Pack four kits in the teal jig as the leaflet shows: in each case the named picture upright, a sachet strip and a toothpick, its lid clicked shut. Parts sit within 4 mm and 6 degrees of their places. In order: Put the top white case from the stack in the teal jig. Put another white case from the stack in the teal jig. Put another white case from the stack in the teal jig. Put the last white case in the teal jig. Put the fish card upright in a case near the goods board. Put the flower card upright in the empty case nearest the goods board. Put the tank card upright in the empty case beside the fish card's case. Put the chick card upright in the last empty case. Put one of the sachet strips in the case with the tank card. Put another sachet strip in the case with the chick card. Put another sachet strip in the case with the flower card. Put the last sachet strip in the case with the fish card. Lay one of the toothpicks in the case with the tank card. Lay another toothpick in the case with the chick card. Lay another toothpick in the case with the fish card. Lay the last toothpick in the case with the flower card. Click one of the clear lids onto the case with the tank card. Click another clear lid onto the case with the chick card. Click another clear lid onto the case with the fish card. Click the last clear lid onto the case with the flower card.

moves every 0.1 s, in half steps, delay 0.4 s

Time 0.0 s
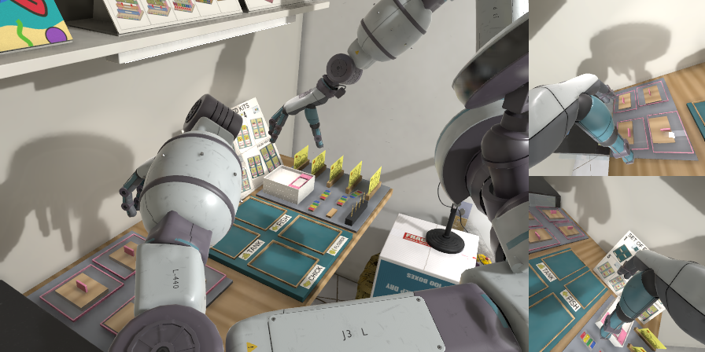C529 R530633543499600500402499522119t521486652i530630654m506630655e632498515 L452629436500600500598500478119t522514652i530370654m506370654e480601317

hold
B499501496
B498504486
B495509472
B493514458
B491518446
B490521436
B488524429
B488526424
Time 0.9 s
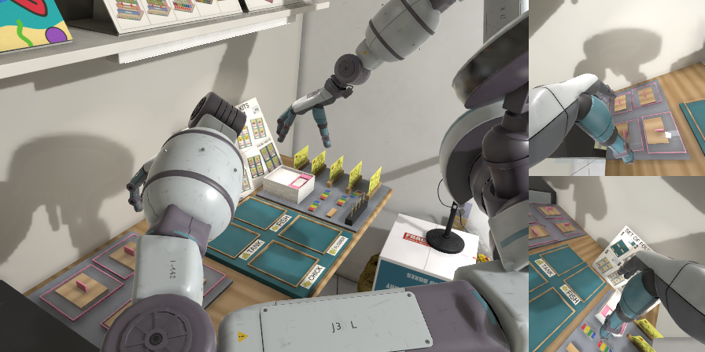C529 R542633547500600500404500529119t521486652i530630654m506630655e642498511 L457630445500600500596500471119t522514652i530370654m506370654e477601324

B488526421
B488526421
B488525425
B489523431
B491519440
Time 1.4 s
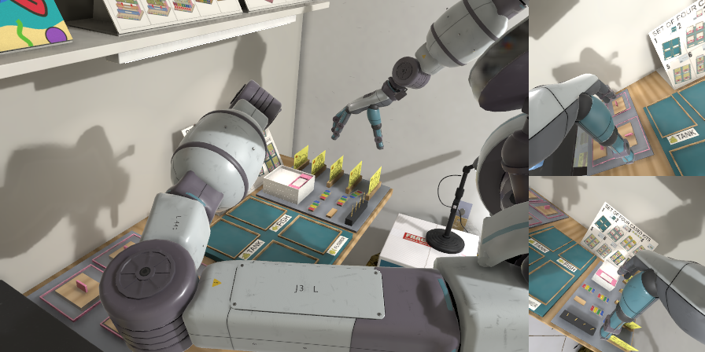C529 R588633549499600500415499552119t521486652i530630654m506630655e676498490 L481629472500600500585500448119t522514652i530370654m506370654e469601351

B492516450
B494512463
B496508477
B499503491
hold
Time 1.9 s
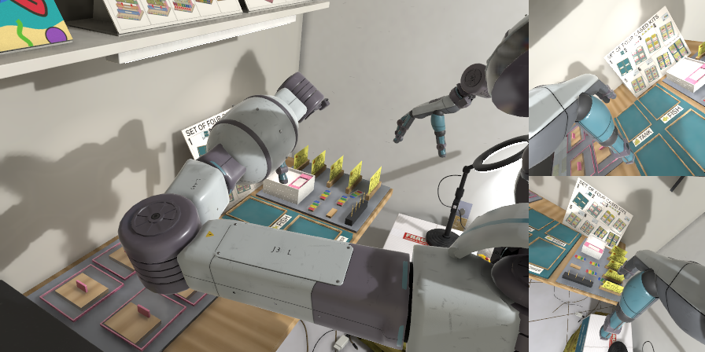C529 R630632541499600500429499571119t521486652i530630654m506630655e702498463 L508629491499600500571500430119t522514652i530370654m506370654e468601377

hold
hold
hold
hold
hold
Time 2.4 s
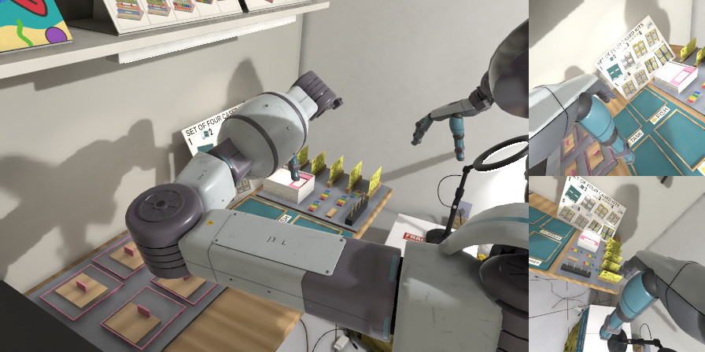C529 R637633539499600500432499573119t521486652i530630654m506630655e705498458 L512629494500600500568500427119t522514652i530370654m506370654e468601381

hold
hold
hold
hold
R500496500502500501500
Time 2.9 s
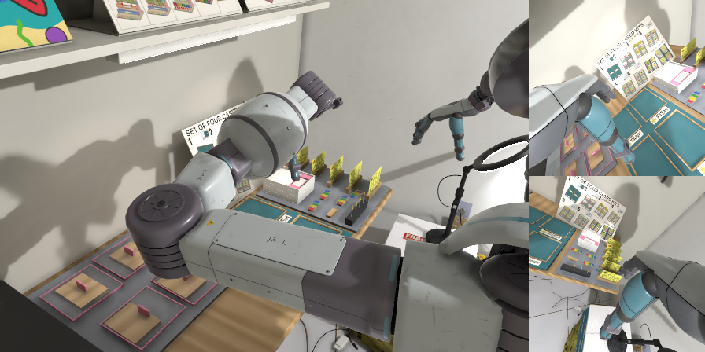C529 R637632539499600500432499573119t521486652i530630654m506630655e705498458 L512629494500600500568500427119t522514652i530370654m506370654e468601381

R501494503501502503500
R500492504503502504500
R499490506503502506500
R499488506505502507500
R501486507505504507500
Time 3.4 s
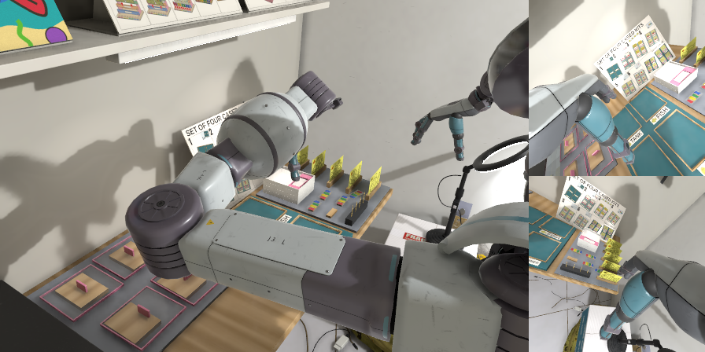C529 R637632539499600501432499574119t521486652i530630654m506630655e706498458 L512629494500600500568500427119t522514652i530370654m506370654e468601381

R501484510504504509500
R500480512506504510500
R502480513508506511500
R501476514508506514500
R499476513508506514500
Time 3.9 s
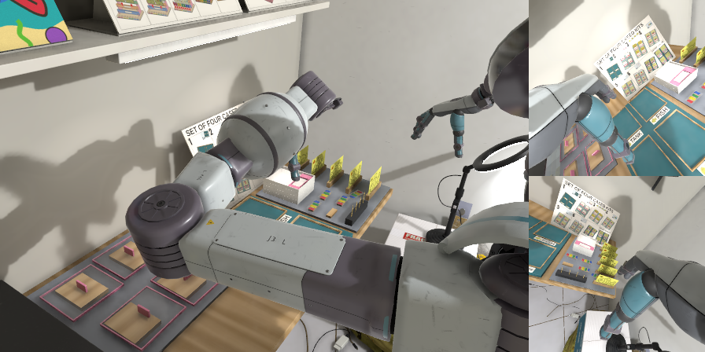C529 R636628542492600505435492575119t521486652i530630654m506630655e711500455 L512629494500600500568500427119t522514652i530370654m506370654e468601381

R503474515508506514500
R503472515508508514500
R503470515509508517500e551532483
R505470516509510517500e554538482
R505472516509510517500e553542484
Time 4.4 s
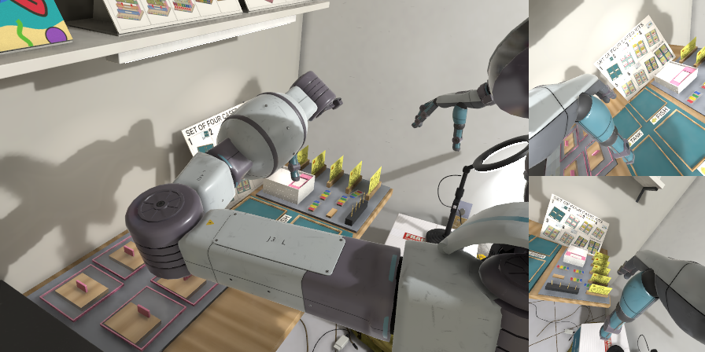C529 R636622545482598512440479577119t521486652i530630654m506630655e721505452 L512629494500600500568500427119t522514652i530370654m506370654e468601381

R506470517511510517500e550542484
R505470516511510517500e550544484
R505470516509510517500e549548486
R505472516507510516500e548552488
R505472516509510517500
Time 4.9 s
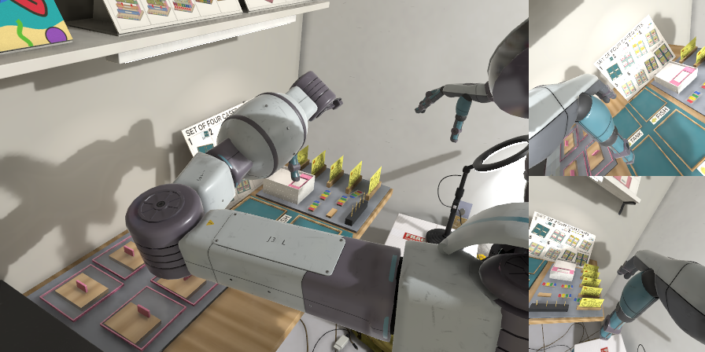C529 R637614550469593522451465580119t521486652i530630654m506630655e733514447 L512629494500600500568500427119t522514652i530370654m506370654e468601381

R505474516506512517500e545556493
R504476514506512517500e542558494
R502476513505510516500e540562497
R499478511505510516500e538566498
R498480512503510515500e533564502
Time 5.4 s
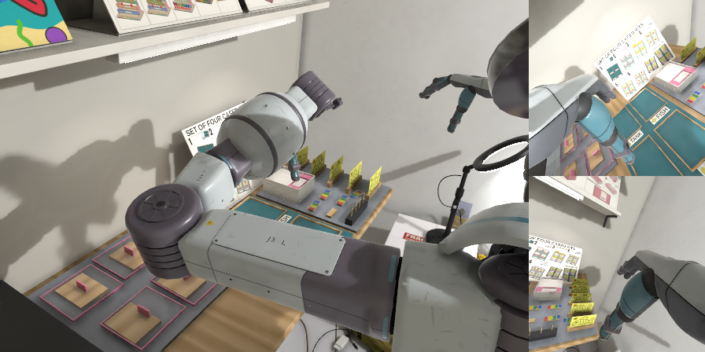C529 R638606555458585531465453581119t521486652i530630654m506630655e745527445 L512629494500600500568500427119t522514652i530370654m506370654e468601381

R495484509502510513500e529566505
R492482507500508512500e528568507
R488484505500506512500e524568511
R486486504499506511500e520566513
R483488502497506510500e515566518
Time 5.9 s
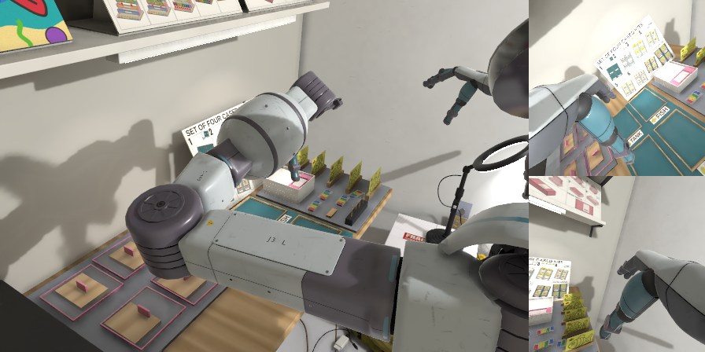C529 R638600558450578538479447582119t521486652i530630654m506630655e755543444 L512629494500600500568500427119t522514652i530370654m506370654e468601381

R477492501497504510500e511566522
R472496501495502509500e505564528
R470502500494500506500e501562530
R467508502494498503500e499560534
R462516502493496501500e490560543
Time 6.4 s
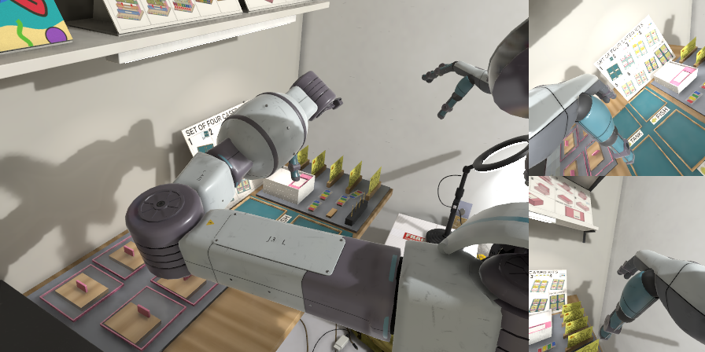C529 R633597559445574539489447584119t521486652i530630654m506630655e759560448 L512629494500600500568500427119t522514652i530370654m506370654e468601381

R455524503489494499500e484558549
R448530503489494496500e479554555
R442536502490492492500e471550560
R438538500491490491500e466542561
R433542497491486488500e460536564
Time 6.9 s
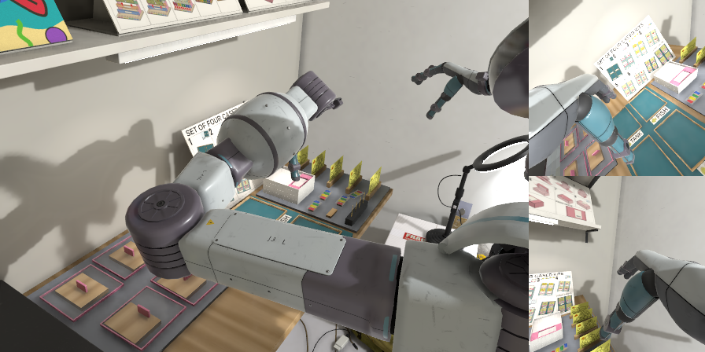C529 R624600559442575532488453587119t521486652i530630654m506630655e758575458 L512629494500600500568500427119t522514652i530370654m506370654e468601381

R429544492490484485500e453532568
R427548487492482482500e451528567
R428548485494480478500e448520565
R430546482495478476500e445512561
R435546477496476475500
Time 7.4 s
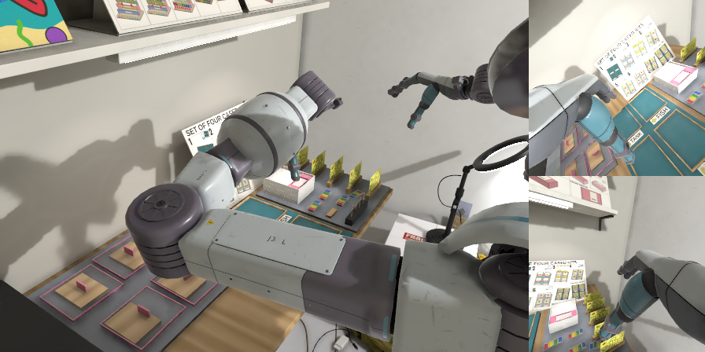C529 R608610557447582519475462589119t521486652i530630654m506630655e748586474 L512629494499600500568500427119t522514652i530370654m506370654e468601381

R439544473497476476500
R445544472497476476500
R451542473500476475500e451496543 Le500500500
R456538476500476475500
R460536473502474476500
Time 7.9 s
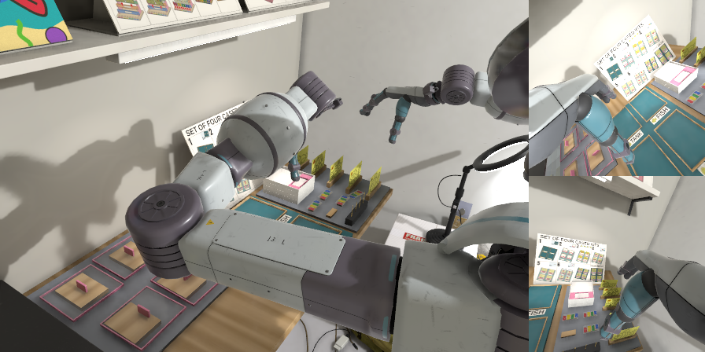C529 R591623551462592507451474583119t521486652i530630654m506630655e735589489 L512629494499600500568500427119t522514652i530370654m506370654e468601381

R461538471501474478500
R471532477502478480500e461490529
R475526479501480482500
R481520480500482484500
R483520481501484487500
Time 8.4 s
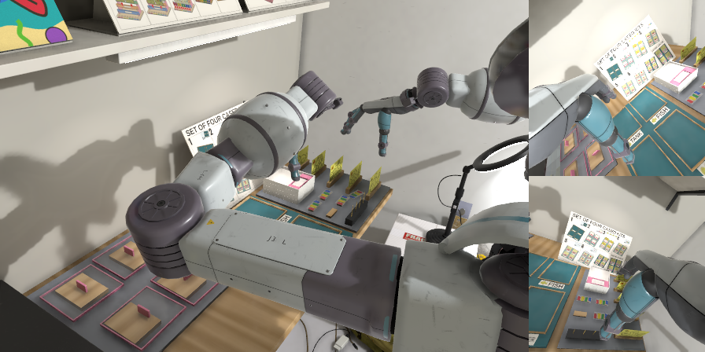C529 R581633544482598501430486570119t521486652i530630654m506630655e723589499 L512629494500600500568500427119t522514652i530370654m506370654e468601381

R484516487501486489500
R490514490500488491500
R493510492499490493500
R494506494500494496500
R496502495
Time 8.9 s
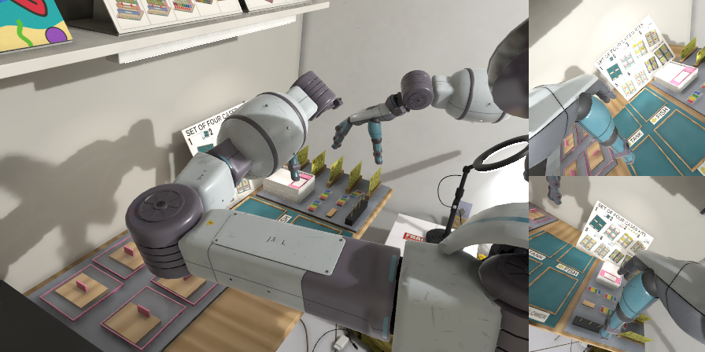C529 R577639539495600501419495558119t521486652i530630654m506630655e715587504 L512629494500600500568500427119t522514652i530370654m506370654e468601381

R499502497
hold
hold
hold
Rt500499500i500502499
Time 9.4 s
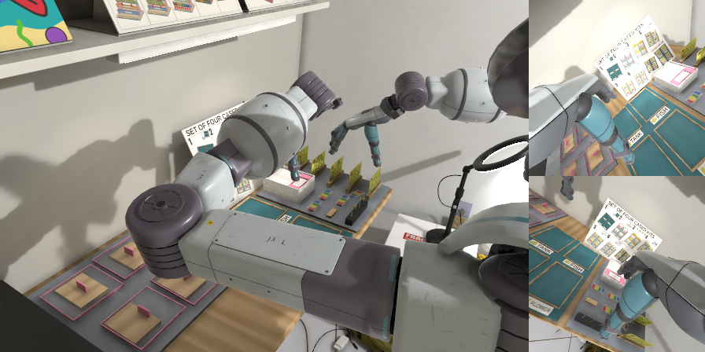C529 R575641538499600501416498554119t521486652i530630654m506630655e712587505 L512629494500600500568500427119t522514652i530370654m506370654e468601381

Rt500491496i500511495m500506497
Rt498482490i500525486m500514491
Rt500475484i500524483m500524483
Rt501477481i500518484m500524481
Rt501487488i500512487m500516486
Ri500505493m500508492
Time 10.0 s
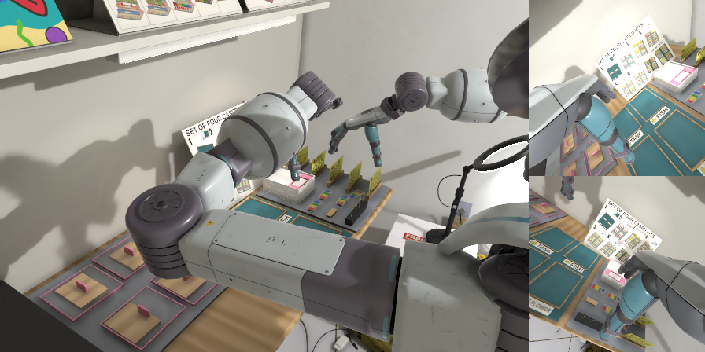C529 R576641538498600501416498554119t521478649i530641649m506636651e713587505 L512629494500600500568500427119t522514652i530370654m506370654e468601381

Rt500498497
Rm500501499
R496502503t500507507i500495505m500496504 L497502498500498500500t500497501i500503501m500504500
R492508507t500512511i500492508m500492508e490490506 L493506496500496500500t500494501i500507501m500507500
R476522519i500489510m500489510e472494514 L476514489500490500500t500490501i500510501m500510500
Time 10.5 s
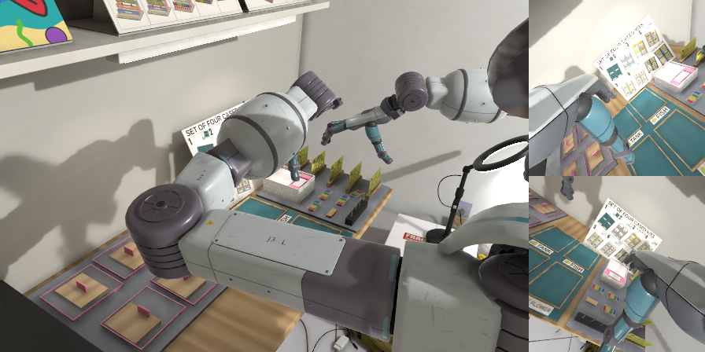C529 R576641538498600501416498554119t521456631i530660630m506660631e713587505 L512629494500600500568500427119t522514652i530370654m506370654e468601381

R456538535501498498500t500505504i500489510m500489510e451502526 L455524482500482500500t500489500i500510500m500510500
R436552549i500495504m500495504e430508535 L434532475500474500500t499489500i500509500m500511500
R425558557i500496503m500496503e420510538 L425540470500468500500t499490500i500510500m500511500
R420554561t500501500e416510536 L422534468500466500500t500490500i500510500m500511500
R423556560t500502500e414514532 L423534466500466500500t500489500i500511500m500511500
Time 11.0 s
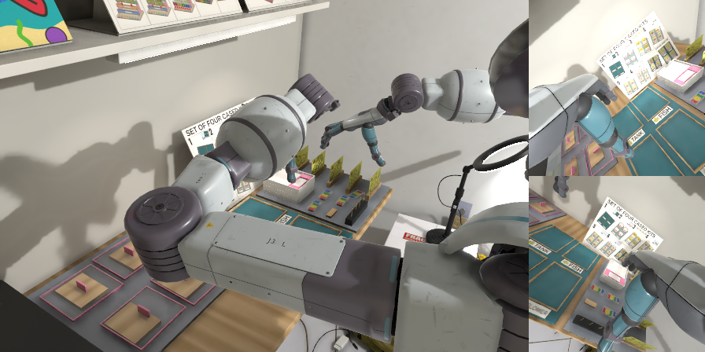C529 R571644542499600501416499554119t521467641i530649641m506650642e707586508 L508631492499600500573501432103t522503653i530381655m506380654e467602378

R425552561t500502501m500499501e411514528 L423530466499466502500t500497500i500501500m500501500
R423552560i500498501m500499501e410518526 L424530467499466502500t501485500i500508500m500505500
R423556560t501507504i500494503m500496502e408522522 L424538464497466501500t500499500i500501500m500502500
R422554562t500501500i500499500m500499500e405524518 L422534468500466500500t500497500i500504500m500505500
R426548559t500501500i500502499m500501499e408522513 L420528467502466501500t500493499i500506499m500504499
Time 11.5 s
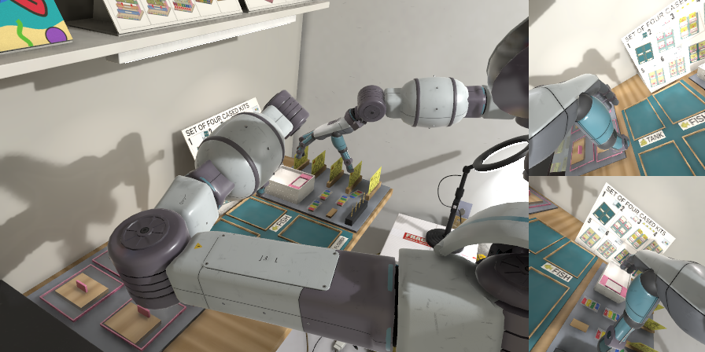C529 R551658557500600500415500553119t521469641i530645644m506646645e685589517 L488640484500600500590500456073t521489653i530395655m506395654e464606369

R435554551m500502499e415528508 L417538463499464502500t501479498i500514499m500507499
R451542539 L416536462499464502500t500499500i500501500m500501500
R471526523 L415536464499462502500t500508501i500495501m500498501
R490512510 L416538462500462500500i500492500m500497501e497514480
R496502503 L417536463500462500500e498510483
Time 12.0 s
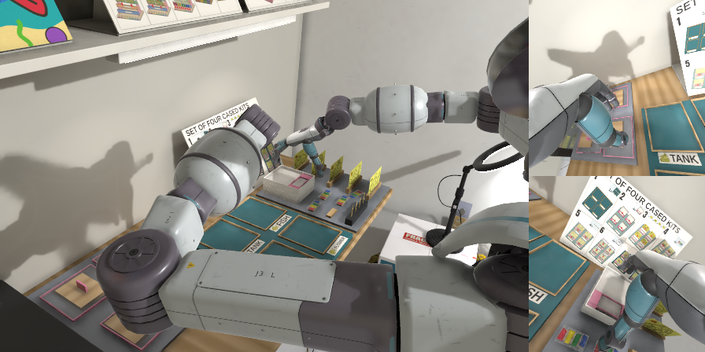C529 R532673571500600499415500553119t521472643i530644644m506645645e661595521 L468650474500600500599500486053t522476653i530404654m506401654e462611361

L416536462499464502500e498510483
L416538462499464502500e500514488
L413540463499462502500e500514491
L413536463499462502500e502512497
L415536464499462502500e503512499
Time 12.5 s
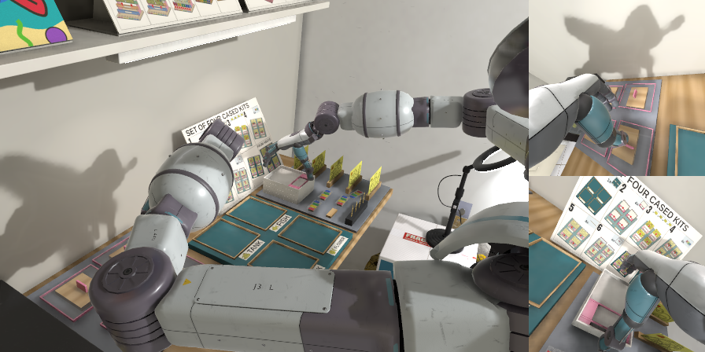C529 R528676574499600501415499553119t521472643i530645644m506645645e656597521 L446659464500600500598500519064t522484654i530400654m506399655e461615356

L415536464499462502500e503512502
L415538464499462502500e505510507
L415536464501464503500
L415536464501464503500
L416538462500462500500
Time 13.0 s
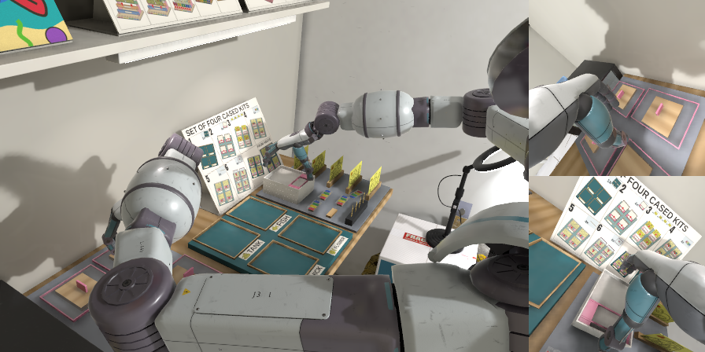C529 R528676574499600501415499553119t521472643i530645644m506645645e656598521 L424669454501600499586500551064t522484654i530399654m506399655e462618355

L418536466500464500500
L425536470501468503500e510502531
L445530476500476504500e508498527
L467518486501486503500
L485508494499494502500
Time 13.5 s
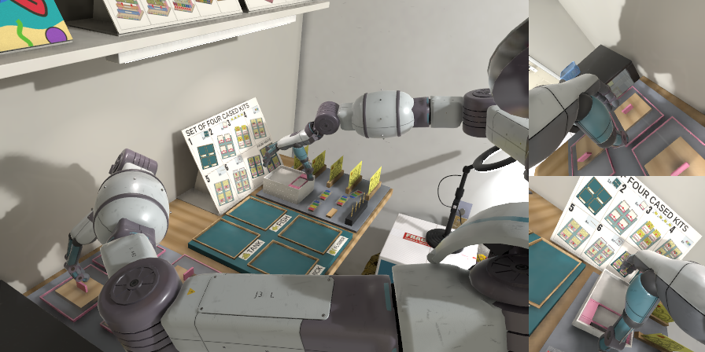C529 R528676574499600501415499553119t521472643i530645644m506645645e656597521 L402678445502600500565499576064t522484654i530399654m506399655e464621360

hold
hold
hold
hold
R504500505
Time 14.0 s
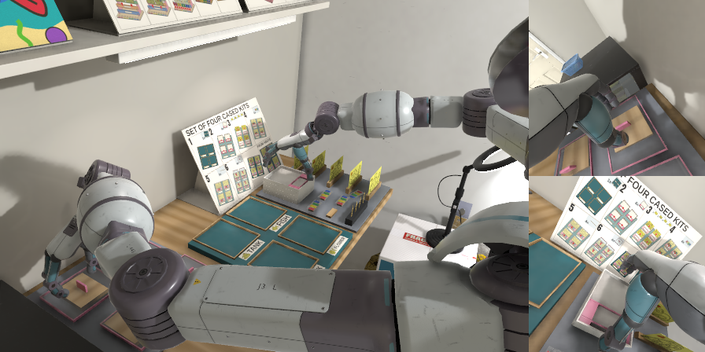C529 R528676574499600501415499553119t521472643i530645644m506645645e656597521 L394683441501600499554500584064t522484654i530399654m506399655e465620364

R508500507500502500500
R510500508
R509500505500502500500
hold
R502500501
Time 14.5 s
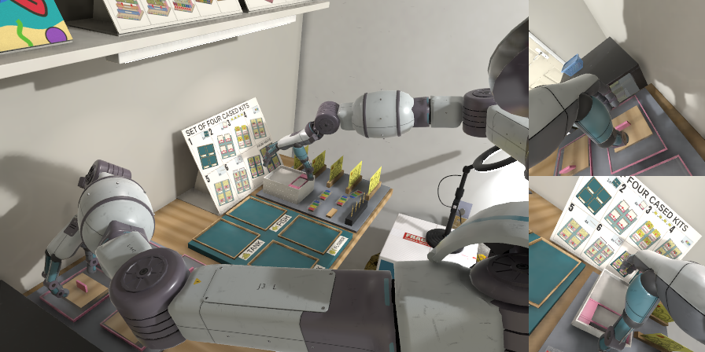C529 R529676575499600501416499554119t521472643i530645644m506645645e656597521 L394683441500600499555501584064t522484654i530399654m506399655e465621364

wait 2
R499502502499500502500
R499506502t500501501i500499501m500499501
R502514501t500505504i500495504m500495504
R500522500t500508506i500492506m500492506
R500526500t500509506i500494504m500495504
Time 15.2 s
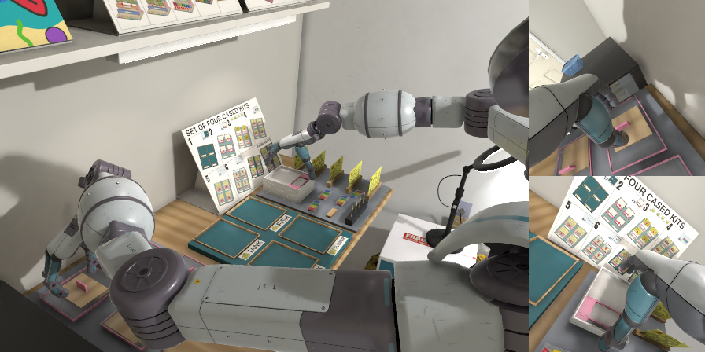C529 R530676576499600501416499554119t521472643i530645644m506645645e657597521 L394683441500600499555501584064t522484654i530399654m506399655e465620364

R500524500t500502501i500493504m500494504
R500516500t500500499i500496502m500496502
R500510500t500505501m500498500
Rt500511504i500496501m500499499
R500504500t501512505
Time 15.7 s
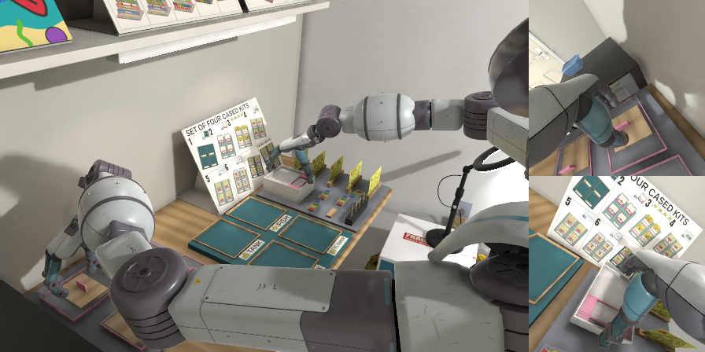C529 R530681576498600500416499554119t521479649i530638649m506639650e657600521 L394683441500600499555501584064t522484654i530399654m506399655e465621364

Rt501511504
Rm500498500
R498502499i500495502
R496496495
R491486488 L499500502t500496500i500502501m500502500
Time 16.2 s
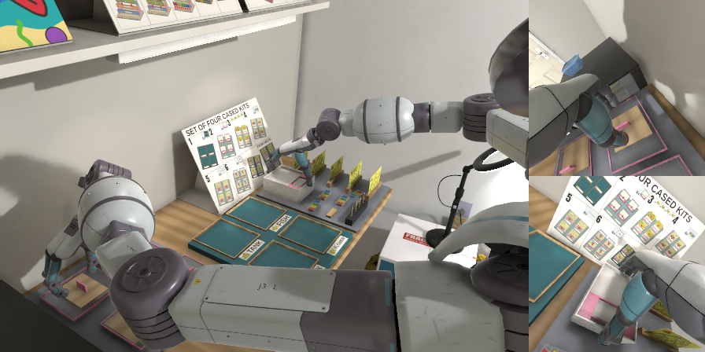C529 R530682576499600500416499554119t521479648i530637649m506638650e656601521 L394683441500600499555500584064t522484654i530399654m506399655e465620364

R476472469e496480503 Lt500492500i500505501m500505500
R463464447e489476503 L501498503t500489500i500509500m500509500
R450474429e478484502 L501500503t500488500i500511500m500511500
R445488422e472492501 L500498504t500489500i500511500m500511500
R441500417e463498500 L499500506t500490500i500511500m500511500
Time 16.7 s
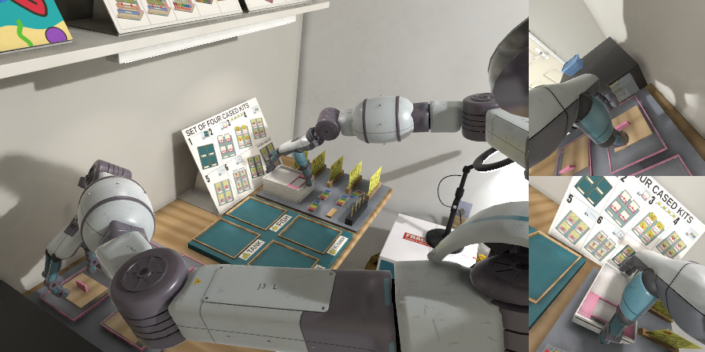C529 R529680574499600500416499554119t521480649i530638649m506638650e656599521 L394683441500600499555501584062t522482654i530400655m506400655e465621364

R442504415e459502500 Lt499496500i500506500m500506500
R439510416e455504498 L500500504t499496500i500506500m500506500
R443520418e449510497 L501500503t500496498i500505499m500502499
R448538425e453522494 Lt501486496i500511497m500505498
R457552437e456528494 Lt500497499i500503499m500501499
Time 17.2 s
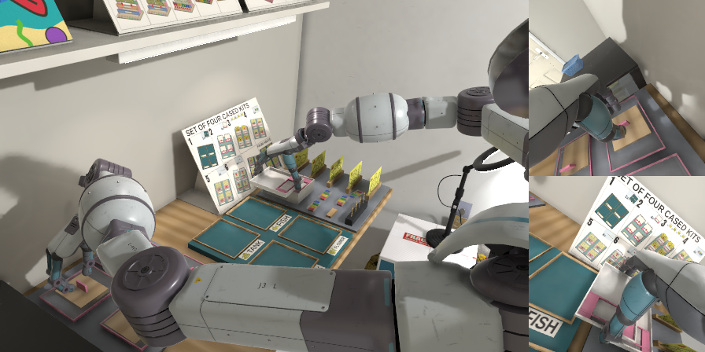C529 R516676555498600500416498555119t521480649i530638649m506638650e649597521 L394683442500600499555500584029t522466654i530416655m506416655e465620366

R472546459 Lt500503501i500498501m500500501
R487530479
R495512493 Lt500504501
hold
hold
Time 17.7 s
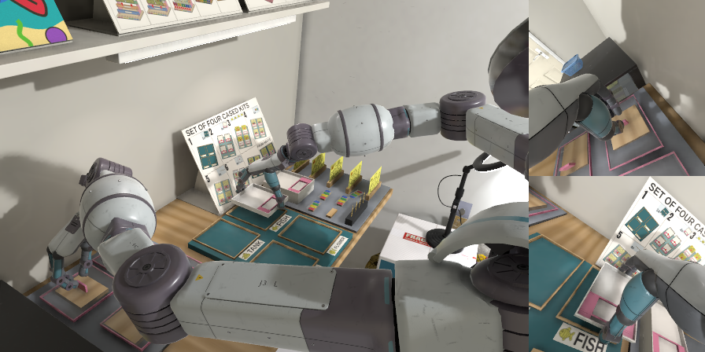C529 R503685536499600500416499555119t521480649i530638649m506638650e637602519 L394683443500600499555501584014t522458652i530425653m506421653e466620366

Rt499508503m500497501
hold
R503502499498500499500
R505504498497500498500t500506502i500496502
R504508500t500502500i500499500m500499500
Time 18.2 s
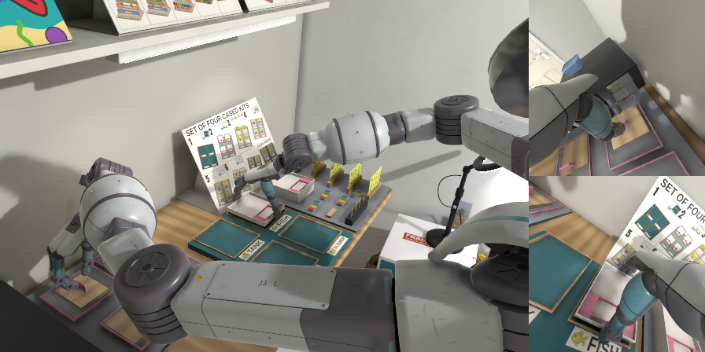C529 R502687534498600500416498555119t521480649i530638649m506638650e637603519 L394682443500600499555501584022t522463653i530421655m506420655e466620366

R502512501t500500499i500500499m500501500
R500512500t500499499i500501499m500501499
R500508500m500501499
Rt500499500i500501500m500502499
R501502498t500497498i500503498m500503497
Rt500494496i500506496m500507495
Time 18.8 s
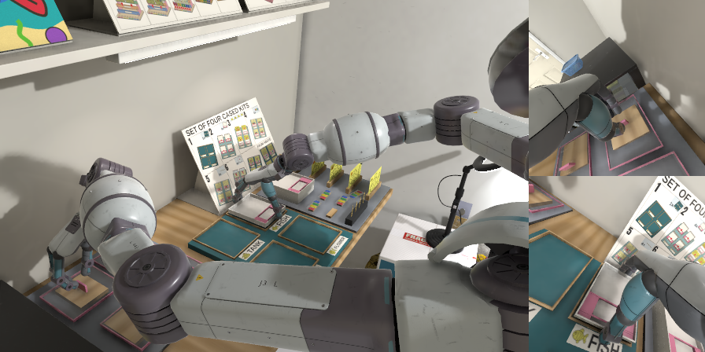C529 R503689534499600499416500555119t521479648i530638649m506639650e637604519 L394682443500600499555501584022t522463653i530421655m506420655e466620366

Rt502493496i500505496
Rt501495496m500503498
Rt498498498
R503494504t499500499
R506486510
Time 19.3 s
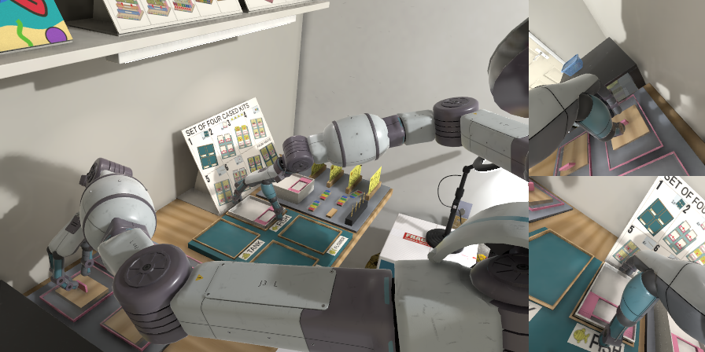C529 R503690534499600499416500555119t521474645i530643646m506644646e637604519 L394682443500600499555501584022t522463653i530421655m506420655e466620366

R518468526
R530450544e533470507
R543446563e542466507
R551458577e545474505
R557478582500500500500e546486503
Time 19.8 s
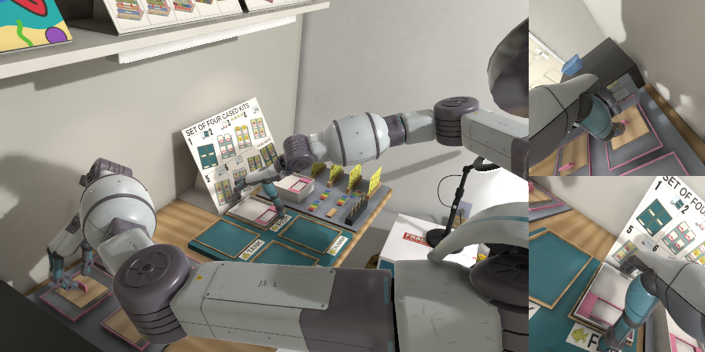C529 R503688536499600499416500554119t521472643i530645644m506646645e639603520 L394683443500600499555500584022t522463653i530421655m506420655e466620366

R558490585e545494502
R558500585e538500501
R555500586502500501500e532502500
R554498580e528502499
R549502568e523504499
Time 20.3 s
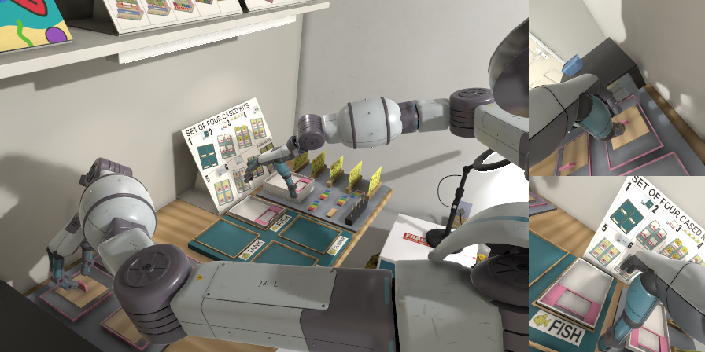C529 R515678553499600499416500554119t521472643i530645644m506646645e650597521 L394682443500600499555500584022t522463653i530421655m506420655e466620366

R535506549
R518510529
R506510510
hold
hold
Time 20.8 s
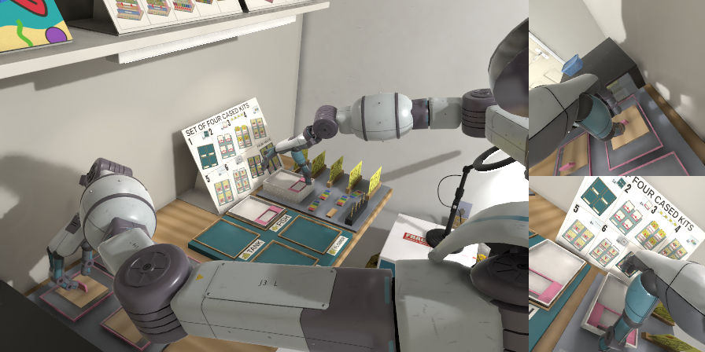C529 R529678573499600500416499554119t521472643i530645644m506646645e656598521 L394683443500600499555501584022t522463653i530421655m506420655e466620366

R500500500
hold
R500502500
R498504499i500499501
R498512499503500499500t500504503i500495503m500496503
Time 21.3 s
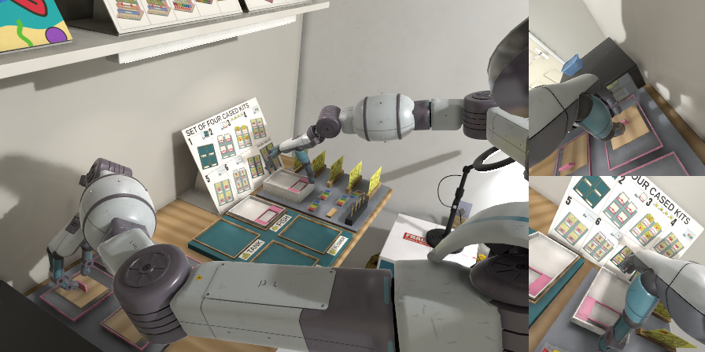C529 R530680576499600500416499554119t521472643i530645644m506646645e657599521 L394682443500600499555501584022t522463653i530421655m506420655e466620366

R498520499t500507505i500494504m500492505
R500524500500500500500t500510506i500494504m500490507
R502524501t500502501i500495503m500495503
R502518501i500495503m500496502
R500512500t500496497i500499500m500499500
R500506500t500501499i500498500
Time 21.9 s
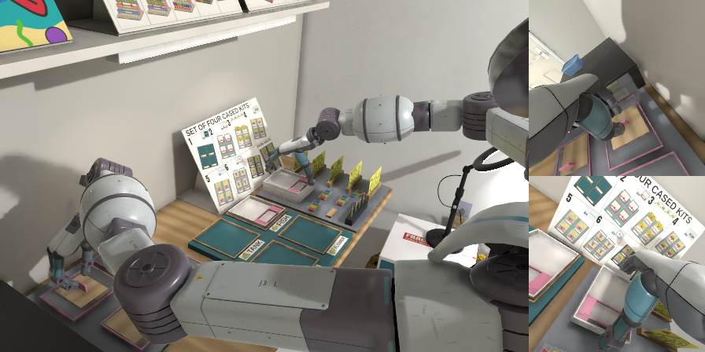C529 R530683576499600501416499554119t521476646i530640647m506640648e656600521 L394682443500600499555501584022t522463653i530421655m506420655e466620366

Rt500505501
Rt500504501i500497501m500498500
Rt500503502i500496502m500497501
Rt500502501m500496501
R497494496i500495502
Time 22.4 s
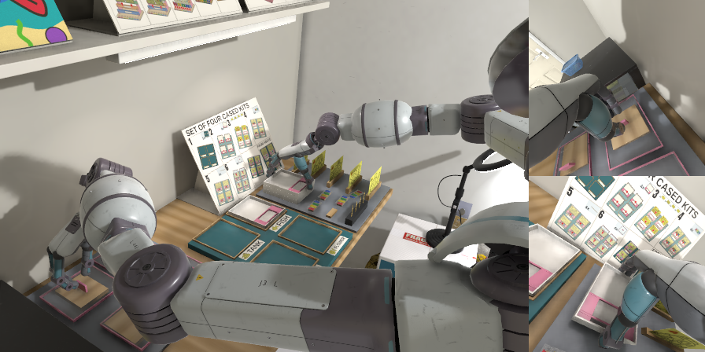C529 R530686576499600500416499554119t521477646i530636649m506636651e655602520 L394682443500600499555501584022t522463653i530421655m506420655e466620366

R492484489
R478474469m500497501e497482501
R462466445e487476502
R449474423e478482502
R441488412e470492501
R439500409e463500500
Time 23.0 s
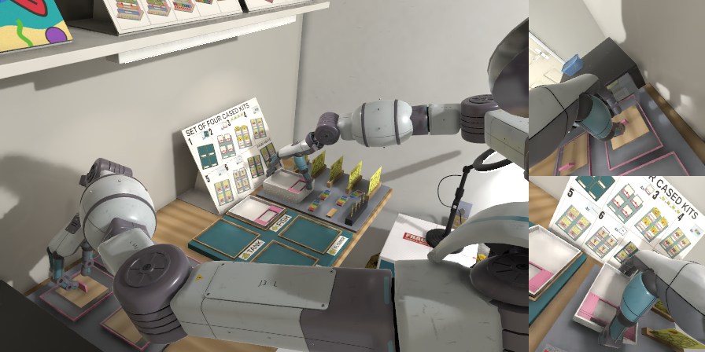C529 R529684574499600500416499555119t521478646i530636650m506636651e655600521 L394683443500600499555501584022t522463653i530421655m506420655e466620366

R436500409e457500499
R439500409e455502498
R438500406e449504497
R438500406e443504496
R437498408500498500500e444504494
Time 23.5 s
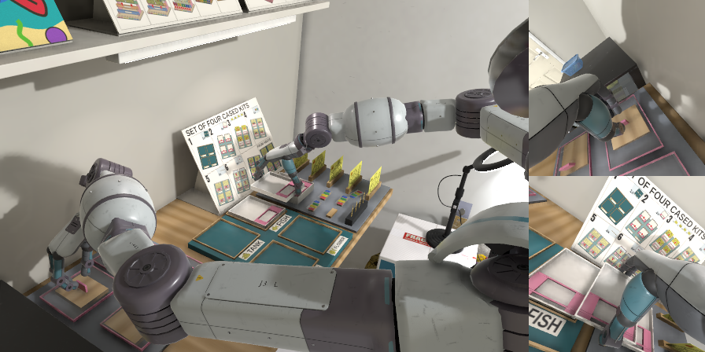C529 R516680554499600501416499555119t522478646i530635650m506635652e648598521 L394683443500600499555501584022t522463653i530421655m506420655e466620366

R437500408e440506492
R439502409e435506489
R437506408e434510486
R439512409e429514483
R443524413e428520481
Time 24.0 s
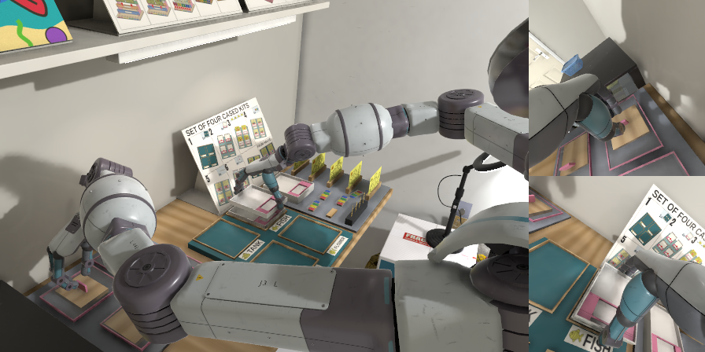C529 R500680530499600501416499554119t522478646i530635650m506635652e634599519 L394682443500600499555501584022t522463653i530421655m506420655e466620366

R447532422e434522479
R461532442
R480522466
R492508489
hold
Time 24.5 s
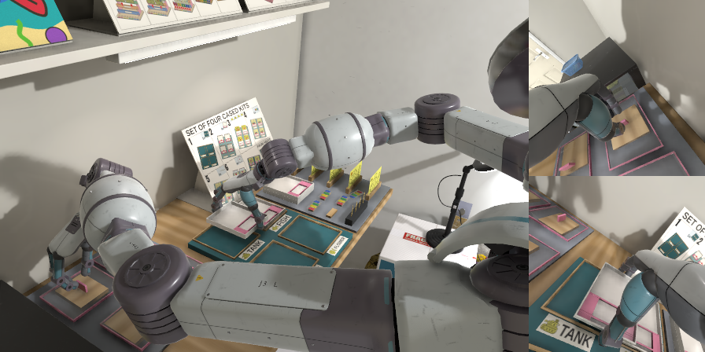C529 R485683507499600501416499554119t522478646i530635650m506635652e617603515 L394683443500600499555501584022t522463653i530421655m506420655e466620366

Rt498503501
hold
hold
R498502499
R498504499
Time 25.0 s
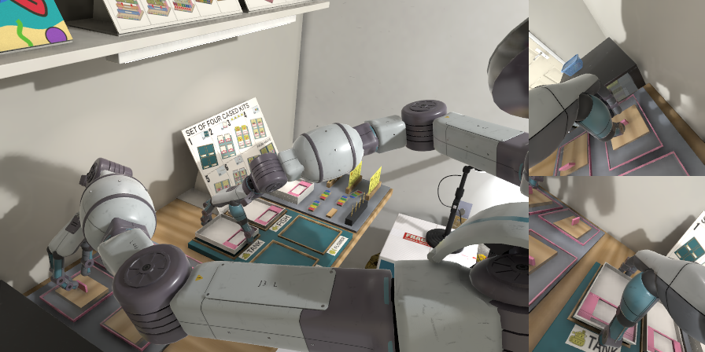C529 R480687500499600501416499554119t522478646i530635650m506635652e613605513 L394682443500600499555501584022t522463653i530421655m506420655e466620366

R498508499t500501500i500498501m500499500
R498512499t500499500i500501500m500501500
R500514500
R500510500t500499499i500501499m500501499
Rt499499499i500501499m500501499
Rt501498498i500502498m500502498
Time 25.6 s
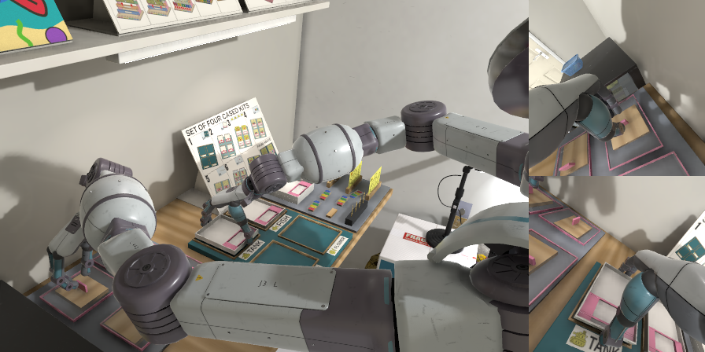C529 R480689500499600500416499554119t521478646i530636650m506636651e612606513 L394682443500600499555501584022t522463653i530421655m506420655e466620366

Rt500495497i500506496m500507495
Ri500506496m500508494
Ri500505497m500506496
R501498503t501499499
R505488507
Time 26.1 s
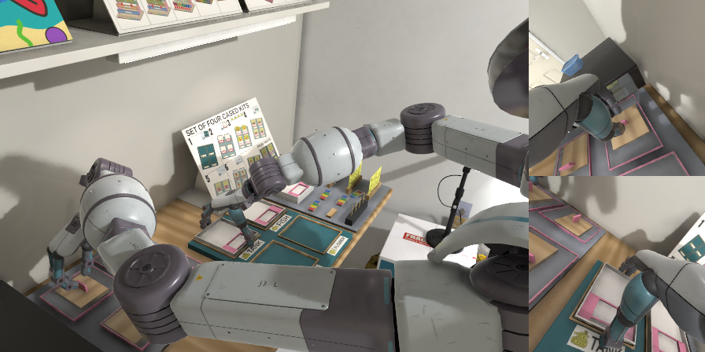C529 R480690500499600500416499554119t521475645i530638648m506638650e612607513 L394682443500600499555501584022t522463653i530421655m506420655e466620366

R514474519
R530456542e537468516
R544448565e553462520
R555460583e562470521
R561480589e570482518
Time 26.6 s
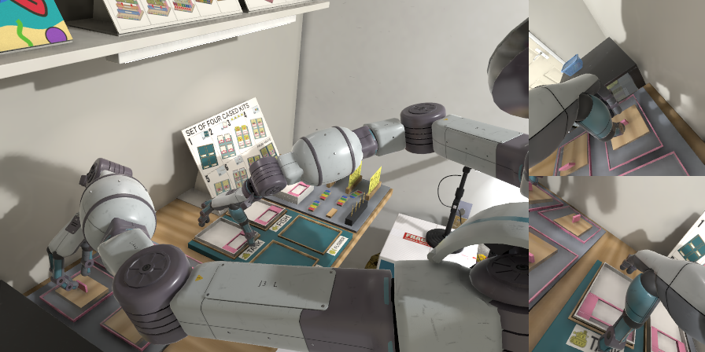C529 R481689501499600501416499554119t522471642i530644645m506645645e614606513 L394683443500600499555500584022t522463653i530421655m506420655e466620366

R563496592e569490516
R562498594e564492513
R565502593e563496510
R563498592e560494508
R563498592e556494506 L500498500
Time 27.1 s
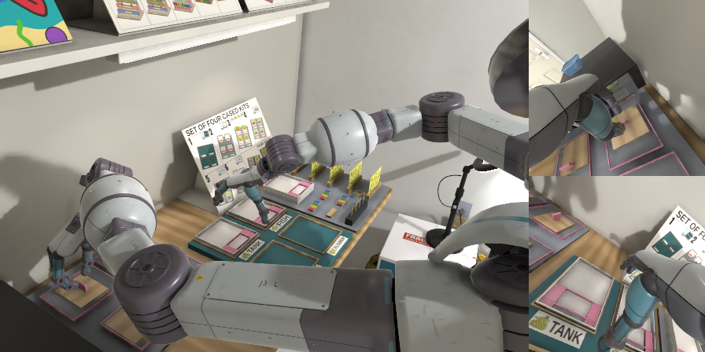C529 R493680519499600501416499554119t522471642i530644644m506645645e630599518 L394682443500600499555501584022t522463653i530421655m506420655e466620366

R563500592e550496505
R563500592e546498503
R563502592500502500500e545500502
R563502592e538500501
R562506590e534504501
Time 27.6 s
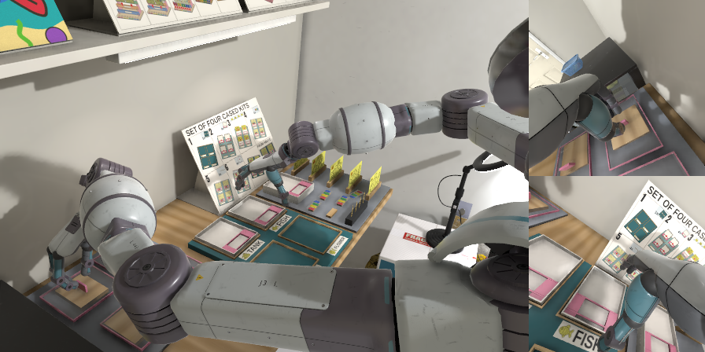C529 R509680543499600501416499554119t522471642i530644644m506645645e645598521 L394682443500600499555501584022t522463653i530421655m506420655e466620366

R556510584e525506500
R547520567e516512500
R529516546500500500500
R516512525
hold
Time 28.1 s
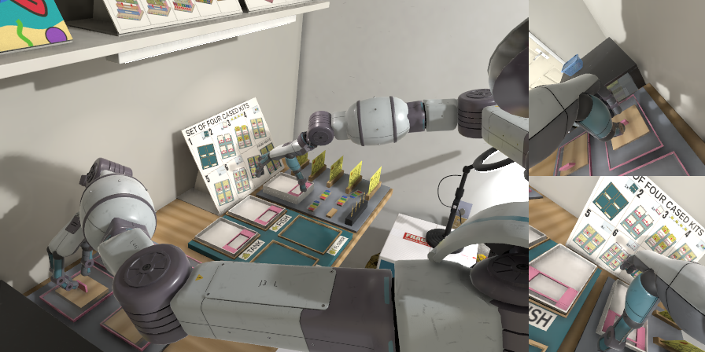C529 R525680567499600500416499554119t522471642i530644644m506645645e655599521 L394682443500600499555500584022t522463653i530421655m506420655e466620366

hold
hold
hold
R500502500
R500506500t500501501i500499501m500498501
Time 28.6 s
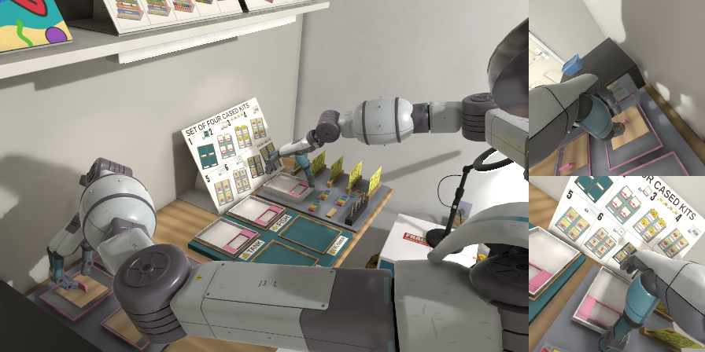C529 R530684576499600500416499554119t522471642i530644644m506645645e656600521 L394682443500600499555501584022t522463653i530421655m506420655e466620366

R500514500t500505504i500495504m500495504
R500520500t500508506m500492506
R500524500t500509506i500494504m500495504
R499522502t500502501i500494503m500495503
R499516502t500500499m500496502
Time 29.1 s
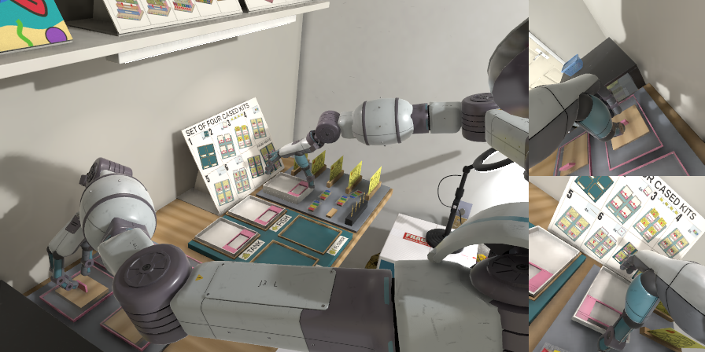C529 R530685575499600500416499554119t522472644i530643646m506643646e656601521 L394682443500600499555501584022t522463653i530421655m506420655e466620366

R500510500t500504501i500498500m500499500
Rt500510504i500498501
Rt500512504i500497501m500499499
Ri500496502m500498500
Rt500509503i500494502m500497501
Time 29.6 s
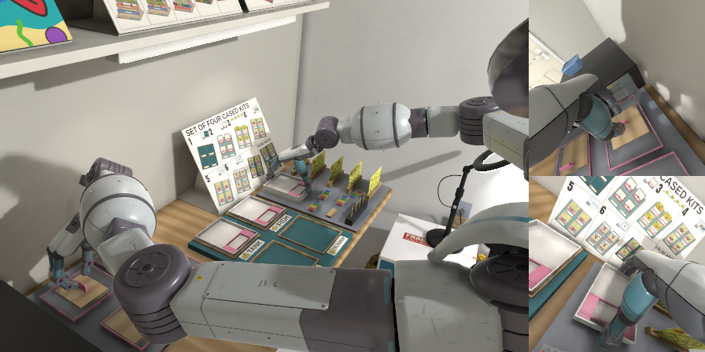C529 R530689576499600500416499554119t521477647i530636650m506637651e655603520 L394682443500600499555501584022t522463653i530421655m506420655e466620366

Rt500508503
R499494493
R499482481
R496464454e520474502
R492450427e527466501
R490460403e525474500
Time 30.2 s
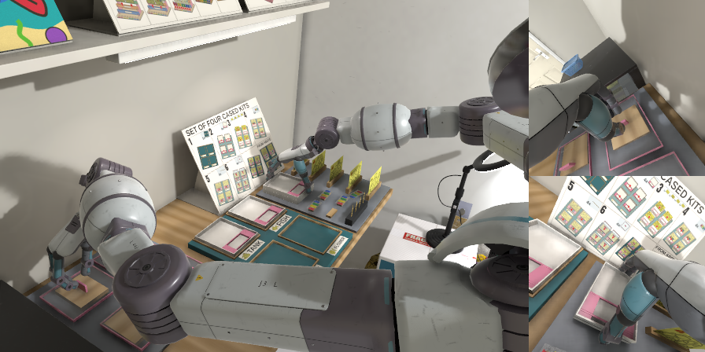C529 R530689575499600500416499554119t521480649i530637649m506638651e655603520 L394682443500600499555501584022t522463653i530421655m506420655e466620366

R490482391e521490500
R489498388e512498500
R488500390e507502499
R487498392e500502500 L499498502502500501500
R489502388e496506500
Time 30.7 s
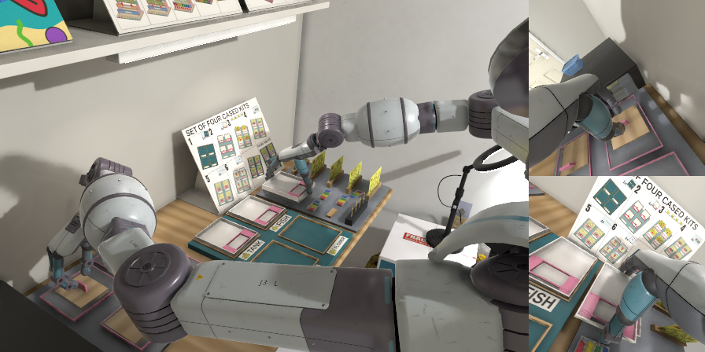C529 R529681556499600501416498555119t521480649i530637649m506638651e661598521 L394682442500600499555500584022t522463653i530421655m506420655e466620366

R489500388e488506500
R489498388e484506500
R489504388e477510501
R489500388e472510501
R489500388e468512500
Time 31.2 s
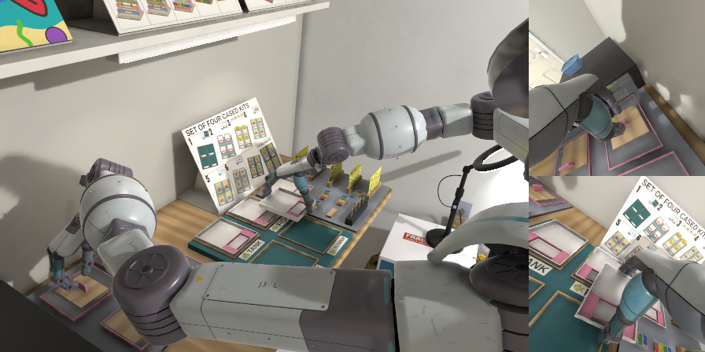C529 R526680528498600501416498555119t521480649i530637649m506638651e661599520 L394682443500600500555500584022t522463653i530421655m506420655e465620366

R489500388e463512500
R489504388t501509503i499495502e453512499
R490508391
R490520398
R491530413
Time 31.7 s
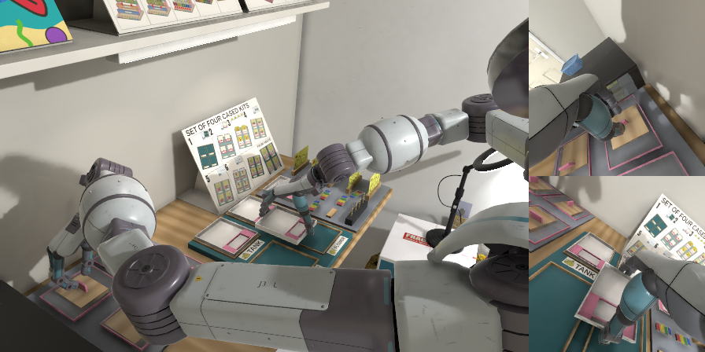C529 R523681499498600501416498555119t521480649i530637649m506638651e654602520 L394682443500600500555500584022t522463653i530421655m506420655e465620366

R494530442
R496520466e477512496 L500500500
R498508487
hold
hold
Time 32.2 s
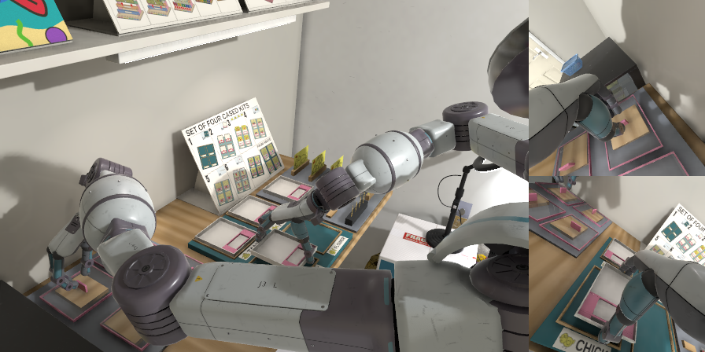C529 R521686475499600500416499554119t522480649i530638649m506638651e643609519 L394682443500600500555500584022t522463653i530421655m506420655e465620366

hold
R501502503
R503506502498500499500t500506502i500496501m500498500
R503510502t500502501i500499501m500499500
R502514501t500499500i500501500m500501500
R500512500i500501500m500501500
R501508498t500499499i500501499m500501499
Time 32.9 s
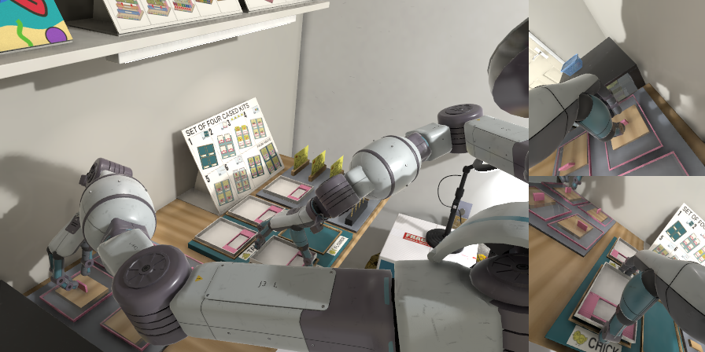C529 R521687474499600500416499554119t522480649i530638649m506638651e642609519 L394682443500600500555500584022t522463653i530421655m506420655e465620366

Rm500501499
R500502500t500497497i500503497m500503497
Rt500494495i500506495m500506495
Rt500493496
Rt498495497
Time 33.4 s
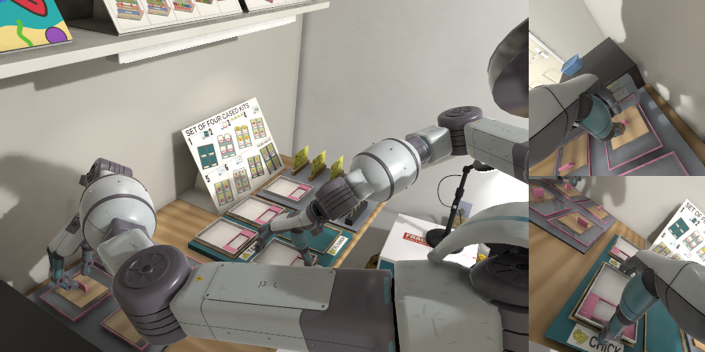C529 R522690474499600500416500554119t522478648i530639649m506639650e642610519 L394682443500600500555500584022t522463653i530421655m506420655e465620366

Rt499498498
R500494500
R500486500
R501472510i500499500
R503456527e517466507
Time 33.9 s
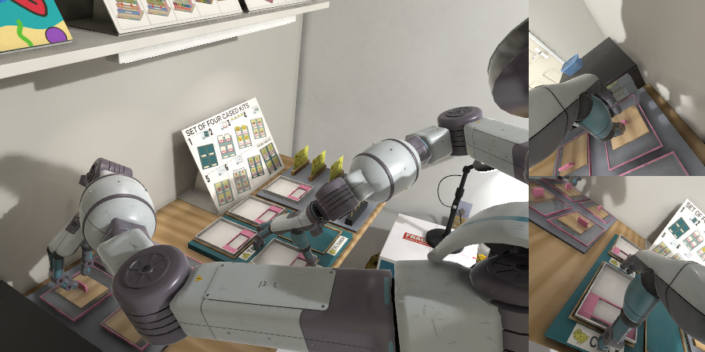C529 R522690474499600500416500554119t521471643i530645644m506645645e642611519 L394682443500600500555500584022t522463653i530421655m506420655e465620366

R505456553e530460508
R506472579e544470506
R508490596e548480504
R509498603e546484503
R510498606e543484501
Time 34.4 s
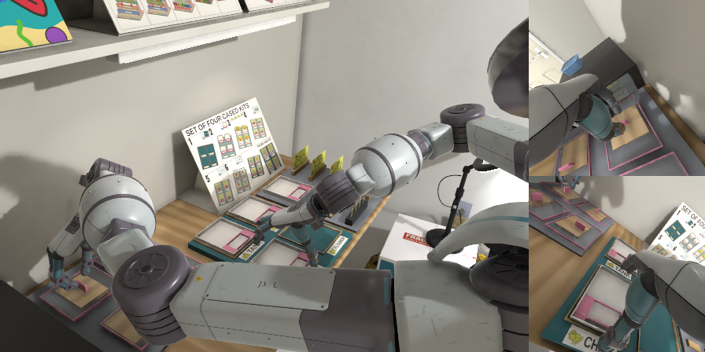C529 R522683478499600500416499554119t521471642i530644644m506645645e645605520 L394682443500600500555500584022t522463653i530421655m506420655e465620366

R511500607e541488500
R510498606e532488500
R510500606e528490499
R510500606502500501500e521488500
R511502607
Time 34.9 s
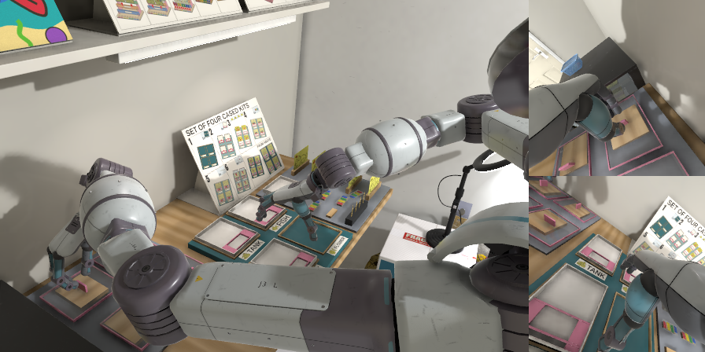C529 R524681503500600499416500554119t521471642i530644644m506645645e656600521 L394682443500600500555500584022t522463653i530421655m506420655e465620366

R510502606
R507498607
R510504606
R510512606e496500500
R510516606e488500500
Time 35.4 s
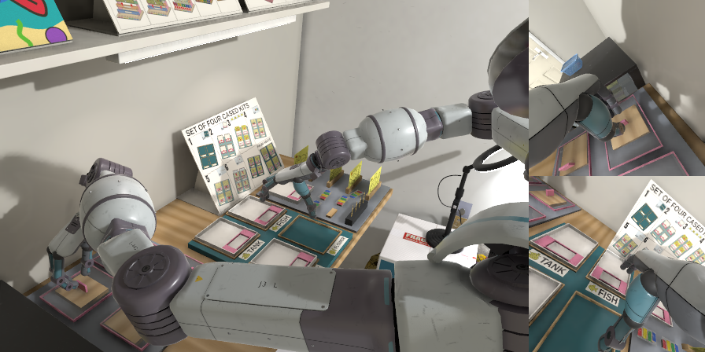C529 R526681530500600500416500554119t521471642i530644644m506645645e661598521 L394683443500600500555500584022t522463653i530421655m506420655e465621366

R510518606502500501500e484504500
R510518602e482512499
R509518592e480514498
R505514569e479512500
R504512539e489508499
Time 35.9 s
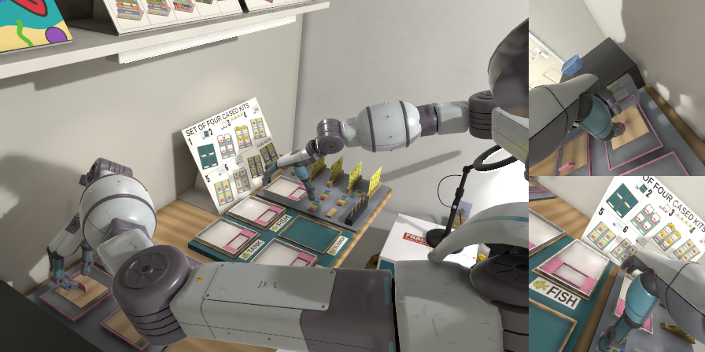C529 R528683557500600499416500554119t521471642i530644644m506645645e659599521 L394682443500600500555500584022t522463653i530421655m506420655e465620366

R504504518e498504499
R501498507
R502500501502500501500
hold
R500502500
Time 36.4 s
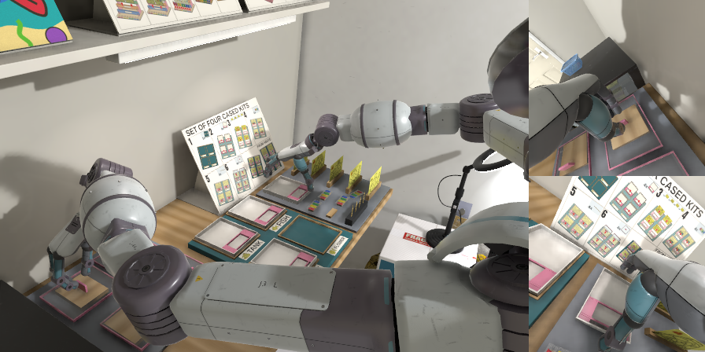C529 R530687575499600499416500554119t521471642i530644644m506645645e654601520 L394683443500600500555500584022t522463653i530421655m506420655e465620366

hold
R502504501500502500500
R503510499t500503503i500499502m500497503
R503520499t500507505i500495504m500493505
R500524500t500510506i500492506m500490506
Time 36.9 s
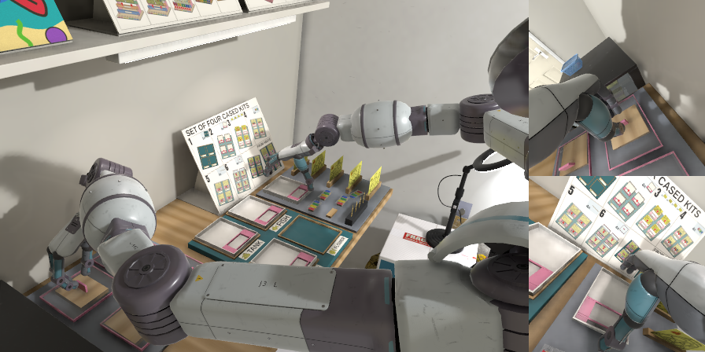C529 R530687576499600500416499554119t521471642i530644644m506645645e655602520 L394682443500600500555500584022t522463653i530421655m506420655e466620366

R500526500t501503502i500494504m500494504
R498522499i500495504m500496503
R500514500t500497498i500499500m500501500
R500508500t500500499i500497501m500499500
Rt499504500i500496500m500499499
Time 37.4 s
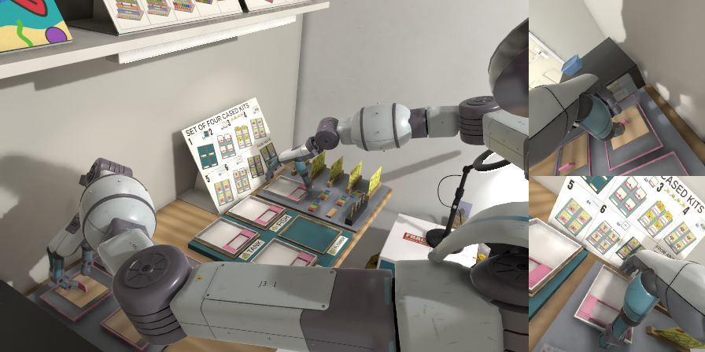C529 R530691576499600500416499554119t521479648i530639648m506638650e654604520 L394682443500600500555500584022t522463653i530421655m506420655e466620366

Rt500504501i500497501m500498500
Rt500506502i500495502m500495501
Rm500495502
hold
hold
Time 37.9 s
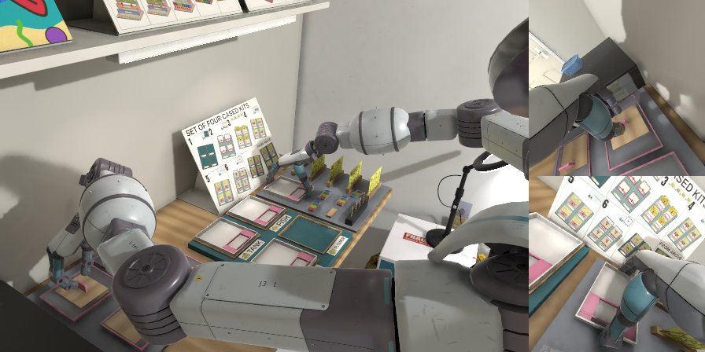C529 R530694576498600500416499554119t521478646i530636650m506637651e654605520 L394682443500600500555500584022t522463653i530421655m506420655e466620366

R500492491
R502480480e512480502
R506456456
R514438430
R518442407
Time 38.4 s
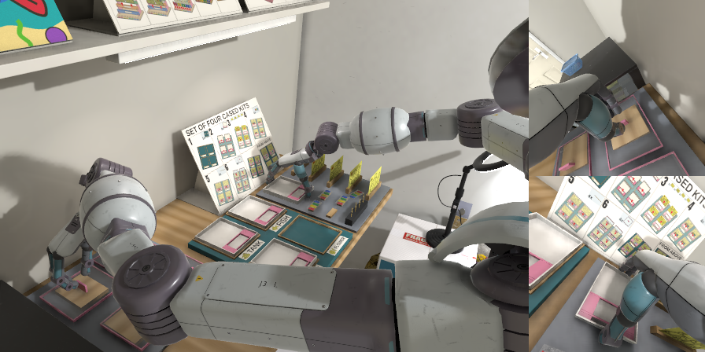C529 R530694575498600500416499554119t522479647i530637650m506637651e654605520 L394682443500600500555500584022t522463653i530421655m506420655e466620366

R519460396e552478497
R520484390e546486496
R519494387t498504501e540494495
R519500387e531504494
R520502385e528504495
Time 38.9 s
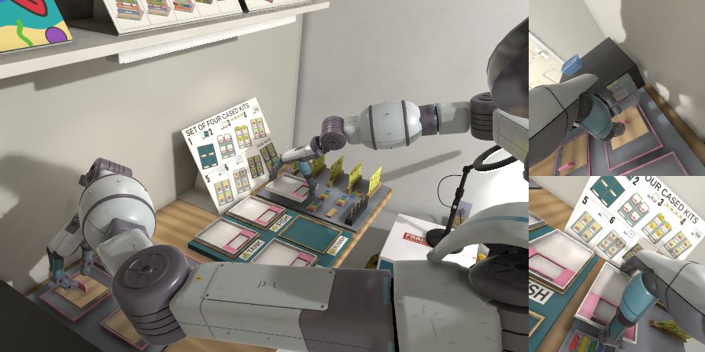C529 R533682559498600501416498555119t522479647i530637650m506636652e666598520 L394682443500600500555500584022t522463653i530421655m506420655e465621366

R520504385e521506496
R519506387e514510496
R518518398e508514498
R517532409
R512530438
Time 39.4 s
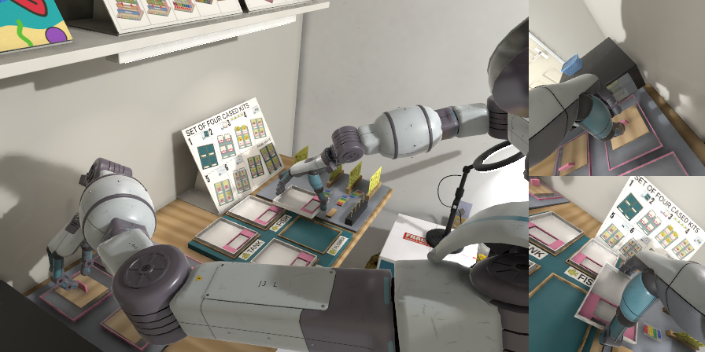C529 R539681531498600501416498555119t521479647i530637650m506636652e674598519 L394682443500600500555500584022t522463653i530421655m506420655e466620366

R505520466
R502510488
hold
hold
hold
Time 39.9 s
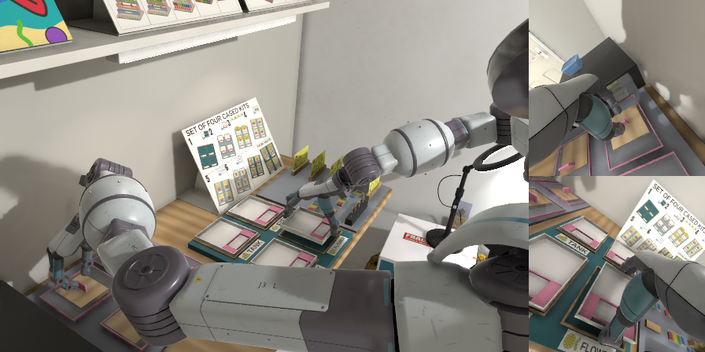C529 R543686509498600501416498555119t521479647i530637650m506636652e676602518 L394682443500600500555500584022t522463653i530421655m506420655e465621366

R498502499501500498500
R498506499504500497500t499503501i500496501m500497500
R498512499t500501500i500499500m500499500
R500516500t500499500i500501500m500501500
R502512501i500501500m500501500
R502508501t500499499i500501499m500501499
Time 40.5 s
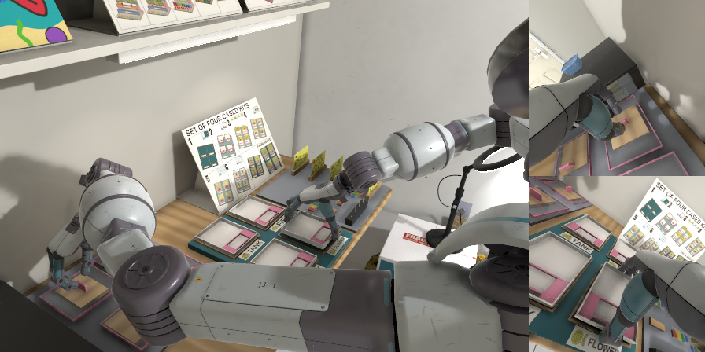C529 R543688508499600501416499555119t521479647i530637650m506636652e675603519 L394682443500600500555500584022t522463653i530421655m506420655e465621366

Rt499499499i500501499m500501499
Rt500497497i500503497m500503497
Rt499493496i500507495m500509493
R500500500t500494497i500506496m500507495
Rt501497498
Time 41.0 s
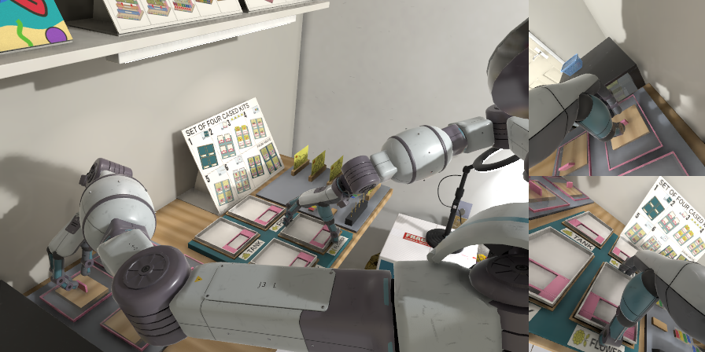C529 R543690508500600502416499554119t521477646i530638649m506638651e674604518 L394682443500600500555500584022t522463653i530421655m506420655e465621366

R500496500
R500488500
R500474500
R500458500e503472502
R500454500e502474501
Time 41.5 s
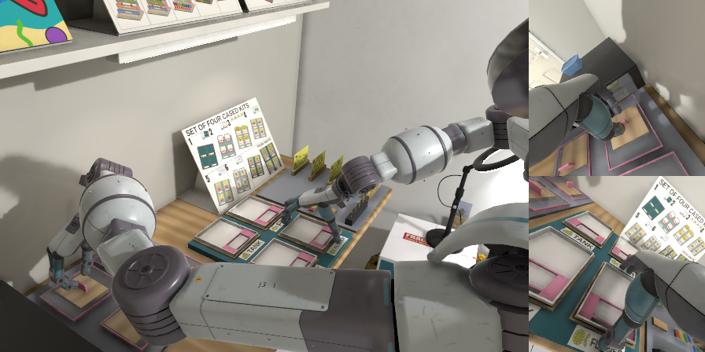C529 R543690508500600502416499555119t521471643i530645644m506646645e674604518 L394682443500600500555500584022t522463653i530421655m506420655e465621366

R498462499e502480501
R501482498
hold
hold
hold
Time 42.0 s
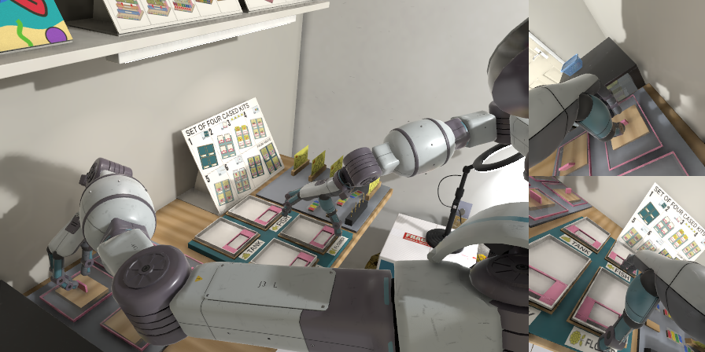C529 R543682508500600502416498555119t522471642i530645644m506646645e675600519 L394682443500600500555500584022t522463653i530421655m506420655e465620366

Ri499499501m500498500
Rt500503503i497496503m500479503
Rt501508506i494490506m500436491
Rt498513508i493487507m502419465
Rt500514508i495488506m503435448
Rt500509504
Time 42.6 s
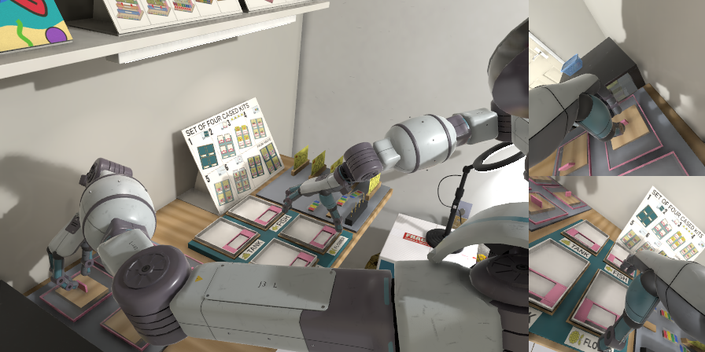C529 R543680508500600502416499555119t522472643i529644645m506640646e675599519 L394682443500600500555500584022t522463653i530421655m506420655e465620366

Rt501504502m501492480
Rm500498493
hold
R501500503t500506501i500497501
R504498505t499510501i499494502
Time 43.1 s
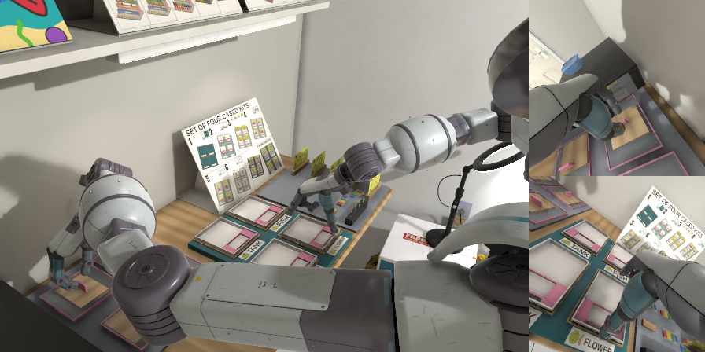C529 R543680508500600502416499555085t522486652i522630653m508555596e675599519 L394682443500600500555500584022t522463653i530421655m506420655e465620366

R511492513t499511501i499491502
R521488523500502500500t500510500i500489501
R533484535502504501500t500510500i500490500
R541484541501504503500t500510500
R542482544501504503500t500511500i500494499
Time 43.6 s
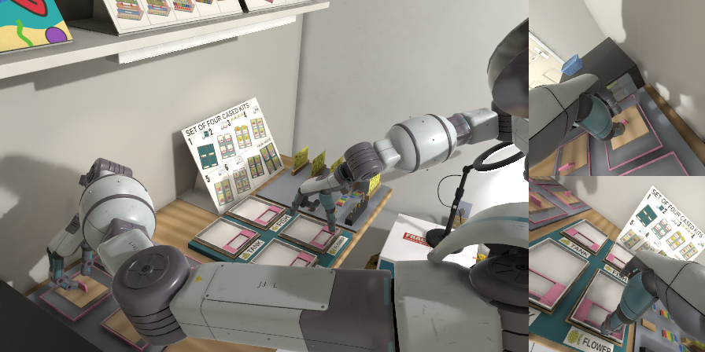C529 R544680509500600502416499555072t521496653i521623655m508554593e677599518 L394682443500600500555500584022t522463653i530421655m506420655e465620366

R544484545502504501500t500511500i500493500e549484486
R544484545502504501500t500511500i500490500
R543482547502504501500t500510500i500489500
R541482546502504501500t500509500i500490500
R541482546501504503500t500508500i500490500
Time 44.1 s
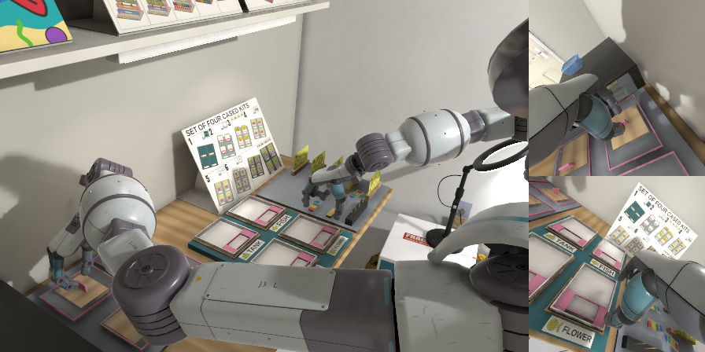C529 R554676519498600503418497557049t521512653i522609655m508554593e689596516 L394682443500600500555500584022t522463653i530421655m506420655e465620366

R544484545501504503500t500508500i500490500
R544484545502504501500t500509500i501489500
R542482544502504501500t500509500i501489500
R542484544502506501500t500509500i500494500e535490483
R544488545t500503500i500494500e535488483
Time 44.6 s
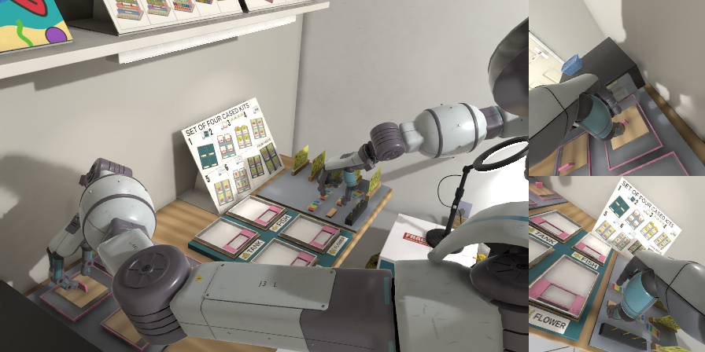C529 R564671531497600504420495560028t521525653i522593655m508554593e701594511 L394682443500600500555500584022t522463653i530421655m506420655e466620366

R543492547502504501500i500498500
R542494544501504503500t501507498i502489498m500500499
R544498545501504503500t500501500i500497500m500501500
R544500545502504501500t501505499i501494499
R544500545502504501500t499498501i499503501m500500501
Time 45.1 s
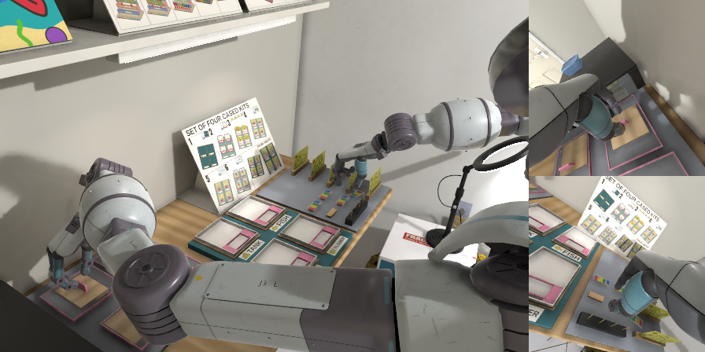C529 R575668543496600506422493563013t521535653i523582655m508554593e710593507 L394683443500600500555500584022t522463653i530421655m506420655e466620366

R541500546502504501500t500499500
R541500546501504503500
R541500546503504502500i500501500
R544500545503506502500
R544500545
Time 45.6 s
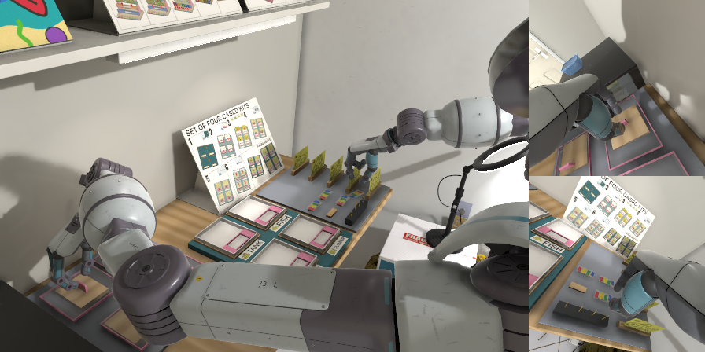C529 R586667555495600507425491566008t521537653i523578655m508554593e718593502 L394682443500600500555500584022t522463653i530421655m506420655e465620366

R544500545501504503500
R544500545501504503500
R544500545502504501500
R540500543502504501500
R536506538502504501500
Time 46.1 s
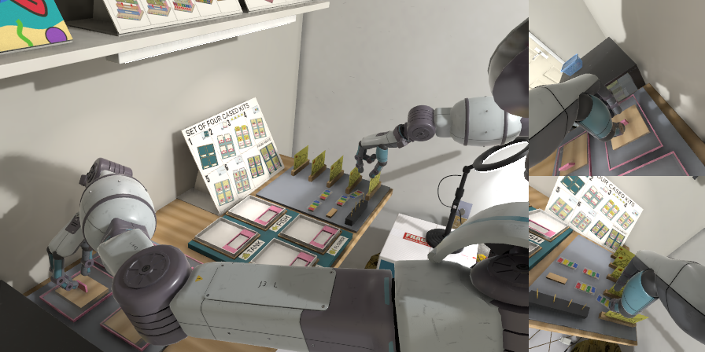C529 R597667567493599509428489568009t521537653i523579655m508554593e723593499 L394682443500600500555500584022t522463653i530421655m506420655e465620366

R529510530502504501500
R517510519
R507506508
R501502503
R500500500
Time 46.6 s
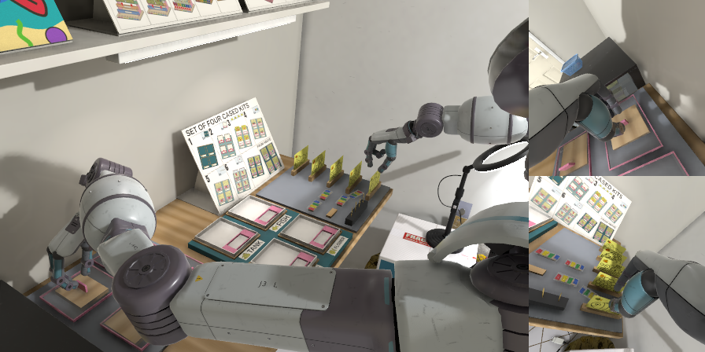C529 R606668577492599510430487570009t521537653i523579655m508554593e726593496 L394682443500600500555500584022t522463653i530421655m506420655e465620366

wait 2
R501502498t500503500i500496500
R501506498501500503500t500504500i501495500
R501514498i501494500
R502522501t500504500i501494500
R500524500t500503500i500495500
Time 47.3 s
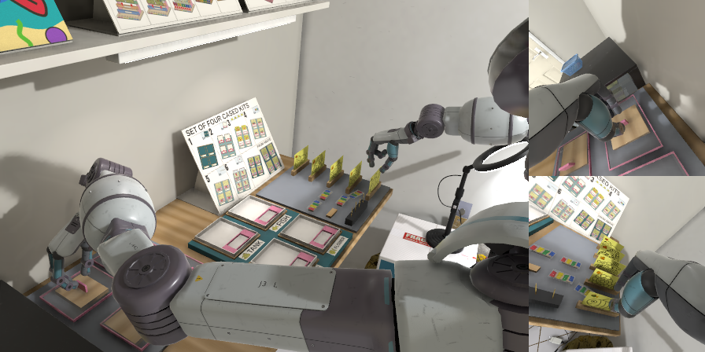C529 R607669578492599510430487571009t521537653i523578655m508554593e726593496 L394682443500600500555500584022t522463653i530421655m506420655e465620366

R500524500t500503500i501495500e494496506
R500518500t500503500i501494500
R499508502t500504500
hold
Rt500504500
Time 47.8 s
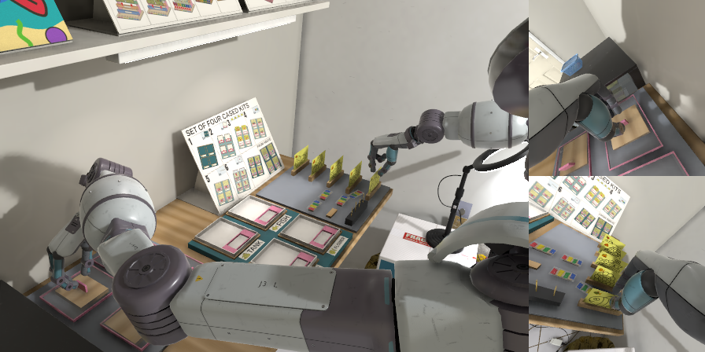C529 R608674578491599510430486571000t522543653i524570655m508554593e726593497 L394682443500600500555500584022t522463653i530421655m506420655e465620366

Rt500504500
Rt499500500
Rt500502499i501495498m500500499
Rt500504498i501492497m500499496
Ri501494498
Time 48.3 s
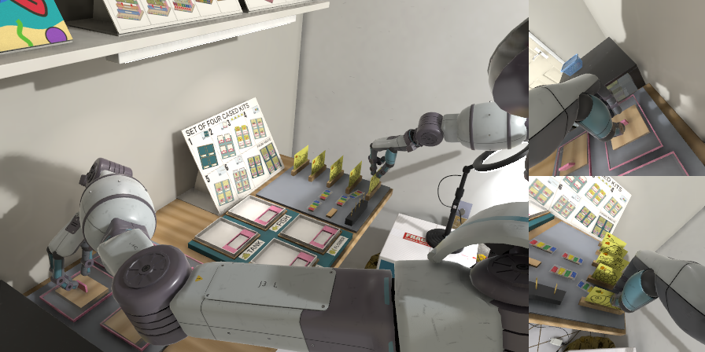C529 R607675578491599511431486571000t522547653i525566655m508554593e725593497 L394682443500600500555500584022t522463653i530421655m506420655e465620366

Rm500500496
Rm501500496
Rm501500496
Rt501505499m500500496
Rm500500496
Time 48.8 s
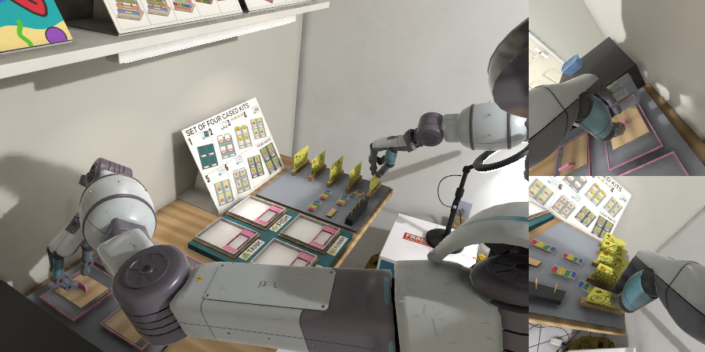C529 R607675578491599511431486571000t522547653i526564655m508553589e725593497 L394682443500600500555500584022t522463653i530421655m506420655e465620366

R500492500
R500480500m500501497
R500458500
R497440498
R482428492499500497500
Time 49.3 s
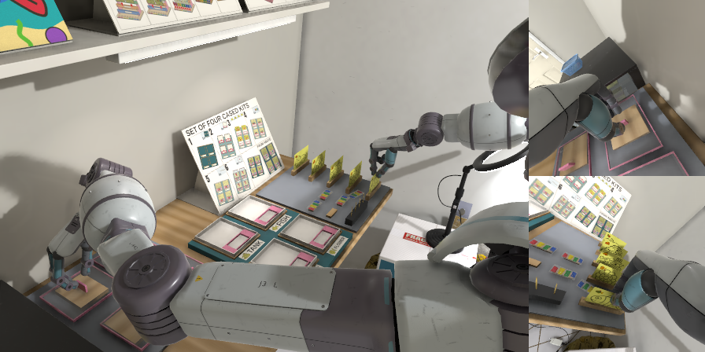C529 R607675578491599511431486571000t522547653i526564655m509554583e725593497 L394682443500600500555500584022t522463653i530421655m506420655e465620366

R460426485497500496500
R435430477497500494500
R415436471495500493500
R402452466493500492500e430480548
R398466466494500490500
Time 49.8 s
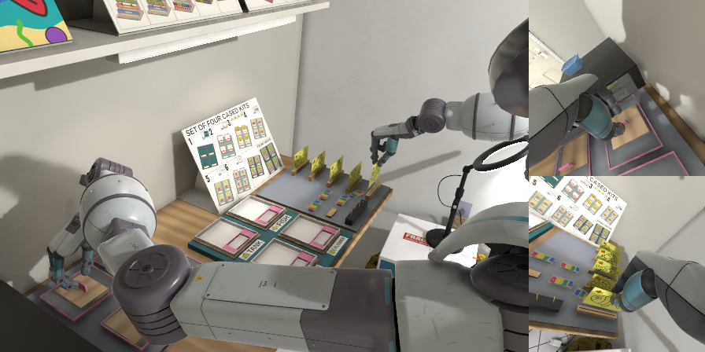C529 R604660576492599510431487571000t522547653i526564655m509555581e726591497 L394682443500600500555500584022t522463653i530421655m506420655e466620366

R394482464494500490500
R392494463494500490500
R392502463494500490500
R392500463496500491500e400488540
R393500461495500493500e398484535
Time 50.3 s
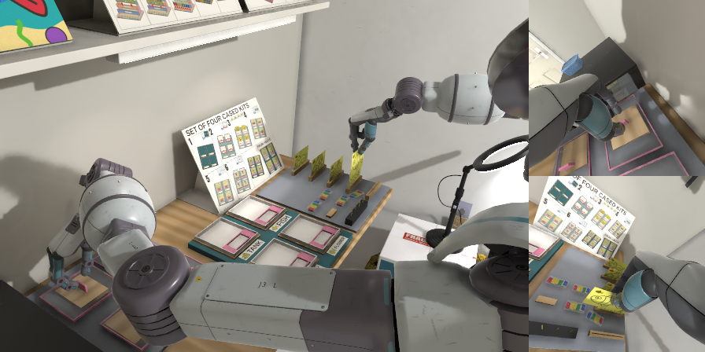C529 R580649568499600505430496571000t522547653i526564655m509555581e708588508 L394682443500600500555500584022t522463653i530421655m506420655e465621366

R393498461495500493500e391486531
R392504463494500490500e384490527
R393514461494500490500e383492522
R394526464495500493500e388502516
R396534465495500493500e387508510
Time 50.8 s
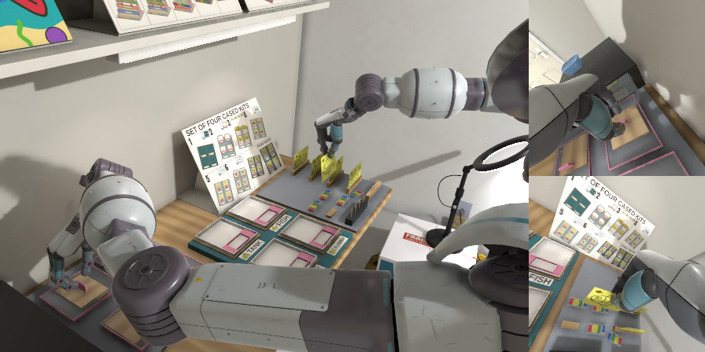C529 R553649557507600500430505571000t522547653i526564655m509555581e682585518 L394682443500600500555500584022t522463653i530421655m506420655e465620366

R400544465495498493500e382512506
R399540464495498493500e386510499
R399542464497500494500e385514493
R400542465498500492500e386516487
R407542466498500492500e391518483
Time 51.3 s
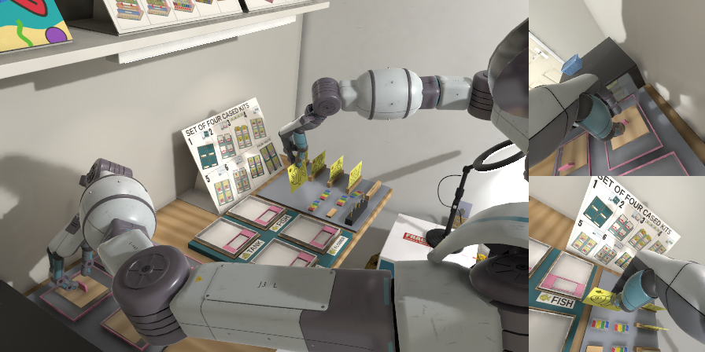C529 R527656547516599494431515570000t522547653i526564655m509555581e651585521 L394682443500600500555500584022t522463653i530421655m506420655e465621366

R416538469497500494500e402518480
R443530480497500496500
R469516490
R490506497
hold
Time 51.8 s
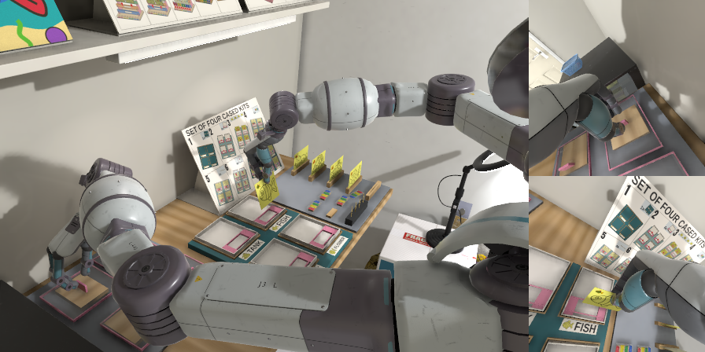C529 R503666538523597490432523570000t522547653i526564655m509555581e622589517 L394683443500600500555500584022t522463653i530421655m506420655e465621366

hold
hold
R500504500499502497500
R500508500
R500514500499502497500
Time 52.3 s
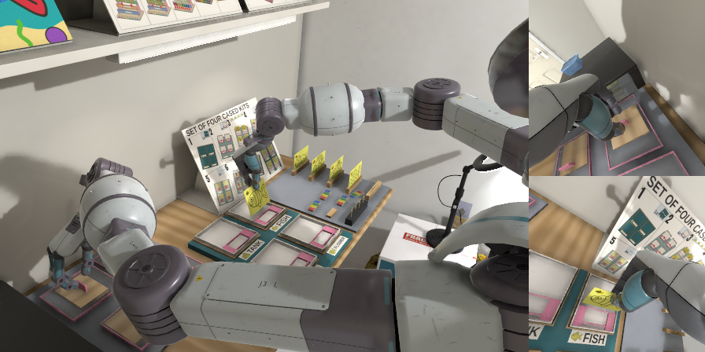C529 R499669537523597490432524569000t522547653i526564655m509555581e618591516 L394682443500600500555500584022t522463653i530421655m506420655e465620366

R501520498
R501522498
R500518500t501504499i500497499
R500510500t501501500i500499500
R504504497t500499500i500501500
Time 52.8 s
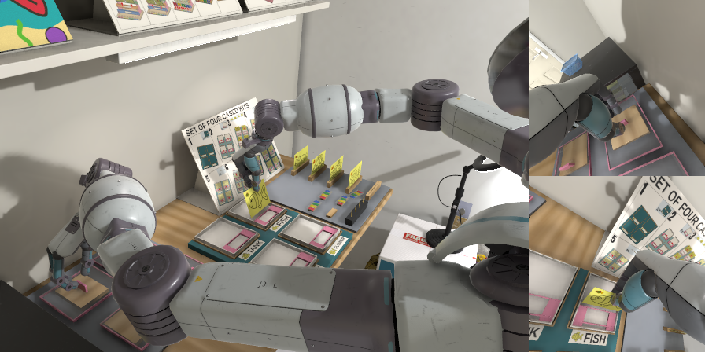C529 R499671536525596489433525570000t522547653i526564655m509555581e617592515 L394682443500600500555500584022t522463653i530421655m506420655e465620366

R505502496
Rt500499500
R503502499t500499500i499505501
Rt500498499i499507500
R496506503t500494500i498516500m500500503
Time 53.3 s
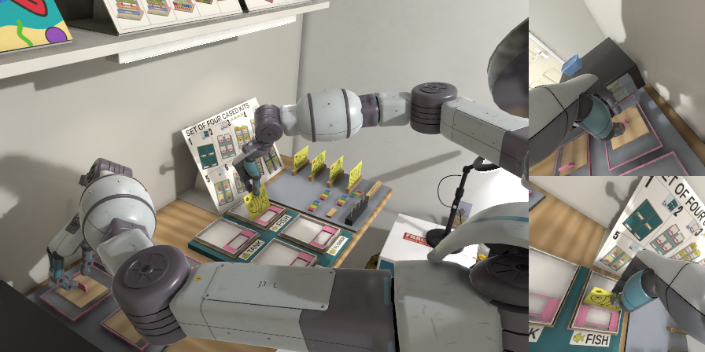C529 R499674536525596489433525570000t522546653i526563655m509555581e617593515 L394682443500600500555500584022t522463653i530421655m506420655e465620366

R490510506t500490500i497522500m500500507
R483518511t500493500i498512500m500499509
R478524515t500497500m500498505
R475530516i500497500m500499504e467512489
R474530518500500500500t500501500m500500503
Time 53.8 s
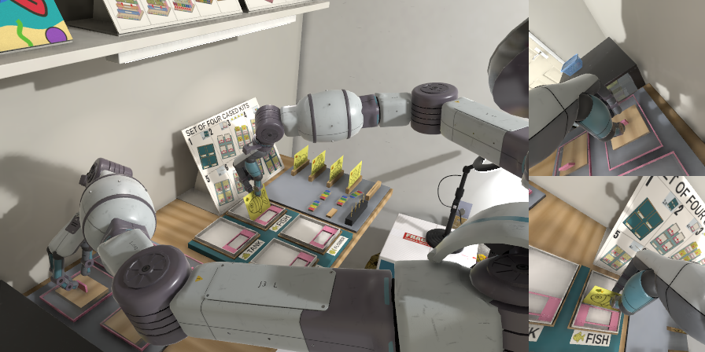C529 R499675537525596489433525570006t521539653i524576655m509555584e616594515 L394682443500600500555500584022t522463653i530421655m506420655e465620366

R472526517
R475526516m500501502
R483520511
R489514508
hold
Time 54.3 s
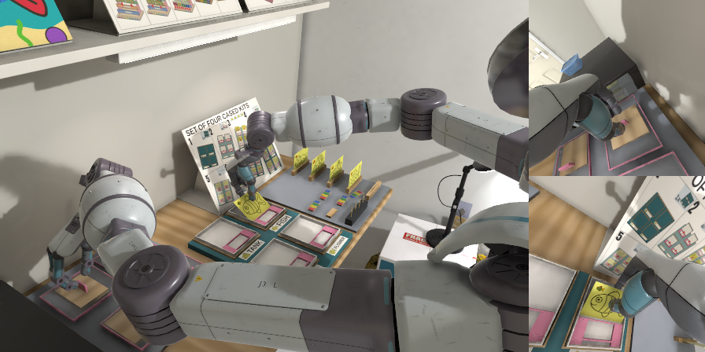C529 R492682541525596488434526570009t521537653i523579655m509553592e608598512 L394682443500600500555500584022t522463653i530421655m506420655e465620366

hold
hold
R507490504
R518478508501500503500
R542456519503500504500
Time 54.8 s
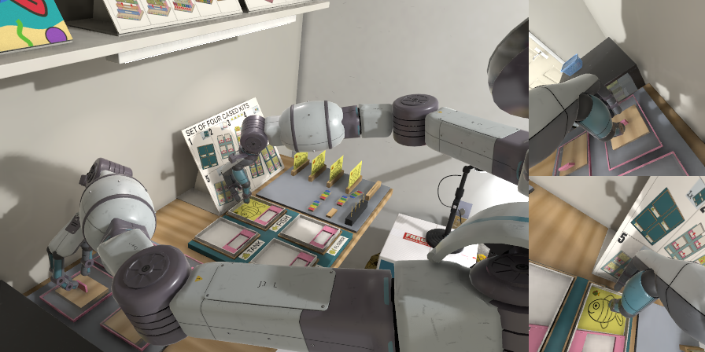C529 R489685542525596489433526570009t521537653i523579655m509554593e605601510 L394682443500600500555500584022t522463653i530421655m506420655e465620366

R565438527503500506500e581460531
R580428533505500507500e599456532
R588432535505500507500e605462529
R595450539504500509500e614476525
R600468542504500509500e617486519
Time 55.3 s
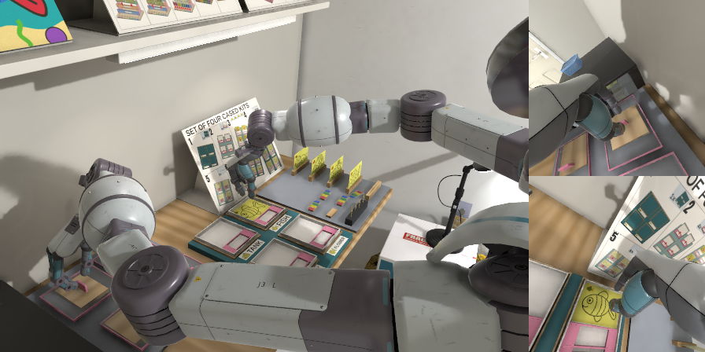C529 R497677546523597491433522570009t521537653i523579655m509554593e615596515 L394683443500600500555500584022t522463653i530421655m506420655e465620366

R604486544504500509500e617494512
R604494544504500509500e613500506
R605500545504500509500e609504501
R606502543505500507500e608506496
R604500544507500508500e611506491
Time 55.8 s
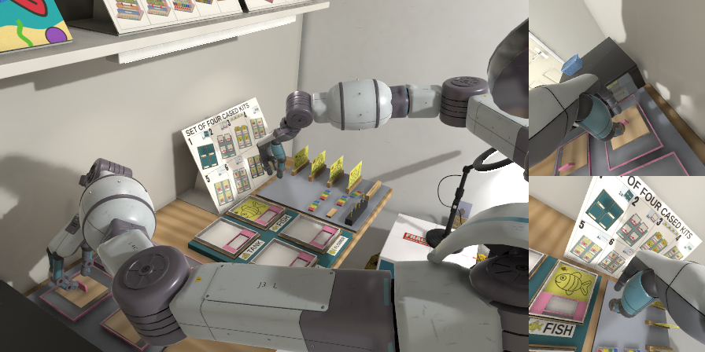C529 R521665556514599496431513571009t521537653i523579655m509554593e644590521 L394682443500600500555500584022t522463653i530421655m506420655e465620366

R604500544506500510500e606506486
R606502543504500509500e605506480
R605496545506498510500e603500475
R606502543506500510500
R605504542506500510500
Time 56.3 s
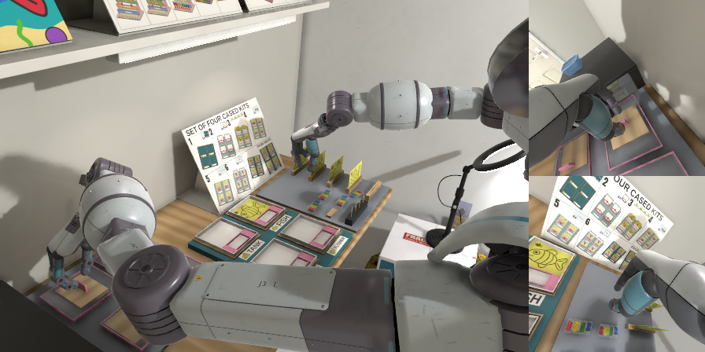C529 R547666568506600502430503572009t521537653i523579655m509554593e673591520 L394683442500600500555500584022t522463653i530421655m506420655e465621366

R604500544506500510500
R604502544504500509500
R597508540504500509500
R584512535505500507500
R557518525504500505500
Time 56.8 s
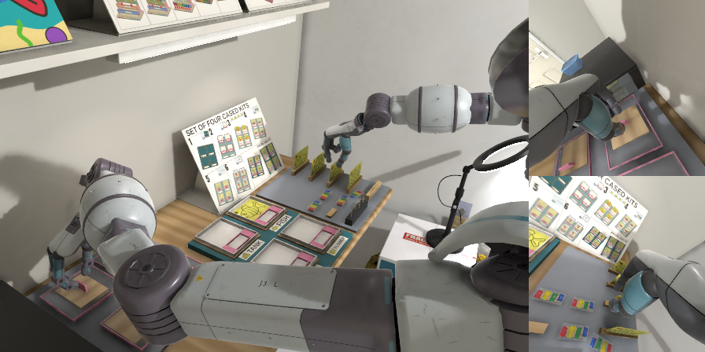C529 R574665580497600508430493571009t521537653i523579655m509554593e698593512 L394682443500600500555500584022t522463653i530421655m506420655e466620366

R531520515e517498491
R510514506
hold
R499500497500500500500
hold
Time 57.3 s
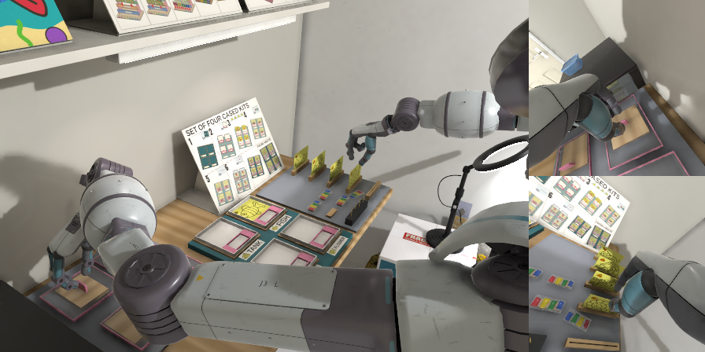C529 R592668588492599511431486571009t521537653i523579655m509554593e711594506 L394682443500600500555500584022t522463653i530421655m506420655e466620366

R500500500t500501500i500498500
R500504500t500504500i501495500
R498508499
R498514499t500504500i501495500
R498518499t500504500i500495500
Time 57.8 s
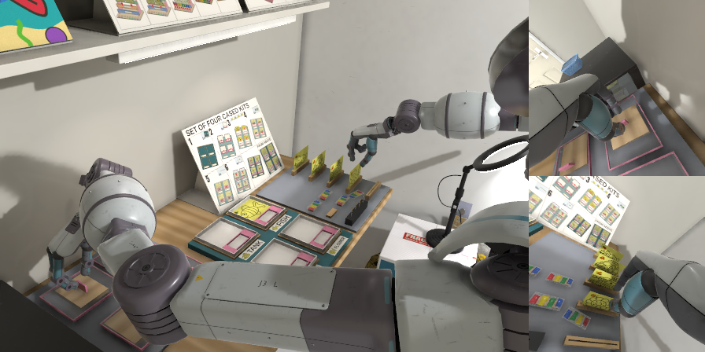C529 R592669588491599511431486571009t521537653i523579655m509554593e711594506 L394682443500600500555500584022t522463653i530421655m506420655e466620366

R500522500t500504500i500495500
R500524500t500504500i500495500
R500518500t500504500i501495500
R500510500t500504500i501495500
R500502500t500504500
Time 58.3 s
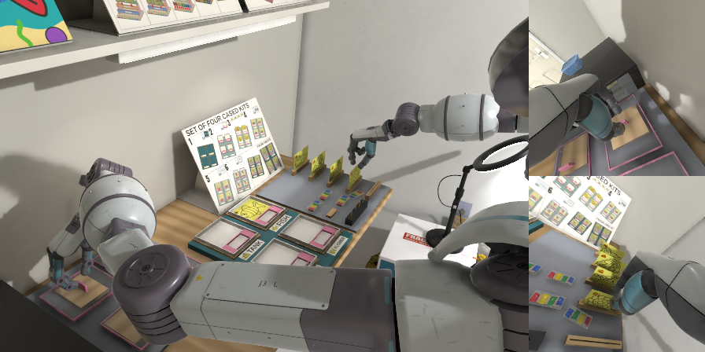C529 R592672588492599511431486571000t522543653i524571655m509554593e710595507 L394682443500600500555500584022t522463653i530421655m506420655e466620366

Rt500504500
Rt500500499i500497499
Rt500503499i501494498m500500498
Rt500505498i501492498m500499496
R500492500i501494498
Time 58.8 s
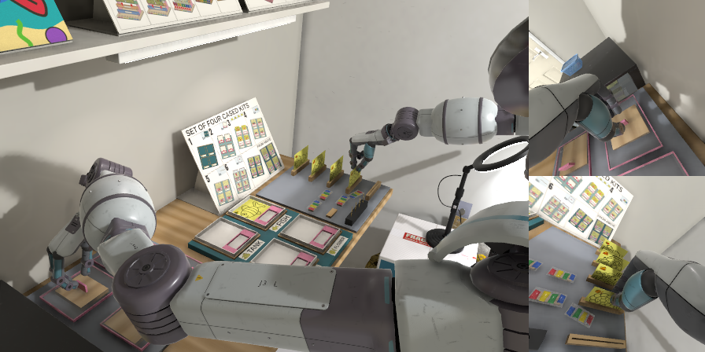C529 R592675588491599511431486571000t522548653i525566656m509554593e710595507 L394682443500600500555500584022t522463653i530421655m506420655e466620366

R500482500m500500496
R500462500m500500496
R497450496t501507498m500500496
R488456484498498499500i500497499m500500496
R478474469497500496500
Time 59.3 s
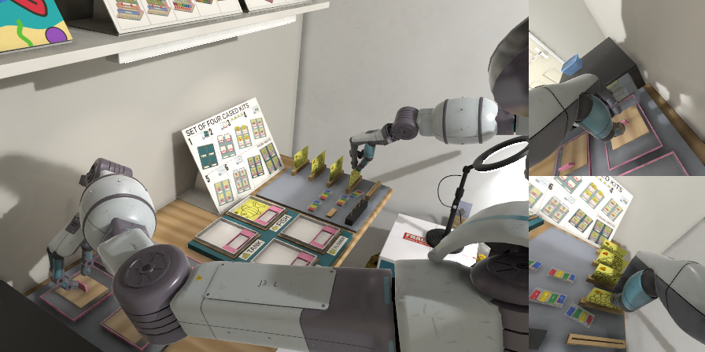C529 R592674588492599511431486571000t521547653i526562654m509553589e710595507 L394682443500600500555500584022t522463653i530421655m506420655e466620366

R461490446495500493500m500501497e486490508
R447496427493500492500e473490515
R437498415492500489500e467492518
R437498412492500489500m500501498e462496520
R436498409492498489500e456496521
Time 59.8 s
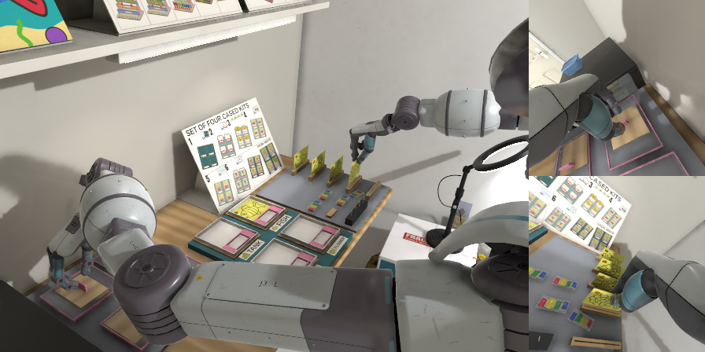C529 R588665582494599509430489571000t521546653i525562654m509554583e710593507 L394682443500600500555500584022t522463653i530421655m506420655e466620366

R438500410492500489500e451494523
R435500411492500489500
R435500411491500488500
R435500411491500488500
R436500409492500489500e427492524
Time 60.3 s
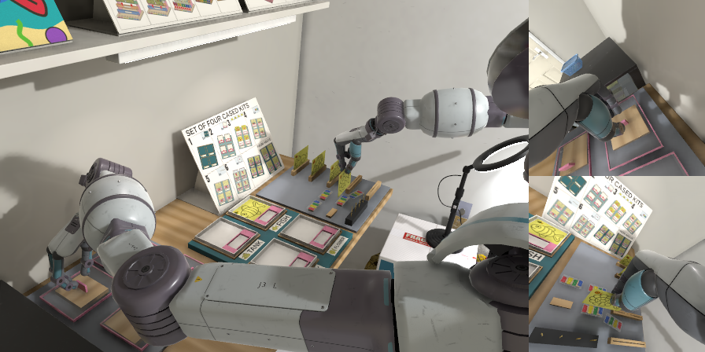C529 R572665559503600503430499571000t521546653i525562654m509555580e700591511 L394682443500600500555500584022t522463653i530421655m506420655e465621366

R438500410492498489500e424492522
R437498412493498487500e415490521
R438502410493500487500e411494519
R437502412492500489500e409494516
R440506419491500491500e415498512
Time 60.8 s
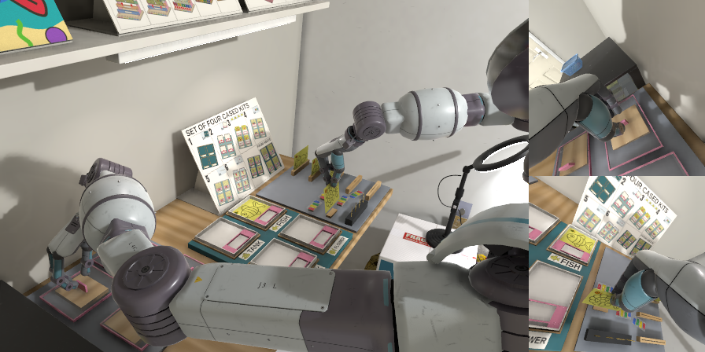C529 R557665535512599497430511571000t521546653i525562654m509555580e683590517 L394682443500600500555500584022t522463653i530421655m506420655e465620366

R449514431493500492500e420502508
R466518454497500494500
R481516476497500496500t501508498i500498499
R494512490
hold
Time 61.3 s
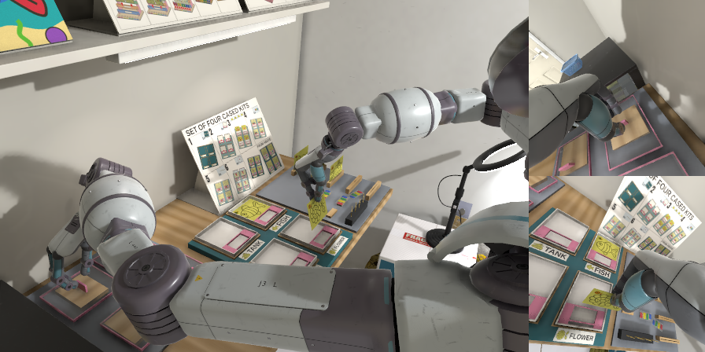C529 R542666513522597491432522570000t521546653i525562654m509555580e662590521 L394683443500600500555500584022t522463653i530421655m506420655e466621366

hold
hold
R499500502497502498500
R498502503496502495500
R495506504495502493500
R496512503497502494500
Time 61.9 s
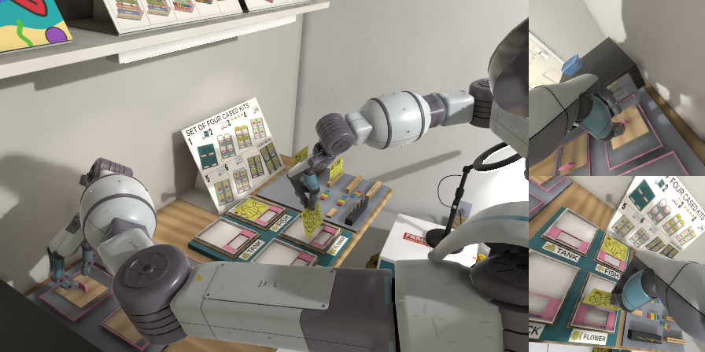C529 R540669510523597490432524569000t521547653i525562654m509555580e657590521 L394682443500600500555500584022t522463653i530421655m506420655e466620366

R497518501497502496500
R500522500
R502518501
R502512501t501506499i500498500
R503506499t500502499i500499500
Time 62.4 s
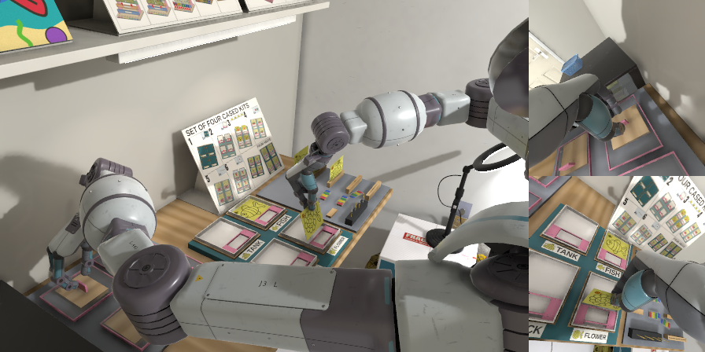C529 R539670510527595486434529570000t521547653i525562654m509555580e654591521 L394682443500600500555500584022t522463653i530421655m506420655e466620366

R504502497t500499500i500501500
R504500497
Rt500498500
Ri499503501
R500502500t500498500i499506502
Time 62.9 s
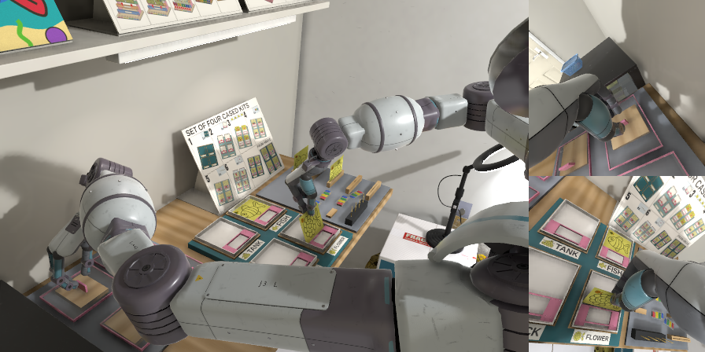C529 R540674510528595486435529570000t521547653i525565655m509555580e655593521 L394682443500600500555500584022t522463653i530421655m506420655e466620366

R494506503t501495499i498515502m500499504
R489512508t500491500i497519502m500500507
R482520513t500490500i498517501m500500507e481502501
R478526515t500494500i499512500m500500507
R473528515t500498500m500499506
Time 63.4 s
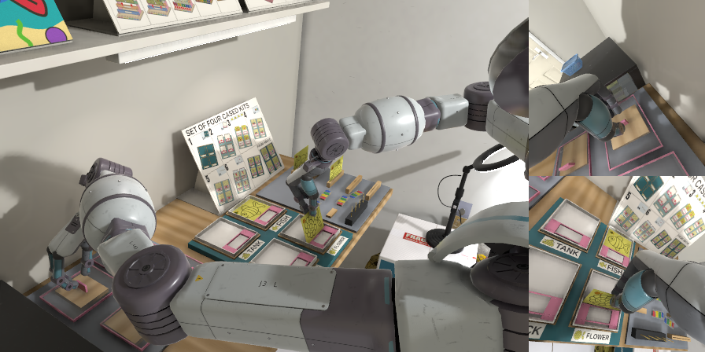C529 R540674510528595486435529570000t521543654i525565655m509555580e654593521 L394682443500600500555500584022t522463653i530421655m506420655e466620366

R472526517t500502500i500499498m500500503
R475528516m500500502
R479526513t500503500
R484518512
R489510508
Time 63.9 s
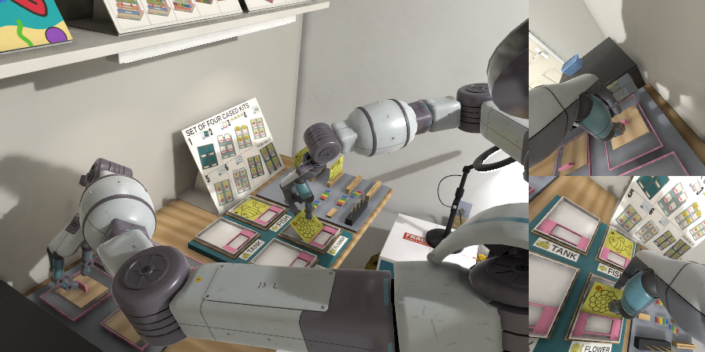C529 R534679514528595486435530570014t521534653i523582656m509554591e648595521 L394682443500600500555500584022t522463653i530421655m506420655e465621366

hold
hold
hold
R505496507
R511490517501500503500
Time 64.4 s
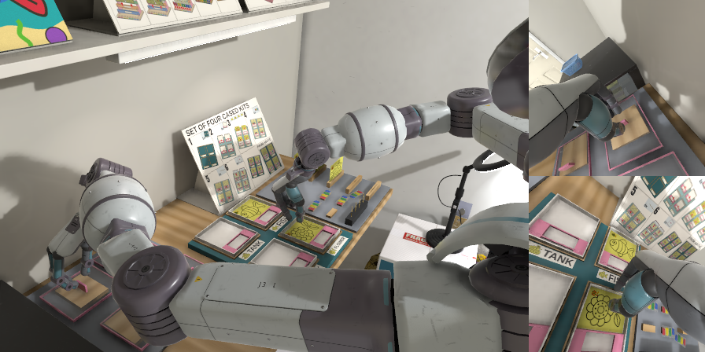C529 R530684516528595486435530570010t521537653i523579655m509554592e645598521 L394682443500600500555500584022t522463653i530421655m506420655e465621366

R526476544503500506500e545484502
R541466566506500510500e565476502
R554458585508500511500
R558458589509500512500
R557458596509500512500
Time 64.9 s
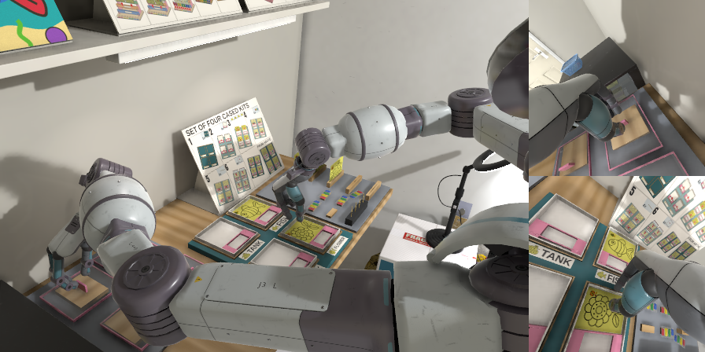C529 R531683519526595486434528570010t521537653i523579655m509554592e649597521 L394683443500600500555500584022t522463653i530421655m506420655e465621366

R557460596508500514500e578488491
R558464597508500514500e578488488
R561470596509500512500e571492487
R560482598509498512500e565500486
R560494598509498512500e559508485
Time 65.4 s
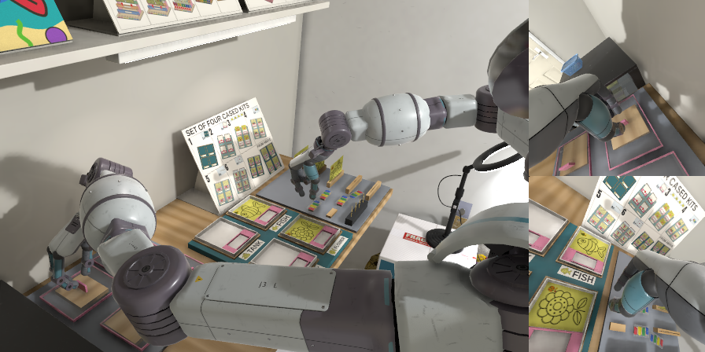C529 R544673541517598493432516571010t521537653i523579655m509554592e669593520 L394682443500600500555500584022t522463653i530421655m506420655e465621366

R559500599508500514500e557508484
R559502599508500514500e546506487
R560502598510500515500e544508486
R558498597511500513500e540508486
R557498591509500512500e532506488
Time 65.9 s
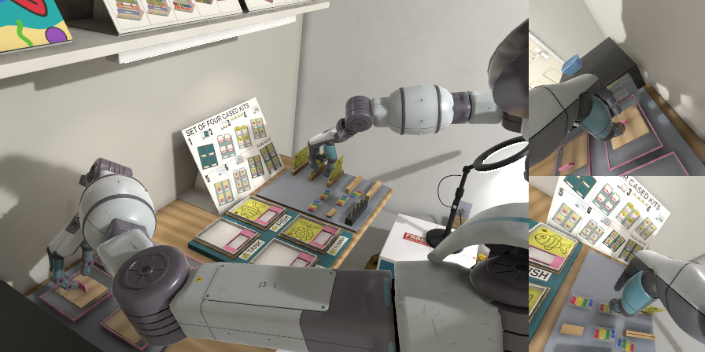C529 R559667567506600501430503571010t521537653i523579655m509554592e685593517 L394682443500600500555500584022t522463653i530421655m506420655e466620366

R549504580508500511500e520506493
R533508555507500508500
R517512530504500505500
R508510511
hold
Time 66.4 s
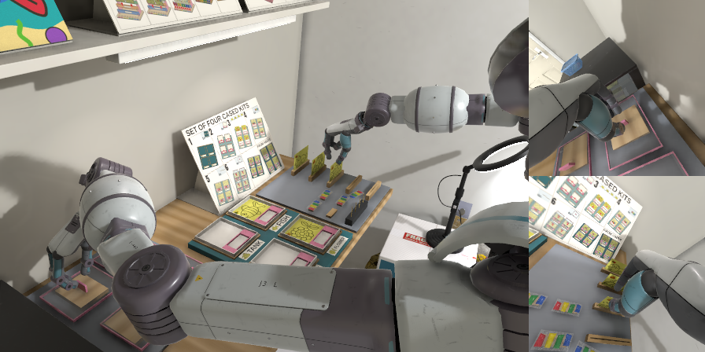C529 R573667592494600508430490571010t521537653i523579655m509554592e693594514 L394682443500600500555500584022t522463653i530421655m506420655e465621366

hold
hold
R497502501t500501500i500497500
R497506501t500505500i501494500
R497514501i501494500
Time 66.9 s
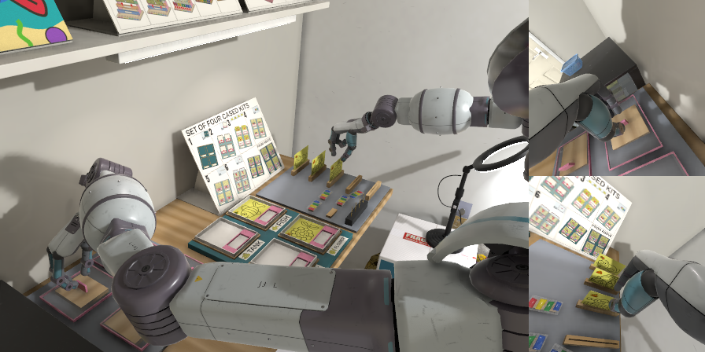C529 R576669598491599510431486571010t521537653i523579655m509554592e694595514 L394682443500600500555500584022t522463653i530421655m506420655e465620366

R498520499t500505500i501494500
R498524499t500505500i501494500
R500524500t500505500i501494500
R500518500t500505500i501494500
R500508500t500505500i500495500
R500502500t500505500
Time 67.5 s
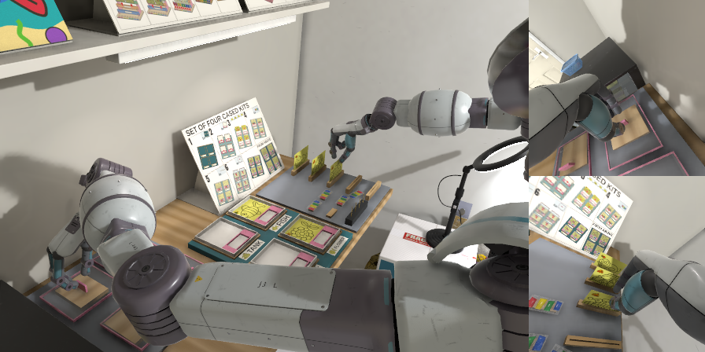C529 R576672598491599510431486571001t521542653i524572655m509554592e693597514 L394682443500600500555500584022t522463653i530421655m506420655e465620366

Rt500501499i500497499
Rt500504498i501495498m500500499
Rt501506497i501494498m500499496
R500500500t501510497i501495498
R500490500t501509498m500500496
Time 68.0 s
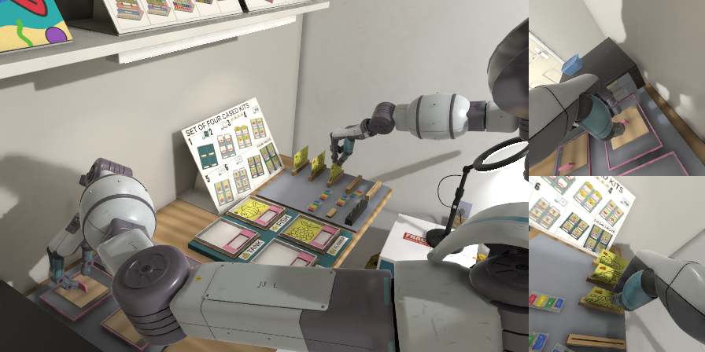C529 R576675598491599511431486571000t521548654i525565655m509554592e693598514 L394682443500600500555500584022t522463653i530421655m506420655e465620366

R498478499m500500496
R498460499
R496450495m500500496
R482458483499500497500e496482503
R464476466498500495500m500500497e485484506
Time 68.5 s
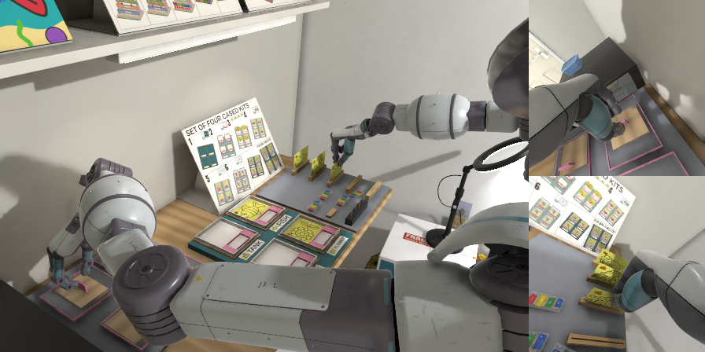C529 R576674598491599510431486571000t521546654i526562654m509554588e693597514 L394682443500600500555500584022t522463653i530421655m506420655e465620366

R441492446497500494500t501510498m500501497e468490512
R423498432495500493500e461496513
R415500423495500493500e447498516
R413500422495500493500e443496516
R414500420495500493500e436496517
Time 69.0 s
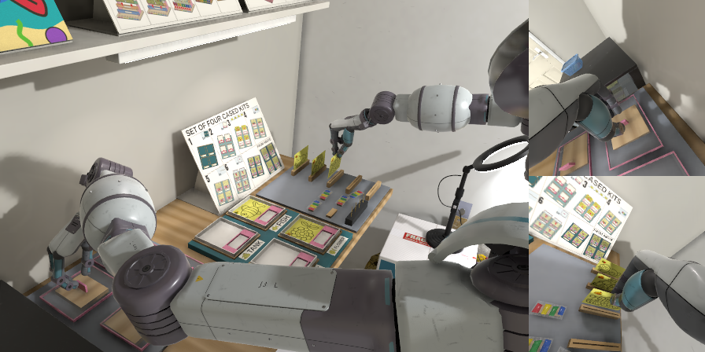C529 R571665593493599510430488571000t521546654i526562654m509554583e691594515 L394682443500600500555500584022t522463653i530421655m506420655e465621366

R414500420494500490500e429496516
R413500422494500490500e425496516
R413500422495500493500e422496514
R414502420495500493500e423496510
R413494422495500493500e418492507
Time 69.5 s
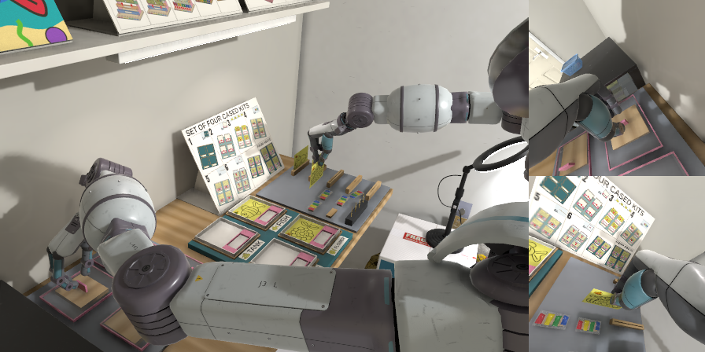C529 R550665573499600506430496571000t521547654i526562654m509555581e676593519 L394682443500600500555500584022t522463653i530421655m506420655e466620366

R414502420493500492500e410496505
R413502422495500493500e408496501
R413500422496498491500e405496498
R413498422496498491500e403496494
R414500420495500493500e403496489
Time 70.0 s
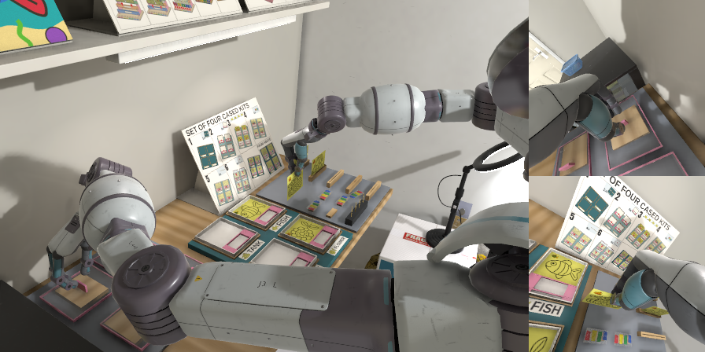C529 R528665552507600501430504571000t521547654i526562654m509555581e655592521 L394682443500600500555500584022t522463653i530421655m506420655e465621366

R414500420495500493500e403496485
R415500423495500493500e399496480
R414502420495500493500e397500475
R413498422495500493500e396500469
R415500423495500493500e400500465
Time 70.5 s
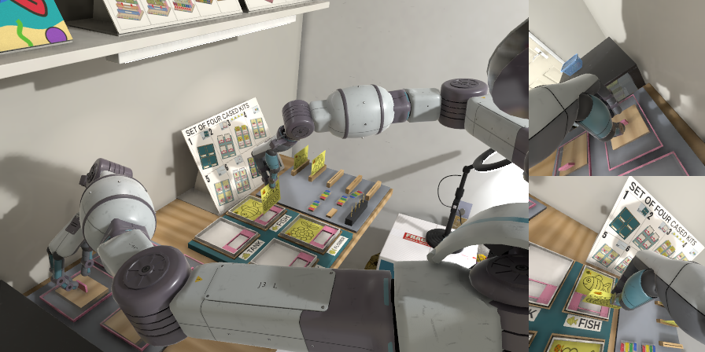C529 R507665531514599496430512571000t521547654i526562654m509555581e630591519 L394682443500600500555500584022t522463653i530421655m506420655e465620366

R422506427497500494500e404504463
R429508435497500494500e416506462
R452516455e442510472
R474524476
R492516493
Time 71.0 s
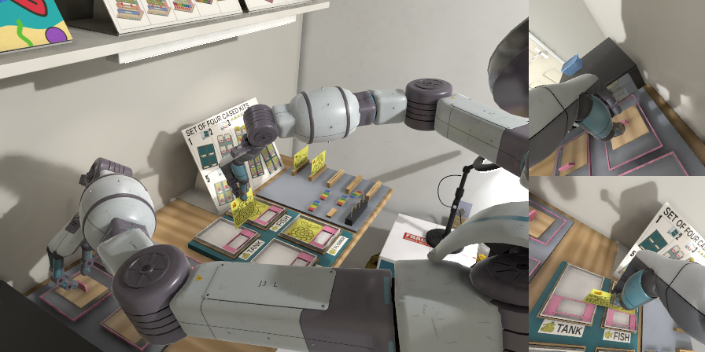C529 R485666511521597491432521570000t521547654i526562654m509555581e604591511 L394683443500600500555500584022t522463653i530421655m506420655e466620366

R498504499
hold
hold
R500500500497500496500
R499500502495502493500
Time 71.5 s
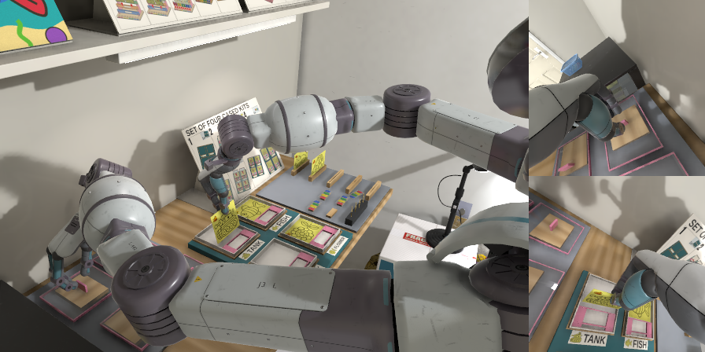C529 R476669502524597490432523570000t521547654i526562654m509555581e596593506 L394682443500600500555500584022t522463653i530421655m506420655e465620366

R496502503492504489500
R496506503492506486500
R499514502
R500518500498502495500
R501520498
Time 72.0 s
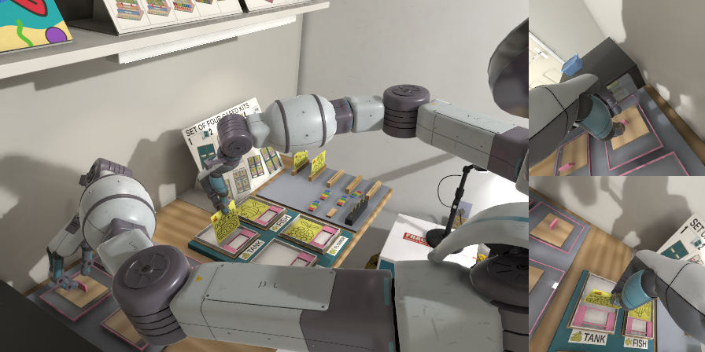C529 R476669502526596488434527570000t521547654i526562654m509555581e593593505 L394682443500600500555500584022t522463653i530421655m506420655e465620366

R501514498t501507498i500498500
R503510499t500502499i500499500
R504504500t500499500i500499500
R505502498i500499499
Rt500498500
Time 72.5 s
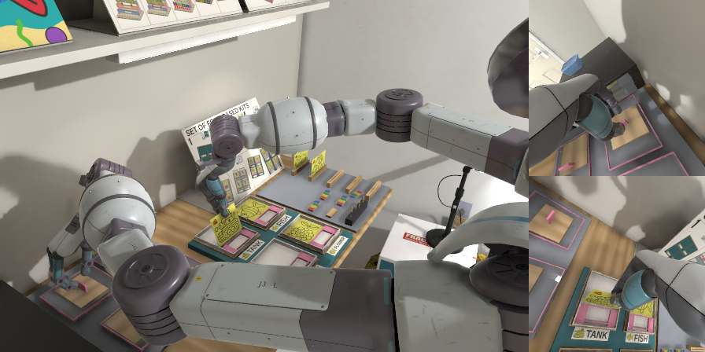C529 R476673502532593484437533570000t521547654i526562654m509555581e590596503 L394682443500600500555500584022t522463653i530421655m506420655e465620366

Ri500502500
Rt500498500i499505502
R495504502t501496499i498516503m500499504
R490510506t501493499i497522502m500500507
R483520511t500492499i498513500m500499509e483506489
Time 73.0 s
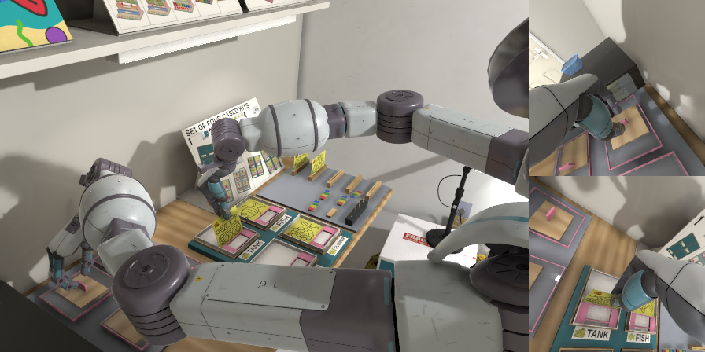C529 R477674502532593484437533570000t521544654i526561654m509555581e591596504 L394682443500600500555500584022t522463653i530421655m506420655e465620366

R477526517m500500507e478508486
R475528516t500498500i500500499m500499504
R473530515t500501500m500500503
R472526517
R476526514
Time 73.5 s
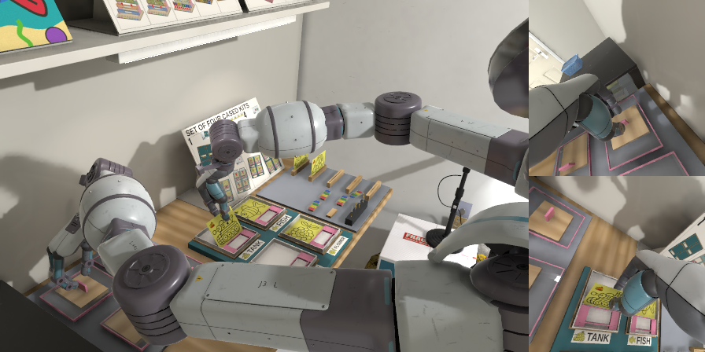C529 R475676504532593484437533570010t521536653i523580656m509554589e588597501 L394682443500600500555500584022t522463653i530421655m506420655e465620366

R484520512t500501500
R490512506
hold
R499502502
hold
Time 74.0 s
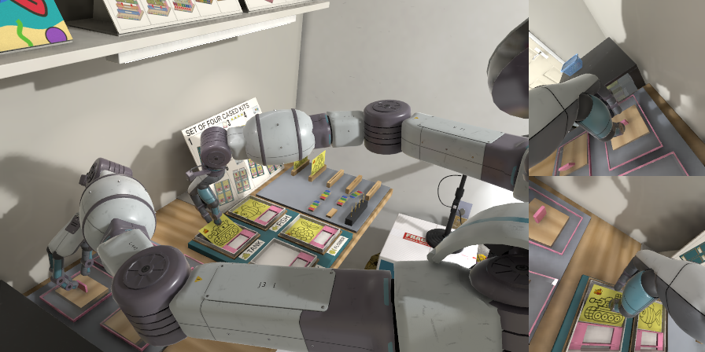C529 R468684508532593484437534570010t521536653i523580655m509554593e581602496 L394682443500600500555500584022t522463653i530421655m506420655e465621366

hold
R503490506
R510478515501500503500
R526456535503500504500
R542440553503498506500e556462540
R552430570505498507500e571456546
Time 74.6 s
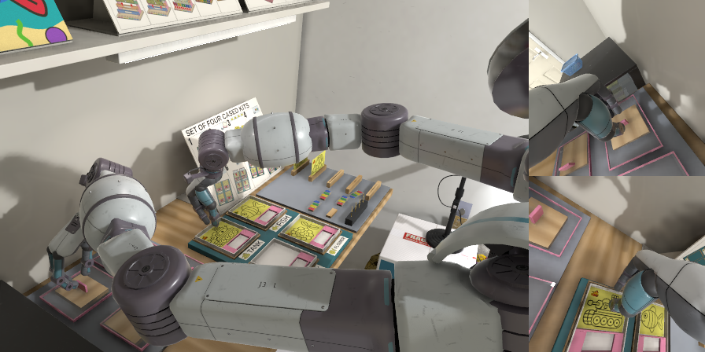C529 R467685508532593484437533570010t521537653i523580655m509554593e581603496 L394682443500600500555500584022t522463653i530421655m506420655e465621366

R558438576505500507500e571464544
R562462582505500507500e575482542
R562478587506500510500e579490539
R565494589506500510500e581498536
R567496590506498510500e581500531
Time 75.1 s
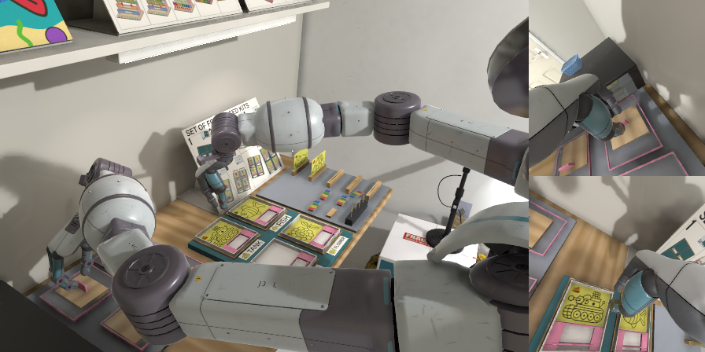C529 R476671521527595488435528571010t521537653i523580655m509554593e595594506 L394682443500600500555500584022t522463653i530421655m506420655e466620366

R569500591504498509500e577504527
R567498590506500510500e571504524
R565502589506500510500e569506520
R565502589506500510500e571508517
R567500590506500510500e567508515
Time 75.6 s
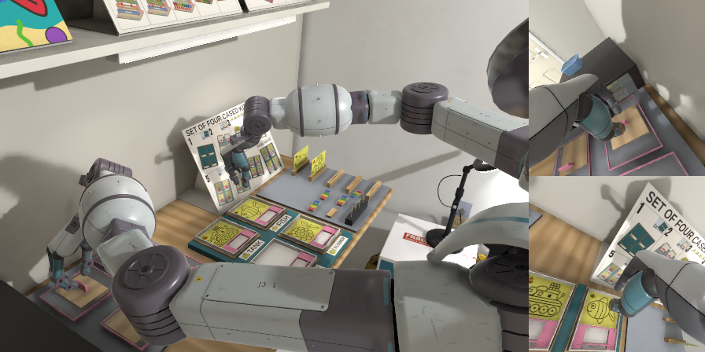C529 R492667543519598493433518572010t521537653i523580655m509554593e615593515 L394682443500600500555500584022t522463653i530421655m506420655e465620366

R567500590506500510500e567508512
R567500590508498511500e560508511
R567500590508498511500e557510509
R567498590506500510500e554510505
R567502590506500510500e548512504
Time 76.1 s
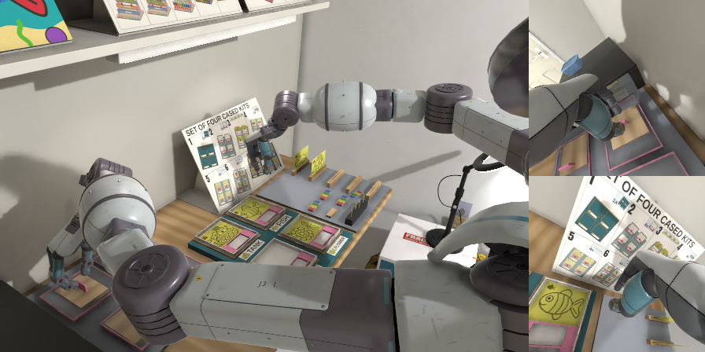C529 R508667567511599498431509572010t521537653i523580655m509554593e633595519 L394682443500600500555500584022t522463653i530421655m506420655e465621366

R565500589509500509500e545512502
R565500589509498509500e541512500
R565500589506498510500e532514500
R567502590506500510500e528514499
R560502581506500510500e522514498
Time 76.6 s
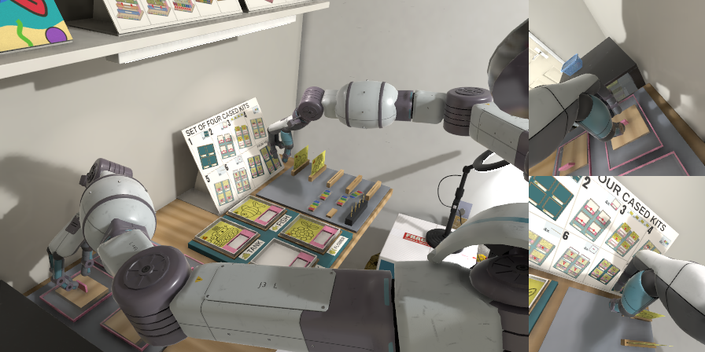C529 R525667591502600504430499572010t521537653i523580655m509554593e646598521 L394682443500600500555500584022t522463653i530421655m506420655e465620366

R552504570507500508500
R536506550506500506500
R519512527
R506508510
R501502503
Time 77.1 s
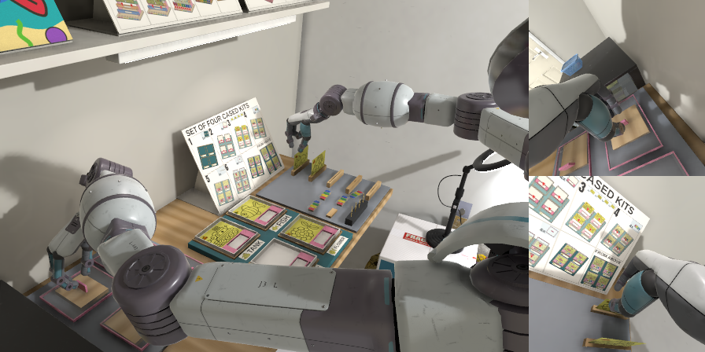C529 R540667613493599509430489571010t521537653i523580655m509554593e652601521 L394682443500600500555500584022t522463653i530421655m506420655e465620366

hold
hold
R503502499t500502500i500497500
R503506499t500505500i501494500
R501514498i501494500
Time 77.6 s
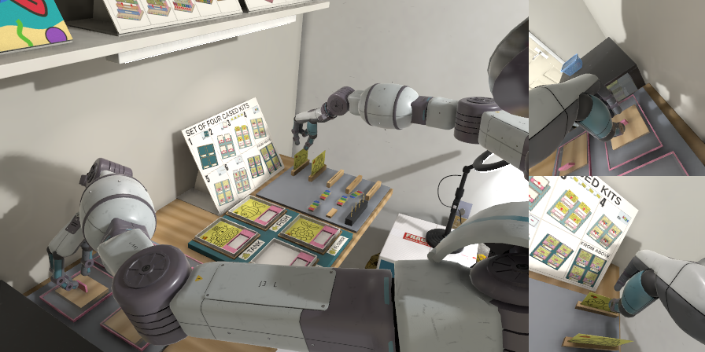C529 R544669618492599510430487570010t521537653i523580655m509554593e652603520 L394682443500600500555500584022t522463653i530421655m506420655e465620366

R498522499499500502500t500505500i501493500
R500526500t500504500i501494500
R500524500t500504500i501494500
R500516500t500504500i501493500
R500510500t500505500
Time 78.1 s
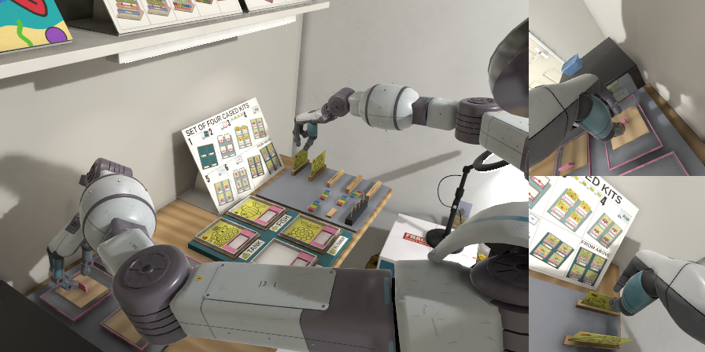C529 R544671618492599511430486570002t521541653i524574655m509554593e652604520 L394682443500600500555500584022t522463653i530421655m506420655e466620366

Rt500505500
Rt500503500i500499500
Rt500502499i500496499m500501499
Rt500504498i501492498m500500496
hold
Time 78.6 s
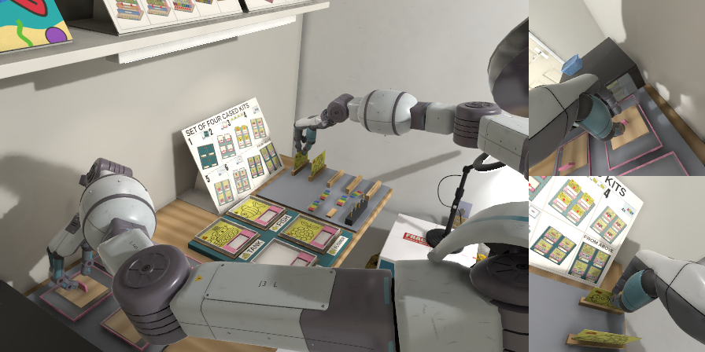C529 R544675618491599510430486570000t522547653i525566655m509554593e652606520 L394682443500600500555500584022t522463653i530421655m506420655e466620366

Rt500507498i501493498m500500496
R500496500m500500496
R500488500m500500496
R500470500t501507498m500500496
R501452498e510472503
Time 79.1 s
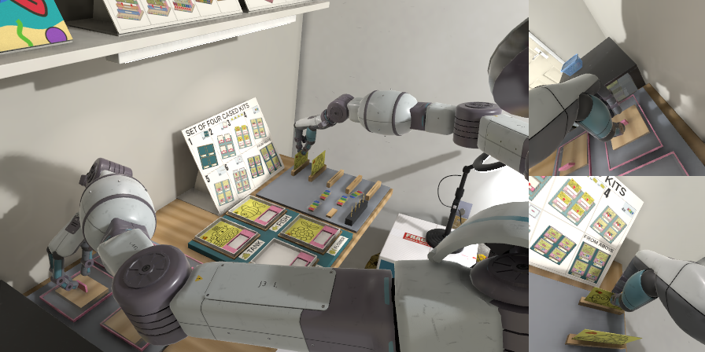C529 R544675618491599510430486570000t521547653i525564655m509554589e652606520 L394682443500600500555500584022t522463653i530421655m506420655e466620366

R498448487m500500497
R492462468499500497500
R487484440497500494500m500501498
R482494417497500494500
R478498399495500493500e535482499
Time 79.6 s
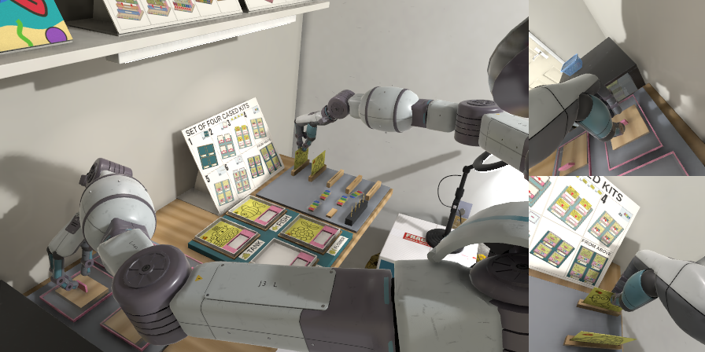C529 R544668618491599510431486571000t521548653i525564655m509554584e654601520 L394682443500600500555500584022t522463653i530421655m506420655e466620366

R476498391495500493500e528480499
R475498388493500492500e519484499
R477500389493500492500e512488500
R476500391493500492500e504490500
R474502390493500492500e497492501
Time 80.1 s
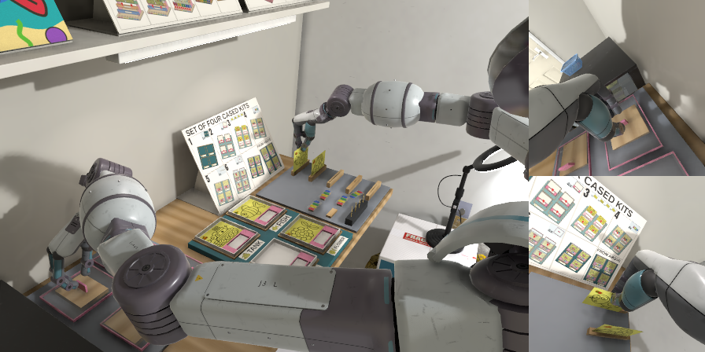C529 R541665599496600509430491571000t521548653i525564655m509555581e662597521 L394682443500600500555500584022t522463653i530421655m506420655e465620366

R474502390493500492500e490494501
R474500390493500492500e490492501
R475500388493498492500e483492502
R475500388493498492500e476494503
R474498390493500492500e471494502
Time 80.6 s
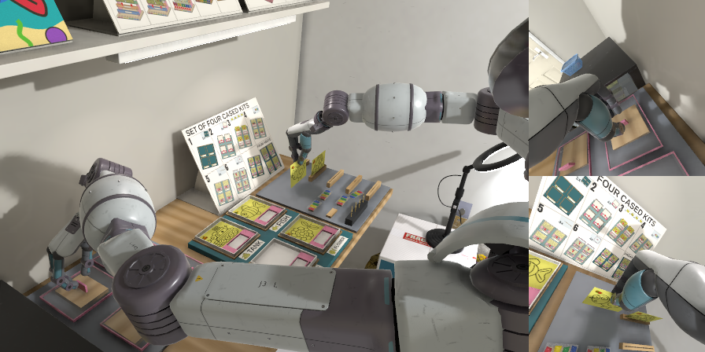C529 R535665570502600505430498572000t521548653i525564655m509555581e664595521 L394682443500600500555500584022t522463653i530421655m506420655e466620366

R475502388494500490500e467496502
R475500388494500490500e458494502
R474500390493500492500e458494502
R474502390493500492500e453496502
R474500390493500492500e445498499
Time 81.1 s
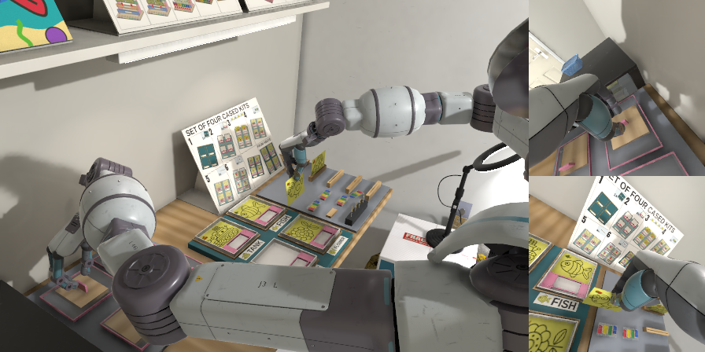C529 R530665542508600501430506571000t521548653i525564655m509555581e658593521 L394682443500600500555500584022t522463653i530421655m506420655e465620366

R474498390496500491500e439496498
R476498391496500491500e436496496
R477502389494500490500e434498495
R476498391493500492500e431498492
R477502393495500493500e428500490
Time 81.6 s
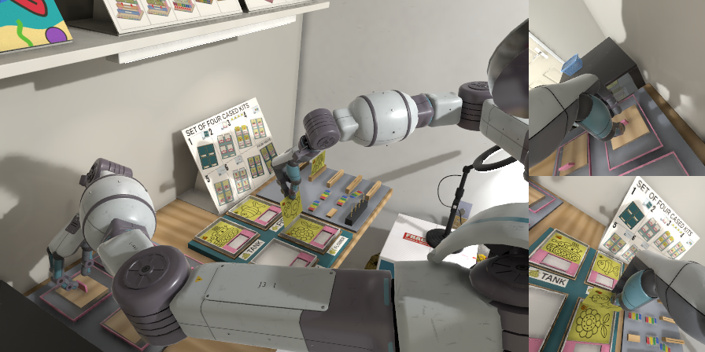C529 R525665513515599496431513571000t521548653i525564655m509555581e646592521 L394682443500600500555500584022t522463653i530421655m506420655e465620366

R478506403495500493500e433504488
R484516425497500494500e442506489
R489518455497500496500e464508491
R497520477
R498510495
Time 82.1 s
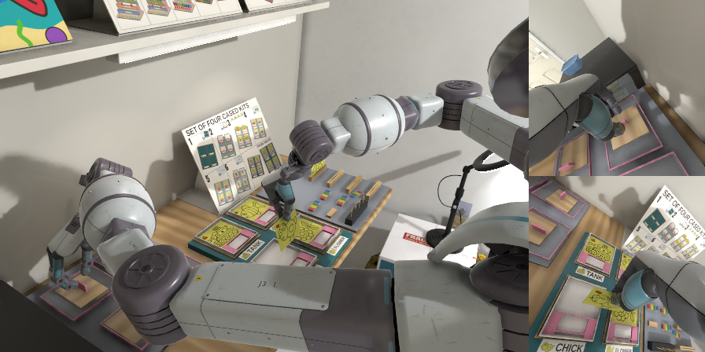C529 R519665485522597493432520570000t521548653i525564655m509555581e629593519 L394682443500600500555500584022t522463653i530421655m506420655e465621366

R501504498
hold
hold
R499502502497500498500
R499506502495500497500
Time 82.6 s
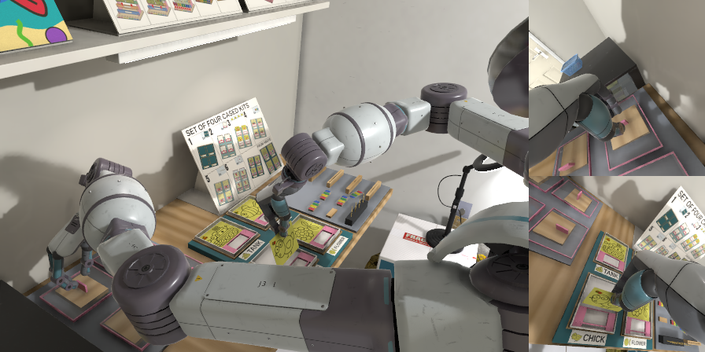C529 R518669476524597491433523570000t521548653i525564655m509555581e624594517 L394682443500600500555500584022t522463653i530421655m506420655e466620366

R501514503
R500518500
R500518500
R500514500t501505499i501496499
R504510497t500502500i500499500
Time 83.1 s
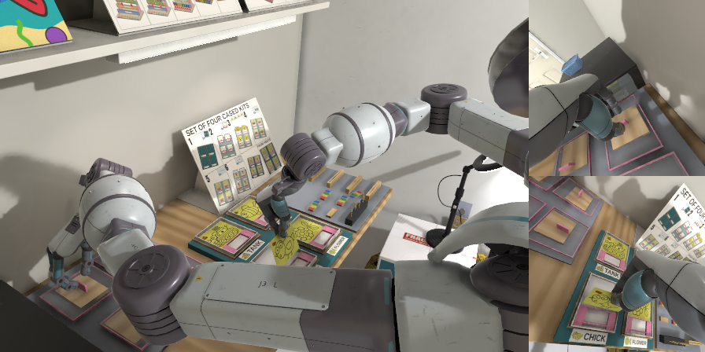C529 R518669476526596489433526570000t521548653i525564655m509555581e624595517 L394682443500600500555500584022t522463653i530421655m506420655e465620366

Rt500499500i500501500
R505502496
R504500497t500499499i500501500
Ri499503501
R499502502t500498500i499506501
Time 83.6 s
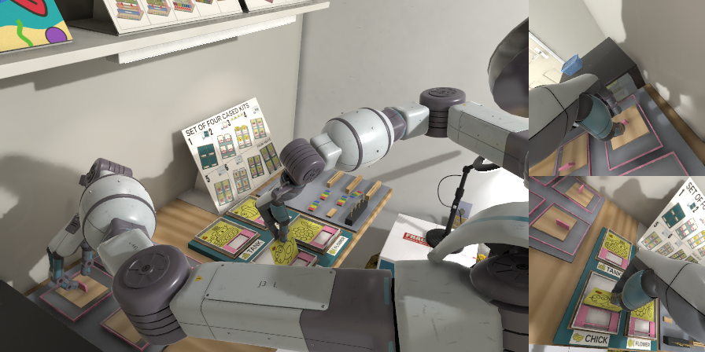C529 R518673476525596489433526570000t521547654i525564655m509555581e624597517 L394682443500600500555500584022t522463653i530421655m506420655e466620366

R495506504t501494500i498516502m500499503
R491512509t500491500i497519501m500499507
R483520511t500491500i498515500m500499509
R476526514t500495500m500500507
R475528516t500499500i500501498m500500503e482508495
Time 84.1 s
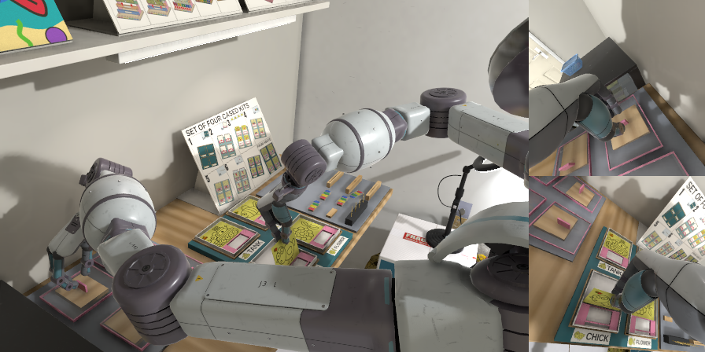C529 R518673476525596489433526570000t521544653i525565655m509555581e624598517 L394682443500600500555500584022t522463653i530421655m506420655e466620366

R474528518t500501500m499500502
R476526519m499500502
R476524514t500501500
R483518509
R490512506
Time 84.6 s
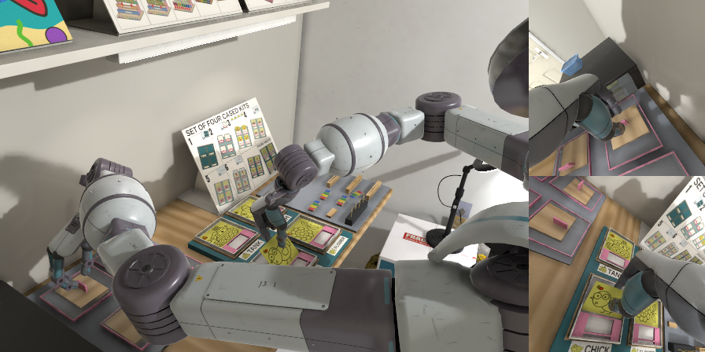C529 R513679479526596489433526570011t521535653i523580655m509554591e620600516 L394682443500600500555500584022t522463653i530421655m506420655e466620366

hold
R499502502
hold
hold
R505488507
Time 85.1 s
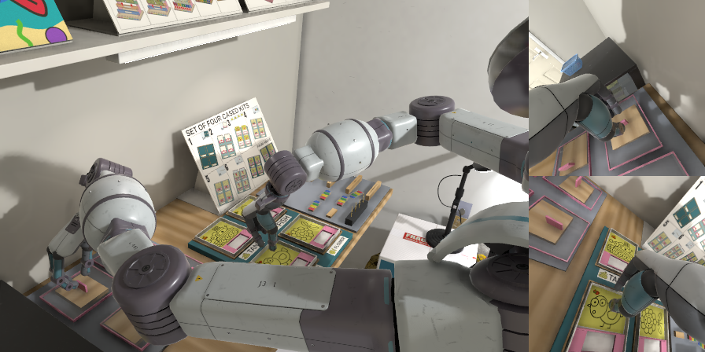C529 R509684482526596489433526569010t521536653i523580655m508554593e618603515 L394682443500600500555500584022t522463653i530421655m506420655e466620366

R511476517501498503500t500498500i500502500
R527468542502498505500t500494500i499506500e547476515
R544470565502496505500t500491500i499509500
R558480585503496506500t500492500i499508500
R562492594502496508500i499505500e600494517
R565500598502494508500e605494513
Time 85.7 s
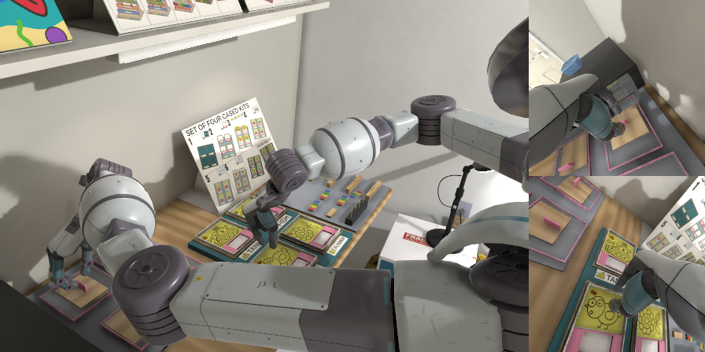C529 R510681484524596490432525569011t521536653i523580654m508554593e622600517 L394683443500600500555500584022t522463653i530421655m506420655e465620366

R565500598502494508500e605496508
R564500595502496508500e601498504
R564500595504496509500e597500499
R563502597504496509500e591498496
R565506598503494511500e585500492
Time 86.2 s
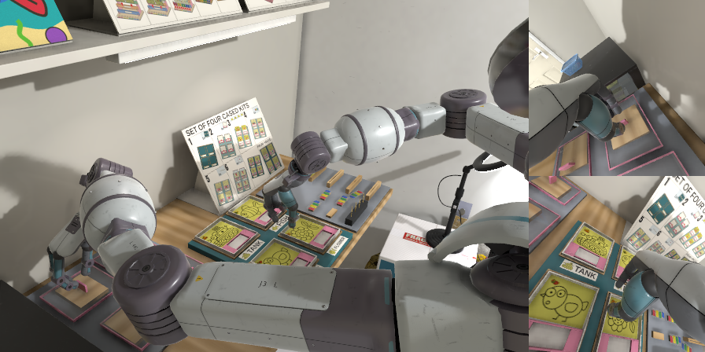C529 R524678507519598493428518567024t521527653i522589655m508554593e647598521 L394682443500600500555500584022t522463653i530421655m506420655e465620366

R565512598501494510500e584504489
R565514598502496508500e576506487
R564520595502496508500e567506487
R563518597504496509500e561506486
R563516597504494509500e556504485
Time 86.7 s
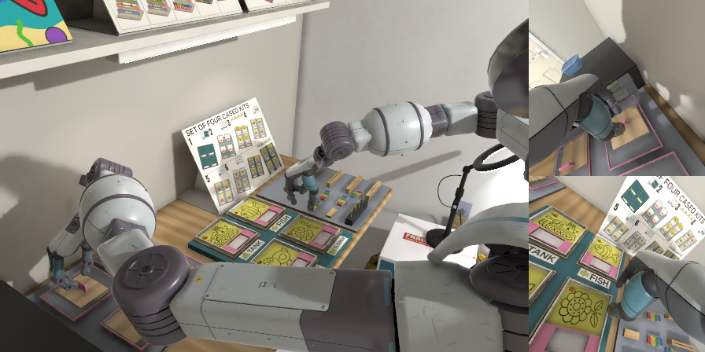C529 R540678532511599496423511563025t521527653i522589655m508554593e670598520 L394682443500600500555500584022t522463653i530421655m506420655e465620366

R563516597504494509500e549504486
R560518590504496509500e541504488
R552516579504498509500e530502491
R536510554502498505500
R519506531501498503500
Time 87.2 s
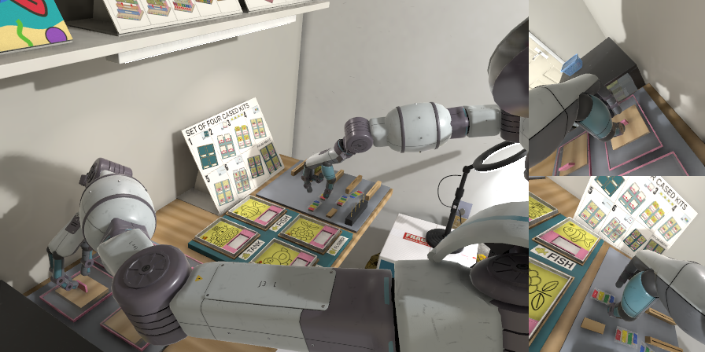C529 R556682558504600499420503560025t521527653i522589655m508554593e685599516 L394682443500600500555500584022t522463653i530421655m506420655e466620366

R508504511
R503502504502500501500
hold
hold
R499502497
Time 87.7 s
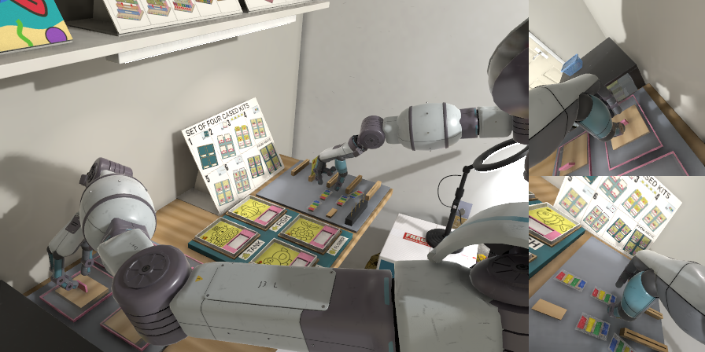C529 R565686573499600500419499558025t521527653i522589655m508554593e689600515 L394682443500600500555500584022t522463653i530421655m506420655e465621366

R500506496500502500500
R502514497
R503520499t500504500i500499500
R500526500t500507500i500496500
R500526500i501492500
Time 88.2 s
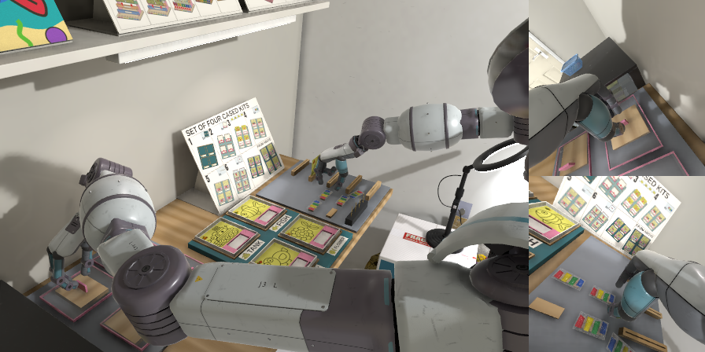C529 R565686573498600501419498558025t521527653i522589655m508554593e690600515 L394682443500600500555500584022t522463653i530421655m506420655e465621366

R500518500t500505500i500496500
R500508500t500504500i500495500
Rt500499500i499500500
R500502500t500503499i500496499m500500498
Rt501504499i501495499m501500496
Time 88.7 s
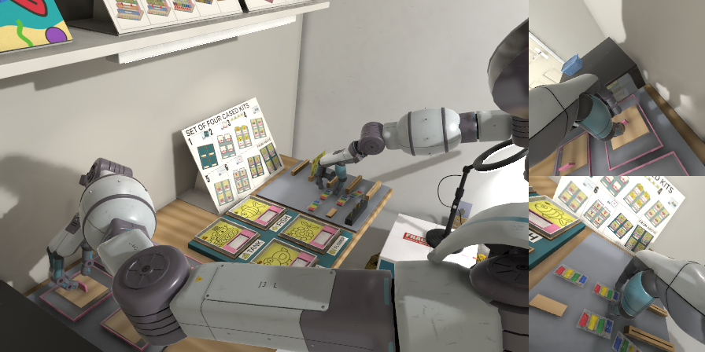C529 R566691572498600501419498559016t521533653i523584655m508554593e689602515 L394682443500600500555500584022t522463653i530421655m506420655e465621366

hold
R498498499t500504499m500500496
R494490494m500500496
R485478485501500498500m500500496
R466454467505500496500m500500497
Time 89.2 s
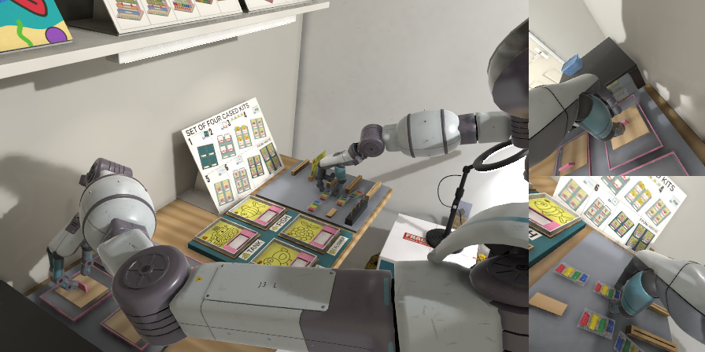C529 R565692572498600501419498559012t522535653i523581654m509554589e689602515 L394682443500600500555500584022t522463653i530421655m506420655e465621366

R447436448507500495500e479476509
R430438432508500493500
R422456422508500493500
R417478419511500492500
R415492418511500492500e425502516
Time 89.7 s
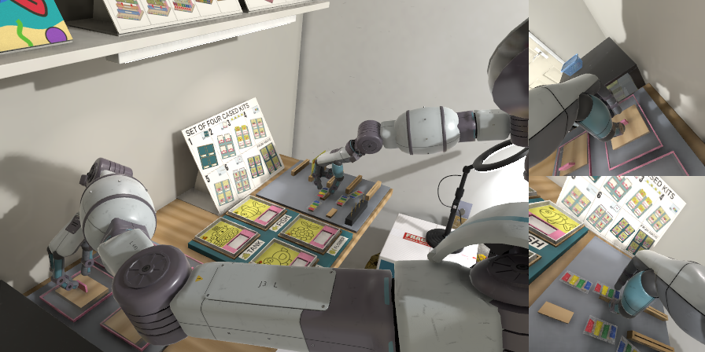C529 R559684566500600504419498559012t521536653i523581654m509554584e687600516 L394682443500600500555500584022t522463653i530421655m506420655e465621366

R415500418511500492500m500501499e416502515
R414500416511498492500e408502513
R417502415511498492500e406510509
R414498416511500492500e400504506
R415500418511500492500e392506502
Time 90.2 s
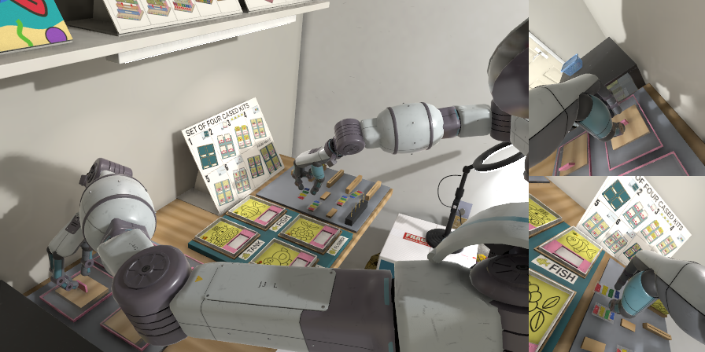C529 R539678546506599513419497559012t521536653i523581654m509554584e671599519 L394682443500600500555500584022t522463653i530421655m506420655e465620366

R414502416511500492500e387506497
R416502417511500492500e386506491
R416502417511500492500e382504485
R416500417511500492500e382504478
R416500417511500492500e383506472
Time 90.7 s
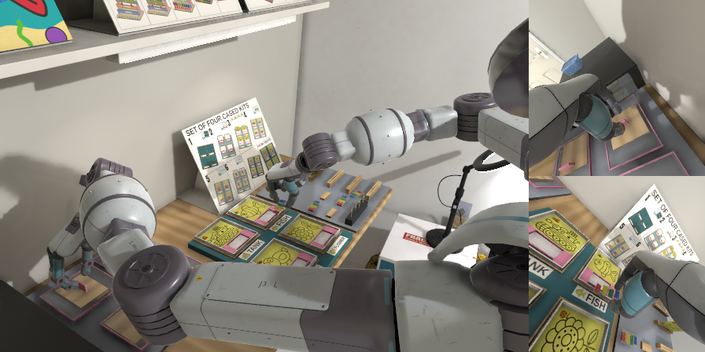C529 R518678525512597522419497558012t521536653i523581654m509555583e644601520 L394682443500600500555500584022t522463653i530421655m506420655e465620366

R422504422510500494500e388506467
R432510433510500494500e404508467
R453516453e430510473
R473522474504500497500
R492516493
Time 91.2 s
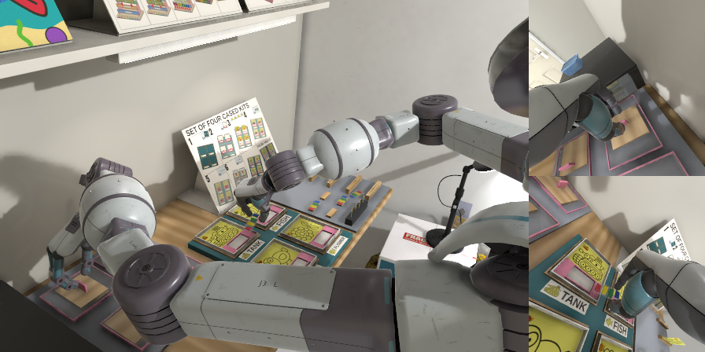C529 R497678504518593531419497558012t521536653i523581654m509555583e614602514 L394682443500600500555500584022t522463653i530421655m506420655e466620366

Rt501503499
hold
R500500500
hold
R501502498501498503500
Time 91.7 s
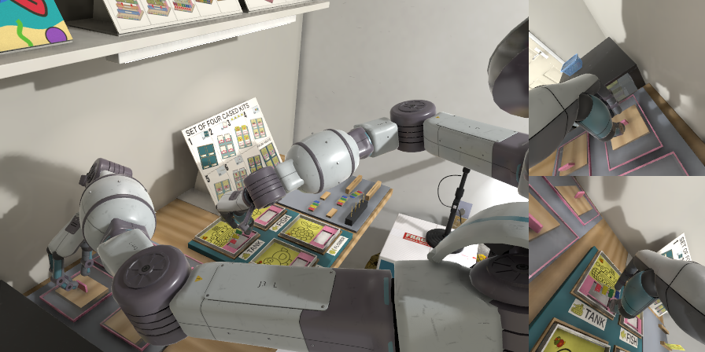C529 R491682497520592534419496558012t521536653i523581654m509555583e604604510 L394682443500600500555500584022t522463653i530421655m506420655e466620366

R501502498499498506500
R503508499499500506500
R501512498t501502500
R501516498501500503500t500501500i500499500
R498516499t500499500i500501500
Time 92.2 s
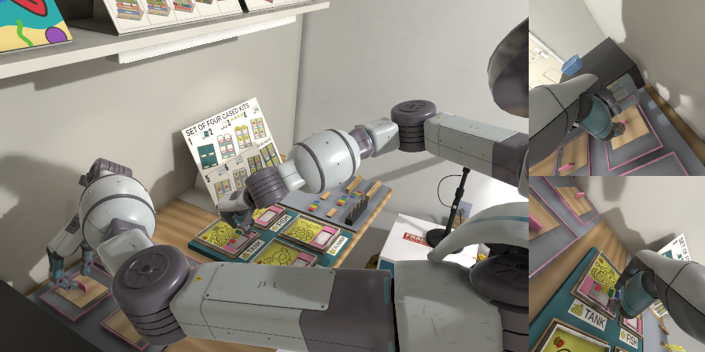C529 R491682497518592534418495557012t522536652i523581654m509555583e606605510 L394682443500600500555500584022t522463653i530421655m506420655e465620366

R500512500
R500506500t500499500i500501500
R500502500t500499500i500501500
Rt500497500i500503500
Rt500496500
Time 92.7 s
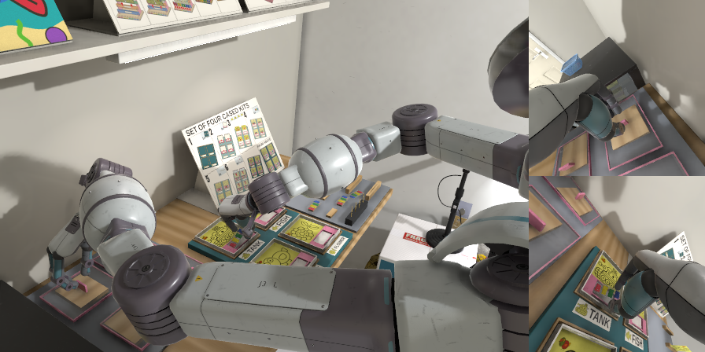C529 R491685497516593534419493558014t522534653i523583655m509555583e606608510 L394682443500600500555500584022t522463653i530421655m506420655e465620366

Rt500496500
R502500501t500497500
R504494505i499502500m500499504
R512488511497500501500t500498500m500499506
R532476529495500502500t500497501i499504500m500500507e544480520
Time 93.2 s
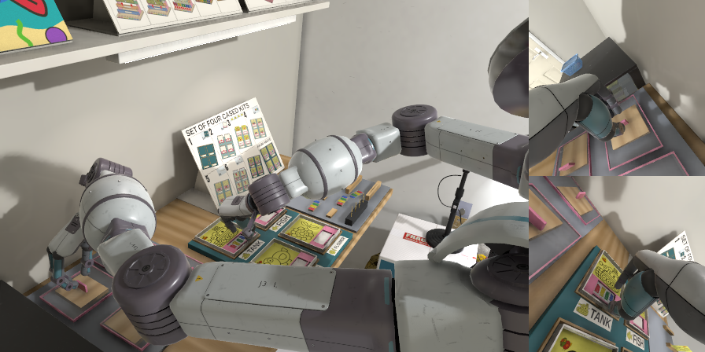C529 R491686497516593534419493558019t522531653i523585655m509555583e606608510 L394682443500600500555500584022t522463653i530421655m506420655e465620366

R552468547491500504500m500500505e575476530
R569472561490500506500e598478534
R578484569487500507500t500499500m500500502e609486531
R581492572487500507500e616492526
R581496572487500507500e617494519
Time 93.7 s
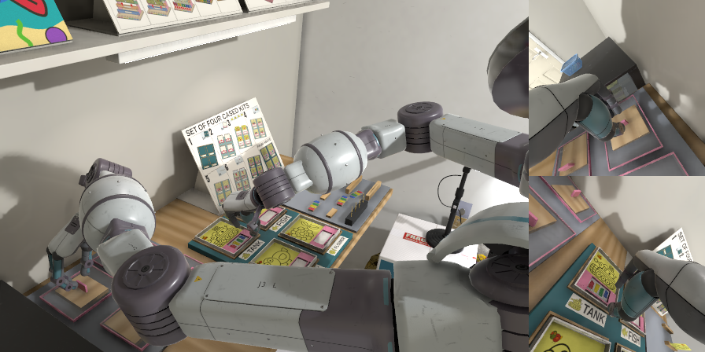C529 R496681502515594531419493558024t521527653i522589655m509554590e615605514 L394683443500600500555500584022t522463653i530421655m506420655e465620366

R581500572487500507500e614496513
R581502572487500507500e608494507
R581504572487500507500m500500501e606494502
R581506572487500507500e602494497
R581510572487500507500e595496493
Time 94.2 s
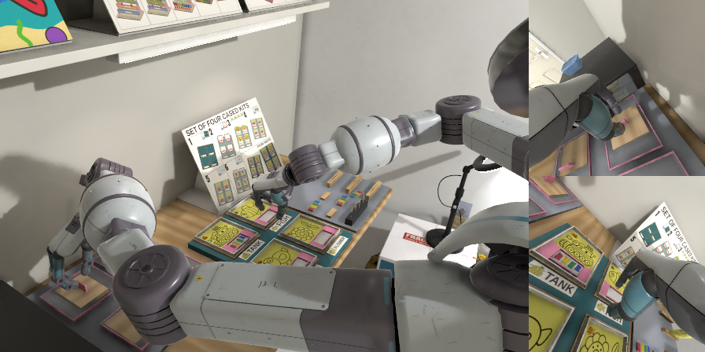C529 R516679520509597521419495558026t521526653i522590655m509554592e643602520 L394682443500600500555500584022t522463653i530421655m506420655e465620366

R581516572487500507500e590498491
R581518572487500507500e585498488
R579518572487500507500e577498485
R573518566488500505500e565498486
R562516557490500506500e552496488
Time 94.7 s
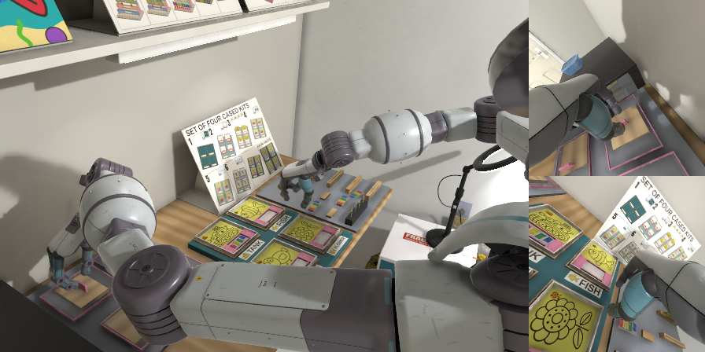C529 R537681538503599510419497558025t521526653i522590655m509554593e669601520 L394682443500600500555500584022t522463653i530421655m506420655e465621366

R540512538e534496492
R521506521496500503500e516500495
R506502506
hold
hold
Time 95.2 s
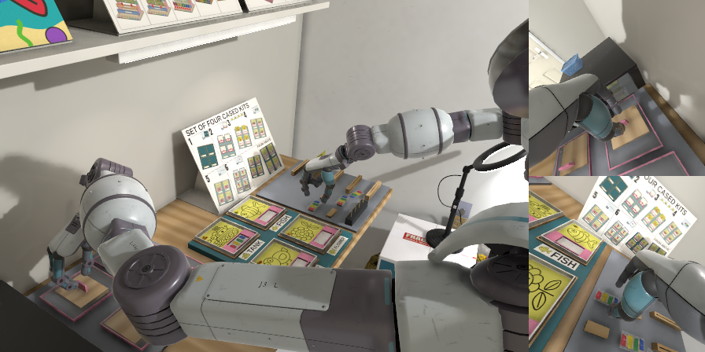C529 R553686553499600501419498558025t521526653i522590655m509554593e684600517 L394682443500600500555500584022t522463653i530421655m506420655e465621366

hold
R500502500
R500506500
R500514500
R500520500t500502500i500498500
R500524500t500505500i500495500
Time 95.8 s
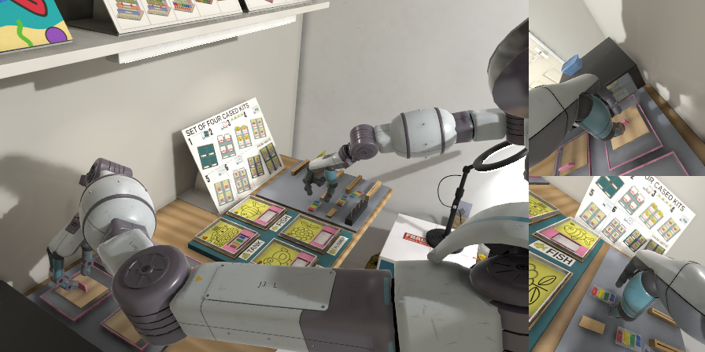C529 R554686554498600501419498558025t521526653i522590655m509554593e685601516 L394682443500600500555500584022t522463653i530421655m506420655e465620366

R502524501t500509500i501492500
R502518501t500505500i501495500
R500510500t500504500i501495500
Rt500499500i499500500
Rt500503499i500496499m500500498
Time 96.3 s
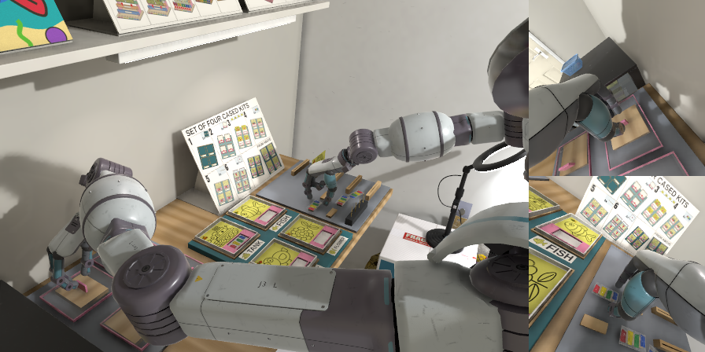C529 R554691554498600501419498558019t521531653i522586655m509554593e684603516 L394682443500600500555500584022t522463653i530421655m506420655e465620366

Rt500505499i500495499m500499496
hold
R500498500m500500496
R498492495501500498500m500500496
R495480484504500497500m500500496
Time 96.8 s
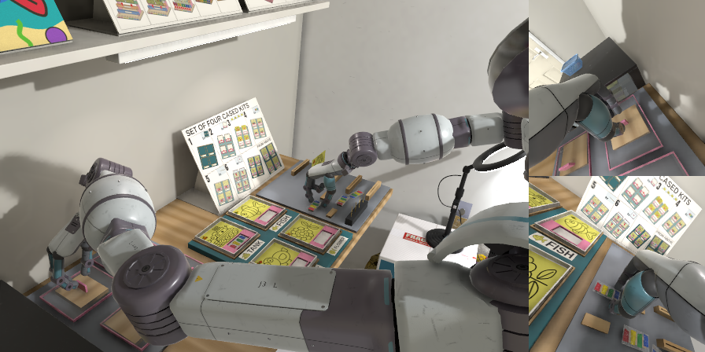C529 R554692554498600501419498558013t521534653i523581654m509554591e684603516 L394682443500600500555500584022t522463653i530421655m506420655e465620366

R488460459506500497500m500500496
R481444435507500495500
R476444416508500493500e488480505
R471458404511500492500e477484508
R469478396512500491500e457496511
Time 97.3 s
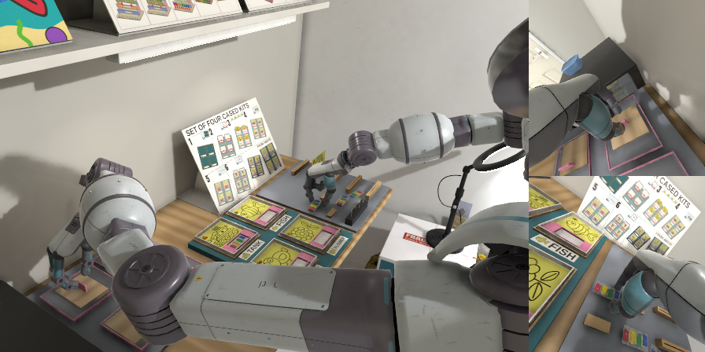C529 R553688550500600503419498558012t521535653i523581655m509554585e684602516 L394682443500600500555500584022t522463653i530421655m506420655e465620366

R467494395512500491500e448506512
R470502394512500491500e439510512
R470502394513500489500e427510512
R471502392513500489500e416512511
R468502393512500491500e410512509
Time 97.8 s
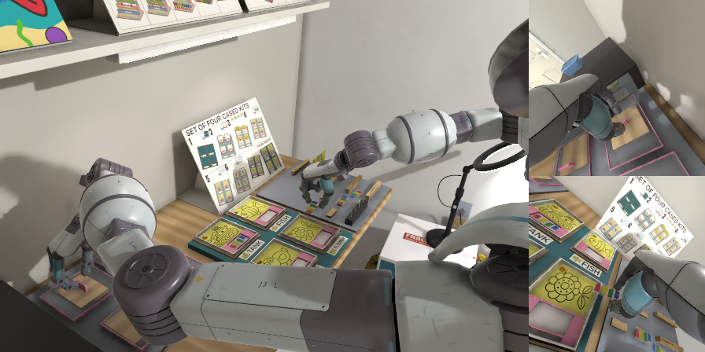C529 R547679527506599513419497558012t521535653i523581655m509554584e678600518 L394682443500600500555500584022t522463653i530421655m506420655e465621366

R468504393512500491500e400512506
R469500396513500489500
R470500394513500489500
R470502394511500488500e380516490
R472504402510500490500e384512486
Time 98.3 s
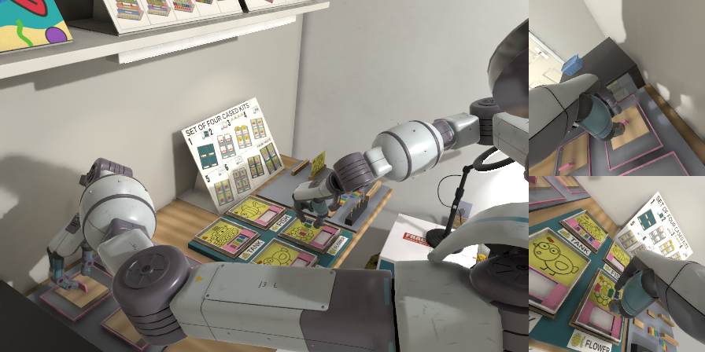C529 R540679500513596524419496558012t521535653i523581655m509554584e657603520 L394682443500600500555500584022t522463653i530421655m506420655e465621366

R475502417509500491500e398510482
R484510443507500495500e428514485
R491512470
R499512490501500498500
hold
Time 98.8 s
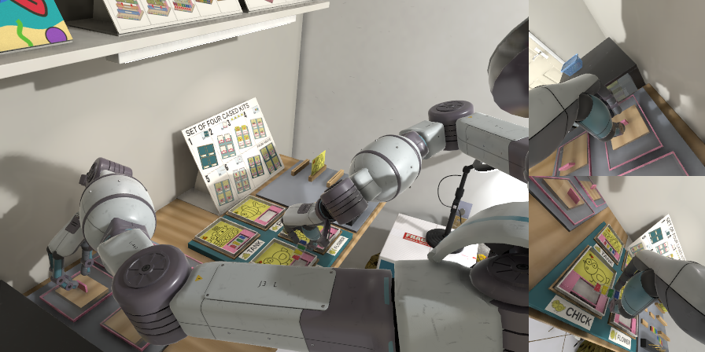C529 R533680475520592533419497558012t521535653i523581655m509554584e629607517 L394683443500600500555500584022t522463653i530421655m506420655e466620366

hold
hold
R498502499497498501500
hold
R500508500496500503500t501504499m500501499
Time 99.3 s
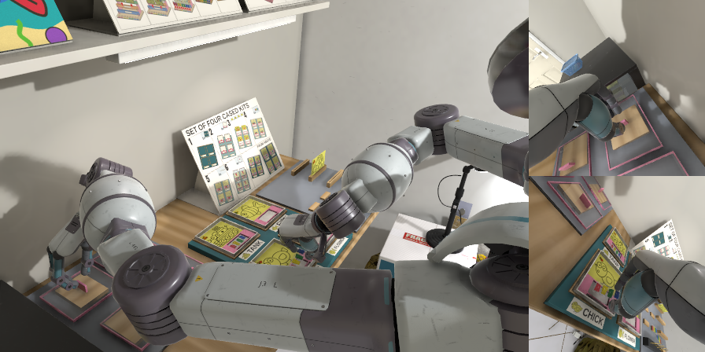C529 R532681471521591535419497558012t521535653i523581655m509554584e624609516 L394682443500600500555500584022t522463653i530421655m506420655e465620366

R498512499496500503500t501503499
R500516500t500501500i500499500m499500500
R500514500t500499500i500501500m500499501
R500510500
R500506500t500499500i500501500
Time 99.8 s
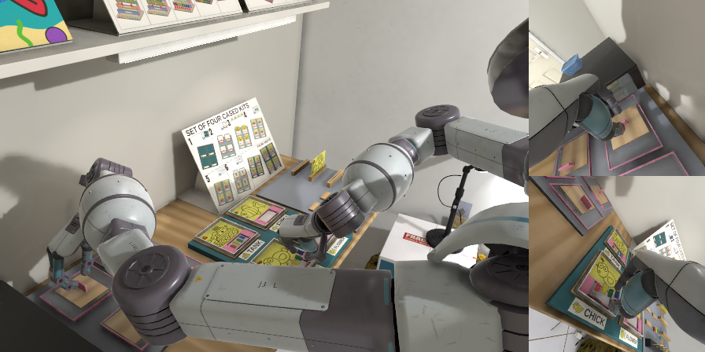C529 R532683471520592533418497557012t521535653i523581655m509555583e625610516 L394682443500600500555500584022t522463653i530421655m506420655e465621366

Rt500499500i500501500
Rt500497500i500503500
Rt500496500i499504500
Rt500496500i499504500m500500504
Rt500497500m500500506
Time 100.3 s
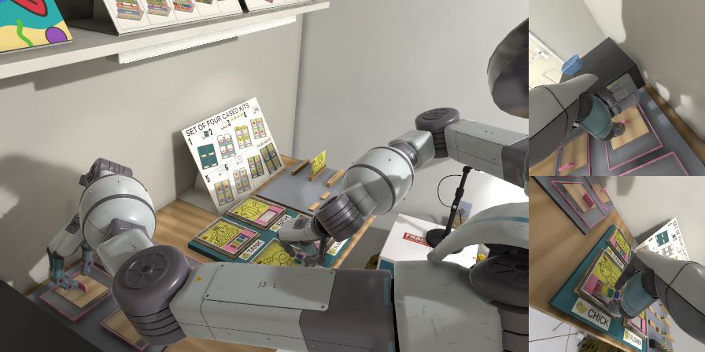C529 R532685471520592533418497557014t521533653i523582655m509554584e626612516 L394682443500600500555500584022t522463653i530421655m506420655e465621366

R501494503m500500507
R504486509i500501500m499501504
R515472527496500503500t500497500i499503500m500500503
R529458551494500503500i500502500m500501502e574464518
R541456575493500505500e605458522
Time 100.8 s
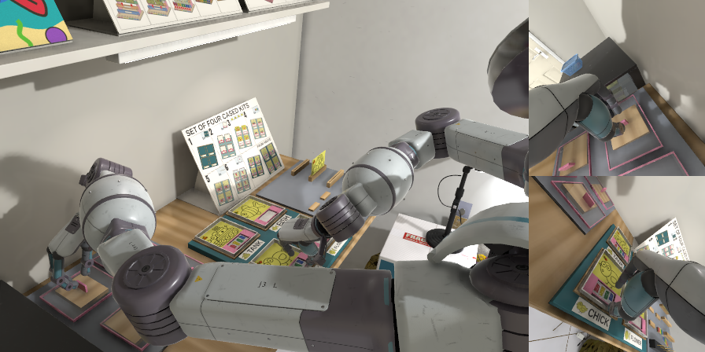C529 R532685471520592533418497557021t521529653i522587655m509554589e626611516 L394682443500600500555500584022t522463653i530421655m506420655e465621366

R546470590492500507500e624466516
R552490595489500508500e633480508
R552496600489500508500e631482499
R553500598489500508500e626488492
R551500597489500508500e617486487
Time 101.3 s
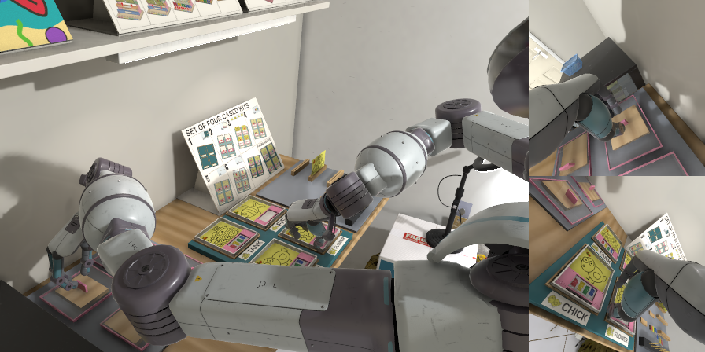C529 R539677485517594528418497557025t521526653i522589655m509554593e645604520 L394683443500600500555500584022t522463653i530421655m506420655e465621366

R553500598491500509500e608484482
R553500598492500507500e598486479
R552498600492502507500e591490477
R550500599489500508500e582488477
R551502597489500508500e570488477
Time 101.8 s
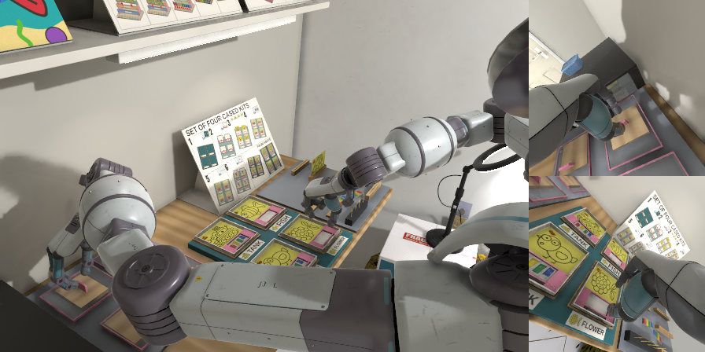C529 R552676510511597519418498557026t521526653i522589655m509555593e676600518 L394682443500600500555500584022t522463653i530421655m506420655e465621366

R551498597491500509500e568488476
R553498598491502509500e556488478
R553502598489500508500
R551502597490500506500
R550504596492500507500
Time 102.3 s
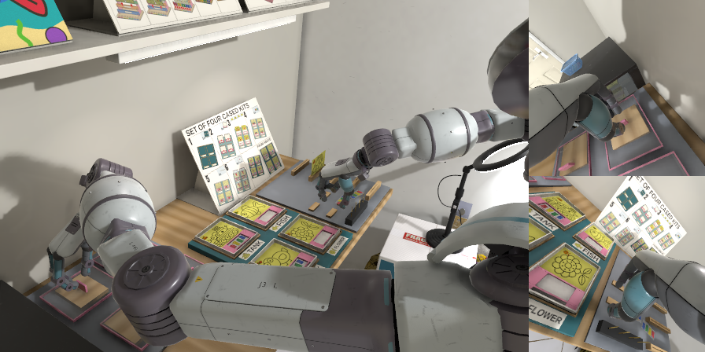C529 R564676535505599511418498558026t521526653i522589655m509555593e696597513 L394682443500600500555500584022t522463653i530421655m506420655e465620366

R544520582493502508500
R532542561494502506500
R521550537496500503500
R508540518
R502522505
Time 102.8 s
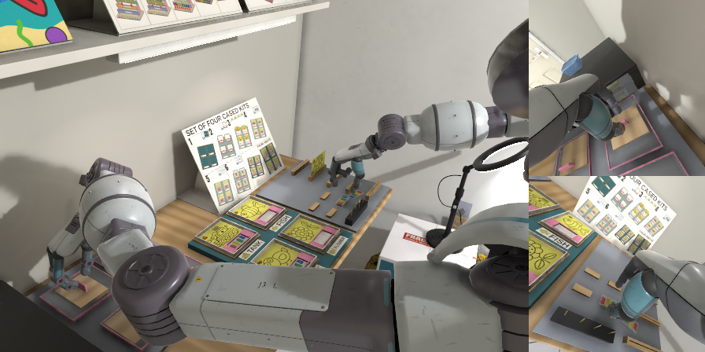C529 R577678559499600502419498558026t521526653i522589655m509555593e705596509 L394682443500600500555500584022t522463653i530421655m506420655e465621366

R500508500
hold
hold
hold
R500504500500502500500
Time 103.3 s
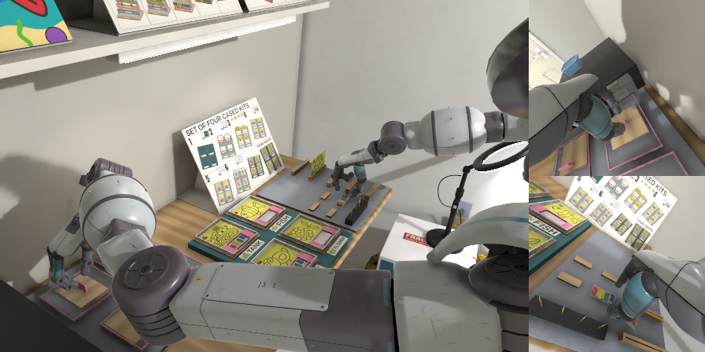C529 R579686564498600500419498558026t521526653i522589655m509555593e704598509 L394682443500600500555500584022t522463653i530421655m506420655e465621366

R500506500
R501514498e494496503
R501520498t500502500i500498500
R500524500t500506500i500495500
R500524500t500509500
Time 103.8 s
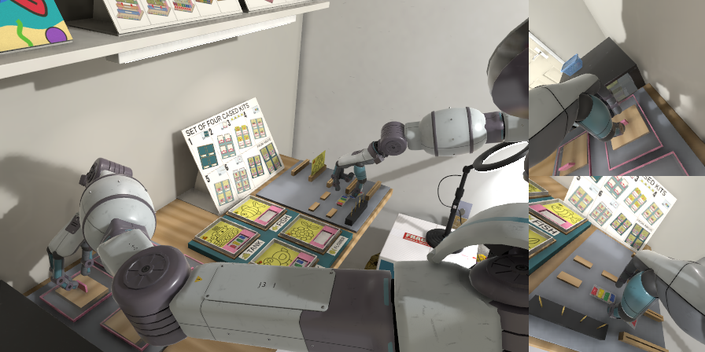C529 R579687564498600501419498559026t521526653i522589655m509555593e704599509 L394682443500600500555500584022t522463653i530421655m506420655e465621366

R499516502t500504500i500495500
R500508500t500503500i500495500
Rt500503500i500495500
Ri500496500
R502502501t501500500
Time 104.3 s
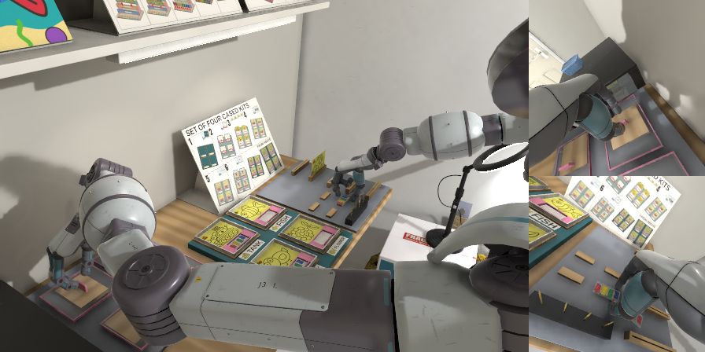C529 R579692564498600501419498559016t521533653i523585655m509555593e703599510 L394682443500600500555500584022t522463653i530421655m506420655e465621366

Rt501503499i501495499m500500497
Rm500499496
Rt500505499i501494499
R497496496m500500496
R494488490503500499500m500500496
R487470474506500497500m500500496
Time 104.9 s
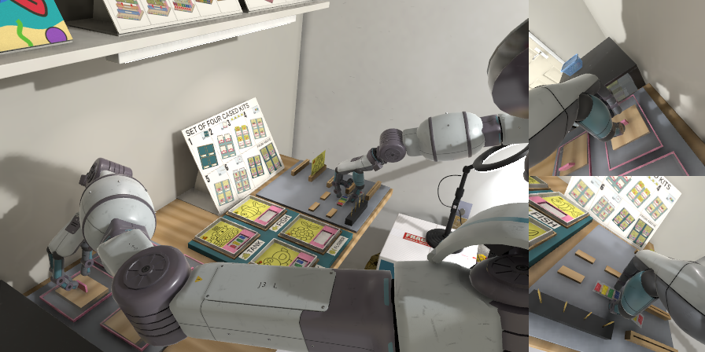C529 R579692564498600501419498559013t522534653i523580655m509554590e703599510 L394682443500600500555500584022t522463653i530421655m506420655e465621366

R477450451508500493500
R466440429511500492500m500501497
R459444413514500492500
R456460407515500490500e473494512
R454482401516500488500e455500519
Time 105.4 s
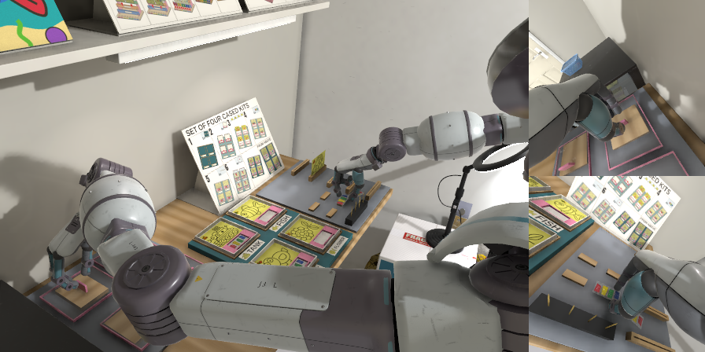C529 R577687559500600504419498559012t521534653i523580655m509554585e704598510 L394682443500600500555500584022t522463653i530421655m506420655e465621366

R452496400517500486500e443504523
R452504398517498486500e431512526
R452502398516498488500e419514526
R453502396516500488500e409516527
R454504401516500488500e401516525
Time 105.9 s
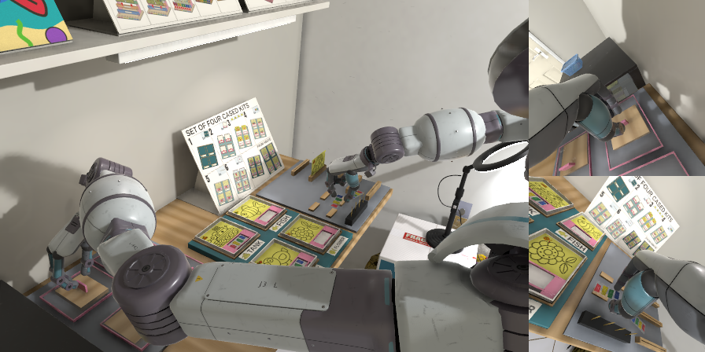C529 R567678535509598518419496559013t521534653i523580655m509555583e697598513 L394682443500600500555500584022t522463653i530421655m506420655e465620366

R459508413516500488500e402520521
R468516434512500491500e419520514
R481522460e442514506
R492520482502500497500e471510502
hold
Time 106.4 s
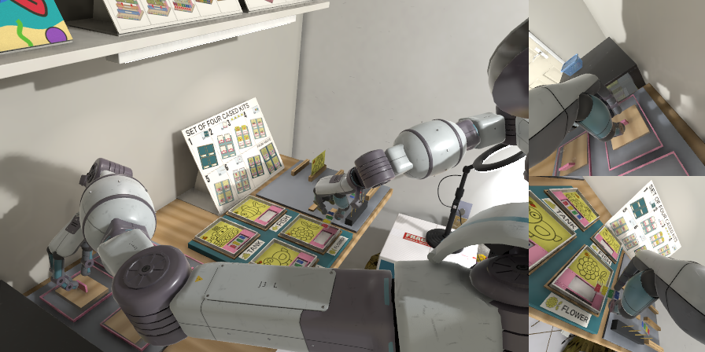C529 R556679511517593532419495558013t521534653i523580655m509555583e674602519 L394682443500600500555500584022t522463653i530421655m506420655e465620366

R501504498
hold
hold
R497502501499500502500
R497506501495500504500t501504499i500497499
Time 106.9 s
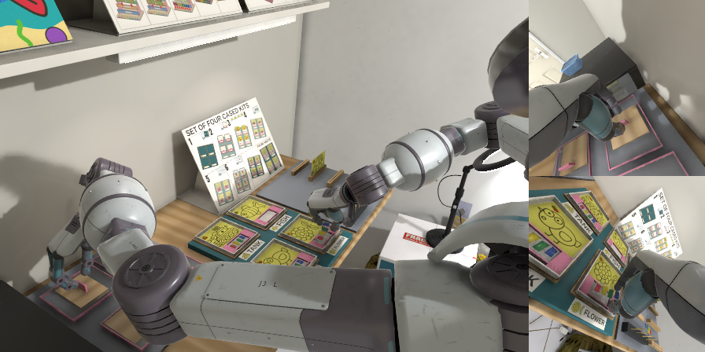C529 R554682505520592534419496558013t521534653i523580655m509555583e667605519 L394682443500600500555500584022t522463653i530421655m506420655e466620366

R499512502t500501500i500499500
R501516503t500499500i500501500
R500516500
R498512499t500499500i500501500
Rt500499500i500501500
Rt500497500i500503500
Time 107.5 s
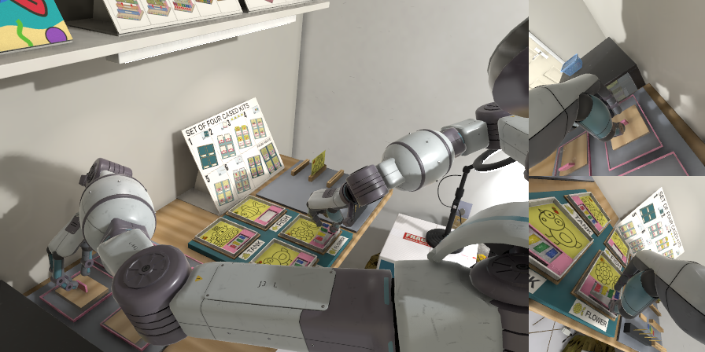C529 R553684505518593533419496558013t521534653i523580655m509555583e668606519 L394682443500600500555500584022t522463653i530421655m506420655e466620366

Rt500494500i499507500m500500503
Rt500494500m500501504
Ri499504499m500500507
Rt501499500m500499506
R500496500t501501500m500499505
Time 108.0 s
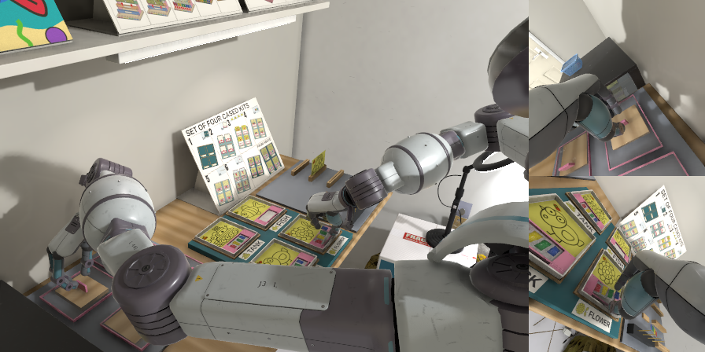C529 R553686505518593533419496558017t521531653i523583655m509555583e667607519 L394682443500600500555500584022t522463653i530421655m506420655e466620366

R502492501
R500488500m499500502
R500488500t500501500
R500492500
R500496500
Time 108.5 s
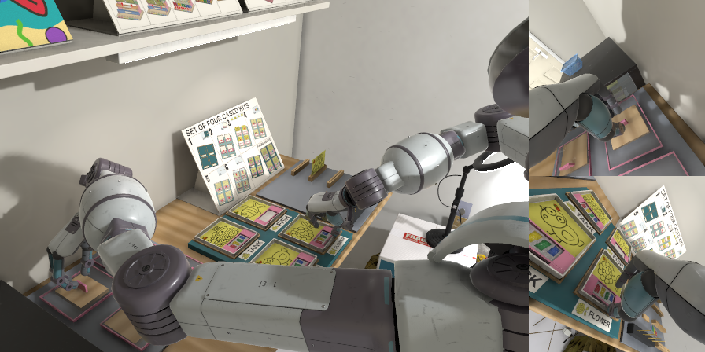C529 R553685505518593533419496558024t521527653i522588654m509554591e668606519 L394682443500600500555500584022t522463653i530421655m506420655e466620366

hold
hold
hold
Rt500497501i500504501
Rt499486502i499516502
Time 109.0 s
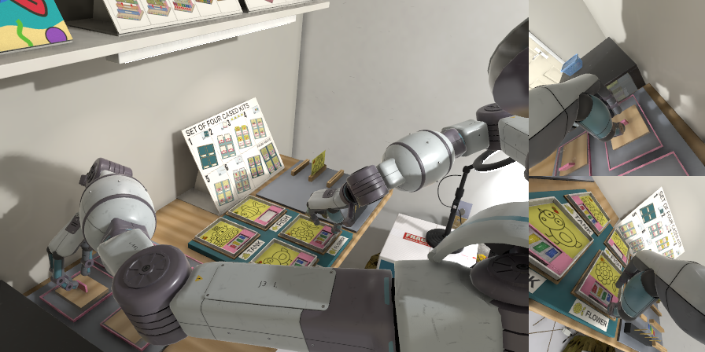C529 R553683505518593533419496558023t522528653i522588654m508554593e668606519 L394682443500600500555500584022t522463653i530421655m506420655e466620366

Rt500472502i499526502
Rt501469500i500535498
Rt500471496i500525496
Rt500483496i500514496
hold
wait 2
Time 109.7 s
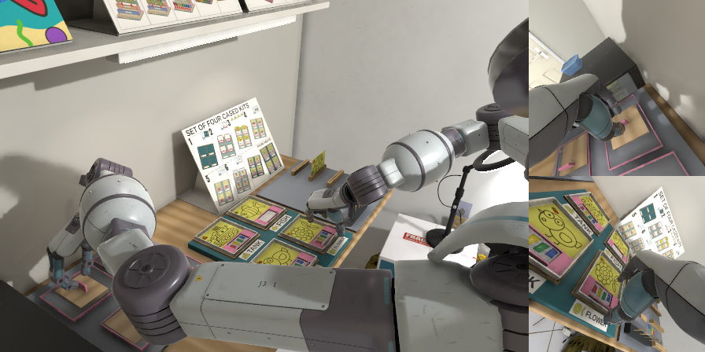C529 R553683505518593533419496558069t522498655i521621655m508554593e668606519 L394682443500600500555500584022t522463653i530421655m506420655e466620366

hold
R503496504500498500500t500507502i500498501
R508490511498494499500t500511502i500494501
R518478529496484500500t500513501i500491500
R528468545493476501500t500512500i500490500e579460489
R536462559489468499500t500510499i500491499
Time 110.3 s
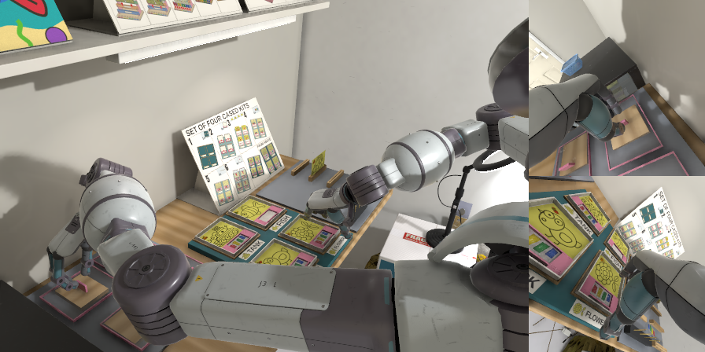C529 R553683505518593533418496558083t521486652i521625654m508554593e668606519 L394682443500600500555500584022t522463653i530421655m506420655e465620366

R539460565488464498500t500510500i500491500
R540462568487464499500t500509499i500490496
R540468568487464499500t500510494i500489491
R539478570487462499500t501510489i500495495
R538488571487462499500t500504494i501496492e553474479
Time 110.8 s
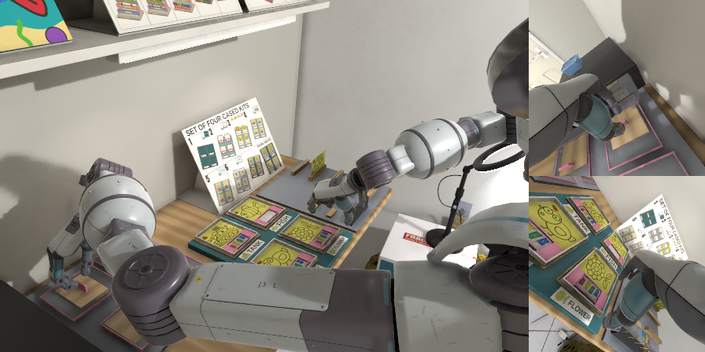C529 R559677515514594531409500541058t522505653i522611655m508554593e687597516 L394682443500600500555500584022t522463653i530421655m506420655e465621366

R539496570487462499500t500499499
R539498570487464499500t500501498i500499498
R539500570487464499500t498502496i500500499
R538500571487464499500t500502496
R538500571488464498500t501500498
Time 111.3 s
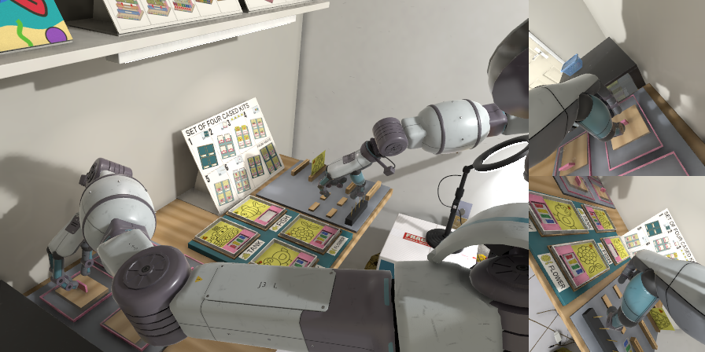C529 R568671532506597524400504509038t522518645i522598645m508554593e703591510 L394682443500600500555500584022t522463653i530421655m506420655e465621366

R537504569488462498500
R536516568488462498500t501500500
R537534569488462498500e455516519
R537550569489464496500e442518523
R536560568490464497500
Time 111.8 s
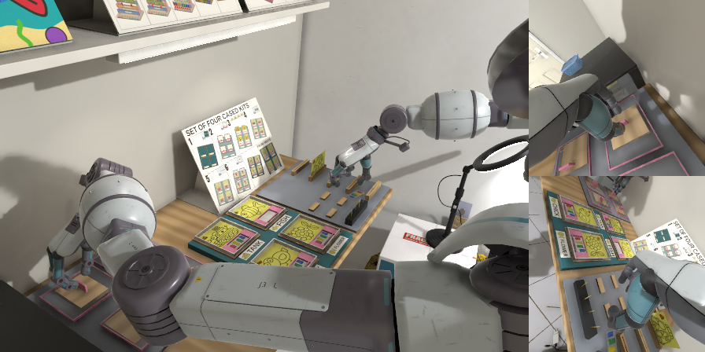C529 R578670550501599514403504476036t522519642i523597643m508554593e703592510 L394682443500600500555500584022t522463653i530421655m506420655e465621366

R534568562490466497500
R529566555490470497500
R520548538495478497500
R509528521497488496500
R503510506
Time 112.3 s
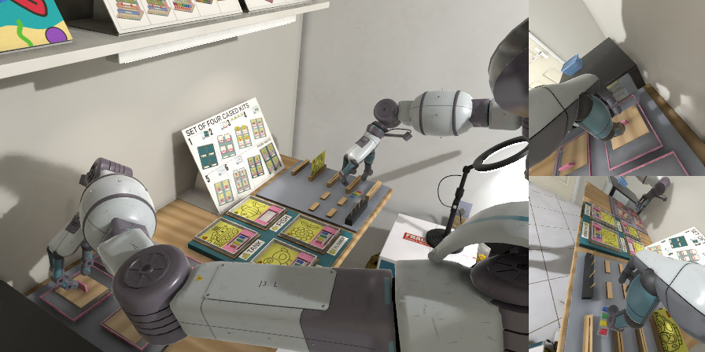C529 R587681567498600504417500445036t523519642i523597643m508554593e689599515 L394682443500600500555500584022t522463653i530421655m506420655e466620366

R503504499
hold
hold
R496504503501500498500
R495508504501498498500
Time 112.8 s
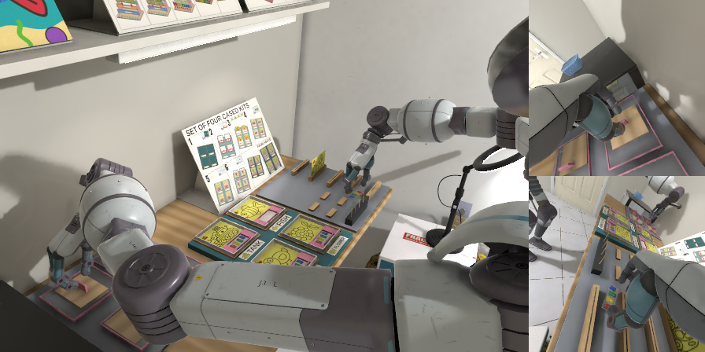C529 R590690574499600499425498434036t523519642i523597643m508554593e680604517 L394682443500600500555500584022t522463653i530421655m506420655e466620366

R496518503
R499524502
R502526501
R502520501e495502502
R500512500
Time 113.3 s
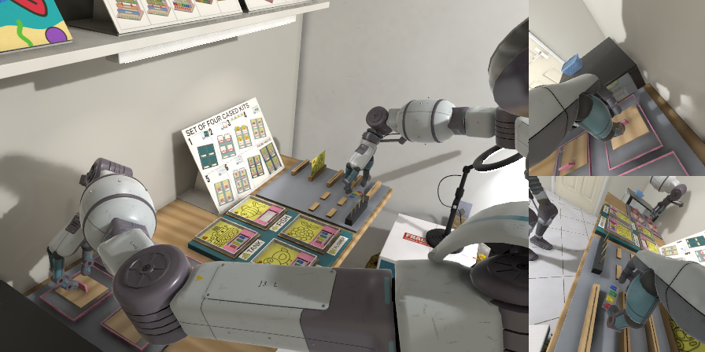C529 R590691574500600500425500434036t523519642i523597643m508554593e678605517 L394682443500600500555500584022t522463653i530421655m506420655e466620366

hold
hold
Rt501503494
R500506500t501505492
Rt501505493
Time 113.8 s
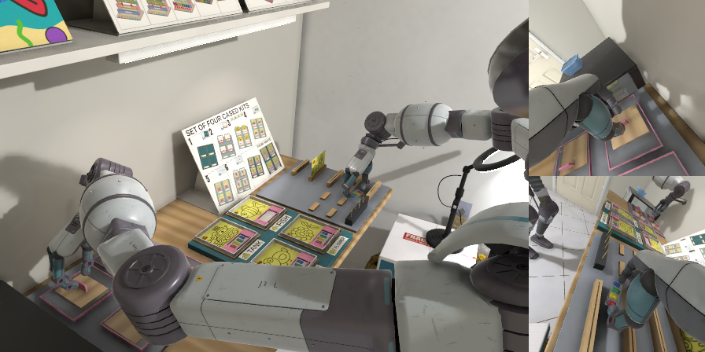C529 R590695574500600500425500434036t523519642i523597643m508554593e677606518 L394682443500600500555500584022t522463653i530421655m506420655e465620366

Rt500501501i500499500
Rt500502503i501496499m501500498
Rm501499496
hold
R502506501t500503499m500500496
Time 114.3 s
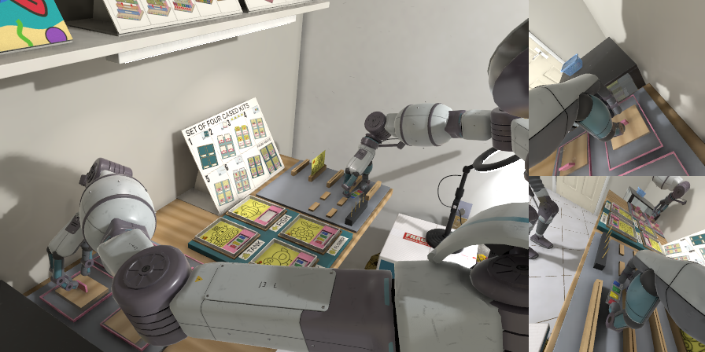C529 R590695574499600500425499434033t524522635i523598642m508554593e677606518 L394682443500600500555500584022t522463653i530421655m506420655e465620366

R502508501i500497500m500500496
R502510501m500500496
Rm500500497
hold
Rm500501498
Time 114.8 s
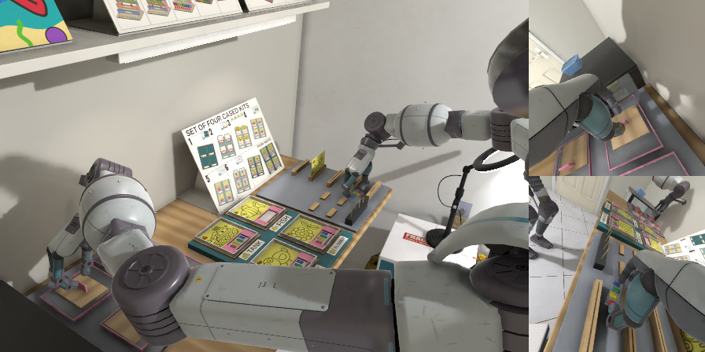C529 R590696574499600500425499434033t524522638i523596641m509554587e677606518 L394682443500600500555500584022t522463653i530421655m506420655e465620366

R502510501
hold
R500506500
R500496500
R497476498501504498500
R490448494501512498500
R480438487502522501500
R471454482502530501500e535472494
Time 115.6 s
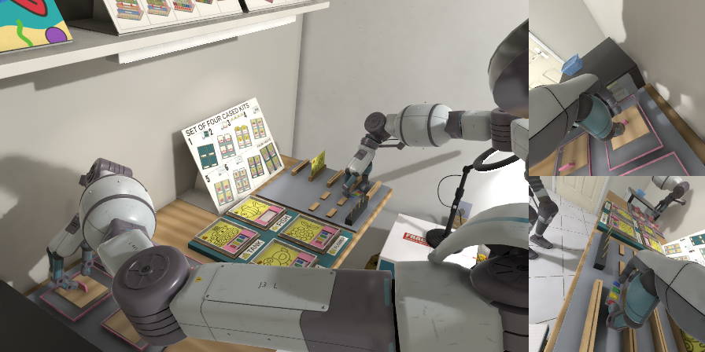C529 R590695574499600499425499434033t524522638i523596642m509555583e677606518 L394682443500600500555500584022t522463653i530421655m506420655e465621366

R466478479500536500500e531478494
R462492479499538502500e525484496
R463502480499538502500
R463502480501540503500
R463500477501540503500
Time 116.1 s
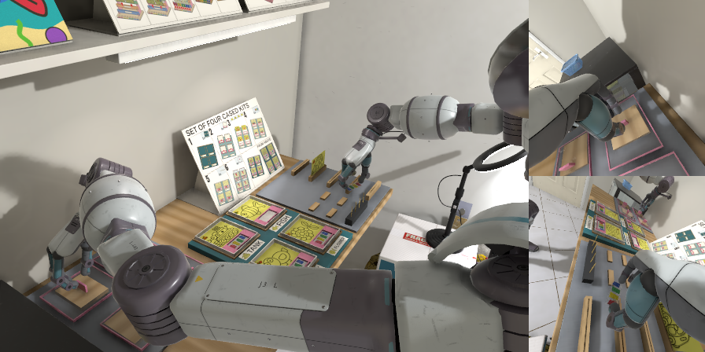C529 R584684571501600500413501451033t524522638i523596642m509555583e684600517 L394682443500600500555500584022t522463653i530421655m506420655e465620366

R464498478501540503500
R464500478502538501500
R462502479502538501500
R460502478501538503500e496476503
R462500479501540503500
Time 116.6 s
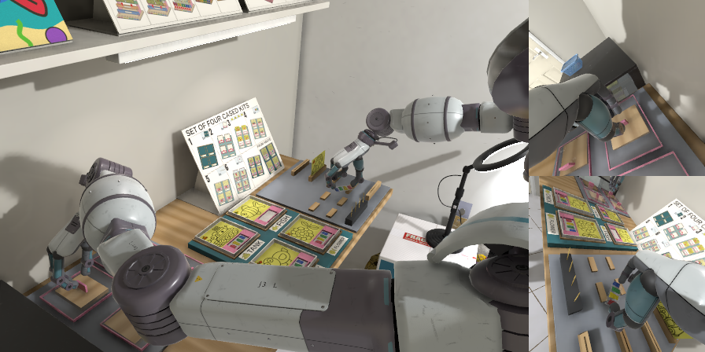C529 R575684565500600500401500484033t524522638i523596642m509555583e690597515 L394682443500600500555500584022t522463653i530421655m506420655e465621366

R463498477502540501500
R463500477500538500500
R463500477500538500500
R463502480500538500500
R463502477502538501500
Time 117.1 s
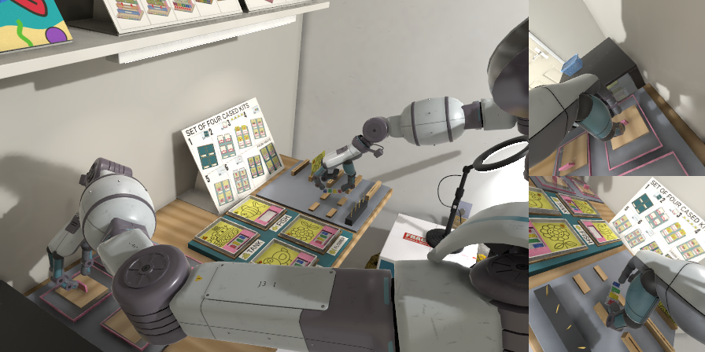C529 R565685560500600500402500519033t524522638i523596642m509555583e689591516 L394682443500600500555500584022t522463653i530421655m506420655e465620366

R463500477502540501500
R462500479502540501500
R461500480502540501500e460504510
R462502479500540500500
R462500479501540498500
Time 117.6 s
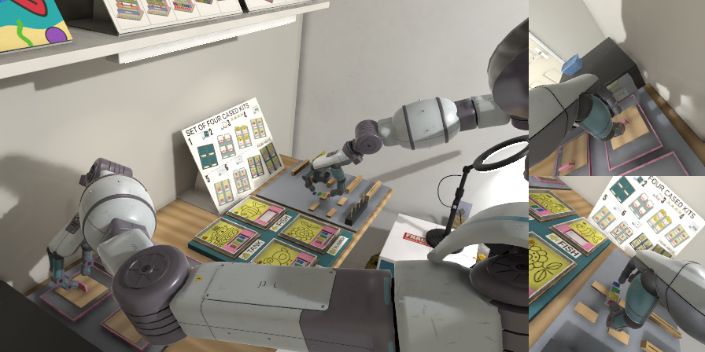C529 R556685554500600500414500551033t524522638i523596642m509555583e683589517 L394682443500600500555500584022t522463653i530421655m506420655e465620366

R463502477501538498500
R462500479501538498500
R463502480501540498500e441506508
R462502479501540498500e432504508
R462500479503538499500e428504506
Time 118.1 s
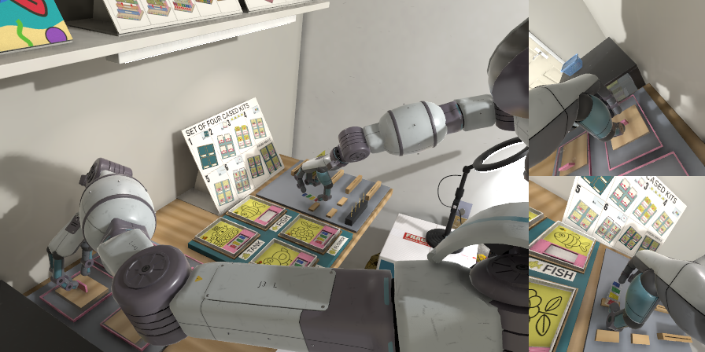C529 R546685548500600500437500577033t524522638i523596642m509555583e672591520 L394682443500600500555500584022t522463653i530421655m506420655e465620366

R463502477501538498500
R462500479500540500500
R462502479500540500500
R462502479501540498500e420510496
R462502479501538498500e421504495
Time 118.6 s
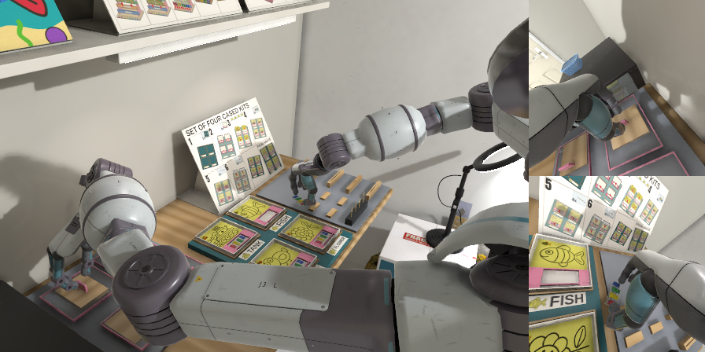C529 R536685543499600500467499594033t524522638i523596642m509555583e656593521 L394682443500600500555500584022t522463653i530421655m506420655e465620366

R463502477501538498500
R463500477499540497500
R462500479499540497500
R462502479499538497500
R462502479501538498500e419510480
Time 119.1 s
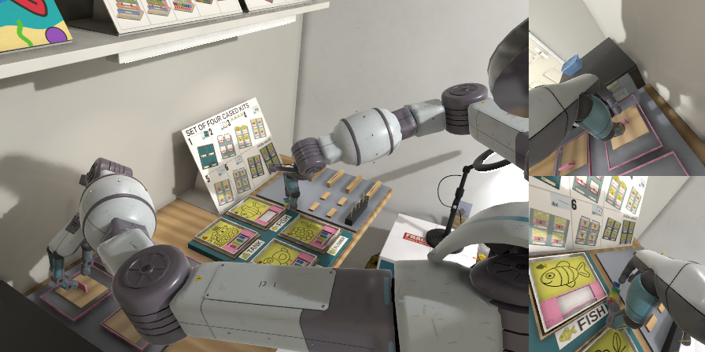C529 R527685538499600501501499600033t524522638i523596642m509555583e637596520 L394683443500600500555500584022t522463653i530421655m506420655e465621366

R463500477501538498500
R464502478501538498500
R468508480500534500500
R474512485500526500500
R483520493500516500500
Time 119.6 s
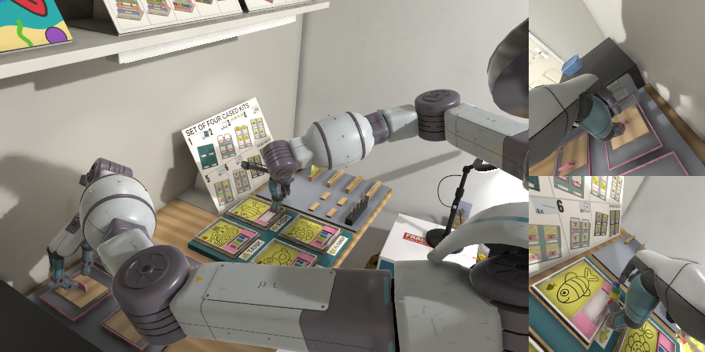C529 R517685532500600501536500593033t524522638i523596642m509555583e618599515 L394682443500600500555500584022t522463653i530421655m506420655e465620366

R493520496501508498500
hold
hold
hold
hold
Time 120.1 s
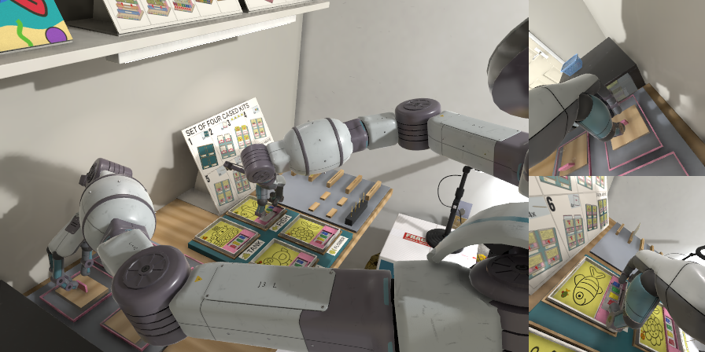C529 R512689529500600500554500584033t524522638i523596642m509555583e607605511 L394682443500600500555500584022t522463653i530421655m506420655e465620366

R501500498503500504500
R500502496506500506500t500501500
R503506495508500507500i500499500e505498503
R503510495509500505500t500500501i500500501
R502510497507502504500t500499501i500501501
R501510498i500501501
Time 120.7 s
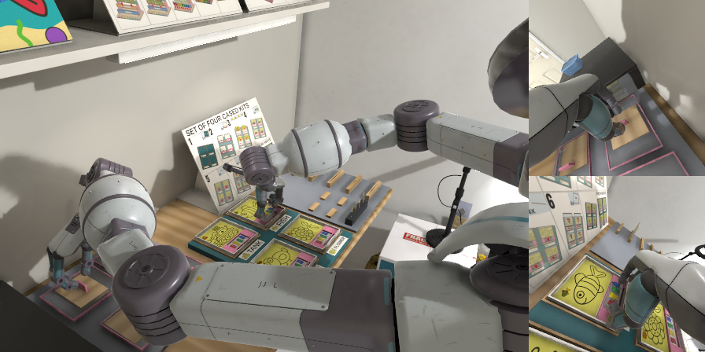C529 R512689528499600502554499584033t524522638i523596642m509555583e608605511 L394682443500600500555500584022t522463653i530421655m506420655e465620366

R500502500500500500500t500498502i500500499m500500503
R500498500i500500499m500500506
R500494500m500500507
R500494500m500500505
Rm500500503
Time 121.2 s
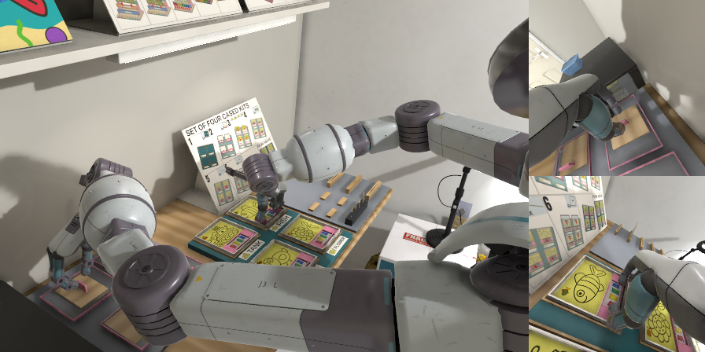C529 R512691528496600507555496583034t523521639i523597643m509555583e608605511 L394682443500600500555500584022t522463653i530421655m506420655e465620366

Rt499499500m500500502
Rm500500502
hold
R501498498
R505490498500498500500
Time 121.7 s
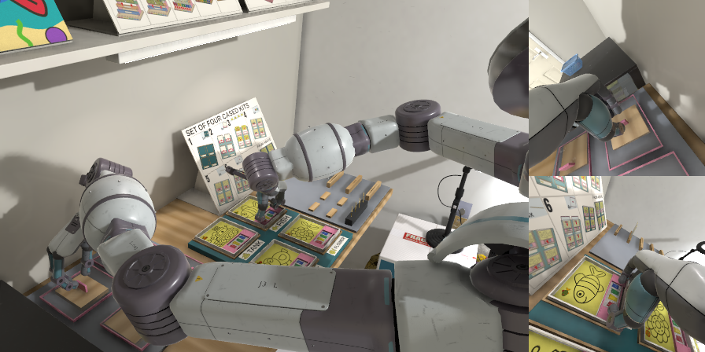C529 R512690528496600507555497584035t523520640i523596642m509554592e608605511 L394682443500600500555500584022t522463653i530421655m506420655e465620366

R512478500501494498500t501502497i501499497
R526454503502486492500t502506493i502495493
R542436503503478486500t501509494i502492494e542448519
R555436503504472484500t500510496i501490496e550440521
R562450500504468481500t500509498i501490499
R565474502504466481500t500506499i501490500
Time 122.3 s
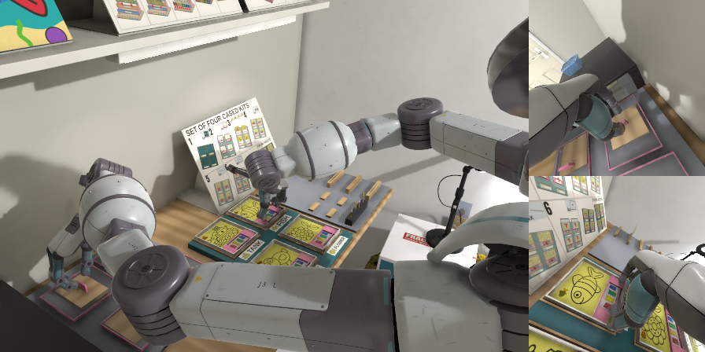C529 R515685528498600508550495586032t524522637i524594639m509554592e611602513 L394682443500600500555500584022t522463653i530421655m506420655e465620366

R564490504504466481500i501495500
R564502504504468480500t500504500i500495500
R564502501504468480500t500507500i500496500e556474511
R564502501504466481500t501501499i501494498m500500499e555472508
R564500501505466482500t500497500i500499500m500500501
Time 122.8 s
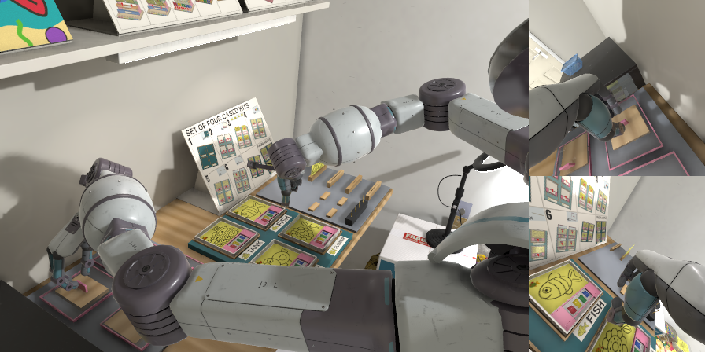C529 R531675529510599513523485596013t524534633i526580635m509554592e626591518 L394682443500600500555500584022t522463653i530421655m506420655e465620366

R564500501505466482500t500499500
R566502500504468481500t500503501i500501501
R565502502504468481500
R565502502504468481500t501504498i501495498m500500499e566476500
R566500500505466482500t501511495i502489495m500499496
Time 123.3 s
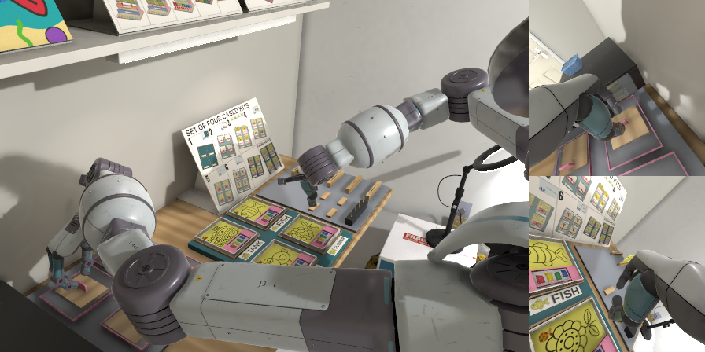C529 R547675530521595523490478597010t524535633i526576635m509554593e642585520 L394682443500600500555500584022t522463653i530421655m506420655e466620366

R566500500505466482500t500501500i500501500m499500500
R566502500504466481500i499505502e591508493
R565504502504468481500e593522490
R562514500504470484500m500500501e592532487
R553518500503474486500e581532486
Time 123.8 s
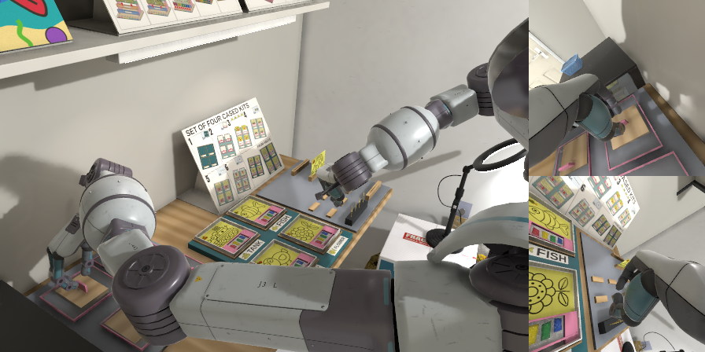C529 R565675531527590535458478588000t525545631i528569632m509554591e660580520 L394682443500600500555500584022t522463653i530421655m506420655e465620366

R537520500503482490500e557532488
R521516500501490494500e536524493
hold
hold
R500502500
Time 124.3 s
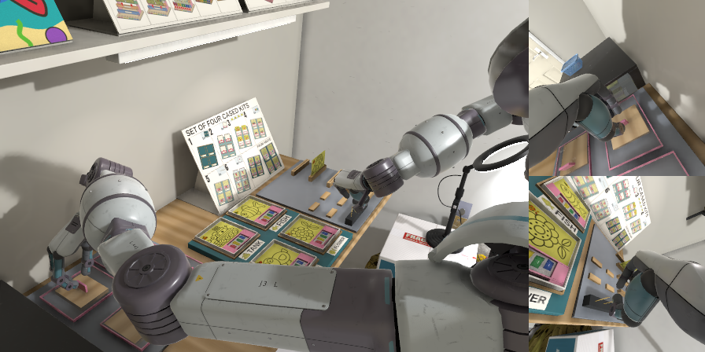C529 R579677531529584545435483574004t524540633i527576635m508554593e681587518 L394682443500600500555500584022t522463653i530421655m506420655e465620366

hold
hold
hold
R499502502
R497506501502498501500
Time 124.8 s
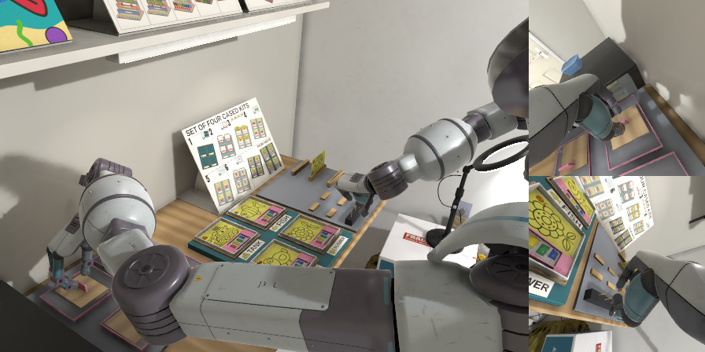C529 R580679532530584546434483573004t524540633i527576635m508554593e683588517 L394682443500600500555500584022t522463653i530421655m506420655e465620366

R497514501
R500520500t500503500i500499500
R502522501t500506500i501495500
R500522500
R500518500t500504500i501495500
R500510500t500503500i500495500
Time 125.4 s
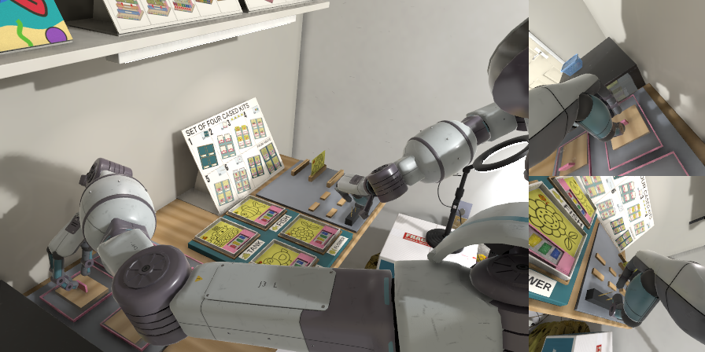C529 R580681532529583547434483573004t524541633i527576635m508554593e682590518 L394682443500600500555500584022t522463653i530421655m506420655e465620366

Ri500495500
Rt500503500i500495500
R500500500t500504500
Rt500500499i500499499m500500499
Rt500501498i500498498m500500497
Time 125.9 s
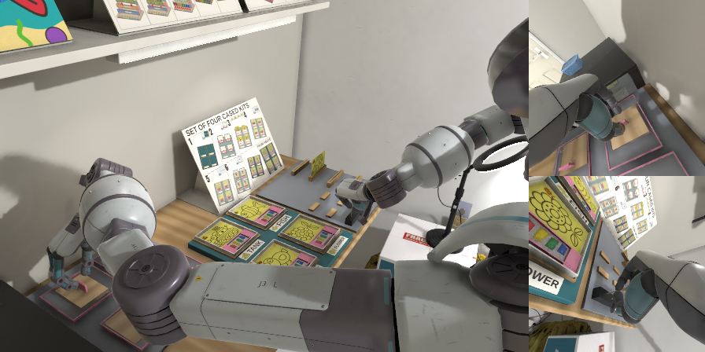C529 R580685532529584547434482573000t524547633i527568635m508554593e681592518 L394682443500600500555500584022t522463653i530421655m506420655e465620366

R500496500m500499496
R500488500t500503499i500497499m500500496
R498476499m500500496e504482500
R498466499m500500496
R499458497t501502499m500500497
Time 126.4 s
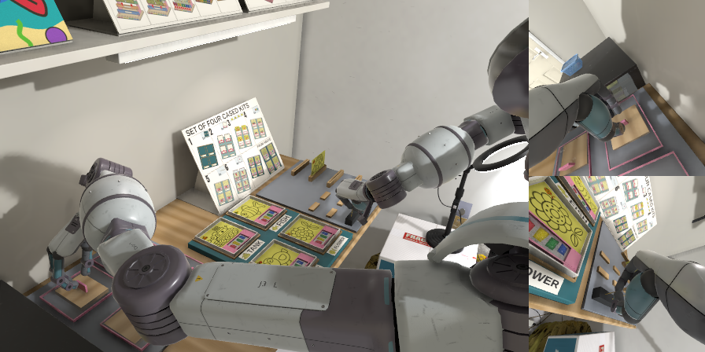C529 R580685532529584547434483573000t524548633i528567635m508554591e681592518 L394682443500600500555500584022t522463653i530421655m506420655e465620366

R498458499497502501500m500501497
R485464494494500503500
R466470488489500508500
R439480478482498513500e476486507
R421492470474498518500i500498499e463490509
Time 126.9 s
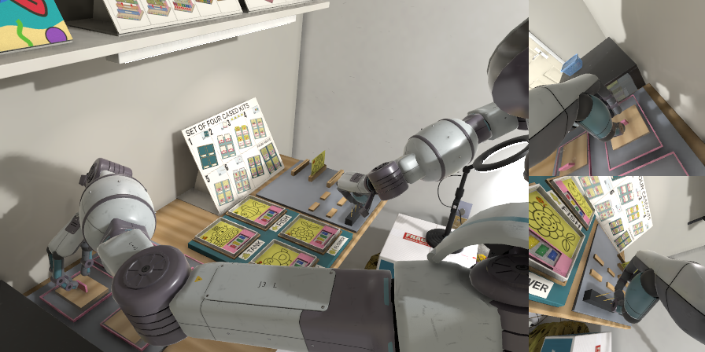C529 R579676532529584546434483573000t524549632i528565635m508554585e684588517 L394682443500600500555500584022t522463653i530421655m506420655e465620366

R409496466468498521500e454492509
R406498464467498523500i500499500e458500509
R406496464467498523500m500500501e461504508
R407498462467498523500e459508507
R406498464469498524500e458510506
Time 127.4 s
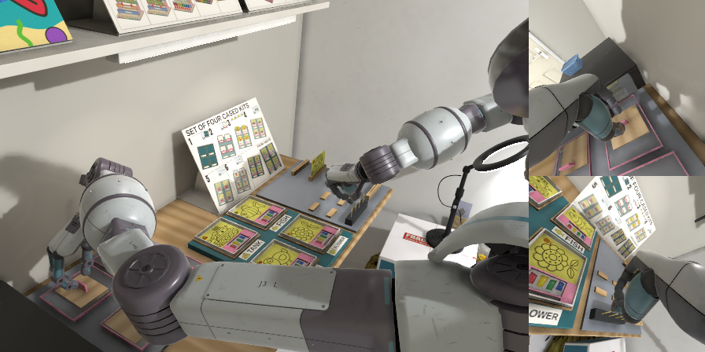C529 R563672525518594530435488575000t524549633i528565635m508555584e677585519 L394682443500600500555500584022t522463653i530421655m506420655e465620366

R406500464469498524500e456514505
R404502463468498525500e459518504
R405500465468498525500e461522504
R406502464466498524500e455526503
R406506464467498523500e455530503
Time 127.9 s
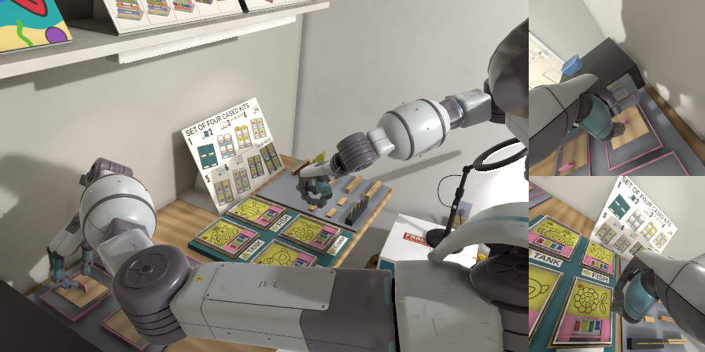C529 R538672513500600503435498576000t524549633i528566636m508555585e665587521 L394682443500600500555500584022t522463653i530421655m506420655e465620366

R408520465469498524500e450542500
R411540467470498525500e451552498
R419560469472500521500
R429570475476500519500
R451556482483500514500
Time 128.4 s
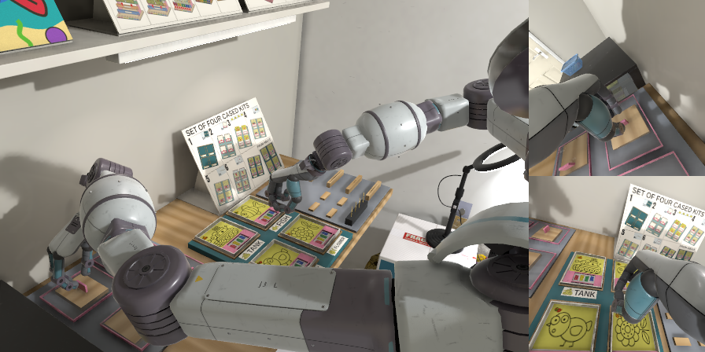C529 R513673502481595474433507574000t524549633i528566636m508555585e652593521 L394682443500600500555500584022t522463653i530421655m506420655e465620366

R475538491491500509500
R490516497
Rt500501500
hold
hold
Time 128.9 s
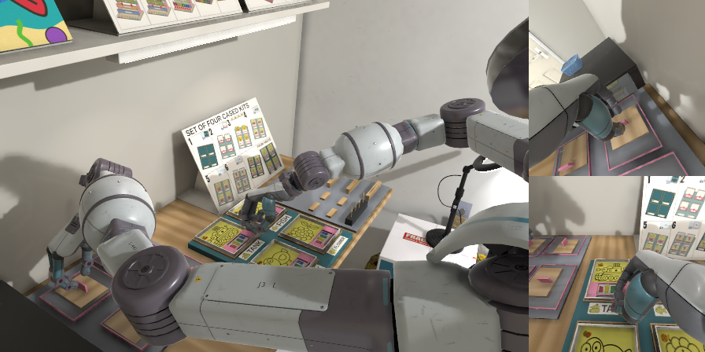C529 R497686496470585457431512572000t524549633i528566636m508555585e642606520 L394683443500600500555500584022t522463653i530421655m506420655e465621366

hold
Ri500498499
R505500503
R511498504503500499500
R530494512510500494500i500500499m500499501e517482503
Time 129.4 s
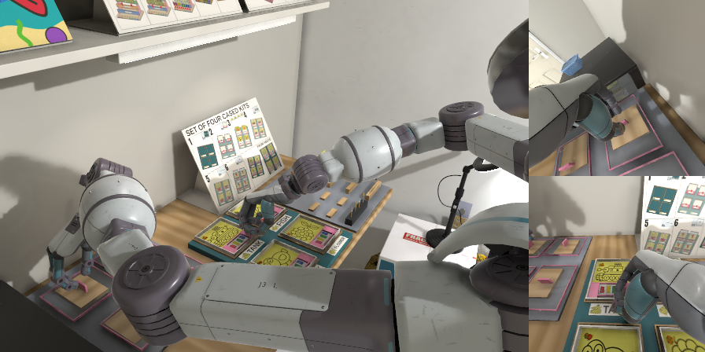C529 R497687495469585457431511572000t524549633i528566636m508555585e642607519 L394682443500600500555500584022t522463653i530421655m506420655e465621366

R555488521518502487500t500497500i499504500m500499504e531468506
R577484531526502482500t500493500i499509500m500500506e544460506
R593486534531502478500t500492501i499510500m500500507e550460505
R598482538531502476500t500494500i499507500m500500503e551458503
R599484539532502475500m500500502e547462501
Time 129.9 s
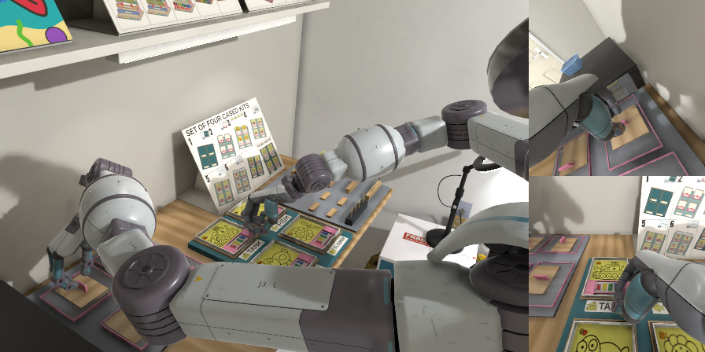C529 R503685498472589463432509573000t524548633i528567635m508554586e646604520 L394682443500600500555500584022t522463653i530421655m506420655e465620366

R598486538532502475500e550466500
R598486538532502475500e547468498
R598488538532500475500e543470497
R598488538532500475500e546474496
R600488538532502475500e542478494
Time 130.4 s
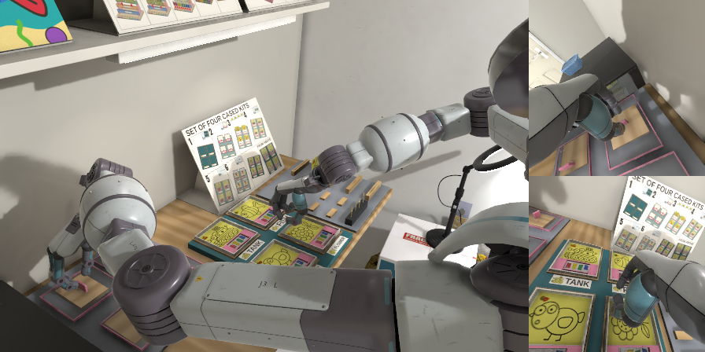C529 R528682509489599490435501576004t524540633i526576635m508554592e660595521 L394682443500600500555500584022t522463653i530421655m506420655e465620366

R600490538534504476500e542482494
R599490539535502474500
R598492538533502473500
R595498539532502475500e539494492
R588502535529502477500
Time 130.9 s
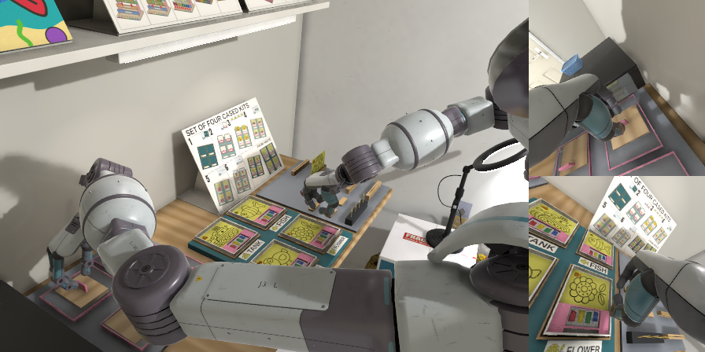C529 R554679520509598519435491576005t524540633i526576635m508554593e672589520 L394682443500600500555500584022t522463653i530421655m506420655e465620366

R570508527523502483500
R543512517516502488500
R520512509
R505506503
R500502500501500498500
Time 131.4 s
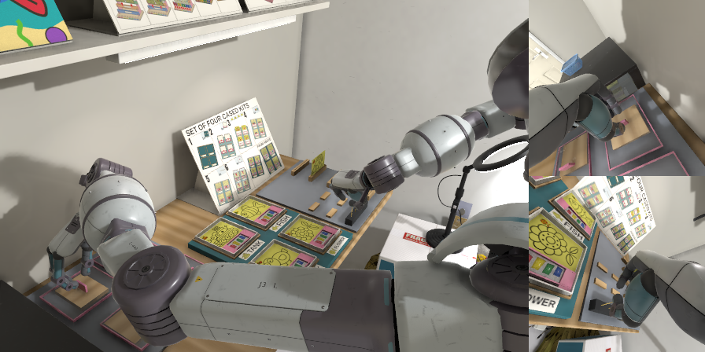C529 R577678531526586543434483574005t524540633i526576635m508554593e684589517 L394682443500600500555500584022t522463653i530421655m506420655e465621366

hold
hold
R500502500501500498500
R498506499
R498512499
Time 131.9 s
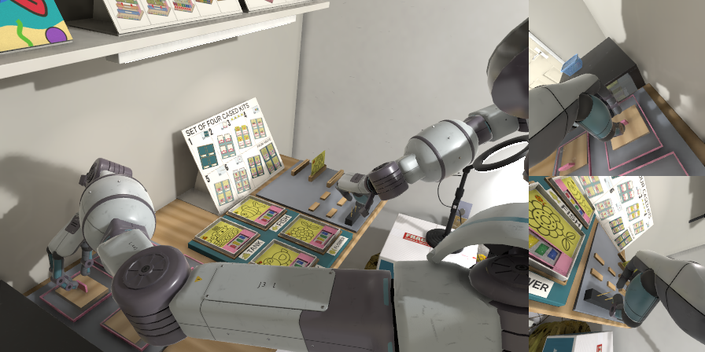C529 R580679532529584546434483573005t524540633i526576635m508554593e684590517 L394682443500600500555500584022t522463653i530421655m506420655e465621366

R498518499t500503500i500498500
R500522500t500506500i500495500e487504502
R500522500
R500516500i500495500
Rt500503500i500495500
R500504500i500495500
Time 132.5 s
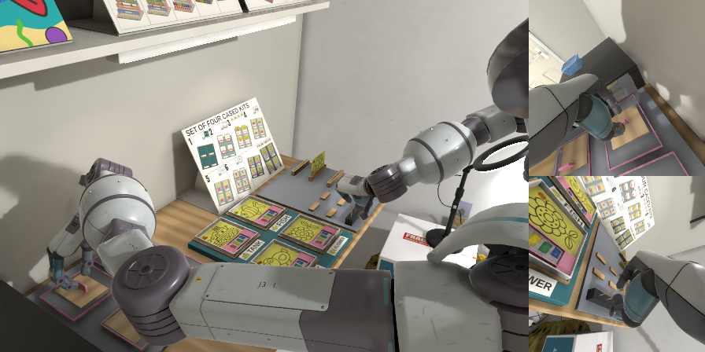C529 R580682532530584546434483573003t524542633i526576635m508554593e682591518 L394682443500600500555500584022t522463653i530421655m506420655e465621366

R500500500t500503500i500495500
Rt500503500i500497500
Rt501500500i500499499
Rt501501499i501498498m500500498
R500498500m500499496
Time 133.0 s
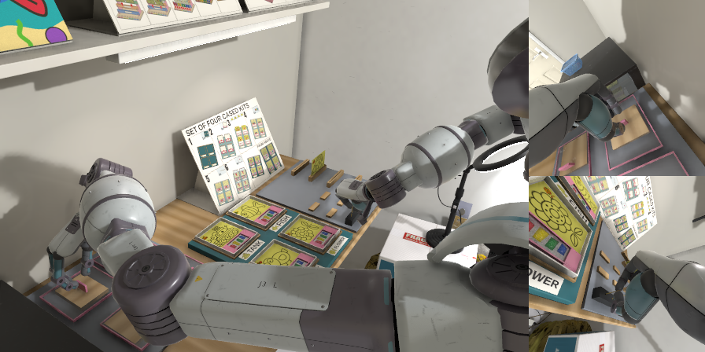C529 R580685532529584546434483573000t524547633i527568636m508554593e681592518 L394682443500600500555500584022t522463653i530421655m506420655e465620366

R500494500t500502499i500497499
R500488500i500497499m500500496
R503484499m500500496
R503486499
R500492500m500501497
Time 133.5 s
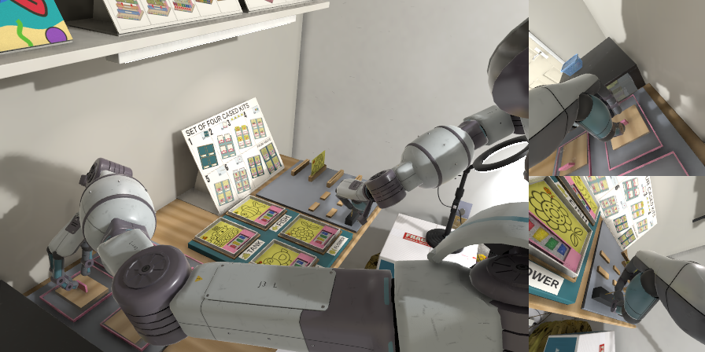C529 R580685532529584546434483573000t524548633i528567635m509554590e681592518 L394682443500600500555500584022t522463653i530421655m506420655e465620366

R499496502
hold
hold
hold
hold
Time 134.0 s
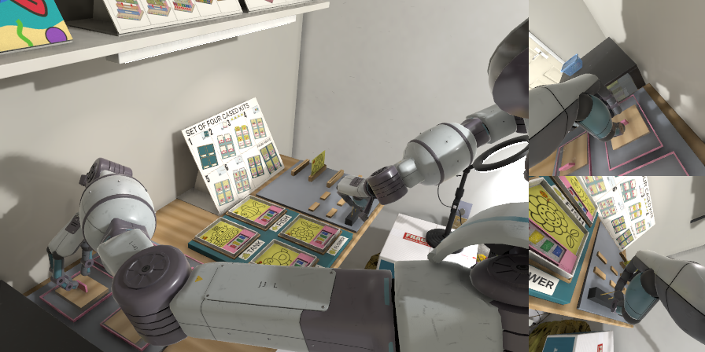C529 R580682532529584546434483573000t524548633i528566635m509554585e682591517 L394682443500600500555500584022t522463653i530421655m506420655e465620366

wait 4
R500496500
R500490500
R500478500
R497470498498500499500e503482499
R483472493494500503500e497482501
R465480485489500508500e486488504
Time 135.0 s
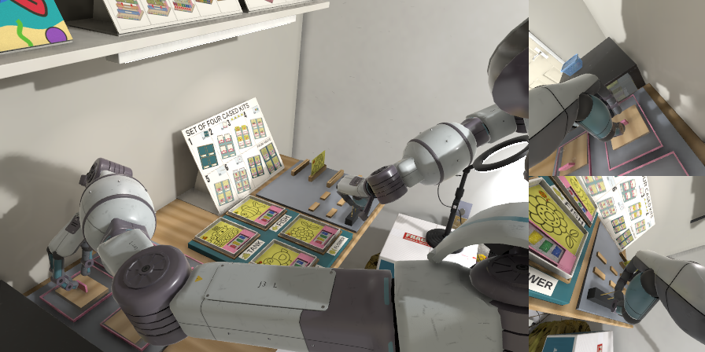C529 R580681532529584546434483573000t524548633i528566635m509555584e683590517 L394682443500600500555500584022t522463653i530421655m506420655e465620366

R440490476482500513500e468494508
R420494471474500518500e460494510
R408498467469498522500e458496509
R406498464467498523500
R406496464467498523500
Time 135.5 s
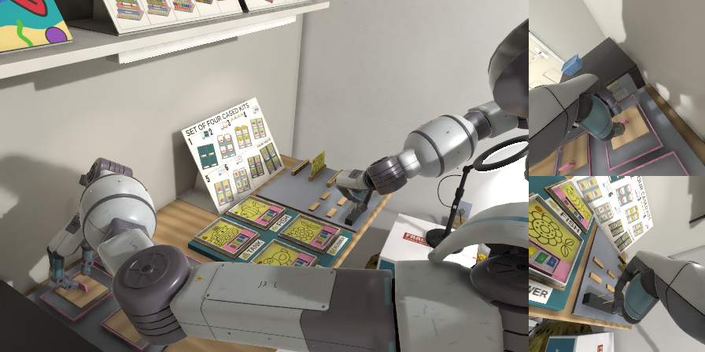C529 R575675529526587542434485574000t524548633i528566635m509555584e680587518 L394682443500600500555500584022t522463653i530421655m506420655e465620366

R408498465469498524500e462508506
R406500464469498524500e462510506
R406500464469498524500e459516504
R406502464467498523500e459518504
R407500466468498525500e460520503
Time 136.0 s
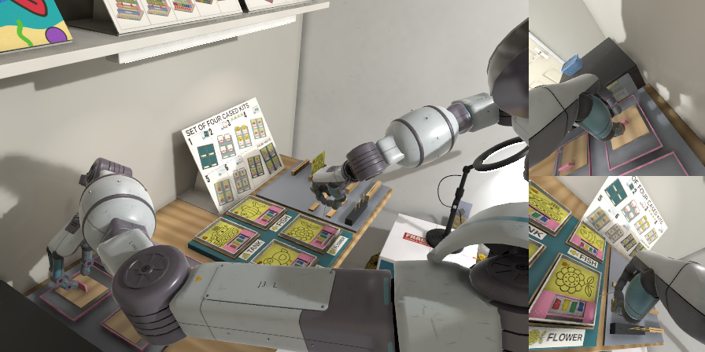C529 R551675519510598516435494576000t524548633i528566635m509555584e669588520 L394682443500600500555500584022t522463653i530421655m506420655e465620366

R408502465468498525500e458524502
R406504464469498524500e456530501
R406512464469498524500e454534500
R407524466469500524500
R416546469471500523500
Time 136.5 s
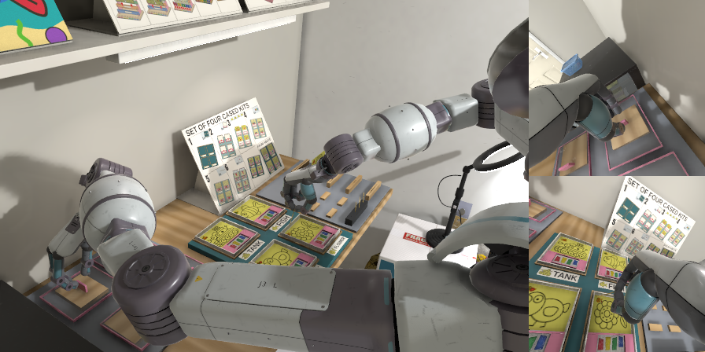C529 R526675508491599488435503576000t524548633i528566635m509555584e657592521 L394683443500600500555500584022t522463653i530421655m506420655e465621366

R428558474475500520500
R453554481483500514500
R474534490491500509500e482528495
R490518497
hold
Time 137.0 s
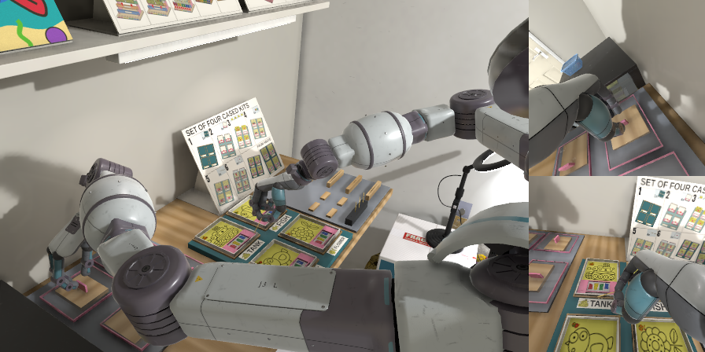C529 R502681498474589463433511573000t524548633i528566635m509555584e644604520 L394682443500600500555500584022t522463653i530421655m506420655e465620366

hold
hold
hold
Rt501503499i500499500
R500500500499502502500
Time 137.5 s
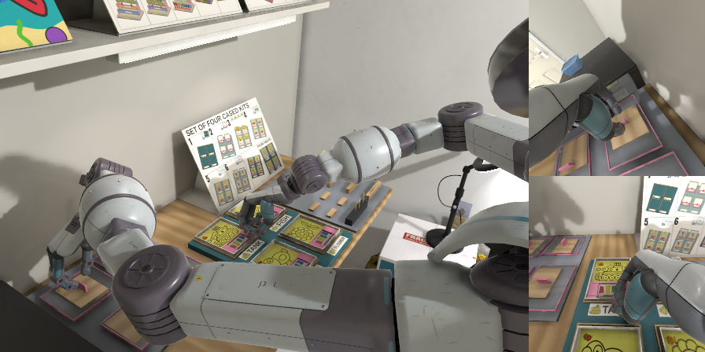C529 R497687496470585457432512572000t524548633i528566635m509555584e642608519 L394682443500600500555500584022t522463653i530421655m506420655e465620366

R501500498500504504500
R501502498499506506500
R499508497499508506500
R499514497500506504500t500501499
R499518497t500499500i500499500
R501516498i500501500
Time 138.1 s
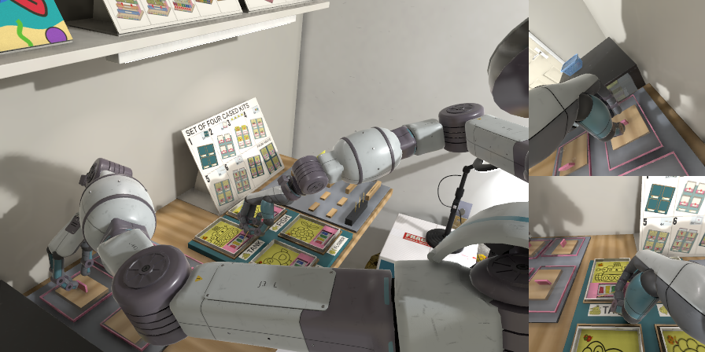C529 R497687496467584457433511573000t524549633i527566636m509555584e643609519 L394682443500600500555500584022t522463653i530421655m506420655e465620366

R500512500t500499500
Rt500499500i500502500
R500502500t500499500i500502500
Rt500495500i499505500
Rt500494500i499507499m500499504
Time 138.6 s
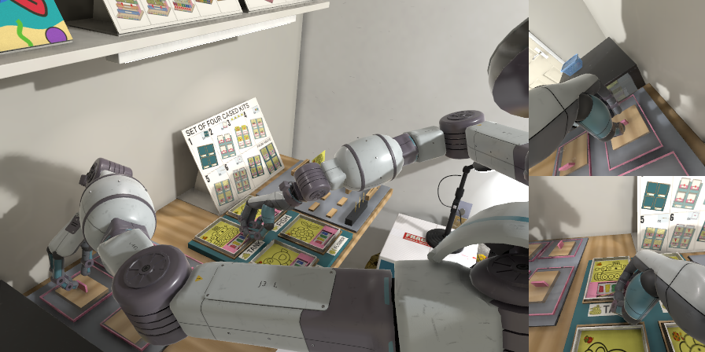C529 R497691495464583458435510576000t524547633i527567636m509555584e644614518 L394682443500600500555500584022t522463653i530421655m506420655e465620366

Rt500496500m500499506
Rm500500506
R502496501m500500503
R507488504503500499500m500500503
R522472510507500495500t500499500i500501500e517470507
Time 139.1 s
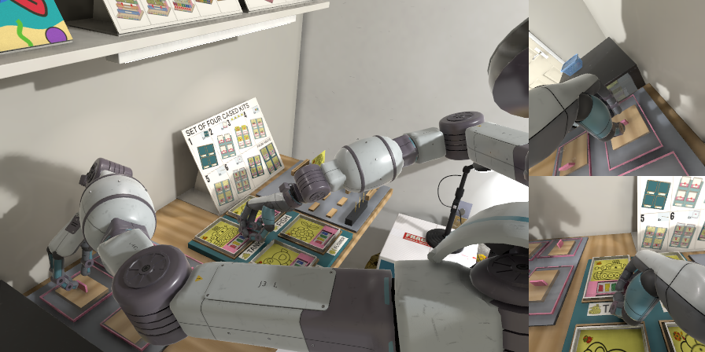C529 R497691495464583458435510576001t524542633i527573636m509554586e644614518 L394682443500600500555500584022t522463653i530421655m506420655e465620366

R544450520513500489500e526448510
R563436531518500485500e544438511
R577440534524500481500e548436508
R588456540526500478500e550444505
R591476542529500477500e554454502
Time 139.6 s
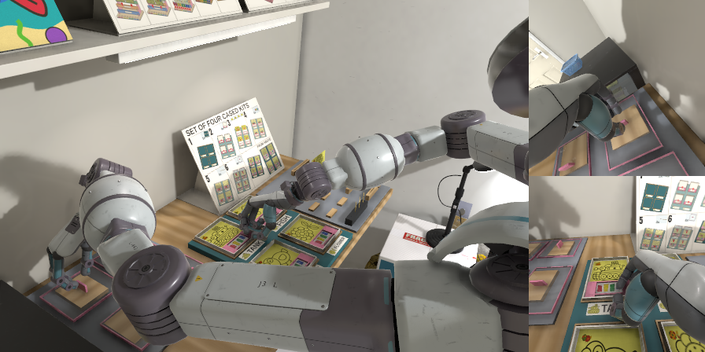C529 R499687497465585461435508576003t524541633i526576635m509554592e647608519 L394683443500600500555500584022t522463653i530421655m506420655e465620366

R595492544530500475500e553466500
R595500544530500475500e549472498
R595498544530502475500e548472497
R597500545530502475500e544476495
R596500542528500474500e547478494
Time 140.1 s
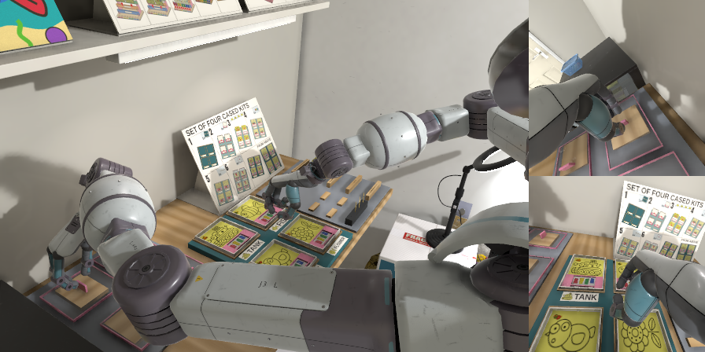C529 R521677508480596482437501577004t524541633i527576635m509554592e661596521 L394682443500600500555500584022t522463653i530421655m506420655e465620366

R596502542528500474500e543486492
R595502544531502474500e545488493
R597504545531502474500e546494491
R596504542530500475500e547492490
R597504545530500475500
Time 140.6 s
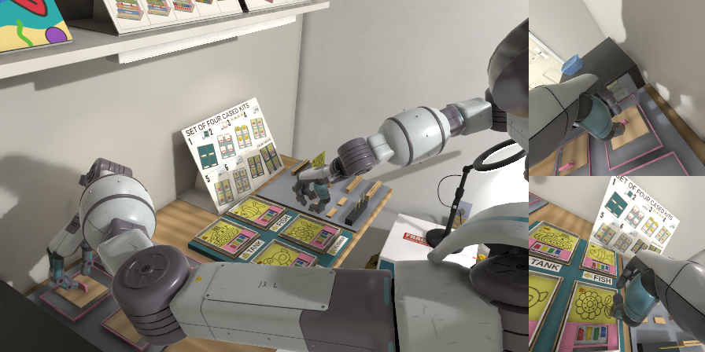C529 R546677520500600508437494577004t524541633i527576635m509554592e674591519 L394682443500600500555500584022t522463653i530421655m506420655e465620366

R591504542530500475500
R584506538526502478500e536504488
R569508532521502482500e531504490
R546510521516502488500e515504494
R522514510508500493500
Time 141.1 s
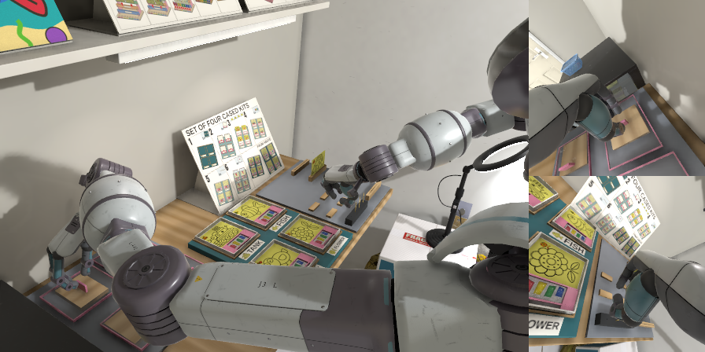C529 R571677533519592533435486575004t524541633i527576635m509554592e687590516 L394682443500600500555500584022t522463653i530421655m506420655e465621366

hold
hold
R500500500
hold
hold
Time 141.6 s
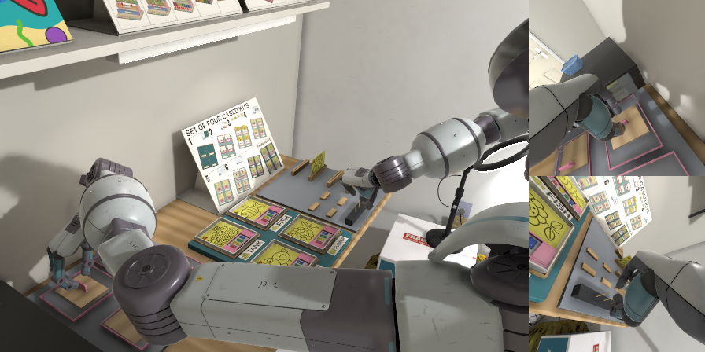C529 R585679539529584546434483573004t524541633i527576635m509554592e691591515 L394682443500600500555500584022t522463653i530421655m506420655e465620366

R498502499501500498500
R498508499
R498516499
R500522500t500503500i500497500
R500522500t500505500i500495500
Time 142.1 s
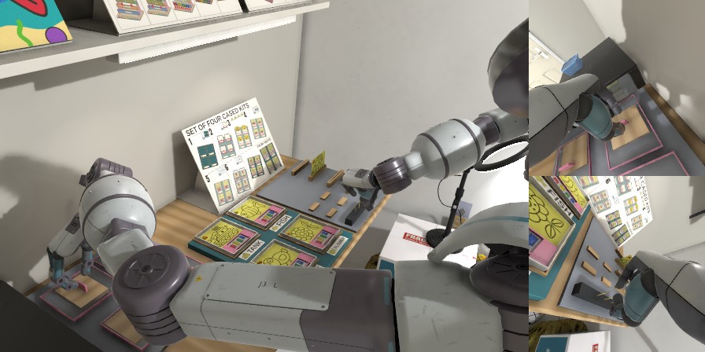C529 R585679539529584546434483573004t524541633i527576635m509554592e691591515 L394682443500600500555500584022t522463653i530421655m506420655e465620366

R500520500
R500514500t500504500i500495500
R500508500t500503500i500495500
Rt500503500i500495500
Rt500503500i500495500
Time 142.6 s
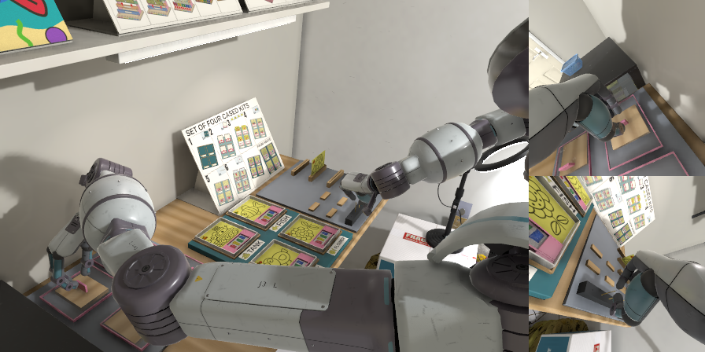C529 R584683539530584546434483573000t524544633i527573636m509554592e689593516 L394682443500600500555500584022t522463653i530421655m506420655e465620366

Rt500504500
Rt500500499i500499499
R500498500t501501499i501498498m500500497
R500494500m500500496
R500486500t501503499i501496499
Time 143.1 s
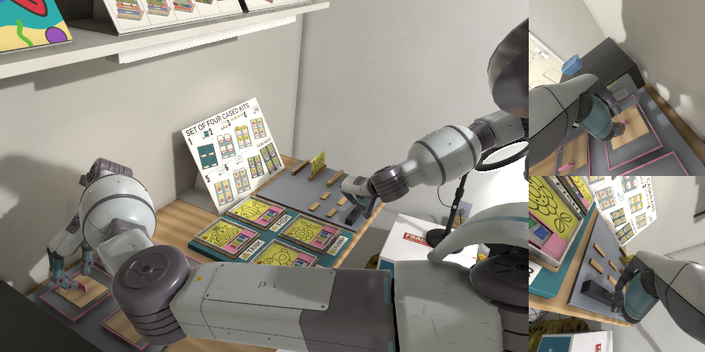C529 R584685539530584546434483573000t524548634i527567636m509554592e689594516 L394682443500600500555500584022t522463653i530421655m506420655e465620366

R500474500m500500496e505484498
R500464500i500497499m500500496
R498458499
R497462494497500501500m500501498
R490464485494500503500
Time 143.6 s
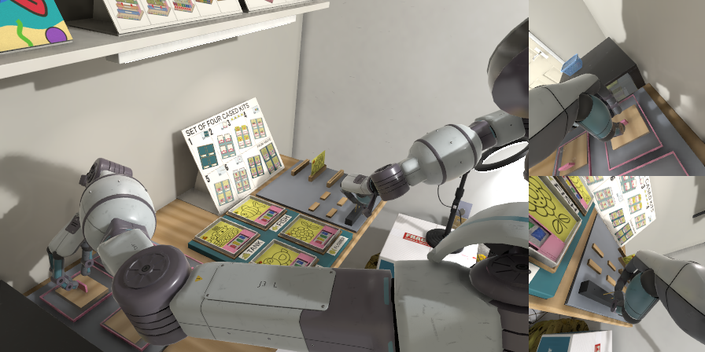C529 R584682539530584546434483573000t524548633i528566636m509554588e690592515 L394682443500600500555500584022t522463653i530421655m506420655e465620366

R480474470487500507500
R465482451481500514500e492490502
R455492434473498519500e489492503
R450496426470498520500e488494505
R448498425468498521500e486500504
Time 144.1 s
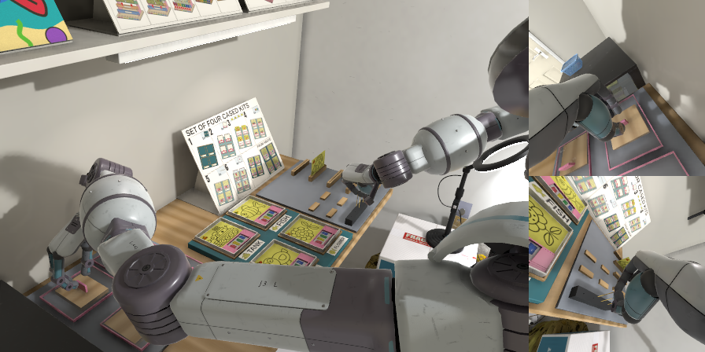C529 R582673536527586542434485574000t524548633i528566636m509555584e692589515 L394682443500600500555500584022t522463653i530421655m506420655e466620366

R447500422467498523500e486502504
R447500422467498523500
R449500423467498523500
R448498425467498523500
R449500423467498523500e485512503
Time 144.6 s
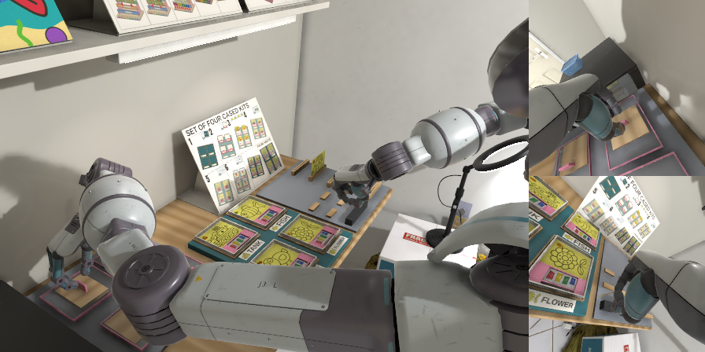C529 R569672516511598519435492576000t524548633i528566636m509555584e688588516 L394682443500600500555500584022t522463653i530421655m506420655e465620366

R447502422467498523500e479510504
R447502422469498524500e479512504
R449510423469498524500
R449524423467498523500
R451544427468498521500
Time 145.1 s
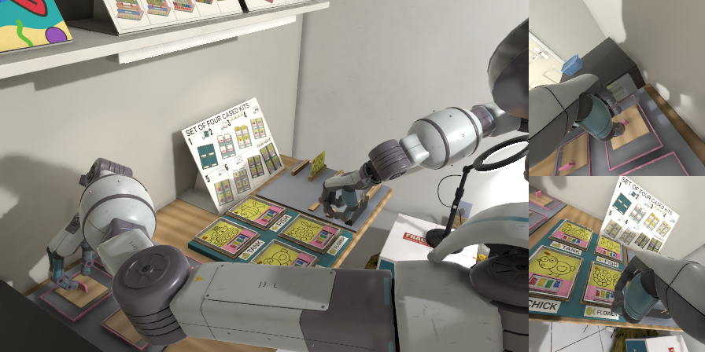C529 R555672495492599491435502576000t524548633i528566636m509555584e684591517 L394682443500600500555500584022t522463653i530421655m506420655e465620366

R455562436471500518500e471556502
R463564447477500517500e475554500
R477550467486500513500e485540498
R489530483493500508500e495530497
R497512494e501514498
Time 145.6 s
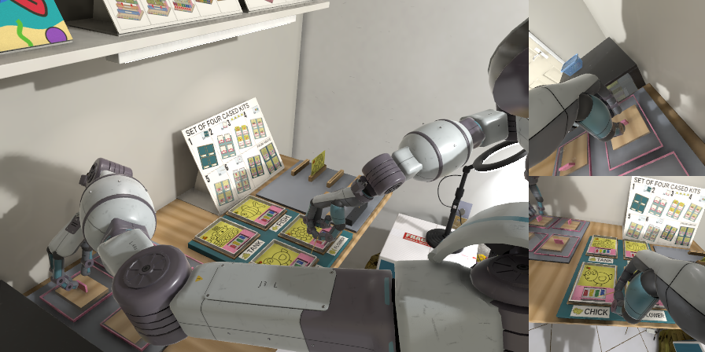C529 R542679475476590465433510573000t524548633i528566636m509555584e677601518 L394682443500600500555500584022t522463653i530421655m506420655e465620366

R499504497499500502500
hold
hold
hold
R501500503499502502500
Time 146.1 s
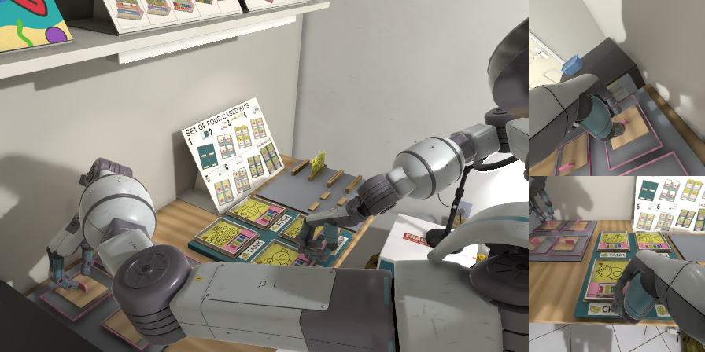C529 R538686469471586459432511572000t524548633i528566636m509555584e675607518 L394682443500600500555500584022t522463653i530421655m506420655e466620366

R501500503498504503500
R500502500497508505500
R500506500496510507500
R500512500
R500516500500504504500t500502499i500498499
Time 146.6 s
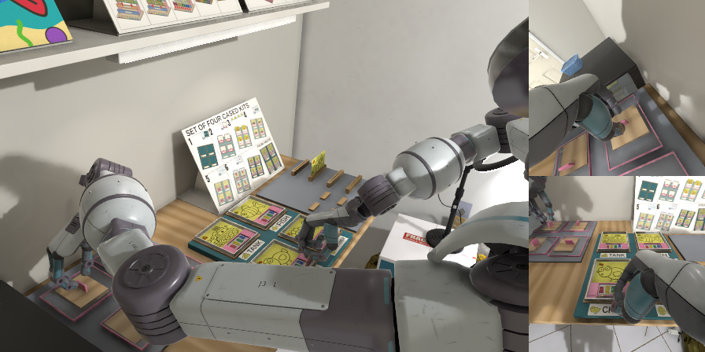C529 R538686470469586459433511573000t524548633i528566636m509555584e675607518 L394682443500600500555500584022t522463653i530421655m506420655e466620366

R498518499t500501500i500499500
R500518500500500500500t500499500i500501500
R500512500
Rt500499500i500501500
R500502500t500499500i500501500
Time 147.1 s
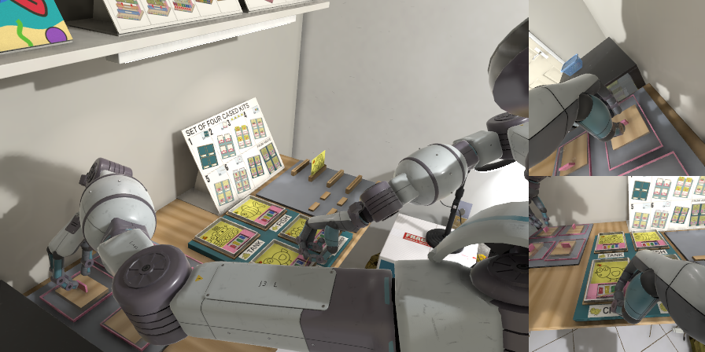C529 R538689470464584459436510576000t524548633i528566636m509555584e677612517 L394682443500600500555500584022t522463653i530421655m506420655e466620366

Rt500496500i499503500
Rt501493500i499509499m500500502
Ri499507499m500500503
Rt500498500
Rm500500503
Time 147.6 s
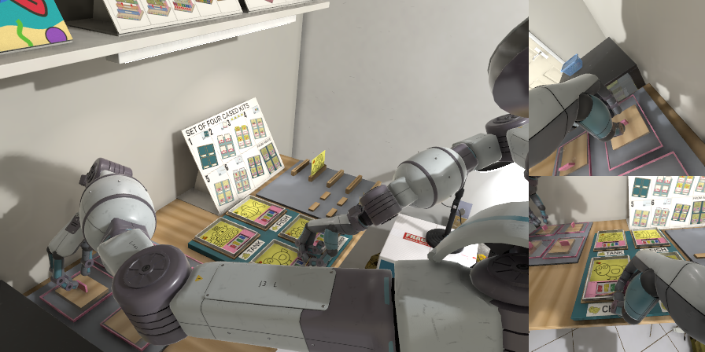C529 R538691470464584459436510576000t524546634i527568636m509555584e677613516 L394682443500600500555500584022t522463653i530421655m506420655e466620366

R503492504503500499500m500500503
R507484508504500497500i500501500
R518464526508500493500t500499500m500500503e514464503
R532446545516500488500i500501500e523442504
R543442563523500483500m500500502e531436501
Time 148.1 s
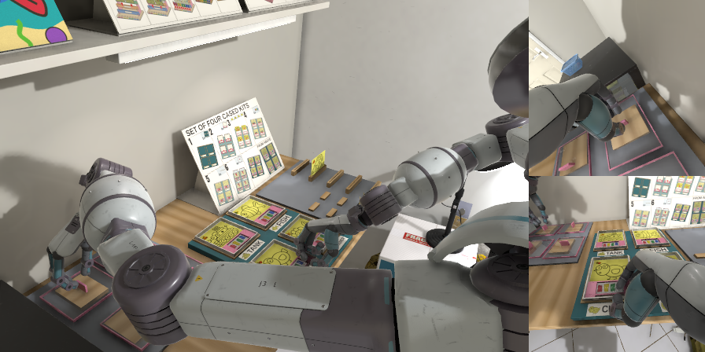C529 R538691470464584459436510576003t524541634i527575635m509555589e677612517 L394682443500600500555500584022t522463653i530421655m506420655e466620366

R550454571528500479500m500500502e530444499
R553474578529500477500e530456496
R554490580530500475500e525466496
R556498581530502475500e524474495
R554500580530500475500e519480495
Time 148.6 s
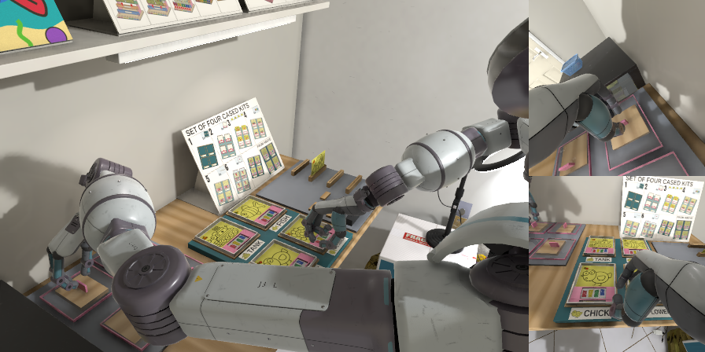C529 R547680483473593473437504577005t524540634i527576635m509555592e683600517 L394682443500600500555500584022t522463653i530421655m506420655e465620366

R554500580530500475500e519484495
R556500581530500475500e519484495
R556500581530502475500
R554500580531502476500
R554502580531500476500
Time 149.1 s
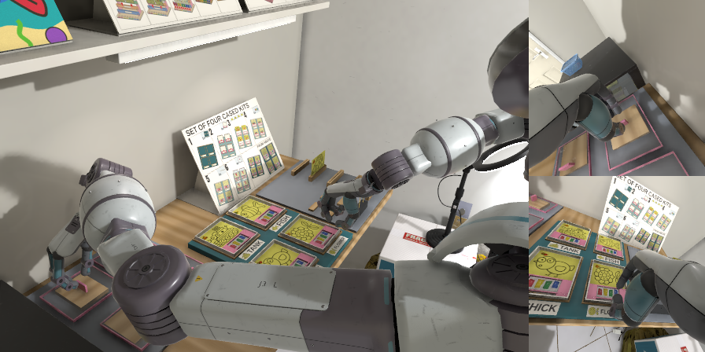C529 R561678504493600498437497578005t524540634i527576635m509555593e690594515 L394682443500600500555500584022t522463653i530421655m506420655e465620366

R554502580531500476500e512496495
R554504580530500475500e511492497
R554502580531500478500e509492496
R552504575528502479500
R545502564524502481500
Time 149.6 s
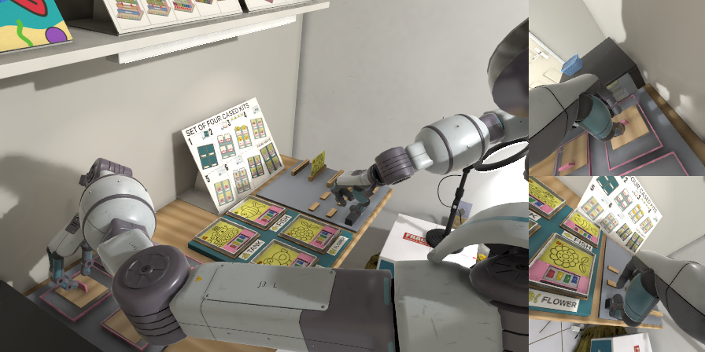C529 R576678526513596524436489576005t524540634i527576635m509555593e695593514 L394682443500600500555500584022t522463653i530421655m506420655e465620366

R532502545519500486500
R518502526512500491500
R506500510
R501500503
hold
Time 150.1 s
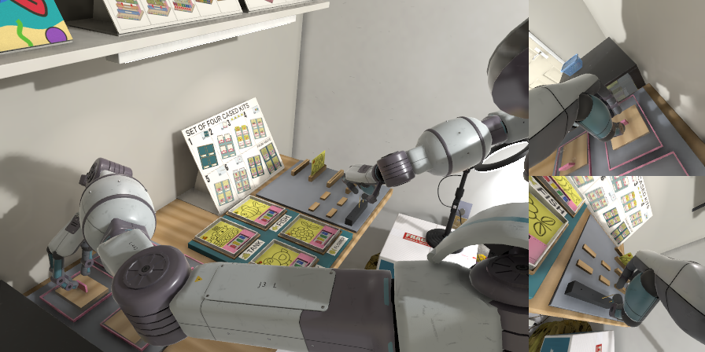C529 R588679545528585544434483574005t524540634i527576635m509555593e698592513 L394682443500600500555500584022t522463653i530421655m506420655e465621366

hold
R498502499
R498506499500498500500
R497514501
R500522500t500502500i500498500
R500524500t500505500i500495500
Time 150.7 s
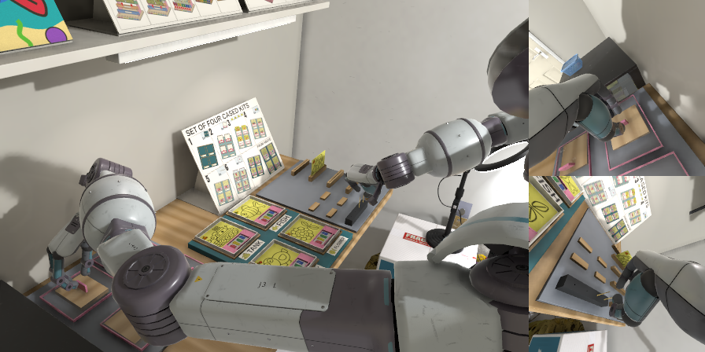C529 R589679546530584546434483573005t524540634i527576635m509555593e697592513 L394682443500600500555500584022t522463653i530421655m506420655e465621366

R500522500t500505500
R500516500t500504500i501495500
R500510500t500503500i501495500
R500504500t500503500i501495500
Rt500504500i500495500
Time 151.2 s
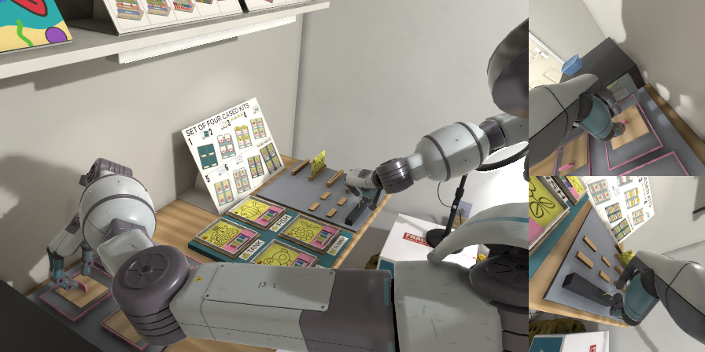C529 R589683546529584546434483573000t524544634i527572635m509555593e696594513 L394682443500600500555500584022t522463653i530421655m506420655e465621366

Rt500504500i500497500
Rt500500499i500499499
Rt501501498i501498498m500500497
R500496500m500499496
R500490500t500503499i500497499e500492500
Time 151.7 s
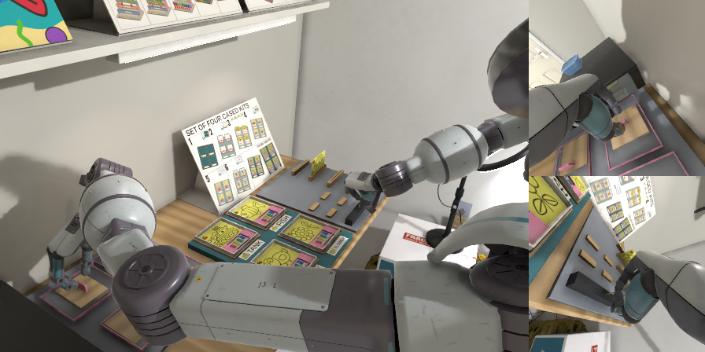C529 R589685546529584546434483573000t524548634i527567636m509555593e696595513 L394682443500600500555500584022t522463653i530421655m506420655e465621366

R500476500t500503499i500497499m500500496e505486498
R500466500m500500496e506486497
R500460500e509486496
R498460499m500500497
R488464498494500503500
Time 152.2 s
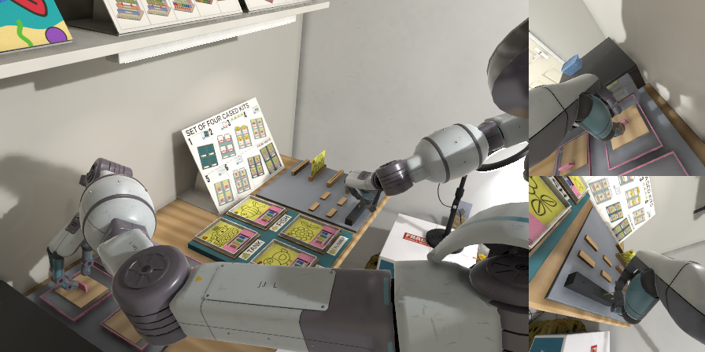C529 R589683546529584546434483573000t524548633i528566635m509554589e696593513 L394682443500600500555500584022t522463653i530421655m506420655e465620366

R472468496489500508500
R452480492482500513500
R435490489474498518500
R424496488470498520500e468492512
R423496487469498522500e464490512
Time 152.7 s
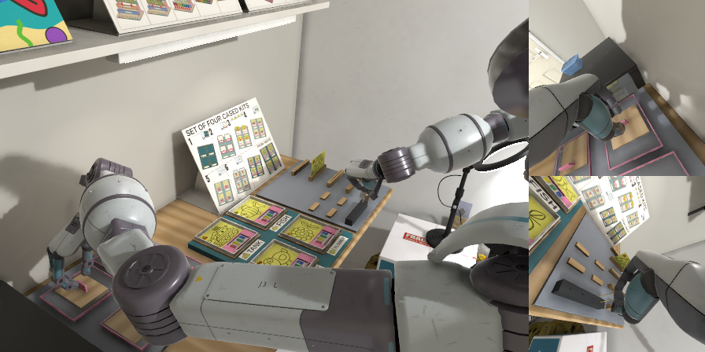C529 R586673545527586543434484573000t524548633i528566635m509554584e698590512 L394682443500600500555500584022t522463653i530421655m506420655e465620366

R420496488469498524500e466494511
R420496488469498524500e469500510
R423500487467498523500e469502510
R423500487467498523500e465504510
R422500489469498524500e467506509
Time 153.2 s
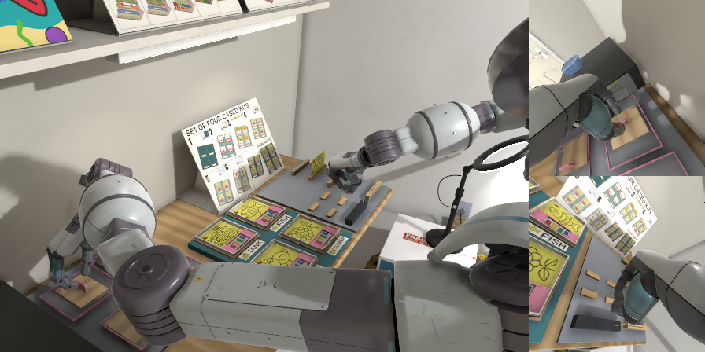C529 R567672541511597520435492576000t524548633i528566635m509554584e690588515 L394682443500600500555500584022t522463653i530421655m506420655e466620366

R420502488469498524500e467510509
R423512487469498524500e463516509
R422522489469500524500e458522509
R422538489469500524500e457532508
R423552487469498524500e450542507
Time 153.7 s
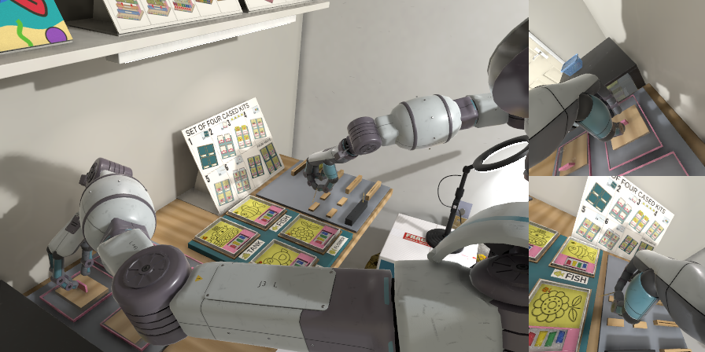C529 R546672536493599492434501576000t524548633i528566635m509554584e680589518 L394682443500600500555500584022t522463653i530421655m506420655e465620366

R429558488471498523500e451546505
R437554490475500520500e455544503
R457542495483500514500
R479524497491500509500
R494510499
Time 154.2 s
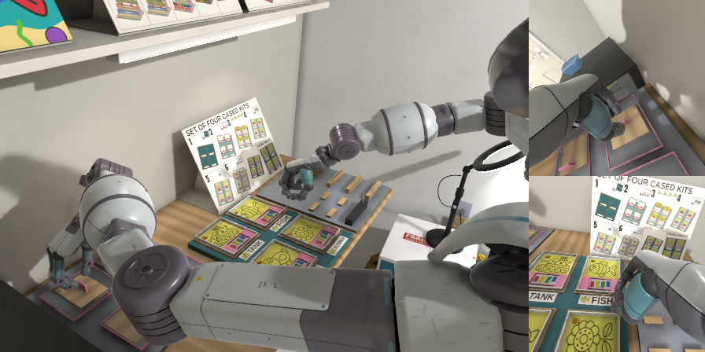C529 R525681531475590465432510573000t524548633i528566635m509554584e667597520 L394682443500600500555500584022t522463653i530421655m506420655e465620366

hold
hold
hold
R500502500498504503500
R500504500497506505500
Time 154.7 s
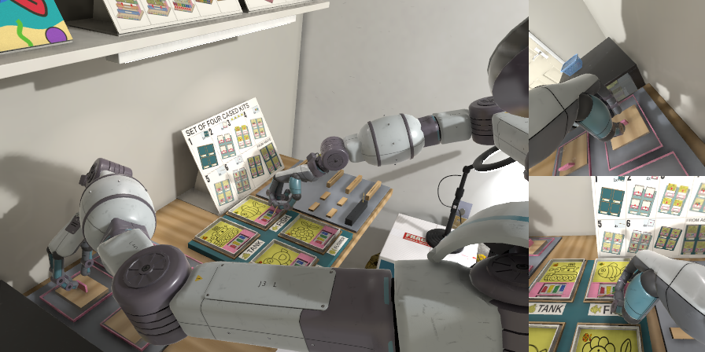C529 R519687530469585457431512572000t524548633i528566635m509554584e662602520 L394682443500600500555500584022t522463653i530421655m506420655e466620366

R500508500496506507500
R498512499497506505500t500502500
R498518499t500501500i500499500
R498520499t500499500i500501500
R500516500
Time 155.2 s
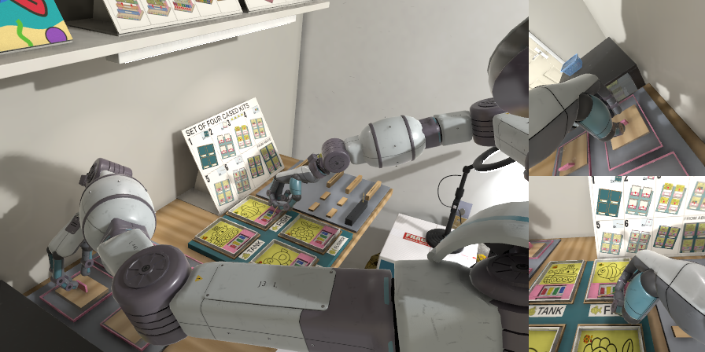C529 R518687530465583457433511574000t524548633i528566635m509554584e664604520 L394682443500600500555500584022t522463653i530421655m506420655e466620366

R502510501t500499500i500501500
Rt500499500i500501500
Rt500496500i499503500
Rt500492500i499508499m500500503
Rt500492500
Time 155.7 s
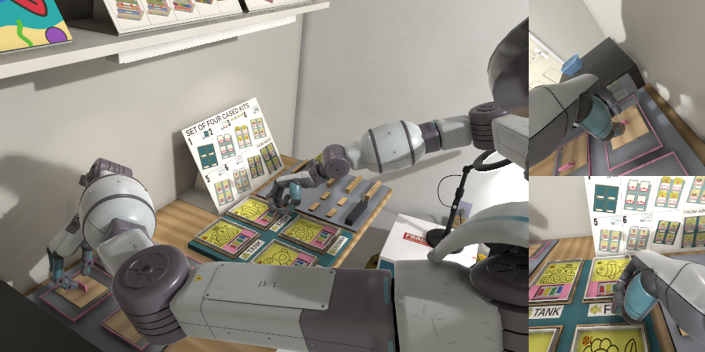C529 R518691530464582457435511575000t524547633i528567636m509554584e663606520 L394682443500600500555500584022t522463653i530421655m506420655e466620366

Rt500496500
Rt500501500m500500506
R502494501t500503500i500500501
R508486502503500499500t500501500i500501501
R524466506508500493500i500501500e520472502
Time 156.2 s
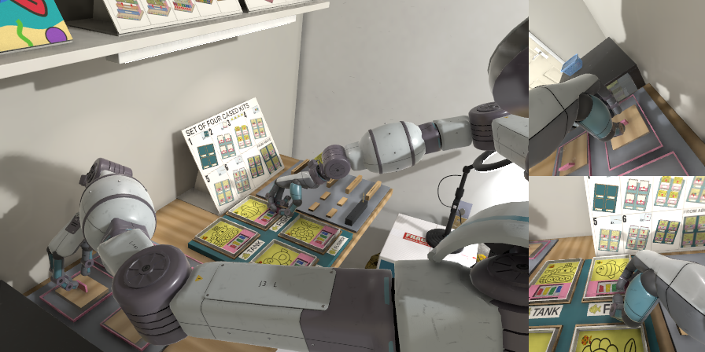C529 R518691530464583457435511575005t524539633i527575635m509554587e663606520 L394682443500600500555500584022t522463653i530421655m506420655e466620366

R544442511516500488500m500500501e538454501
R560432515523500483500e549448498
R573440518528500479500e556454494
R578460520529500477500e552464492
R580482521527500476500e546474491
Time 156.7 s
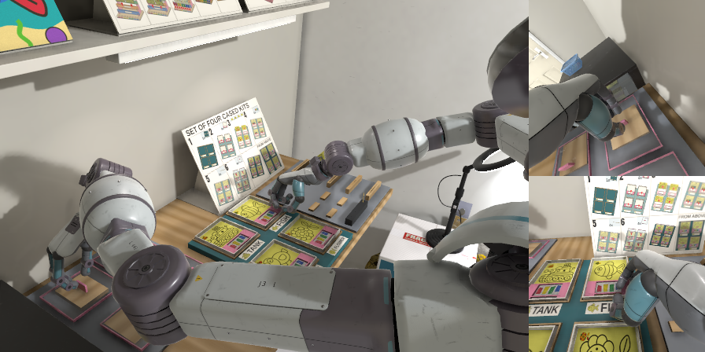C529 R523685531467586462435509576004t524541633i527576635m509554592e668601520 L394683443500600500555500584022t522463653i530421655m506420655e465620366

R578496520528500474500e542480491
R579500519530500475500e537484491
R581500520530500475500e540486490
R581500520530500475500e538490489
R580500521530500475500e534496489
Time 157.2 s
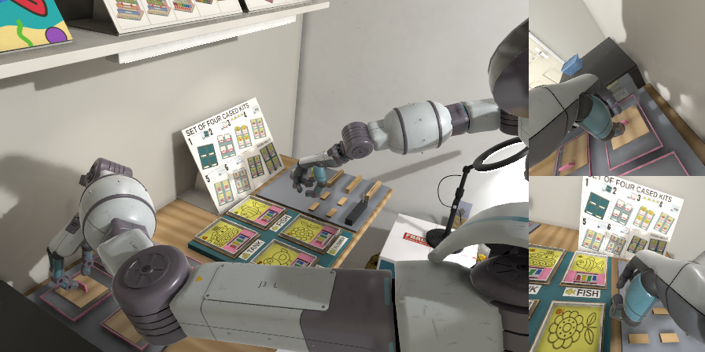C529 R543677538484598485437501577004t524540633i527576635m509554593e681593518 L394682443500600500555500584022t522463653i530421655m506420655e466620366

R580502521531500476500e536496488
R581504520530500475500e532500488
R579504519530500475500e532498488
R579504519530500475500e532498488
R580506521531502476500
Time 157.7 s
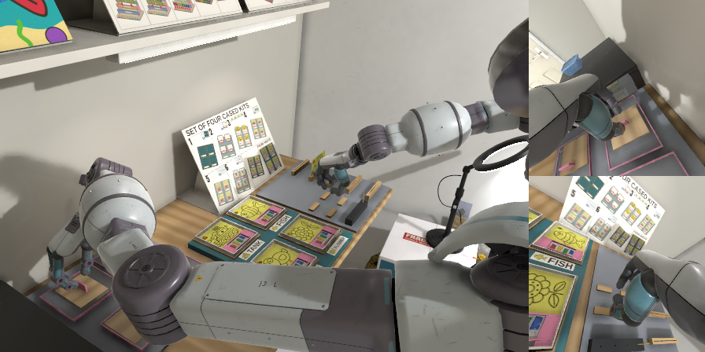C529 R565677545503599512437493577004t524540633i527576635m509554593e691591515 L394682443500600500555500584022t522463653i530421655m506420655e465620366

R575504521529502477500
R568504517526500478500
R551508512519500483500
R530514508512500491500
R513512505
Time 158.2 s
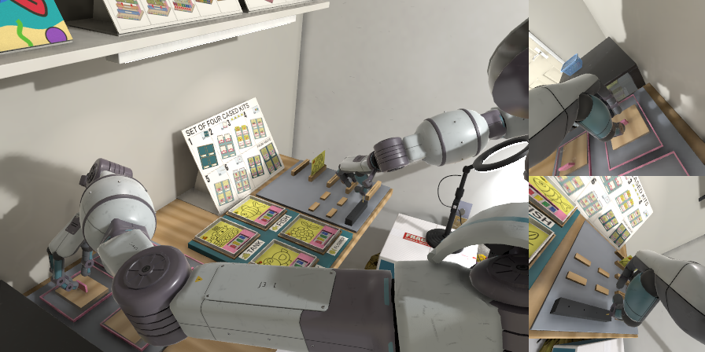C529 R586677551522590537435485575004t524540633i527576635m509554593e701592511 L394682443500600500555500584022t522463653i530421655m506420655e465620366

R503508502502500497500
hold
hold
hold
R501502498500502500500
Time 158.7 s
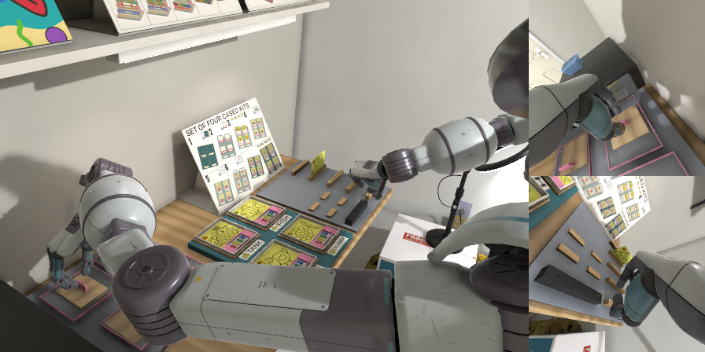C529 R594679554529584546434483573004t524540633i527576635m509554593e703593510 L394682443500600500555500584022t522463653i530421655m506420655e465620366

R501504498
R501512498
R500520500502500501500t500502500i500499500e494500503
R500524500t500505500i500495500
R500522500
R501516498t500504500i500495500
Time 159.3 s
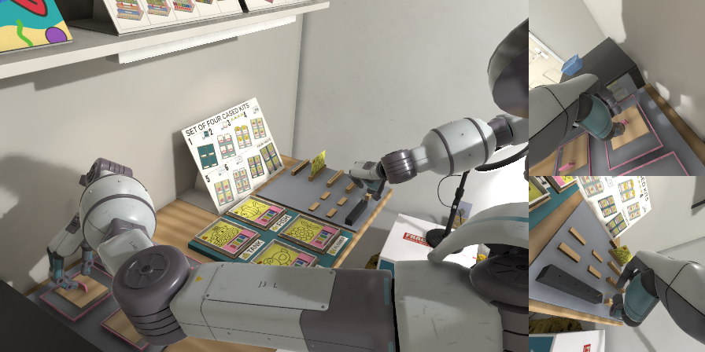C529 R594680553530584546434483574004t524540633i527576635m509554593e703594510 L394682443500600500555500584022t522463653i530421655m506420655e465620366

R500510500t500503500i500495500
Rt500503500i500495500
Rt500503500i500495500
Rt500504500i500496500
Rt501500500i500499500
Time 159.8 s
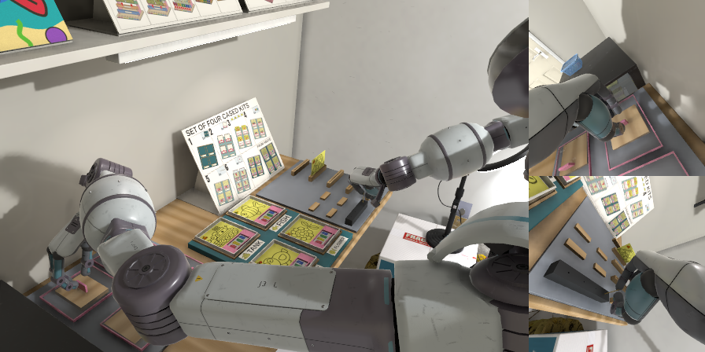C529 R594685553529584546434482573000t524546633i527570635m509554593e701595511 L394682443500600500555500584022t522463653i530421655m506420655e465620366

Rt501501498i501498498m500500498
R500496500m500500496
R498492499t500503499i500497499
R498484499t500503499m500500496
R499476497m500500496
R501472498
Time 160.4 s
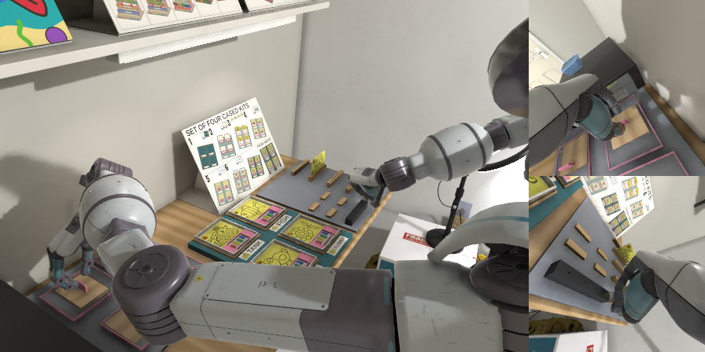C529 R594685553529584546434482573000t524547633i528566635m509554592e701595511 L394682443500600500555500584022t522463653i530421655m506420655e465620366

R499472497498500499500m500500497
R495472493494500503500
R486472483489500508500
R478472469482500513500i500498499
R470472456474498518500e510486494
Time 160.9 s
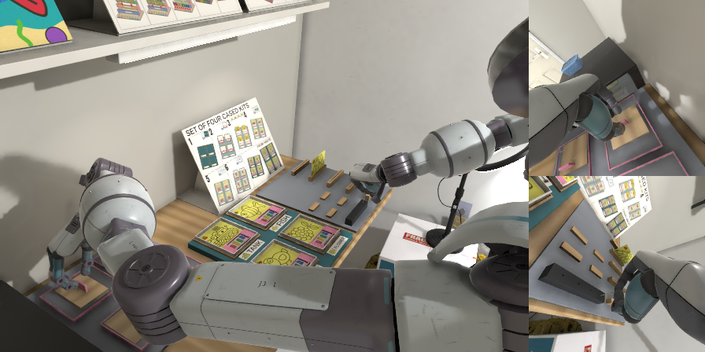C529 R594680553529584546434482573000t524549633i528565635m509554586e703593510 L394682443500600500555500584022t522463653i530421655m506420655e465620366

R465478448470498520500e512484495
R463484447469498522500e512488495
R463494447467498523500i500498499
R464496450467498523500
R464500450467498523500m500500501
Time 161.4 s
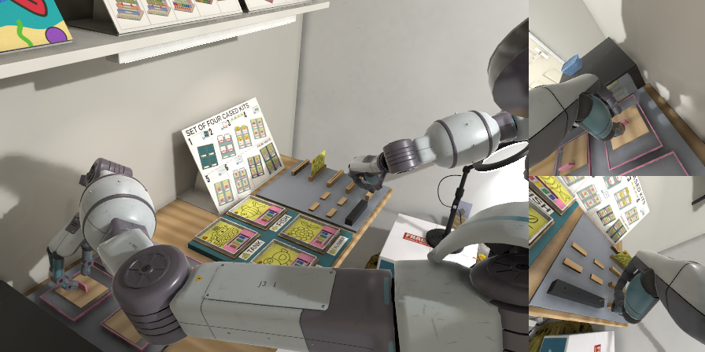C529 R588673545520592533435487575000t524549633i528565635m509554584e706590509 L394682443500600500555500584022t522463653i530421655m506420655e465620366

R463500447469498524500
R463500447469500524500i500499499
R463504447467498523500
R462512449467498523500e497502501
R463524447467498523500
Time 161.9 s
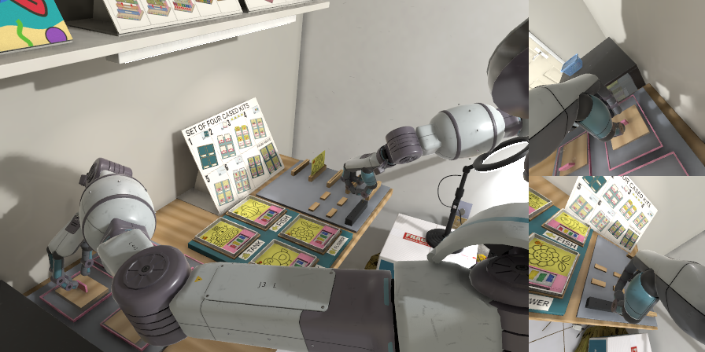C529 R578672530502600506435496576000t524549633i528565635m509554585e707590508 L394682443500600500555500584022t522463653i530421655m506420655e465621366

R463538447467498523500
R465552448469498524500
R466556454471500523500
R470554458473500519500
R480540470481500514500
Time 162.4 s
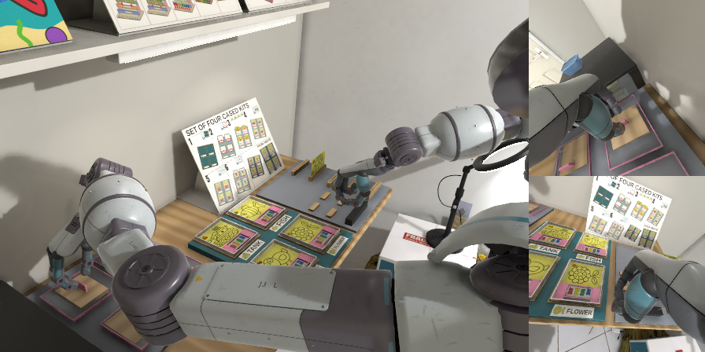C529 R568675515483596478434505575000t524549633i528565635m509554585e706592509 L394682443500600500555500584022t522463653i530421655m506420655e465620366

R490526485489500508500t501501499
R497512494
R499504497499500502500
Rt500501500
hold
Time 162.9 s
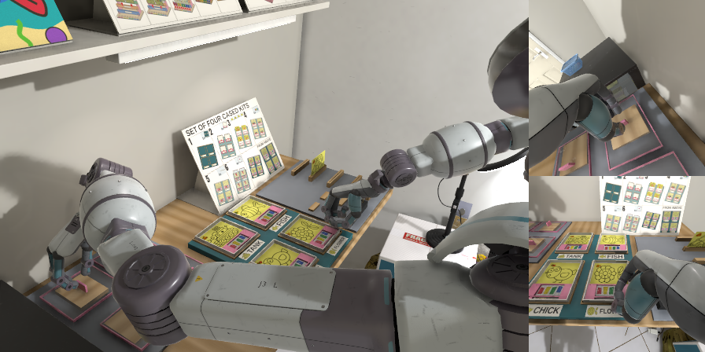C529 R560686504470586458432511573000t524549633i528565635m509554585e703598510 L394682443500600500555500584022t522463653i530421655m506420655e465620366

R501500503
R503498506503500499500e497492501
R508494511506500497500i500499499
R515488522515500490500t500499500i500502500m500500502
R526484535520502484500t500494500i499508500m500500503
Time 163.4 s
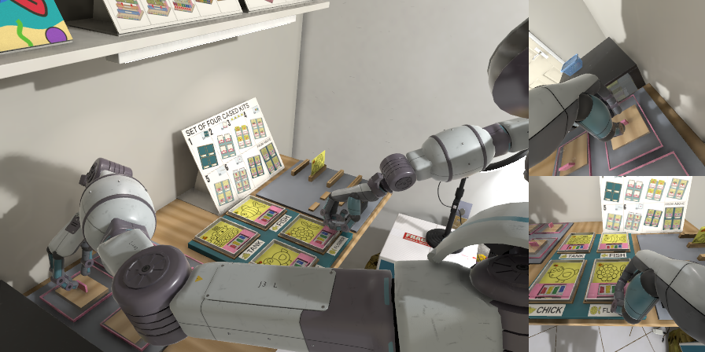C529 R560687504469585457432511573000t524548633i528565635m509554585e703599510 L394682443500600500555500584022t522463653i530421655m506420655e465620366

R534480546528502479500t500491500i499511500m499501505
R537478553531502476500m499500506
R538480555533500477500m500499504
R538480555533500477500m500500502e501486498
R538482555534502476500m500500501e502484501
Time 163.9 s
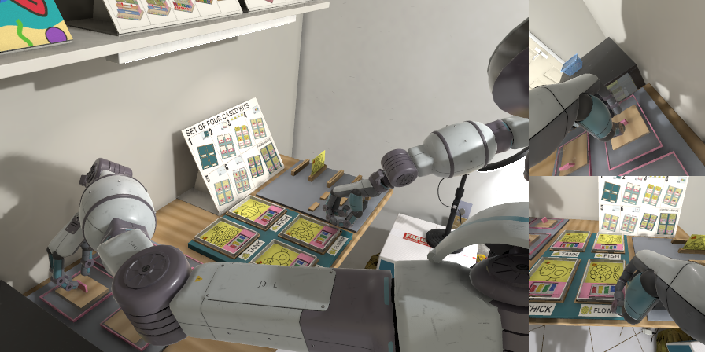C529 R564685510475591468434508574000t524545633i527570635m509554588e705596509 L394682443500600500555500584022t522463653i530421655m506420655e465620366

R538482555534502476500t501501501e496486503
R539488554534502476500
R538492555534502476500
R538498555534502476500i500499500
R538502555532502475500
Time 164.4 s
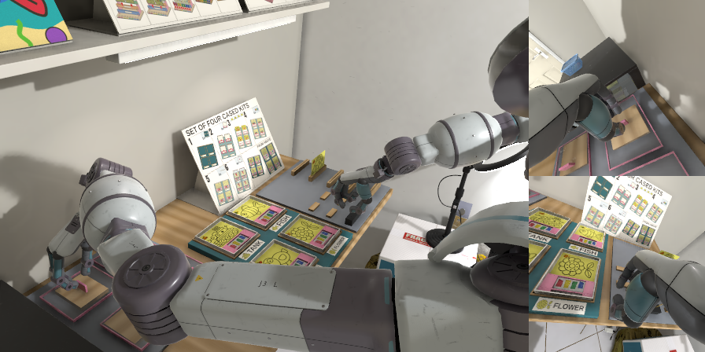C529 R574680526494600496435499576006t524539633i527577635m508554593e707592509 L394682443500600500555500584022t522463653i530421655m506420655e465621366

R538504555532502475500e484498507
R538504555534502476500e487500507
R535504552533500477500e490500506
R533506544528500479500
R522502531519502486500
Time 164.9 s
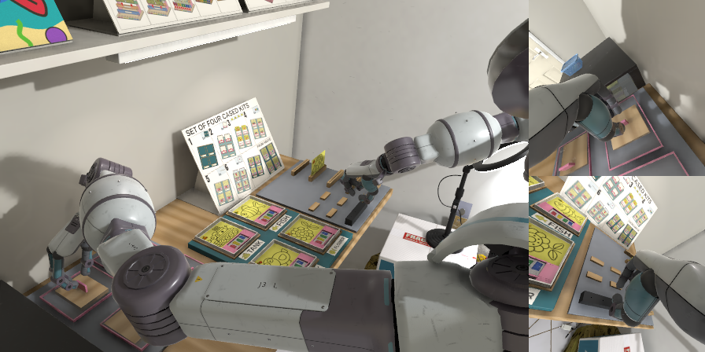C529 R585678541514596524436490576004t525540633i527576635m508554593e705592509 L394682443500600500555500584022t522463653i530421655m506420655e465621366

R513502518511502492500
hold
hold
hold
R499502497501500498500
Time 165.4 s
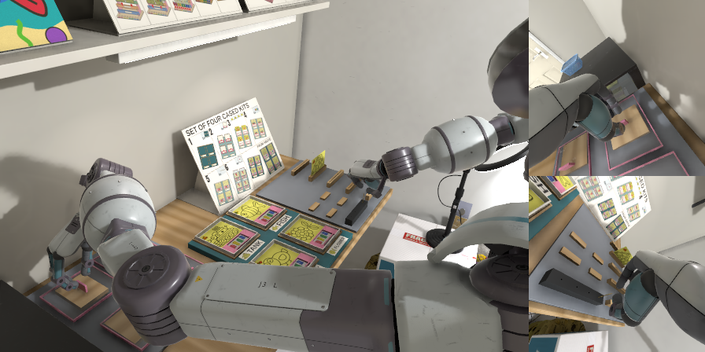C529 R593678553529585545434483574004t525540633i527576635m508554593e703593510 L394682443500600500555500584022t522463653i530421655m506420655e465620366

R497506496
R497514496
R498520499t500501500i500498500
R500524500t499505500i500495500
R500524500
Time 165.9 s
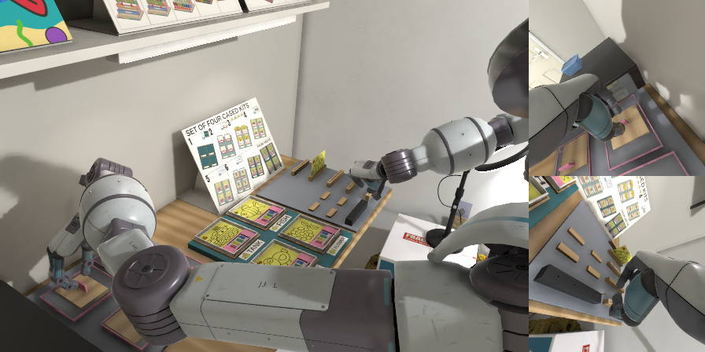C529 R594679553530583546434483573004t525540633i527576635m508554593e702593511 L394682443500600500555500584022t522463653i530421655m506420655e465620366

R500518500500498500500t500504500i501495500
R498508499t500504500i500495500
R500502500i500495500
Rt500504500i500495500
Rt500504500
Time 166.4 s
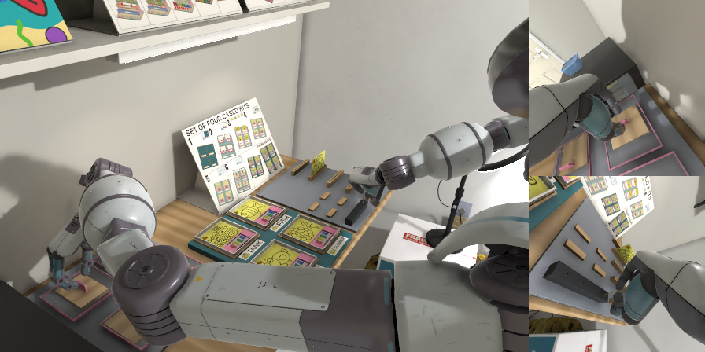C529 R593684553530583546434483573000t524545634i527571635m508554593e701595511 L394682443500600500555500584022t522463653i530421655m506420655e465621366

Rt500501499i500499499
Rt501501498i501498498m500500497
R500498500m500499496
R500494500t501503499i501496499
R500484500i500497499m500500496
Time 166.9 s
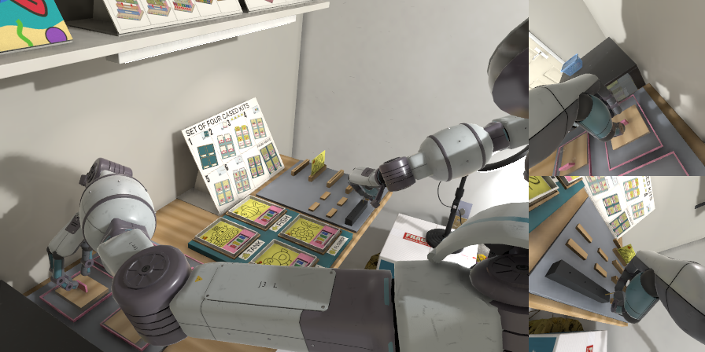C529 R593685553530583546434483573000t524548634i527567636m508554593e701595511 L394682443500600500555500584022t522463653i530421655m506420655e465620366

R500478500
R500474500
R499472497m500501497e505484498
R494472490495500504500
R487472482489500508500
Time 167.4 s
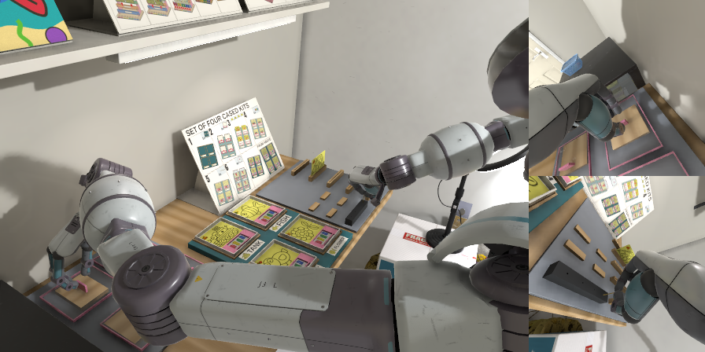C529 R593682553530583546434483573000t524548634i528566635m508554587e702595511 L394682443500600500555500584022t522463653i530421655m506420655e465620366

R478472469482500513500
R469472457474500518500
R464478450470498520500
R465486448468498521500
R465494448467498523500
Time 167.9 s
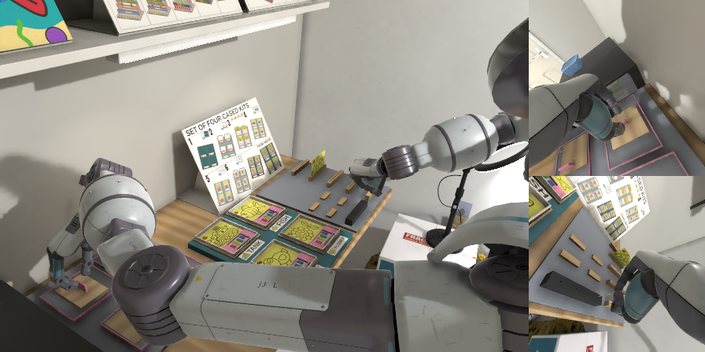C529 R591675549525588540434485574000t524548634i528566635m508555584e704592510 L394682443500600500555500584022t522463653i530421655m506420655e465620366

R463498447467498523500e509494496
R463500447467498523500e506496497
R463500447467498523500e506498497
R466502447467498523500e509502496
R465504448467498523500e504504497
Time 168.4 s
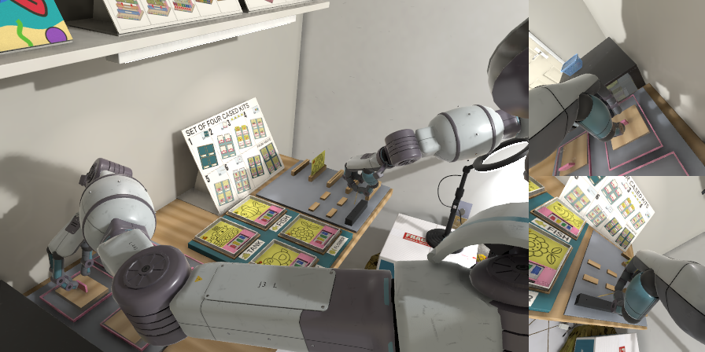C529 R581672535508599515435493576000t524548634i528566635m508555584e707591509 L394682443500600500555500584022t522463653i530421655m506420655e465620366

R463512447467498523500e500506500
R463522447467500523500
R463538447469500524500
R465552448469498524500
R467558452469498522500
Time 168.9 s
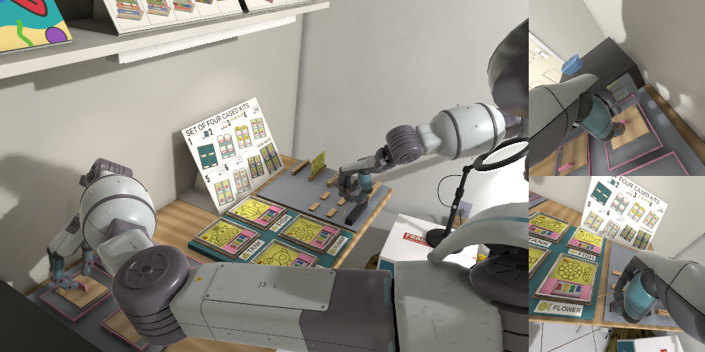C529 R571673520489598487434503575000t524548634i528566635m508555584e707591508 L394682443500600500555500584022t522463653i530421655m506420655e465620366

R472554459473498519500
R482540471482500513500
R490526485489500508500
R495512493
hold
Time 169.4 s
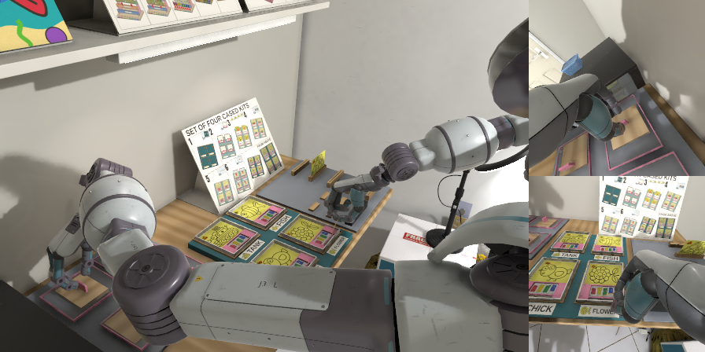C529 R561684506473588462432510572000t524548634i528566635m508555584e704597510 L394682443500600500555500584022t522463653i530421655m506420655e465620366

hold
hold
R500504500501504503500
R498506499500506504500t500502499i500498499
R498512499t500501500i500499500
R498516499t500499500i500501500
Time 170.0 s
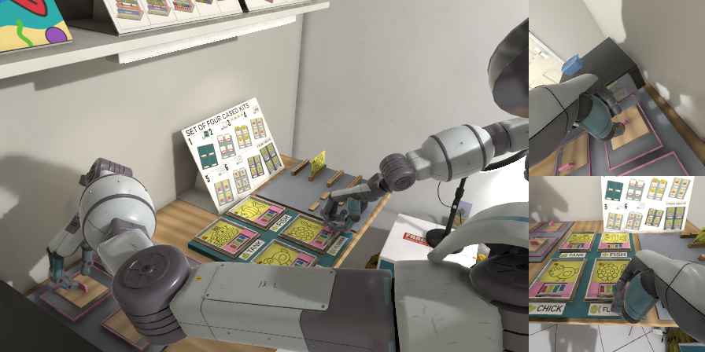C529 R560687504470585457432512572000t524548634i528566635m508555584e703599510 L394682443500600500555500584022t522463653i530421655m506420655e465620366

R500516500
R500510500t500499500i500501500
R499504502t500499500i500501500
Rt500496500i499503500e496494503
Rt500493499i499508499m500500502
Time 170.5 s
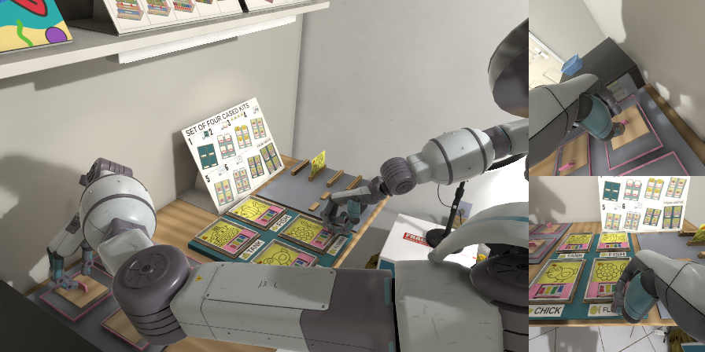C529 R559690503467585458433511574000t524547634i528567636m508555584e703601510 L394682443500600500555500584022t522463653i530421655m506420655e465620366

Rt500495499m500499504
Rt500498500i499504500m500500506
Ri500501500m500499505 Lt500499500i500502500m500502500
R502494505503500499500m500500503 L503502499t500496500i500505500m500505500
R502486513m500500503 L505506498t500495500i500506500m500506500
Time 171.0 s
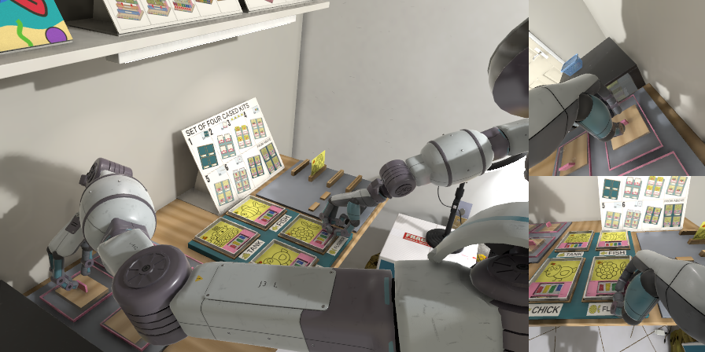C529 R559691504467584458433510574001t524542633i527572635m508555585e702600510 L394682443500600500555500584022t522463653i530421655m506420655e465620366

R502470533505498496500t500496500i499504500 L504514497i500506500m500506500
R505454558507496495500t500493500i499507500 L503522499t500496500i500506500m500506500
R505444578513494493500t501490500i499510500 L500526500t500496500i500506500m500506500
R507444586514492492500t501489500i499511500 L500526500t500496500i500507499m500506499
R506442588514492492500t500489500i498511500 L500518500t500496500m500506499
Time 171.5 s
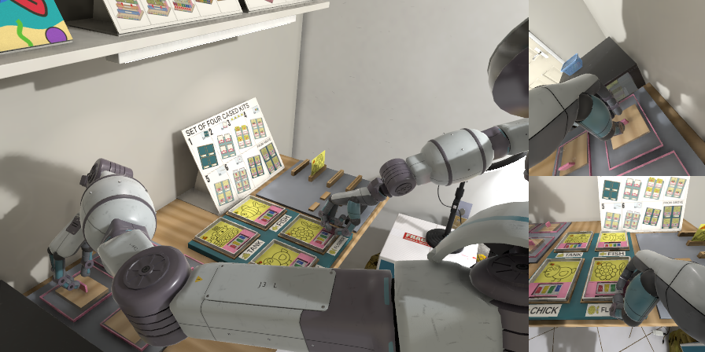C529 R560689505467585459433510574003t524541634i527575635m508554592e703599510 L395683442500600500555500584013t522459653i530426655m506425655e466621365

R508442589514492492500t499491501i498508501e494468503 L500512500t500498499i500503499m500501499
R507444591514492492500 Lt500494497i500504498m500501499
R506444592514492492500t500498501 Lt501489496i500507497m500502498
R507446591514492492500i500501501 Lt501488496
R507442591514492492500 Lt501489497
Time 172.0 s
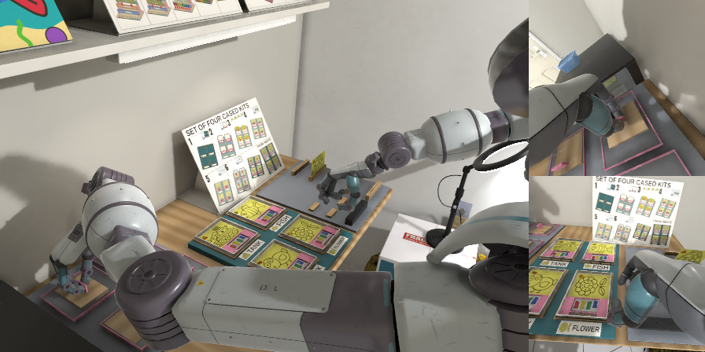C529 R561675526475591467429506571025t524526634i525590635m508554593e703591510 L394688442500600500555500584003t522456654i530433655m506433655e466623366

R506442584514492492500
R504444575511494492500e479480509
R504456555508496493500e483480506
R502472533506498497500
R499486513
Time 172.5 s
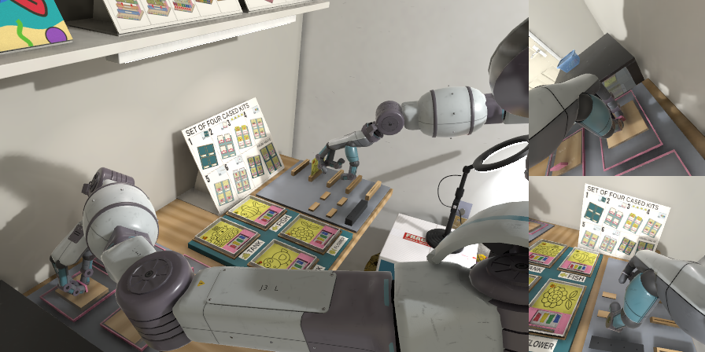C529 R563661550484596476425503566030t524523635i524594637m508554593e700586512 L395688442500600500555500584001t522455652i530434654m506433654e466623366

R500500504
hold
hold
hold
hold
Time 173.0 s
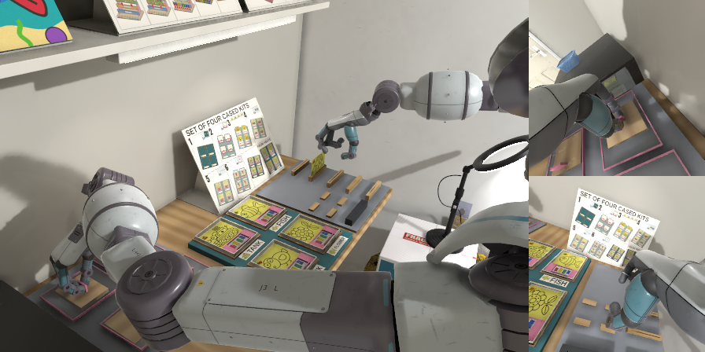C529 R564653560487597481423502563030t524523635i524594637m508554593e698584512 L395688442500600500555500584001t522455653i530434654m506433654e466623366

L502496501
L503484502498502499500
L513458510500508500500
L529436518500516500500
L550440530501524498500e486478476
L564458540501532498500e488484480
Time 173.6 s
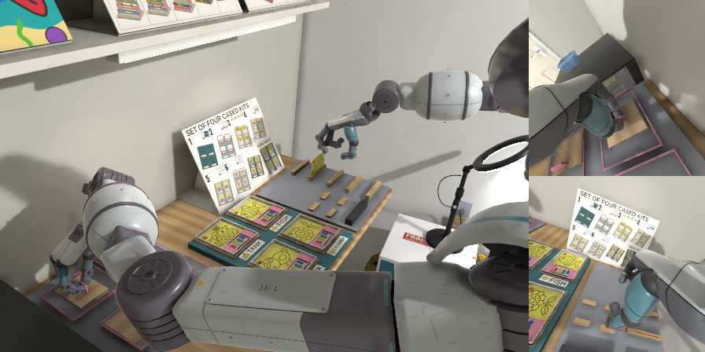C529 R564653560487597481423502564030t524523635i524594637m508554593e698584512 L395687443500600500555500583002t522455653i530434654m506432654e466623366

L571480546498536499500e494494485
L573494550498538499500e499502490
L573502550499538497500e501506494
L574500548501538498500e500506496
L574498548501538498500e501502498
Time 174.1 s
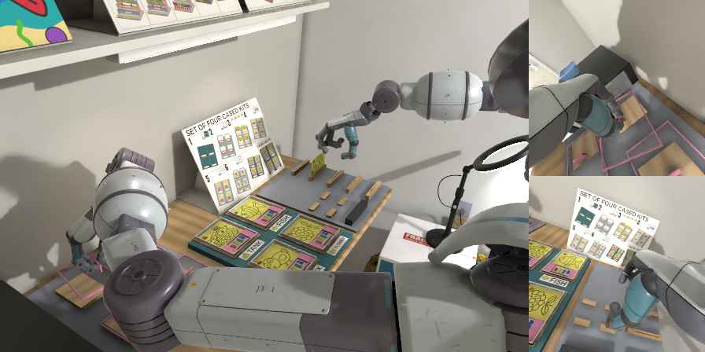C529 R564652560487597481423502564030t524523635i524594637m508554593e698584512 L407675451499600500572500569002t522455653i530434654m506432654e464619361

L575500546501538498500e502504501
L573498550501538498500e503502504
L574500548501538498500e502502505
L573500550501538498500e502502508
L574500548500538500500e503502511
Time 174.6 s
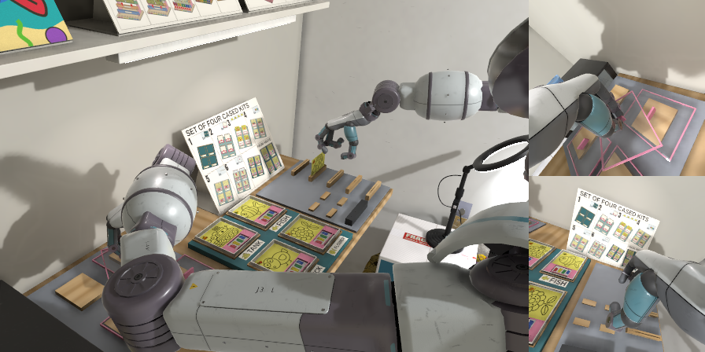C529 R564652560487597481423502564030t524523635i524594637m508554593e698584512 L426675464500600499591500540002t522455653i530434654m506432654e464620360

L574500548502538501500e504500514
L574500548503538499500e504500514
L574500548501538498500e506500515
L574500548501538498500e508502518
L574500548501538498500e507502520
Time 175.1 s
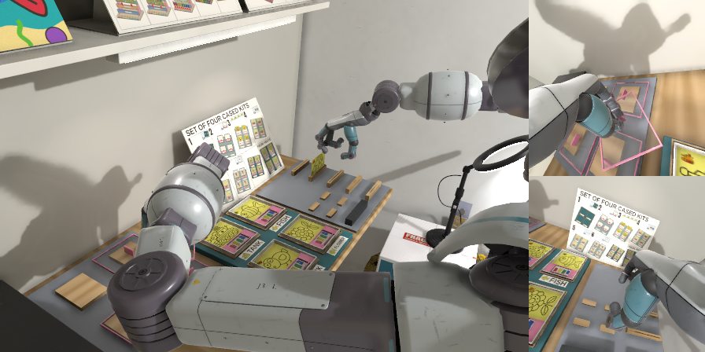C529 R564653560487597481423502564030t524523635i524594637m508554593e698584512 L445676477499600499600501507002t522455653i530434654m506432654e465621363

L574500548501538498500e507502520
L572504547501538498500e508502523
L572504547501536498500e510502524
L568518542501534498500e512510523
L559530538503530499500e513514518
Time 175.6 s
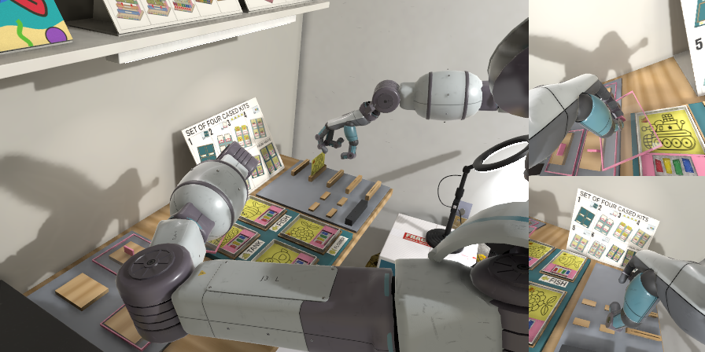C529 R564653560487597481423502564030t524523635i524594637m508554593e698584512 L464676489500600499596500473002t522455653i530434654m506432654e466621369

L538530526503520499500
L520522513500512500500
L506510506
hold
hold
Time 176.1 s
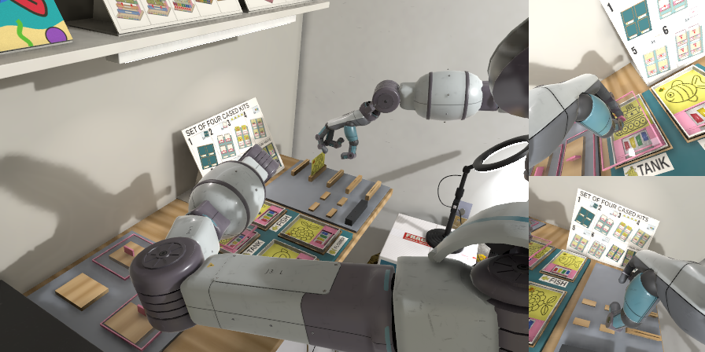C529 R564653560487597481423502564030t524523635i524594637m508554593e698584512 L480680500500600500585500448002t522455653i530434654m506432654e469623374

hold
L499500502503498502500
L496502503505496503500t502489497m500502500
L497508501505496503500
L497512501503496502500
L499516502501498503500
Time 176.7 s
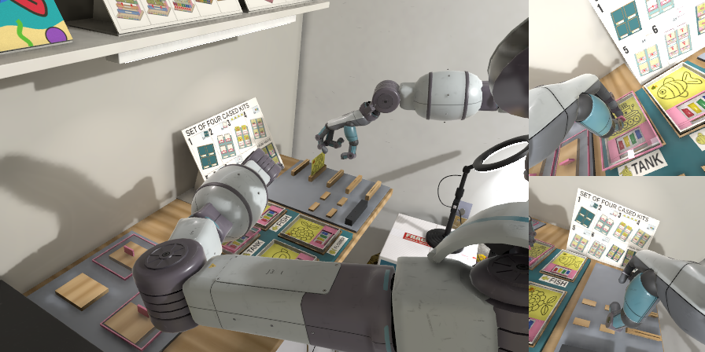C529 R564653560487597481423502564030t524523635i524594637m508554593e698584512 L481682500500600500584500446002t522455653i530434654m506432654e470623375

L499518502
L502520501
L501520498
L501524498
L501530498
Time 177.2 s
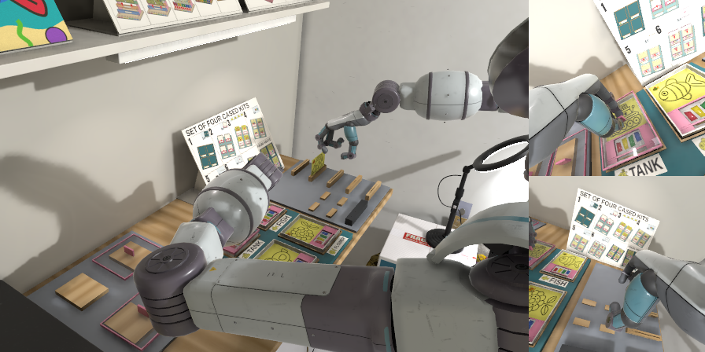C529 R564653560487597481423502564030t524523635i524594637m508554593e698584512 L480684501497600503586504449002t522455653i530433654m506432655e470626375

L500530500t501491497i499508497m500504498
L500530500
hold
Lt501493498i500506498m500503499
L500520500t500498500i500502500m500501500
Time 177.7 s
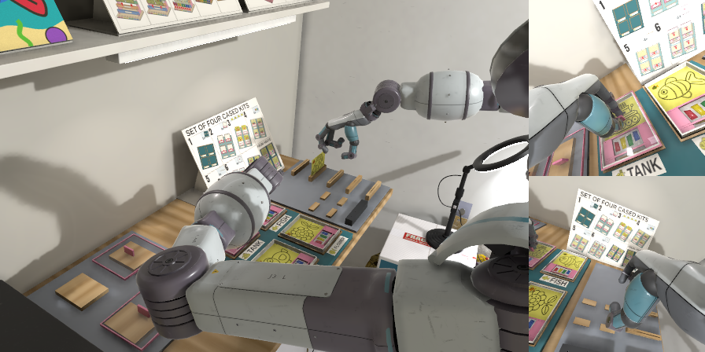C529 R564652559487597482423502564030t524523635i524594637m508554593e698584512 L480686501497600503586504449001t522454652i530433654m506432655e471627375

L500514500t500501500i500499500m500499500
L500504500e497492501
L501492498t500502500i500499499
L498486499m500499500
L500484500t500503500i500497500m500497500
Lt500507500i500491500m500491500
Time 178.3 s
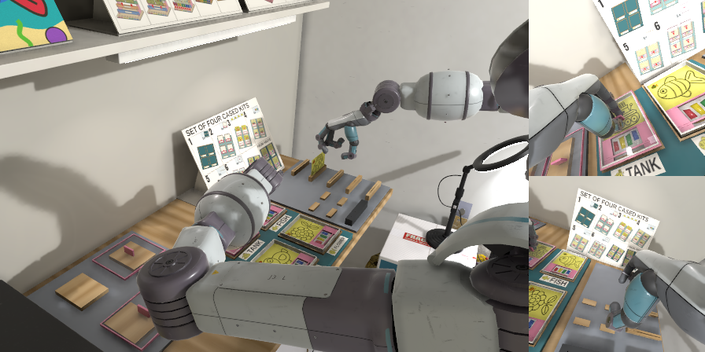C529 R564653560487597482423502564030t524523635i524594637m508554593e698584512 L480686501497600503586504449003t521455652i530432655m505431654e471627375

Lt500508501
Lt500505501
Lt500501501
L500498500t500498500i500499501
L499490497
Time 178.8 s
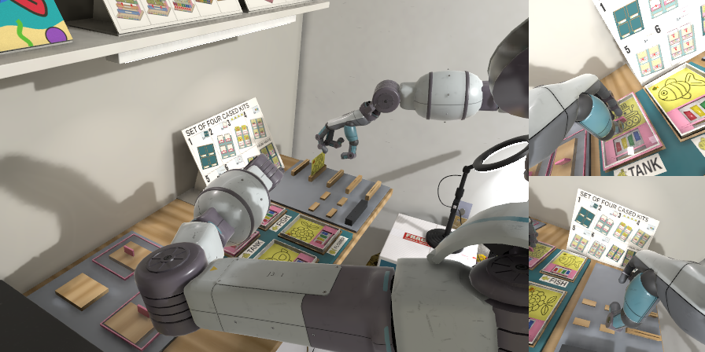C529 R564652560487597482423502564030t524523635i524594637m508554593e698584512 L480684501497600503586504449018t521462652i530424654m505423654e470625375

L498480495t501500500i500499500m501499500
L492468482t500501500i500499500
L481464464498502499500
L468474439e470480438
L456490418499502497500e467484415
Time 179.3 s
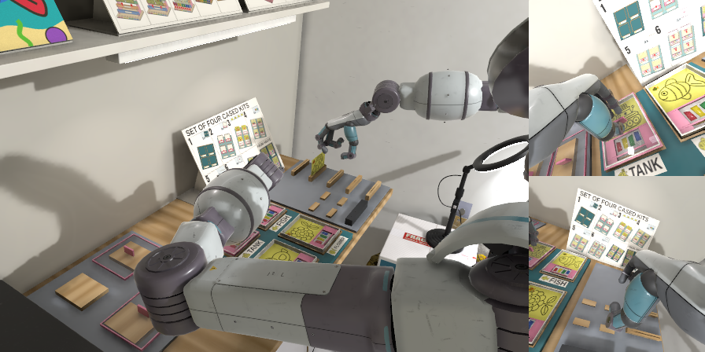C529 R564653560487597481423502564030t524523635i524594637m508554593e698584512 L480682501497600503586504449020t521462653i530422655m505421654e470624374

L451500407499502497500e468488402
L450502401497504496500e471490397
L451508402e477492398
L452514405497502498500e483492399
L457524412497502498500e488492406
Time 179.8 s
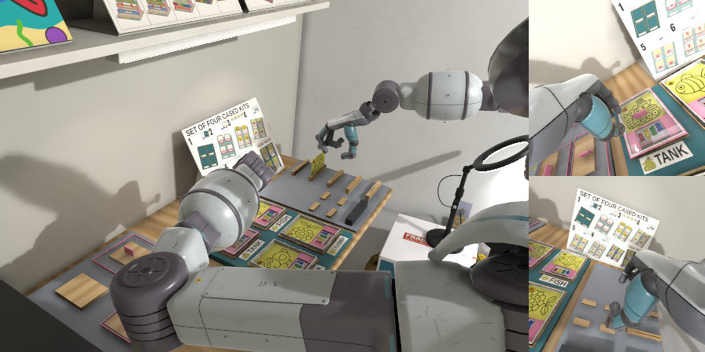C529 R564653560487597481423502564030t524523635i524594637m508554593e698583512 L472677484498600502585503447022t521463653i530421655m506421654e463621357

L462530424497502498500
L474526449
L485512473
L496506491
hold
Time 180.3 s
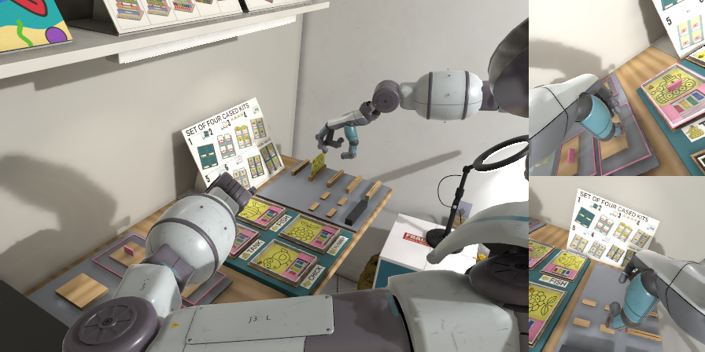C529 R564653560487597481423502564030t524523635i524594637m508554593e698584512 L461681461499600500584501445022t521463653i530421655m506421654e459619333

hold
hold
L498502499t500498500i500502500m500502500
L498506499501502498500t500495500i500506500m500505500
L498514499t500495500
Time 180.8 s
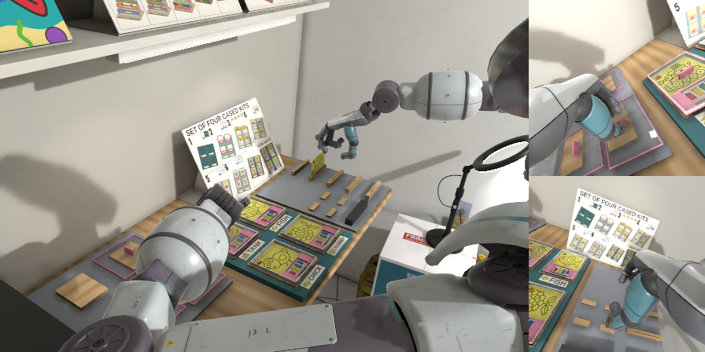C529 R564653560487597481423502564030t524523635i524594637m508554593e698584512 L459683457500600500584500445022t521463653i530421655m506421654e459619329

L500520500500500500500t500495500i500506500m500505500
L502524501t500496500i500506500m500505500
L502522501t500496500i500506500m500505500
L500516500t500496500i500506500m500505500
L500510500t500496500i500501500m500505500
Lt500501500i500500499m500505500
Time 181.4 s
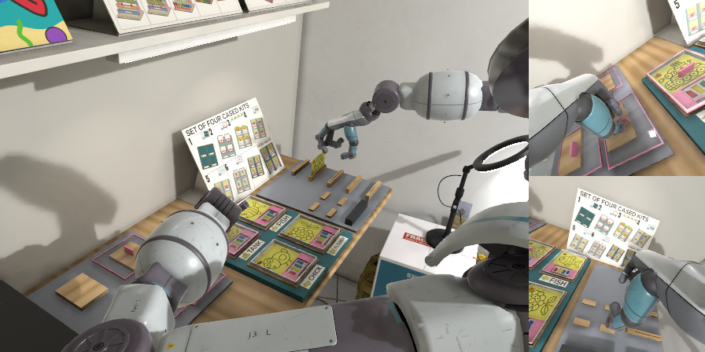C529 R564653560487597481423502564030t524523635i524594637m508554593e698584512 L459686457500600500583500445010t521458653i530427655m506426655e460621328

Lt500496498i500505498m500501499
Lt501491497i500509497m500501498
Lt501487496i500510497m500502498
hold
L501494498
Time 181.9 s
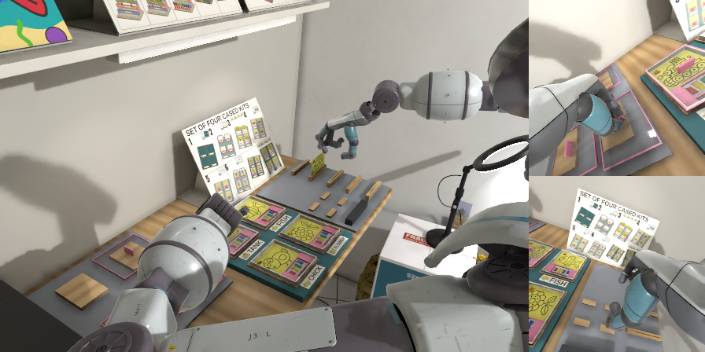C529 R564653560487597482423502564030t524523635i524594637m508554593e698584512 L459689457500600500583500445004t521456654i530431655m506432655e460622329

L501482498
L503458502e495478502
L513444505e493474508
L540450511e496482520
L566472516e500500532
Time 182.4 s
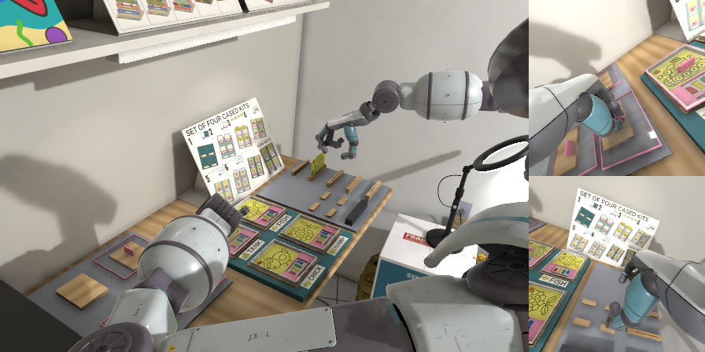C529 R564653560487597481423502564030t524523635i524594637m508554593e698584512 L459688457500600500583500445001t521454653i530433655m506432654e460622328

L588486524e505508549
L599496528e508514559
L605500529e510518568
L608500528e513520571
L605498529e516520573
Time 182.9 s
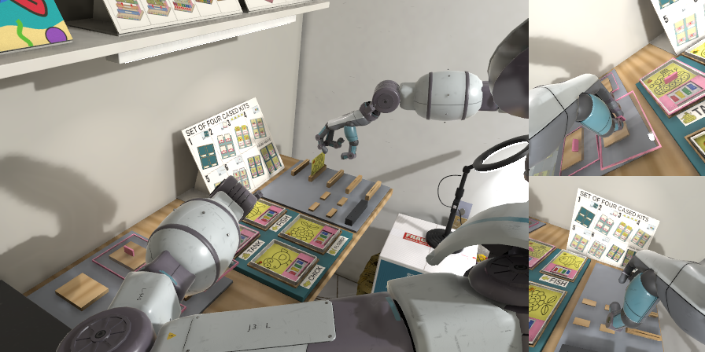C529 R564652560487597481423502564030t524523635i524594637m508554593e698584512 L471678460500600500583500445001t521454653i530433655m506431654e459619334

L605498529e521520578
L605500529e524522580
L605502526499500497500e529522580
L596506526e530522574
L581510522e529520567
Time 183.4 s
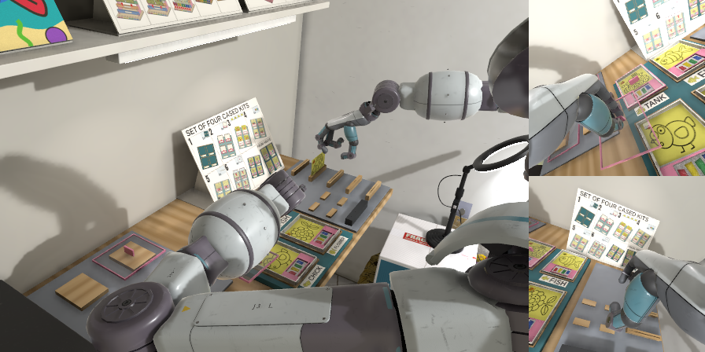C529 R564652560487597481423502564030t524523635i524594637m508554593e698584512 L498678468500600500583500445001t521454653i530433655m506431654e463624352

L556516515
L530520508
L511514501
L503506499
L500500500
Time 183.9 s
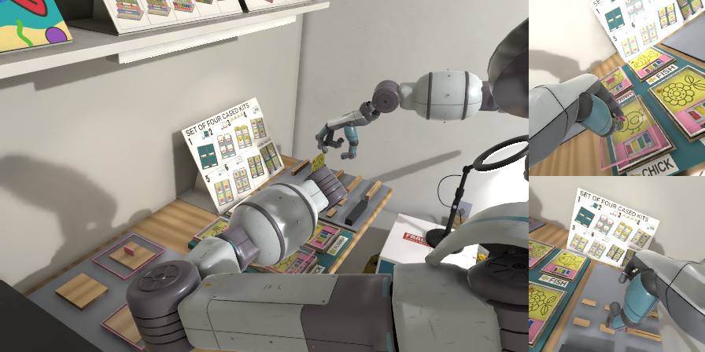C529 R564653560487597481423502564030t524523635i524594637m508554593e698584512 L520680474501600500583500445001t521454653i530433655m506431654e469629369

hold
L500500500500498500500
L499500502501496503500t502488496m500504498
L499500502502494505500
L501502503503492506500
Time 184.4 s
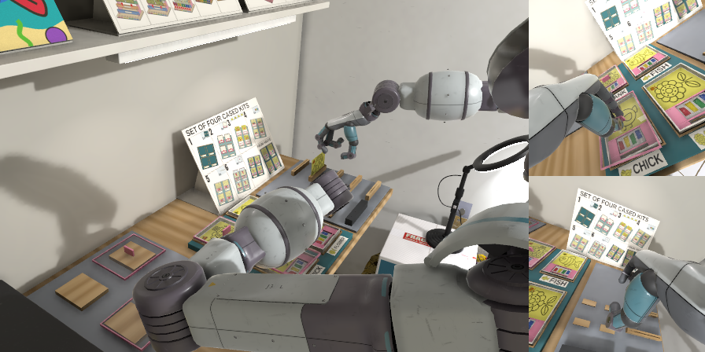C529 R564653560487597481423502564030t524523635i524594637m508554593e698584512 L522681474501600500583499445001t521454653i530433655m506431654e470631370

L501506503503490506500
L499512502
L499516502
L500518500
L501518498
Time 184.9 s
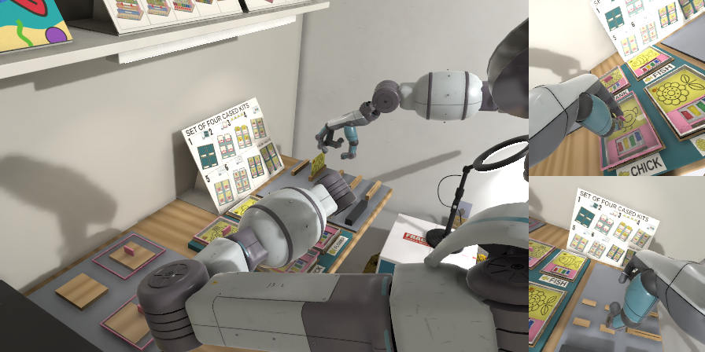C529 R564653560487597481423502564030t524523635i524594637m508554593e698584512 L522682475497600502586504450001t521454653i530433655m506432654e472632372

L500518500e501502498
L500518500
L500524500
L501530498500500500500
L499530497
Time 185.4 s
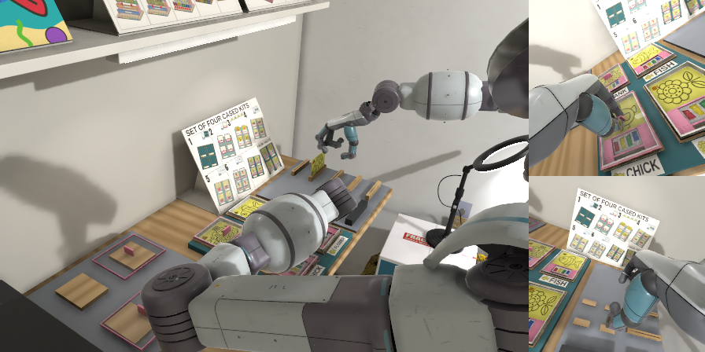C529 R564652560487597482423502564030t524523635i524594637m508554593e698584512 L521686475496600502587504451001t521454653i530434655m506432654e472634372

L498528499
hold
Lt501492498i499506498m500502499
L498524499t500497500i500502500m500501500
L498518499t500501500i500499500m500499500
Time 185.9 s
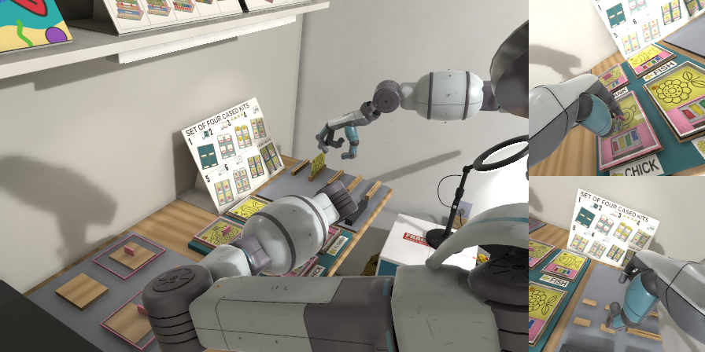C529 R564652559487597482423502564030t524523635i524594637m508554593e698584512 L522686475496600503587505451001t521454652i530433655m506432654e472634372

L498508499
L498496499t500502500i500500499m500499500
L498490499i500499500
L500488500t500503500i500497500m500497500
L500490500t500508500i500491500m500493500
Lt501508500i500491499m500493500
L500500500t501505501i500493500
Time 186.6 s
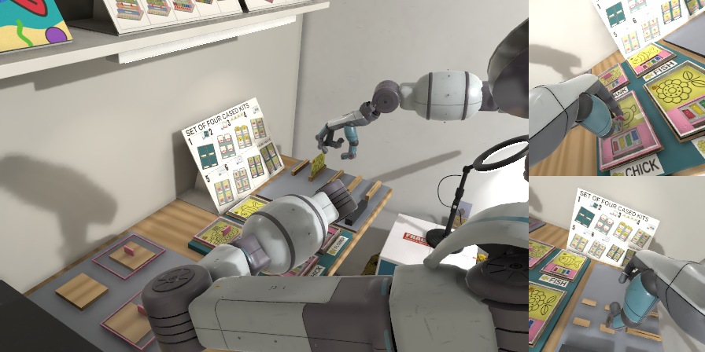C529 R564653560487597481423502564030t524523635i524594637m508554593e698584512 L521686475496600502587505451005t521456652i530431655m506430654e472634372

Lt500500501e500492504
hold
Lt500499500
L501500498
L500490500
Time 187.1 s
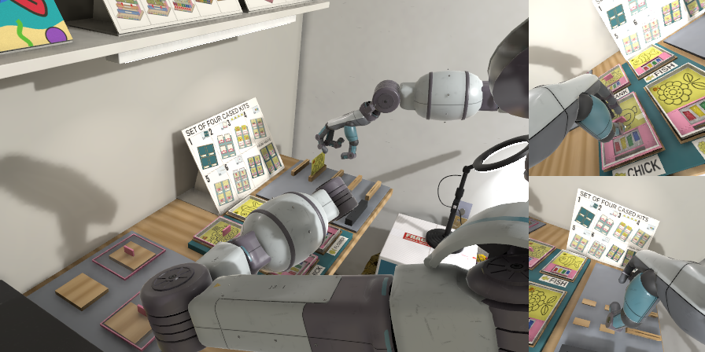C529 R564653560487597481423502564030t524523635i524594637m508554593e698584512 L521684475496600502587505451021t521463653i530422655m506422654e472633372

L500478500
L495466502500498500500
L484462500500494500500t500501500m500498501
L461472501500484500500
L439488503498474499500m500499500e492490493
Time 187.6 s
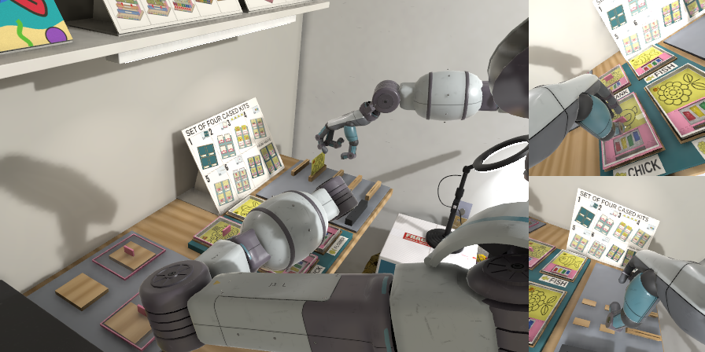C529 R564653560487597481423502564030t524523635i524594637m508554593e698584512 L521682475496600503587505451020t521462653i530421655m506422654e472632373

L417498504498466499500e493492492
L408500506500464500500e493496487
R500500500 L404502504500462500500e495500488
L405500502500462500500e497498494
L405500502500462500500e497498496
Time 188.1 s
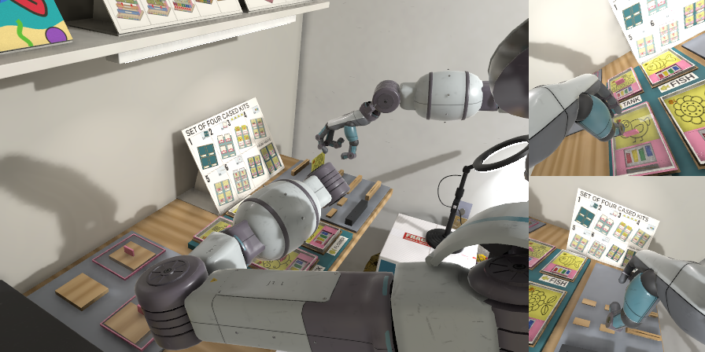C529 R564653560487597481423502564030t524523635i524594637m508554593e698584512 L510676475496600502594504466022t521463653i530421655m506421654e470629372

L406500505500462500500e495480502
L406502505500462500500e486448508
L406498505500462500500e481420514
L404500504500460500500e487432516
L404498504500460500500e496458516
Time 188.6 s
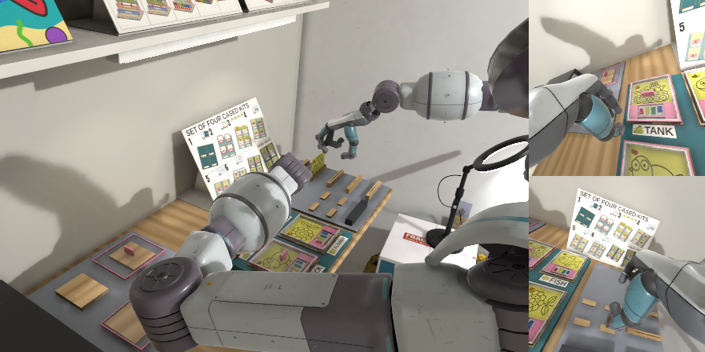C529 R564653560487597482423502564030t524523635i524594637m508554593e698584512 L485677476497600500600503499022t521463653i530421655m506421654e469628369

L404498504500462500500e499462518
L404500504500462500500e503472520
L404498504500462500500e507484524
L407502503500462500500e512498527
L404500504500462500500e516498534
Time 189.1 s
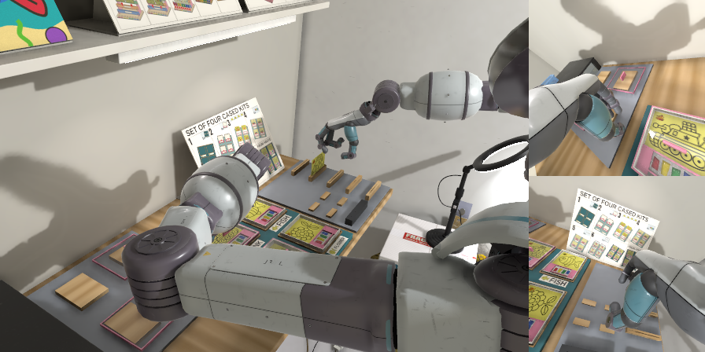C529 R564653560487597482423502564030t524523635i524594637m508554593e698584512 L461677476498600499594502534022t521463653i530421655m506421654e467613374

L406498505502462501500e519496540
L404500504501462503500
L408502506499464502500
L413516504500466500500
L425528504502470501500
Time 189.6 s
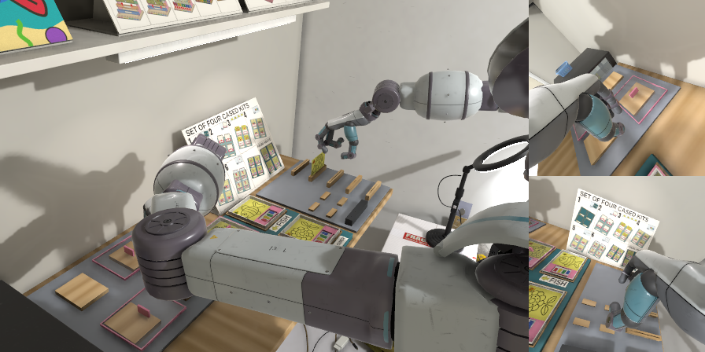C529 R564653560487597482423502564030t524523635i524594637m508554593e698584512 L436677477500600499577500564022t521463653i530421655m506421654e470611382

L449532501501478503500
L474528502
L490516501500496504500
hold
hold
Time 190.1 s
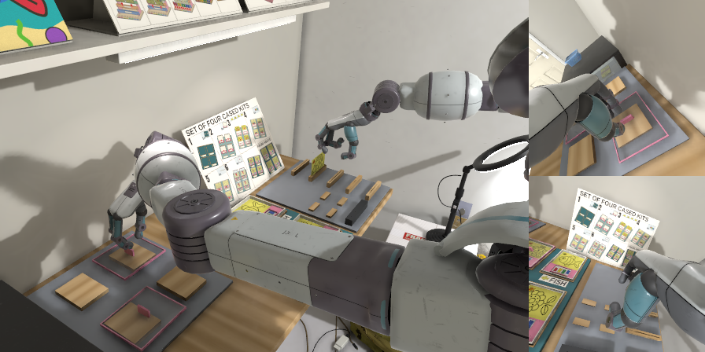C529 R564653560487597482423502564030t524523635i524594637m508554593e698584512 L415681477501600499556500583022t521463653i530421655m506421654e480612398

hold
hold
hold
L499504502500502500500t500496500i499504500m500503500
L498506503t500495500i499506500m500504500
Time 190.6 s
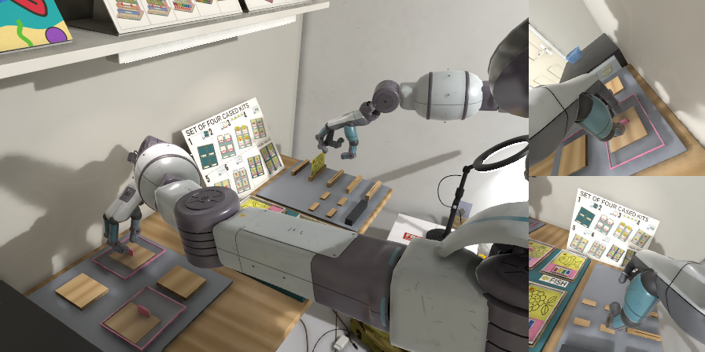C529 R564653560487597481423502564030t524523635i524594637m508554593e698584512 L414683477500600499554501584022t521463653i530421655m506421654e481612400

L500514504t500495500m500504500
L501520503t500495500i500506500m500505500
L500524500t500496500i500506500m500505500
L498522499t500496500i500506500m500505500
L500518500t500495500i500501499m500505500
Lt500501500m500505500
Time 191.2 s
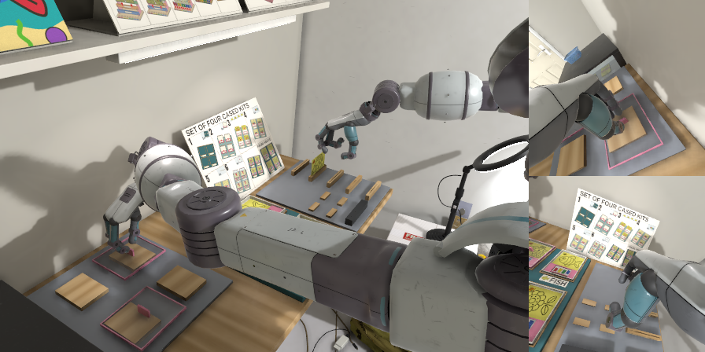C529 R564653560487597482423502564030t524523635i524594637m508554593e698584512 L414685478500600499555501583012t521459653i529427655m506425654e483614401

L500504500t500501500m500505500
Lt500495498i500505499m500500499
Lt501489497i500508499m500501499
Lt501485496i500509498m500502498
L502500501t501487496
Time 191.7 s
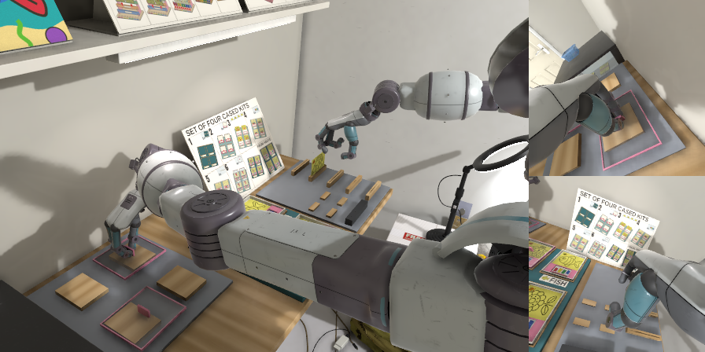C529 R564653560487597482423502564030t524523635i524594637m508554593e698584512 L414688478500600499555501583004t521456654i530430654m506432655e484615402

L507492504500504500500
L515478510500508500500
L532452520500516500500e474474476
L551428531500526500500e468462471
L567418540501534498500
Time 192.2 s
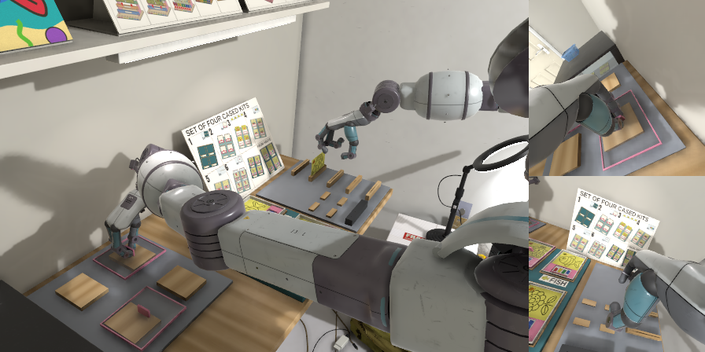C529 R564653560487597481423502564030t524523635i524594637m508554593e698584512 L414689478499600499555501583001t521454653i530433655m505431654e483615401

L573418545501536498500
L577436547499538497500
L579454551498540499500e496474500
L579478551498540499500e501486503
L579490551501540498500e502492508
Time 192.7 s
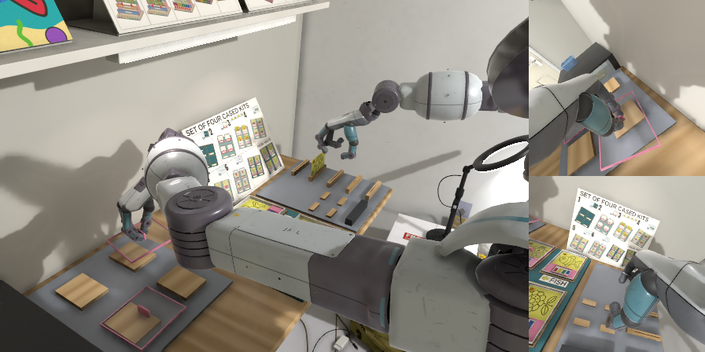C529 R564652560487597481423502564030t524523635i524594637m508554593e698584512 L426674485499600500571501570001t521454653i530433655m505431654e477608395

L580500549501540498500e504496509
L580500549501540498500
L580500549501540498500t501489497i499509497
L580500549501540498500
L580500549500540500500e511494517
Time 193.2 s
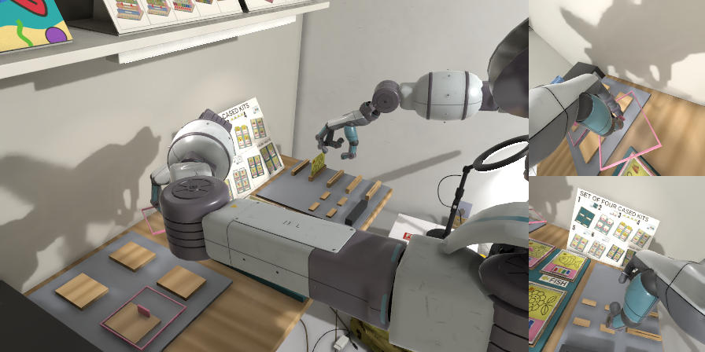C529 R564653560487597481423502564030t524523635i524594637m508554593e698584512 L446666498499600499591501541001t521454653i530433655m505431654e477604396

L579500551500540500500e513492518
L579498551501540498500e514494519
L580500549501540498500e515498518
L580500549501540498500e516498520
L578506548501540498500e516502520
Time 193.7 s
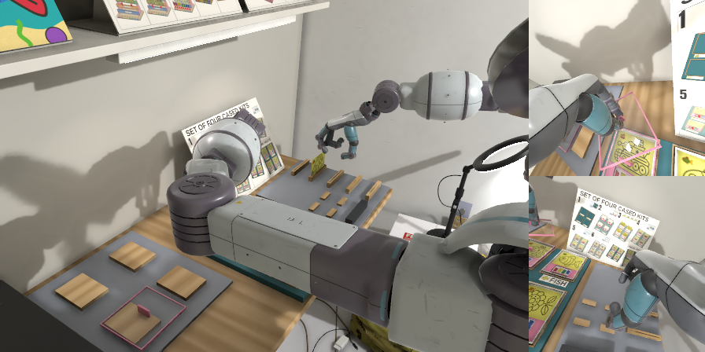C529 R564653560487597481423502564030t524523635i524594637m508554593e698584512 L466666512499600499600501506002t521454653i529433655m505431654e479603400

L577520550501540498500e520510522
L578538548503538499500e523520524
L571560544503536499500e524532523
L563572539503532499500e525538521
L543560526501522498500
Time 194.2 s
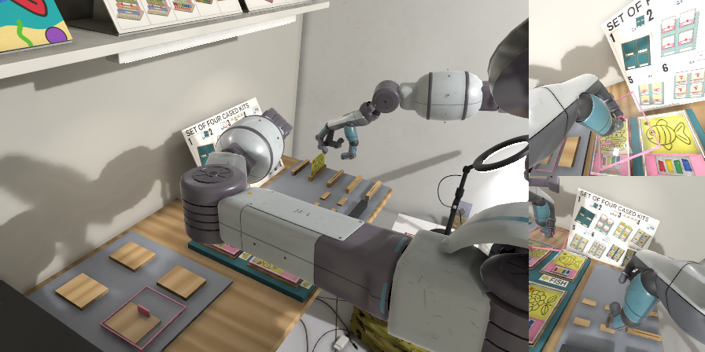C529 R564653560487597481423502564030t524523635i524594637m508554593e698584512 L487666525499600499596500471002t521454653i529433655m505431654e484603406

L524538515501512498500
L506518506
L502506501
L500498500502500501500
hold
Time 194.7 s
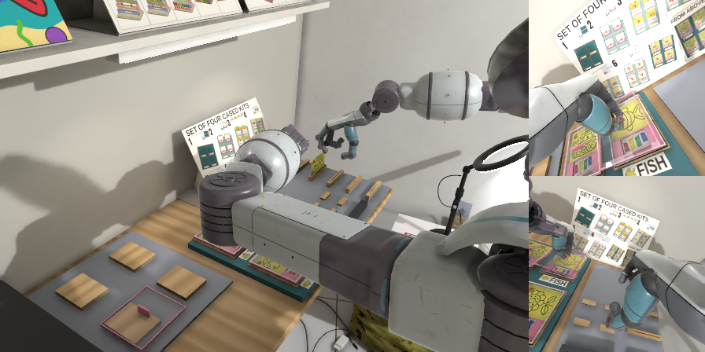C529 R564653560487597481423502564030t524523635i524594637m508554593e698584512 L502680535499600499584500447002t521454653i529433655m505431654e490610411

L500500500
hold
L500500500503498499500
L498500499506496501500
L498502499510494503500
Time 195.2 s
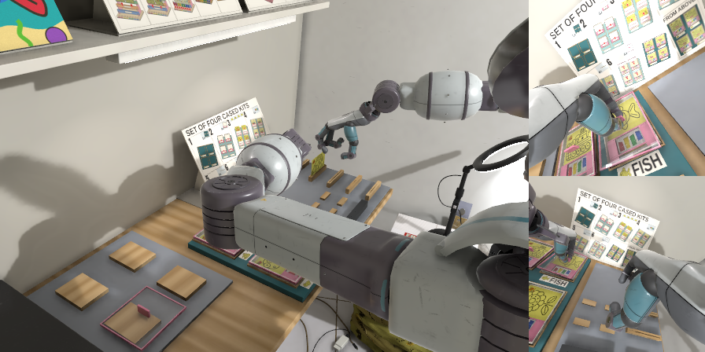C529 R564653560487597481423502564030t524523635i524594637m508554593e698584512 L503682535499600500584501446002t521454653i529433655m505431654e490611411

L498506499510492503500
L500512500
L500516500502498501500
L499518502
L499518502
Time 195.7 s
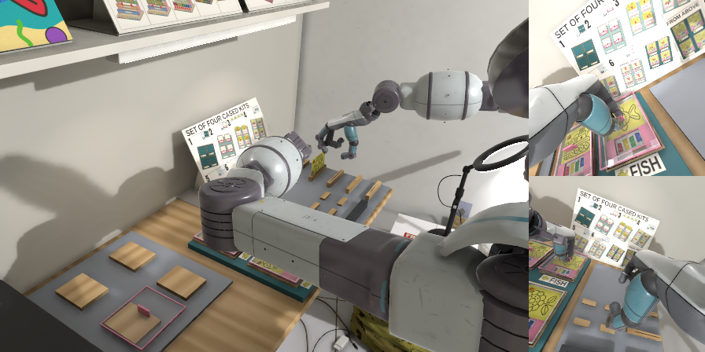C529 R564653560487597481423502564030t524523635i524594637m508554593e698584512 L502682535498600505586505449002t521454653i529433655m505431654e489612410

L500516500e502502501
L501520498
L501524498
L501528498500500500500
L499530497
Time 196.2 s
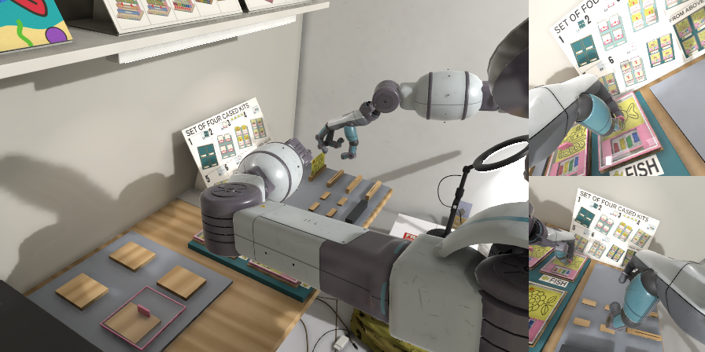C529 R564652560487597482423502564030t524523635i524594637m508554593e698584512 L502685536497600506586506450001t521454653i529433655m505431654e490614410

hold
hold
Lt501491497i500506497m500502499
L500524500t500497499i500502499m500501500
L500516500t500501500i500500501m500499500
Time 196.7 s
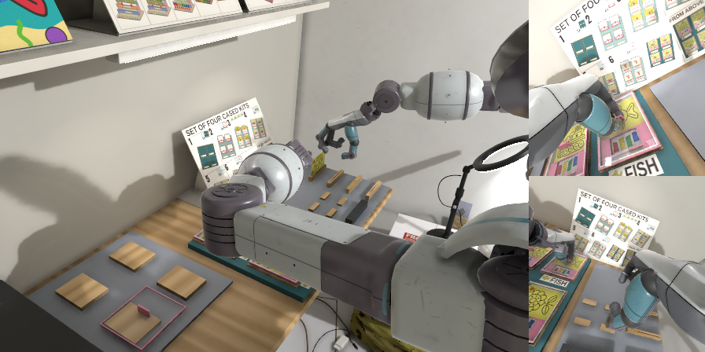C529 R564652559487597482423502564030t524523635i524594637m508554593e698584512 L502686535497600507586507450001t521453653i529432655m505431654e490615410

L498504499i500500501
L498494499t500502501i500500499
L498488499t500502501i500500499m500499500
L500486500t500503500i500497499m500497500
Lt500507499i500491499m500493500
Lt501508499m500493500
Lt501505500i500493500
hold
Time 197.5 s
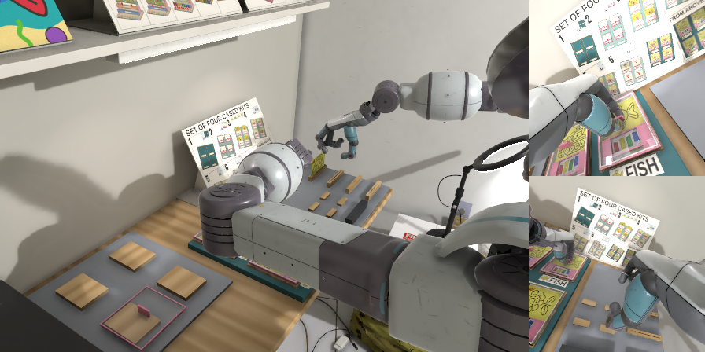C529 R564653560487597481423502563030t524523635i524594637m508554593e698584512 L502685535497600507586506450006t521456654i529431655m505429654e489614409

hold
Lt500499500
L500494500
L498484499e496484500
L492472489500504500500t500501500m501499500
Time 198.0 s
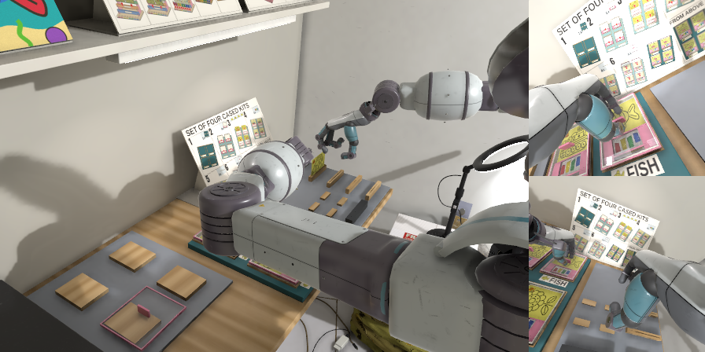C529 R564653560487597481423502564030t524523635i524594637m508554593e698584512 L502684535497600507586506450021t522463653i529421654m505422654e489614409

L483462472500512500500
L471466449498520499500m500499500
L456478427497530501500e428480412
L447496411497536501500e422486393
L443502404498538499500e423486379
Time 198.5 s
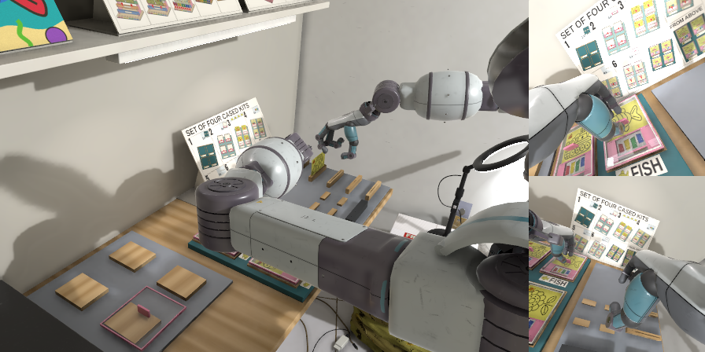C529 R564653560487597481423502564030t524523635i524594637m508554593e698584512 L501679533497600507584506447021t521463653i529421654m506421654e486610406

L443502404497538496500e431486377
L442500406497540498500e440484377
L443498404498540499500e449484378
L443500404498540499500e456482377
L443500404497540498500e465478382
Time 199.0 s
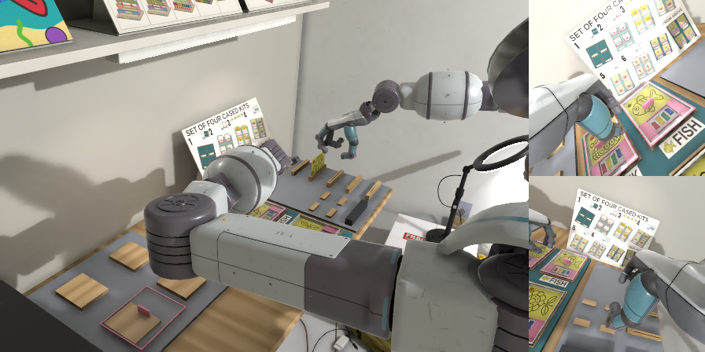C529 R564653560487597481423502563030t524523635i524594637m508554593e698584512 L488677511497600506565506424022t521463653i529421654m506421654e468606380

L443502404497540498500e473482384
L442500406498538499500e479476390
L443502404498538499500
L442500406497540498500
L443502404497540498500
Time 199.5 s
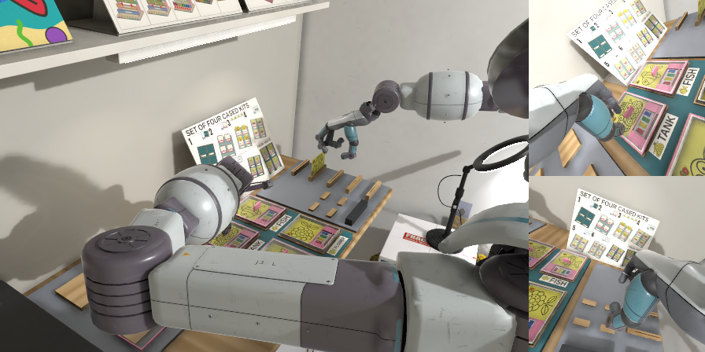C529 R564652560487597481423502564030t524523635i524594637m508554593e698584512 L475676487498600504534504406022t521463653i529421654m506421654e458601349

L442500406498538499500
L442500406498538499500e503496417
L442500406497540498500e506500423
L441500405497540498500e507506433
L442500406497540498500e509510439
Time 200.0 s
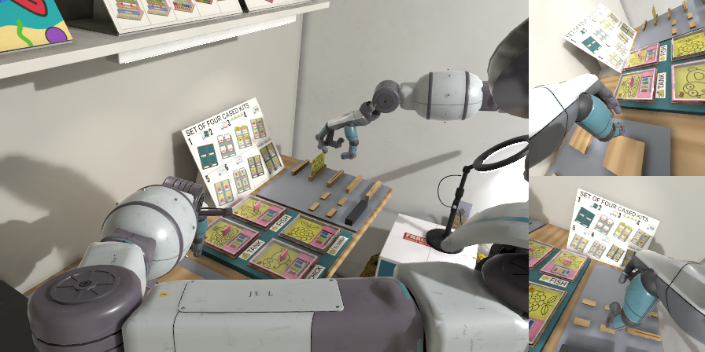C529 R564653560487597481423502564030t524523635i524594637m508554593e698584512 L461677462499600503501503400022t521463653i529421654m506421654e456598324

L442502406497538498500e510510446
L445508410497538498500
L448522416496534500500
L460530436497528501500
L476532461498516499500
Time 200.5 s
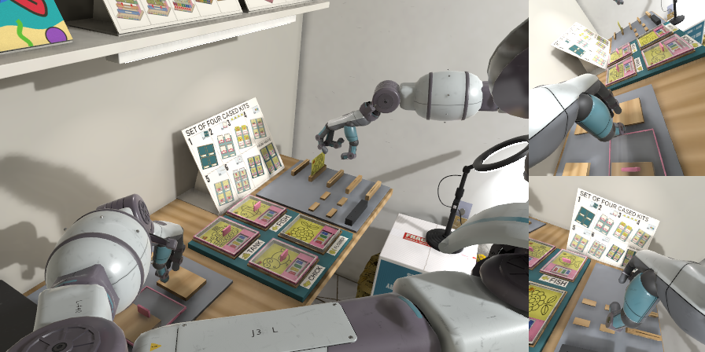C529 R564653560487597481423502564030t524523635i524594637m508554593e698584512 L446676438499600501467501406022t521463653i529421654m506421654e458599306

L487524482498508499500
L497512494
hold
hold
L500504500
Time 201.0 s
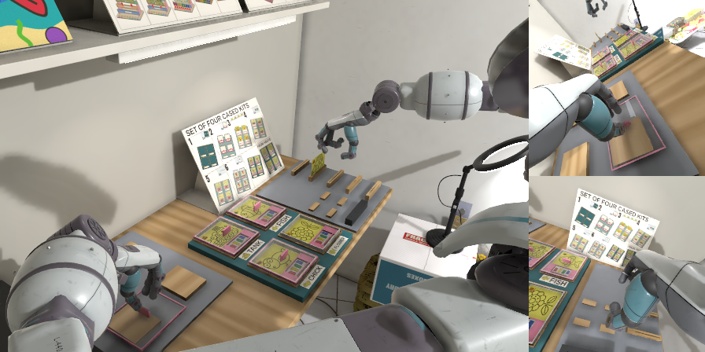C529 R564653560487597481423502564030t524523635i524594637m508554593e698584512 L438682424500600500448500414022t521463653i529421654m506421654e460603301

L500508500498500499500t500498500i500501500m500501500
L500516500t500495500i500505500m500504500
L500520500e499500506
L501526498t500495500i500505500m500505500
L500522500t500496500i500505500m500505500
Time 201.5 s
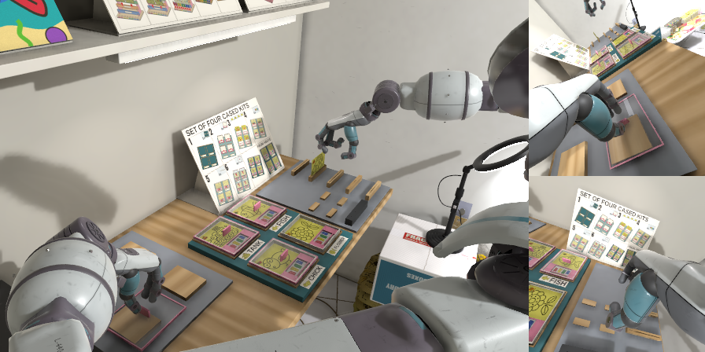C529 R564653560487597481423502564030t524523635i524594637m508554593e698584512 L438683423500600499448499415022t521463653i529421654m506421654e459603302

L503520499t500496500i501505500m500505500
L500510500t500496500i501505500m500505500
Lt500496500i500505500m500505500
Lt500496500i499500500m500505500
Lt500498499i500502499m500500499
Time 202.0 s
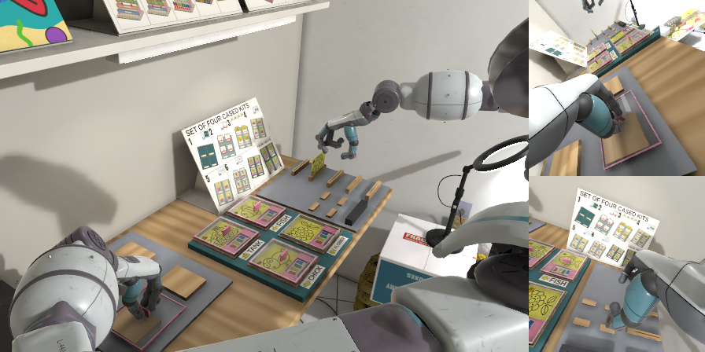C529 R564653560487597481423502564030t524523635i524594637m508554593e698584512 L438689423500600499448499415007t522456653i530429655m506428654e459604303

Lt500493498i500505498m501501499
L500500500t501489496i500508497m501502498
L500492500t501489496i499508497m500504498
L501478503t501489496i499509497
L504454505499498502500
L514432512499494502500
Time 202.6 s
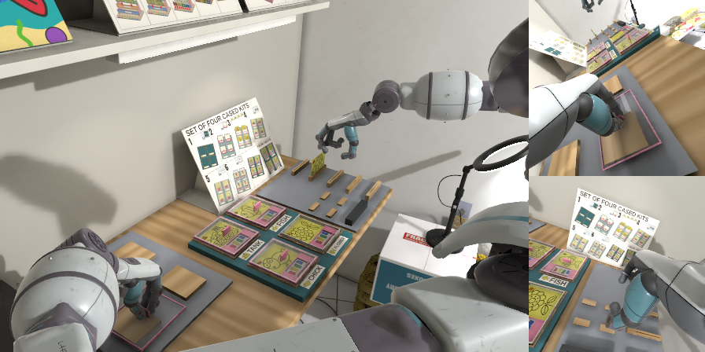C529 R564653560487597481423502564030t524523635i524594637m508554593e698584512 L438689423500600499448499415003t522454653i530431655m506430654e459604303

L534424526500486500500i500508497e499464490
L555430542500478500500
L574450557500470500500
L584472567500466500500
L587490569501464498500e492482535
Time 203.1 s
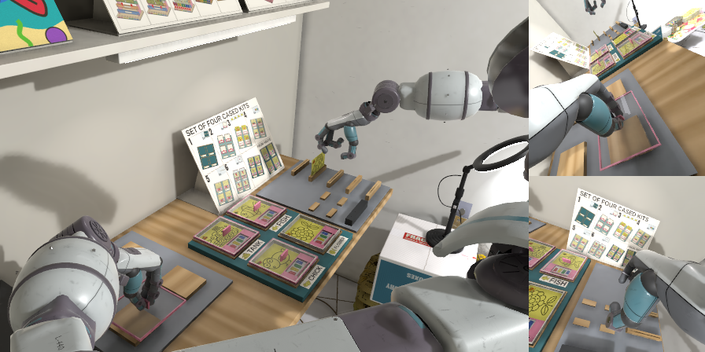C529 R564653560487597481423502564030t524523635i524594637m508554593e698584512 L440679425499600499451499413001t521453653i529432655m505431654e459600301

L587498569501464498500
L589500570502464501500
L589500570502464501500
L590500568502464501500
L590502568502464501500e494504577
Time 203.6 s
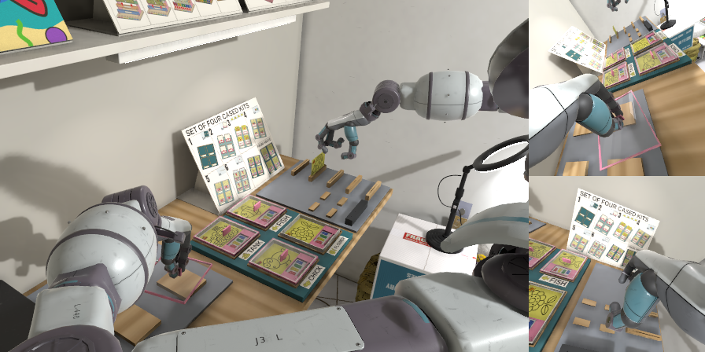C529 R564653560487597481423502564030t524523635i524594637m508554593e698584512 L459670441500600498477498403001t521453653i530432654m505431654e458594307

L589502570502464501500e497508592
L588502572502462501500e501514601
L589504570499462502500e505520610
L589500570501464503500e514522620
L589504570499464502500e520522625
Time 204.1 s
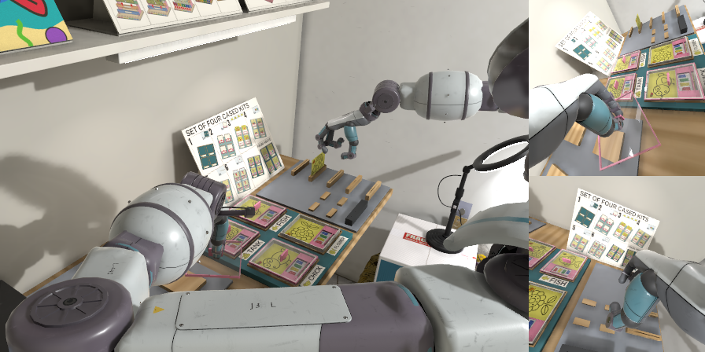C529 R564652560487597481423502564030t524523635i524594637m508554593e698584512 L482670459500600499509499400001t521453653i530432654m505431654e456594326

L589502570501462503500e527518629
L589502570499462502500e535518634
L589502570499464502500e546518635
L589504570499464502500e555518636
L589508570499464502500e565520634
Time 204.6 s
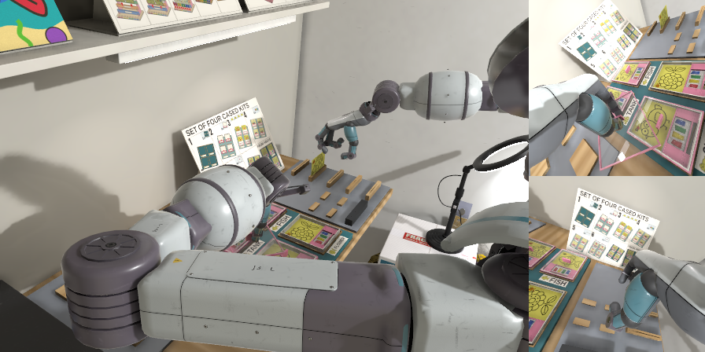C529 R564652560487597482423502564030t524523635i524594637m508554593e698584512 L504670477500600499541499409001t521453653i530432654m505431654e459599356

L586522568499464502500e573528628
L582534566499464502500e580534620
L577552559499468502500e583542606
L569556552499472502500e578544589
L549542536501480503500
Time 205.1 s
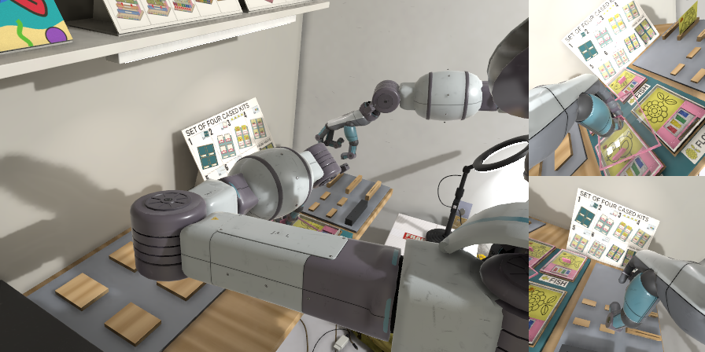C529 R564653560487597481423502564030t524523635i524594637m508554593e698584512 L526671495501600499568499427001t521453653i530432654m505431654e473604390

L527528517501490503500
L508512507
hold
hold
L500500500
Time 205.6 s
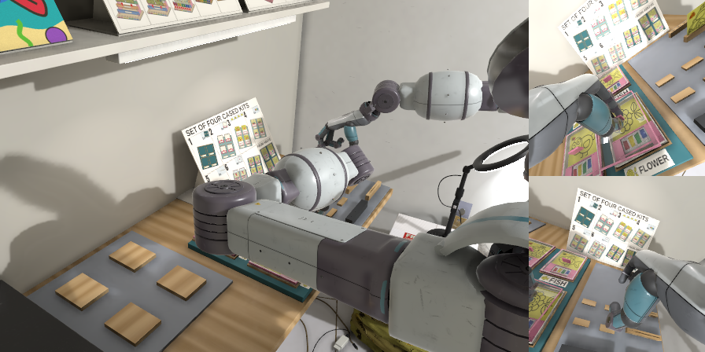C529 R564653560487597481423502564030t524523635i524594637m508554593e698584512 L543682508500600499584500445001t521453653i530432654m505431654e489613409

L500500500500498500500
L500500500502496501500
L499500502506496501500
L501506503508496502500
L499510502505496503500
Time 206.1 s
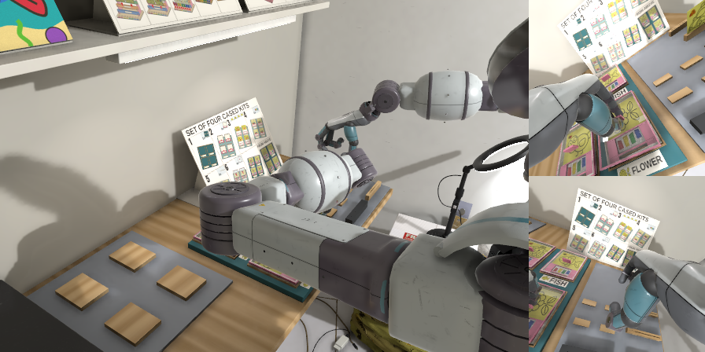C529 R564653560487597481423502564030t524523635i524594637m508554593e698584512 L543683509499600499584500446001t521453653i530432654m505431654e489614409

L500516500
L500516500
L500520500
L500518500
L501524498e503508499
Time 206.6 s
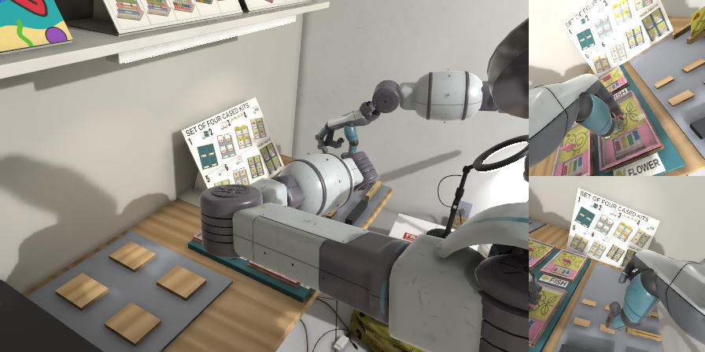C529 R564653560487597481423502564030t524523635i524594637m508554593e698584512 L543684509498600503586504449001t521453653i530432654m505431654e490616409

L501530498500500500500e503508499
L501532498
hold
L498532499
Lt501492498i500507498m501503499
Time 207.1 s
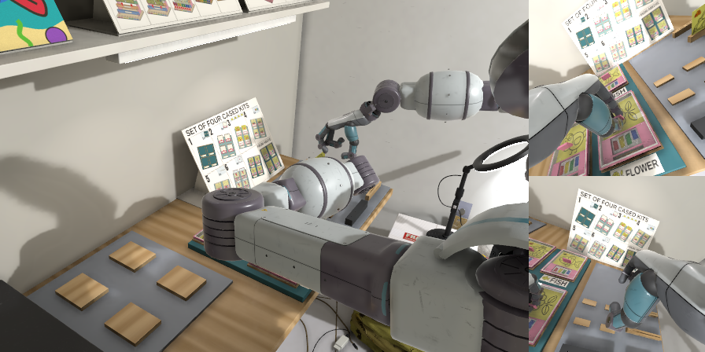C529 R564652559487597482423502564030t524523635i524594637m508554593e698583512 L543686509498600504586504449001t521453652i530432655m505431654e490616409

L498528499t500497500i500502500m500501500
L500522500t500501500i500499500m500499500
L500512500
L500500500t500502500m500499500
L498494499t500502500i500499500m500499500
L498490499t500504500i500497500m500497500
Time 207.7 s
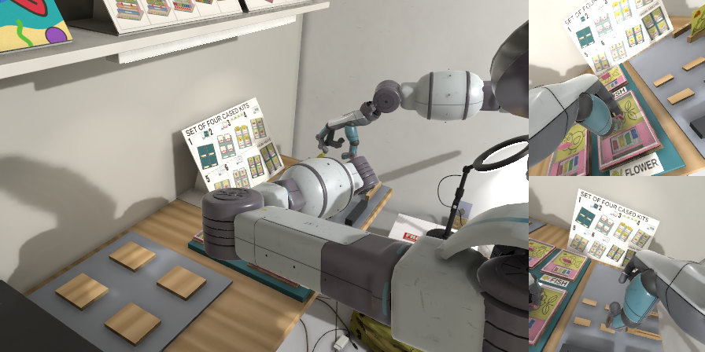C529 R564652559487597482423502564030t524523635i524594637m508554593e698584512 L544686509498600504586504449002t521452652i530431655m505429654e490617409

Lt500508500i500491499m500494500
Lt500509501i500493500
Lt500505501m500496500
hold
L502498501
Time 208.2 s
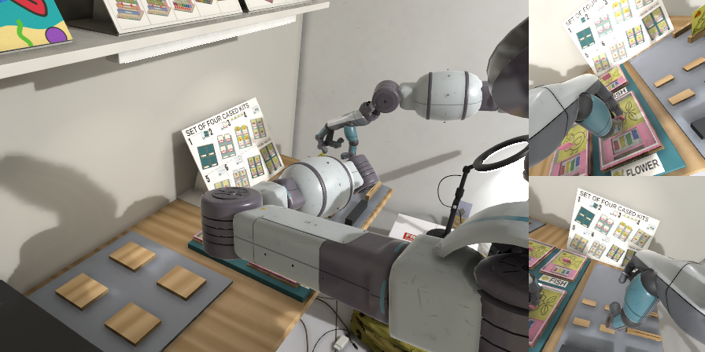C529 R564652560487597481423502564030t524523635i524594637m508554593e698584512 L543685509498600504586504449011t521457652i530427655m505426654e490616409

L500490500
L501480498e496484503
L498458495e491472500
L499436486t500501500i500498500m500498500e487464495
L497422464t500505500i500495500m500495500e474462481
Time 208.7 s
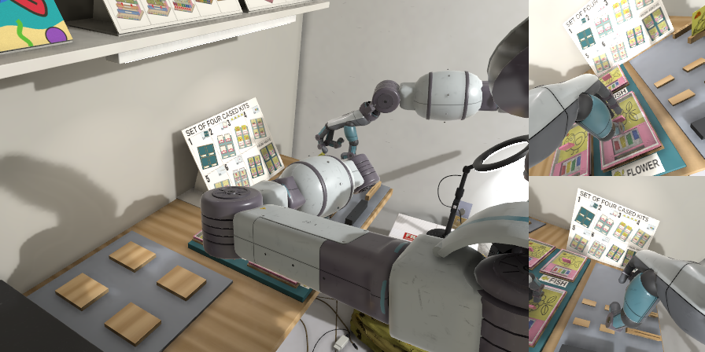C529 R564653560487597481423502564030t524523635i524594637m508554593e698584512 L543684509497600504586504449020t521463653i530422655m505422654e490616409

L496424438t500508500i500492500m500492500e465464469
L494428421t500511500i500490500m501490500e459466459
L492428415t500511500i500489500m501489500e460458457
L494430421e463420463
L496432434i500496500e472386473
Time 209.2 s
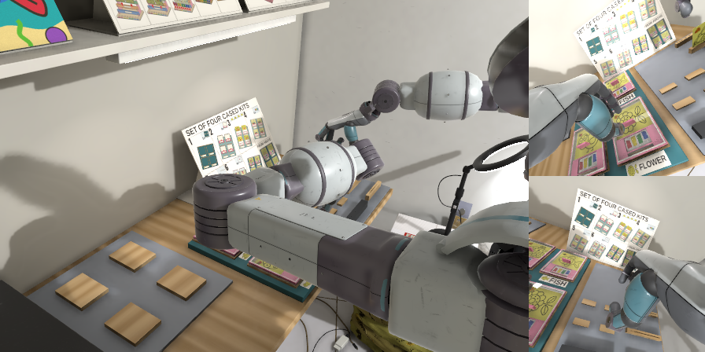C529 R564653560487597481423502564030t524523635i524594637m508554593e698584512 L543669502497600504586504449029t521466653i530417655m505417654e485607406

L498446458e483406481
L500468479e495454493
L498488495t501500500e500486500
hold
hold
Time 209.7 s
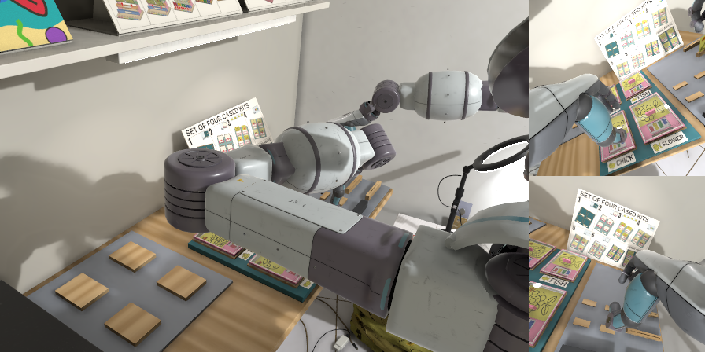C529 R564652560487597481423502563030t524523635i524594637m508554593e698583512 L542651484497600505586505449050t521477653i530407655m506406654e476588397

hold
L501500498
hold
hold
hold
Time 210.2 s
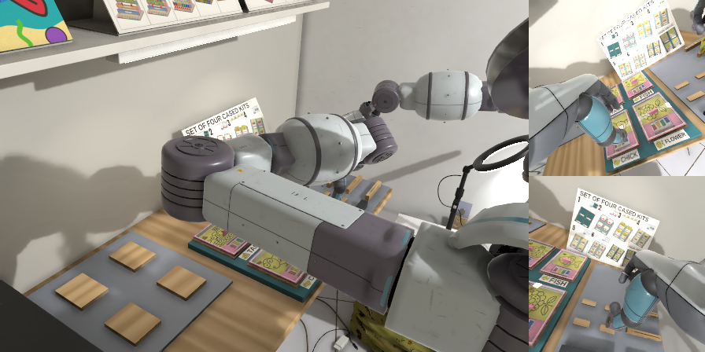C529 R564653560487597481423502564030t524523635i524594637m508554593e698584512 L542650484498600504586504449050t521477653i530407655m506406654e476586397

hold
hold
hold
hold
hold
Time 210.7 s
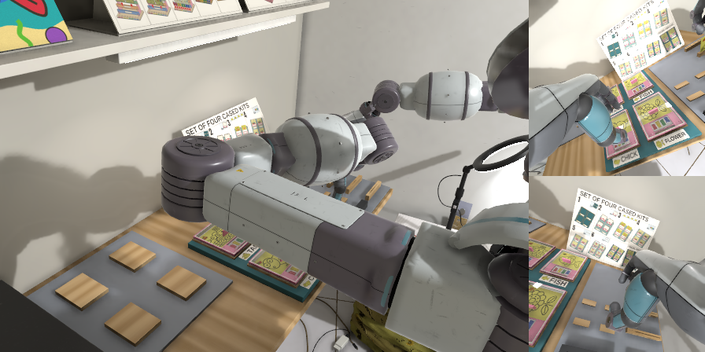C529 R564653560487597481423502564030t524523635i524594637m508554593e698584512 L542650484498600504586504449050t521477653i530407655m506406654e476586397

hold
hold
hold
hold
hold
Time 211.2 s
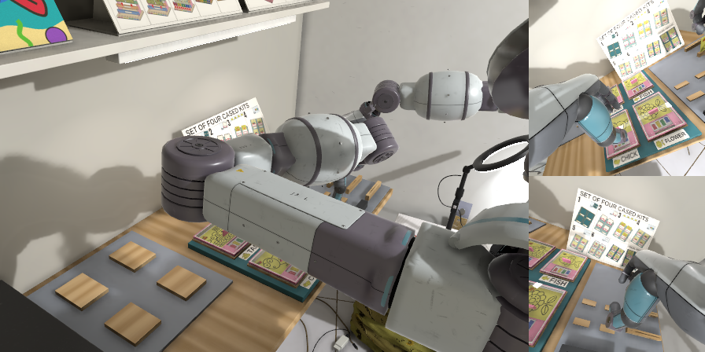C529 R564653560487597481423502564030t524523635i524594637m508554593e698584512 L542650484498600504586504449050t521477653i530407655m506406654e476586397

done
